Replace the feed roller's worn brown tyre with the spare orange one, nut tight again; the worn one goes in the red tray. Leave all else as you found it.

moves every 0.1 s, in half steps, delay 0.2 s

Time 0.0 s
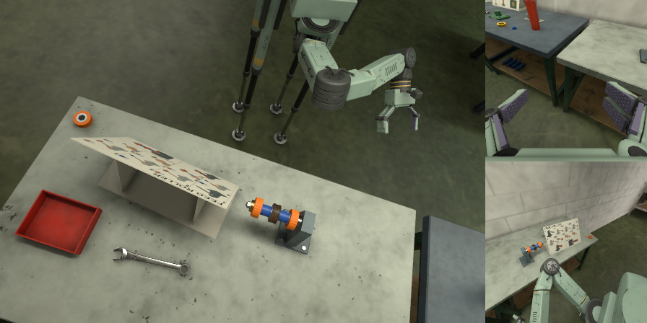C567 R671705370512553416401496484120e588659374

hold
B500499500
B500497501
B501493502
B501489504
B502485505
B502481506
B503478507
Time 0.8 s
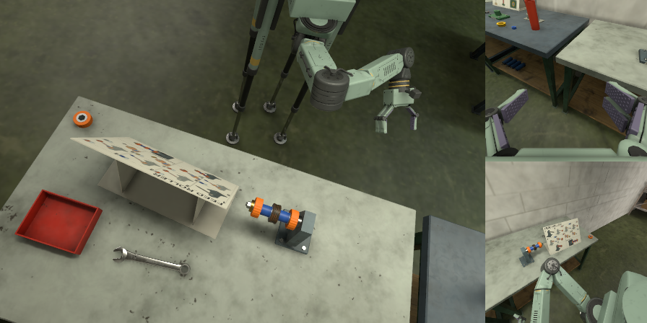C567 R669706370513553416402496483120e586659374

B503475508
B503472509
B504469510
B504467511
B504465512
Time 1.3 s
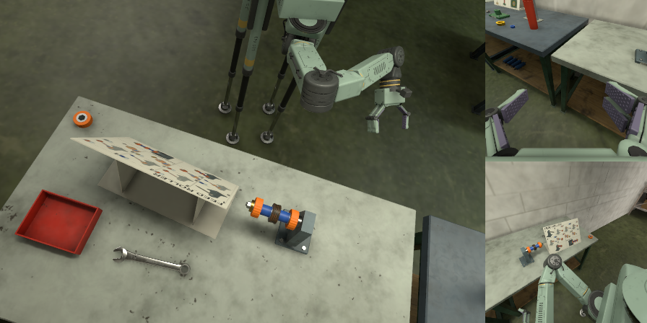C567 R661706371515553417402496480120e576659371

B504462513
B505459514
B506458514
B506456515
B506454515
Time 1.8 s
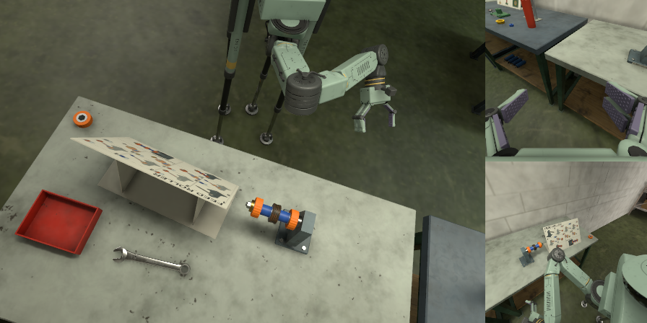C567 R646705371519553417403496475120e563659368

B505453515
B505454515
B506454515
B506453516
B506453516
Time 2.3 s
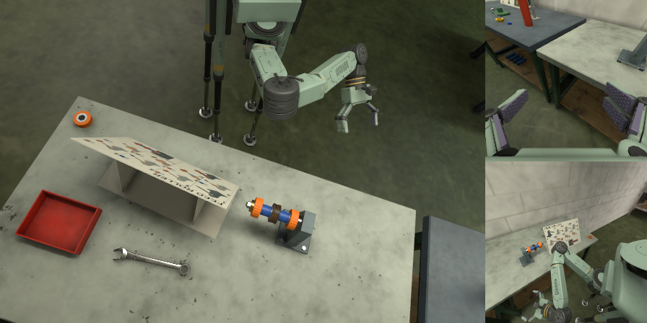C567 R631705371523553418405496471120e547659363

B506455515
B506456514
B505456514
B505457514
B505460513
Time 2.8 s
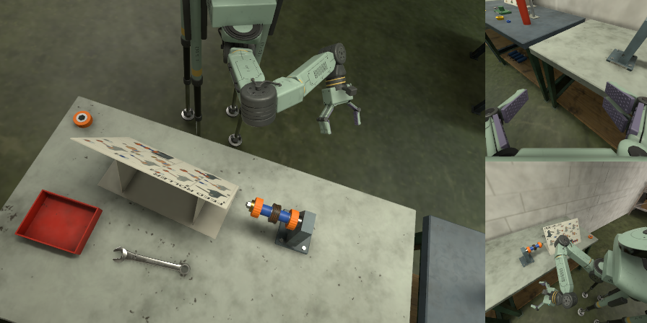C567 R616706369528553420406496465120e532659357

B505461513
B504464512
B504466511
B504470510
B503473509
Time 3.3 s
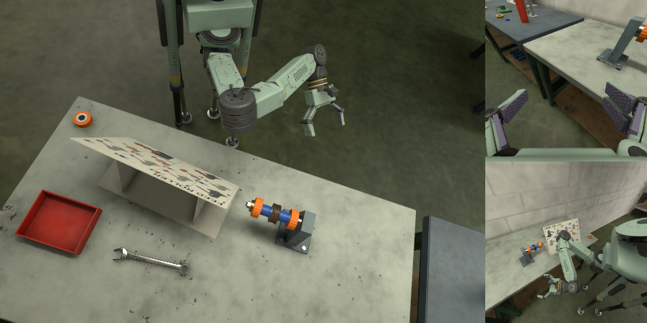C567 R600705367532553421408496461120e519659351

B503475509
B502478507
B502481506
B502486505
B502489504
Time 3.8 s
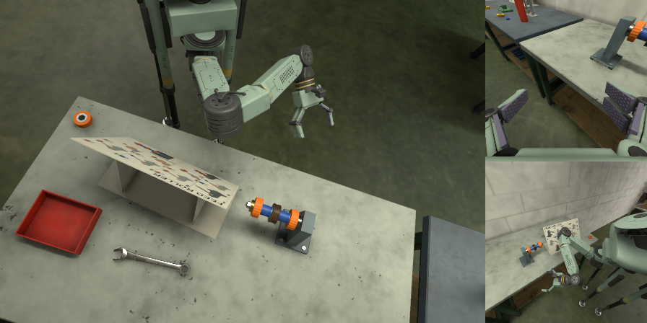C567 R592705366534553422409496458120e511659347

B501493502
B500496501
hold
hold
hold
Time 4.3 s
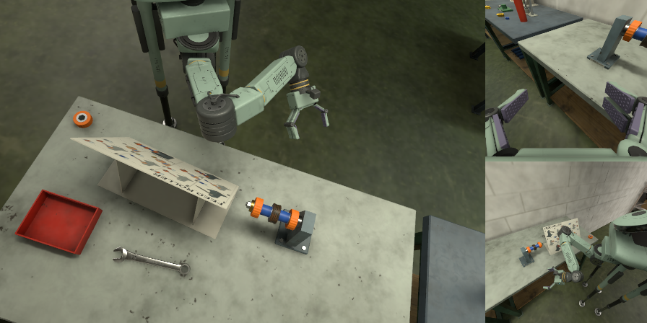C567 R590705365535553423410496457120e509659346

R484488493505498503460
R466474484509498506460
R448458473516496509460
R435448467521496512460
R424440461523496514460
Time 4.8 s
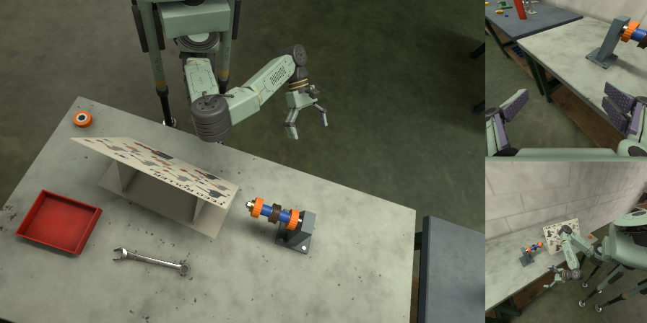C567 R586702363534557425410496456112e499659345

R419436460525494516460e379510508
R415432457526494518460e380500520
R413432457526494518468e395500526
R415432457525492516500e403492534
R417434458527492515500e417488536
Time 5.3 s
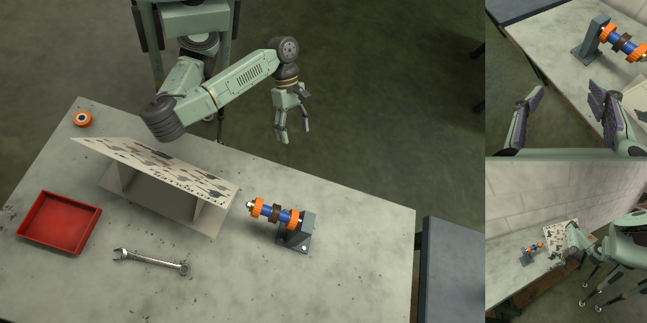C567 R563684352528578444414494449063e468661347

R415434459525492514500e425480543
R413436457525492512500e436484540
R410438456524492510500e439480546
R408442454524490508500e448486540
R408448454521490504500e451484544
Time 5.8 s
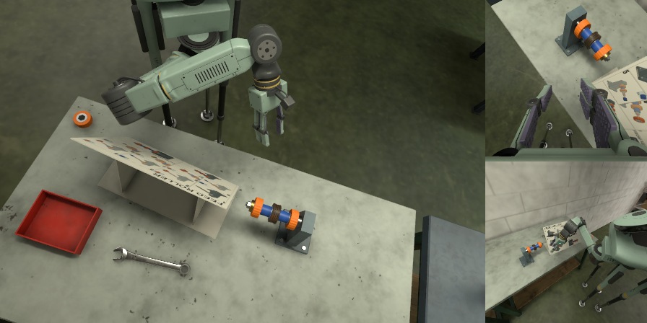C567 R543669342523590464419497442050e449658358

R406452452520490500500e456492539
R404458453518488497500e457492543
R402464453517488491500e455492545
R397472452514488487500e456502539
R399480452511488482500e459512532
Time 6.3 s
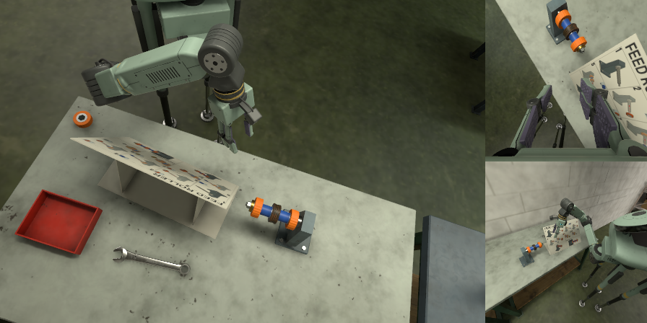C567 R515655329527595486426511434050e437655369

R401492449507486474500e457524532
R397500448504486469500e454530535
R395508450499488464500e454536535
R400512454499490462500e459542530
R399516452497490460500e468538522
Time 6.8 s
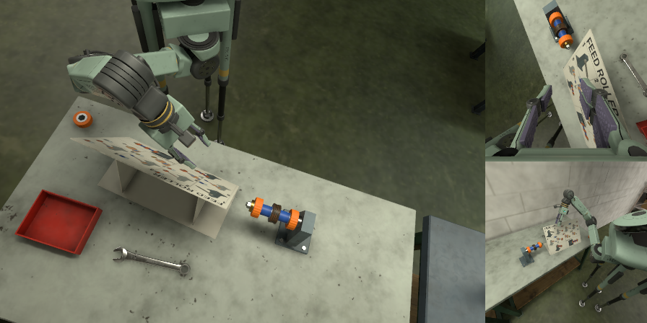C567 R489653317551586496440532426050e426661377

R402516453497490460500e479542506
R420522466497492462500e483552495
R443526478496492468500
R470528493498494476500
R493524505497496486500
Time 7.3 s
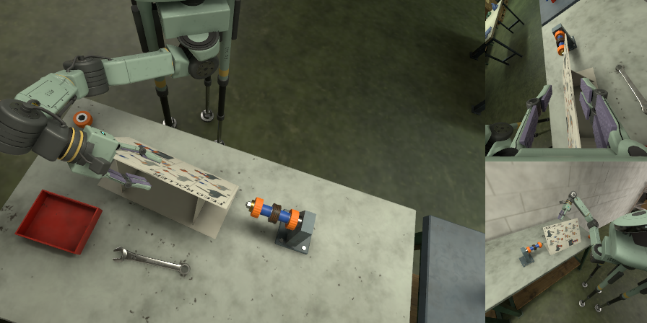C567 R467657307576565499459547422050e420674379

R503514507
hold
hold
R500500500502500500500
hold
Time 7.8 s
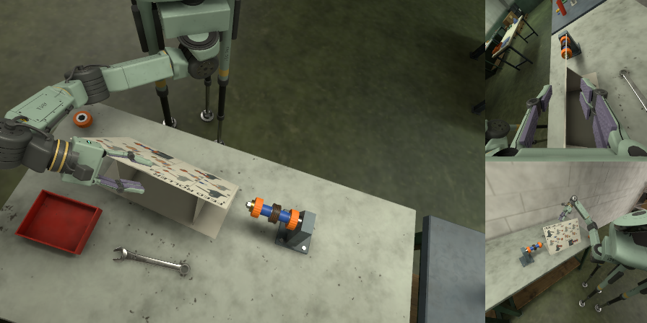C567 R465661308581558500465549420050e418679380

hold
R504516509
R507530517
R510540521
R510540521
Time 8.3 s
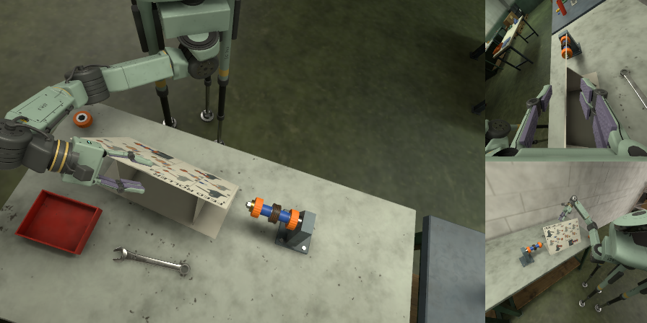C567 R466664309581558501465549420050e416682382

R507534517
R504524511
R503512506
hold
hold
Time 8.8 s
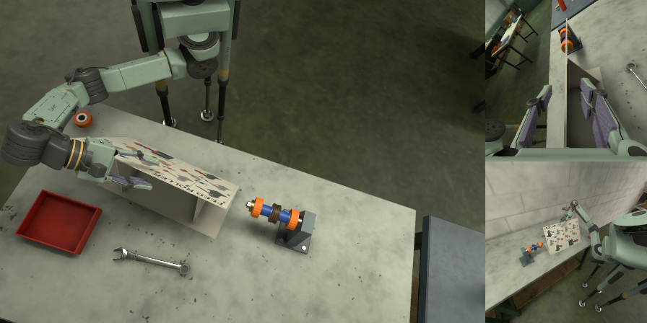C567 R468672313581558501465549420050e413689386

R498500500500500500460
R500500500500500500460
R500500500500500500460
R500500500500500500460
R500500500500500500461
hold
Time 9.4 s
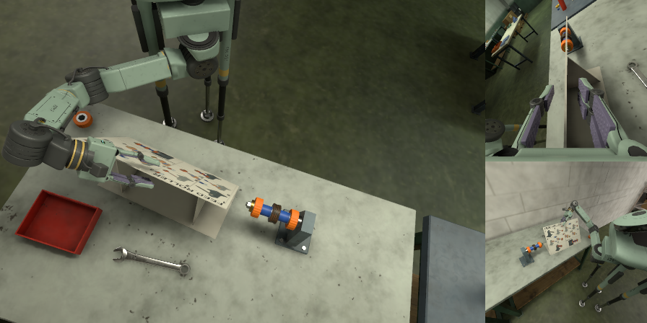C567 R468672313581558501465549420034e413689386

hold
hold
hold
hold
hold
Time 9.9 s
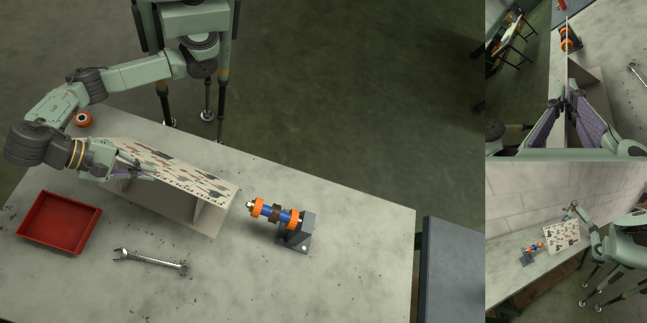C567 R468672313581558501465550421003e413689386

hold
hold
hold
R500482502
R503464507
R515460528
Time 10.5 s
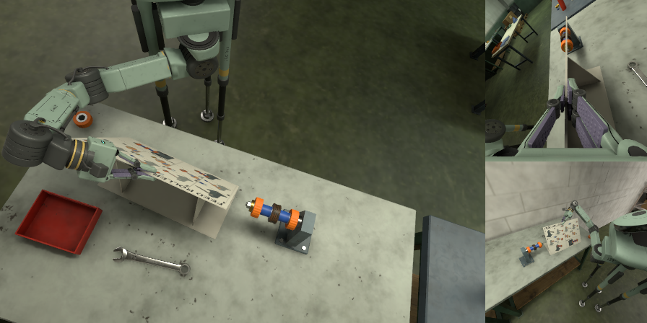C567 R468671313581558501465550421002e413688386

R530470553500498500500
R545480575
R553484590502496498500
R557486597502494498500
R559486599502494500500e482504546
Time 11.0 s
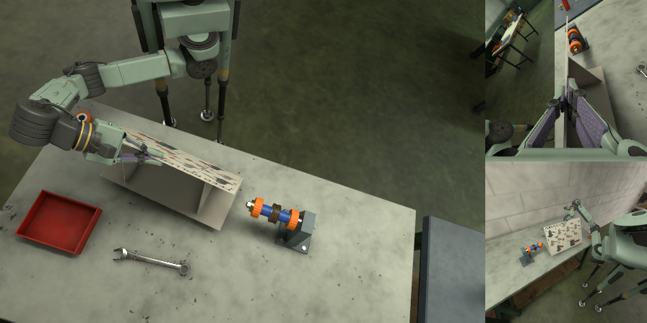C567 R475664325581559500465549420002e410688393

R571486595
R580488583
R591490564502500500500
R603492548502502500500
R613492528500506500500e511456484
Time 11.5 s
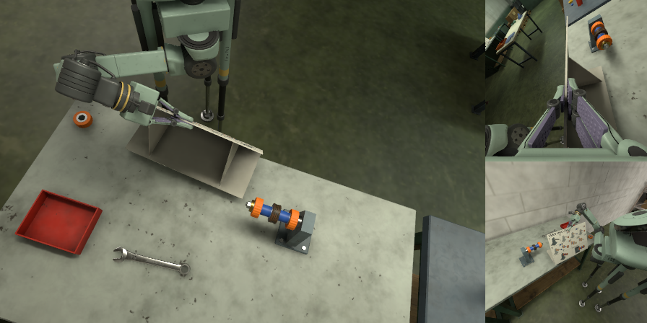C567 R494661348581558502467549419002e407687401

R613494507500508500500e518442476
R616496491502508502500e526434463
R614496479502510502500
R615496471500512500500
R614498467500512500500
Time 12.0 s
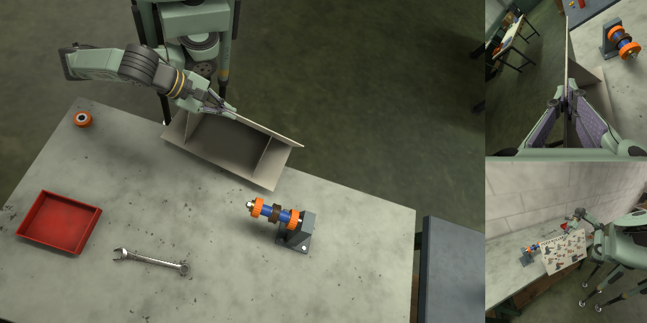C567 R525660351580559496460549422002e412673394

R611498465500512500500
R613498463500512500500e563436444
R611498465500512498500e570462426
R610496465502512498500e577482412
R613496465502514498500e588492406
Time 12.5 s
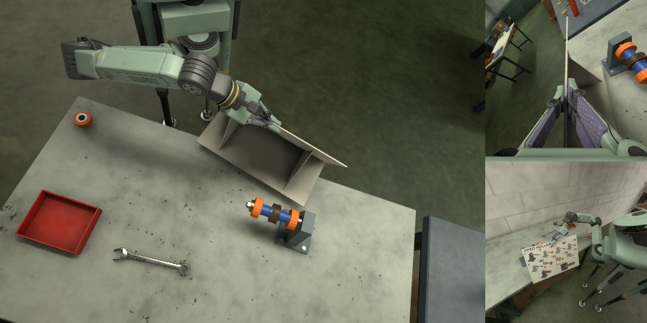C567 R552660343579560488453548426002e427656379

R613496465500514498500e597498409
R611498465500512498500e602504416
R611496463502512498500e611512418
R612496459502514498500e616520425
R610498455500518498500e622526433
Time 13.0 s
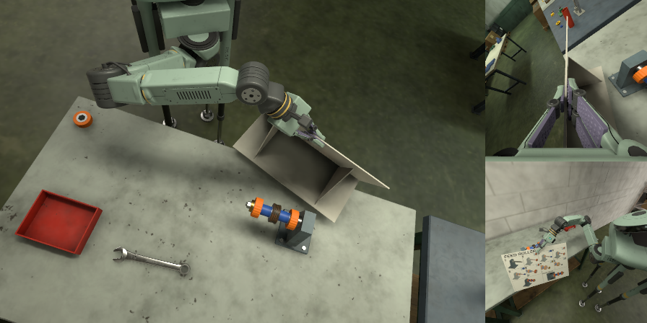C567 R583660333578559479444548432002e452656357

R604498444500526500500e626526444
R597498431502534500500e625514460
R580502416504542501500e616504478
R561500403504550501500e612502487
R539502395503556504500e607502494
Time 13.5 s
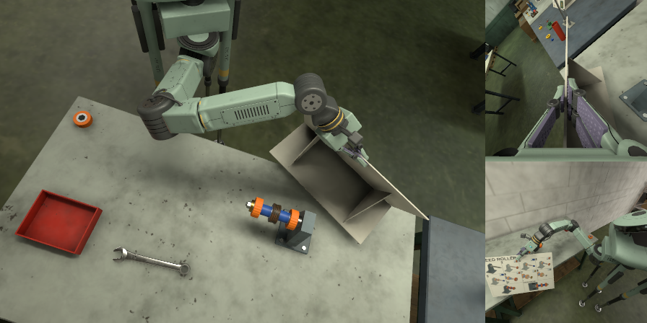C567 R607660319571560463431548446002e484660345

R521502392503560504500e600504502
R503504394502562502500e589500508
R493502398500560500500e580492516
R489500396496560499500e585502517
R489502398491560498500e589510520
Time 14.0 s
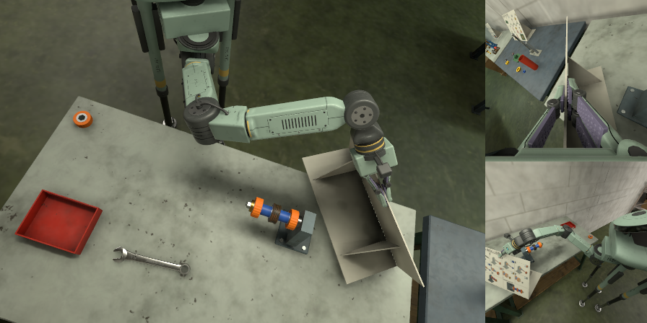C567 R614662290539564433412546493002e508659346

R491514416491550496500
R491522432491540496500
R493528465495520497500
R498534488498508498500
R498532498
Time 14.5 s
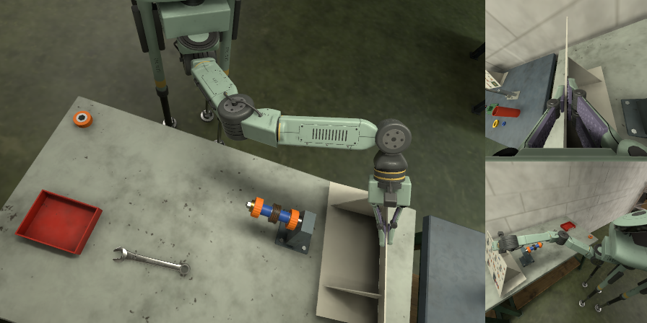C567 R612665271511559420416549524002e525662349

R500526500500500500530
R500514498
R500504500
hold
hold
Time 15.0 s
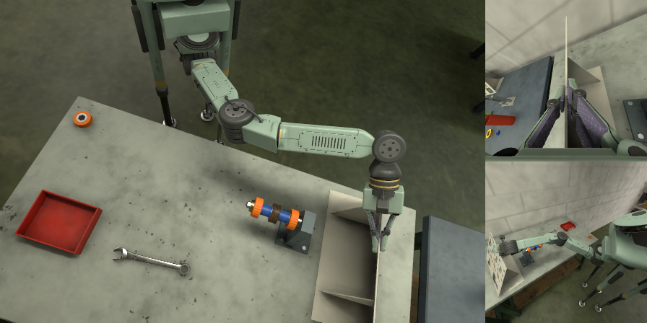C567 R611671270511558419416549524002e524665348

hold
hold
hold
hold
hold
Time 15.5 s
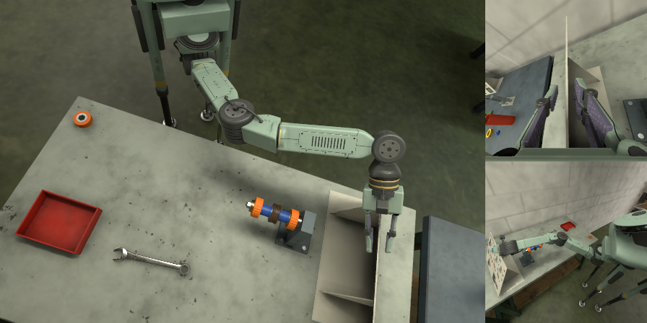C567 R611672270511558419416549524036e524665348

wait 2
R491482504
R479460506500500498500
R465436511495496497500
R455426510489490494496
R438436505475482488500
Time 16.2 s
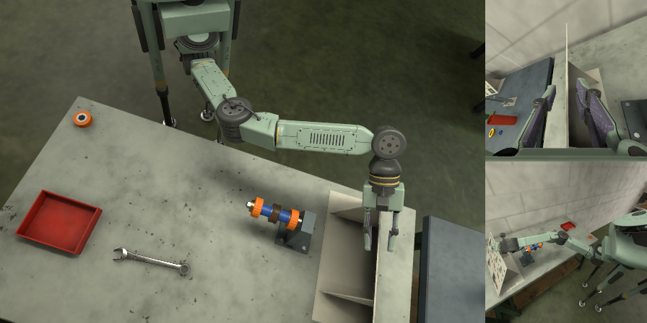C567 R606662272513556418417551522036e520661348

R423458500464474480500
R407486495457468477500
R397500495457466477500
R391508496461466479500
R387508495468466480500
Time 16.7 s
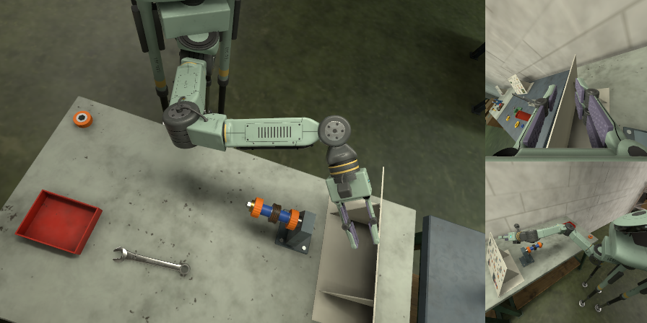C567 R587655272538527412424564487032e479667342

R387510495483464483500e347584543
R389510494496464489500e365546560
R400510496507466497500e388498568
R410510496518470501500e416468564
R420506495523474502500e444482547
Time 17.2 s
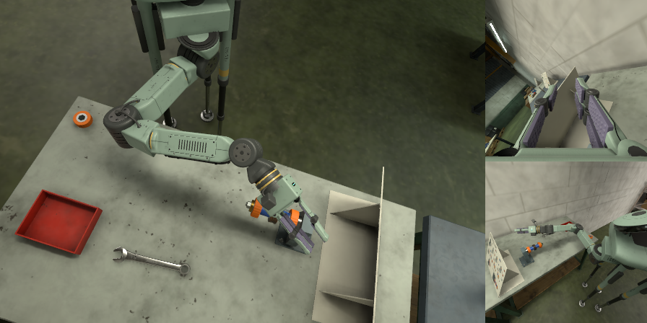C567 R557658271567512427442570458032e442682354

R417508493529476505500e466518525
R413510492536472510500e490532502
R416510497539472513500e503524493
R427508499535474514500e514504487
R443508500528480511500
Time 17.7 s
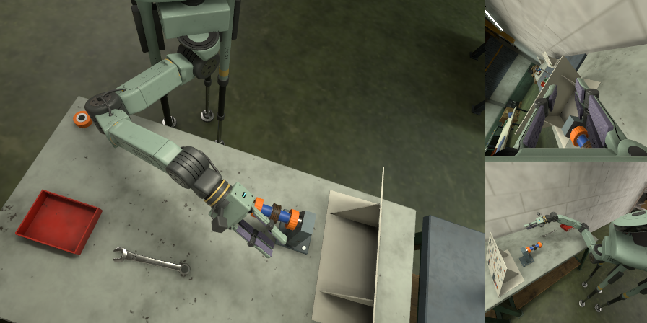C567 R535660270580535450446577467032e434684360

R459508499520486509500
R479504498511494506500
R494502499505498503500
hold
hold
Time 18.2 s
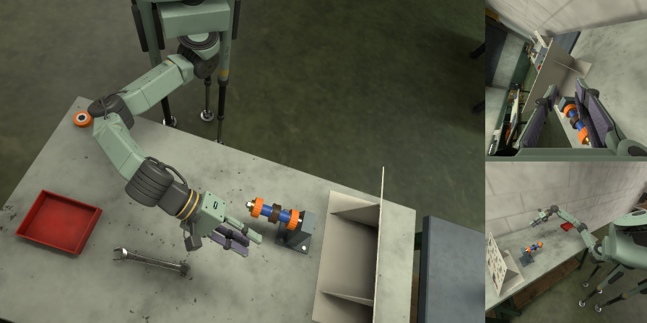C567 R528661270581544462445578472032e437682358

hold
B496502498
B487506492
B473513484
B461519476
B452524471
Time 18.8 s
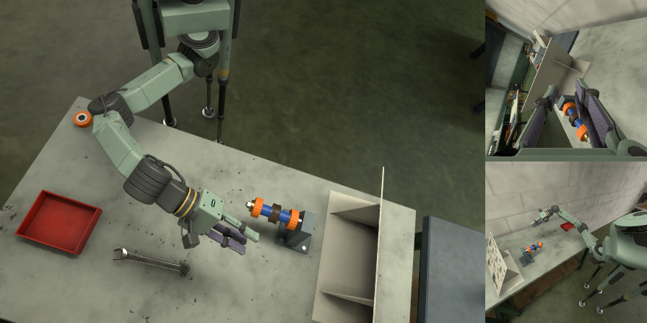C567 R524662274581544461444578473032e435682364

B447527467
B444529466
B447527468
R499502498 B452524471
B462518476
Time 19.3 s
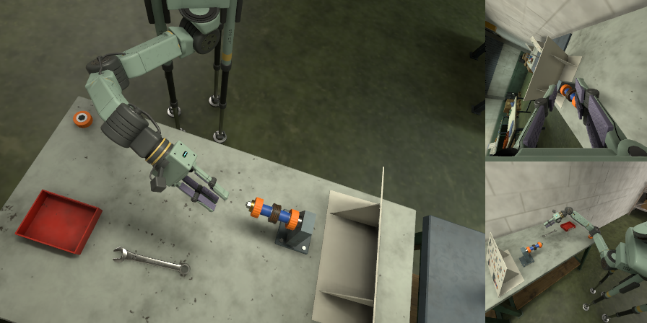C567 R506661301575544451441578480032e428682400

B473513483
B487506492
hold
hold
hold
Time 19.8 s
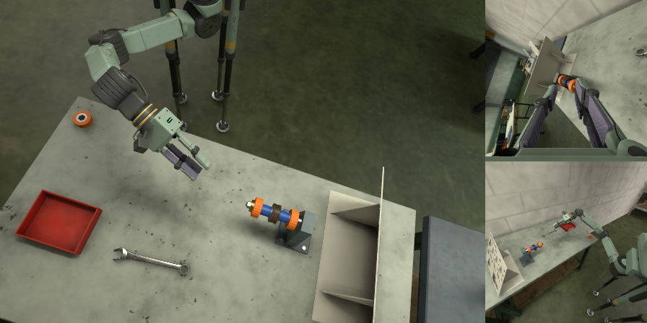C567 R499661312573544448440578483032e426682416

hold
hold
hold
R501504502506500493500
R504510505513502484500
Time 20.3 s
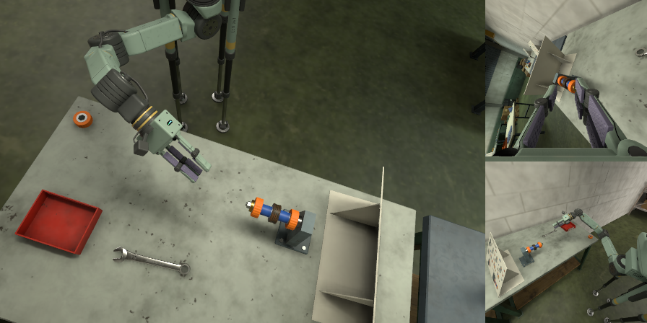C567 R499661312573544448440578483032e426682415

R507520508522502474500
R508524510528502468500
R509528512535500463500
R510532513540500461500
R511534513543498462500
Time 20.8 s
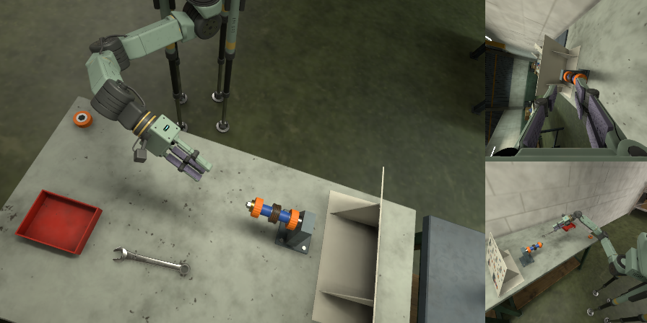C567 R500666315582536455460592501032e425690415

R511532513544496464500
R511532513544494465500
R511532511546494469500
R512532508549494470500
R512532504549496472500
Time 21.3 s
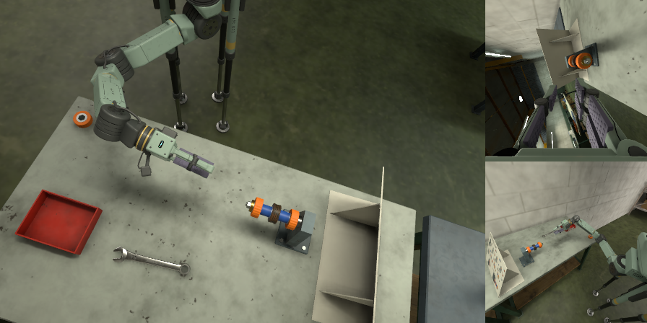C567 R503674318592523469490592539032e426701415

R513534501551498471500
R514532499550500474500
R514532497551502476500
R514530492551504476500
R515532490551504478500
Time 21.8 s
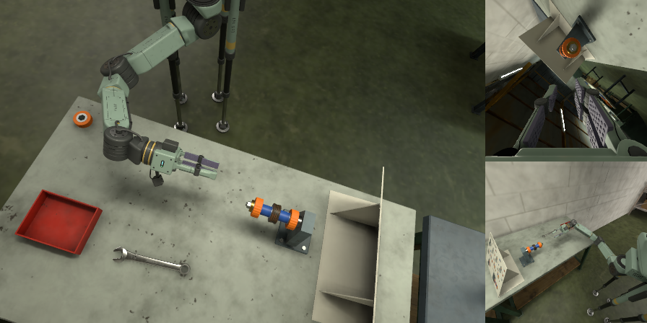C567 R507684318597510478511561578032e428709414

R516532487552504480500
R516532485553506481500
R515530483554508483500
R516530481554508483500
R515532479554508483500
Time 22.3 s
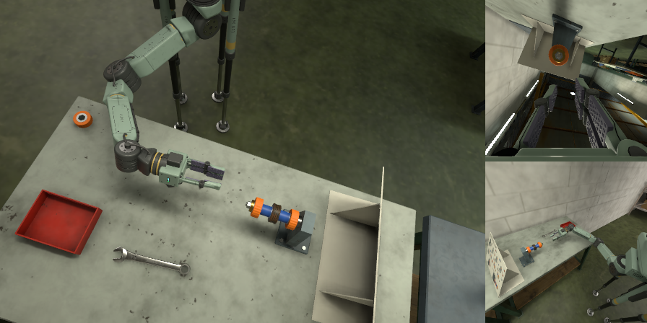C567 R512692314597504476523515596032e429712413

R515532479554508483500
R515530479554508483500
R520528479551506482500
R524528478547506482500
R532522479537504485500
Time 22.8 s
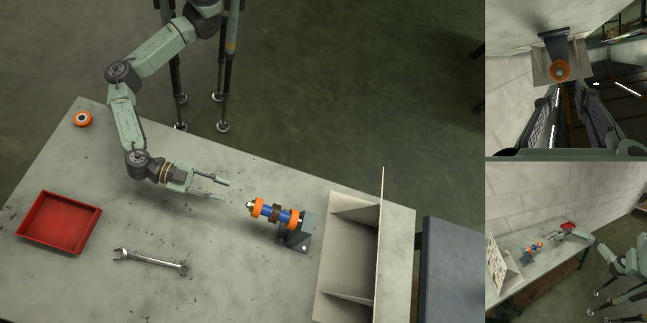C567 R516700309596501471527465590032e430712412

R540514480526504490500
R539508485514502497500
R529502491
R515500494
hold
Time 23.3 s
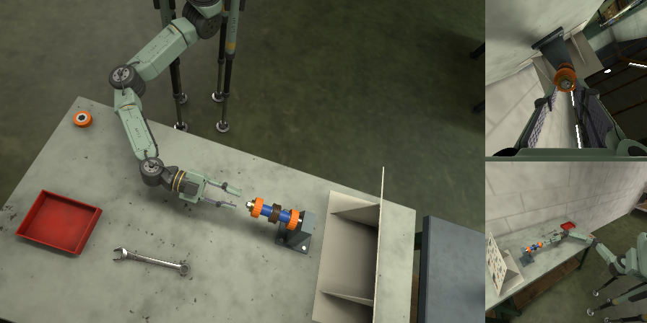C567 R525702305595500469527450582032e434712408

R500500500
hold
hold
Re496482500
Re489454500
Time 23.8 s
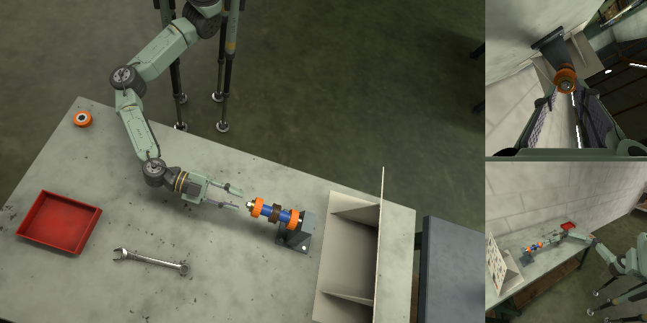C567 R525702305595500469527450582032e434712408

R500500500e489442500
Re494438496
Re499436496
Re501436497
R500500500e504436499
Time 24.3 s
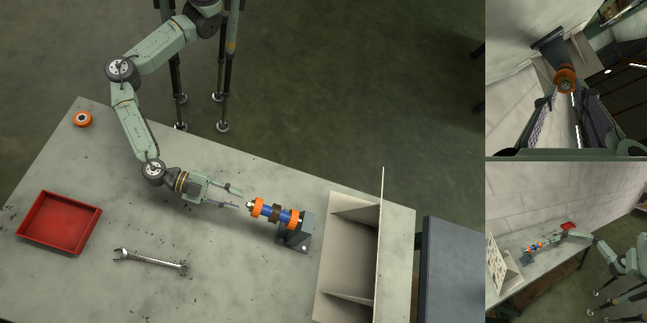C567 R525702305595500469527450582032e433698407

Re509436496
Re515430494
Re520436492
Re523438493
R502500499e528440494
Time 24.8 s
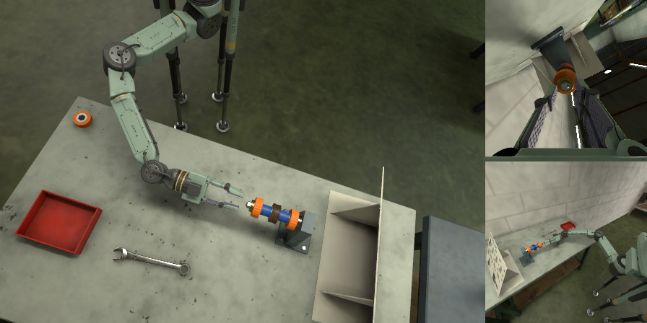C567 R525702305595500469527450582032e435681406

Re531444492
R500500500e523462493
Re510482498
hold
hold
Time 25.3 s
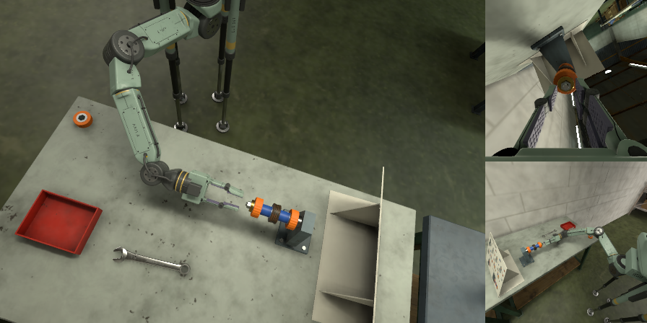C567 R525702305595500469527450582032e441670404

R502500499500500500494
R506500498
R509498494
R510498494e499510498
R509498494e496514500
R507500497500502500500e494514500
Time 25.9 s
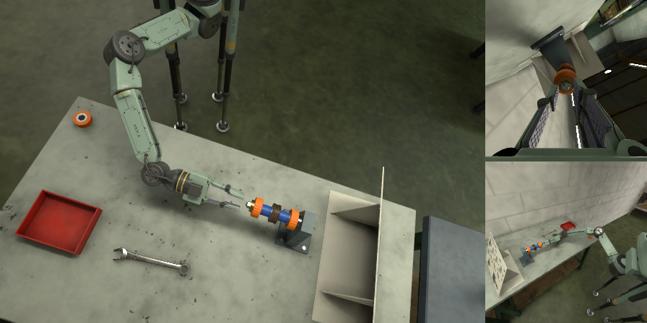C567 R527702304595500469527450582026e442671403

R509500496
R510500498
R510500498
R509500496
R509500496
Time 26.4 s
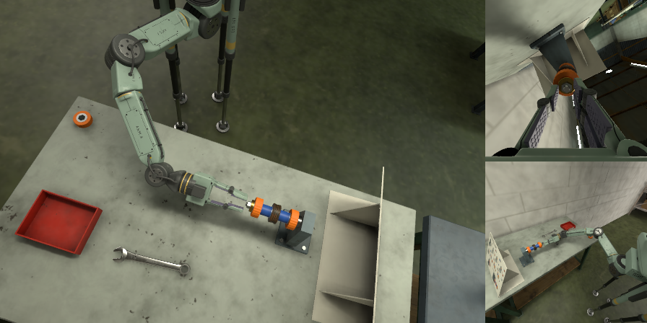C567 R528702303595500468527450582026e442673403

R509500496
R507500497
R509500496
R509502496
R510500498
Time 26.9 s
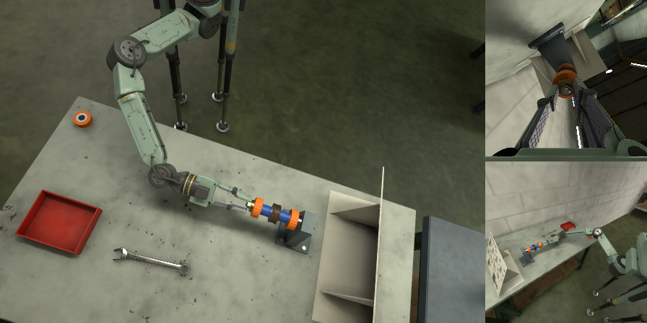C567 R531702302595500468527450582026e443673402

R507500497
R511500496
R500500500
hold
hold
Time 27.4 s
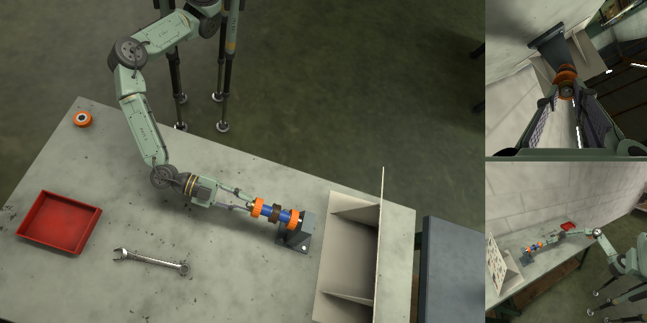C567 R532702302595500469527450582026e443674401

hold
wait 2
R499498498
R497496497500498500474
hold
hold
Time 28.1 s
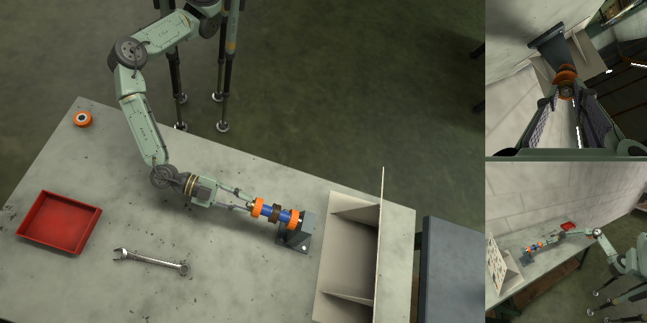C567 R532702302595500469527450582026e444674401

hold
hold
hold
hold
hold
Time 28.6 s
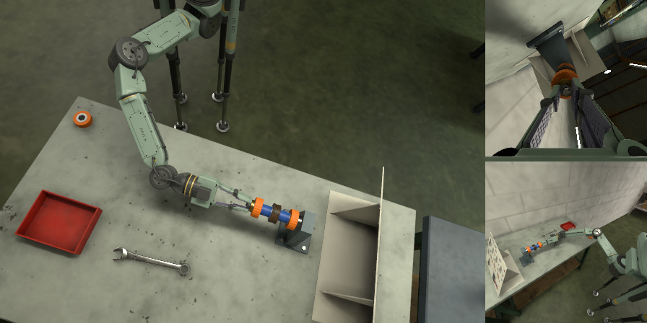C567 R532701302595500470526450583018e444674401

hold
R497502499496502501500
R497502499489502504500
R497502499455500516500
R497502499418500528500
R497502499397500534500e484530504
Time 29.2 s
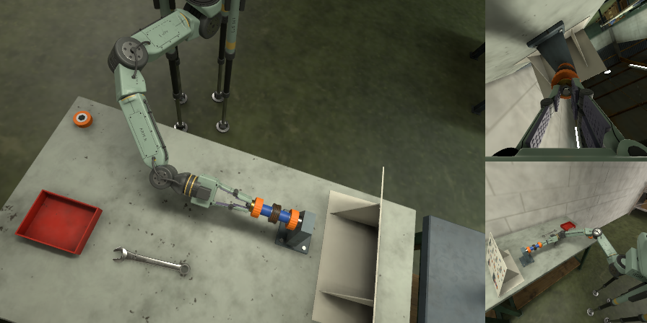C567 R532701302595500469528462588018e443675401

R497502499389500535500
R497502497389502535500
R497502497391502534500e486536503
R497500497418502526500
R496500495443502518500
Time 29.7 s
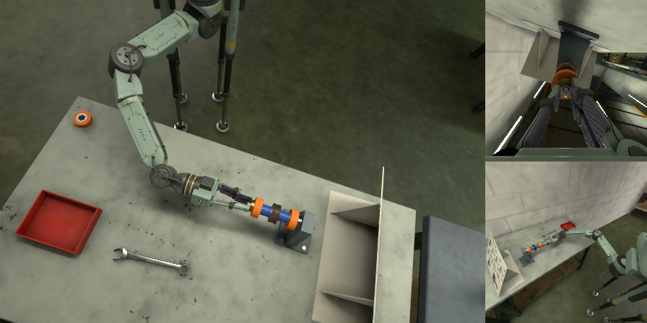C567 R532701302595500470525556579018e439683402

R496500495458502514500
R496500495462502513500
R496500495464502512500
R496500495458502512500
R496498495436502518500
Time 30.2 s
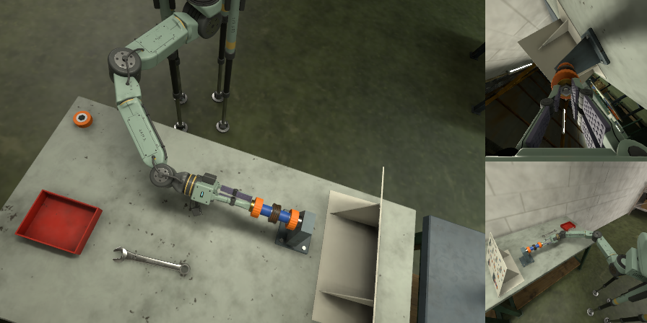C567 R532702302595500470515586549018e438687403

R496498495420502525500
R496498495435502521500
R496498495463502510500
R496496495486502503500
hold
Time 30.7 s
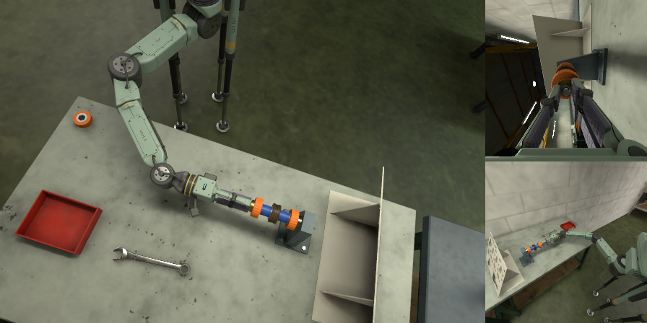C567 R532702302595501470500600504018e437694403

hold
R500500500500500500500
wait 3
R497498497502502499510
R496496495511502496500
R496496495544502485500
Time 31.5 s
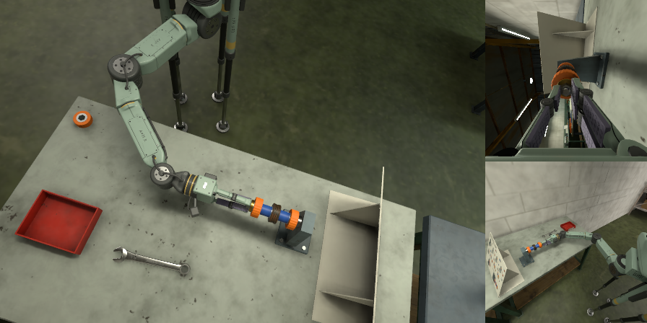C567 R532702302595500470500600501019e437694403

R499498498578500474500
R503500501601500467500
R503500501609500466500
R500500500609500466500e511454496
R500500500610500463500
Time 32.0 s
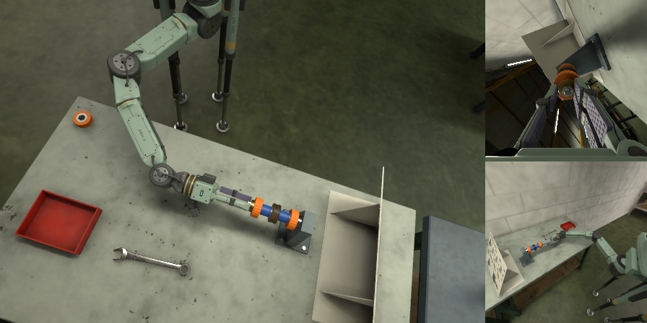C567 R531701302595500469520575563028e438687403

R500500500608500464500
R500502500607500465500e517458495
R500500500607500467500
R502500499597500468500
R500500500567500478500
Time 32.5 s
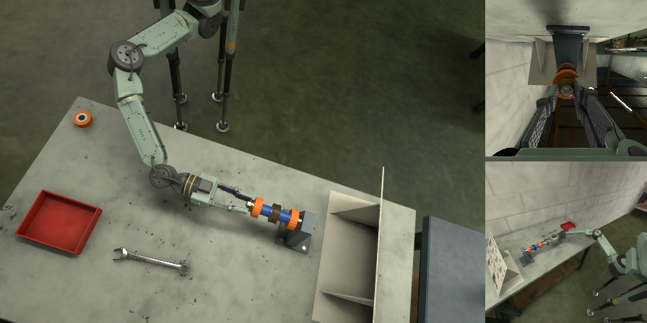C567 R531701302595500469530473591028e442676402

R500500500534500489472
R500498500509500496500
R502500499491500504500
R500500500455500516500
R500500500420500527500
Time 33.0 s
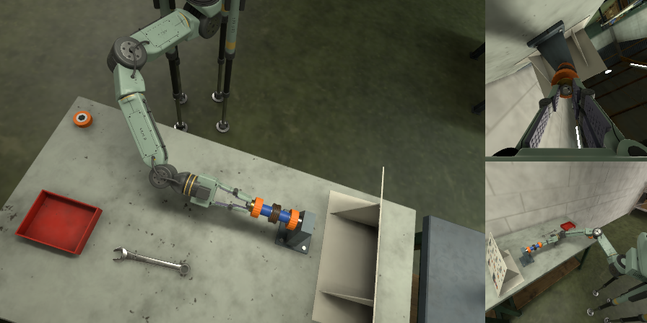C567 R531701302595500469527453584019e443674402

R500500500399500533500e486528503
R499500498391500534500
R499500498391500534500
R499500496392500536500
R499500496389500535500
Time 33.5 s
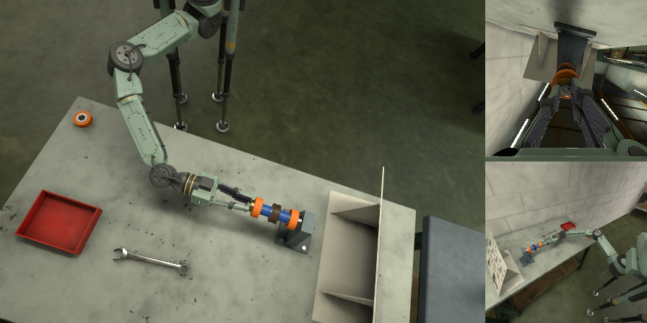C567 R531701302595500470528540587018e439682403

R499500496391502534500e490540502
R498498494395502533500
R498498494400502530500
R498496494433502520500
R498496494465502509510
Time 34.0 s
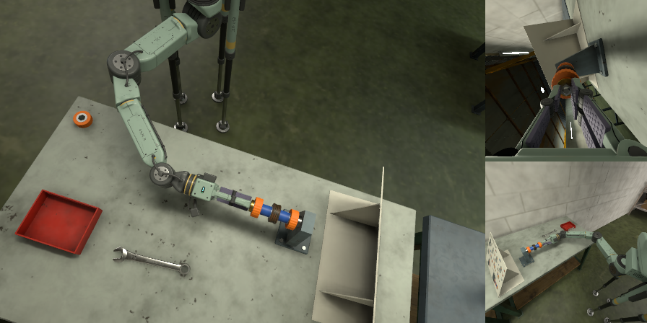C567 R531702303595501470502600509018e437692403

R498496494489502500500
R499496496509502494500
R499500498545502484500
R502500499582500474500e504464499
R501500502603500466500
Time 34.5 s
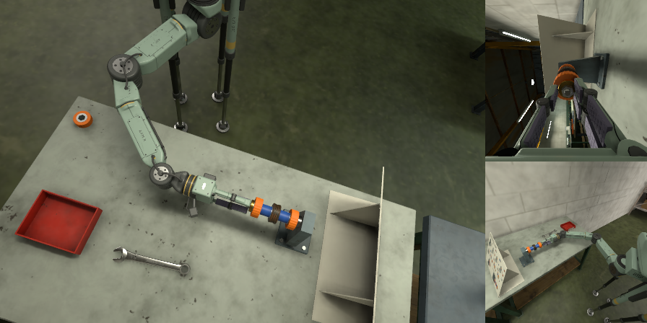C567 R531701302595500469507598521028e437693403

R500500500608500464500
R500502500608500464500e511456496
R502500499607500465500
R500500500609500466500
R500502500609498466500
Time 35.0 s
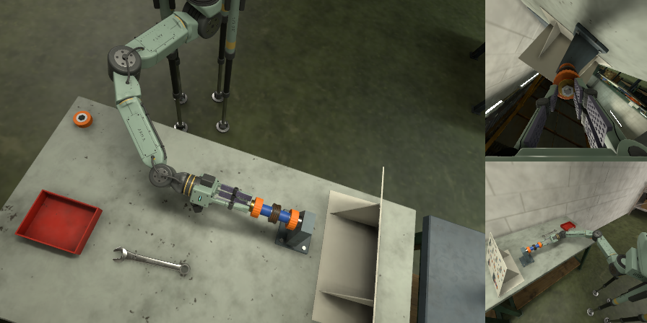C567 R531701302595500469528542586028e439682403

R500500500605500466500
R502500499597500468500e517466495
R500500500569500478500
R500500500534500489472
R500502500509500496500
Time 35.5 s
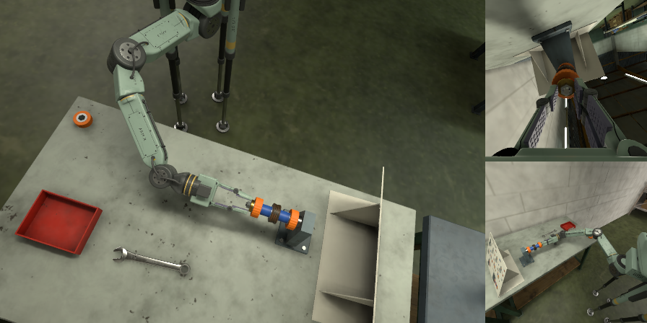C567 R531701302595500469528455585028e443674402

R500500500491500504500
R500500500455500516500
R500500500420500527500
R500498500399500533500e486528503
R499498498393500533500
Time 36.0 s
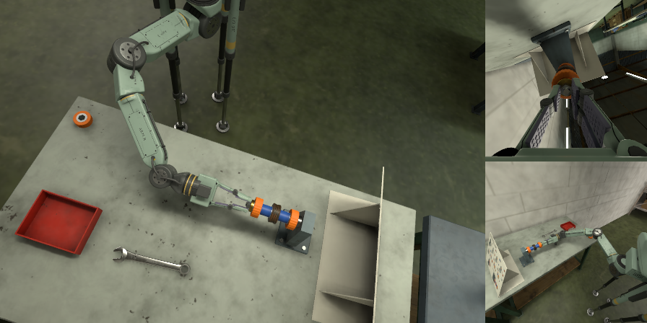C567 R531701302595500469531489595018e441677402

R499498498389500535500
R499498498391500534500
R499498498391500534500e490538502
R499498496391500534500
R499498496395502533500
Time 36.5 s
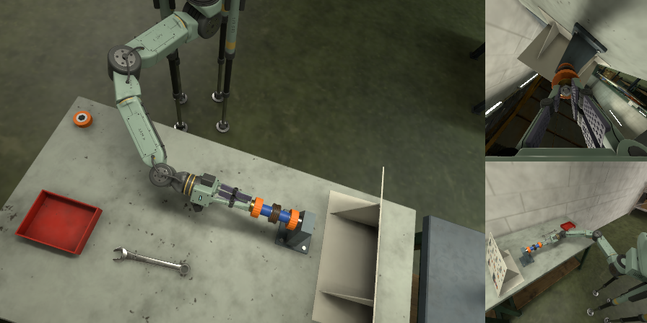C567 R531702302595501470518580558018e438686403

R499498496400502530500
R499496496434502519500
R498496494467502509510
hold
R499496496507500495500
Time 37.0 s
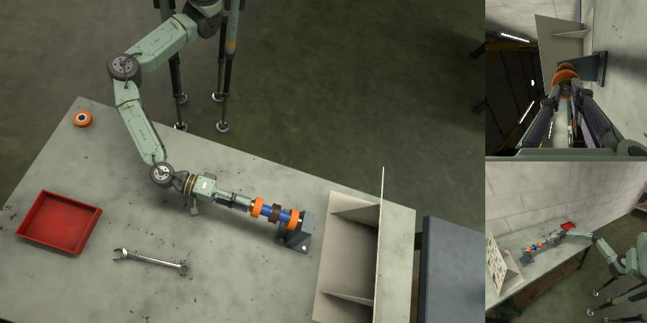C567 R531701302595501469500600501022e436694404

R500500500544500485500e502480499
R503502501580500473500
R502500499603500466500
R500500500610500463500e509454496
R500500500611500465500
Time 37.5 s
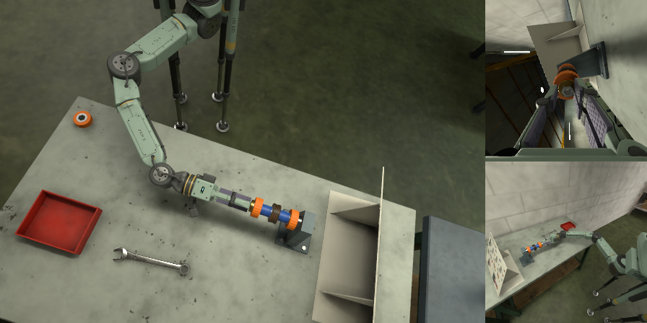C567 R531701302595500469518581556028e437689403

R500500500607500467500
R500502500611500465500
R499502498608500464500
R500500500607500465500e517464495
R500500500599500468500
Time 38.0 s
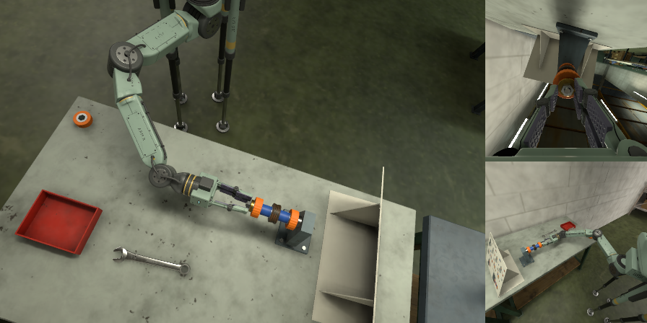C567 R531701302595500469531492595028e440679402

R500500500567500478500
R500500500532500489500
R500500500511500496500
hold
hold
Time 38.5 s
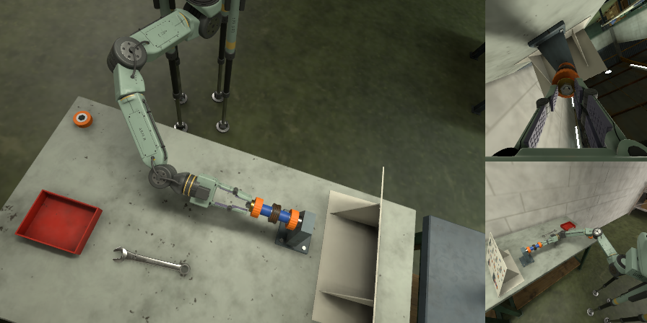C567 R531701302595500469527450582028e443674402

hold
hold
hold
R500502500
R500504500
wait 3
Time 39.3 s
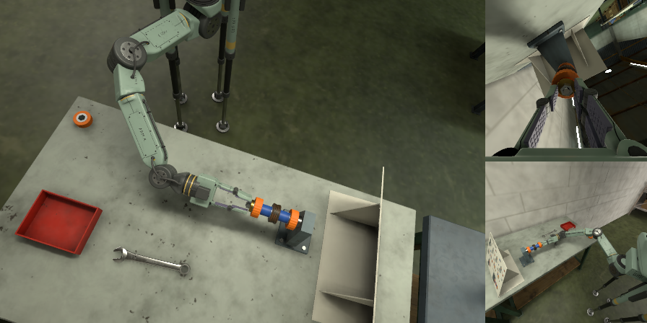C567 R531702302595500469527450582028e443674402

R500498500498500501472
R500498500489500504500
R500498500455500516500
R500500500420500527500e490518502
R500500500399500533500
R499500498393500535500
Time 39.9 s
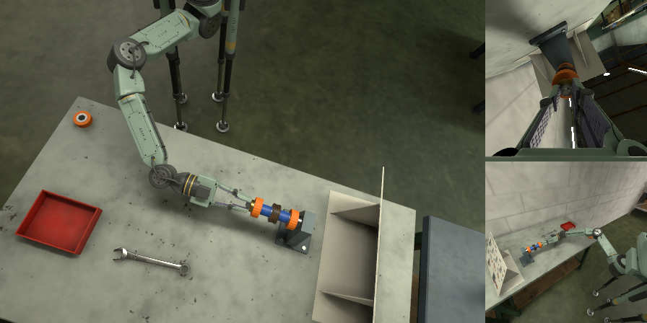C567 R531702302595500469530471591019e441676402

R499500498391500534500
R499500498389500535500e488536503
R499500498389500535500
R499500498393502533500
R499500498393502533500
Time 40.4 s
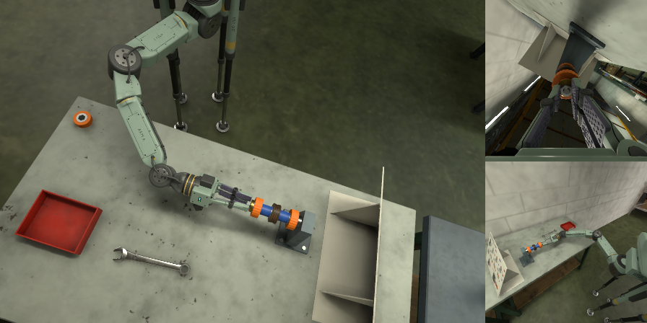C567 R531702302595500470523566571018e438685403

R499498496401502532500
R499498496433500520500
R499498496465500509510
R499498496492502501500
R499498496509502496500
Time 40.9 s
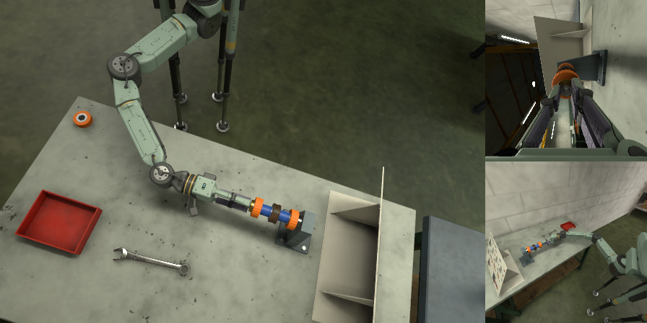C567 R531702302595500470500600502018e437694403

R500500500545500484500e502476499
R503500501580500473500
R502500499601500467500
R500502500607500465500
R500502500609500466500
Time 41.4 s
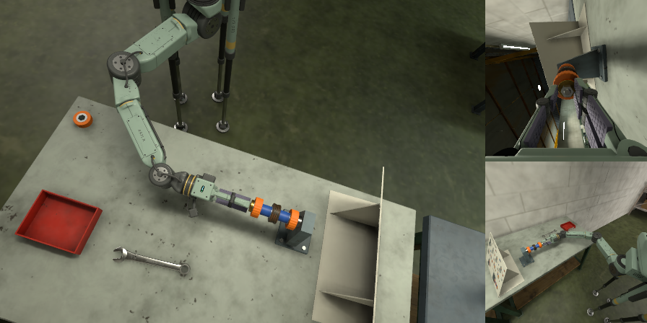C567 R531701302595500469513592538028e438688403

R500500500611500465500e514454497
R500498500610500463500
R500500500610500463500
R500502500605498466500e517462495
R500500500597500468500
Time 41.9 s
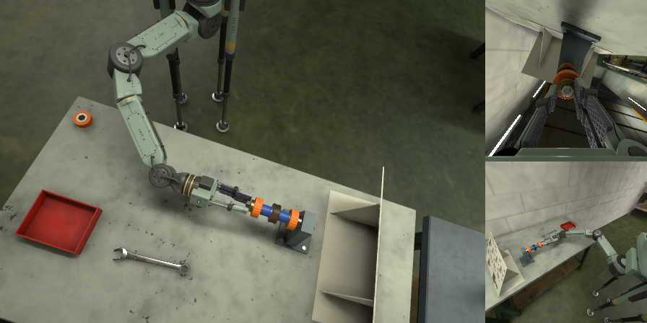C567 R531702302595500469531502595028e440679402

R500500500569500479500
R502502499535500491472
hold
R500500500490500502500
R498500501454500514500
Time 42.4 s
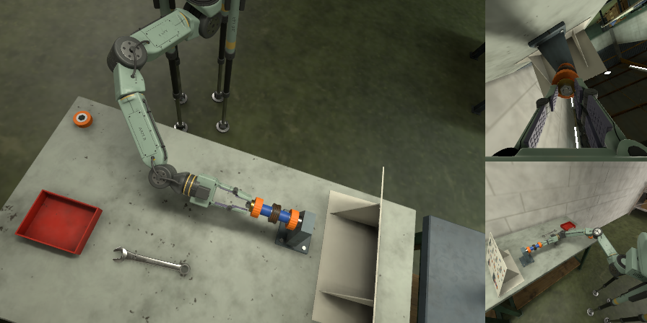C567 R531702302595500469527451583024e443673402

R498500501420500527500
R497498499399500533500e486528503
R497498499391500534500
R497500499391500534500
R497500499389502535500
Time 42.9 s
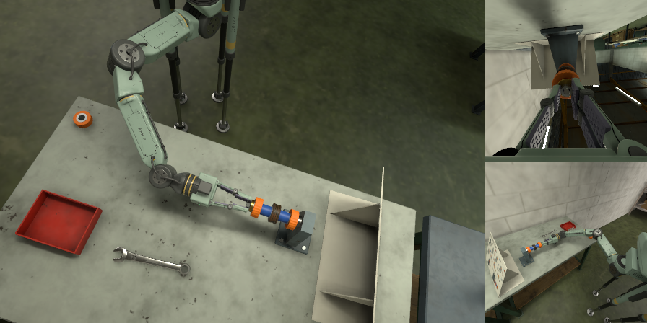C567 R531702302595500470530520593018e440680402

R497500499391502534500e487536505
R497500499391502534500
R497498499393500533500
R497498497403500532500
R497498497431502521500
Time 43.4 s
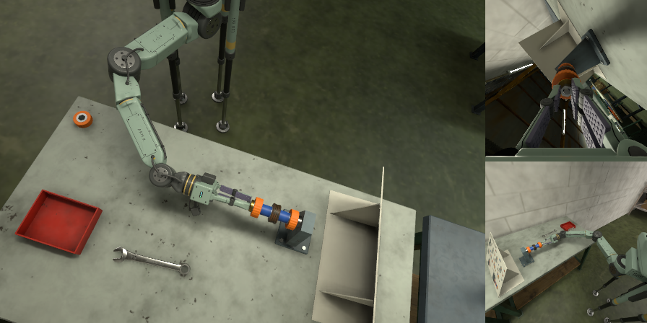C567 R531702302595500470513590541018e437689403

R497498497463502510510
R497498497490502502500
R499500496509502496500
R500500500545500484500
R503500501580500473500e505466496
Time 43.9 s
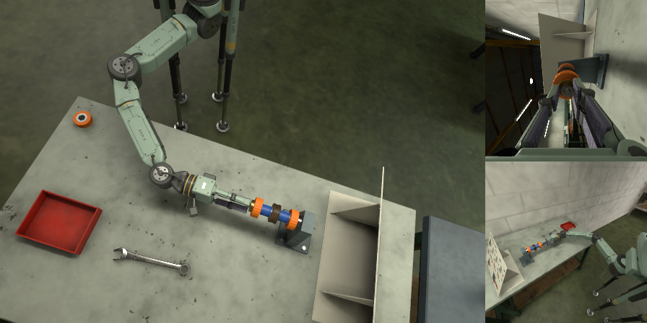C567 R531701302595500469500600501028e437693404

R500500500599500468500
R500500500606500465500
R500500500608500464500
R502500499608500464500e515458494
R500500500611498465500
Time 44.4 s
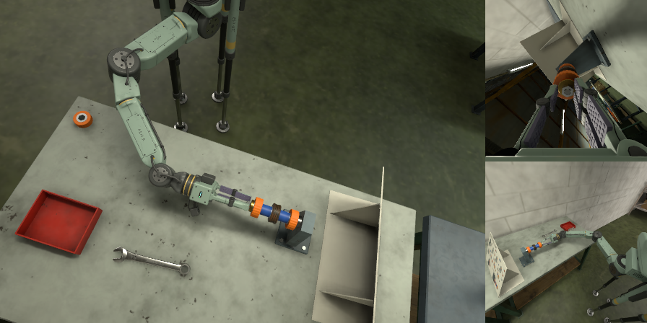C567 R531702302595500469523568570028e438684403

R500500500607500467500
R500500500607500465500
R500502500599500468500e517468495
R500500500565500479500
R500500500531500490472
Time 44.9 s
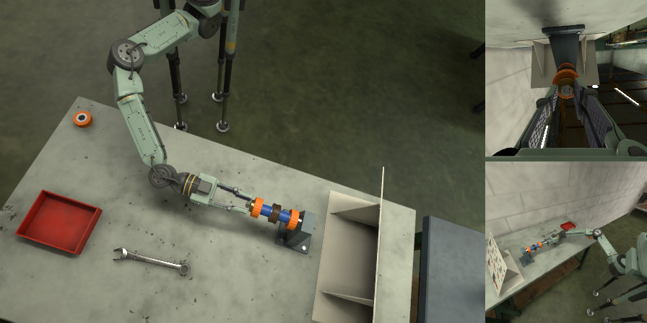C567 R531702302595500469529464589028e442675402

hold
R500500500493500503500
R502500499456500515500
R500500500420500527500
R499500498399500533500e486528503
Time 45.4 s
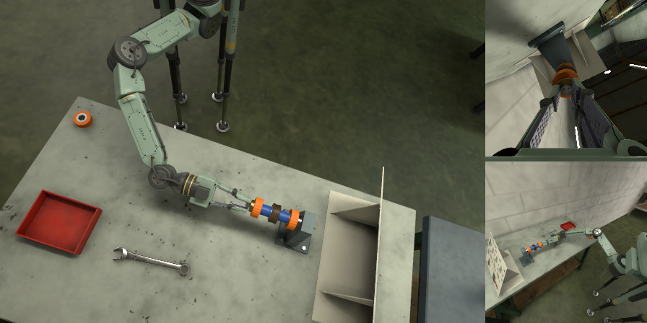C567 R531702302595500469529463588019e442674402

R499500498389500535500
R499500498389500535500
R499500498391500534500
R499500498389500535500e488538503
R499500498391502534500
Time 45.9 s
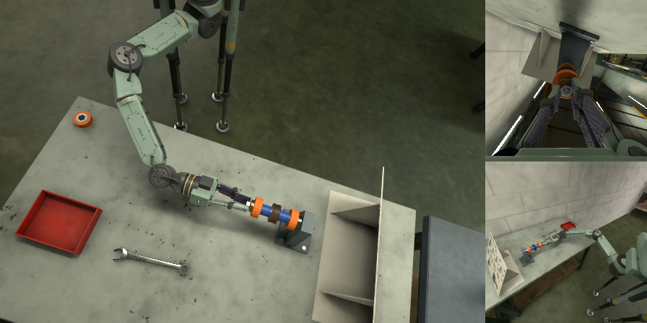C567 R531702302595500470525558578018e439684403

R499498496393502533500
R499498496401502532500
R499498496433502520500
R499498496467502509500
R499498496488502503500
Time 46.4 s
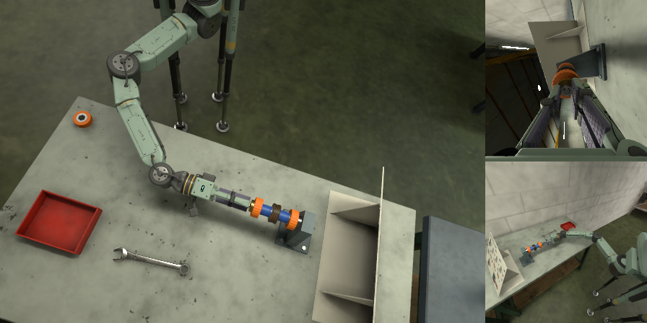C567 R531702302595500470501600505018e436693404

hold
hold
R500500500500500500500
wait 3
R499498498504500499510
R499496496511502496500
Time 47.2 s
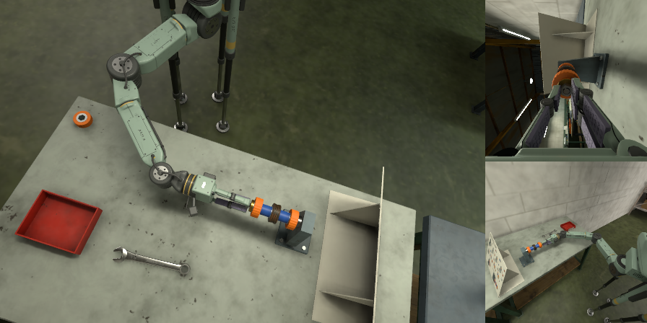C567 R531702302595500470500600500018e436694404

R499498496544502485500
R499500498580500473500
R502500499601500467500
R502500499608500464500
R501500502608500464500e511454496
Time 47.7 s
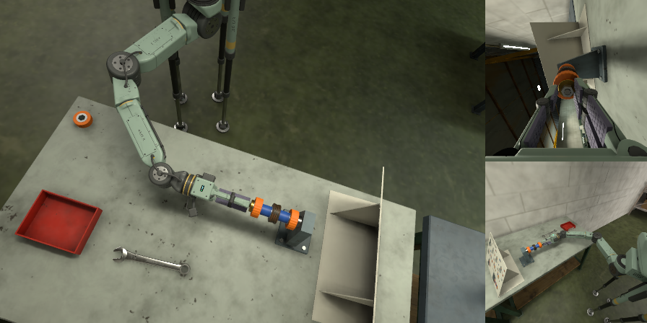C567 R531701302595500469513591538028e437689403

R500502500611498465500
R500500500611498465500
R500500500611500465500
R500500500608500464500
R502500499597500468500e517466495
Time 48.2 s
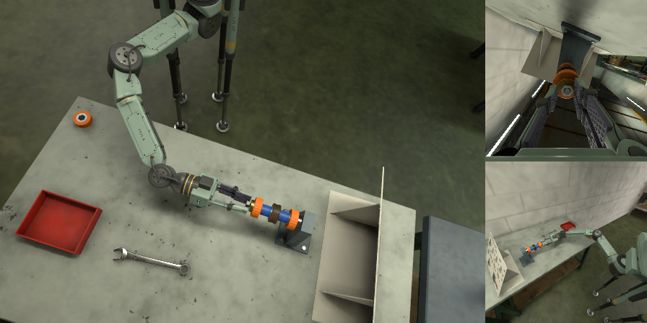C567 R531701302595500469530512594028e440678402

R500502500565500479500
R500500500532500489472
R500500500509500496500
R502500499491500504500
R501500502455500516500
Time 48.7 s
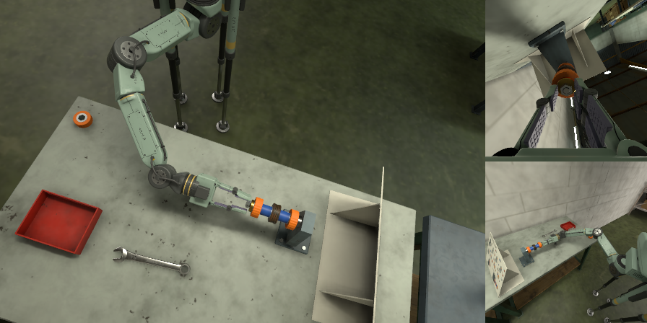C567 R531701302595500469527451583021e443674402

R500500500420500527500
R499498498397500534500e487530501
R499498498393500533500
R499498498389500535500
R499498498391500534500e486538503
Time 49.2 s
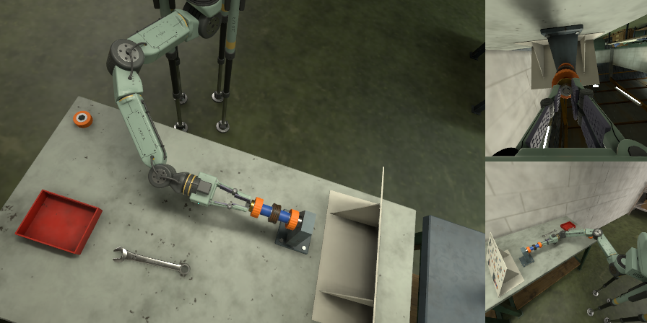C567 R531701302595501469530511595018e440680403

R499498498389500535500
R499498496393502533500
R499498496393502533500
R499498496402500530500e497536499
R499496496433500520500
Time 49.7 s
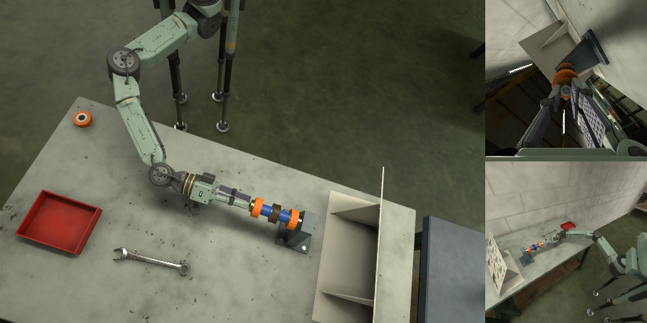C567 R531702303595501470512591540018e437690404

R499496496467502509510
hold
R499496496509502494500
R499500496545500484500
R499502498580500473500
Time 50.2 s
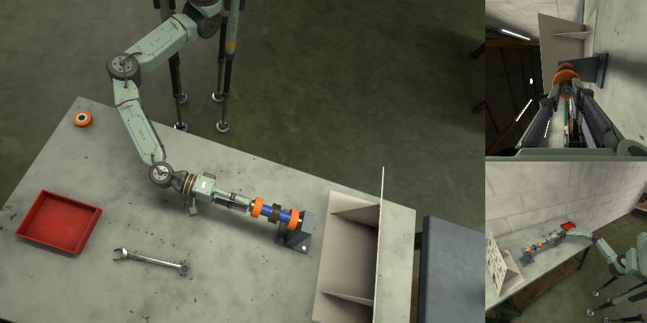C567 R531701302595500469500600501026e436693404

R500500500603500466500
R503500501609500466500e509454496
R502500499609500466500
R502500499608500464500
R500502500610500463500e516458496
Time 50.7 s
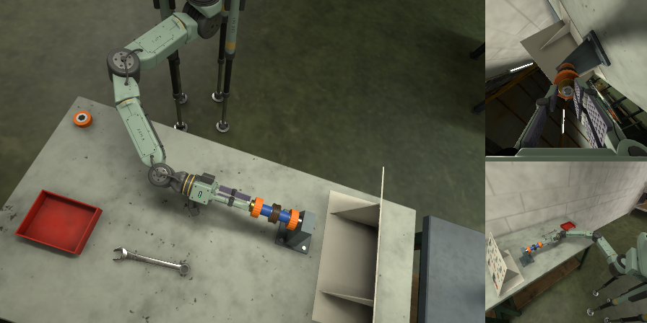C567 R531701302595500469523568570028e438684403

R500500500608500464500
R500498500607500467500
R500500500597500468500
R500500500565500479500
R500502500532500489472
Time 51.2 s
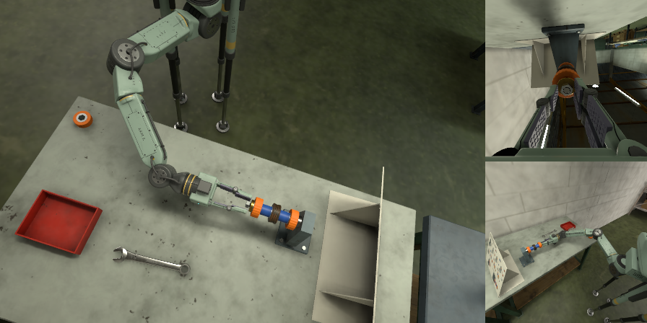C567 R531701302595500469530473591028e442675402

hold
R500500500493500503500
R500500500456500515500
R500498500420500525500e490520502
R499498498399500533500
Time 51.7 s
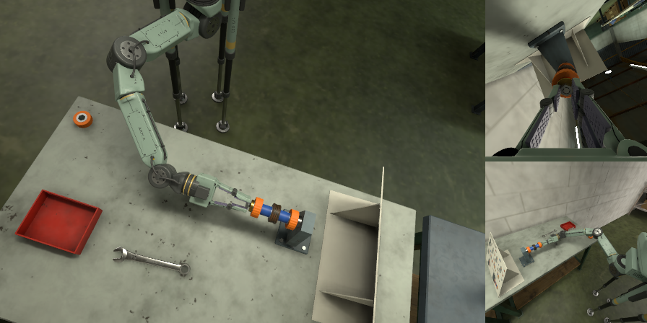C567 R531701302595500469528456585019e442675402

R499498498392500536500
R499498498389500535500
R499498498389500535500
R499498498389500535500e488538503
R499498496391500534500
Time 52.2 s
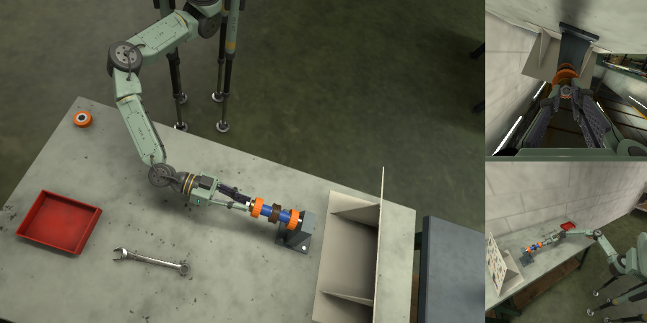C567 R531701302595500470526549583018e438684403

R499498496391500534500
R499498496402502530500
R499496496433502520500
R498496494465502509510
R498496494490502502500
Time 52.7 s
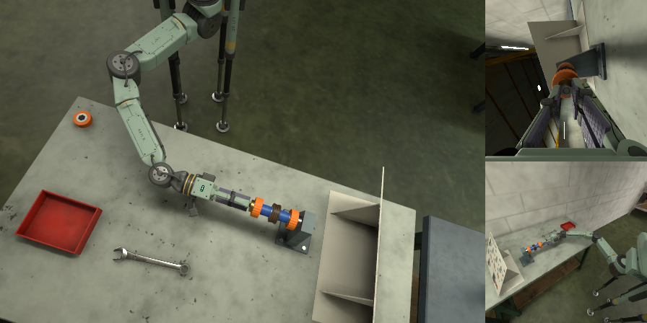C567 R531702303595501470502600509018e436693404

R499496496509502494500
R500500500545500484500e502478499
R501502502580500473500
R500500500601500467500
R502500499608500464500
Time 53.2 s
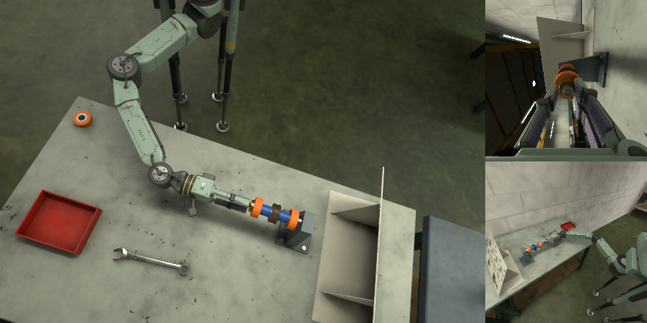C567 R530701302595500469507598521028e437690404

R501500497609500466500e513454495
R500500500609500466500
R500500500608500464500
R500502500607500465500e516462496
R500502500607498465500
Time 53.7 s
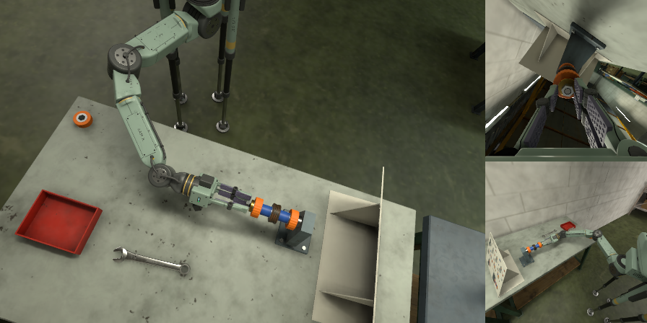C567 R530701302595500469529532590028e439680403

R500498500595500469500
R500500500567500478500
R500500500534500489500
hold
hold
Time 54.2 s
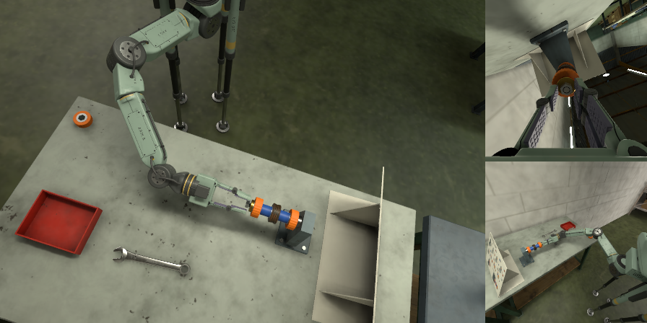C567 R530701302595500469527453584028e443674402

hold
hold
hold
R500502500
hold
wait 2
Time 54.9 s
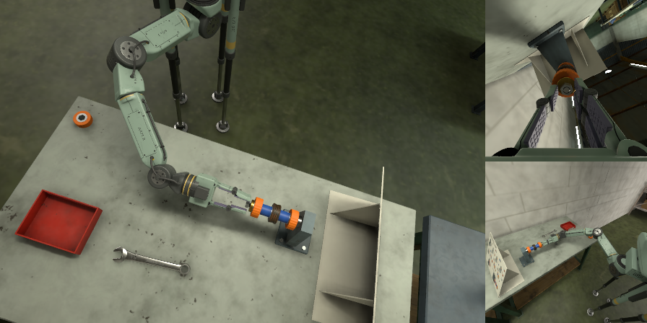C567 R530702302595500469527450583028e443674402

R501500502498500501472
R501500502489500504500
R500500500456500515500e496506501
R500500500420500527500
R500500500399500533500
R500500500393500533500
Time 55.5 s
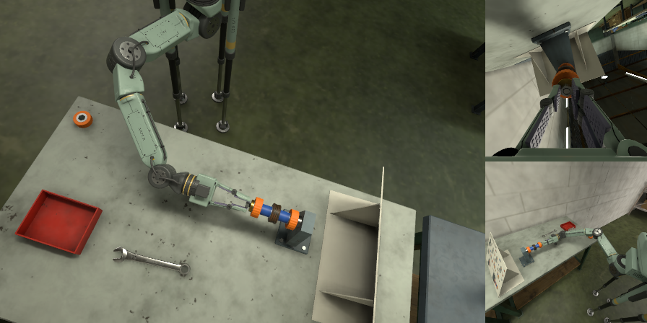C567 R530702302595500469530480593019e442676402

R500500500389500535500e484536504
R500500500392500536500
R500500500390500537500
R499500498391500534500
R499500498395500533500
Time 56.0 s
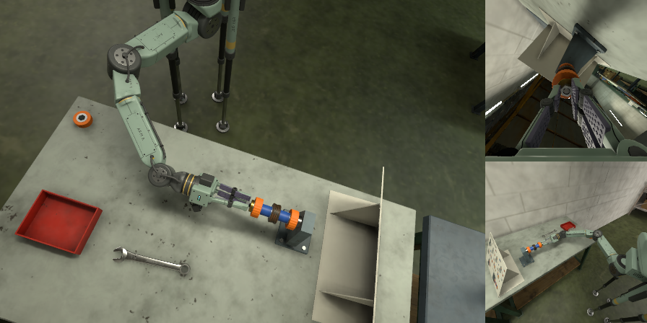C567 R530702302595501469520574564018e438685403

R499500498404500529500e494534502
R499500498433502520500
R499498498466502511510
R499498498490502502500
R499498496509500496500
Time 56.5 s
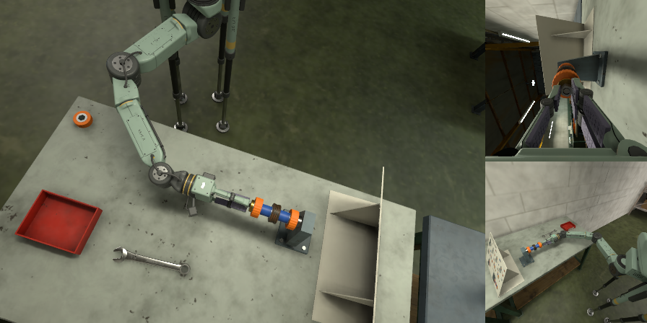C567 R531702303595501469499600500020e436692404

R499500498545500484500
R500500500580500473500
R501502502601500467500
R500500500607500465500
R502500499608500464500e513456495
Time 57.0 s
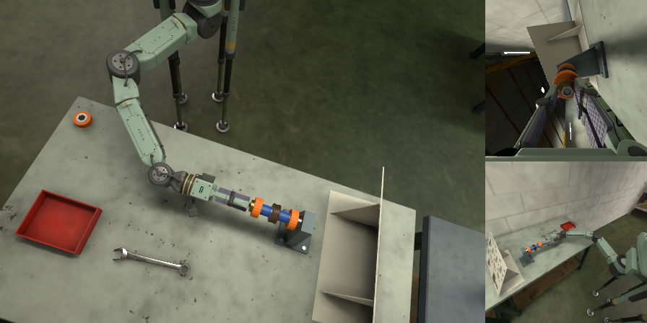C567 R530702302595500469516587548028e437688404

R502500499609500466500
R500500500609498466500
R497500499608500464500
R500502500607500465500e517464495
R503500501597500468500
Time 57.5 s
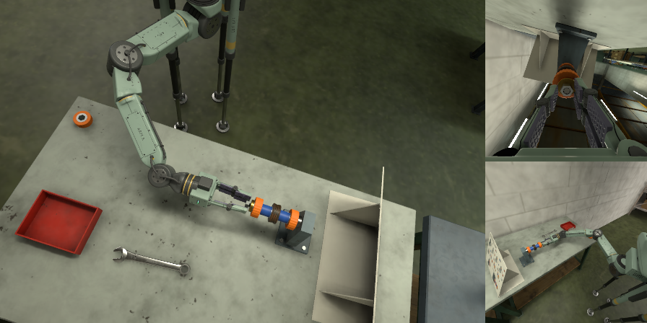C567 R530702302595500469531491595028e440678403

R500498500565500479500
R499502498532500489472
R500502500
R501500502493500503500
R500500500456500515500
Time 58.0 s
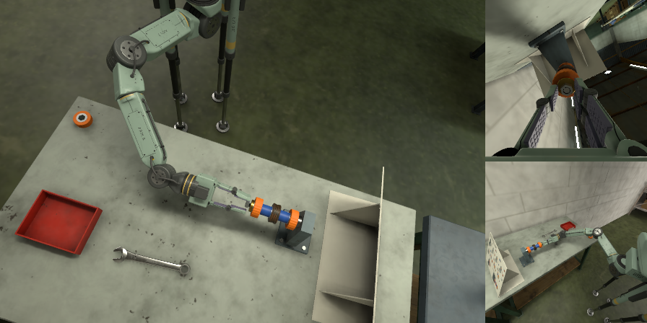C567 R530702302595500469527451583024e443673402

R500500500420500527500
R500500500397500534500e486530501
R500500500391500534500
R500500500391500534500
R499500498391500534500e486536503
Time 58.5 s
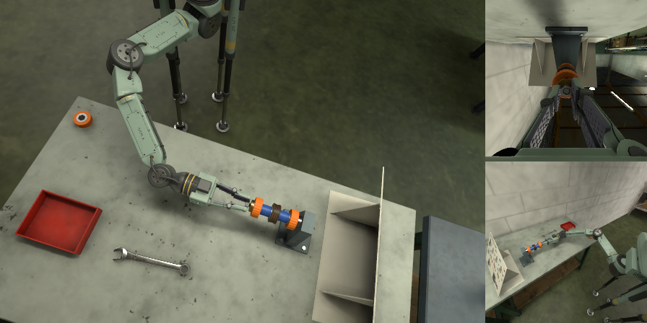C567 R530702302595500469530520593018e440679403

R499500498392500536500
R499500498392500536500
R499500498395500533500
R499500498400500530500
R499498498433502520500
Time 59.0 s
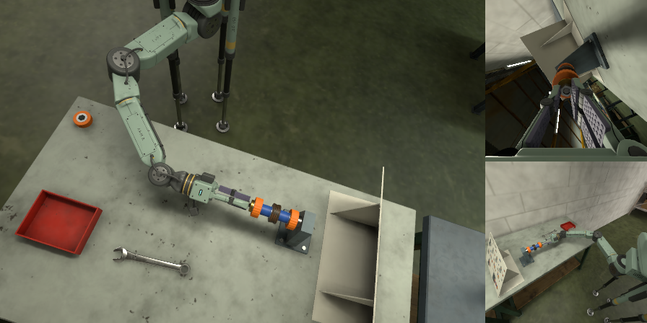C567 R530702303595500470510594532018e437689404

R499498496467502509510
R499498496490500502500
R499498496509500496500
R500500500545500484500e502476499
R501500502580500473500
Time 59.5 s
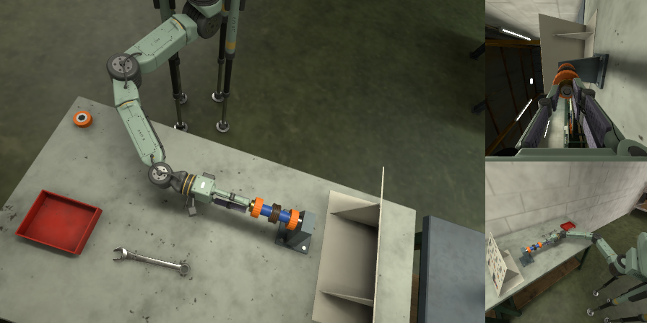C567 R530701302595500469502600506028e436693404

R500500500601500467500
R502502499609500466500
R502500499609500466500
R500500500611500465500e515456494
R500500500610500463500
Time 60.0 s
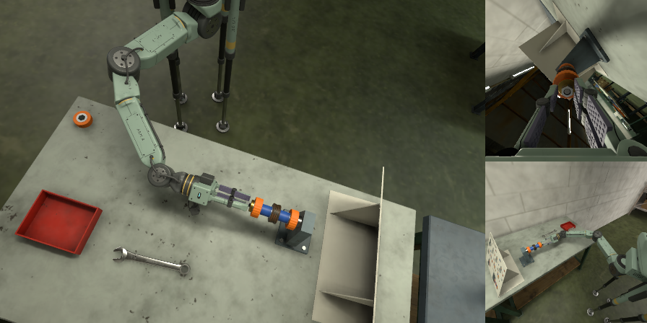C567 R530702302595500469526551582028e438684403

R500500500608500464500
R500502500605500466500e517462495
R500500500599500468500
R500500500567500480500
R500500500535500491472
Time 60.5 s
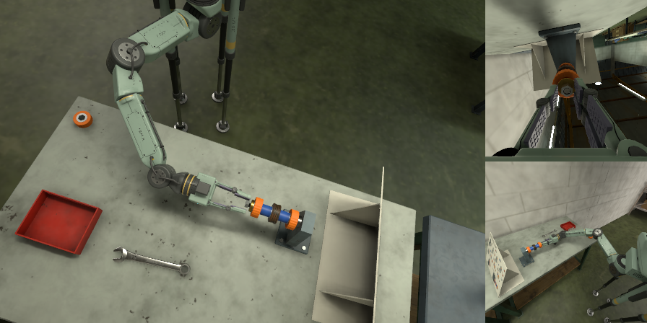C567 R530702302595500469528458586028e442674402

R500500500509500496500
R500500500492500501500
R500500500455500516500
R500500500418500528500
R500500500397500534500e486532501
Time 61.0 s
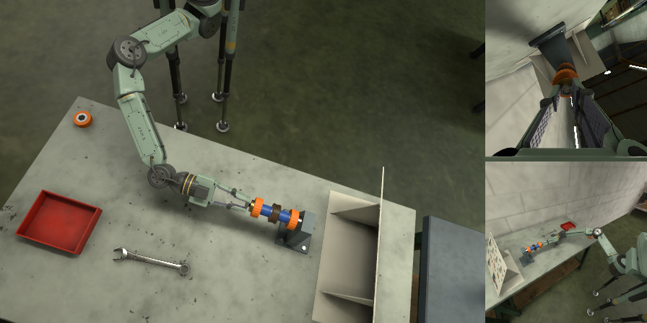C567 R530702302595500469530471591019e442674402

R499500498395500533500
R499500498393500533500
R499500498392500536500e486536503
R499500498390500537500
R499500498393500533500
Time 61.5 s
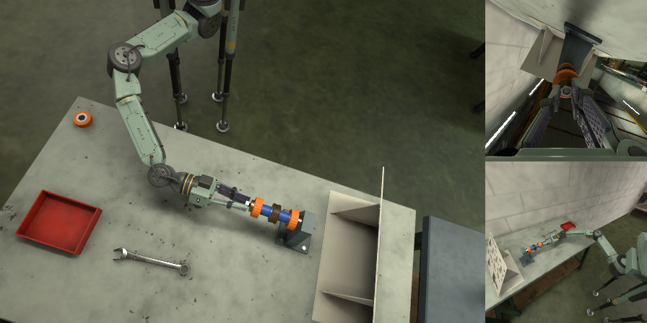C567 R530702302595500469525558577018e438683403

R499500498395500533500e493536503
R499498498402502530500
R499498496431502521500
R499498496465502509500
hold
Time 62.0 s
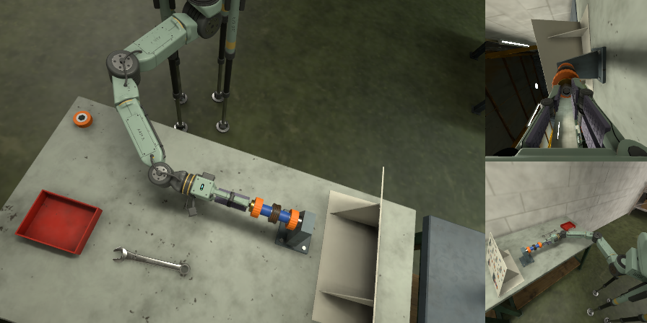C567 R530702303595500470500600503018e436692404

hold
hold
R500500500500500500500
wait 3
R499500498504500499510
R499498498513500495500
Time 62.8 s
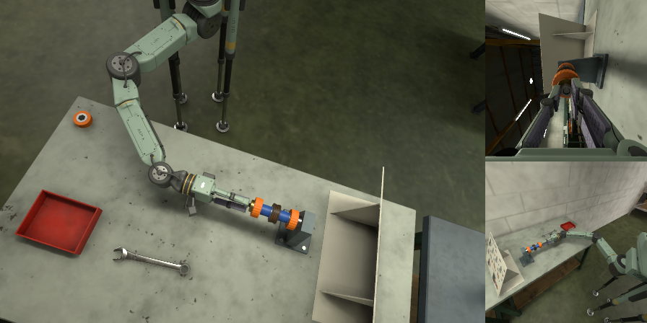C567 R530702303595500469499600499018e436692404

R499498498545500484500
R500500500580500473500
R500502500601500467500
R500502500607500467500e509454496
R502500499611500465500
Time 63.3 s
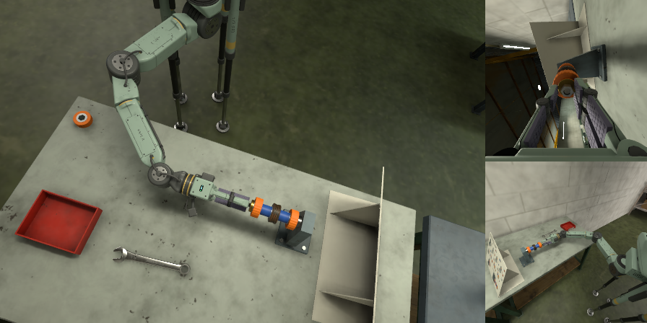C567 R530702302595500469515587546028e437688404

R502498499609500466500
R500500500608500464500
R497500499610500463500e517460495
R500502500607500465500
R502500499597500468500
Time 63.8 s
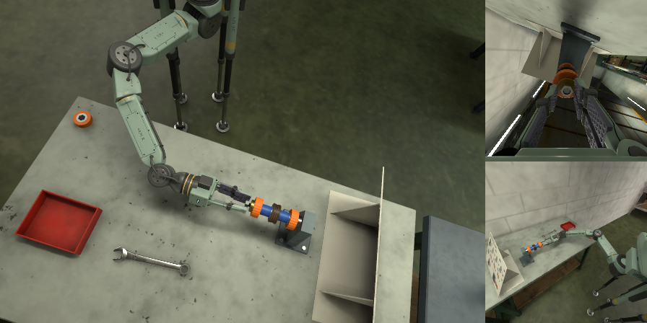C567 R530702302595500469531501595028e440677403

R500500500567500478500
R500500500532500489472
hold
R501500502493500503500
R500500500455500516500
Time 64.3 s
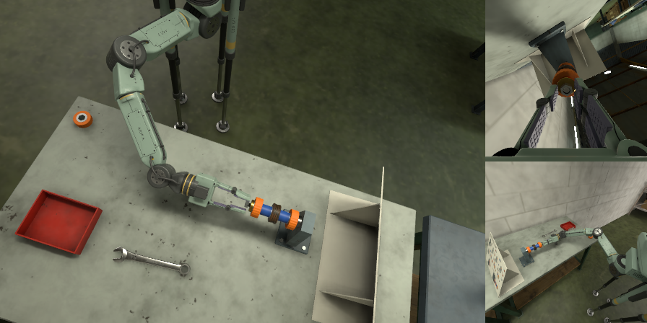C567 R530702302595500469527451583028e443673402

R500500500418500528500e490520502
R499500498399500533500
R498498501393500535500
R497500499389500535500e484536504
R497500499391500534500
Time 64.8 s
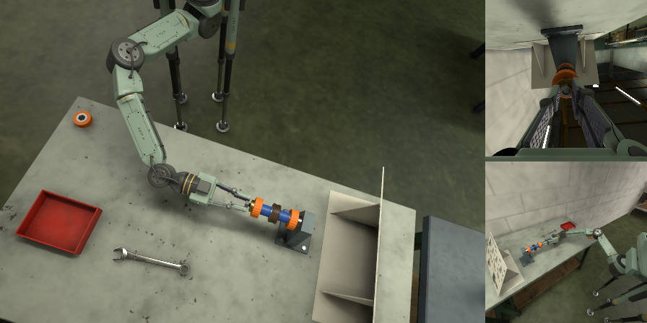C567 R530702302595500469530521593019e440679403

R497498499391500534500
R497498499391502534500
R497498499393502533500
R497498499395500533500e493538503
R497498499398500531500
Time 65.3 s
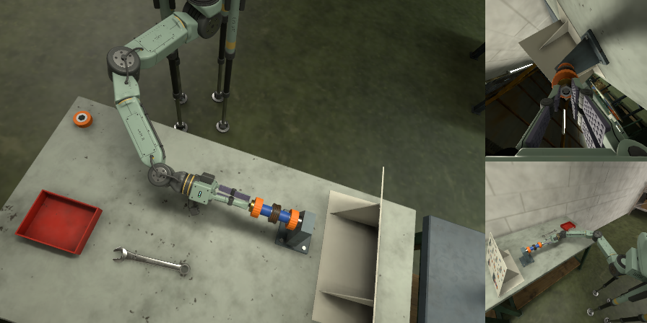C567 R530702303595500469513591540018e437689404

R497496499395502533500
R497496499393502533500
R499496498391500534500e501542502
R499496498395500533500
R497496499400500530500
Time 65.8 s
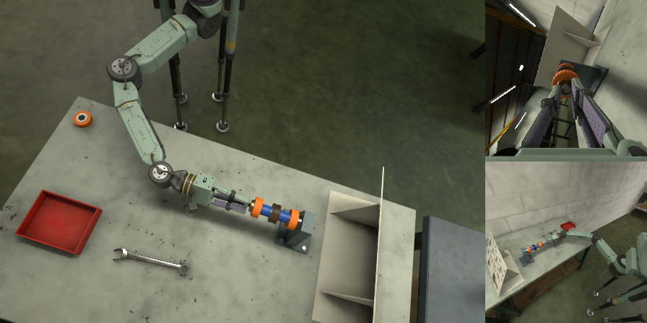C567 R530702303595501469480579442018e436699404

R496496500424500521500
R492496501453500512500
R490496502
R491496504494502500500
R493496503
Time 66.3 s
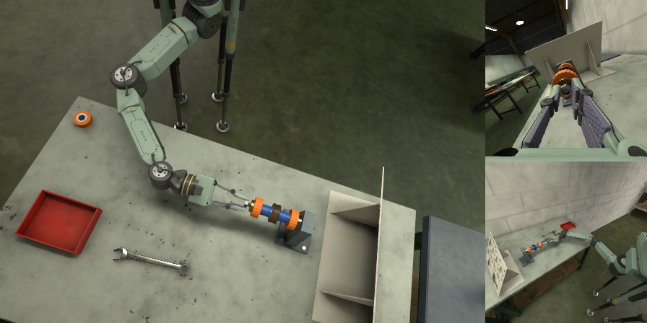C567 R529702303595500470471531409018e436707405

hold
hold
R502502499
R500502500503498501500
R491500504505500507500
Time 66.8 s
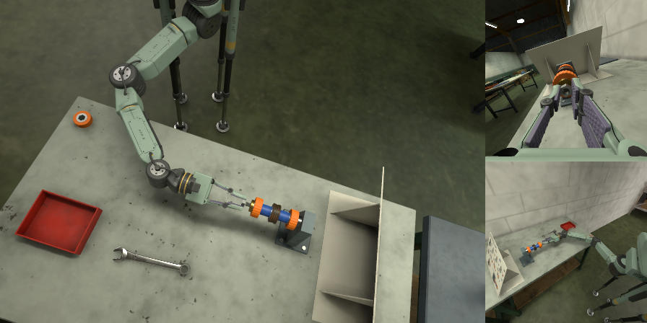C567 R528702303595500469470531410018e435707406

R481500507510500513500
R471502509516500524500e480418510
R469506510524502534500e486392508
R468510506529504542500e500382506
R466516500531504546500e519378499
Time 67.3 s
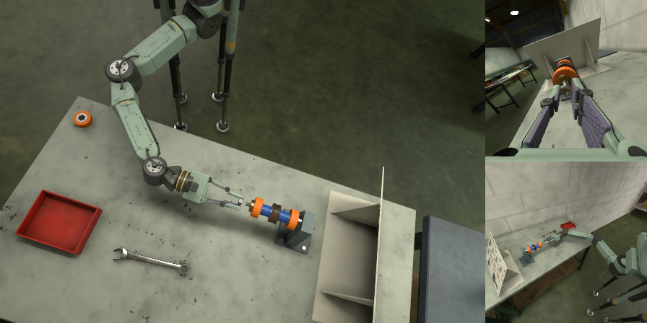C567 R523702305593518469465536413018e432693407

R464522495530504549500
R465524492530506549500
R465524492530510549500
R465524492530510549500e565438479
R465524492529512551500e566460472
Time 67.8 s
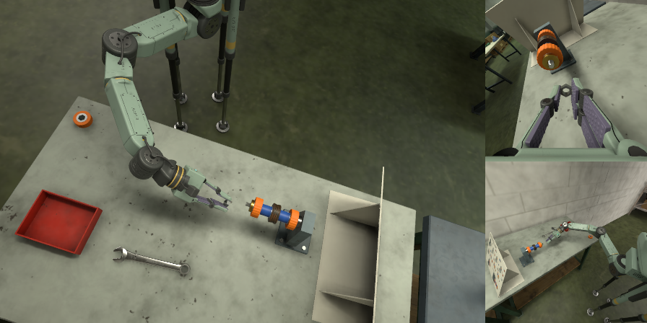C567 R515707304578558475447539425018e442666405

R467526492526512550500e563482469
R467526492524514551500e565494464
R469528493524514551500e575498462
R474532493522516551500
R481532495522514550500
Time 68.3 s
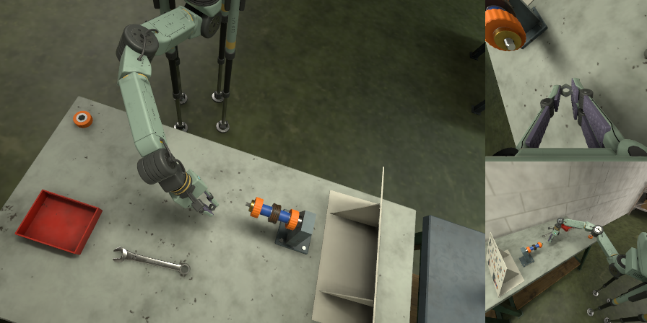C567 R504714302538592488422525442018e459661397

R489532498517512545500e579520467
R496530501514510535500e564524473
R499524503508508527500e547518482
R500514500505504517500e534512489
hold
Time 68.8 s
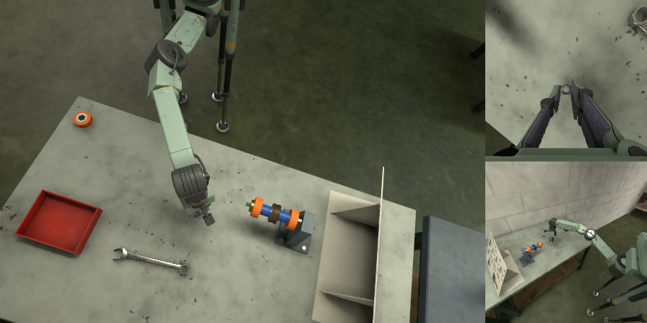C567 R501721301504600499411503454018e477664390

R500504500501500502500
hold
hold
R502514499
R502526499
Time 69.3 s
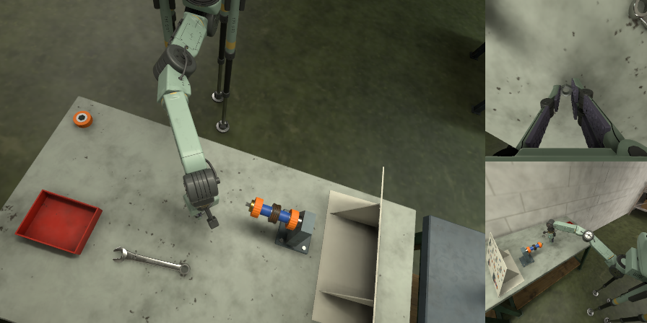C567 R501722301500600500411500454018e479665389

R500532500
R499526498
R500518500
R500514500500500500514
R500510500
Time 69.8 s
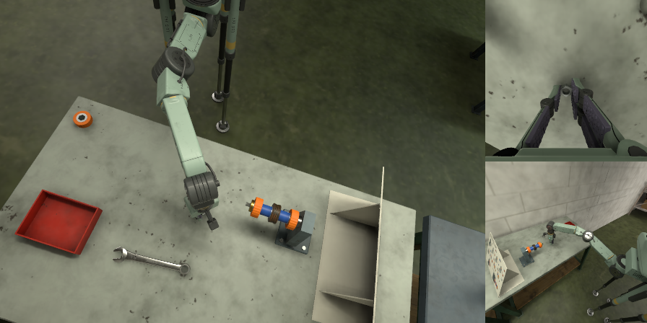C567 R501728301500600500411500454018e478667389

hold
hold
hold
hold
R500488500498504494500
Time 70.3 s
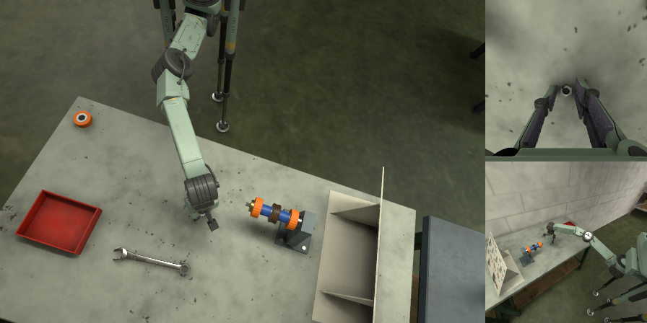C567 R501729301500600500411500454032e477668389

R500474500497508488500
R500466500496516478500
R506466500493522466500
R508468499492526458500
R513466501494528453518
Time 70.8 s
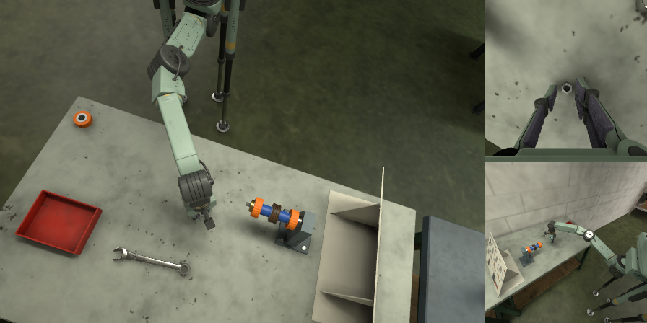C567 R501724301511599497408509461032e470665391

R519464505496530450500
R526466507497530449500
R529468508501528448500
R531472507503528447500
R533472507505526447500e439526530
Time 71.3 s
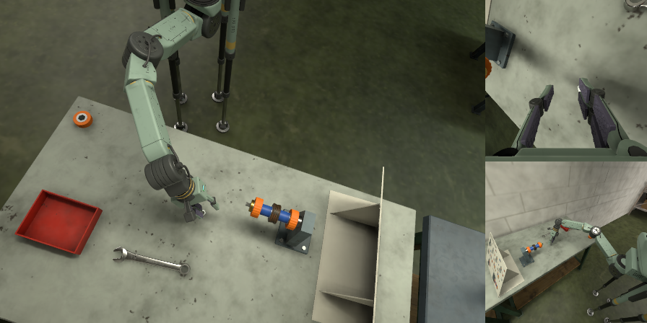C567 R507715302551584484414550486050e451665399

R533470508507524446500e444534526
R531470509507520446500e449544522
R531472507509518445500
R533472507512516444500
R532474505513512446500
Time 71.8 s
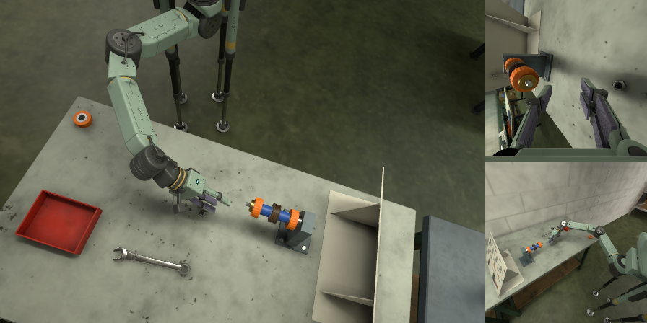C567 R515707304580553474446584505050e437674406

R533480502513510446500
R533484498513510446500
R534490493514506447500
R532494489513504452500
R538500487508502467500
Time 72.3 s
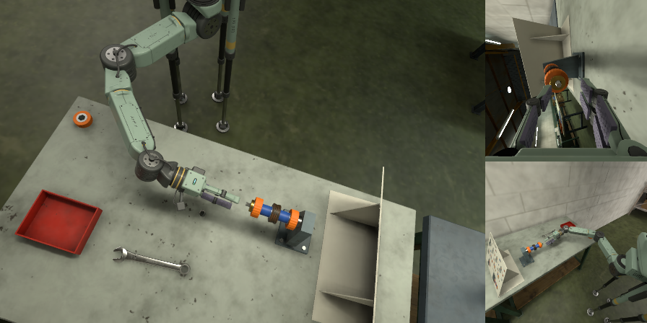C567 R523702304594518470487597519050e433695407

R541500488504500483500
R537498490502500493500
R527500492501500497460
R513502495500500500460
R504500500500500500460
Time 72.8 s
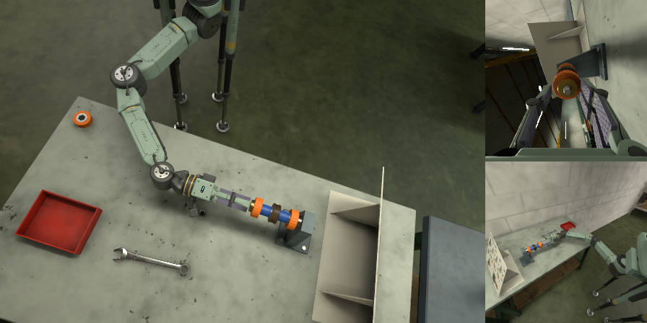C567 R533702301595500469508597525049e438704403

R500500500500502500460
R500498500500502500464
R500498500
hold
hold
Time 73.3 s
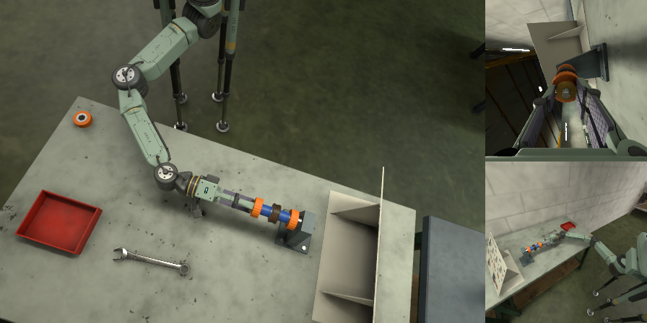C567 R534702301595500469508597525034e438704403

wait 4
R500496500
hold
hold
R481496505
R461496511498500501500
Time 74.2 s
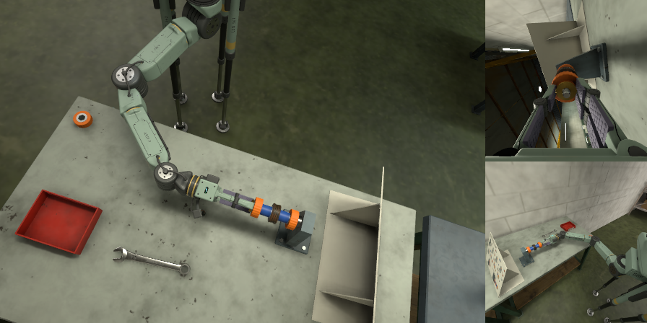C567 R533702301595501469507597525034e438704403

R448498516502500510500
R446500517507498523500
R445508513512498541500
R443516509514498552500
R437520503516500556500
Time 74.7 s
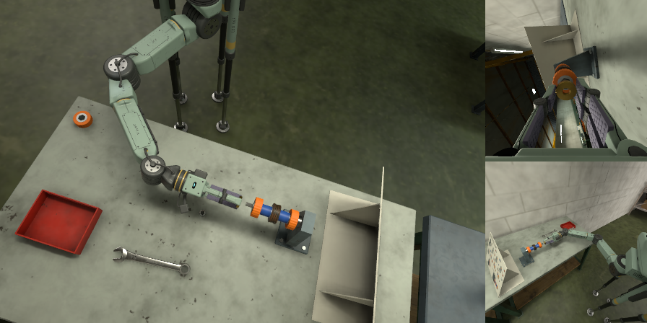C567 R522702305594517470492596529034e432693408

R435524499516500558500
R437524497516498558500e545396489
R437524497516498558500
R437522497516498558500
R437524497516498558500e558460473
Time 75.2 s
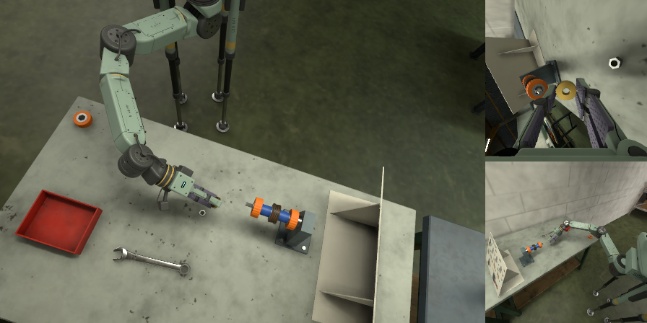C567 R503709305570568477444571542034e439666407

R437524497518498557500e557484469
R437526497519498559500e559494464
R441528497518498557500
R450530498517496555500
R465534499514496548500e560512466
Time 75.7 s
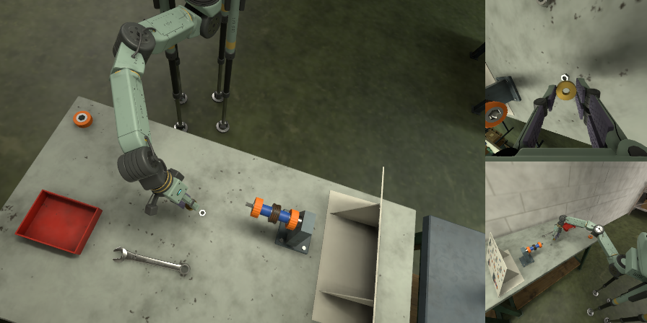C567 R488714304532594490419533548034e454660400

R483534500512498541500e549516472
R494532500509498529500
R500522500505498519500
hold
hold
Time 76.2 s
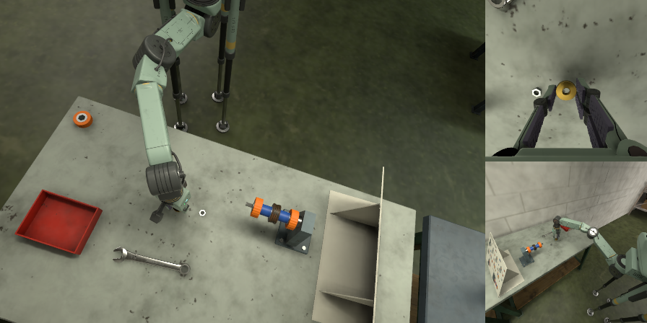C567 R483721304500600500412500548034e466663393

R500502500
hold
hold
hold
hold
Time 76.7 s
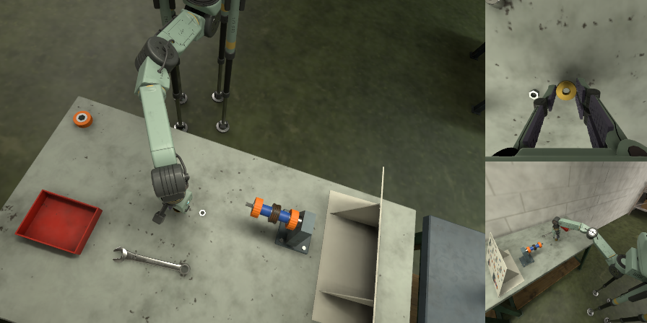C567 R483722304500600500412500548034e467663393

R500502500
hold
R500502500
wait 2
R500512500
R502524499
R500530500
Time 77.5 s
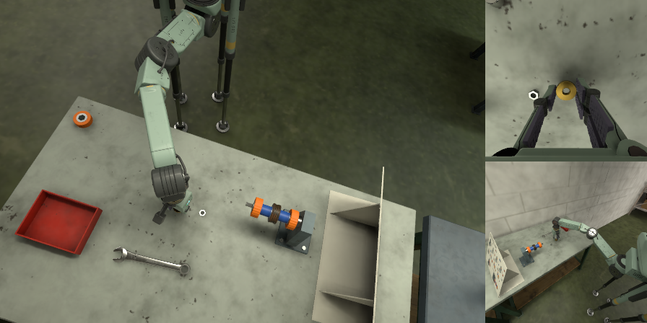C567 R483723304500600500412500548034e466663393

R499526498
R499520498
R500516500501500502516
hold
R502502499500500500500
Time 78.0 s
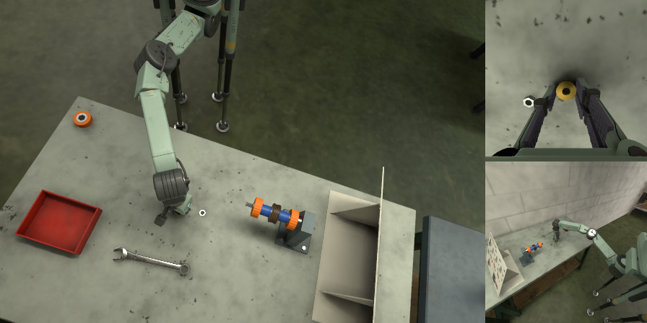C567 R483729304499600500412499548036e465666392

hold
hold
hold
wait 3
R500486500499506496500
R501470502498514490500
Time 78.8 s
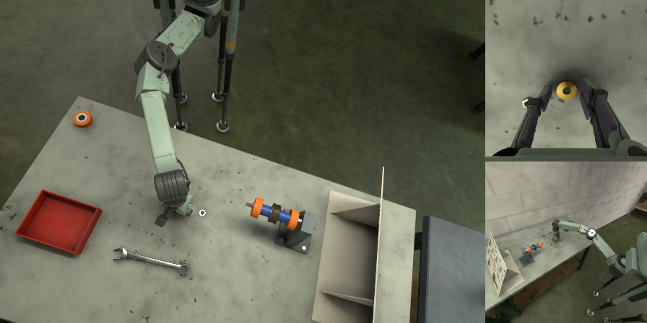C567 R483729304499600500412499548050e466666392

R504456500497526482500
R513454501497536475526
R530454501497544469500
R546458501498546467500
R555464502501546463500
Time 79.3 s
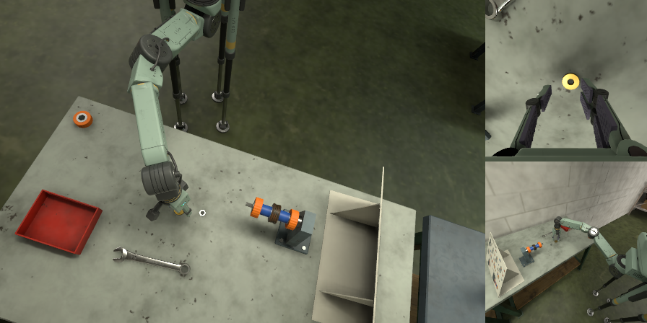C567 R487718304519598494432517571061e461662396

R559468503503546463500e462498519
R562466504506546461500e463504516
R562466504509542462500
R563466503513542461500
R562468504514540460500
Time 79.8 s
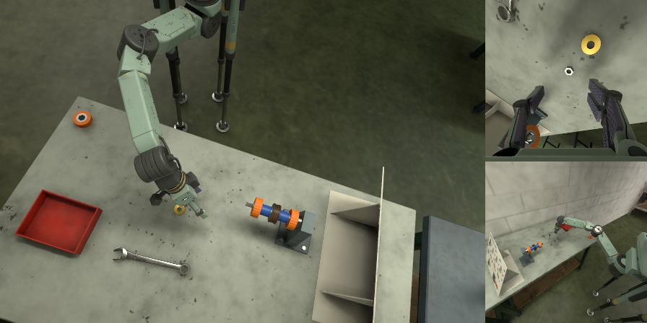C567 R503709305546588485474529592076e452661401

R562468504516540457500
R559468503518538459500
R560472500520534458500
R562478495522532457500
R560486489521528460500
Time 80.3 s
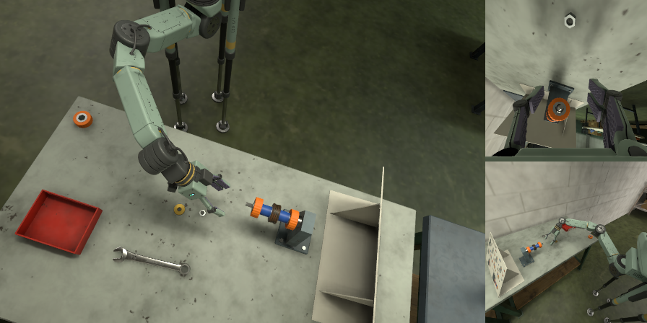C567 R519701305569569478516515598076e447662404

R558492484517522467500
R557498482510512481500
R554500483
R542502488
R531500490500500500460
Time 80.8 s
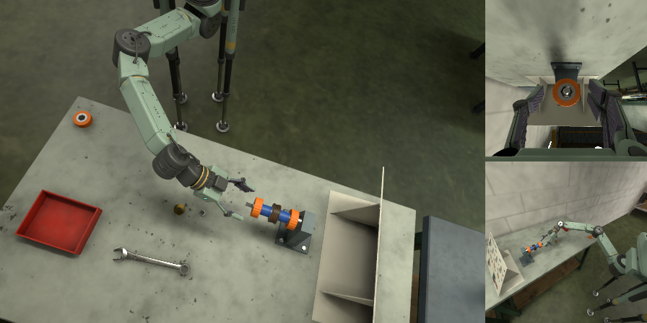C567 R534700301578558475531500595076e449666400

R515500494500500500460
R504500499500500500460
R498500501500502500460
R500500500500500500460
R500500500498500501490
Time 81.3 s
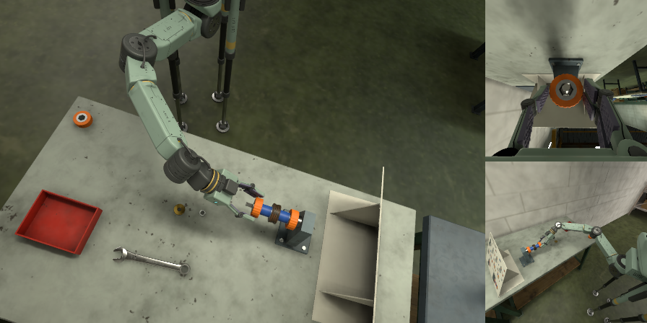C567 R537700300578558475531499595057e452666398

R500500500500500500490
R500500500500500500490
hold
hold
R481500505
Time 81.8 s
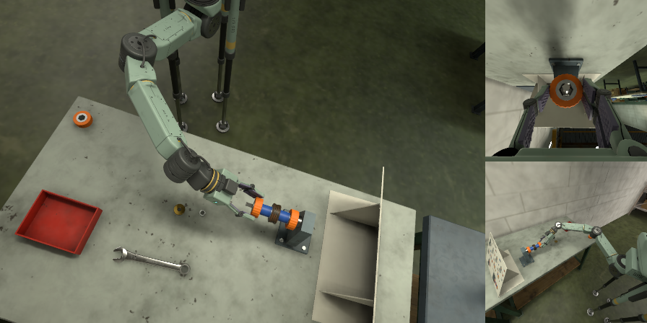C567 R537700300578558475531500595057e452666398

R462500513
R445500517
R443500518498500501500
R452500514490494506500
R464500512478490515500
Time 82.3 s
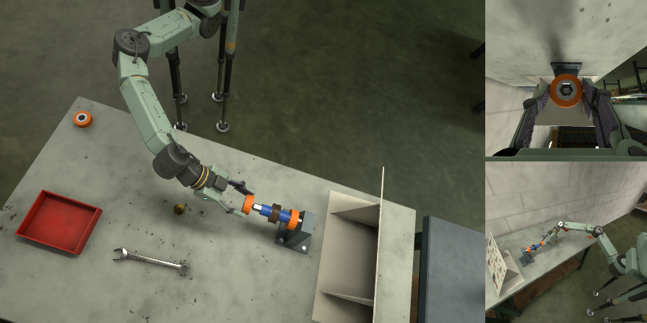C567 R526700304577558474531501595057e445666403

R469500508469484525500
R469502503462480530500
R473506496460478535500
R476510488460476535500
R480512482461476537500
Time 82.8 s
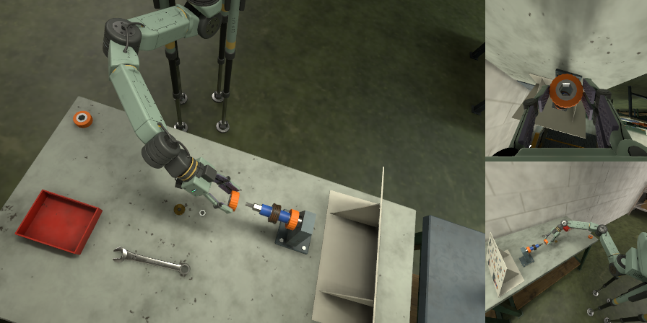C567 R518701304567567467510536593057e441662408

R480514476463476536500e504506494
R483514474465476537500e507508491
R483516472466474539500
R485516472466472539500
R483516472468472540500
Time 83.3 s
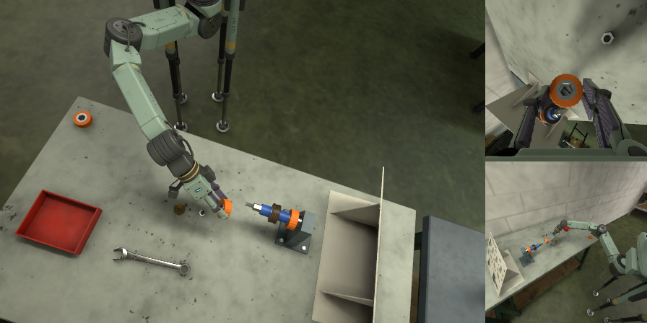C567 R514704299553574459478559577057e443662406

R483516472473472541500
R483514472474472542500e518502486
R483514472474470542500e515512483
R483516474476470544500e516508485
R483516472479470545500e522500485
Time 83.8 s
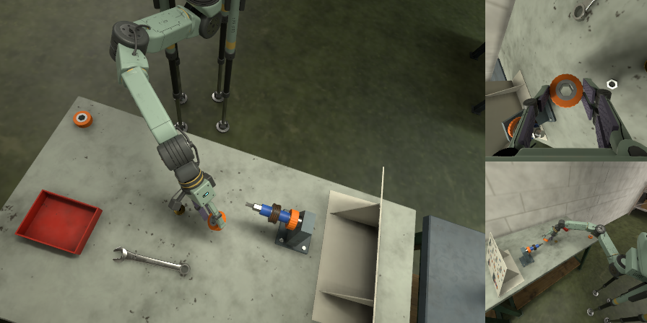C567 R509709291537579451437560550057e448663403

R485516474483470543500e526494485
R484516476483470545500e527492487
R486520480485470544500
R490522485487470544500
R491524488487470544500e512512487
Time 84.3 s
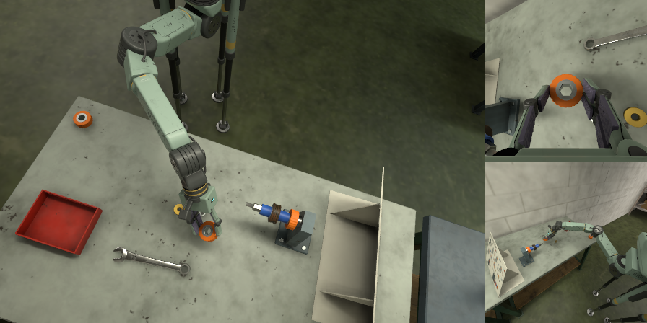C567 R505713285518582446408534520057e454662399

R496522495490474540500e507514491
R499522498493478533500e510506492
R500516500496484523500
R500510500499490513500
R500504500500496506500
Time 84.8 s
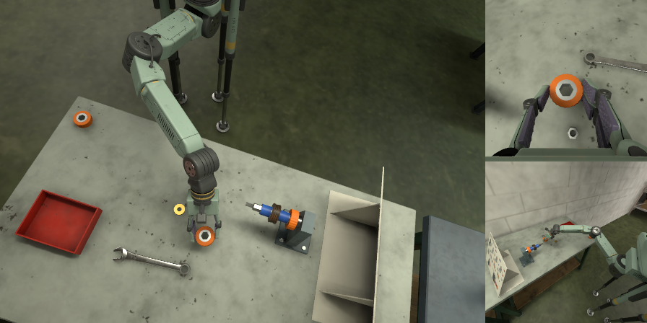C567 R504719283504582442400502496057e457664397

hold
hold
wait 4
R498498501
hold
hold
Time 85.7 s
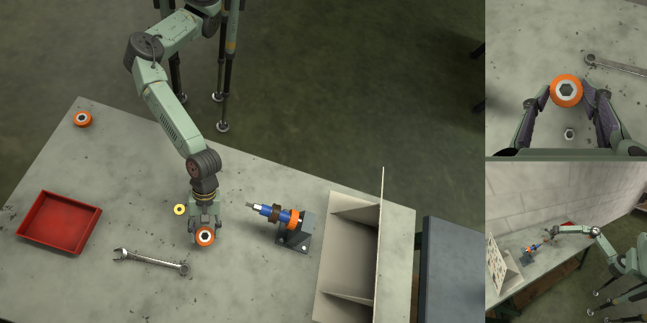C567 R504719283503582443400500495057e457664397

hold
R501514502
R501526502
R501530502
R500524500498500501500
R500518500
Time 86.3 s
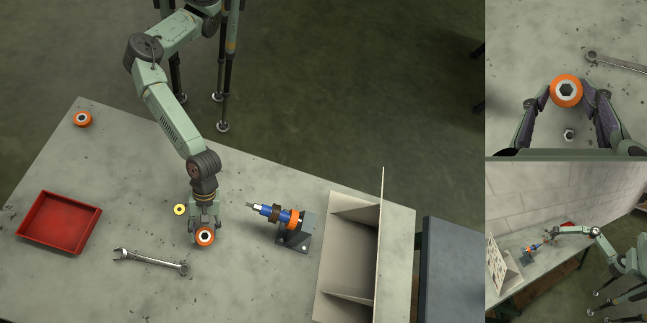C567 R504724283503582443400500495057e457665396

R500514500500500500519
R500508500
hold
R503502501
hold
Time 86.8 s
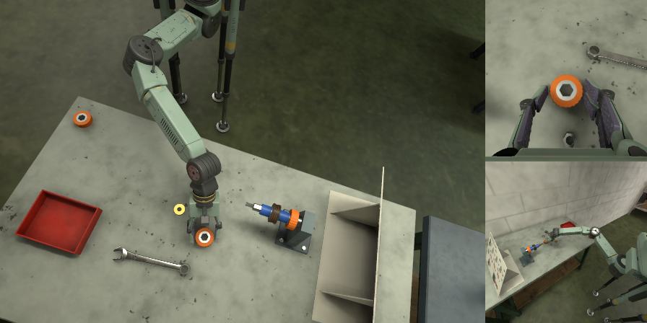C567 R504727283503582442400500495071e456666396

hold
hold
hold
R498480501
R500462500500502496500
R500454500500512483500
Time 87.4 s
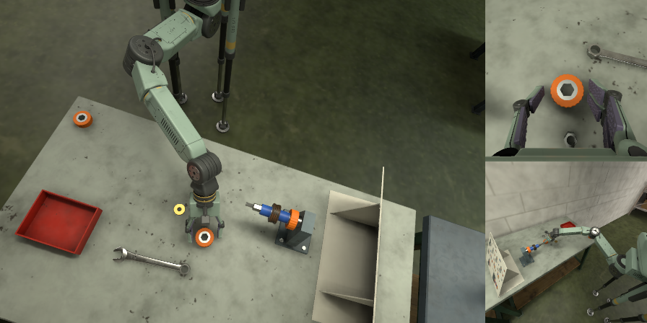C567 R504726283503582443400500495076e456666396

R500462500501520470500
R501466502504528460500
R504464505506530455474
R511466513507530452500
R514472518510530453500
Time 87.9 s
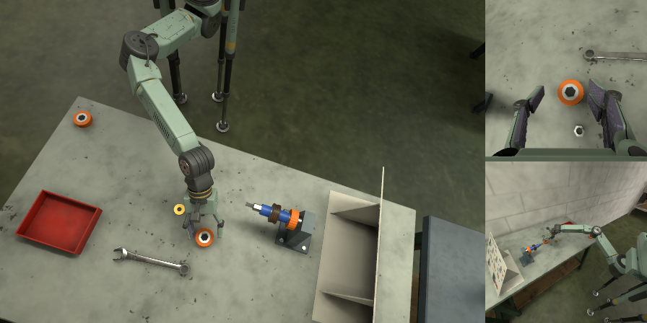C567 R504715284514581443405527514076e452665399

R518478525512530453500
R522480528512530453500
R521482531514528454500
R523482532516528453500
R521482532519528454500
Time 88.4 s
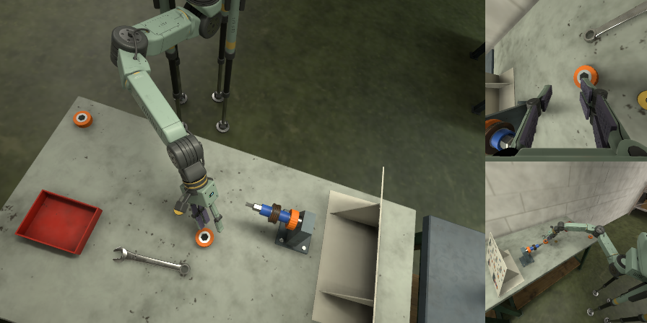C567 R510709291534576444434562544050e445665404

R521482532520526453500
R523482532522524453500
R523484532523524455500
R522482530526524456500
R522482530526522458500
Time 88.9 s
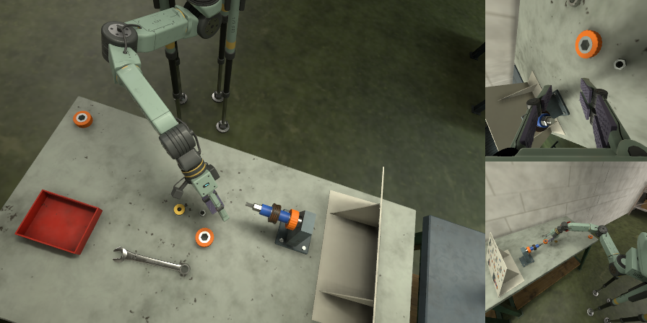C567 R516704300551568447476570568050e437667409

R525486527531522458500
R528486521531522458500
R531490509533520457500
R535494501531518458500
R538498494529516463500
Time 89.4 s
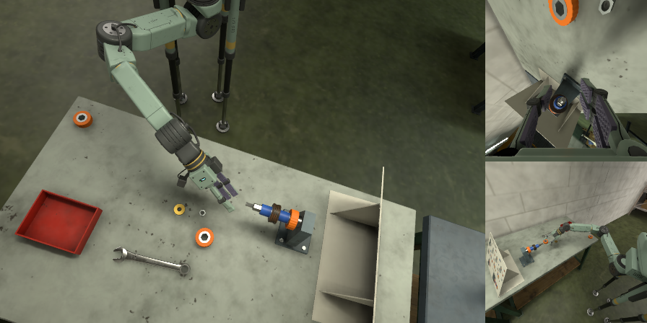C567 R523701305566559454515550585050e434670410

R541498488523512472500
R554500483513506484500
R563500480
R561500480
R552500484
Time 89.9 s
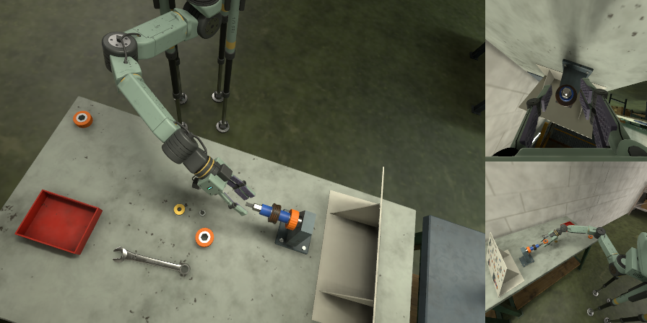C567 R536700301572554456529534589050e441673404

R541500488
R527500492500502500460
R513500495500500500460
R506500498500500500460
R500500500500500500460
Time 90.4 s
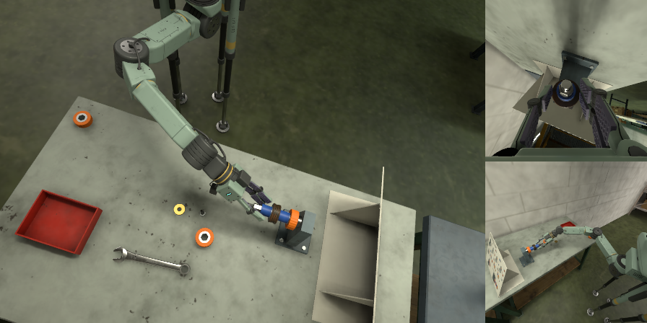C567 R544700298572554456529534589042e448672399

R500498500500500500466
hold
hold
hold
hold
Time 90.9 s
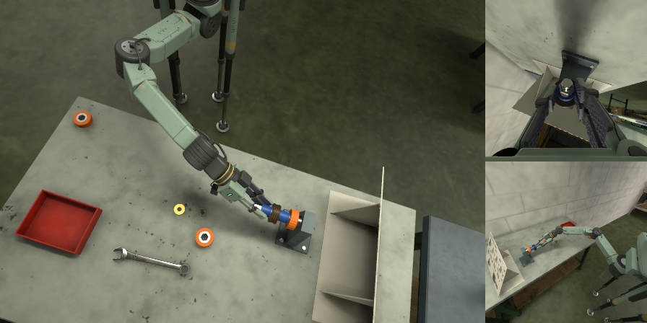C567 R544700298572554456529534589031e448672399

hold
R481500507
R460500513
R445500517
R441500519
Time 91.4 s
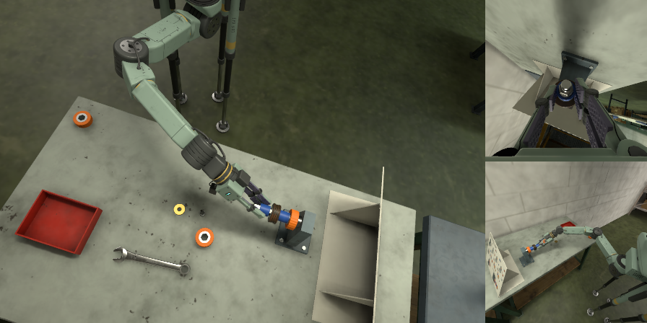C567 R539700300572554456529534589031e445672401

R439500520
R439500520499500503500
R450500515491496510500
R466500511484490519500
R475502508475484529500
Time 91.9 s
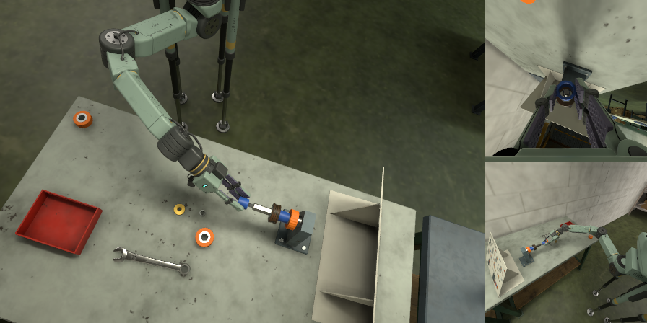C567 R525700304571555455528537589031e434673409

R477502507469480536500
R480504504467478541500
R484506502469478542500
R489512498470476544500
R492514497470474544500e511484496
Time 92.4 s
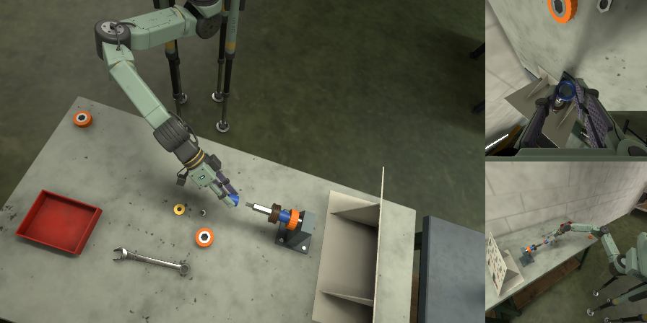C567 R519701306560563451496563577031e434667412

R497518493473474545500
R500520489473474545500
R502520489474474544500
R503522490476472544500e519498484
R503522490479470545500e518510480
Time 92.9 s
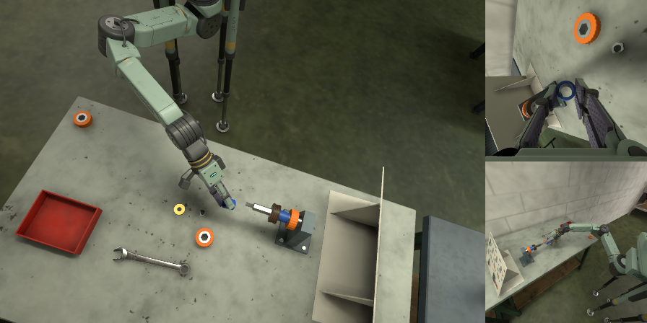C567 R518706304545572447453570554031e438663410

R502524489481470546500e522504480
R502522489482468548500e527494481
R501520491484468547500e522508479
R502522493486468546500e521508481
R502524493488470546500e526498483
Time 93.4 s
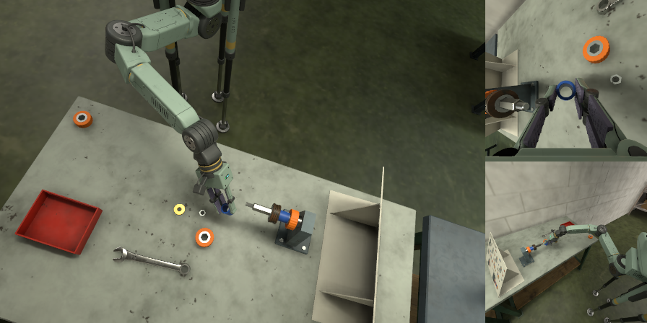C567 R519711301529578445416548524031e443664405

R499524496488468547500e525494486
R499522498490468545500e519508484
R497520499494472539500e516510485
R500518500495478532500
R500512500498484522500
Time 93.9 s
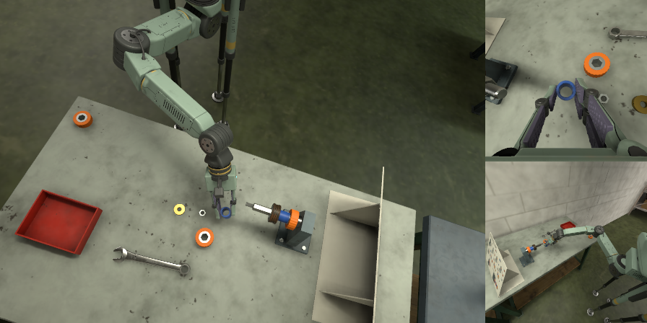C567 R519717300513581443401512495031e449666401

R501506502500490515500
hold
hold
R500500500500500500500
hold
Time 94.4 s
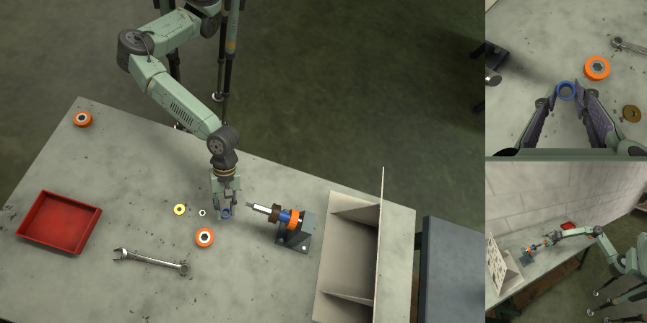C567 R519719300508582443401500486031e451664400

R500502500
R498514501
R498526501
R498530501
R500524500
R500520500
R500516500500500500519
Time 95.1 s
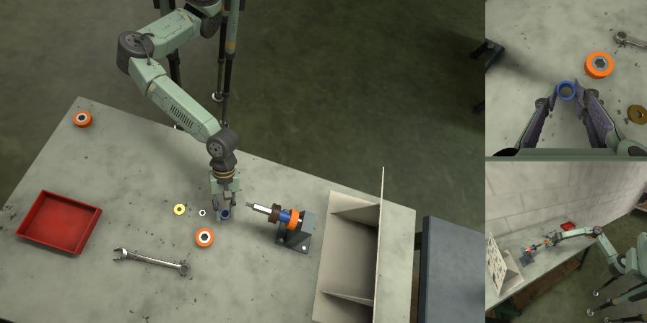C567 R519725300508582443401500486031e450667399

R500510500
hold
hold
hold
hold
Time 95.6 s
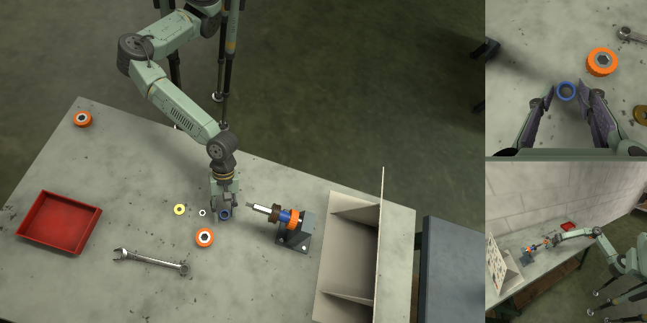C567 R519727300508582443401500486050e450668399

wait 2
R500480500
R500460500499502498500
R500446500503510486500
R500448500506520472500
R492450497508528460500
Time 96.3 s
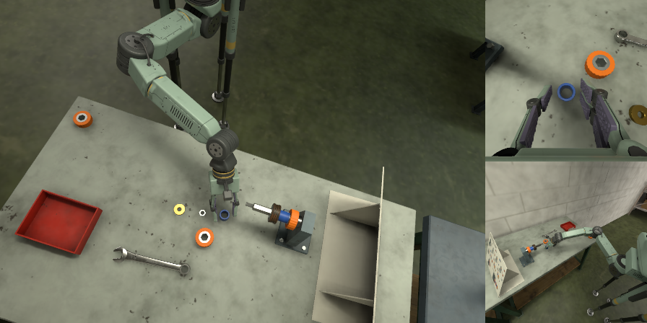C567 R519721300508582443401501487050e450665400

R483456494511530457526
R470462488514532454500
R460470486517534455500
R453476484517534455500
R453476484519532456500
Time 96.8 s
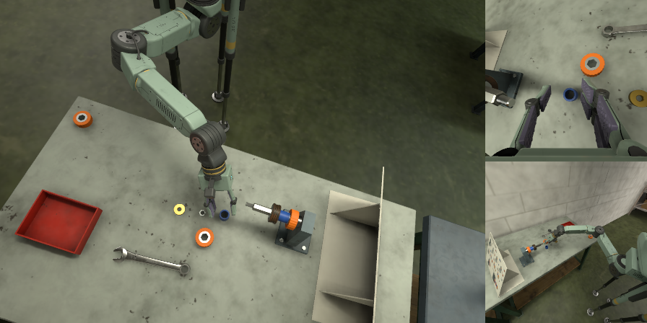C567 R513709298525581448410539518064e444668403

R454480486522532457500
R461480487524532458500
R470482490525530460500
R481484495528530461500
R494486502530530461500
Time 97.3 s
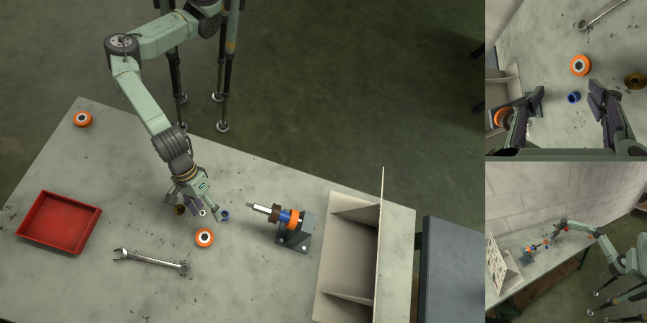C567 R502704295542579454440562551076e440674404

R506488509530530461500
R516490513530530461500
R525494516530530462500
R538496521533528463500
R549496526535526463500
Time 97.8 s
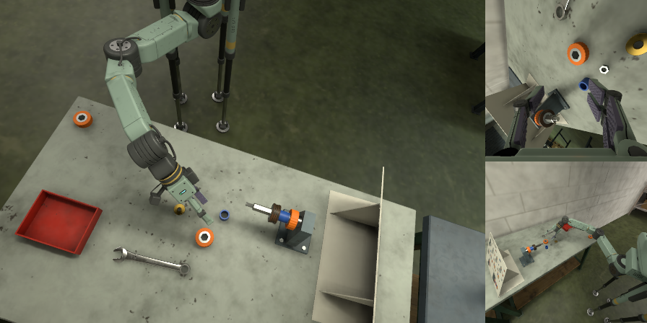C567 R504701297556573460476559577076e439678404

R551496527536526465500
R553498526538526466500
R553498520539522468500
R554500513541520469500
R553500503541520469500
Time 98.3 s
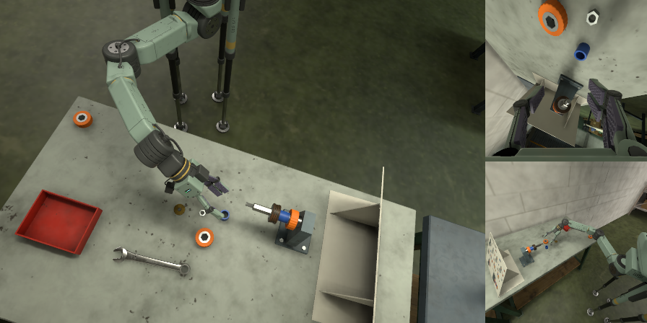C567 R518700304570564468516529594076e438680404

R551500493537518473500
R556498484522510485500
R565500479509504494500
R570500477
R567500478
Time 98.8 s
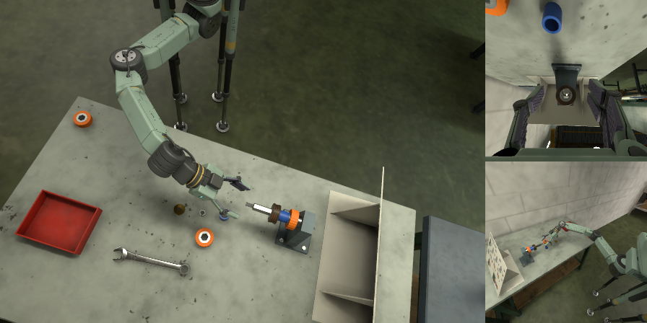C567 R533700301578558475530500595076e447682397

R561498480
R555500483
R542500486
R529500491500502500460
R513498495500502500460
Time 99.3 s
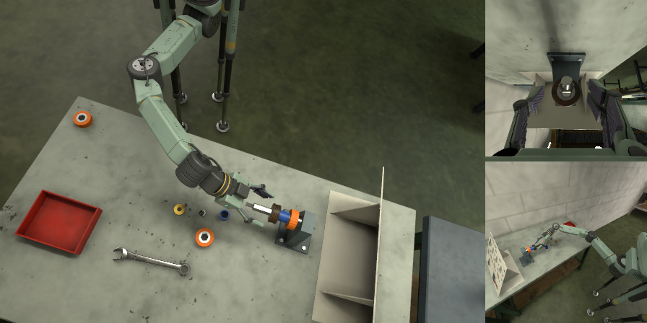C567 R547700297578558475530500595076e459681391

R506498498500500500460
R499500498500500500460
R500500500499500498460
R498500501499500498490
R500500500500500500490
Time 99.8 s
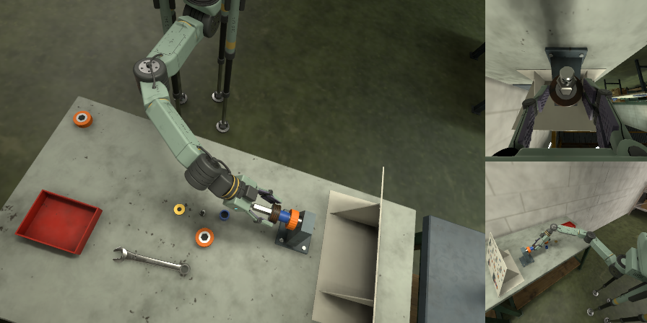C567 R550700296578558475531500595057e461681390

R500500500500500500490
hold
R500502500500500500500
hold
hold
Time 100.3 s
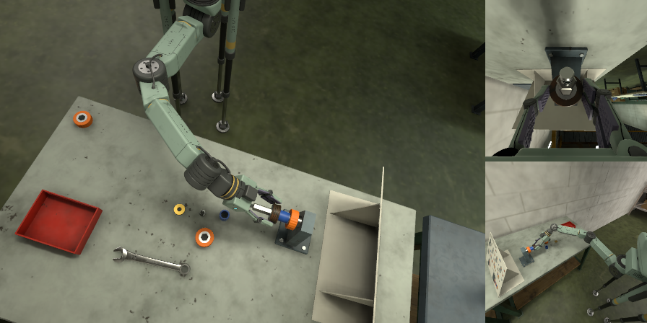C567 R550700296578557475531500595057e460681390

R479502506
R458502512
R441502519
R437502520
R435502521
R435502521
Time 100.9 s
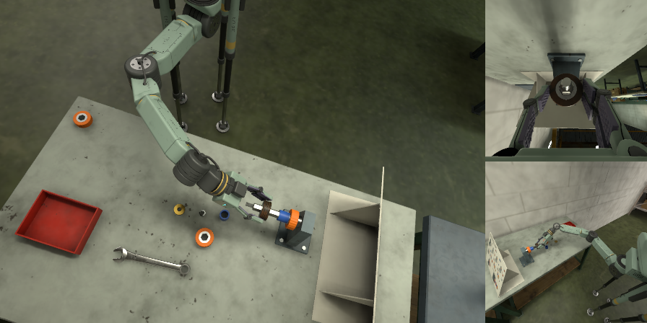C567 R540700299578557474531500595057e452681395

R433502522
R434502519499498503500
R427500518490496513500
R416500516479492523500
R401504504472490532500e463486532
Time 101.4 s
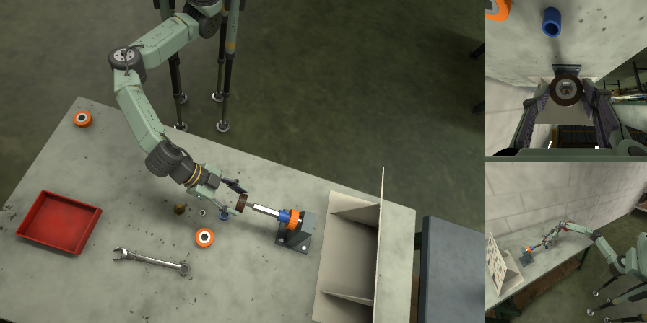C567 R522700304576559474530504595057e440681402

R390506494468486538500e470486529
R386508489468484540500
R382508488471484541500
R380508489472484543500
R383508488474482542500
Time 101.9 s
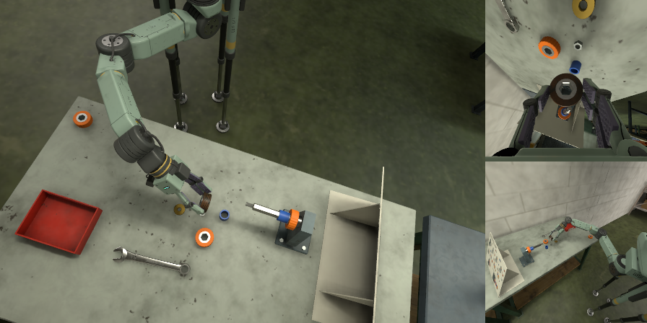C567 R493702304558573464511537592057e432677410

R383508488476482544500
R383510488479480545500
R383508488481480546500
R384508489483480545500
R380508489484478547500
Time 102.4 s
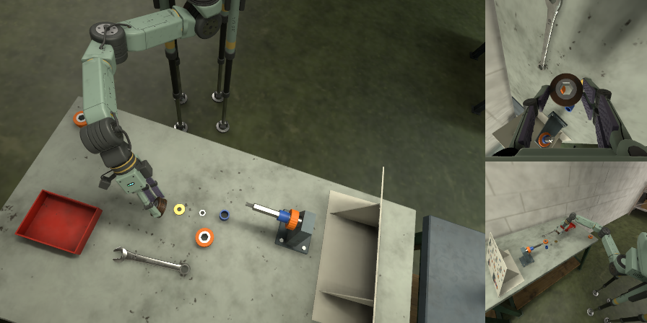C567 R463704301534583456477553582057e428673415

R378508490487478548500
R383508488490478547500
R385506487491478549500
R386508489493478548500
R382506488496478549500
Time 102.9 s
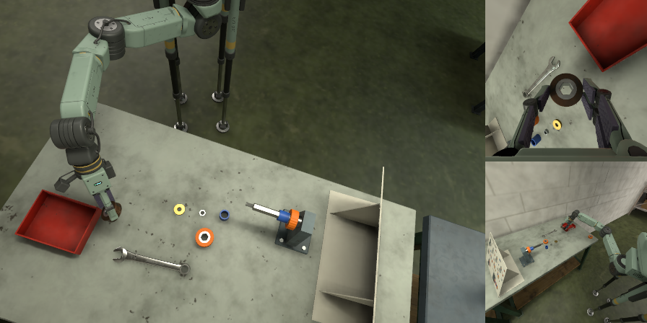C567 R428707297505587451436541566057e428671417

R384508489499478548500
R388508488502478549500
R408518491502482544500
R439528492502484538500
R470532495502488527500
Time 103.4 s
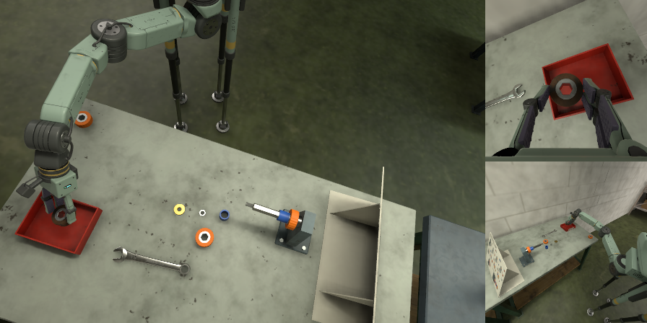C567 R401710295479584450415510551057e430672414

R490530497502494516500
R502518499
R502506499
hold
hold
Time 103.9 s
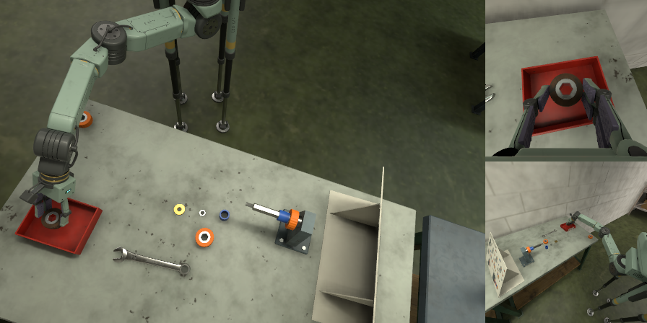C567 R398715295473582450412500548057e429673415

R502500499500498500500
hold
hold
R503518503
R506536504
R506546504500502500500
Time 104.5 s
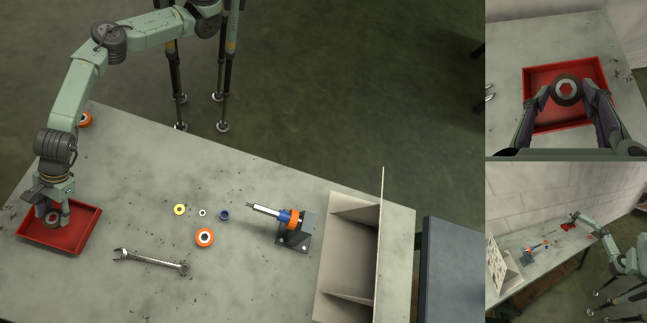C567 R399716295473582450412500547057e428674415

R503540503
R503532503
R503522501500500500519
R500510500
hold
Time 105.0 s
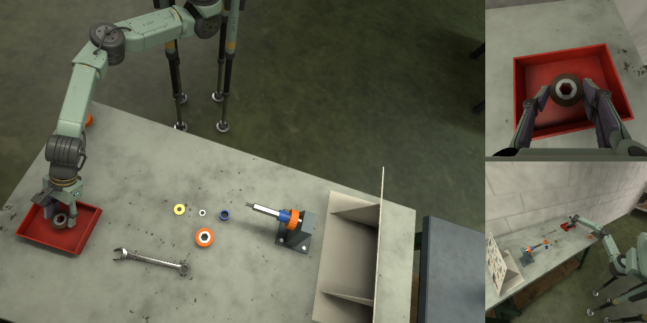C567 R400725296473582450412500548057e426677416

hold
hold
hold
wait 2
Re498508501
Re494522500
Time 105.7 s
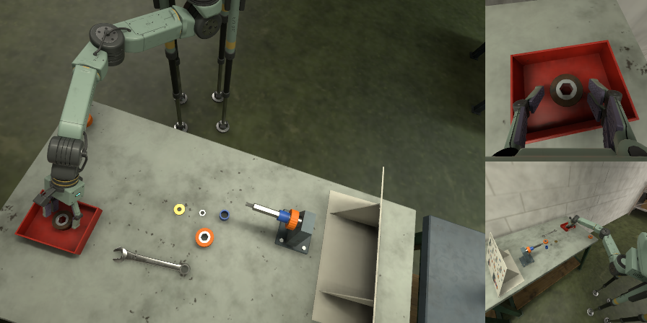C567 R399726296473582450412500548076e426678416

Re494534500
Re495536498
R500498500e497534497
R500482500e501516497
R500462500
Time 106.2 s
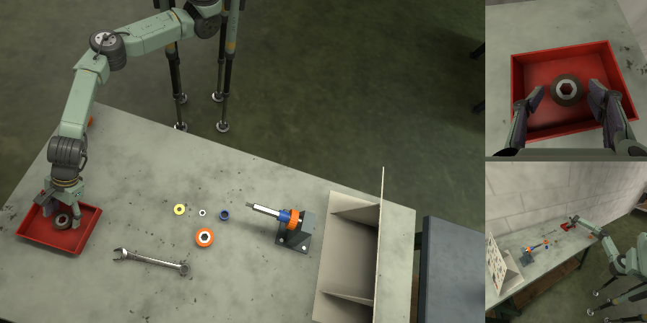C567 R400725296473582450412500548076e425685416

R501436502500498500500
R500420511
R498432544500496500500
R496460583
R492486606500498500500
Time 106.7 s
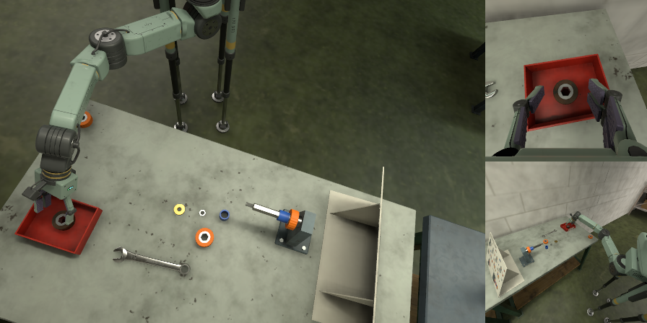C567 R399710302473582449411500546076e424679418

R492498612500496500500
R493502614
R494502612501496497500
R495504614
R493504614501496497500
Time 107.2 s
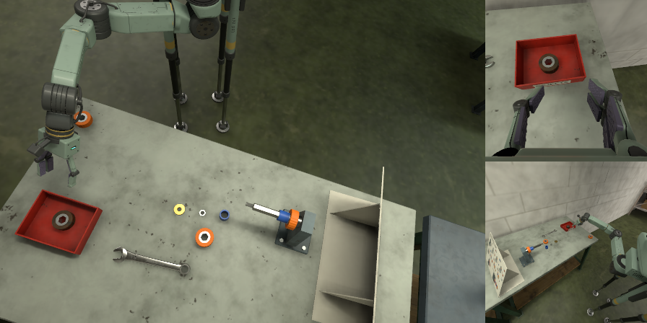C567 R398708328474581448410499544076e409678448

R493504614
R494504616502496499500
R494504612
R492504612502496499500
R493504614
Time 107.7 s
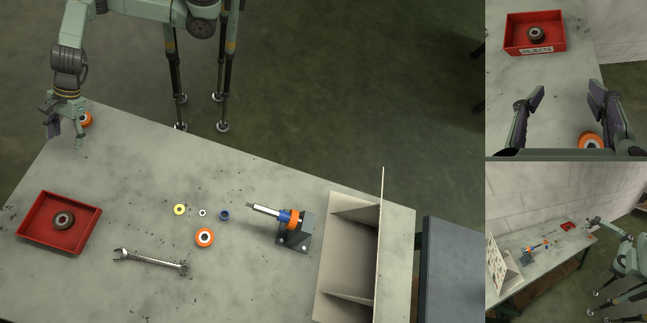C567 R396709360475581447409499541076e405681477

R495504607501496497500
R496514588
R496526566e512546558
R499532535502498499500e503558525
R501530513502498499500e497550503
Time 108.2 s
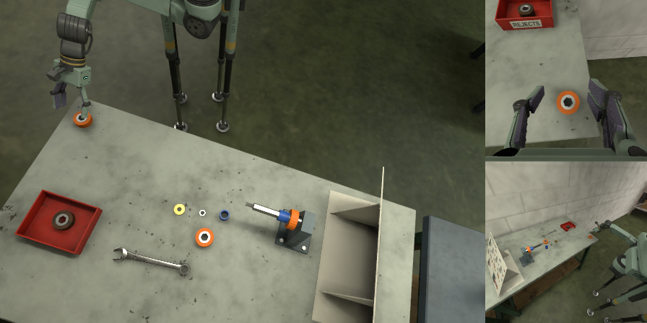C567 R395712383477581446408500539076e408688501

R501520502e500528496
hold
hold
hold
hold
R502514499
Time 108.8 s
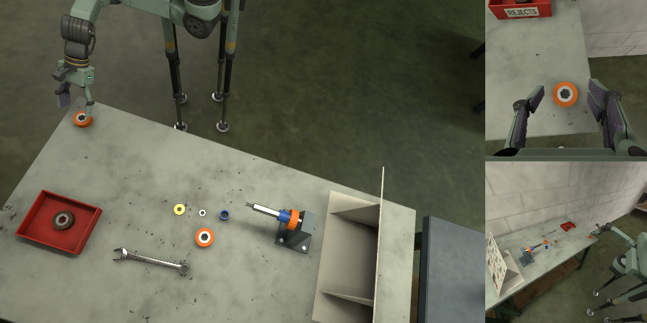C567 R395715383478582447408500538076e408695501

R504526499
R504532499e502534499
R502532499e501536497
R500530500
R500528500
R501524502e503522501
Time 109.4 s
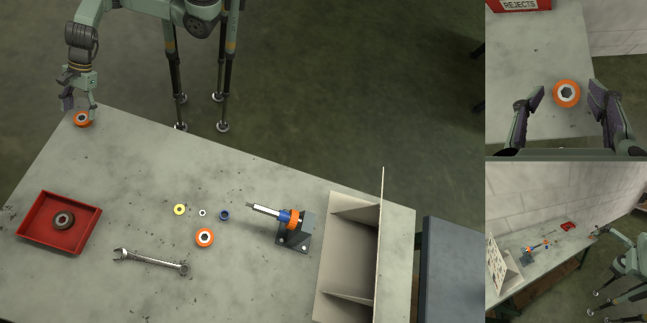C567 R396722383478582447408500538076e409702501

R500520500e503530497
R500510500e501520497
R500502500e501506497
hold
R500500500500500500460
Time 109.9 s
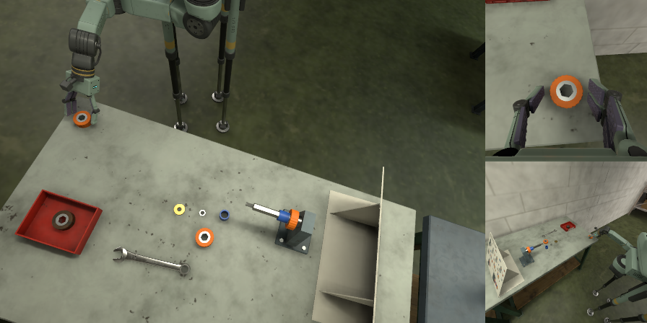C567 R396727383478582447408500538076e409706501

R500500500500500500460
R500500500500500500460
R500500500500500500460
R500500500500500500460
R500500500500500500460
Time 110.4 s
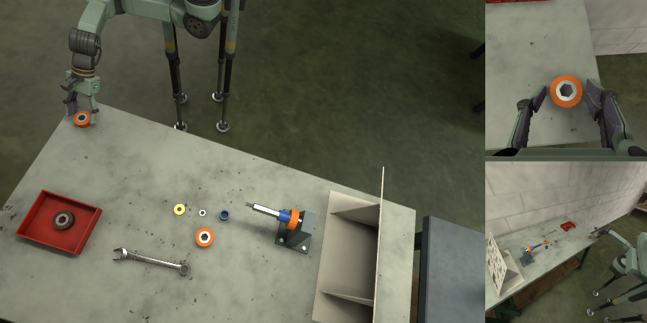C567 R396727383478582447408500539057e409706501

R500500500500500500490
R500500500500500500490
R500500500500500500490
hold
hold
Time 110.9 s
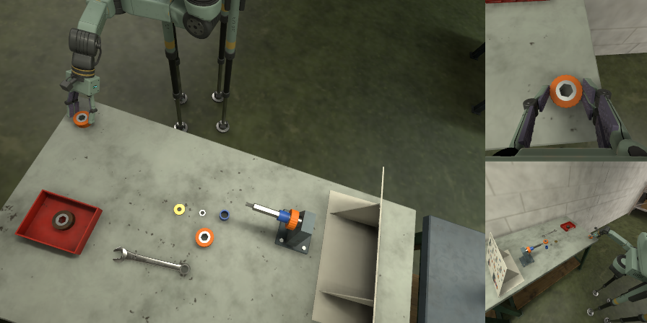C567 R396727383478582447408500539056e409706501

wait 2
R500480500500500496500
R504456499498504490500
R519438488496510480500
R540436476496516467500
R567454457495518461500
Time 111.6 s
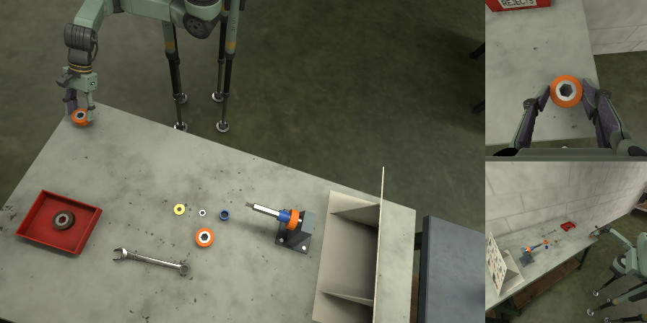C567 R398717382484583446410510543056e408703499

R588474444497520458500
R596488439499520460500
R600488437499518460500
R600488437501518459500
R604488436503520458500
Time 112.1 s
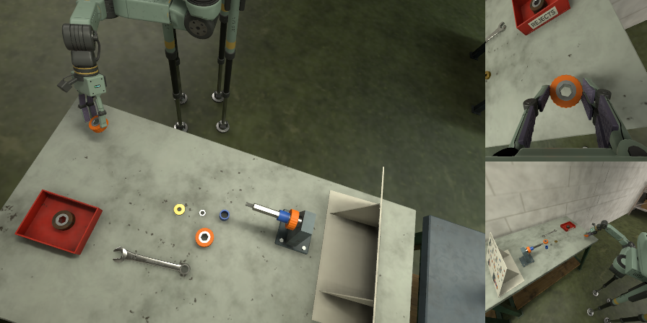C567 R419712369503584446426538556056e404699482

R598488438504520460500
R598488438506518459500
R598488438507518458500
R602488437510518460500
R598488438511518461500
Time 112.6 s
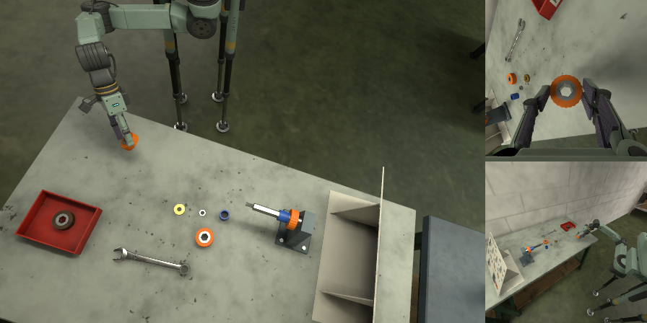C567 R448708350527582449459558570056e405698461

R602486437512518459500
R596488439513518461500
R596488439515516462500
R598488438516516464500
R600488437518516463500
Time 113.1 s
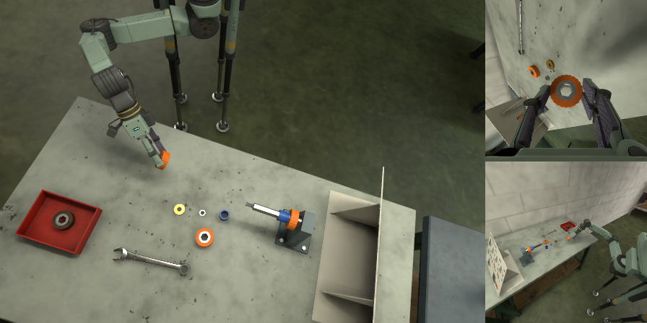C567 R471705335545576453489558581056e410697440

R598488438518514463500
R598486438520514462500e547514424
R598486438522514463500
R600486437524512463500
R594488439523512465500
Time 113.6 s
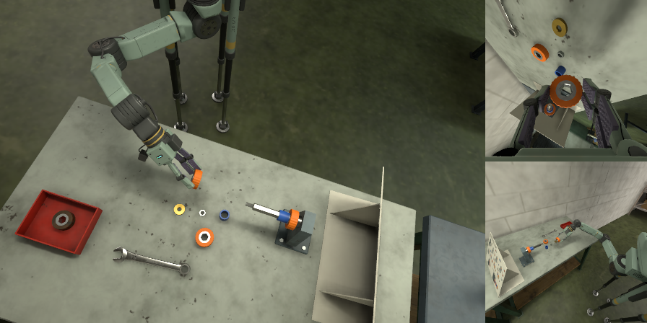C567 R497702319563566459516540590056e422698419

R588488444521510470500
R579490456515508479500
R567494467508504488500
R548498479502502495500
R532498488
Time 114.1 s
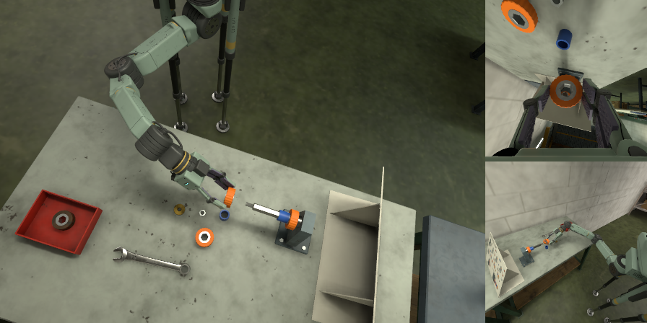C567 R520700306574557465530519594056e437698403

hold
R504500499
hold
R500500500
hold
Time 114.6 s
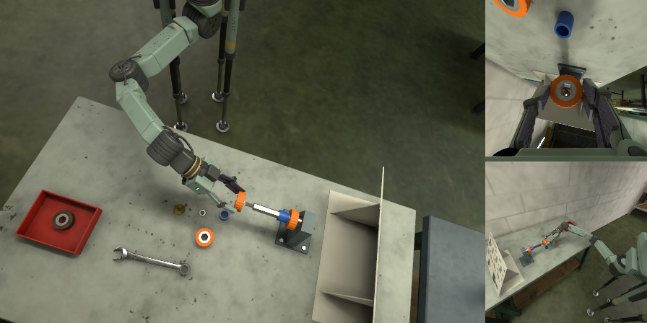C567 R524700305574557465530519593056e439697401

hold
R517502495
R532502489497500499500
R536502488
R527502492
R523500493
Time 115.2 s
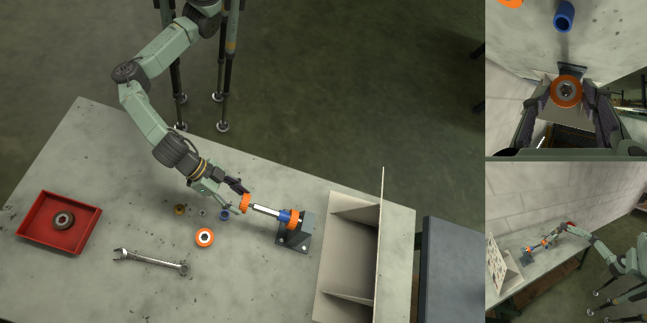C567 R529700303575556464530520593056e442697399

R523500493
R531498490
R542500486
R552500484
R557500482
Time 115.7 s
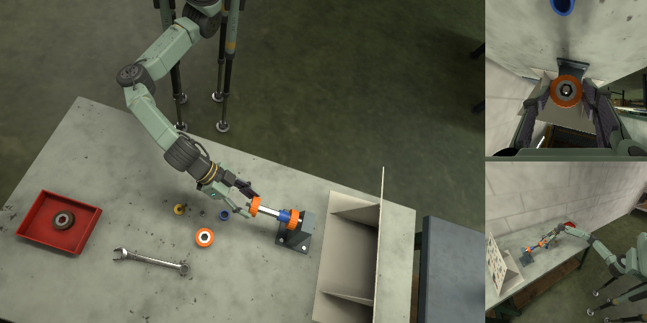C567 R537700301575556464530520593056e447696396

R554500483
R540500487498502501500
R529500491
R520500492500500500500
R511500496
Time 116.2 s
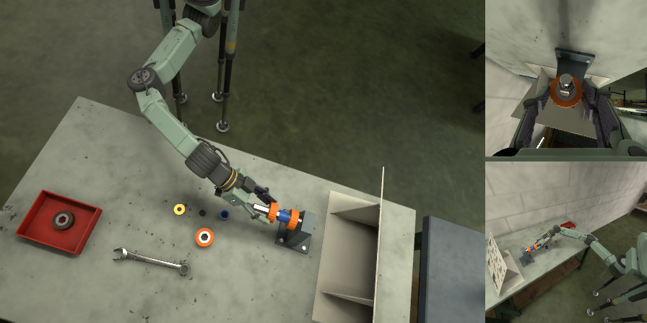C567 R549700297574556463531521593056e456693391

hold
hold
R506500498
hold
R507500497
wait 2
R500502500500500500500
hold
R502502499
hold
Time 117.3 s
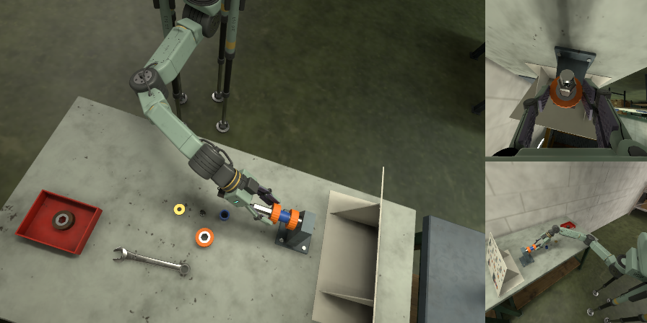C567 R549700296574557464530520593056e457693391

R500500500
hold
hold
hold
R500500500500500500519
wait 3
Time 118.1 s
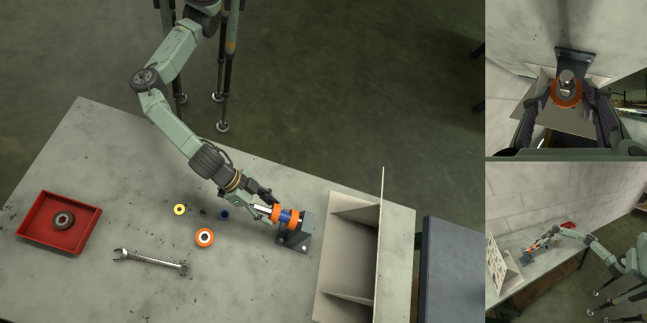C567 R549700296574557464530520593060e457693391

hold
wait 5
R500496500
R500492500499500498500
R502492499
hold
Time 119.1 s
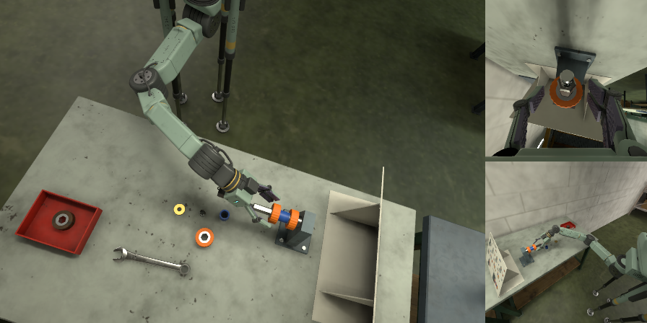C567 R549700296574557464530520593075e457692391

hold
hold
R484502504
R466504511
R443504518
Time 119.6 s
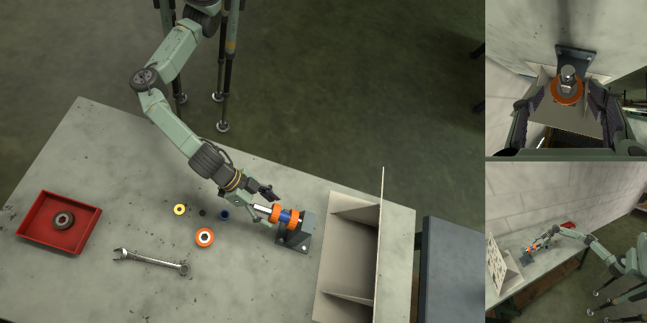C567 R548699297574556464530520593075e456693391

R426502525498500501500
R418500528496498506500
R420500527492496512500
R443502518482492524500
R465504509473486534500
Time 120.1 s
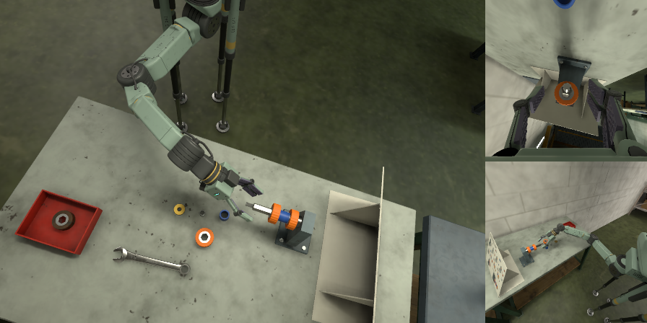C567 R532699302573557462530523593075e442694399

R479502506469482542500
R478502504471482546500
R478502504473482545500
R480504504475480546500
R485506500478478547500
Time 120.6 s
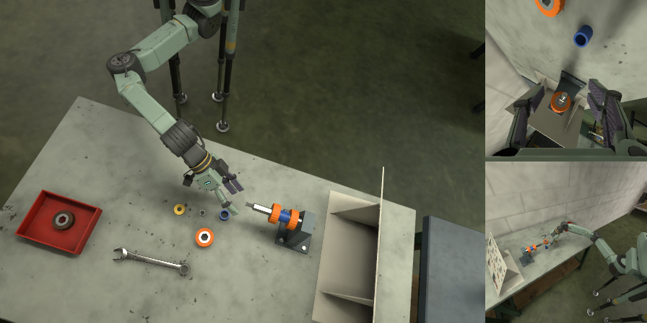C567 R523700305555570455501553585075e439686402

R489508498478478547475
R493510494478478547500
R494514491480478548500
R497516488482476548500
R501516487485476549500
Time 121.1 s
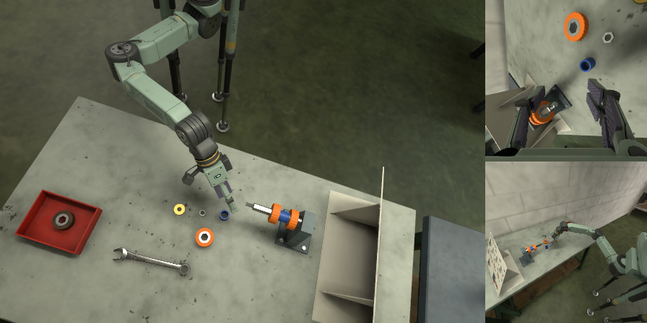C567 R520702304535579449465561571066e442676402

R503516486489476549500
R502518489492476550500
R501520491494476550500
R500520494496474549500
R499520496497476546500
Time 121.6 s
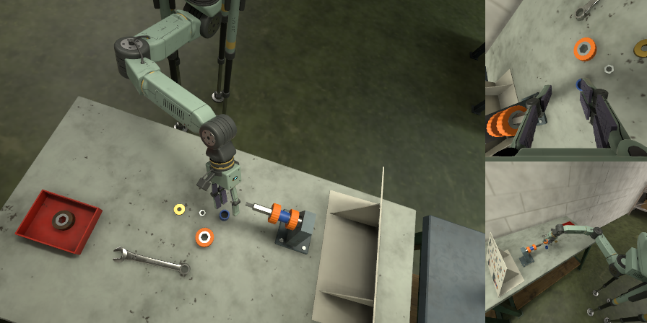C567 R520707300508583446423540550050e452668398

R497522499499476546500
R500520500501480540500
R500514500502484533500
R500510500503488525500
R498506501502492516500
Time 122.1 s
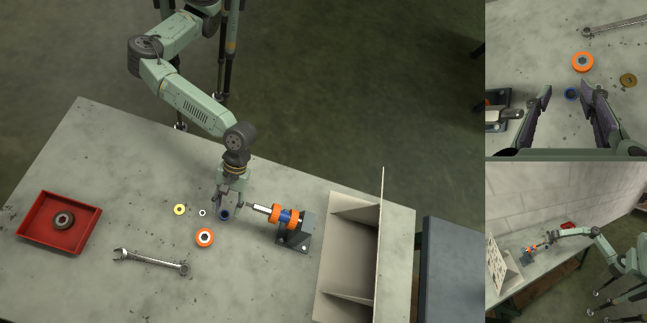C567 R520712300487582445406507533050e461664395

hold
hold
R500500500
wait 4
R500504500
R500506500
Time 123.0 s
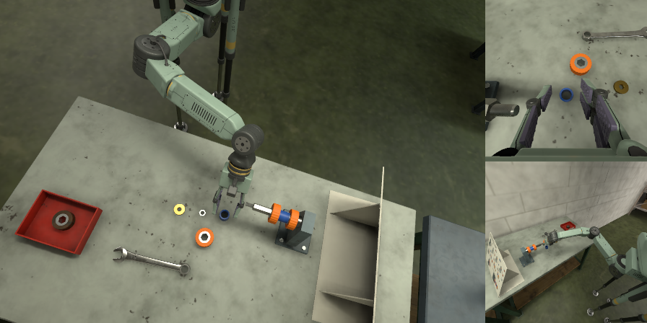C567 R519713300483582445404500529050e463663395

hold
hold
hold
R500514500
R500530500
R500538500
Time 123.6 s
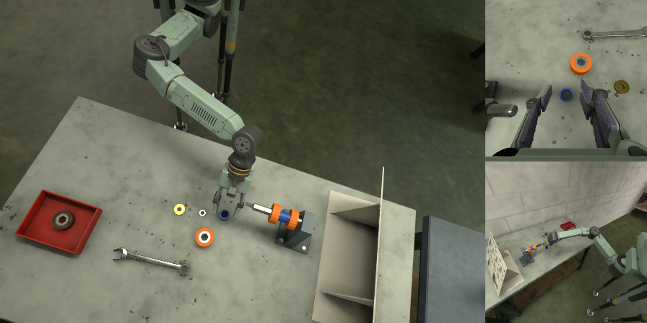C567 R519715300483582445404500529050e462664394

R500536500
R500534500
R500532500
R500526500
R501522502
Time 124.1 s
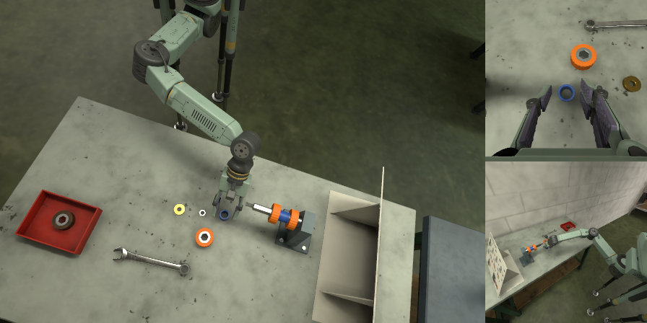C567 R519724300483582445404500529050e462668393

R501514502
hold
hold
R500498500500500500460
R500498500500500500460
R500500500500500500460
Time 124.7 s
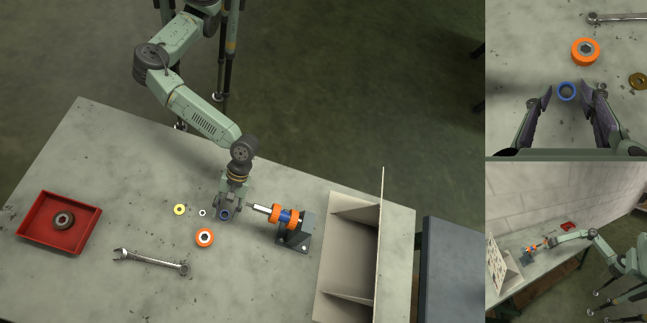C567 R519727300483582445404500529050e461669393

R500500500500500500460
R500500500500500500460
hold
hold
hold
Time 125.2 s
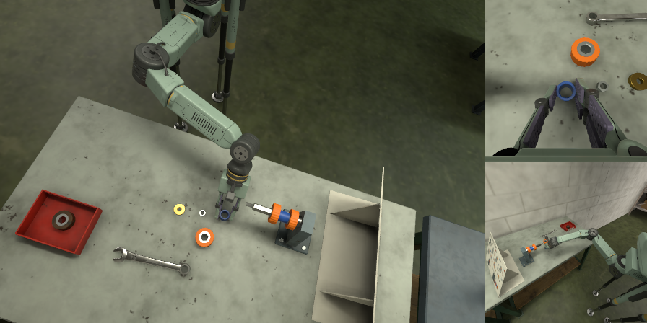C567 R519726300483582445404500529031e461669393

hold
hold
R500488500500502496500
R500474500500506489500
R500470500499512477500
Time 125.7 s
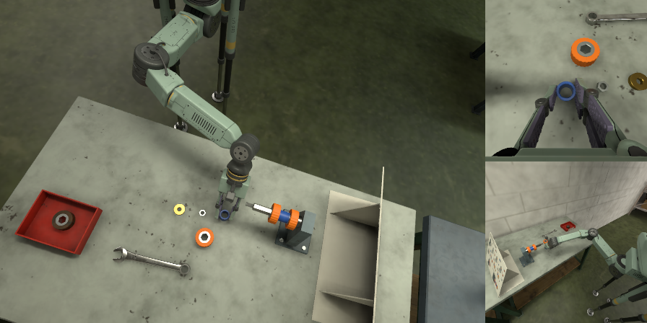C567 R519726300483582445404500529031e461669393

R502476499499518464500
R502480499500524455500
R502478499503526452500
R501478502506528450500
R501478502510528449500
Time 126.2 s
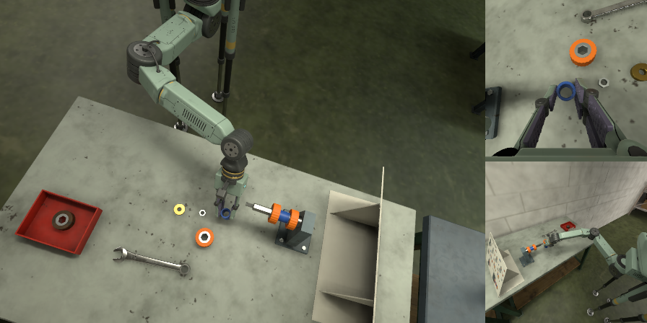C567 R520719300501585447416530545031e454671396

R501478502513528450500
R499478503513528452500
R498478505515528451500
R498480505515526451500
R496480506518526452500
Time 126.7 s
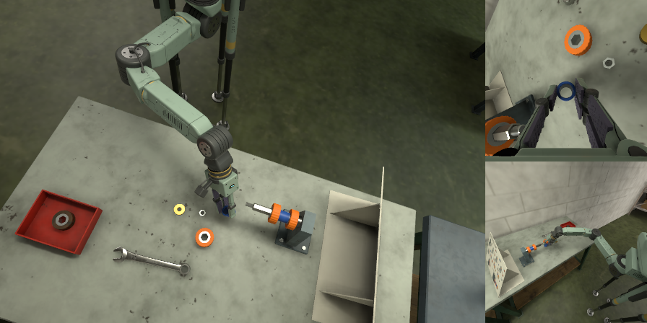C567 R520714301523584452446553566031e446678398

R495480508520526452500
R493478509522526453500
R493480509526524456500
R493482509530522456500
R495480510532520455500
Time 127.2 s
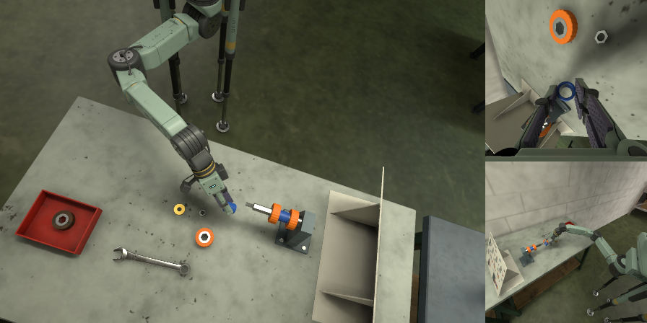C567 R519708303548577457489554584031e440686401

R493480509533520457500
R493480509536520460500e496532501
R495480508537518462500
R503482507537514464500
R517486500530512471500
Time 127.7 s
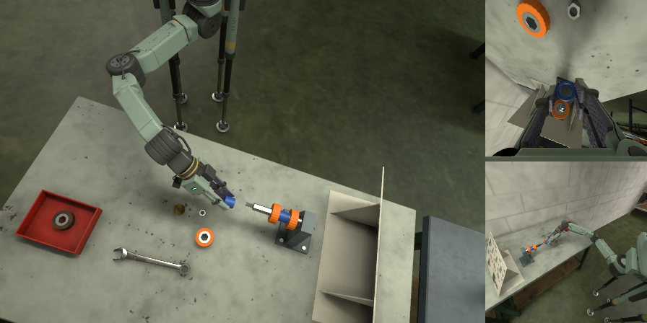C567 R517703306570564469524520595031e438694402

R530490495521508481500
R533494491511504489500
R527498492
R516500496
hold
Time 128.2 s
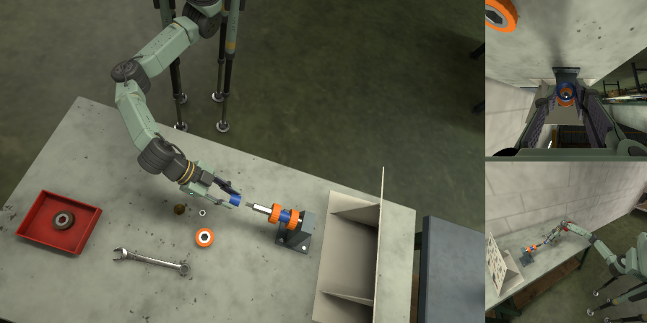C567 R522700305578557475531500595031e443695399

hold
hold
hold
R517500493
R534500487
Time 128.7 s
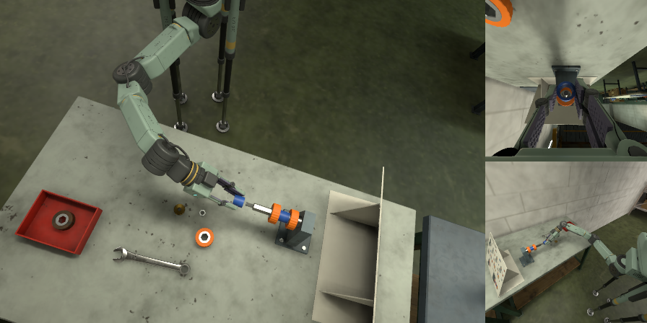C567 R524700304578557474531500595031e443695399

R538500487
R529500491
R523500493
R523500493
R532500489
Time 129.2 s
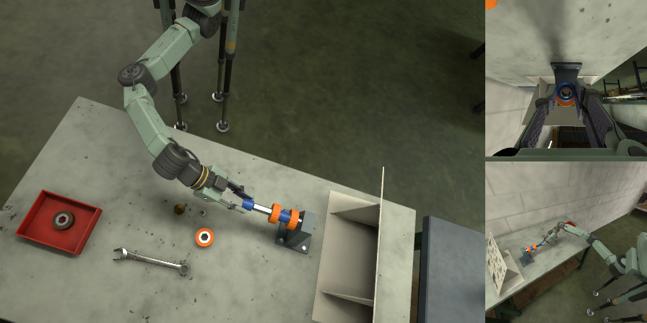C567 R532701302578557475531500595031e448694396

R542500486
R544500485
R540498487
R531500490
R523500493
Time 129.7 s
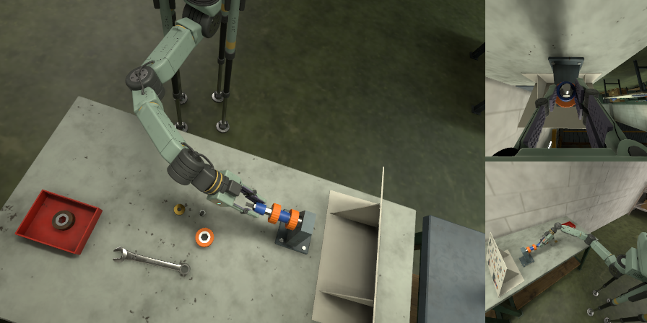C567 R542700298578557475531500595031e455692392

hold
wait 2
R500500500
R502500499500500500500
R502500499
hold
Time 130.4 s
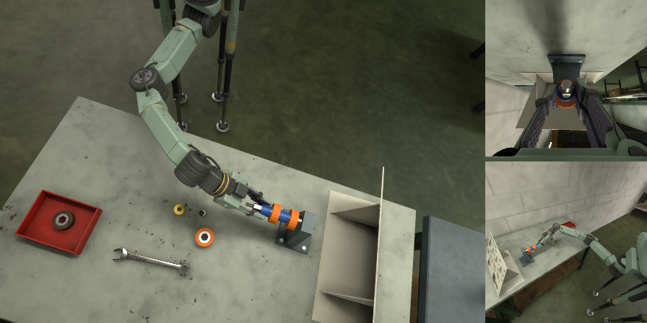C567 R543701298578558475531500595031e457692391

R502502499500500500519
hold
hold
hold
hold
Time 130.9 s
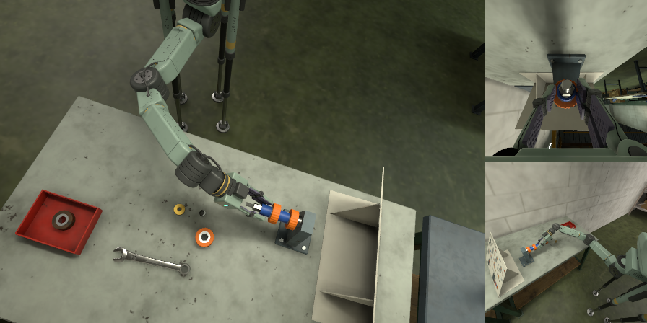C567 R544701298577558475531500595044e458692391

hold
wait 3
R500498500
R498494501
R498490501499500498500
hold
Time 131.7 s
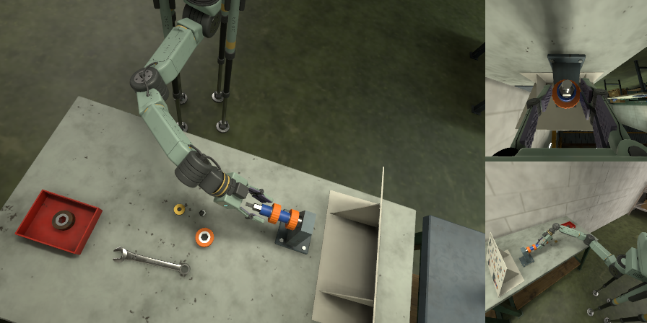C567 R543700298577558475531500595050e457691391

hold
R500500500
hold
R493500503
R476502509
R453504516
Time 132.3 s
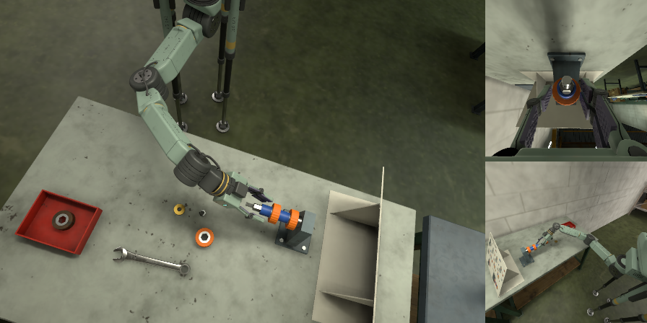C567 R543699298578557475531500595050e457691391

R425502523
R421500524492498507500
R435502521478492521500
R454502514466486535500
R462504506463482542500
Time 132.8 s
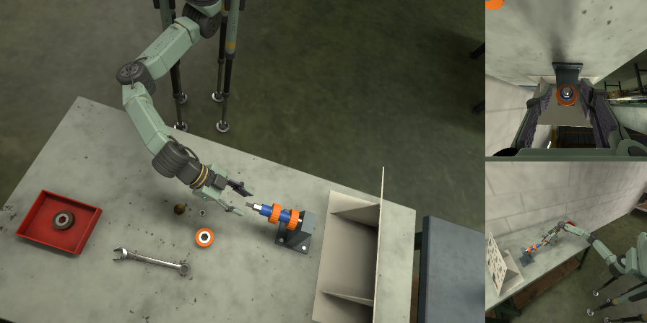C567 R526700304573562471528513595050e444692398

R463504499464480546526
R469506491466480545500
R472510483469478547500
R475512475469478547500
R478510470471478548500
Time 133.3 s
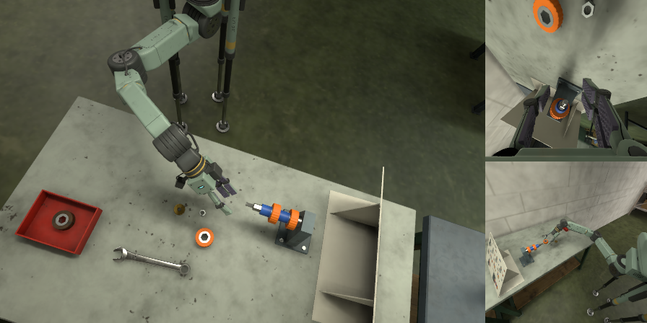C567 R517701302553575461501545589064e442683401

R478512466474476549500
R480512465478476549500
R479514463479474551500
R480512465481474550500
R479512468485474551500
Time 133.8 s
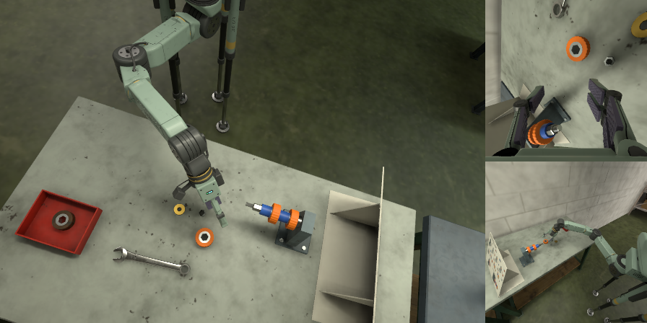C567 R512705294528584453459555573076e449675397

R479512468488474552500
R481514467493474552500
R482518471495474553500
R484522476495474553500
R490524485498476550500
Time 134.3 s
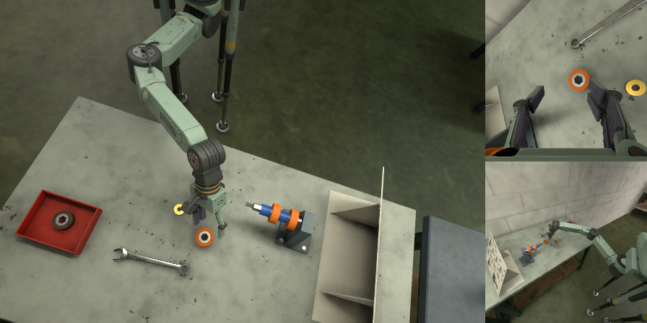C567 R506708285500586449422532554076e460670393

R495526493500478543500
R499522498502484533500
R497518499501490523500
R500510500501494513500
hold
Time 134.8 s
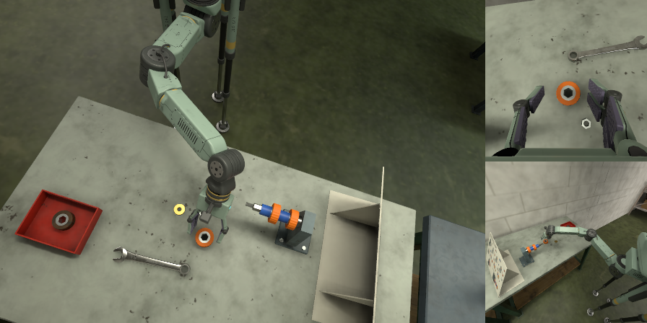C567 R505714283479582447408501538076e467669391

R500500500501500502500
hold
hold
hold
hold
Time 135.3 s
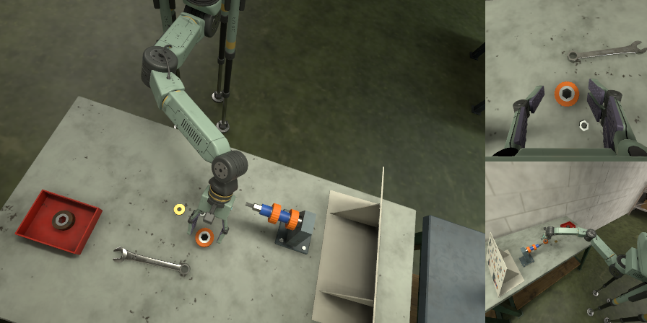C567 R505714283478582447407500538076e468669391

hold
R500504500
R500506500
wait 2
R500502500
R498514501
R498526501
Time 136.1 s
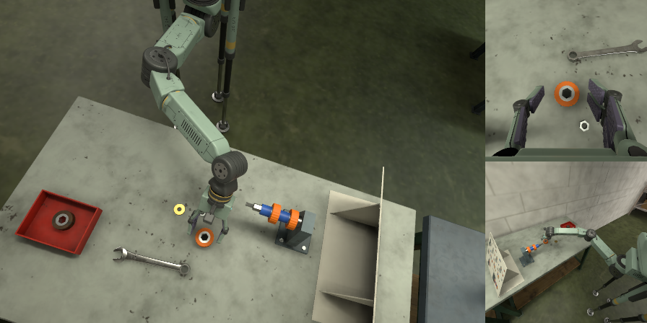C567 R505716283478582447407500538076e467669391

R498532501
R500532500
R500530500
R500528500
R500524500
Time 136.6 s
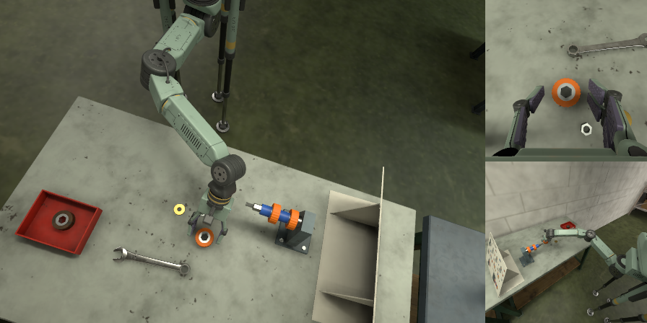C567 R504723283478582447407500538076e466672390

R500518500
R500510500
hold
hold
R500500500500500500460
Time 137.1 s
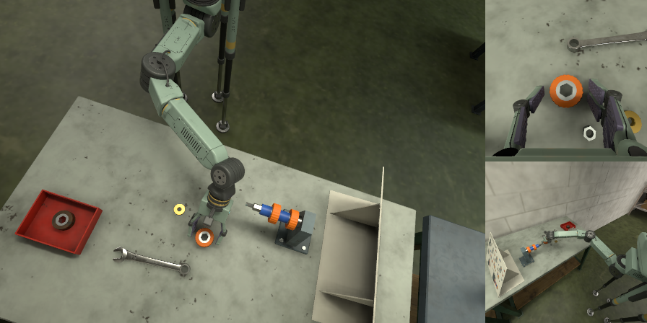C567 R504727283478582447407500538076e466674390

R500500500500500500460
R500500500500500500460
R500500500500500500460
R500500500500500500460
R500500500500500500490
R500500500500500500490
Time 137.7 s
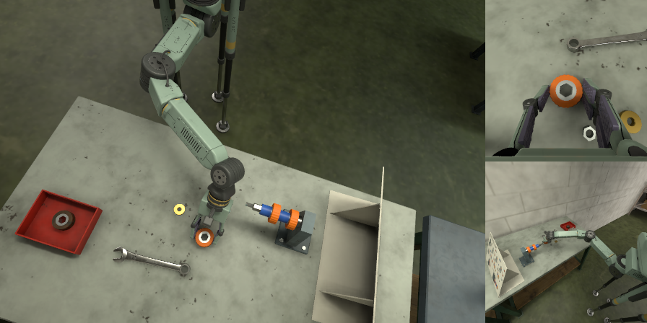C567 R504727283478582447407500538057e466674390

R500500500500500500490
hold
hold
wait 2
R500486500500502496500
R500472500500504489500
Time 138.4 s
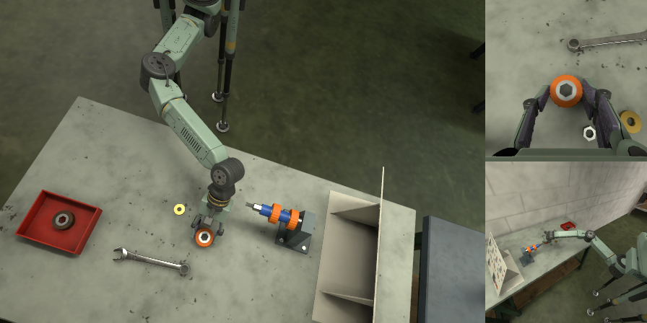C567 R504727283478582447407500538056e466674390

R500466500499512477500
R503470501500520461500
R503474501503524454500
R503472501506526450500
R504472505511528451500
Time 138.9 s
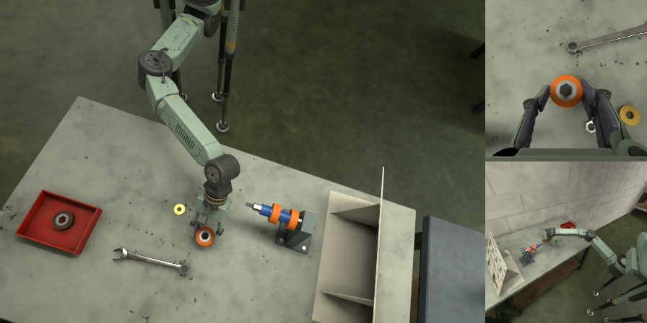C567 R505720283493586450416522549056e462674391

R504474511513530450500
R508476514515530451500
R508478516515528451500
R510480520518530452500
R511484522520530452500
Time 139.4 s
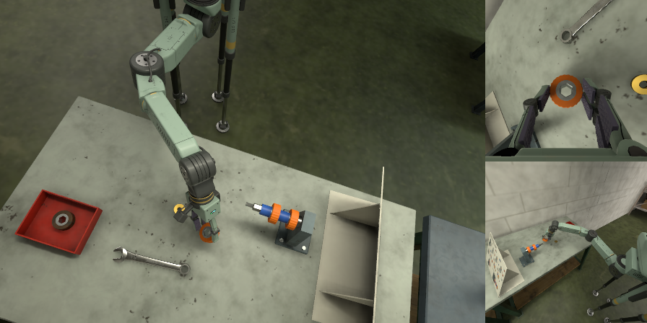C567 R506714286517589457444544570056e457677392

R513484523523528455500
R512484525527526455500
R512484525530526456500
R510484526533526457500
R512486525533524459500
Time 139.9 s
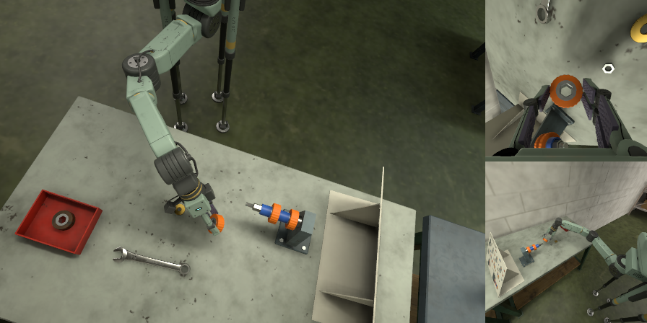C567 R510709292546583468489541591056e452682394

R512484525536524460500
R512484525539522463500
R510482526541522462500
R513484527544520464500
R512484525544518465500
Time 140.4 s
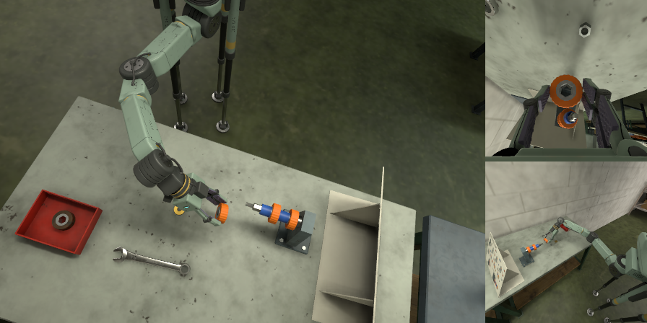C567 R512705298566572480516512598056e450687395

R514482525546514469500
R517484521545512472500
R529488514538510477500
R538492504526506483500
R537496496514504492500
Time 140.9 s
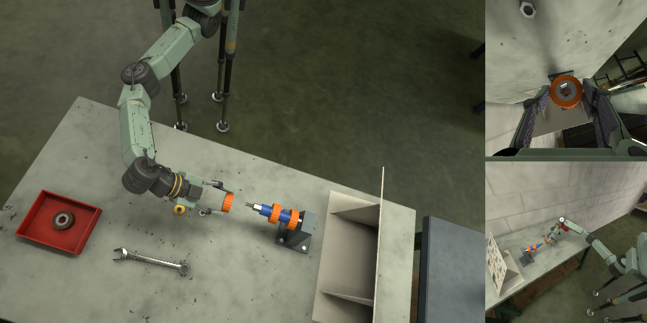C567 R516701304583556495528467590056e452691393

R529498493
R517498495
hold
hold
hold
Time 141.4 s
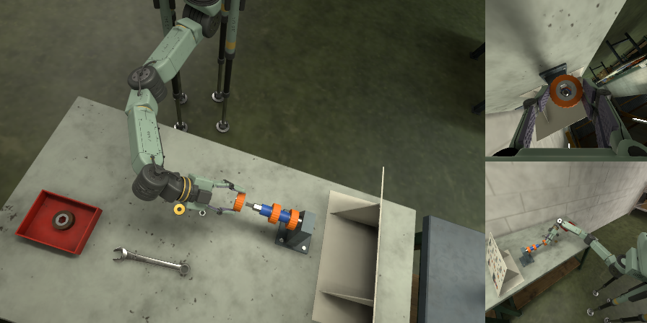C567 R524700304585552498528457586056e456691391

hold
R517500493
R532502489
R536502488
R526500490499500498500
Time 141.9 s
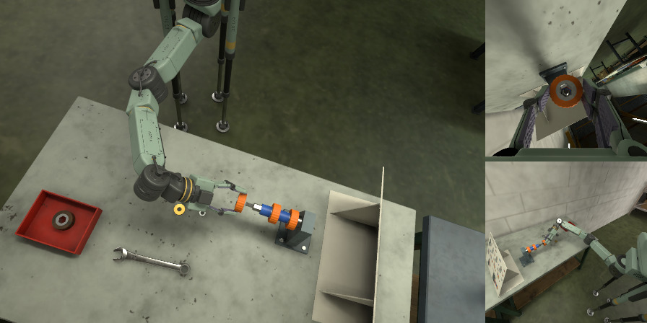C567 R528700302585552498528457586056e459690390

R520498492
R521500494
R523500493
R523500493
R523500493
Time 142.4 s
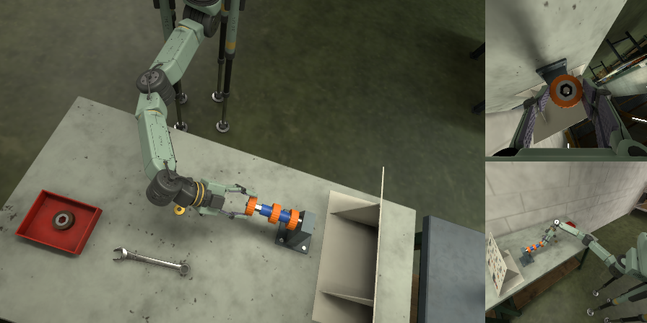C567 R534700300586551498528457586056e464690388

R519500493
R511500496
hold
hold
R500500500500500500500
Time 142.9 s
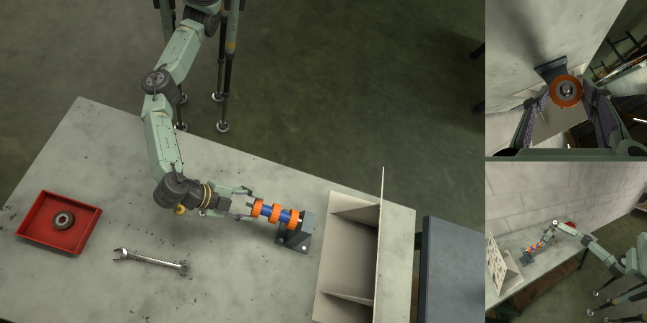C567 R536700300585552498528457586056e467689387

hold
hold
hold
R500500500
hold
hold
hold
R500500500500500500519
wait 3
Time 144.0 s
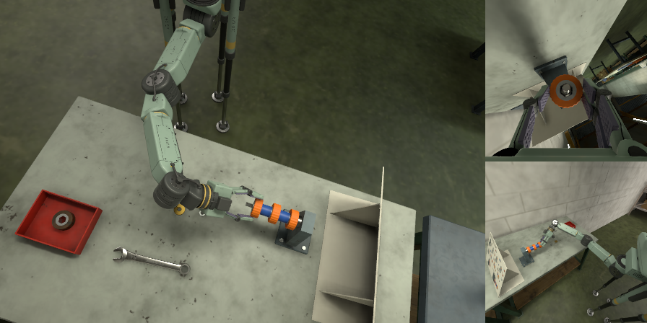C567 R536700300585552498528457586066e467689387

hold
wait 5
R500496500
R502490499
hold
hold
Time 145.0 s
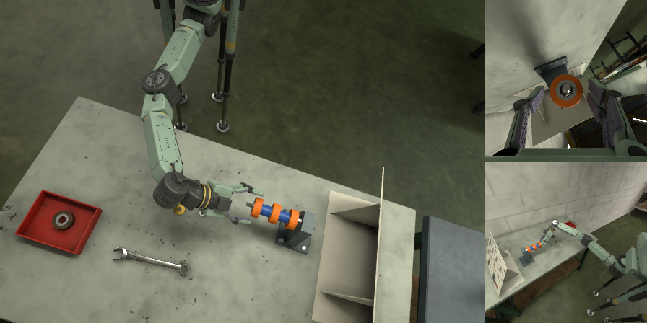C567 R536700299585552498528457586075e467688387

hold
hold
Re493486503
Re490472506
Re491466506
Re494460507
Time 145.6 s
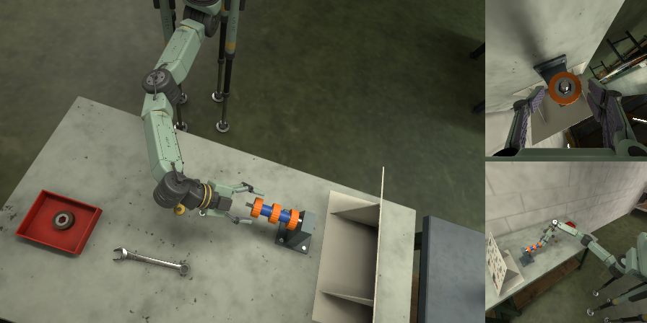C567 R536699299585552498528457586076e467686387

Re497460508
R500500500e498468507
Re502468506
Re504468505
Re508468505
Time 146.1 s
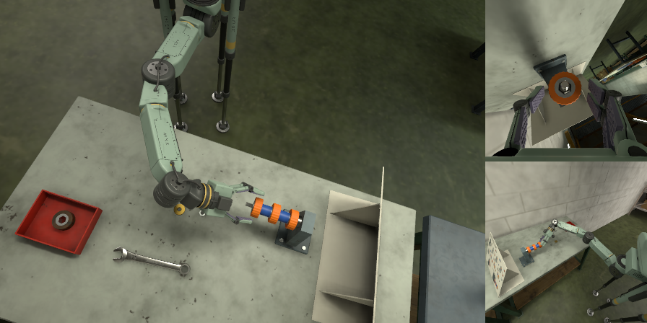C567 R536699300585552498528457586075e466677389

Re511464506
Re513464506
R500500500
hold
hold
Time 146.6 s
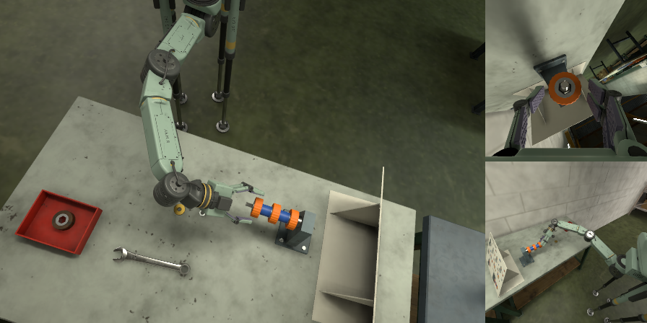C567 R536699300586552498528457586075e469670390

hold
R483506507
R466512511
R450512515491496506500
R446508517484490513500e471474520
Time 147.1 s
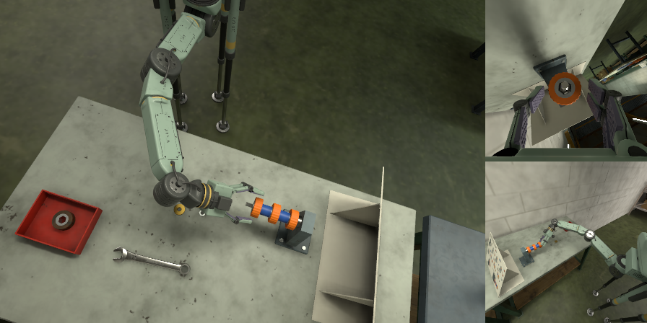C567 R534700300585552498528457586076e466670391

R445504517475480523500
R448506514469472529474
R448510510465468531500
R448514505465468531500
R448518503467466532500e501492502
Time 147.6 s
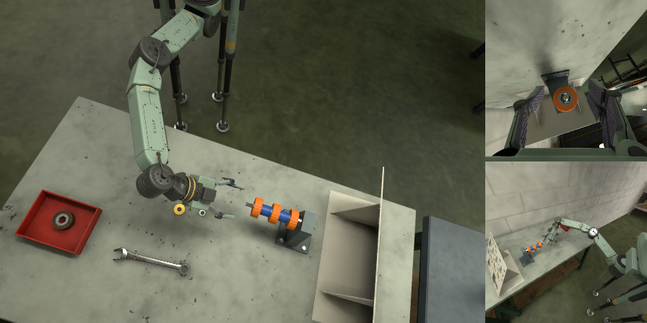C567 R520702304576565499519480596075e462664395

R447522501470464533500e504498499
R450524498474464532500
R450522498474462532500
R448520499476458531500
R448522499478458532500
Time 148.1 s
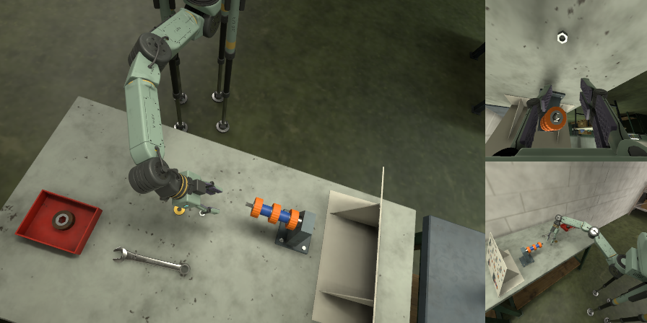C567 R505708304553585499485511598049e463662395

R450522498480456531500
R450522498482456531500e505502496
R448520499486456531500e506508493
R448522499488456530500e510504492
R455526500493454531500e513500495
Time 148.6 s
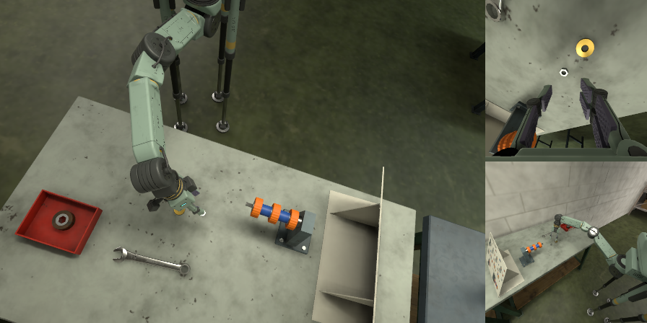C567 R492713304528596499444517581049e465662394

R463530499493454531500e509500496
R478530500495460526500e504502494
R489532500497468520500e500510496
R497524499500478515500e500508496
R500518500500486511500
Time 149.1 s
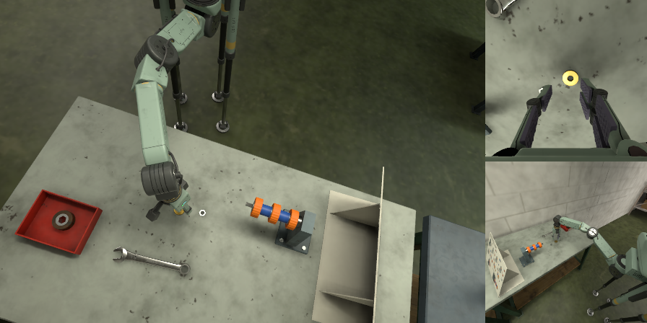C567 R484719304506600500417505556049e466663393

hold
R500502500
hold
hold
hold
hold
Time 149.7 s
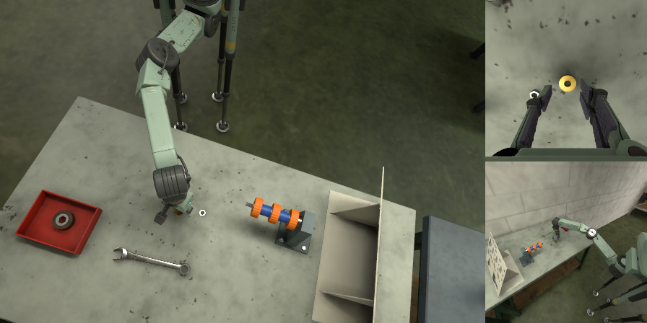C567 R484723304500600500413500549050e467664393

hold
R500504500
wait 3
R496514500498498501500
R492528497
R493532498
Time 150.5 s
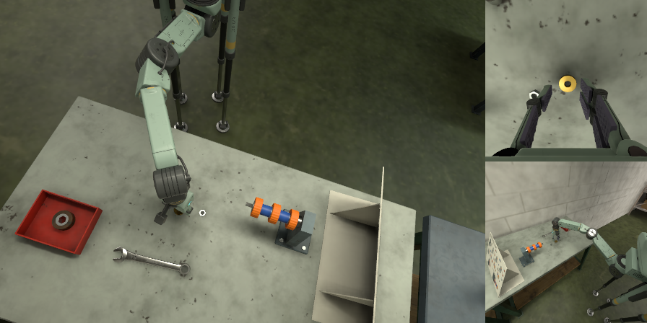C567 R483724304500600500413500548049e466664393

R499526498
R500514500
hold
hold
R500500500500500500460
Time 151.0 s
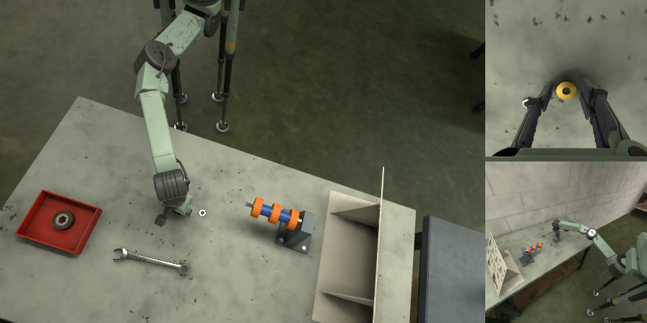C567 R483729304500600500412500548050e465666392

R500500500500500500460
R500500500500500500460
R500500500500500500460
R500500500500500500461
hold
hold
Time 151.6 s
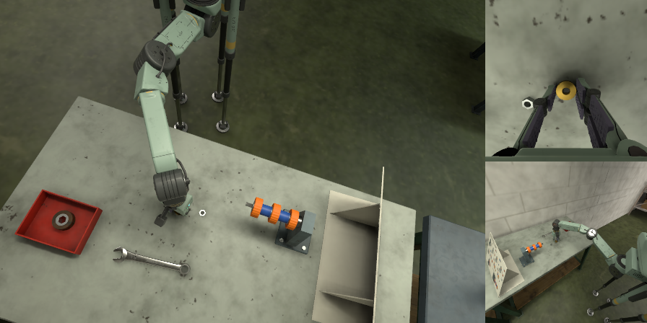C567 R483729304500600500412500548035e465666392

hold
hold
hold
R500486500499502496500
R500472500497506493500
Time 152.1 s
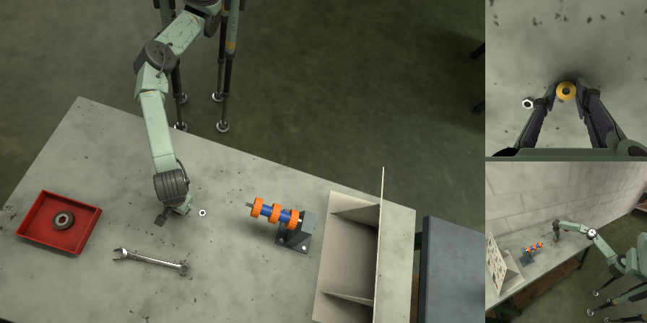C567 R483729304500600500412500548034e465666392

R500466500495512481500
R502468499494520468500
R504470499493526460500
R507470502495528455500
R510470505496528452500
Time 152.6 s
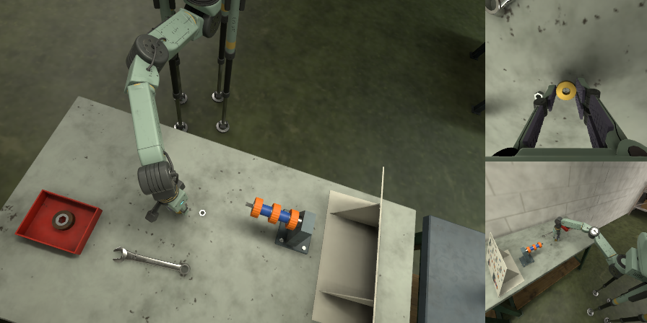C567 R483721303523597493424523561034e457664397

R512470504499528449500
R517472506499528449500
R522476506501528448500
R525478509502526450500
R526478511504524449500
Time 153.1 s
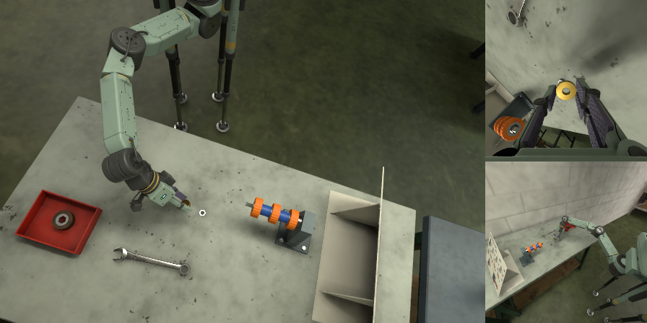C567 R487715305556581482455548575034e441668405

R526478511507520448500
R527480513509518445500
R528480512511516446500
R528480511511514446500
R528478512513512446500
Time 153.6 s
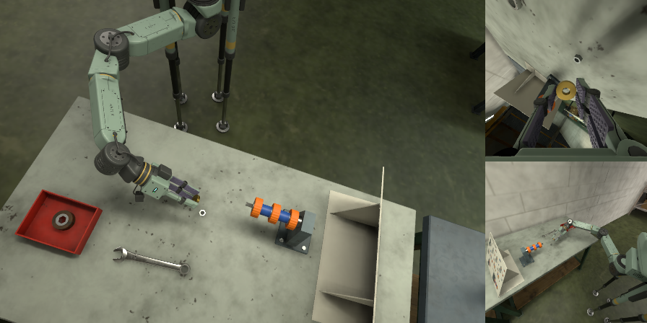C567 R494709308583550473494555583034e428681413

R526480511513510446500
R526478511514508447500e486568514
R529480508513504452500
R540486504511502461500
R548492496507500474500
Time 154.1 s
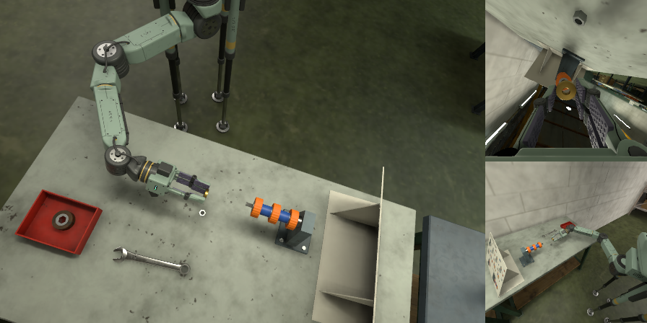C567 R502703310595508469526538589034e423698417

R542496492503500486500
R528498494
R513498495
hold
hold
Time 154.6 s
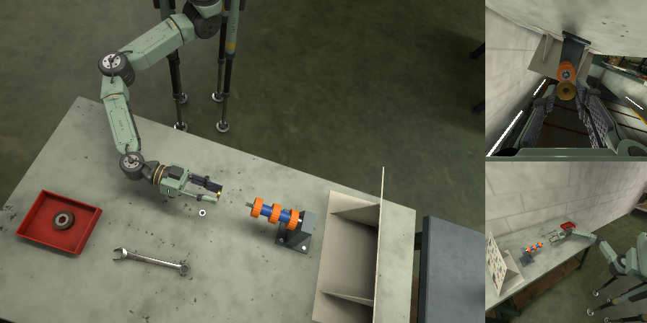C567 R510702309595500469529533590034e426704415

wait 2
R517500495
R534500489
R552500484
R554500483
R554500483
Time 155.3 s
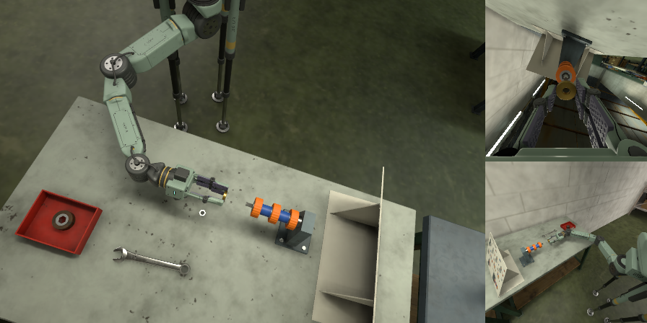C567 R516702307595500470529533590034e429704411

R547500484500502500500
R536500488
R525500492
R519500495
R517500495
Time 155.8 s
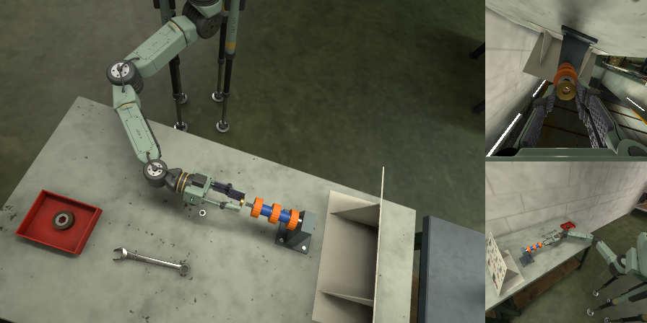C567 R527702303595500469529533590034e434704406

R519500495
R523500493
R523500493
R517502493
R509502496
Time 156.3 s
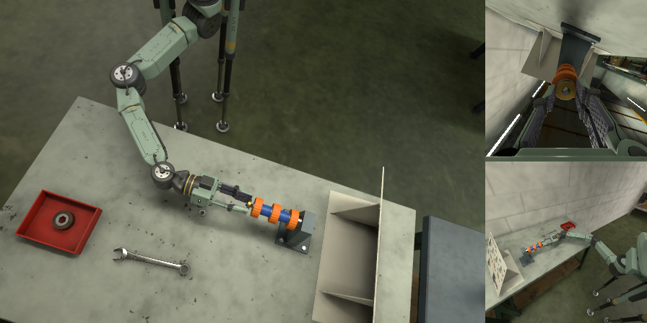C567 R532702302595500469529533590034e437704404

hold
hold
R502500499500500500516
hold
hold
R500500500
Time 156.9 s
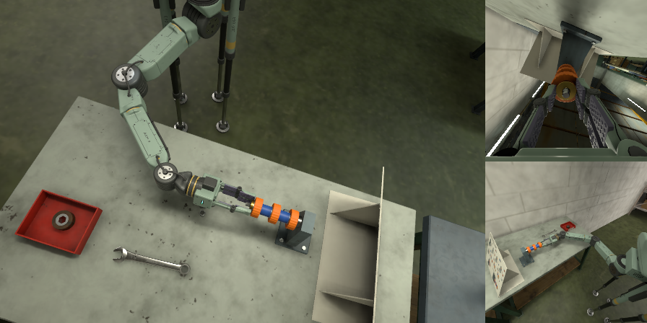C567 R534702301595500469529533590038e438704403

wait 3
R500500500
hold
hold
R487500505498500505500
R473500508494500511500
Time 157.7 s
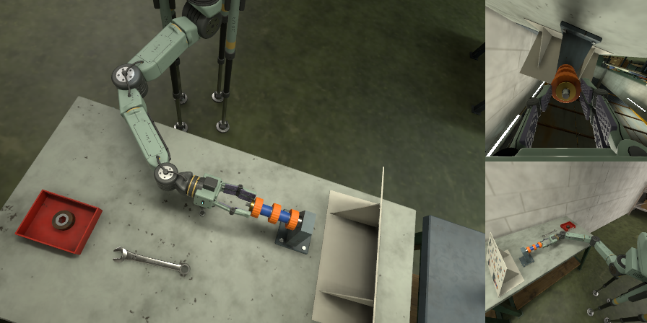C567 R534702301595500469529533590050e438704403

R469500508485498523500
R473504508477496535500
R476504509470494544500
R473504508469490547500
R471504507468486549500
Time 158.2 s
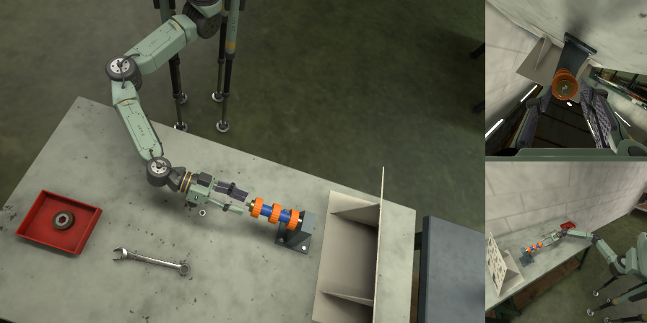C567 R527703303594517470518552583050e434694406

R470508505470482548482
R473510502471482548500
R474512499471480548500
R473514498471478548500
R473516496471476548500
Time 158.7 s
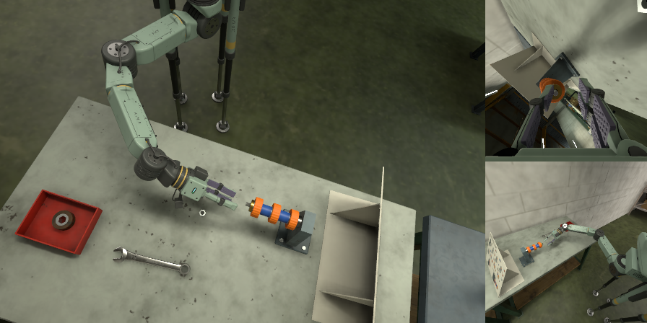C567 R519705305584548474479573565036e437679405

R472516494475474546500
R474516495478470547500
R474516495480468547500
R472518494481466546500
R472518494484464543500
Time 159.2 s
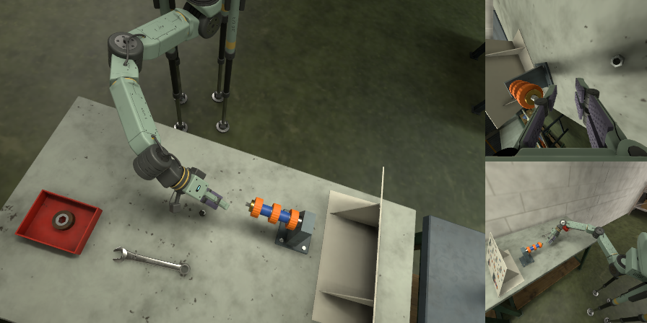C567 R511710303561576480431564534032e445670402

R472516494486462542500
R474516495489458543500
R474518495493458542500
R477518496496456540500
R480520497496456540500
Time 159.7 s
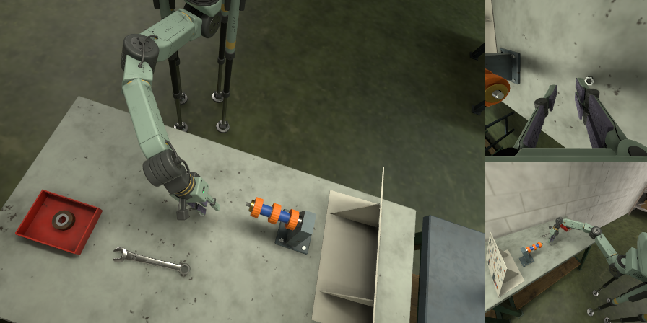C567 R505713302539592488408539502032e457666396

R486524497498456539500
R490526497500456539500
R496526500502462533500
R498522501504468526500
R498516501505476517500
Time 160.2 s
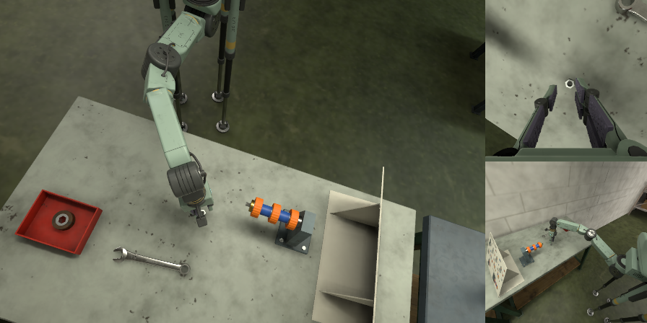C567 R501719301509600497406508465032e472667390

R500510500503486512500
R498504501500494506500
hold
hold
hold
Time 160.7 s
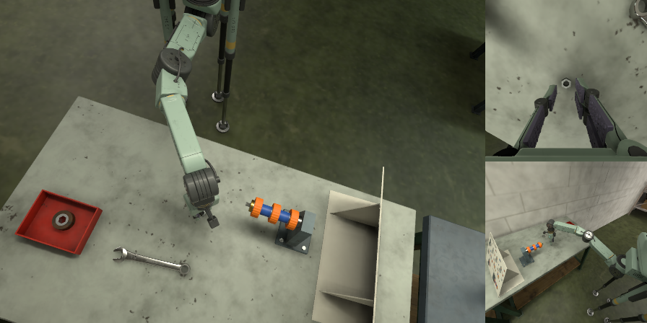C567 R501721301500600500411500454032e476668389

hold
R502514499
R501526497
R499532498
R500530500
R500524500
R500518500
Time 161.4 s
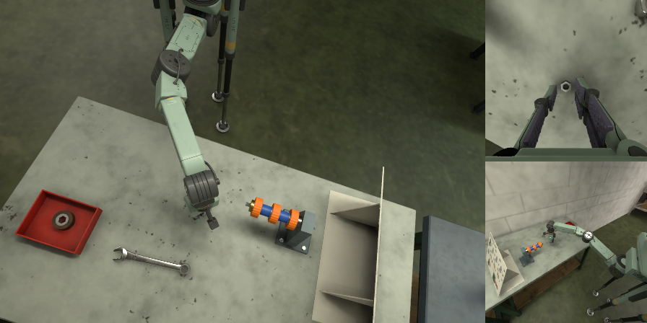C567 R501726301500600500411500454032e475670388

hold
R500502500
hold
R500500500500500500468
hold
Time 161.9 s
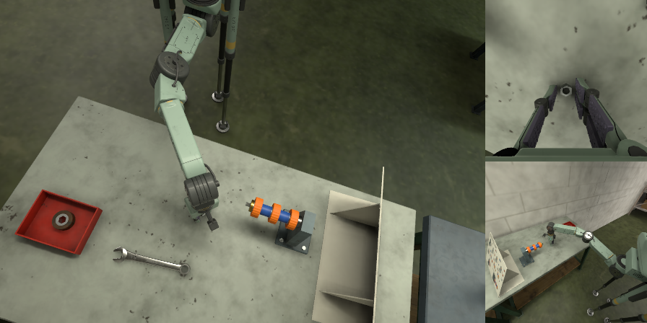C567 R501729301500600499411500454032e475671388

hold
hold
hold
hold
hold
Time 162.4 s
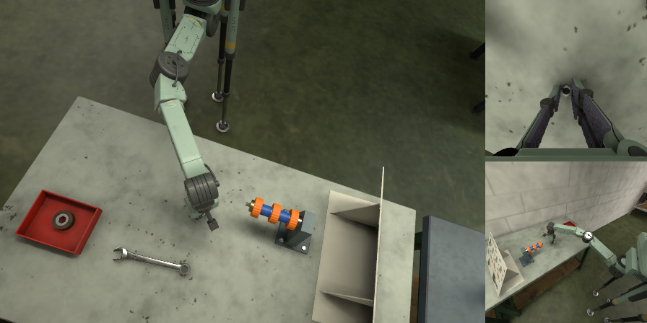C567 R501729301500600500411500454019e475671388

hold
hold
hold
R500486500499502496500
R500474500499506492500
R502468499495514481500
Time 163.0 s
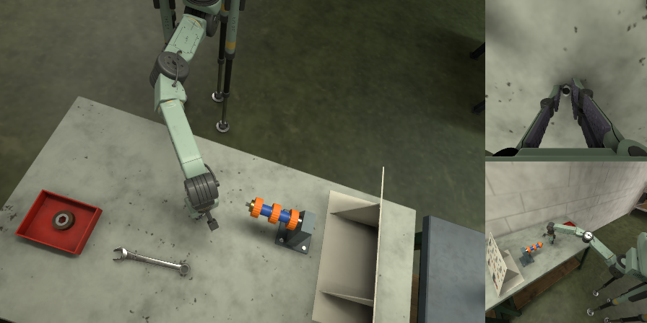C567 R501729301500600500411500454018e474671388

R504476499492520469500
R502476499493526460500
R502474499494530453500e425496529
R504474500498530451500e426506531
R505474502500528451500
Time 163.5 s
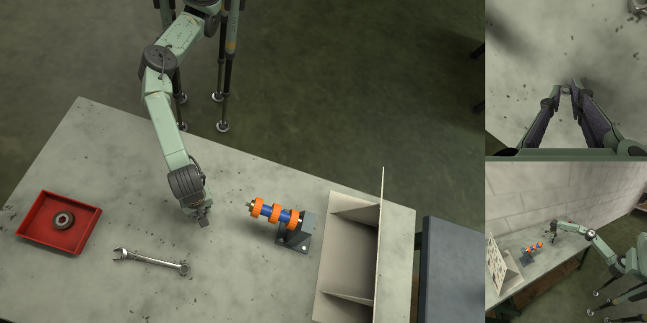C567 R502722301523597492407520469018e461668393

R507474506501526448500
R507474508501526448500
R508476510504524449500
R510476509506524448500
R511476511506522448500
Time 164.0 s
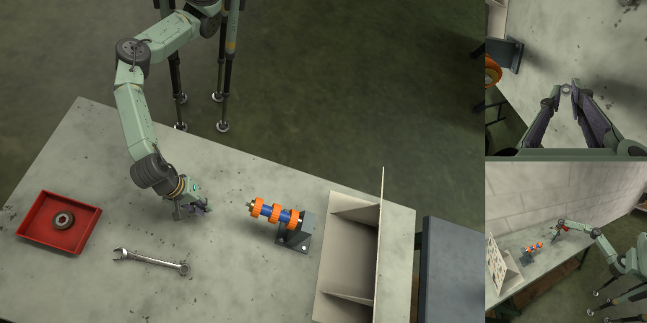C567 R503715302559578482420559491018e443675402

R511476513507522446500
R510476515509518447500
R510476513511514446500
R510476513513512446500
R510478513513510446500
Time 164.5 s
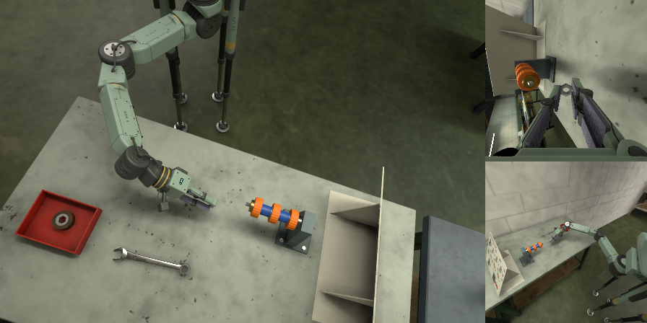C567 R506709305584546472455589509018e430690410

R512478515514506447500
R517478511513504450500
R529482504511502461500
R537490496507502474500
R536496492503500486500
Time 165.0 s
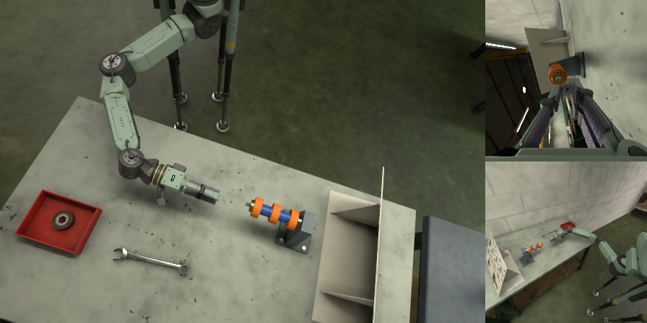C567 R511703308595506469502597523018e428709414

R529500493
hold
hold
R500500500
hold
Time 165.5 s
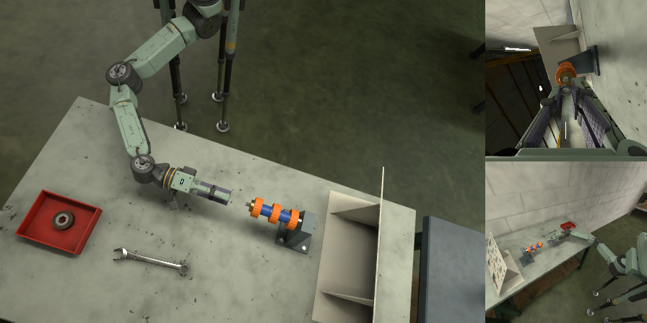C567 R517702307595500469508597524018e430712412

hold
R517500495
R532500489
R544500487
R542500486
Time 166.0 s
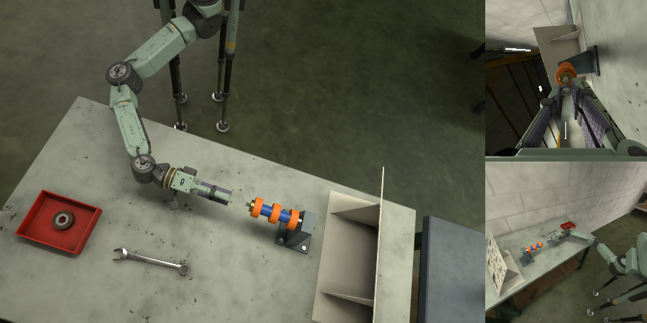C567 R519702306595500469508597524018e432712410

R532500489
R523500493
R511500496
hold
hold
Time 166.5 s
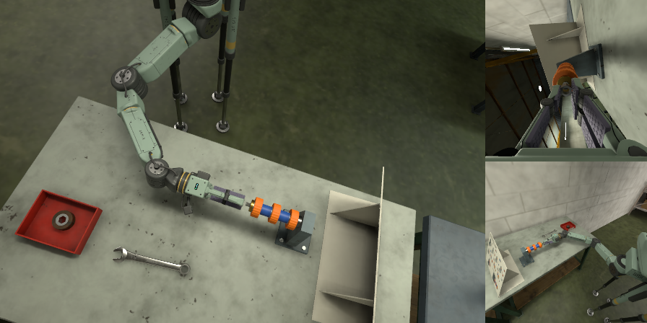C567 R528702303595500469508597524018e436712406

hold
R503500501
R506500500
R509500496
R509500496
R509500496
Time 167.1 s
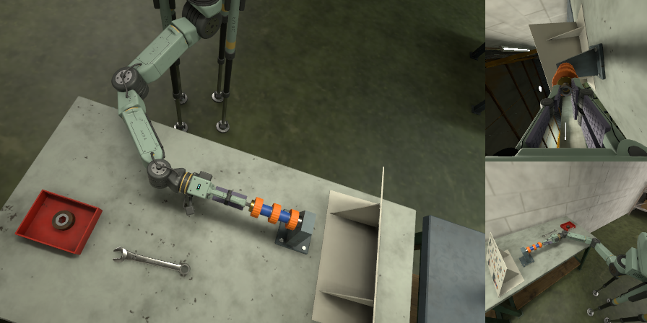C567 R529702303595500469508597524018e437712406

R509500496
R507500497
hold
hold
R501500497504500499500
R497500499511500496500
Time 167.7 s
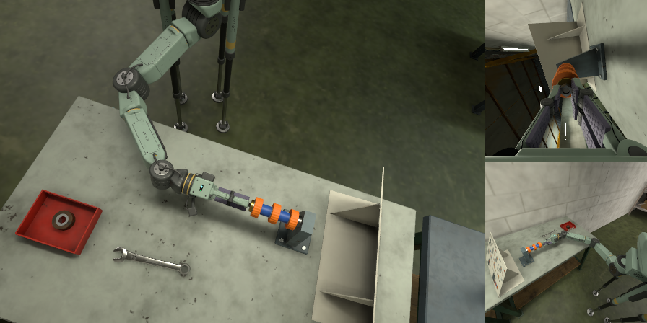C567 R530702303595500469508597524018e437711405

R497500499544500485500e494476500
R499500498580500473500
R499500498603500466500
R499502498605500466500
R499502498611500465500
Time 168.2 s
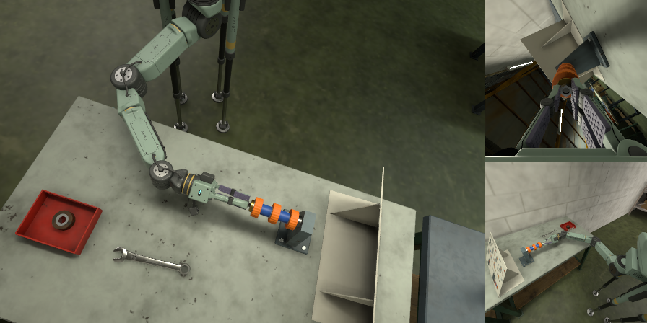C567 R530702303595500469524564573018e436705405

R499502498611500465500
R500502500611500465500
R500502500609500466500
R500504500605500466500
R500504500599500468500
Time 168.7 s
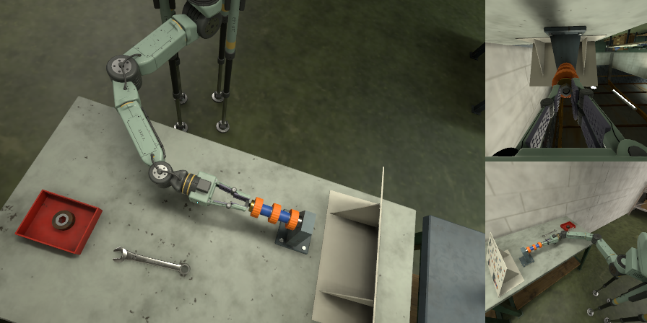C567 R530702302595500469531477592018e436694404

R500504500567498478500
R498504501535498491510
R498502501510500498500
R500502500491500504500
R501500502455500516500
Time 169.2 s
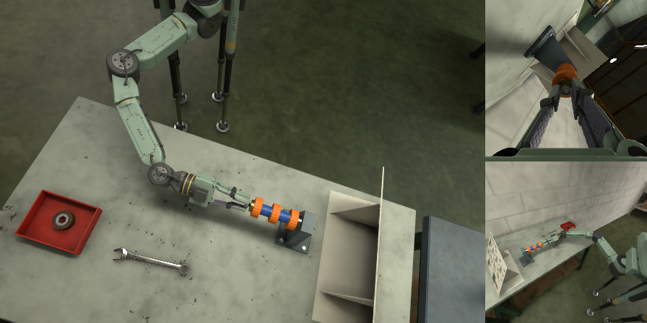C567 R530702302595500468523430568024e436689404

R500500500420500527500
R500498500399500533500
R500498500393500535500
R500500500392500536500e501536502
R500500500390500537500
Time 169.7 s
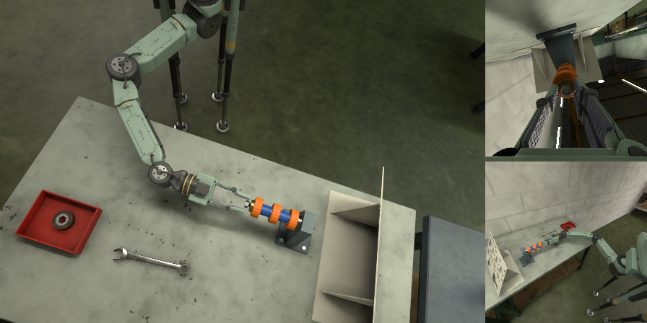C567 R530702302595500469531495595028e435697405

R500500500390500537500
R500500500392500536500
R500500500393500535500
R500498500403500532500
R500498500433500522500
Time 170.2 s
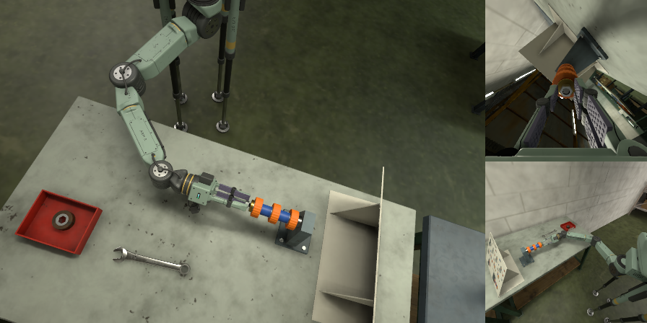C567 R530702302595501469517583553028e436707405

R500500500468500511472
hold
R500502500509500496500
R500500500545500484500
R500500500580500473500
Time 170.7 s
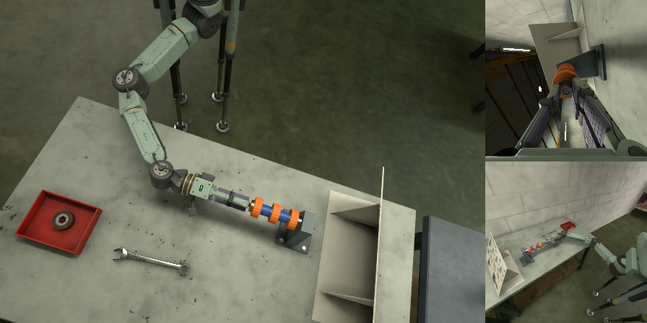C567 R530702302595500469509596527019e437710405

R500500500601500467500
R500500500608500464500
R500500500610500463500
R500500500610500463500
R502500499610498463500
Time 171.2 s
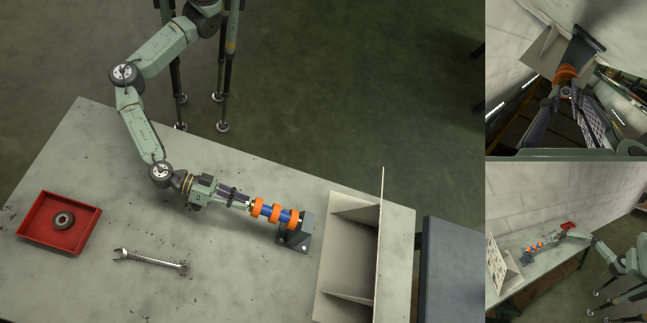C567 R530702303595500469529538588018e436701405

R502500499608498464500
R502500499605500466500
R500500500597500468500e507450495
R499500498567500480500
R499500498535500491510
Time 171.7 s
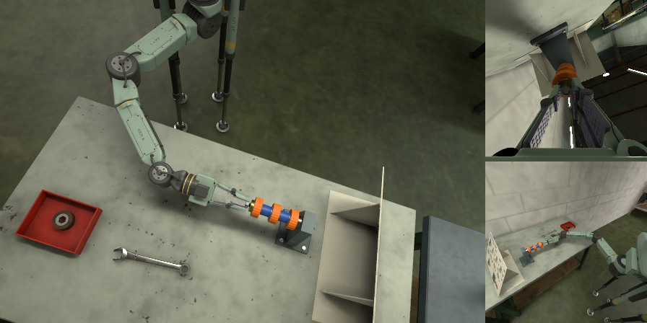C567 R530702303595499469525443578018e436690404

hold
R500502500493500503500
R503500501455500516500
R500500500418500528500
R500500500397500534500
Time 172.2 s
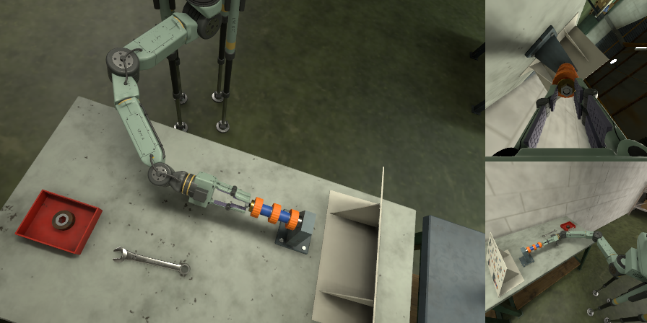C567 R530702302595500469525440576028e436689404

R498500501391500534500
R500500500390500537500
R500500500392500536500
R500498500390500537500
R500500500392500536500
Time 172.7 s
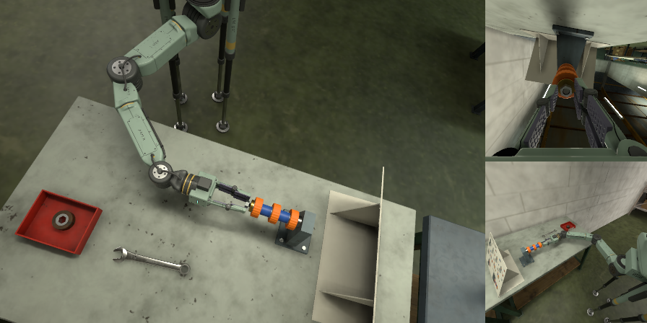C567 R530702302595500469528545585028e436700405

R500500500395500534500
R500500500401500532500
R500500500433500522500
R500500500468500511472
hold
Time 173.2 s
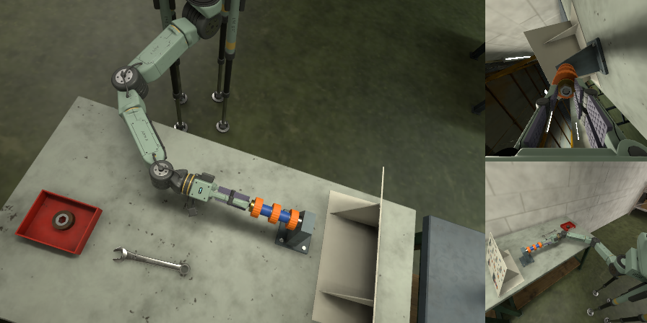C567 R530702302595500469509595529028e437710405

R500500500509500496500
R500500500544500485500
R500500500580500473500
R500500500601500467500
R500500500608500464500
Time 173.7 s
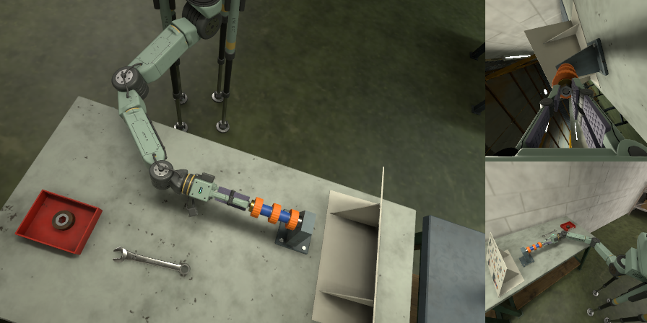C567 R530702302595500469519578559019e437708405

R500500500608500464500
R500500500608500464500
R500500500608500464500e502448495
R502500499608498464500
R501500497607498465500
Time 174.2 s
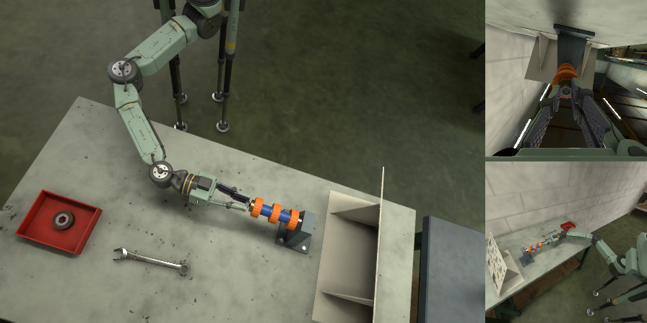C567 R530702303595500469531497595018e435697405

R499500498597500468500
R499500498566500481500
R499502498533500491500
R499502498512500497500
hold
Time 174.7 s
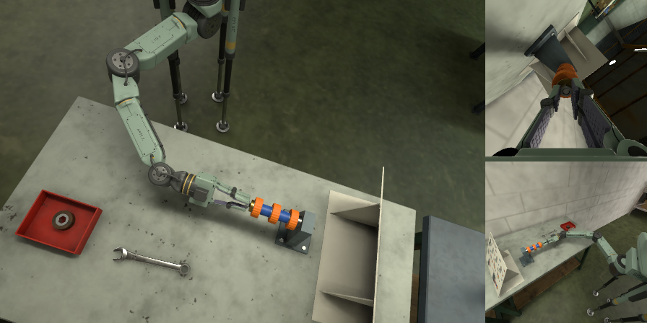C567 R530702303595500469522431569018e437688404

hold
R499502498496500501510
R499502498487500505500
R500500500455500516500
R501498502420500525500
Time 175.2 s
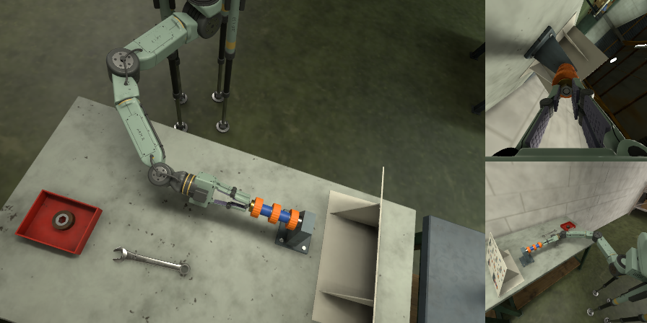C567 R530702302595500469524435572028e437688404

R500498500399500533500
R499500498393500535500
R500500500390500537500
R500500500391500534500
R500500500389500535500
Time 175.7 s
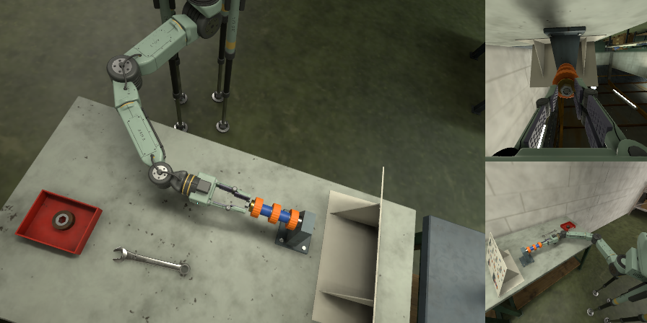C567 R530702302595500469530515594028e436698404

R500500500391500534500
R501500502395500534500
R500500500405502531500
R500498500435502521500
R500500500468500511472
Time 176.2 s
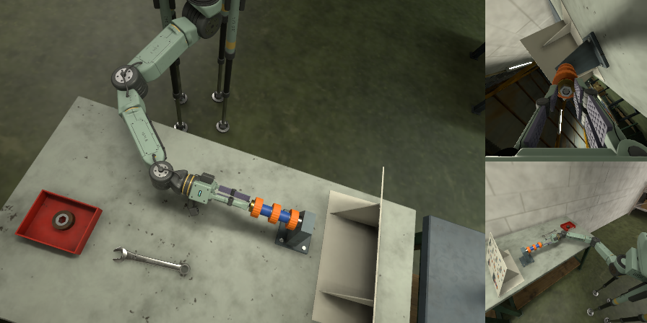C567 R530702302595500469512592538028e437710405

hold
R500500500509500496500
R500500500545500484500
R500500500580500473500e491462499
R500500500603500466500
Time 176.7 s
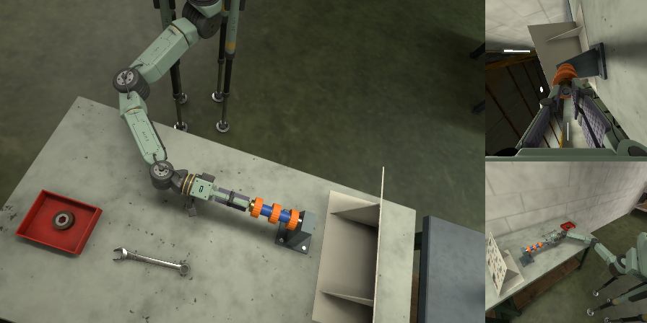C567 R530702302595500469512592536019e437710405

R500500500607500465500
R500500500607500465500
R500500500611498465500
R502500499609498466500
R502500499607500465500
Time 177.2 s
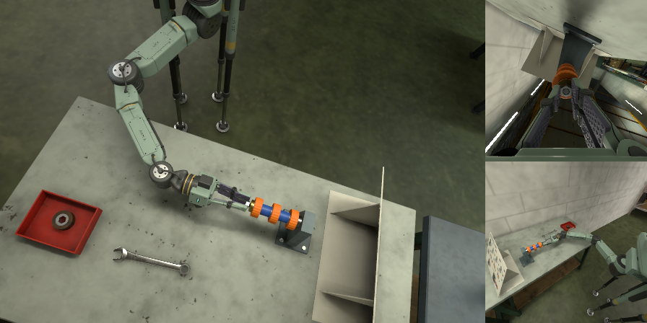C567 R530702302595500469531517594018e436698404

R499500498605500466500
R499500498597500468500
R499500498569500478500
R499500498534500489510
hold
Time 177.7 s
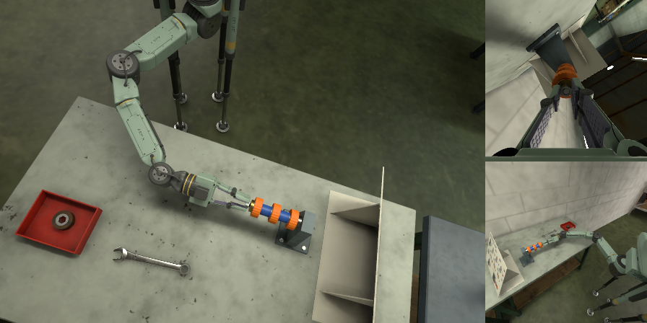C567 R530702303595500469523432570018e436689404

R501502497491500504500
R502500499455500516500
R500500500420500527500
R498500501399500533500
R500500500392500536500
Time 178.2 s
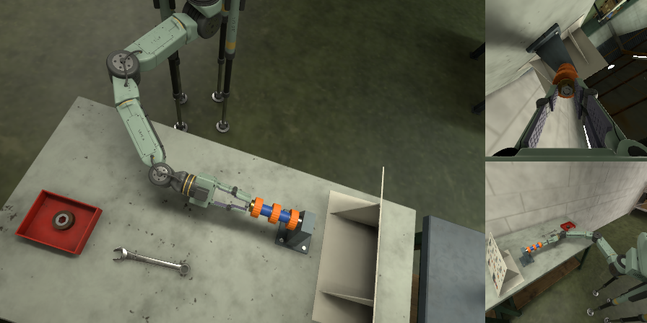C567 R530702302595500469528455585028e436692404

R500500500392500536500
R500500500390500537500
R500500500389500535500e504538500
R500498500391500534500
R501498502395500534500
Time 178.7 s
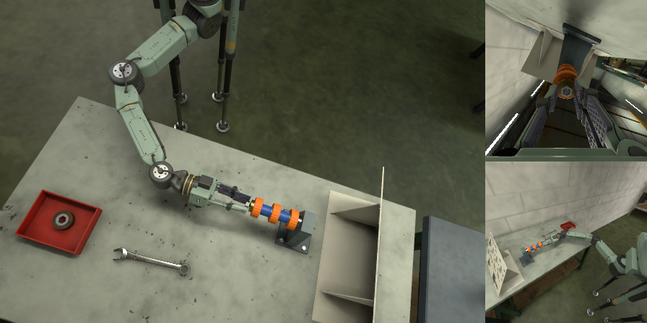C567 R530702302595500469526554580028e436703404

R501500502405500531500
R500500500433500522500
R499500498468500511472
hold
R500500500509500496500
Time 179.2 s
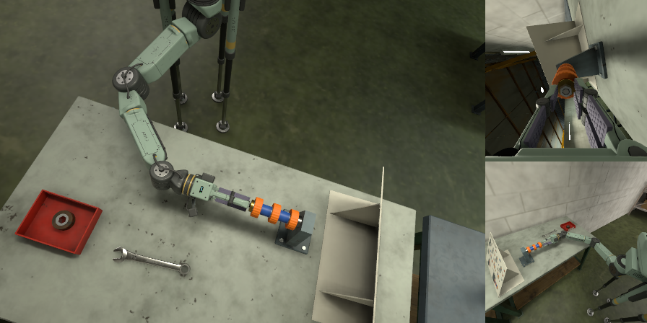C567 R530702302595500469508596525028e438710405

R500502500545500484500
R500500500580500473500
R500498500601500467500
R500498500607500465500
R500498500608500464500
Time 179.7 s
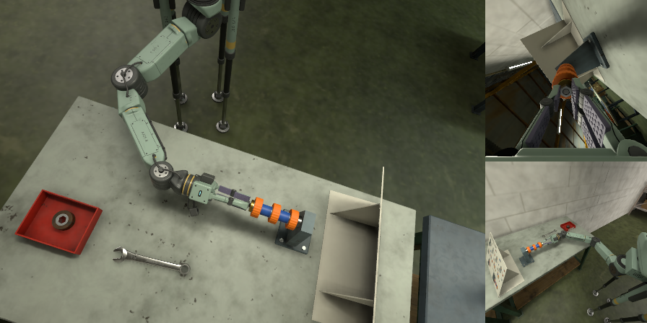C567 R530702302595500469524565573018e437705404

R500498500611500465500
R500498500611500465500
R499498498610500463500
R499500498605500466500
R499500498595500469500
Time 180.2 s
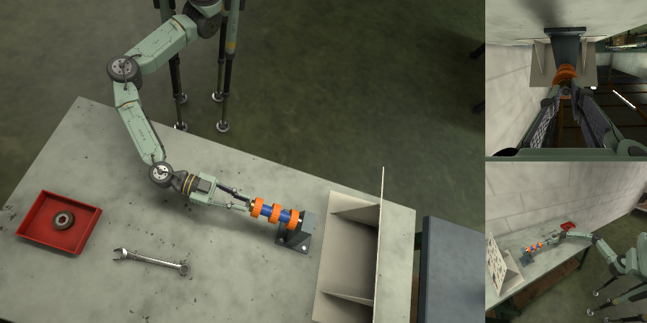C567 R530702302595500469530476592018e436694404

R499500498567500478500
R499500498532500489510
R499500496507500497500
R499500498491500504500
R503502501455500516500
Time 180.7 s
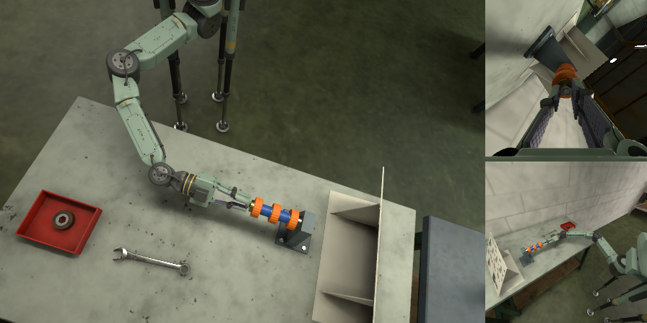C567 R530702302595500469522431569028e437689404

R503500501420500527500
R500500500401500532500
R497500499393500535500e497536503
R498500501390500537500
R500500500388500537500
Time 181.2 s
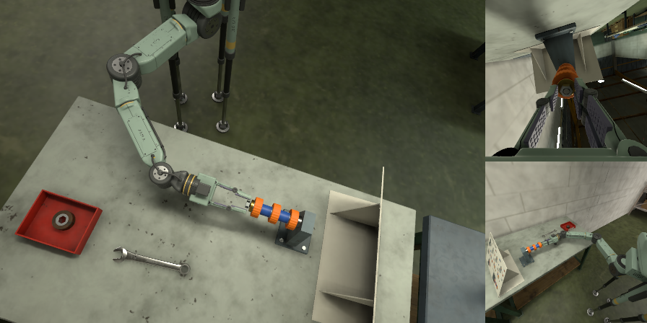C567 R530702302595500469531504595028e436696404

R500500500389500535500
R500500500393500533500
R500500500395500534500
R500498500401500532500
R500500500433500522500
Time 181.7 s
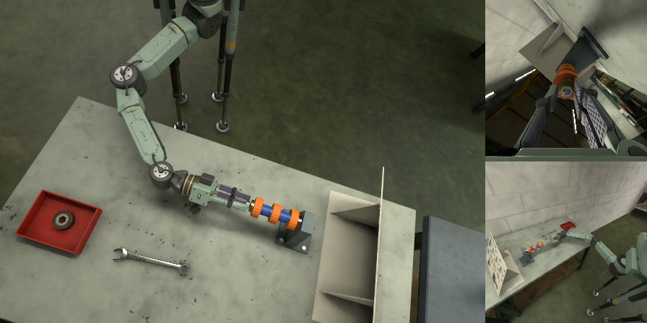C567 R530702302595500469517583553028e437707405

R500500500468500511500
R503500501488500503500
hold
R500500500
hold
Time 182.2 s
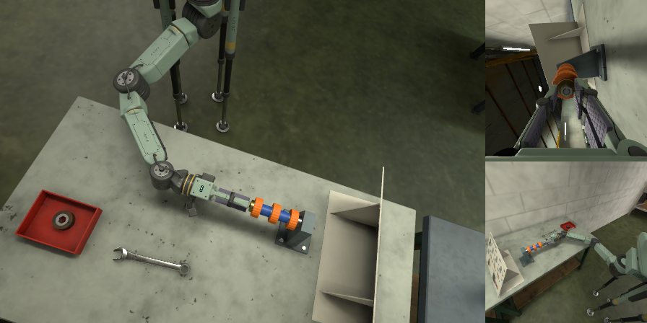C567 R530702302595500469508597523028e438711405

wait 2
R500500500504500500472
R502500499514500497500
R503500501545500484500
R500500500580500473500
R500498500601500467500
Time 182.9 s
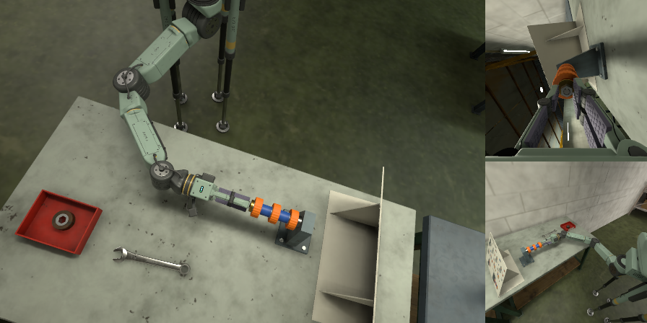C567 R531702302595500469512592537020e438710405

R500500500607500465500e493450498
R500500500610500463500
R500500500609500466500
R499500498609500466500
R499500498610500463500
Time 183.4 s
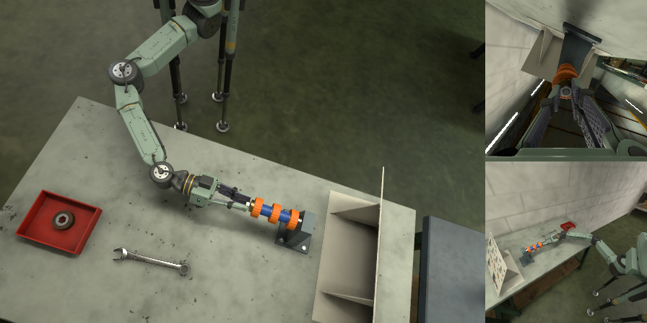C567 R531702302595500469531507595018e436698404

R499500498605500466500
R499500498595498469500
R499500498569500478500
R499500498534500489510
hold
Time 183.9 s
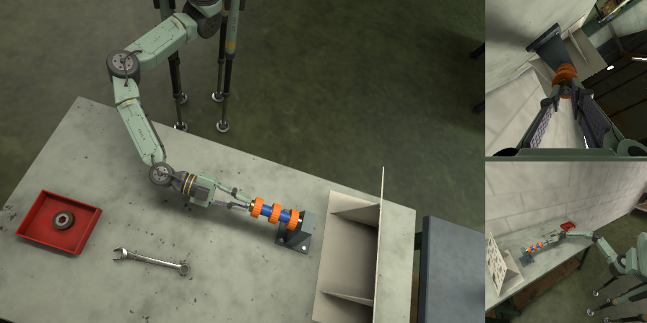C567 R531702302595500469523434571018e437689404

R499502498491500504500
R502502499455500516500
R500500500420500527500
R500498500399500533500
R500500500392500536500
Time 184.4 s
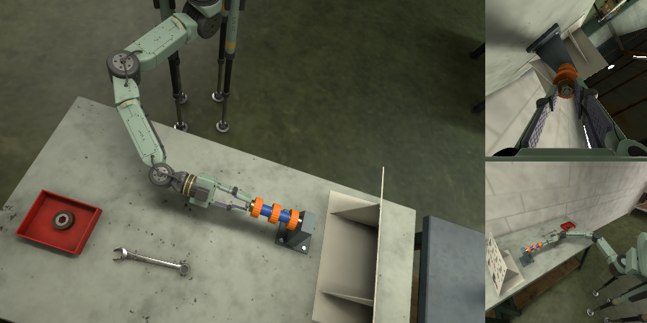C567 R531702302595500469528455585028e437692404

R500500500389500535500
R498500501389500535500
R498500501388500537500
R501498502392500536500
R503498501395500534500
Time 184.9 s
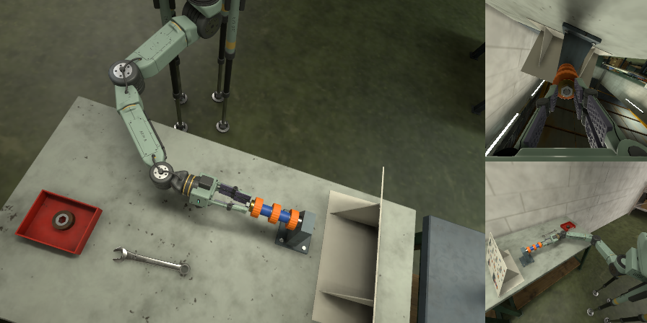C567 R530702302595500469526555580028e436703404

R500500500405500531500e507532502
R500500500435500521500
R500500500466500511472
R500500500490500502500
R500502500509500496500
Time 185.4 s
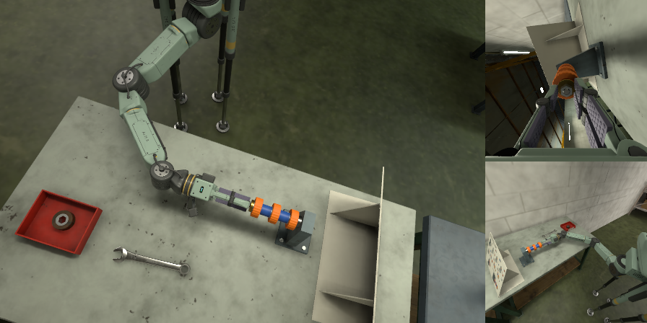C567 R531702302595500469508596525028e438710404

R500500500545500484500
R500498500580500473500
R500498500603500466500
R500498500607500465500
R500498500608500464500
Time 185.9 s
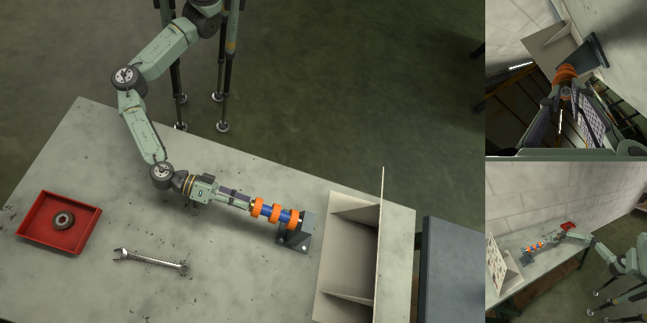C567 R531702302595500469524564573018e437706404

R502498499608500464500
R501498497607500465500
R501498497610500463500
R501498497607500465500
R501500497599500468500
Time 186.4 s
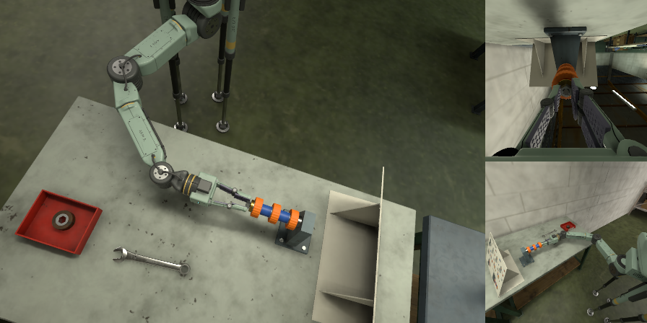C567 R531702302595500469529467590018e436695404

R501500497565500479500
R501500497532500489510
hold
R499500498493500503500
R500500500455500516500e498512501
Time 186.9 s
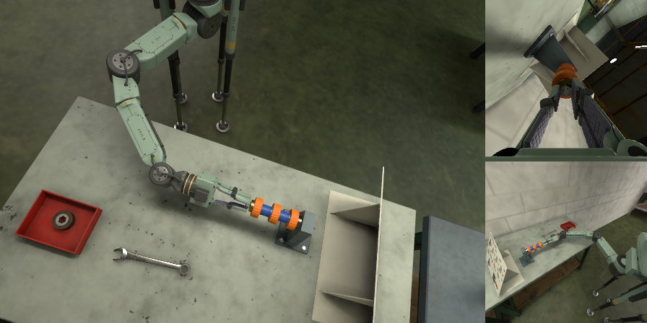C567 R531702302595500469522430568025e437689404

R500500500420500527500
R500502500399500533500
R500500500393500535500
R498500501392500536500
R500498500392500536500
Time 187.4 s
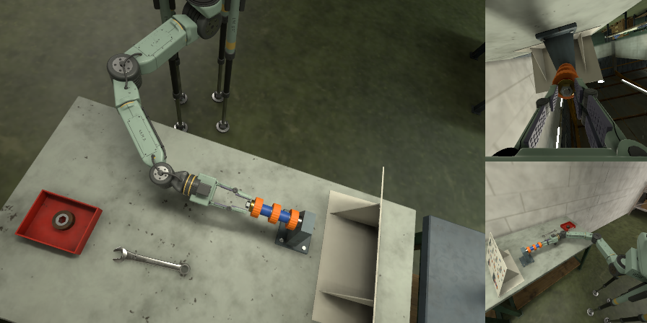C567 R531702302595500469531505595028e436696404

R500500500389500535500
R500500500393500533500
R500500500393500535500e507536502
R500498500403500532500
R500500500431500522500
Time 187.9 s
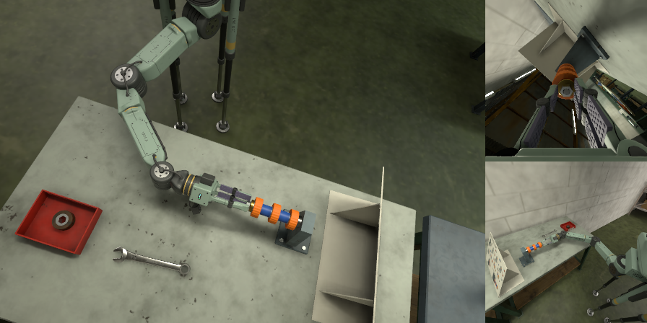C567 R531702302595500469514588545028e437707404

R500502500468500511472
R501500502493500503500
R501500502509500496500
R500500500544500485500
R499500498580500473500
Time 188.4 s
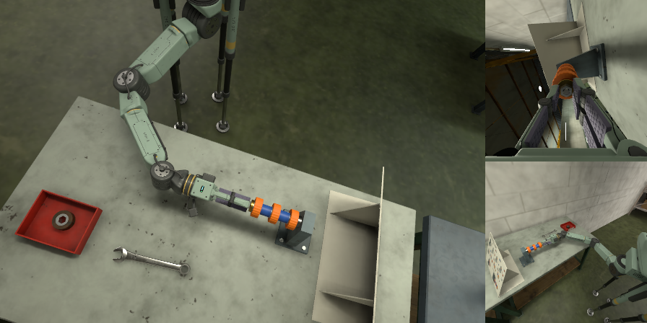C567 R531702302595500469510595530019e438710404

R499500498603500466500
R499500498609500466500
R499500498607500467500
R501500497611500465500
R501500497608500464500
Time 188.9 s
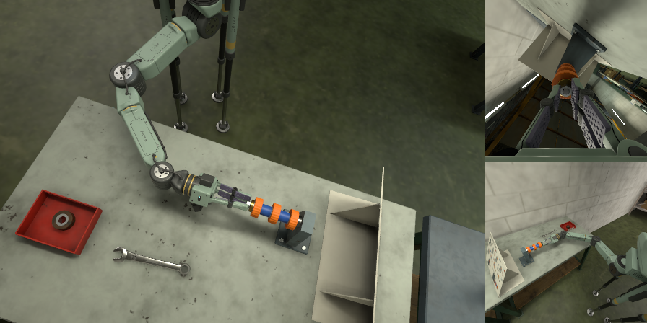C567 R531702302595500469529537588018e436702404

R501500497610500463500
R499500498607500467500e505448496
R499500498599500468500
R499500498567500478500
R501500497534500489500
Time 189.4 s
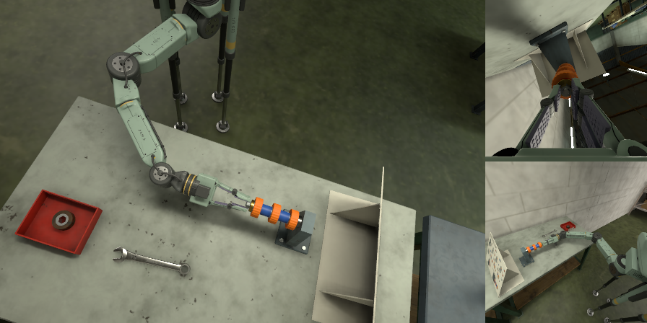C567 R531702302595500469524437574018e437690404

R501500497512500497500
hold
hold
R500500500500500500500
hold
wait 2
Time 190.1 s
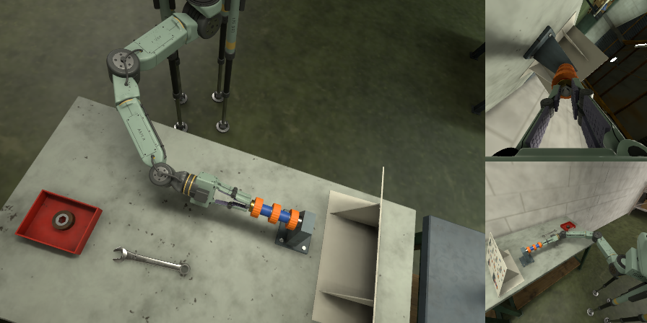C567 R531702302595500469522429567018e437688404

R500502500496500501510
R501502497487500505500
R501502497455500516500
R502500499420500525500
R498500501401500532500
R498500501393500535500
R500500500392500536500
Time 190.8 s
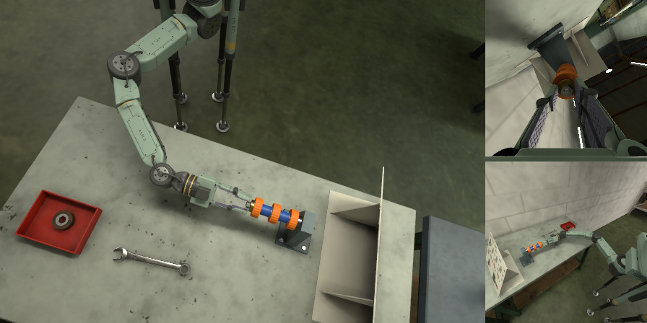C567 R531702302595500469530475592028e436694404

R500500500391500534500
R500500500393500533500
R500500500392500536500
R500500500392500536500
R500498500403500532500
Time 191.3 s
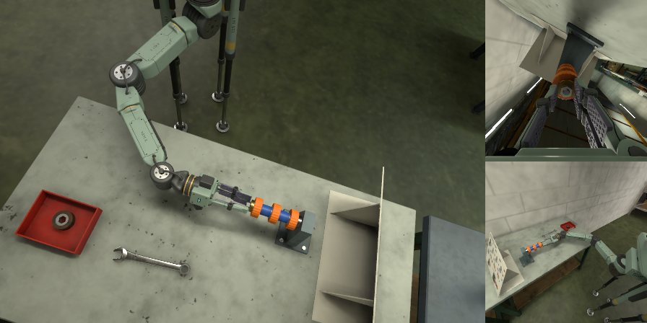C567 R531702302595500469522570568028e437706404

R500500500435500521500
R501500502468500511472
R501500502
R500498500509500496500
R500500500544500485500
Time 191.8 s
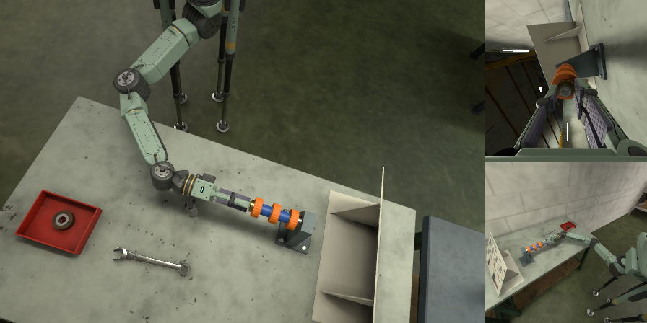C567 R531702302595501469507597525027e438712404

R500502500580500473500
R500502500601500467500e491458499
R500502500609500466500
R499502498611500465500
R499502498609500466500
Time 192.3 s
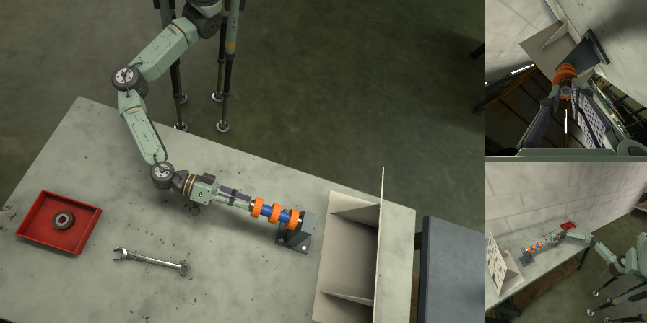C567 R531702302595500469524564573018e437704404

R499502498609500466500
R501502497609500466500
R501502497605500467500
R501502497597500468500
R499502498569500478500
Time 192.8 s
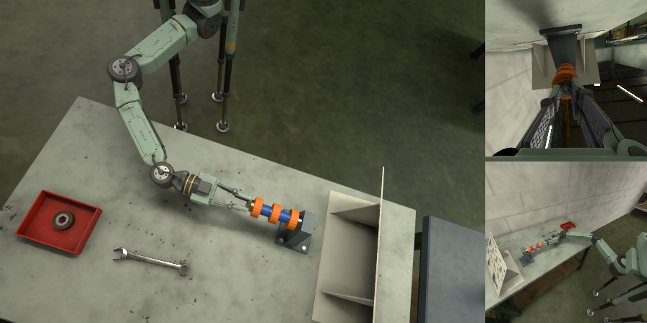C567 R531702302595500469528458586018e436693404

R499502498534500489510
R499502498508500499500
R501502497491498504500
R503498501455498516500
R503500501420500527500
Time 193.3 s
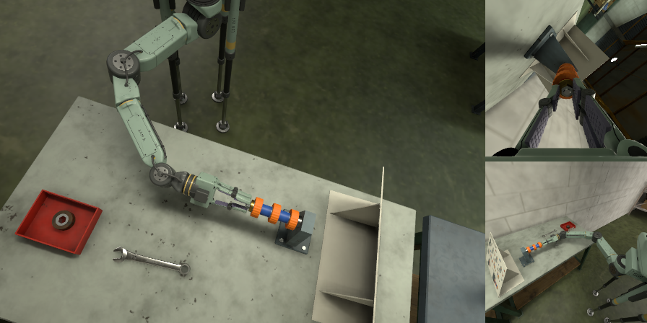C567 R531702302595500469523432570028e437690403

R500500500399500533500e493532503
R498500501391500534500
R498498501389500535500
R500500500392500536500
R500500500392500536500
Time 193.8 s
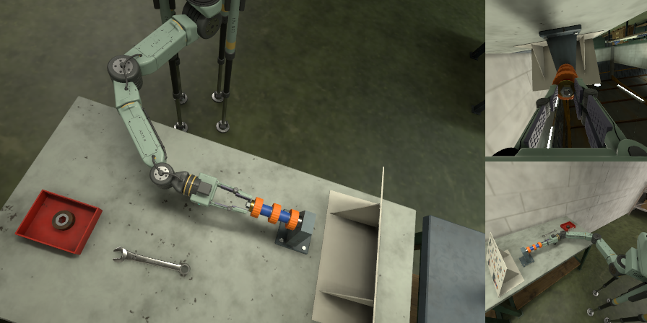C567 R531702302595500469530516594028e436699404

R500500500393500533500
R500500500393500533500
R500500500403502532500
R500498500435502521500
R500498500468500511472
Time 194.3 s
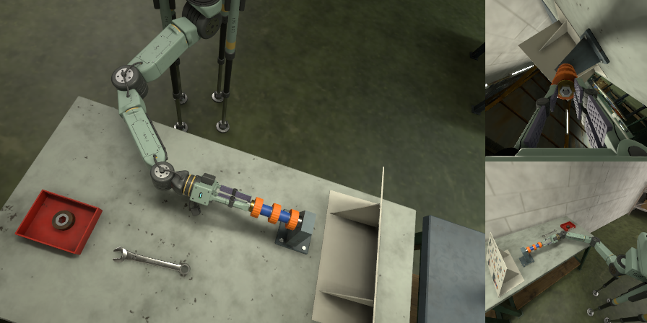C567 R531702302595500469512592538028e438710404

hold
R500500500509500496500
R500500500545500484500
R500500500580500473500
R500500500601500467500
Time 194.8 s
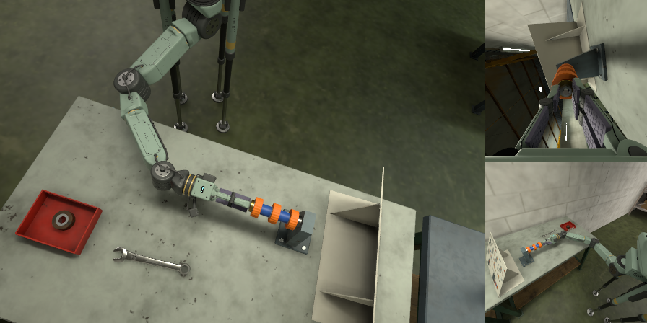C567 R531702302595500469512592536019e438710404

R500500500609500466500
R500500500608498464500
R500500500610498463500e499448496
R501500497611500465500
R501500497607500467500
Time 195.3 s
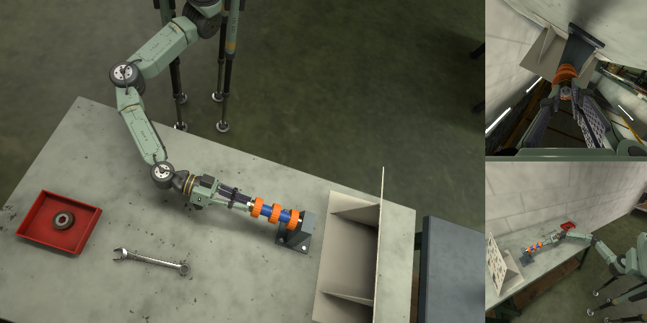C567 R531702302595499469531517594018e436700404

R501500497605500467500
R501502497597500468500
R499502498567500478500
R499502498532500489510
hold
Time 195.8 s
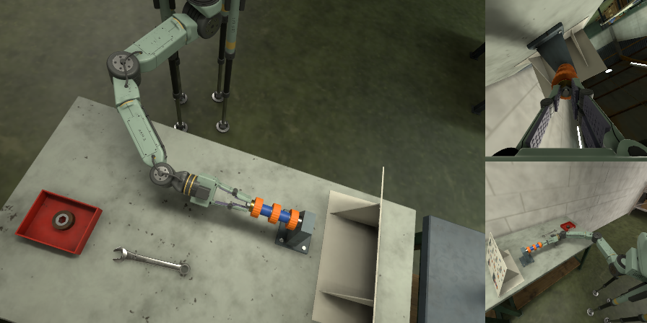C567 R531702302595500469523434571018e437689403

R501502497491500504500
R502500499455500516500
R502500499418500528500
R500500500399500533500
R500500500392500536500
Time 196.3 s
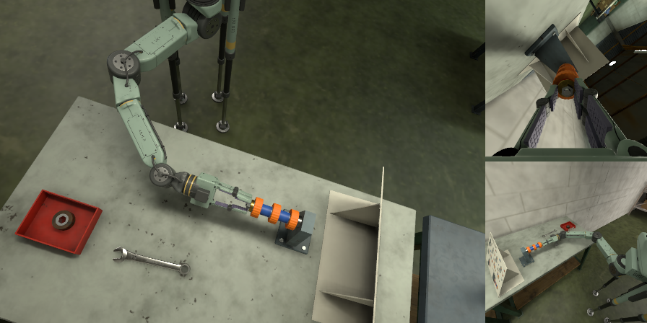C567 R531702302595500469527447581028e437692403

R498500501392500536500
R498498501392500536500
R500500500389500535500
R500500500393500533500
R500500500395500534500
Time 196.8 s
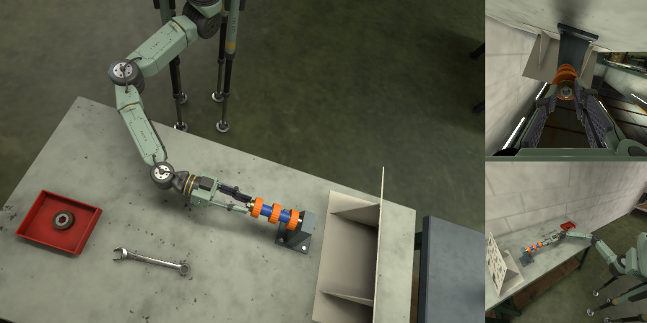C567 R531702302595500469526555580028e437704404

R500498500401500532500
R500500500435500521500
R500500500468500511500
hold
hold
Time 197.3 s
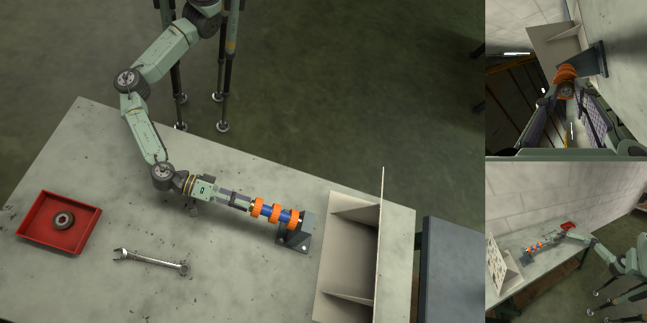C567 R531702302595500469508597525028e438712404

hold
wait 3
R500498500
hold
hold
hold
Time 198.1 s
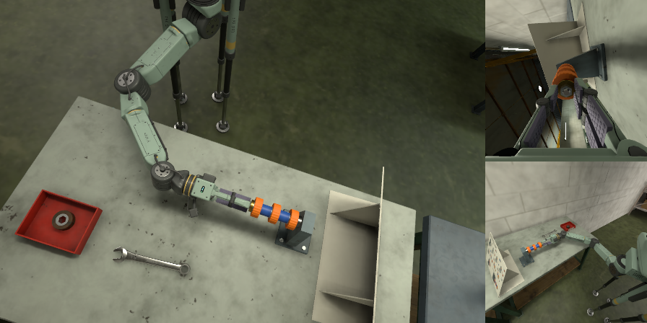C567 R531702302595500469508597524028e438711404

R500500500502500499472
R501500502511500496500
R503500501544500485500
R502500499580500473500e491462499
R499500498601500467500
R499500498609500466500
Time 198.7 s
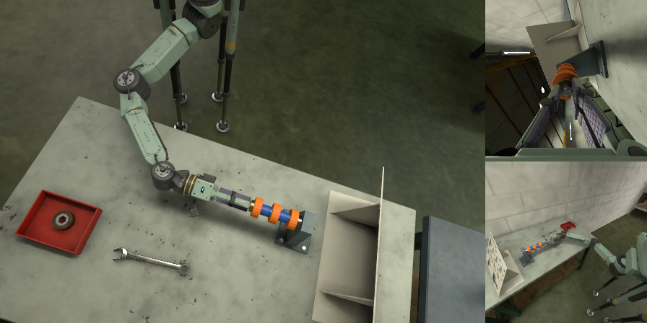C567 R531702302595500469517584551019e437708404

R499500498611500465500
R499500498611500465500
R501500497609500466500
R501500497609500466500
R501500497605500466500
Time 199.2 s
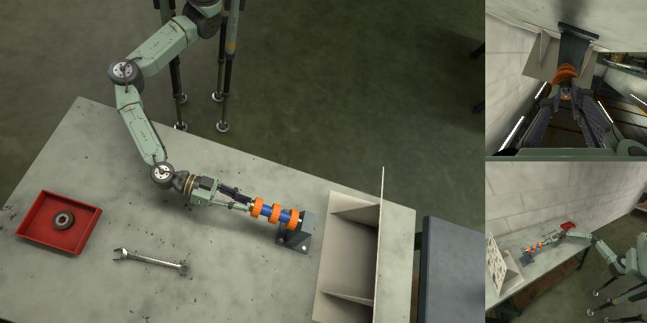C567 R531702302595500469531507595018e436697404

R499500498597500468500
R499500498567500478500
R499500498534500489510
hold
R502502499491500504500
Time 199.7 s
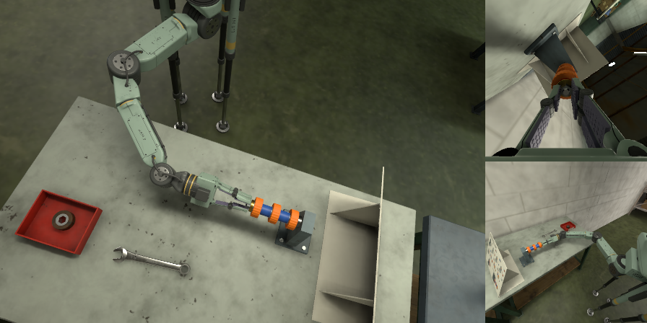C567 R531702302595500469523432570018e437689403

R503502501455500516500
R501500502420500527500
R498500501397500534500
R499500498393500535500
R499500498390500537500
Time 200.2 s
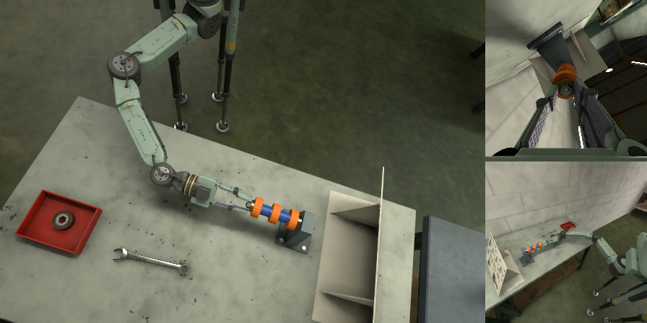C567 R531702302595500469529464589028e436694404

R500498500390500537500
R500498500389500535500
R500500500391500534500
R500502500395500534500e505536502
R501500502403500532500
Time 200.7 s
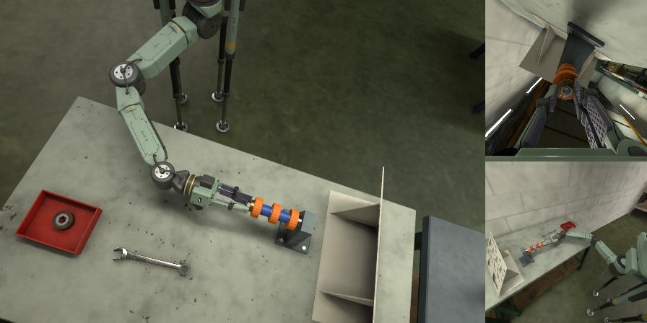C567 R531702302595500469522570568028e437706404

R501498502433500522500
R500500500468500511500
R500500500489500504500
hold
hold
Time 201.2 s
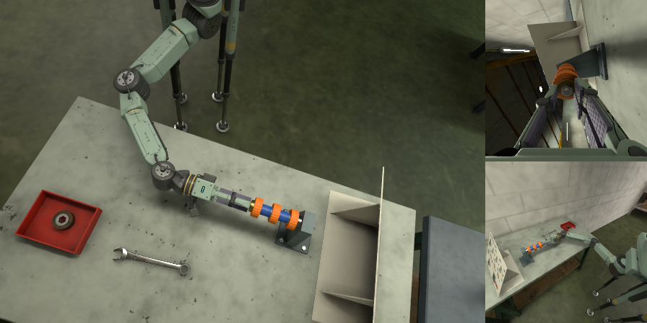C567 R531702302595500469508597524028e438711404

hold
R500500500502500499472
hold
hold
hold
hold
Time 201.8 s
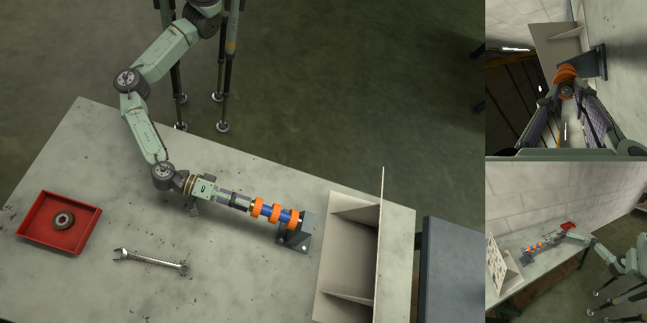C567 R531702302595501469507597524019e438711404

hold
hold
hold
R500498500519500493500
R500498500553500481500
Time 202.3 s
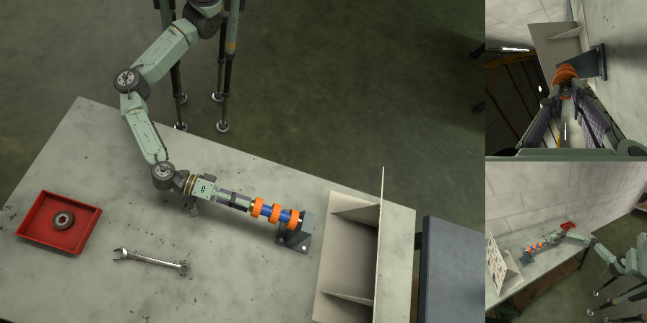C567 R531702302595501469507597524018e438711404

R500498500582500472500
R500498500591500469500
R499498498591500469500
R499500498592500471500
R499500498592500471500
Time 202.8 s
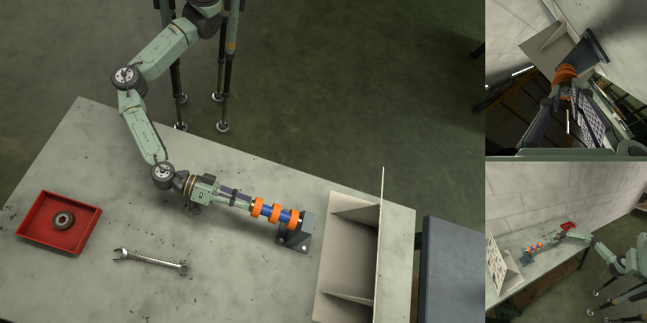C567 R531702302595500469524564573018e437704404

R499500498593500470500
R499500498577500476500
R499500498554500483500
R499500498532500489500
R499500498525500492500
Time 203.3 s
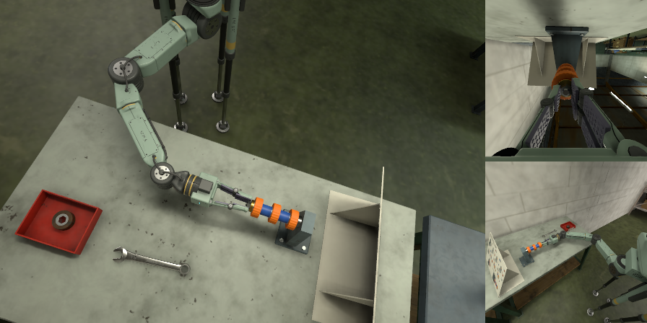C567 R531702302595500469531491595018e437696404

R499500498525500492500
R499500498525502492500
R499500498523502493500
R499500498521500494500
R499500498519500493500
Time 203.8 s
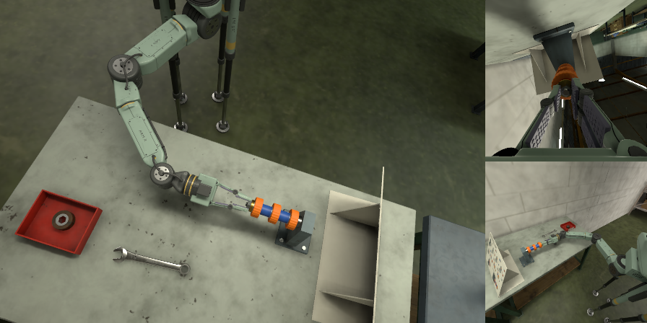C567 R531702302595500469529465589018e437694404

R499500498517500493500
R499500498519500493500
R499500498519502495500
R499500498517502495500
R499500498517500493500e502486499
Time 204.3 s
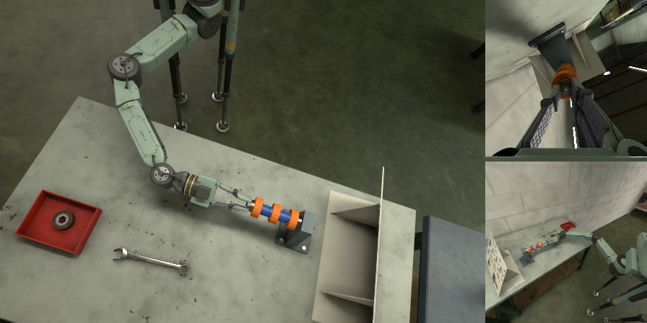C567 R531702302595500469527450583018e437692403

R499500498519500493500
R499500498519500495500
R499500498517500495500
R499500498517500495500
R499500498519500493500
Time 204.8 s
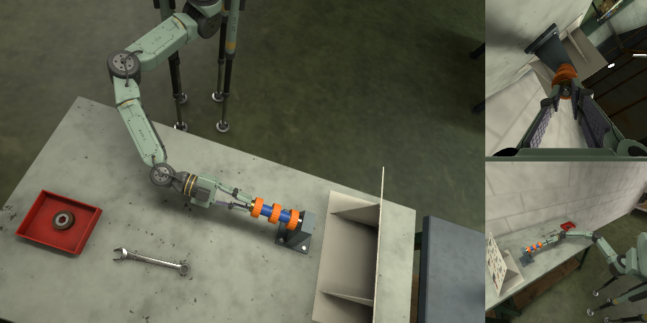C567 R531702302595500469524436573018e437689403

R499500498519500493500
R499500498519502495500
R500500500493500503500
hold
hold
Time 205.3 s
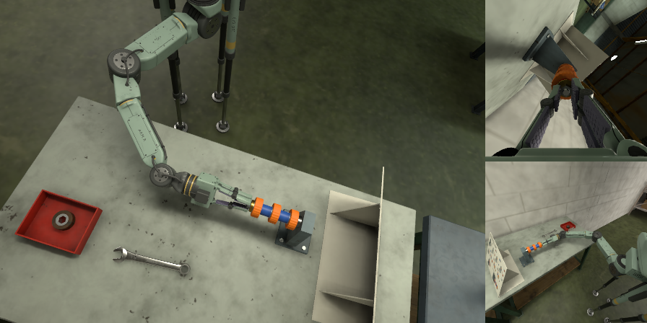C567 R531702302595500469521427565018e438688403

hold
hold
R500500500500500500514
hold
hold
hold
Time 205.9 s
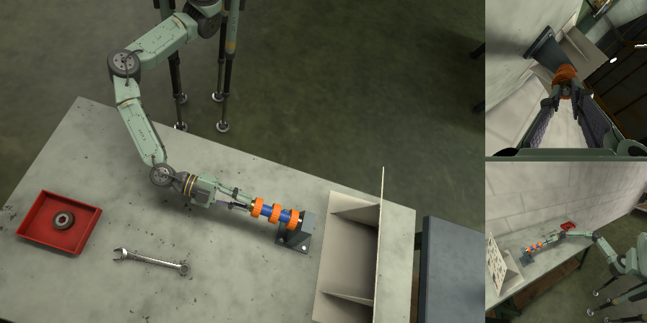C567 R531702302595500469522429567021e437688403

hold
hold
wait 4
R500494500
hold
hold
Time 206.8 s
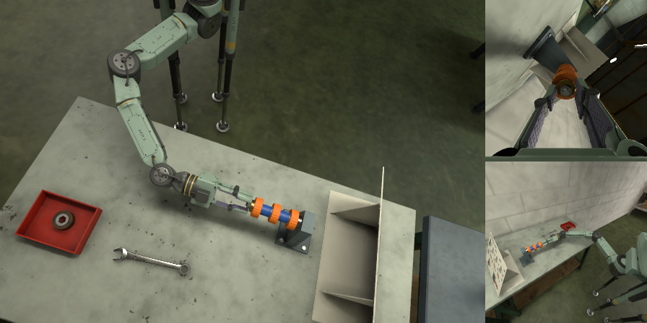C567 R531701302595500469522429567032e438688403

hold
R483500505499500503500
R466500511497500510512
R446502515496500523500
R436506518495498536500
R424512515493496548500
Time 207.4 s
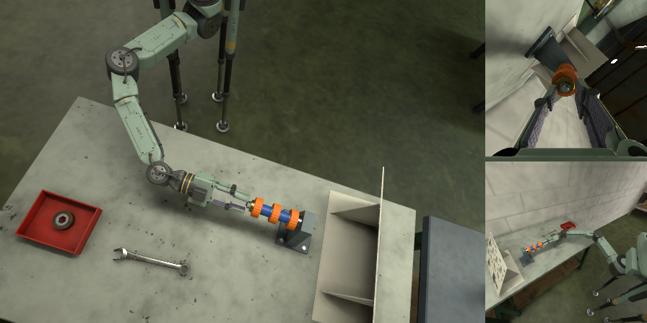C567 R525702304595507469527432568038e435683406

R418518510493494552500
R412520506492490557500
R412520506494488556500
R415518507495486553500e520460501
R417520507497484553500e516482496
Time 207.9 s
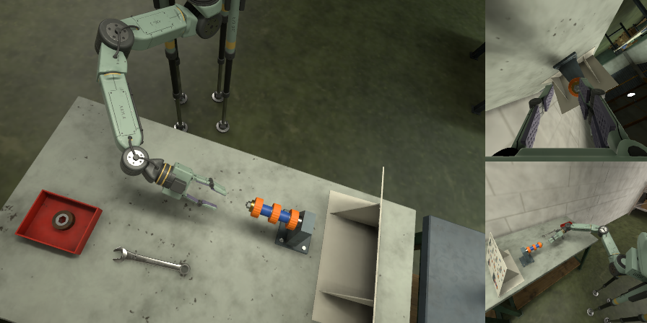C567 R506705307586543472547453574044e436663412

R416520505498482555500e517492489
R420518505498480555500e518494486
R425518506500480554500e521496483
R425518506501480553500e522498480
R427518505501480553500e524500478
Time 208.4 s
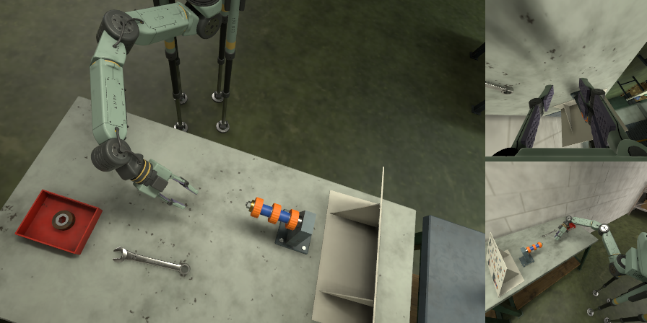C567 R482710309557580483551482584044e440660410

R429518504503478551500e524506478
R429516504506476549500e528508474
R431516504508476548500e535502474
R443514503508480542500
R457510504509484533500
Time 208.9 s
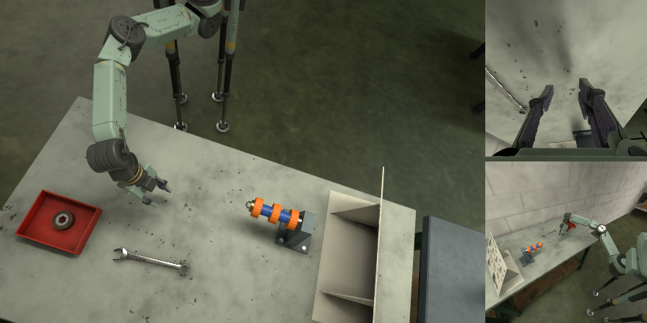C567 R464714310523597493540498592044e446661404

R469506503507488523500
R479504502505492517500
R489504500
hold
hold
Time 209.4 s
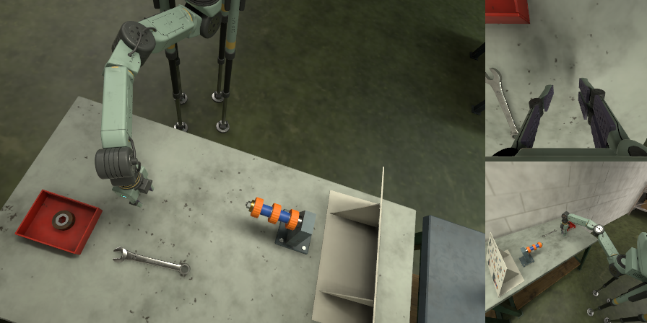C567 R455716311500600499529501596044e451660401

hold
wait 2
R500502500
R500504500
R500504500
hold
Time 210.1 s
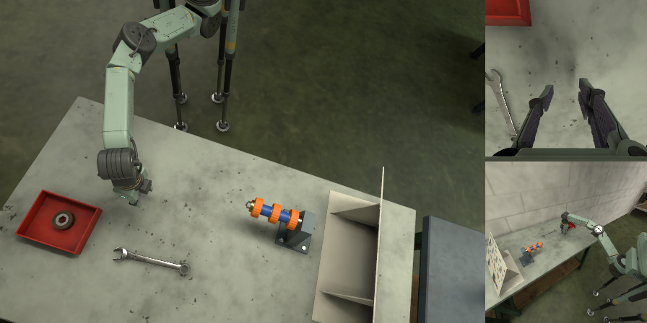C567 R455717311500600499529501596044e451660401

hold
B501500500
B509498502
B522495505
B537491508
B550489511
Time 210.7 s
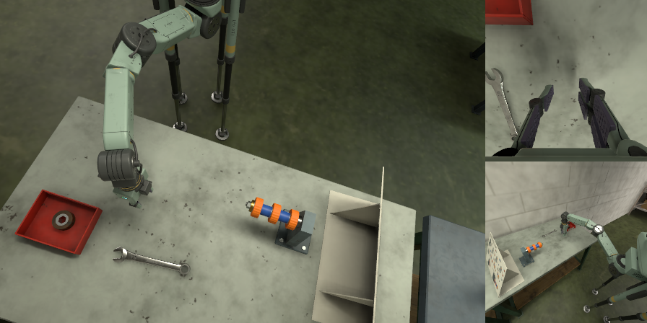C567 R456716307500600499529501596044e451660398

B558487512
B560487513
B558487512
B551489511
B540491509
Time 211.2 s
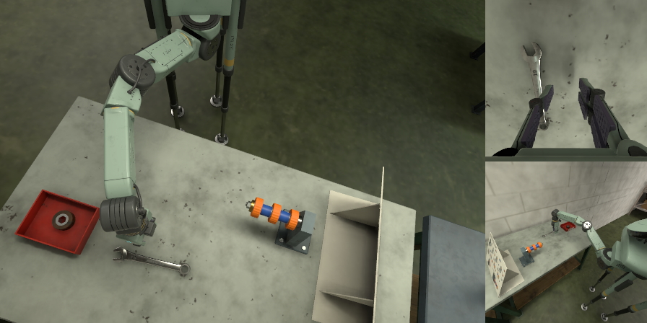C567 R463717273500600500524500597044e454660367

B525494506
B511497502
hold
hold
hold
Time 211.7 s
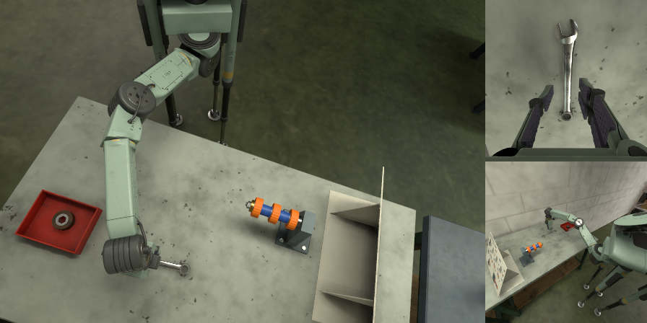C567 R465717264500600500523500597044e455660354

hold
hold
hold
R500516500
R500536500
R498548501
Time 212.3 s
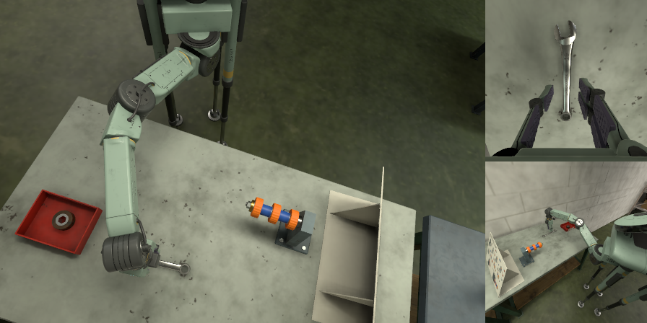C567 R465718264500600499523501597044e455661354

R498544501
R500538500
R502526499
R500514500
hold
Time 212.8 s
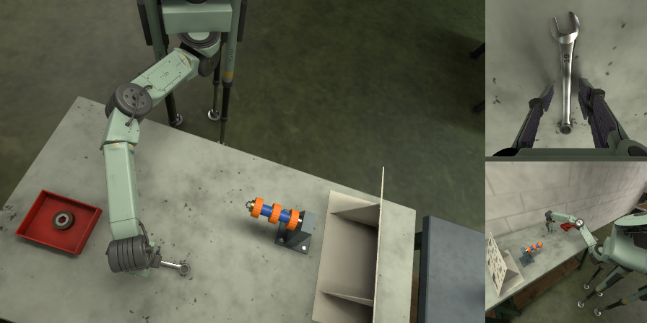C567 R465728264500600500523500597044e453664354

hold
R500500500502500499460
R502500499502500499460
R502500499500500500460
R500500500500500500463
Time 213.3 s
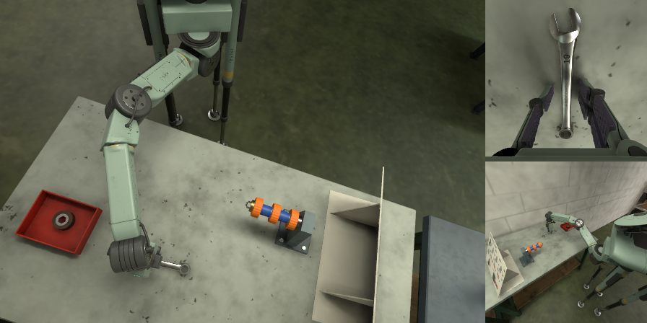C567 R465728264500600500523500597041e453665354

hold
hold
hold
hold
hold
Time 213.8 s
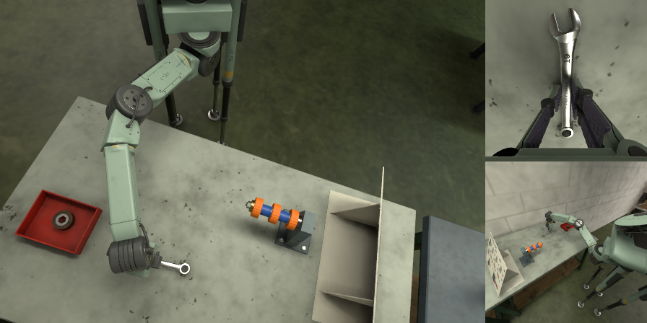C567 R465728264500600500523500597013e453665354

hold
hold
hold
hold
hold
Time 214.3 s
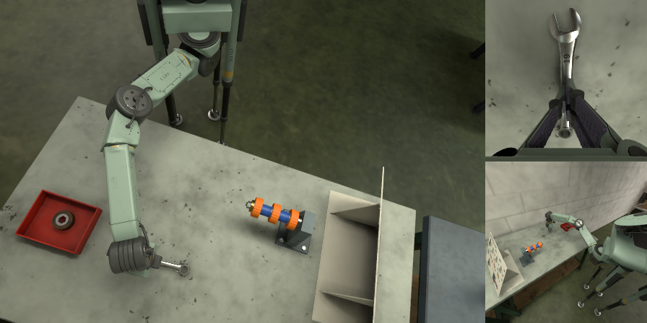C567 R465728264500600500523500597000e453665354

R500496500
R500490500501502502526
R500490500
hold
hold
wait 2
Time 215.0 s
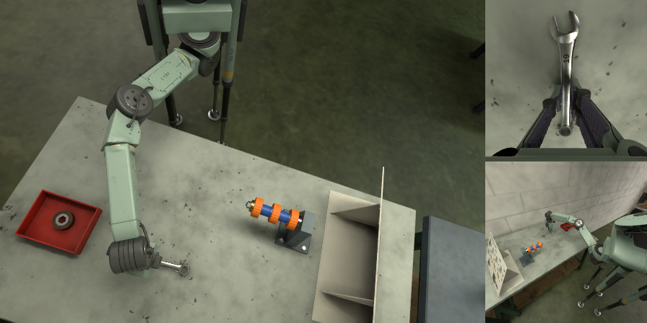C567 R465727264500600500524500597022e454664354

hold
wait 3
R500502500
R500506500
R500508500
R500510500
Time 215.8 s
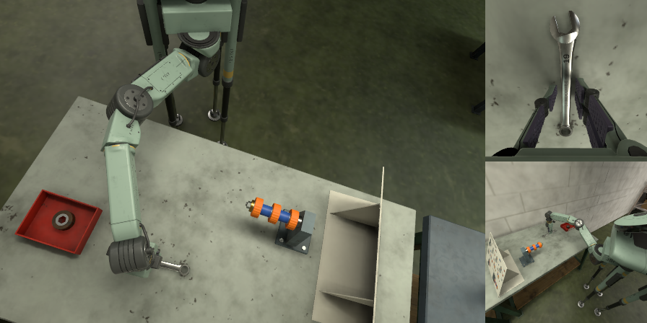C567 R465727264500600500524500597032e453664354

R500510500
R500508500
R500508500
R500508500
R500506500
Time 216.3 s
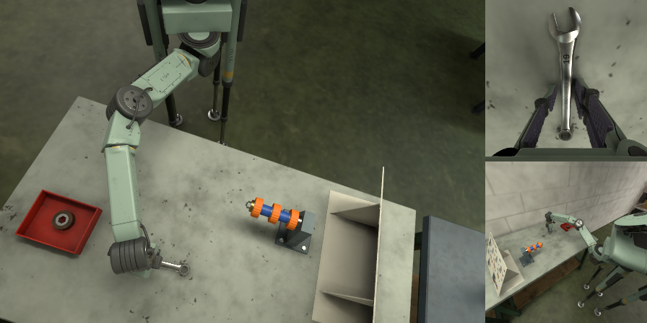C567 R465730264500600500524500597032e453665353

R500498500
hold
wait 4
R501498502500500500468
hold
R500498500
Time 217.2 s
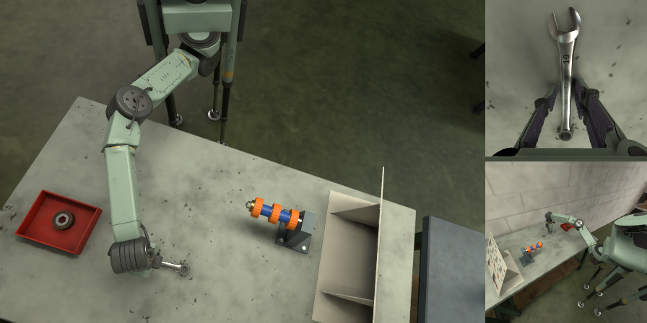C567 R465729264500600501524500597032e453665354

hold
hold
hold
hold
hold
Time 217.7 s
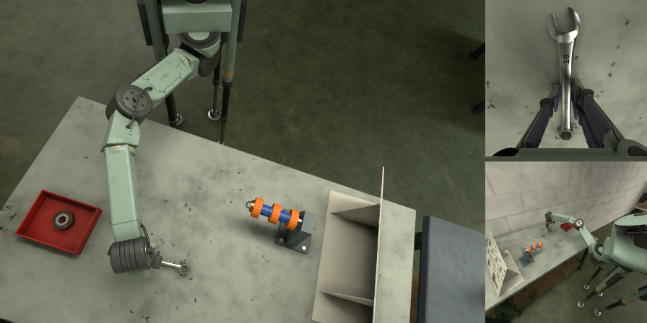C567 R465729264500600500524500597020e453665354

hold
hold
R500482500499500496500
R500460500498500492500
R503434503492502482500
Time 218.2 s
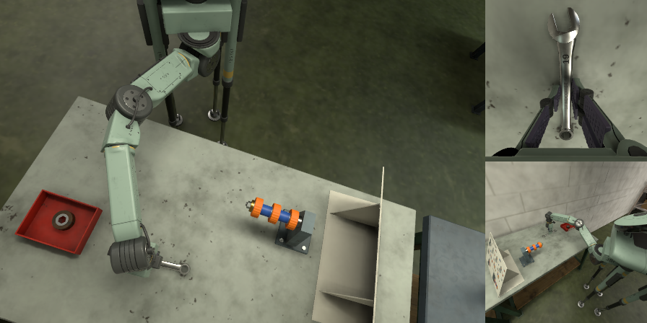C567 R465728264501600500524500597019e453664354

R509420510489502466500
R527420525486504454500e432486551
R547426544486504448500e412498566
R560432557486502448500e404514574
R564432562486502448500e408530575
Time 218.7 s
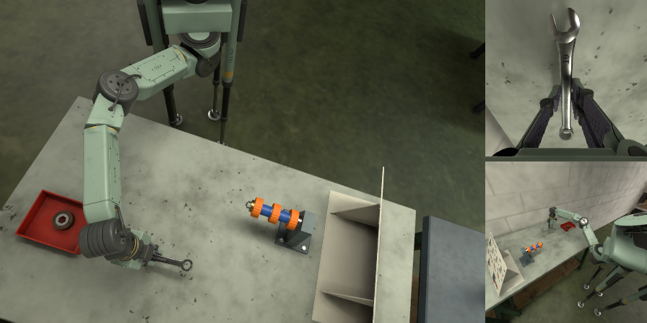C567 R471710269530595490526502596019e440660365

R567434565485502446500e417538575
R567434567485502446500e425544574
R567434567487500445500e434550569
R567434567487500445500
R567434565487500445500
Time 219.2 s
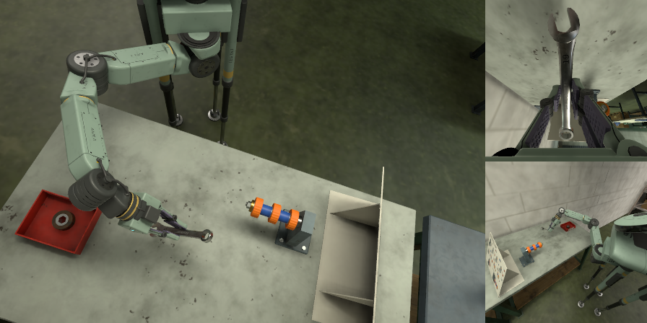C567 R489692287571566476530502595019e419669384

R565434565487500445500
R565434567487500445500
R563434566485500446500
R560436563486500448500
R557444555489500453500
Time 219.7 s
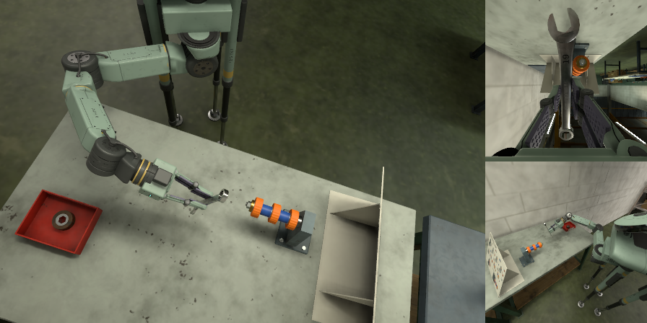C567 R506675303592524469531500595019e409687397

R554460539493498464500
R550474520495498477500
R541488504496500489500
R528498495
R516500497499500498500
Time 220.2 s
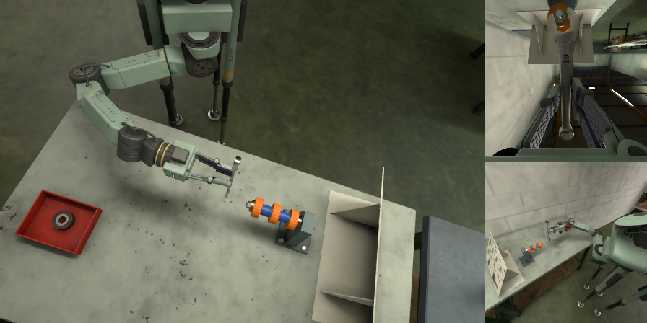C567 R518668310595501469531498595019e409700397

hold
hold
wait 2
R515500493
R530502488
R543504484
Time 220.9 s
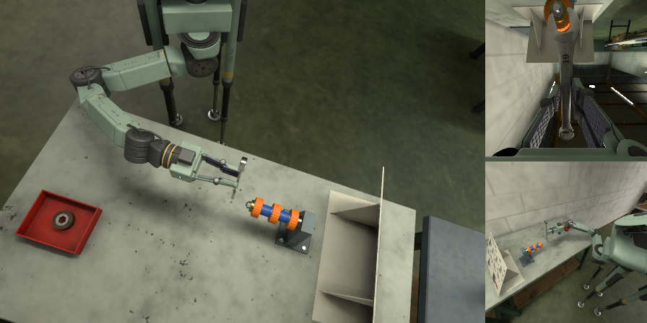C567 R521668309595500469531498595019e410700395

R545504484e516490465
R539506485e515496468
R527508487
R513512489
R503510495
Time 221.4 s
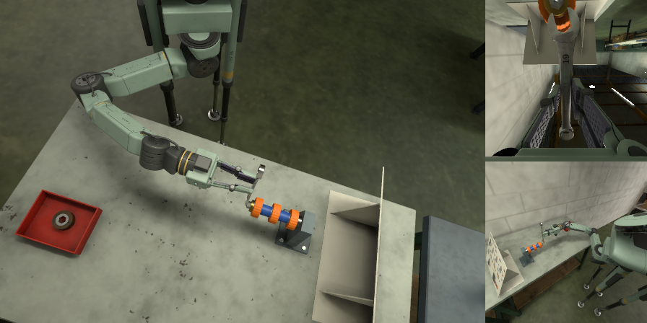C567 R531669305595500469531498595019e414698387

R497508499
hold
R500502500
hold
R500504500
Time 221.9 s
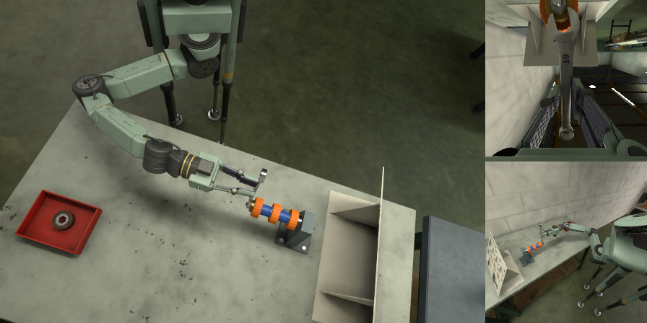C567 R531671304595500469531498595019e414699386

R500504500
R500504500
R499506498
R499510498
R499512496
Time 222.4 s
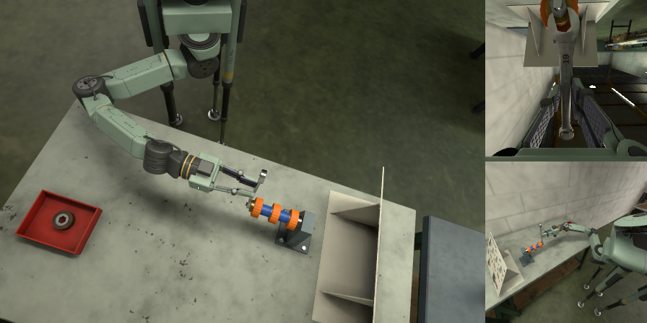C567 R531673304595500469531498595019e414700386

R499510498
R499510498
R499512498
R499510496
R499510498
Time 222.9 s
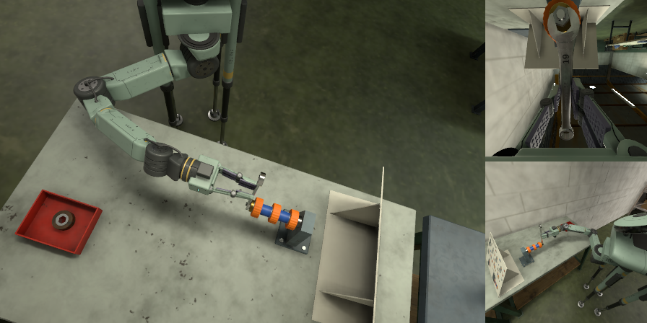C567 R531676303595500469531499595019e414702386

R499506498
hold
hold
hold
R498500494508500498500
R496500487515500495500
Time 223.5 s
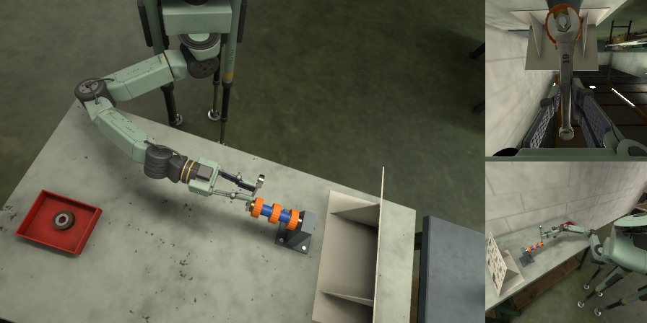C567 R531677303595500469531498595019e414703386

R493502479523500493500
R492504473531500490500
R490506468536500489500
R489508466538502488500
R489512464540502487500
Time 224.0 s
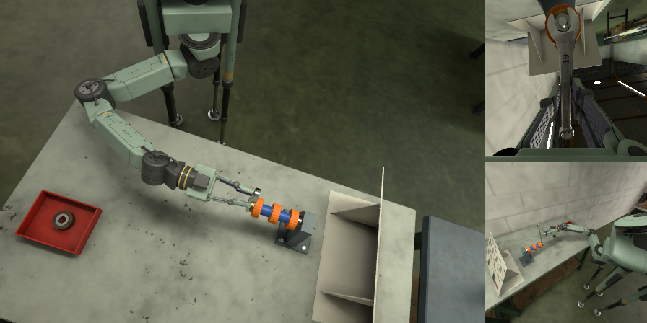C567 R529677298595500470529476593019e415701384

R489516464540502487500
R489518464540502487500
R489520464538502488500
R489524466538502488500
R488526468536502489500e507502489
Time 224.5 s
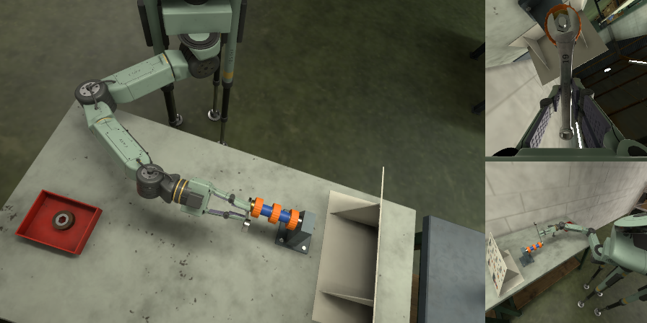C567 R526680290595499470524444579019e417699381

R490526469535502491500e507500489
R491528471535502491500e506496492
R492528473533504492500e504484492
R492528475529504493500e499474498
R493528479527504493500e501474496
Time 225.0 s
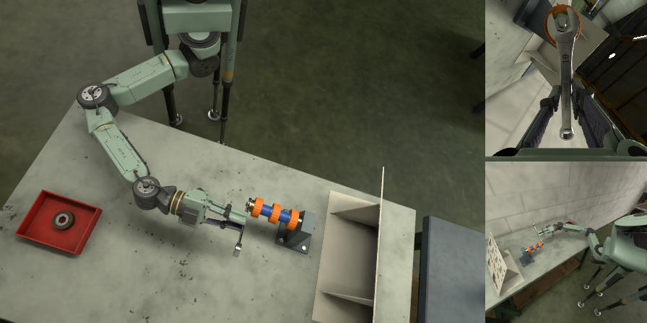C567 R525685284596499471517422560019e419699378

R494524481522504497500e500478500
R495522485518504498500
R495520485515504500500e499480503
Re500482500
hold
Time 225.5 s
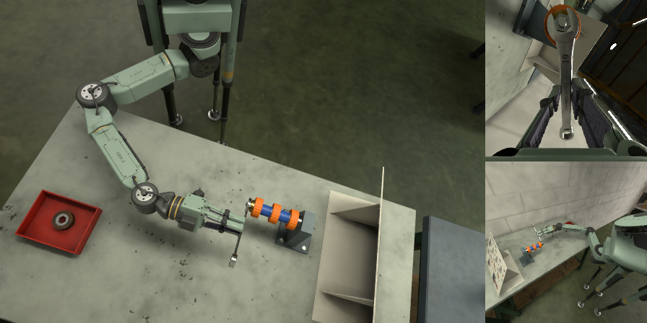C567 R524688282596498471513414549019e419695378

hold
hold
R498504494499504504500
R498494494494504506500
R496482489
R491470478
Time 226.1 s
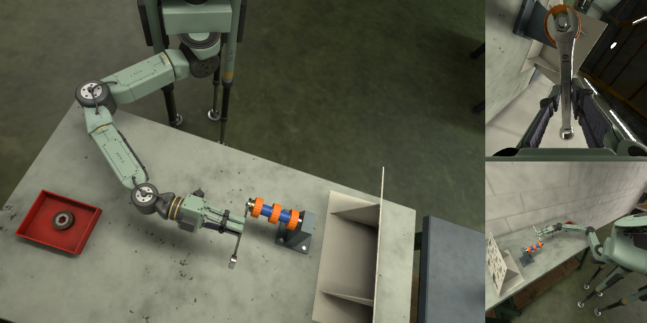C567 R524688282595499470514414549019e419694378

R485464471496502501500
R481466473495500506500
R464474486490500522500
R444484501487498540500
R431502507486496548500
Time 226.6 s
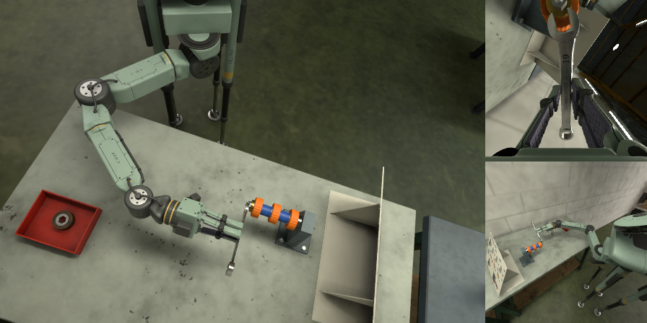C567 R519680276595506470522418553019e421685376

R429518501484492555500
R432536490485490557500
R434544483485486557500
R435552481486484557500
R436554478488482556500
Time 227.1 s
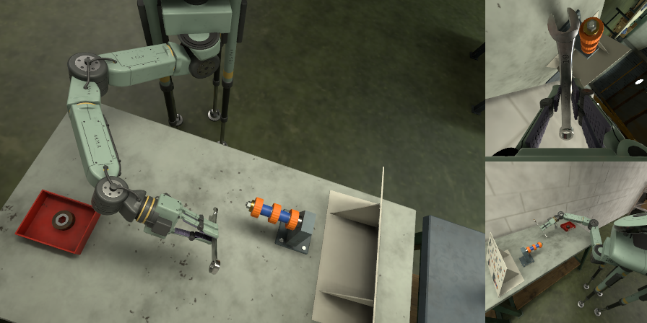C567 R503685276587541472549441564019e425665379

R436554478490480556500
R436552476491476557500e540492460
R434552477493474557500e538510454
R436554476496472554500e541516451
R434556477498470553500
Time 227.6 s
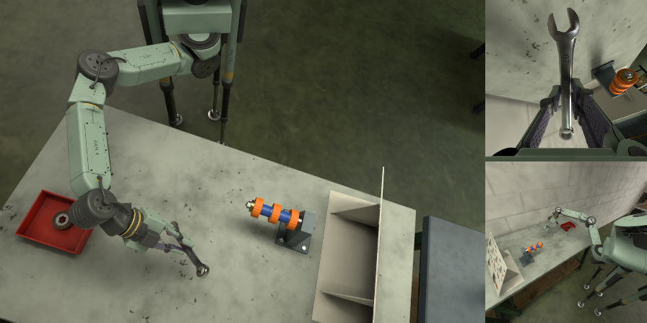C567 R486698271561577481557475579019e434660370

R436556478500470552500
R441554479504470551500
R446554481506468551500
R464554486508470544500
R479550494507476536500
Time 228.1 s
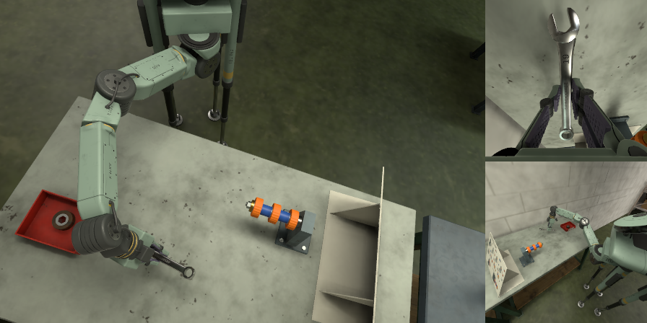C567 R469712265524597493540497592019e448663358

R493540498506482525500
R500526500503488516500
R502514499502494508500
hold
R500500500
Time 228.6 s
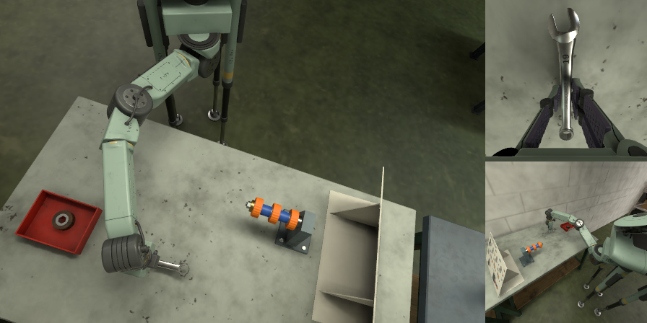C567 R465722264500600500523500597019e454664354

hold
hold
hold
R500498500
R500494500
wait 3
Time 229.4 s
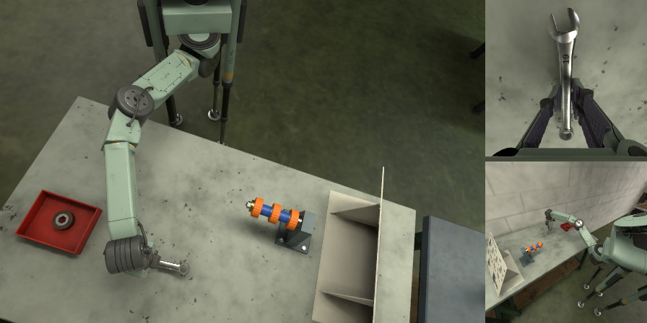C567 R465721264500600501523499597019e454664353

R501512502
R503524501
R500530500
R500526500
R500520500
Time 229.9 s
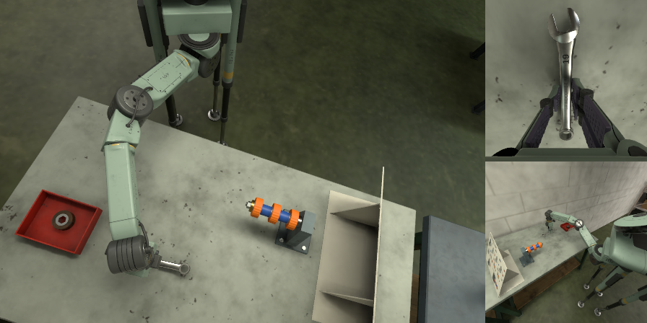C567 R465726264500600501523499597019e453666353

R500516500498500501522
hold
hold
hold
hold
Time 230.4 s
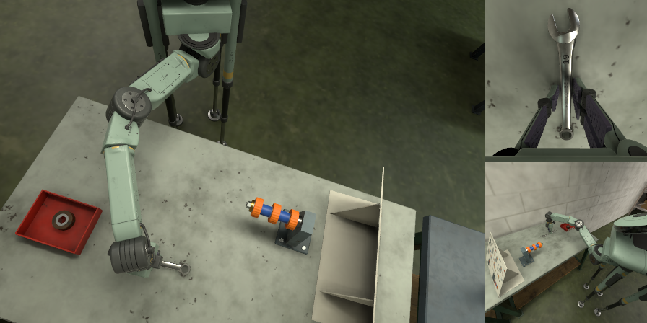C567 R465729264500600500523500597036e452667354

hold
hold
hold
R500480500500498500500
R502458499498496501500
R509432501492488501500
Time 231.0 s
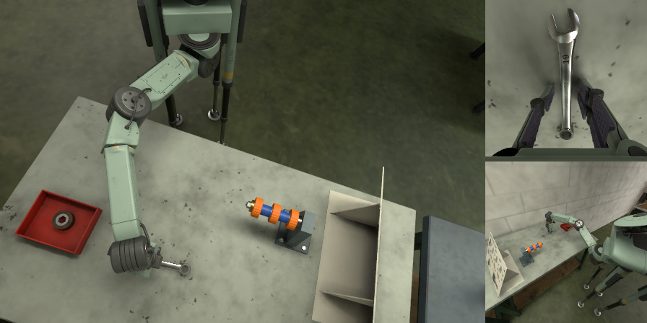C567 R465728264500600500523500597042e452666354

R521422502487482498508e484472522
R551424503483476499500e477486520
R582442506481474500500e479500513
R602452505481474500500e487504506
R603456507482476502500e497506499
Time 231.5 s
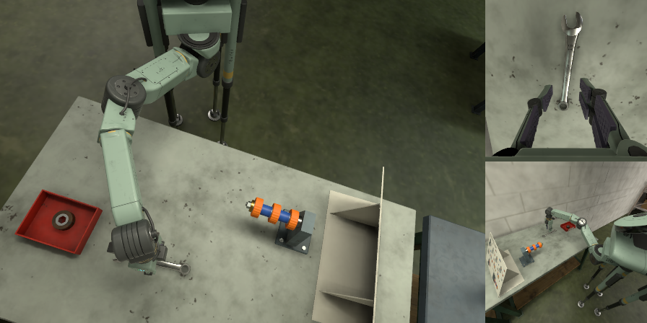C567 R475710265501599488506512599050e449661358

R605458507482474502500e506510492
R607456508480474502500e513502489
R607456508480476504500e521500487
R603456507480476504500e526500483
R607458506480474504500e534498481
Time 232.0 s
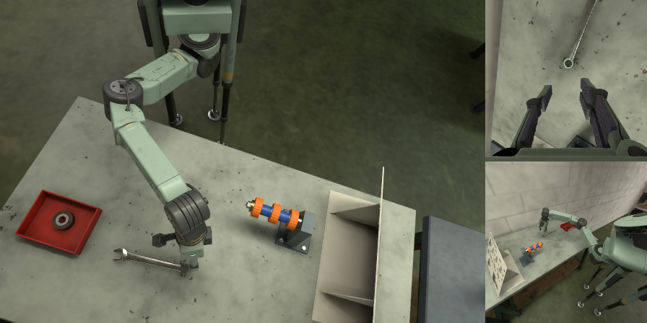C567 R505697267503595470482531594050e451662357

R605458507481476506500e538504480
R603456507481478506500e546498479
R603458507481478506500e547492483
R605456507480478509500e554498479
R606456509480478510500e559496481
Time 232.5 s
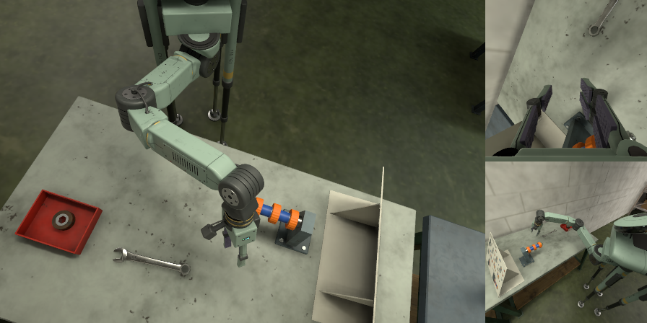C567 R532686268506589454461544581050e462661351

R607458508480478510500e563490486
R605456507478478511500e569496485
R602456505478478511500e571498486
R602458505478480511500e576500488
R606456509479480513500e584498492
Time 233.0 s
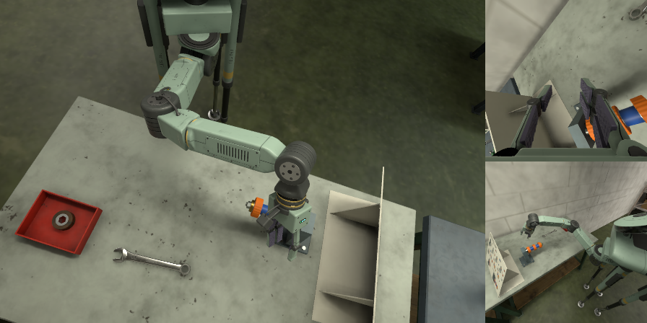C567 R557675270507581442443552564050e479660347

R604456509479482513500e584490499
R603454507477482514500e585490504
R607454506477480514500e592496506
R605456507478482515500e595496514
R599460507477484514500e591500515
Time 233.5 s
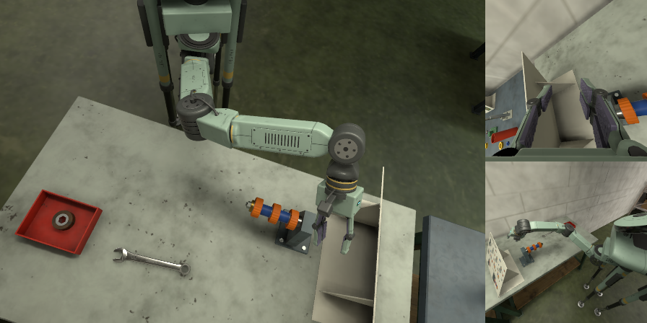C567 R585664272509570429427553543050e503658347

R588474506479486513500e578506515
R570494501483488512500e556510512
R545510496488490510500
R524516497491494505500
R507512496
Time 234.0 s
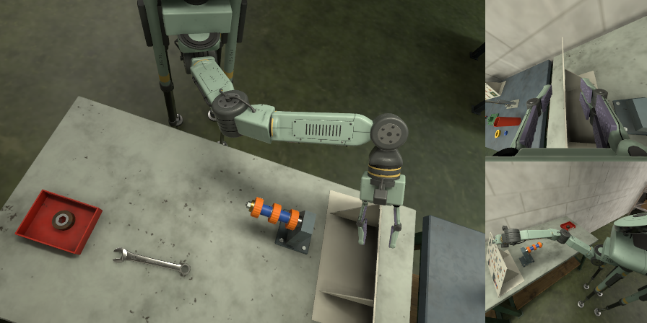C567 R605660272510559420417549525050e521659350

R502506499
hold
hold
hold
hold
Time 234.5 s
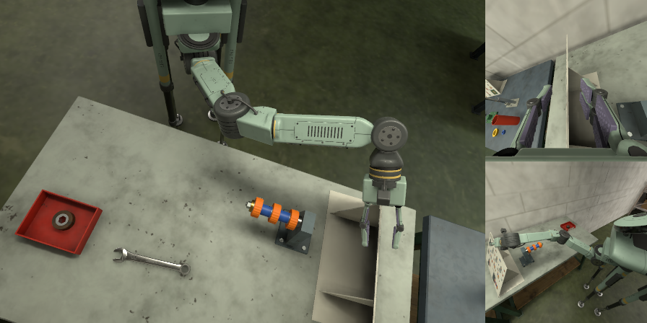C567 R606661272511558419417550524050e521660350

hold
R508514498
R515530495
R521542493
R521542493
R517534495
R511522496
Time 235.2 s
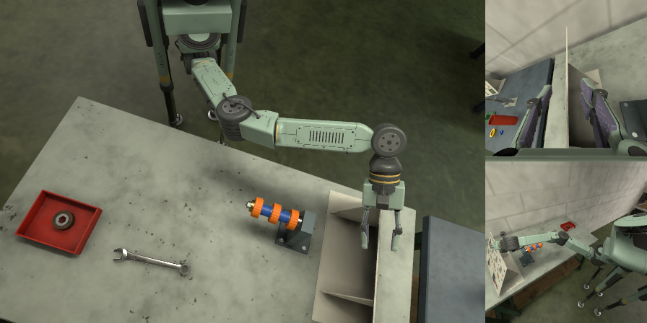C567 R610668271511558419417549524050e523664349

R506512498
hold
hold
R500500500501500502460
R500500500501500502460
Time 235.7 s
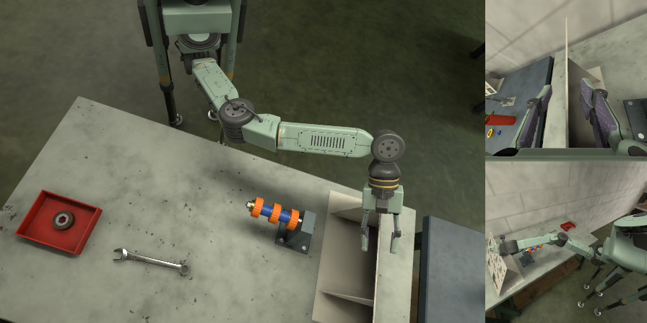C567 R611671271511558419417549524050e524665349

R500498500500500500460
R500498500500500500460
R500500500500500500465
hold
hold
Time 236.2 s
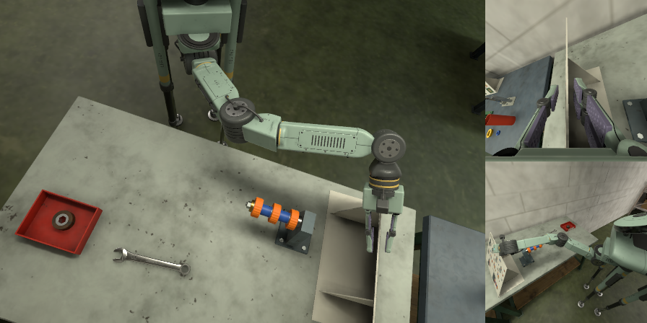C567 R611671271511558419416549524013e524665349

hold
hold
hold
R501480502500498500500
R500464506500496500500
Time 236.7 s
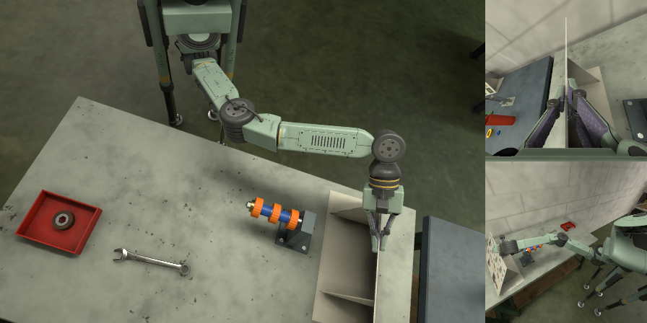C567 R611671271511558419416549524003e524665349

R498460528502486499500
R500470552504472499500
R498478572504458501500
R496484587504450501500
R495488596502446499500
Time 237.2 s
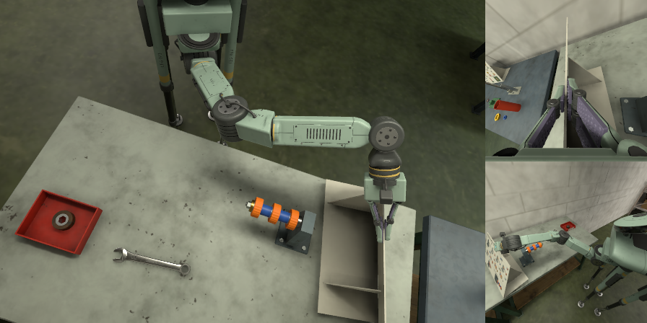C567 R611663282528561426412547505002e515662347

R493488599499444498500
R482488596497442499500
R470490591499442496500
R451490589499442496500
R434492584499442498500
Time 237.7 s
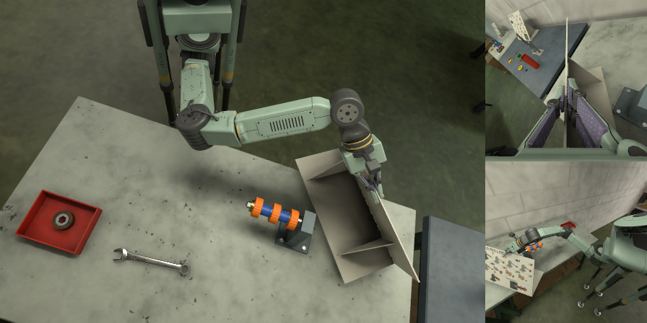C567 R607661307562561450421548461002e493668342

R420494573500446500500e423558495
R411494564500448500500e432562498
R402496556500452500500
R396498550503454501500
R395498546502456499500
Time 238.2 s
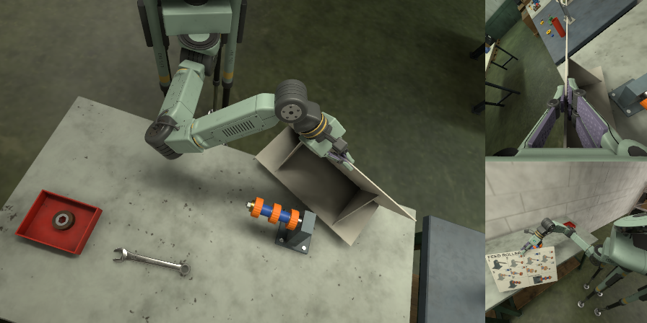C567 R584660324577562482446547430002e473683342

R394498542501458497500
R395498540501460496500
R399500538503462495500e469548510
R412500534503466495500
R429500527503472495500
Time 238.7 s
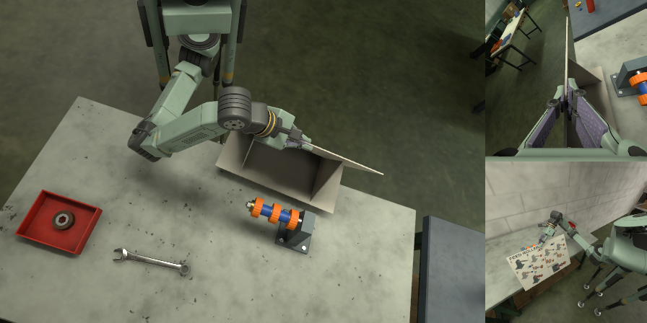C567 R558660335579561512476548416002e461695344

R448498521501480496500
R466498513501488497500
R485500507501494497500
R494500502
hold
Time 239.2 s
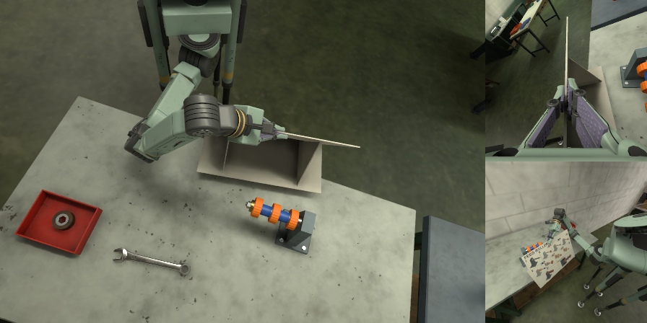C567 R548660339578558522488549413002e457700346

hold
hold
Re469478514
Re442448529
R498498501503500501500e427436540
Re418416551
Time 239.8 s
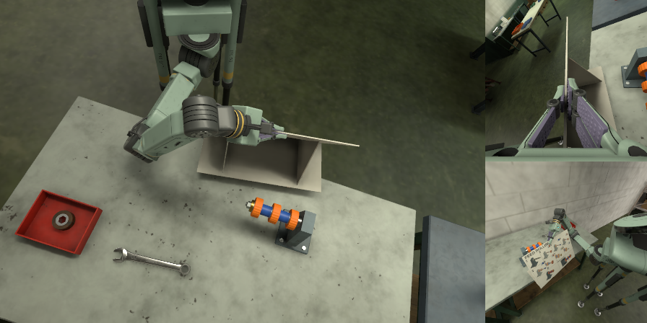C567 R548660339578558522488549413002e453698348

Re429414554
Re449422550
Re456420552
Re464418553
Re472416557
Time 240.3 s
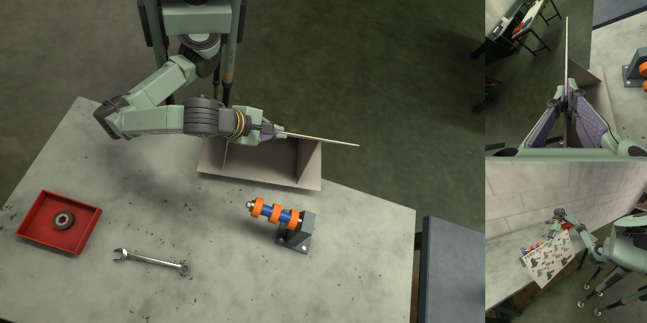C567 R548660339578558523489549414002e437677361

Re482426550
R499500498
hold
hold
hold
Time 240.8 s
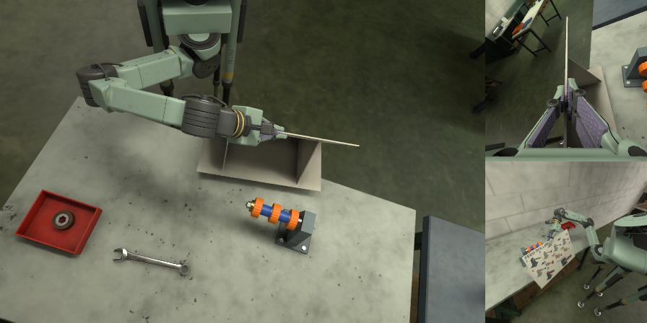C567 R548660339578559523488549414002e433664370

hold
R480498502502502499500
R455498504502504499500e470506531
R427496506500506500500
R410494507500506500500
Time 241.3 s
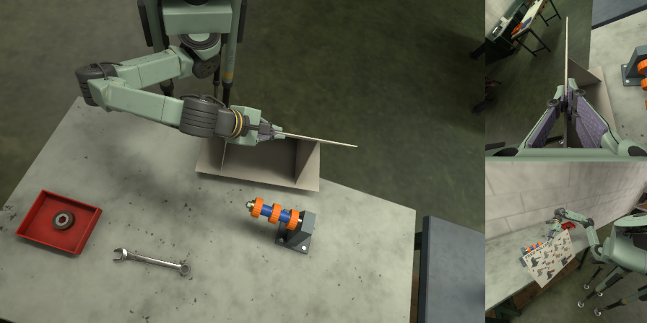C567 R544660339578558522487550414002e430665372

R397496507500508500500
R389496508502510499500
R385496507502510499500
R386496505502508499500e459526563
R385498501502508499500e464526560
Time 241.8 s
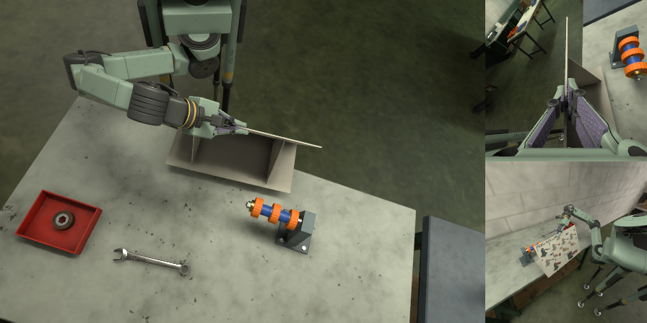C567 R514659341580559515480549415002e417671388

R383498495502510499500e471524553
R385498482500510500500e478520543
R391500467499510498500
R402504449502510499500
R413508431502512499500
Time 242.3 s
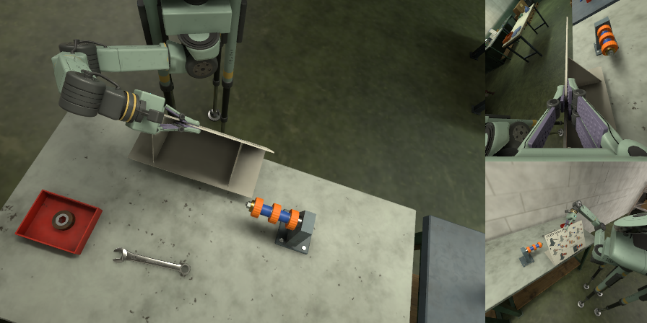C567 R485659337581558508473549417002e410676400

R429508414502512499500
R442510403499510498500
R461520416500508500500
R471528436500506500500
R484534463e504510492
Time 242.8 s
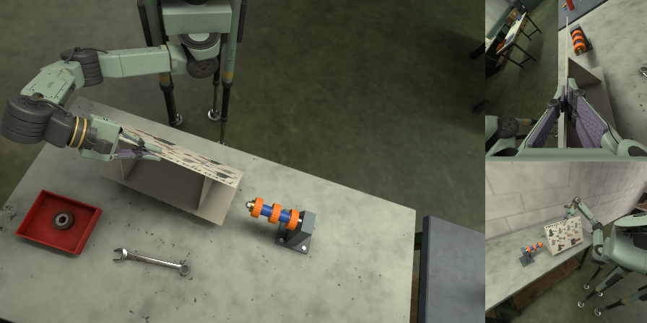C567 R469663316581558502466549420002e414677391

R496536487e495516506
R499532498502502499500
R500526500500502500530
R500514500
hold
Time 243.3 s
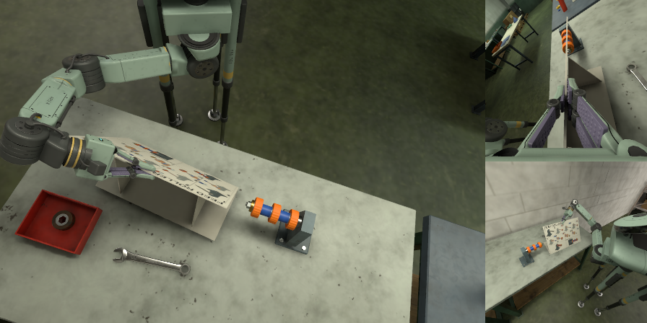C567 R468670313581558500465549420005e413680391

hold
hold
hold
hold
hold
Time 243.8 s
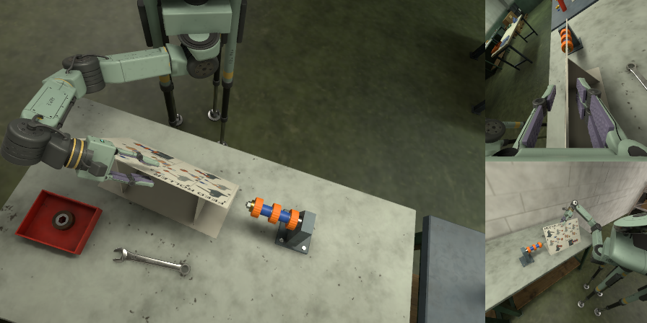C567 R468671313581558500465549420036e413681391

R497486490
R493468483
R491448478499500498500
R491434478498502494540
R500422494493510483540
R509416514488518475540
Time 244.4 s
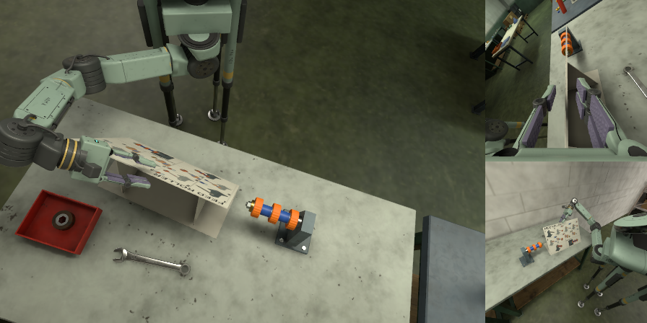C567 R466661309582557500466550420037e417675385

R510426526489518472540
R510436524490516474539
R507458517492510482500
R503474510496506487500
R502486506498504492500
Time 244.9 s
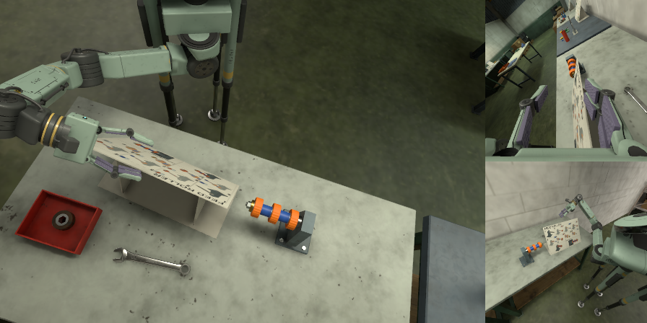C567 R468644313591538484465549420077e413677393

hold
R500500500
hold
hold
hold
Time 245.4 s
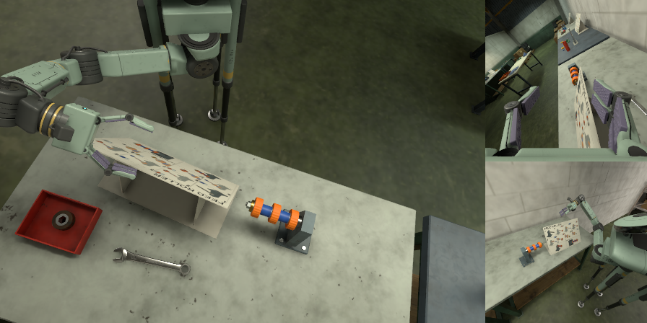C567 R468642314592535481465549420090e412678395

hold
hold
hold
hold
hold
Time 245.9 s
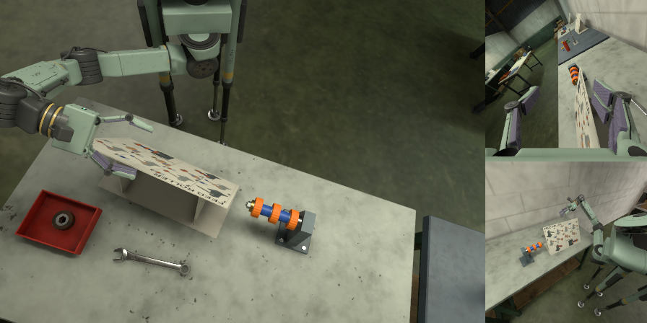C567 R468642314592535482465549420090e412678395

hold
hold
hold
hold
hold
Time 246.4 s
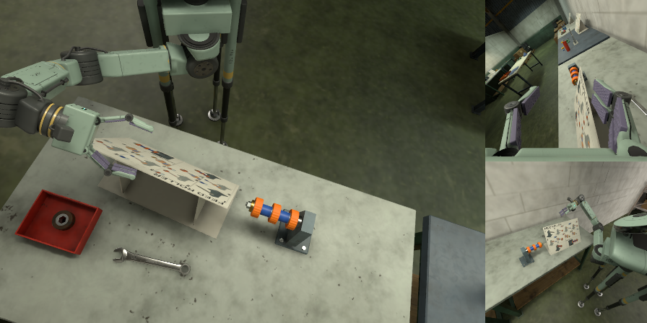C567 R468642314592535482465549420090e412678395

done
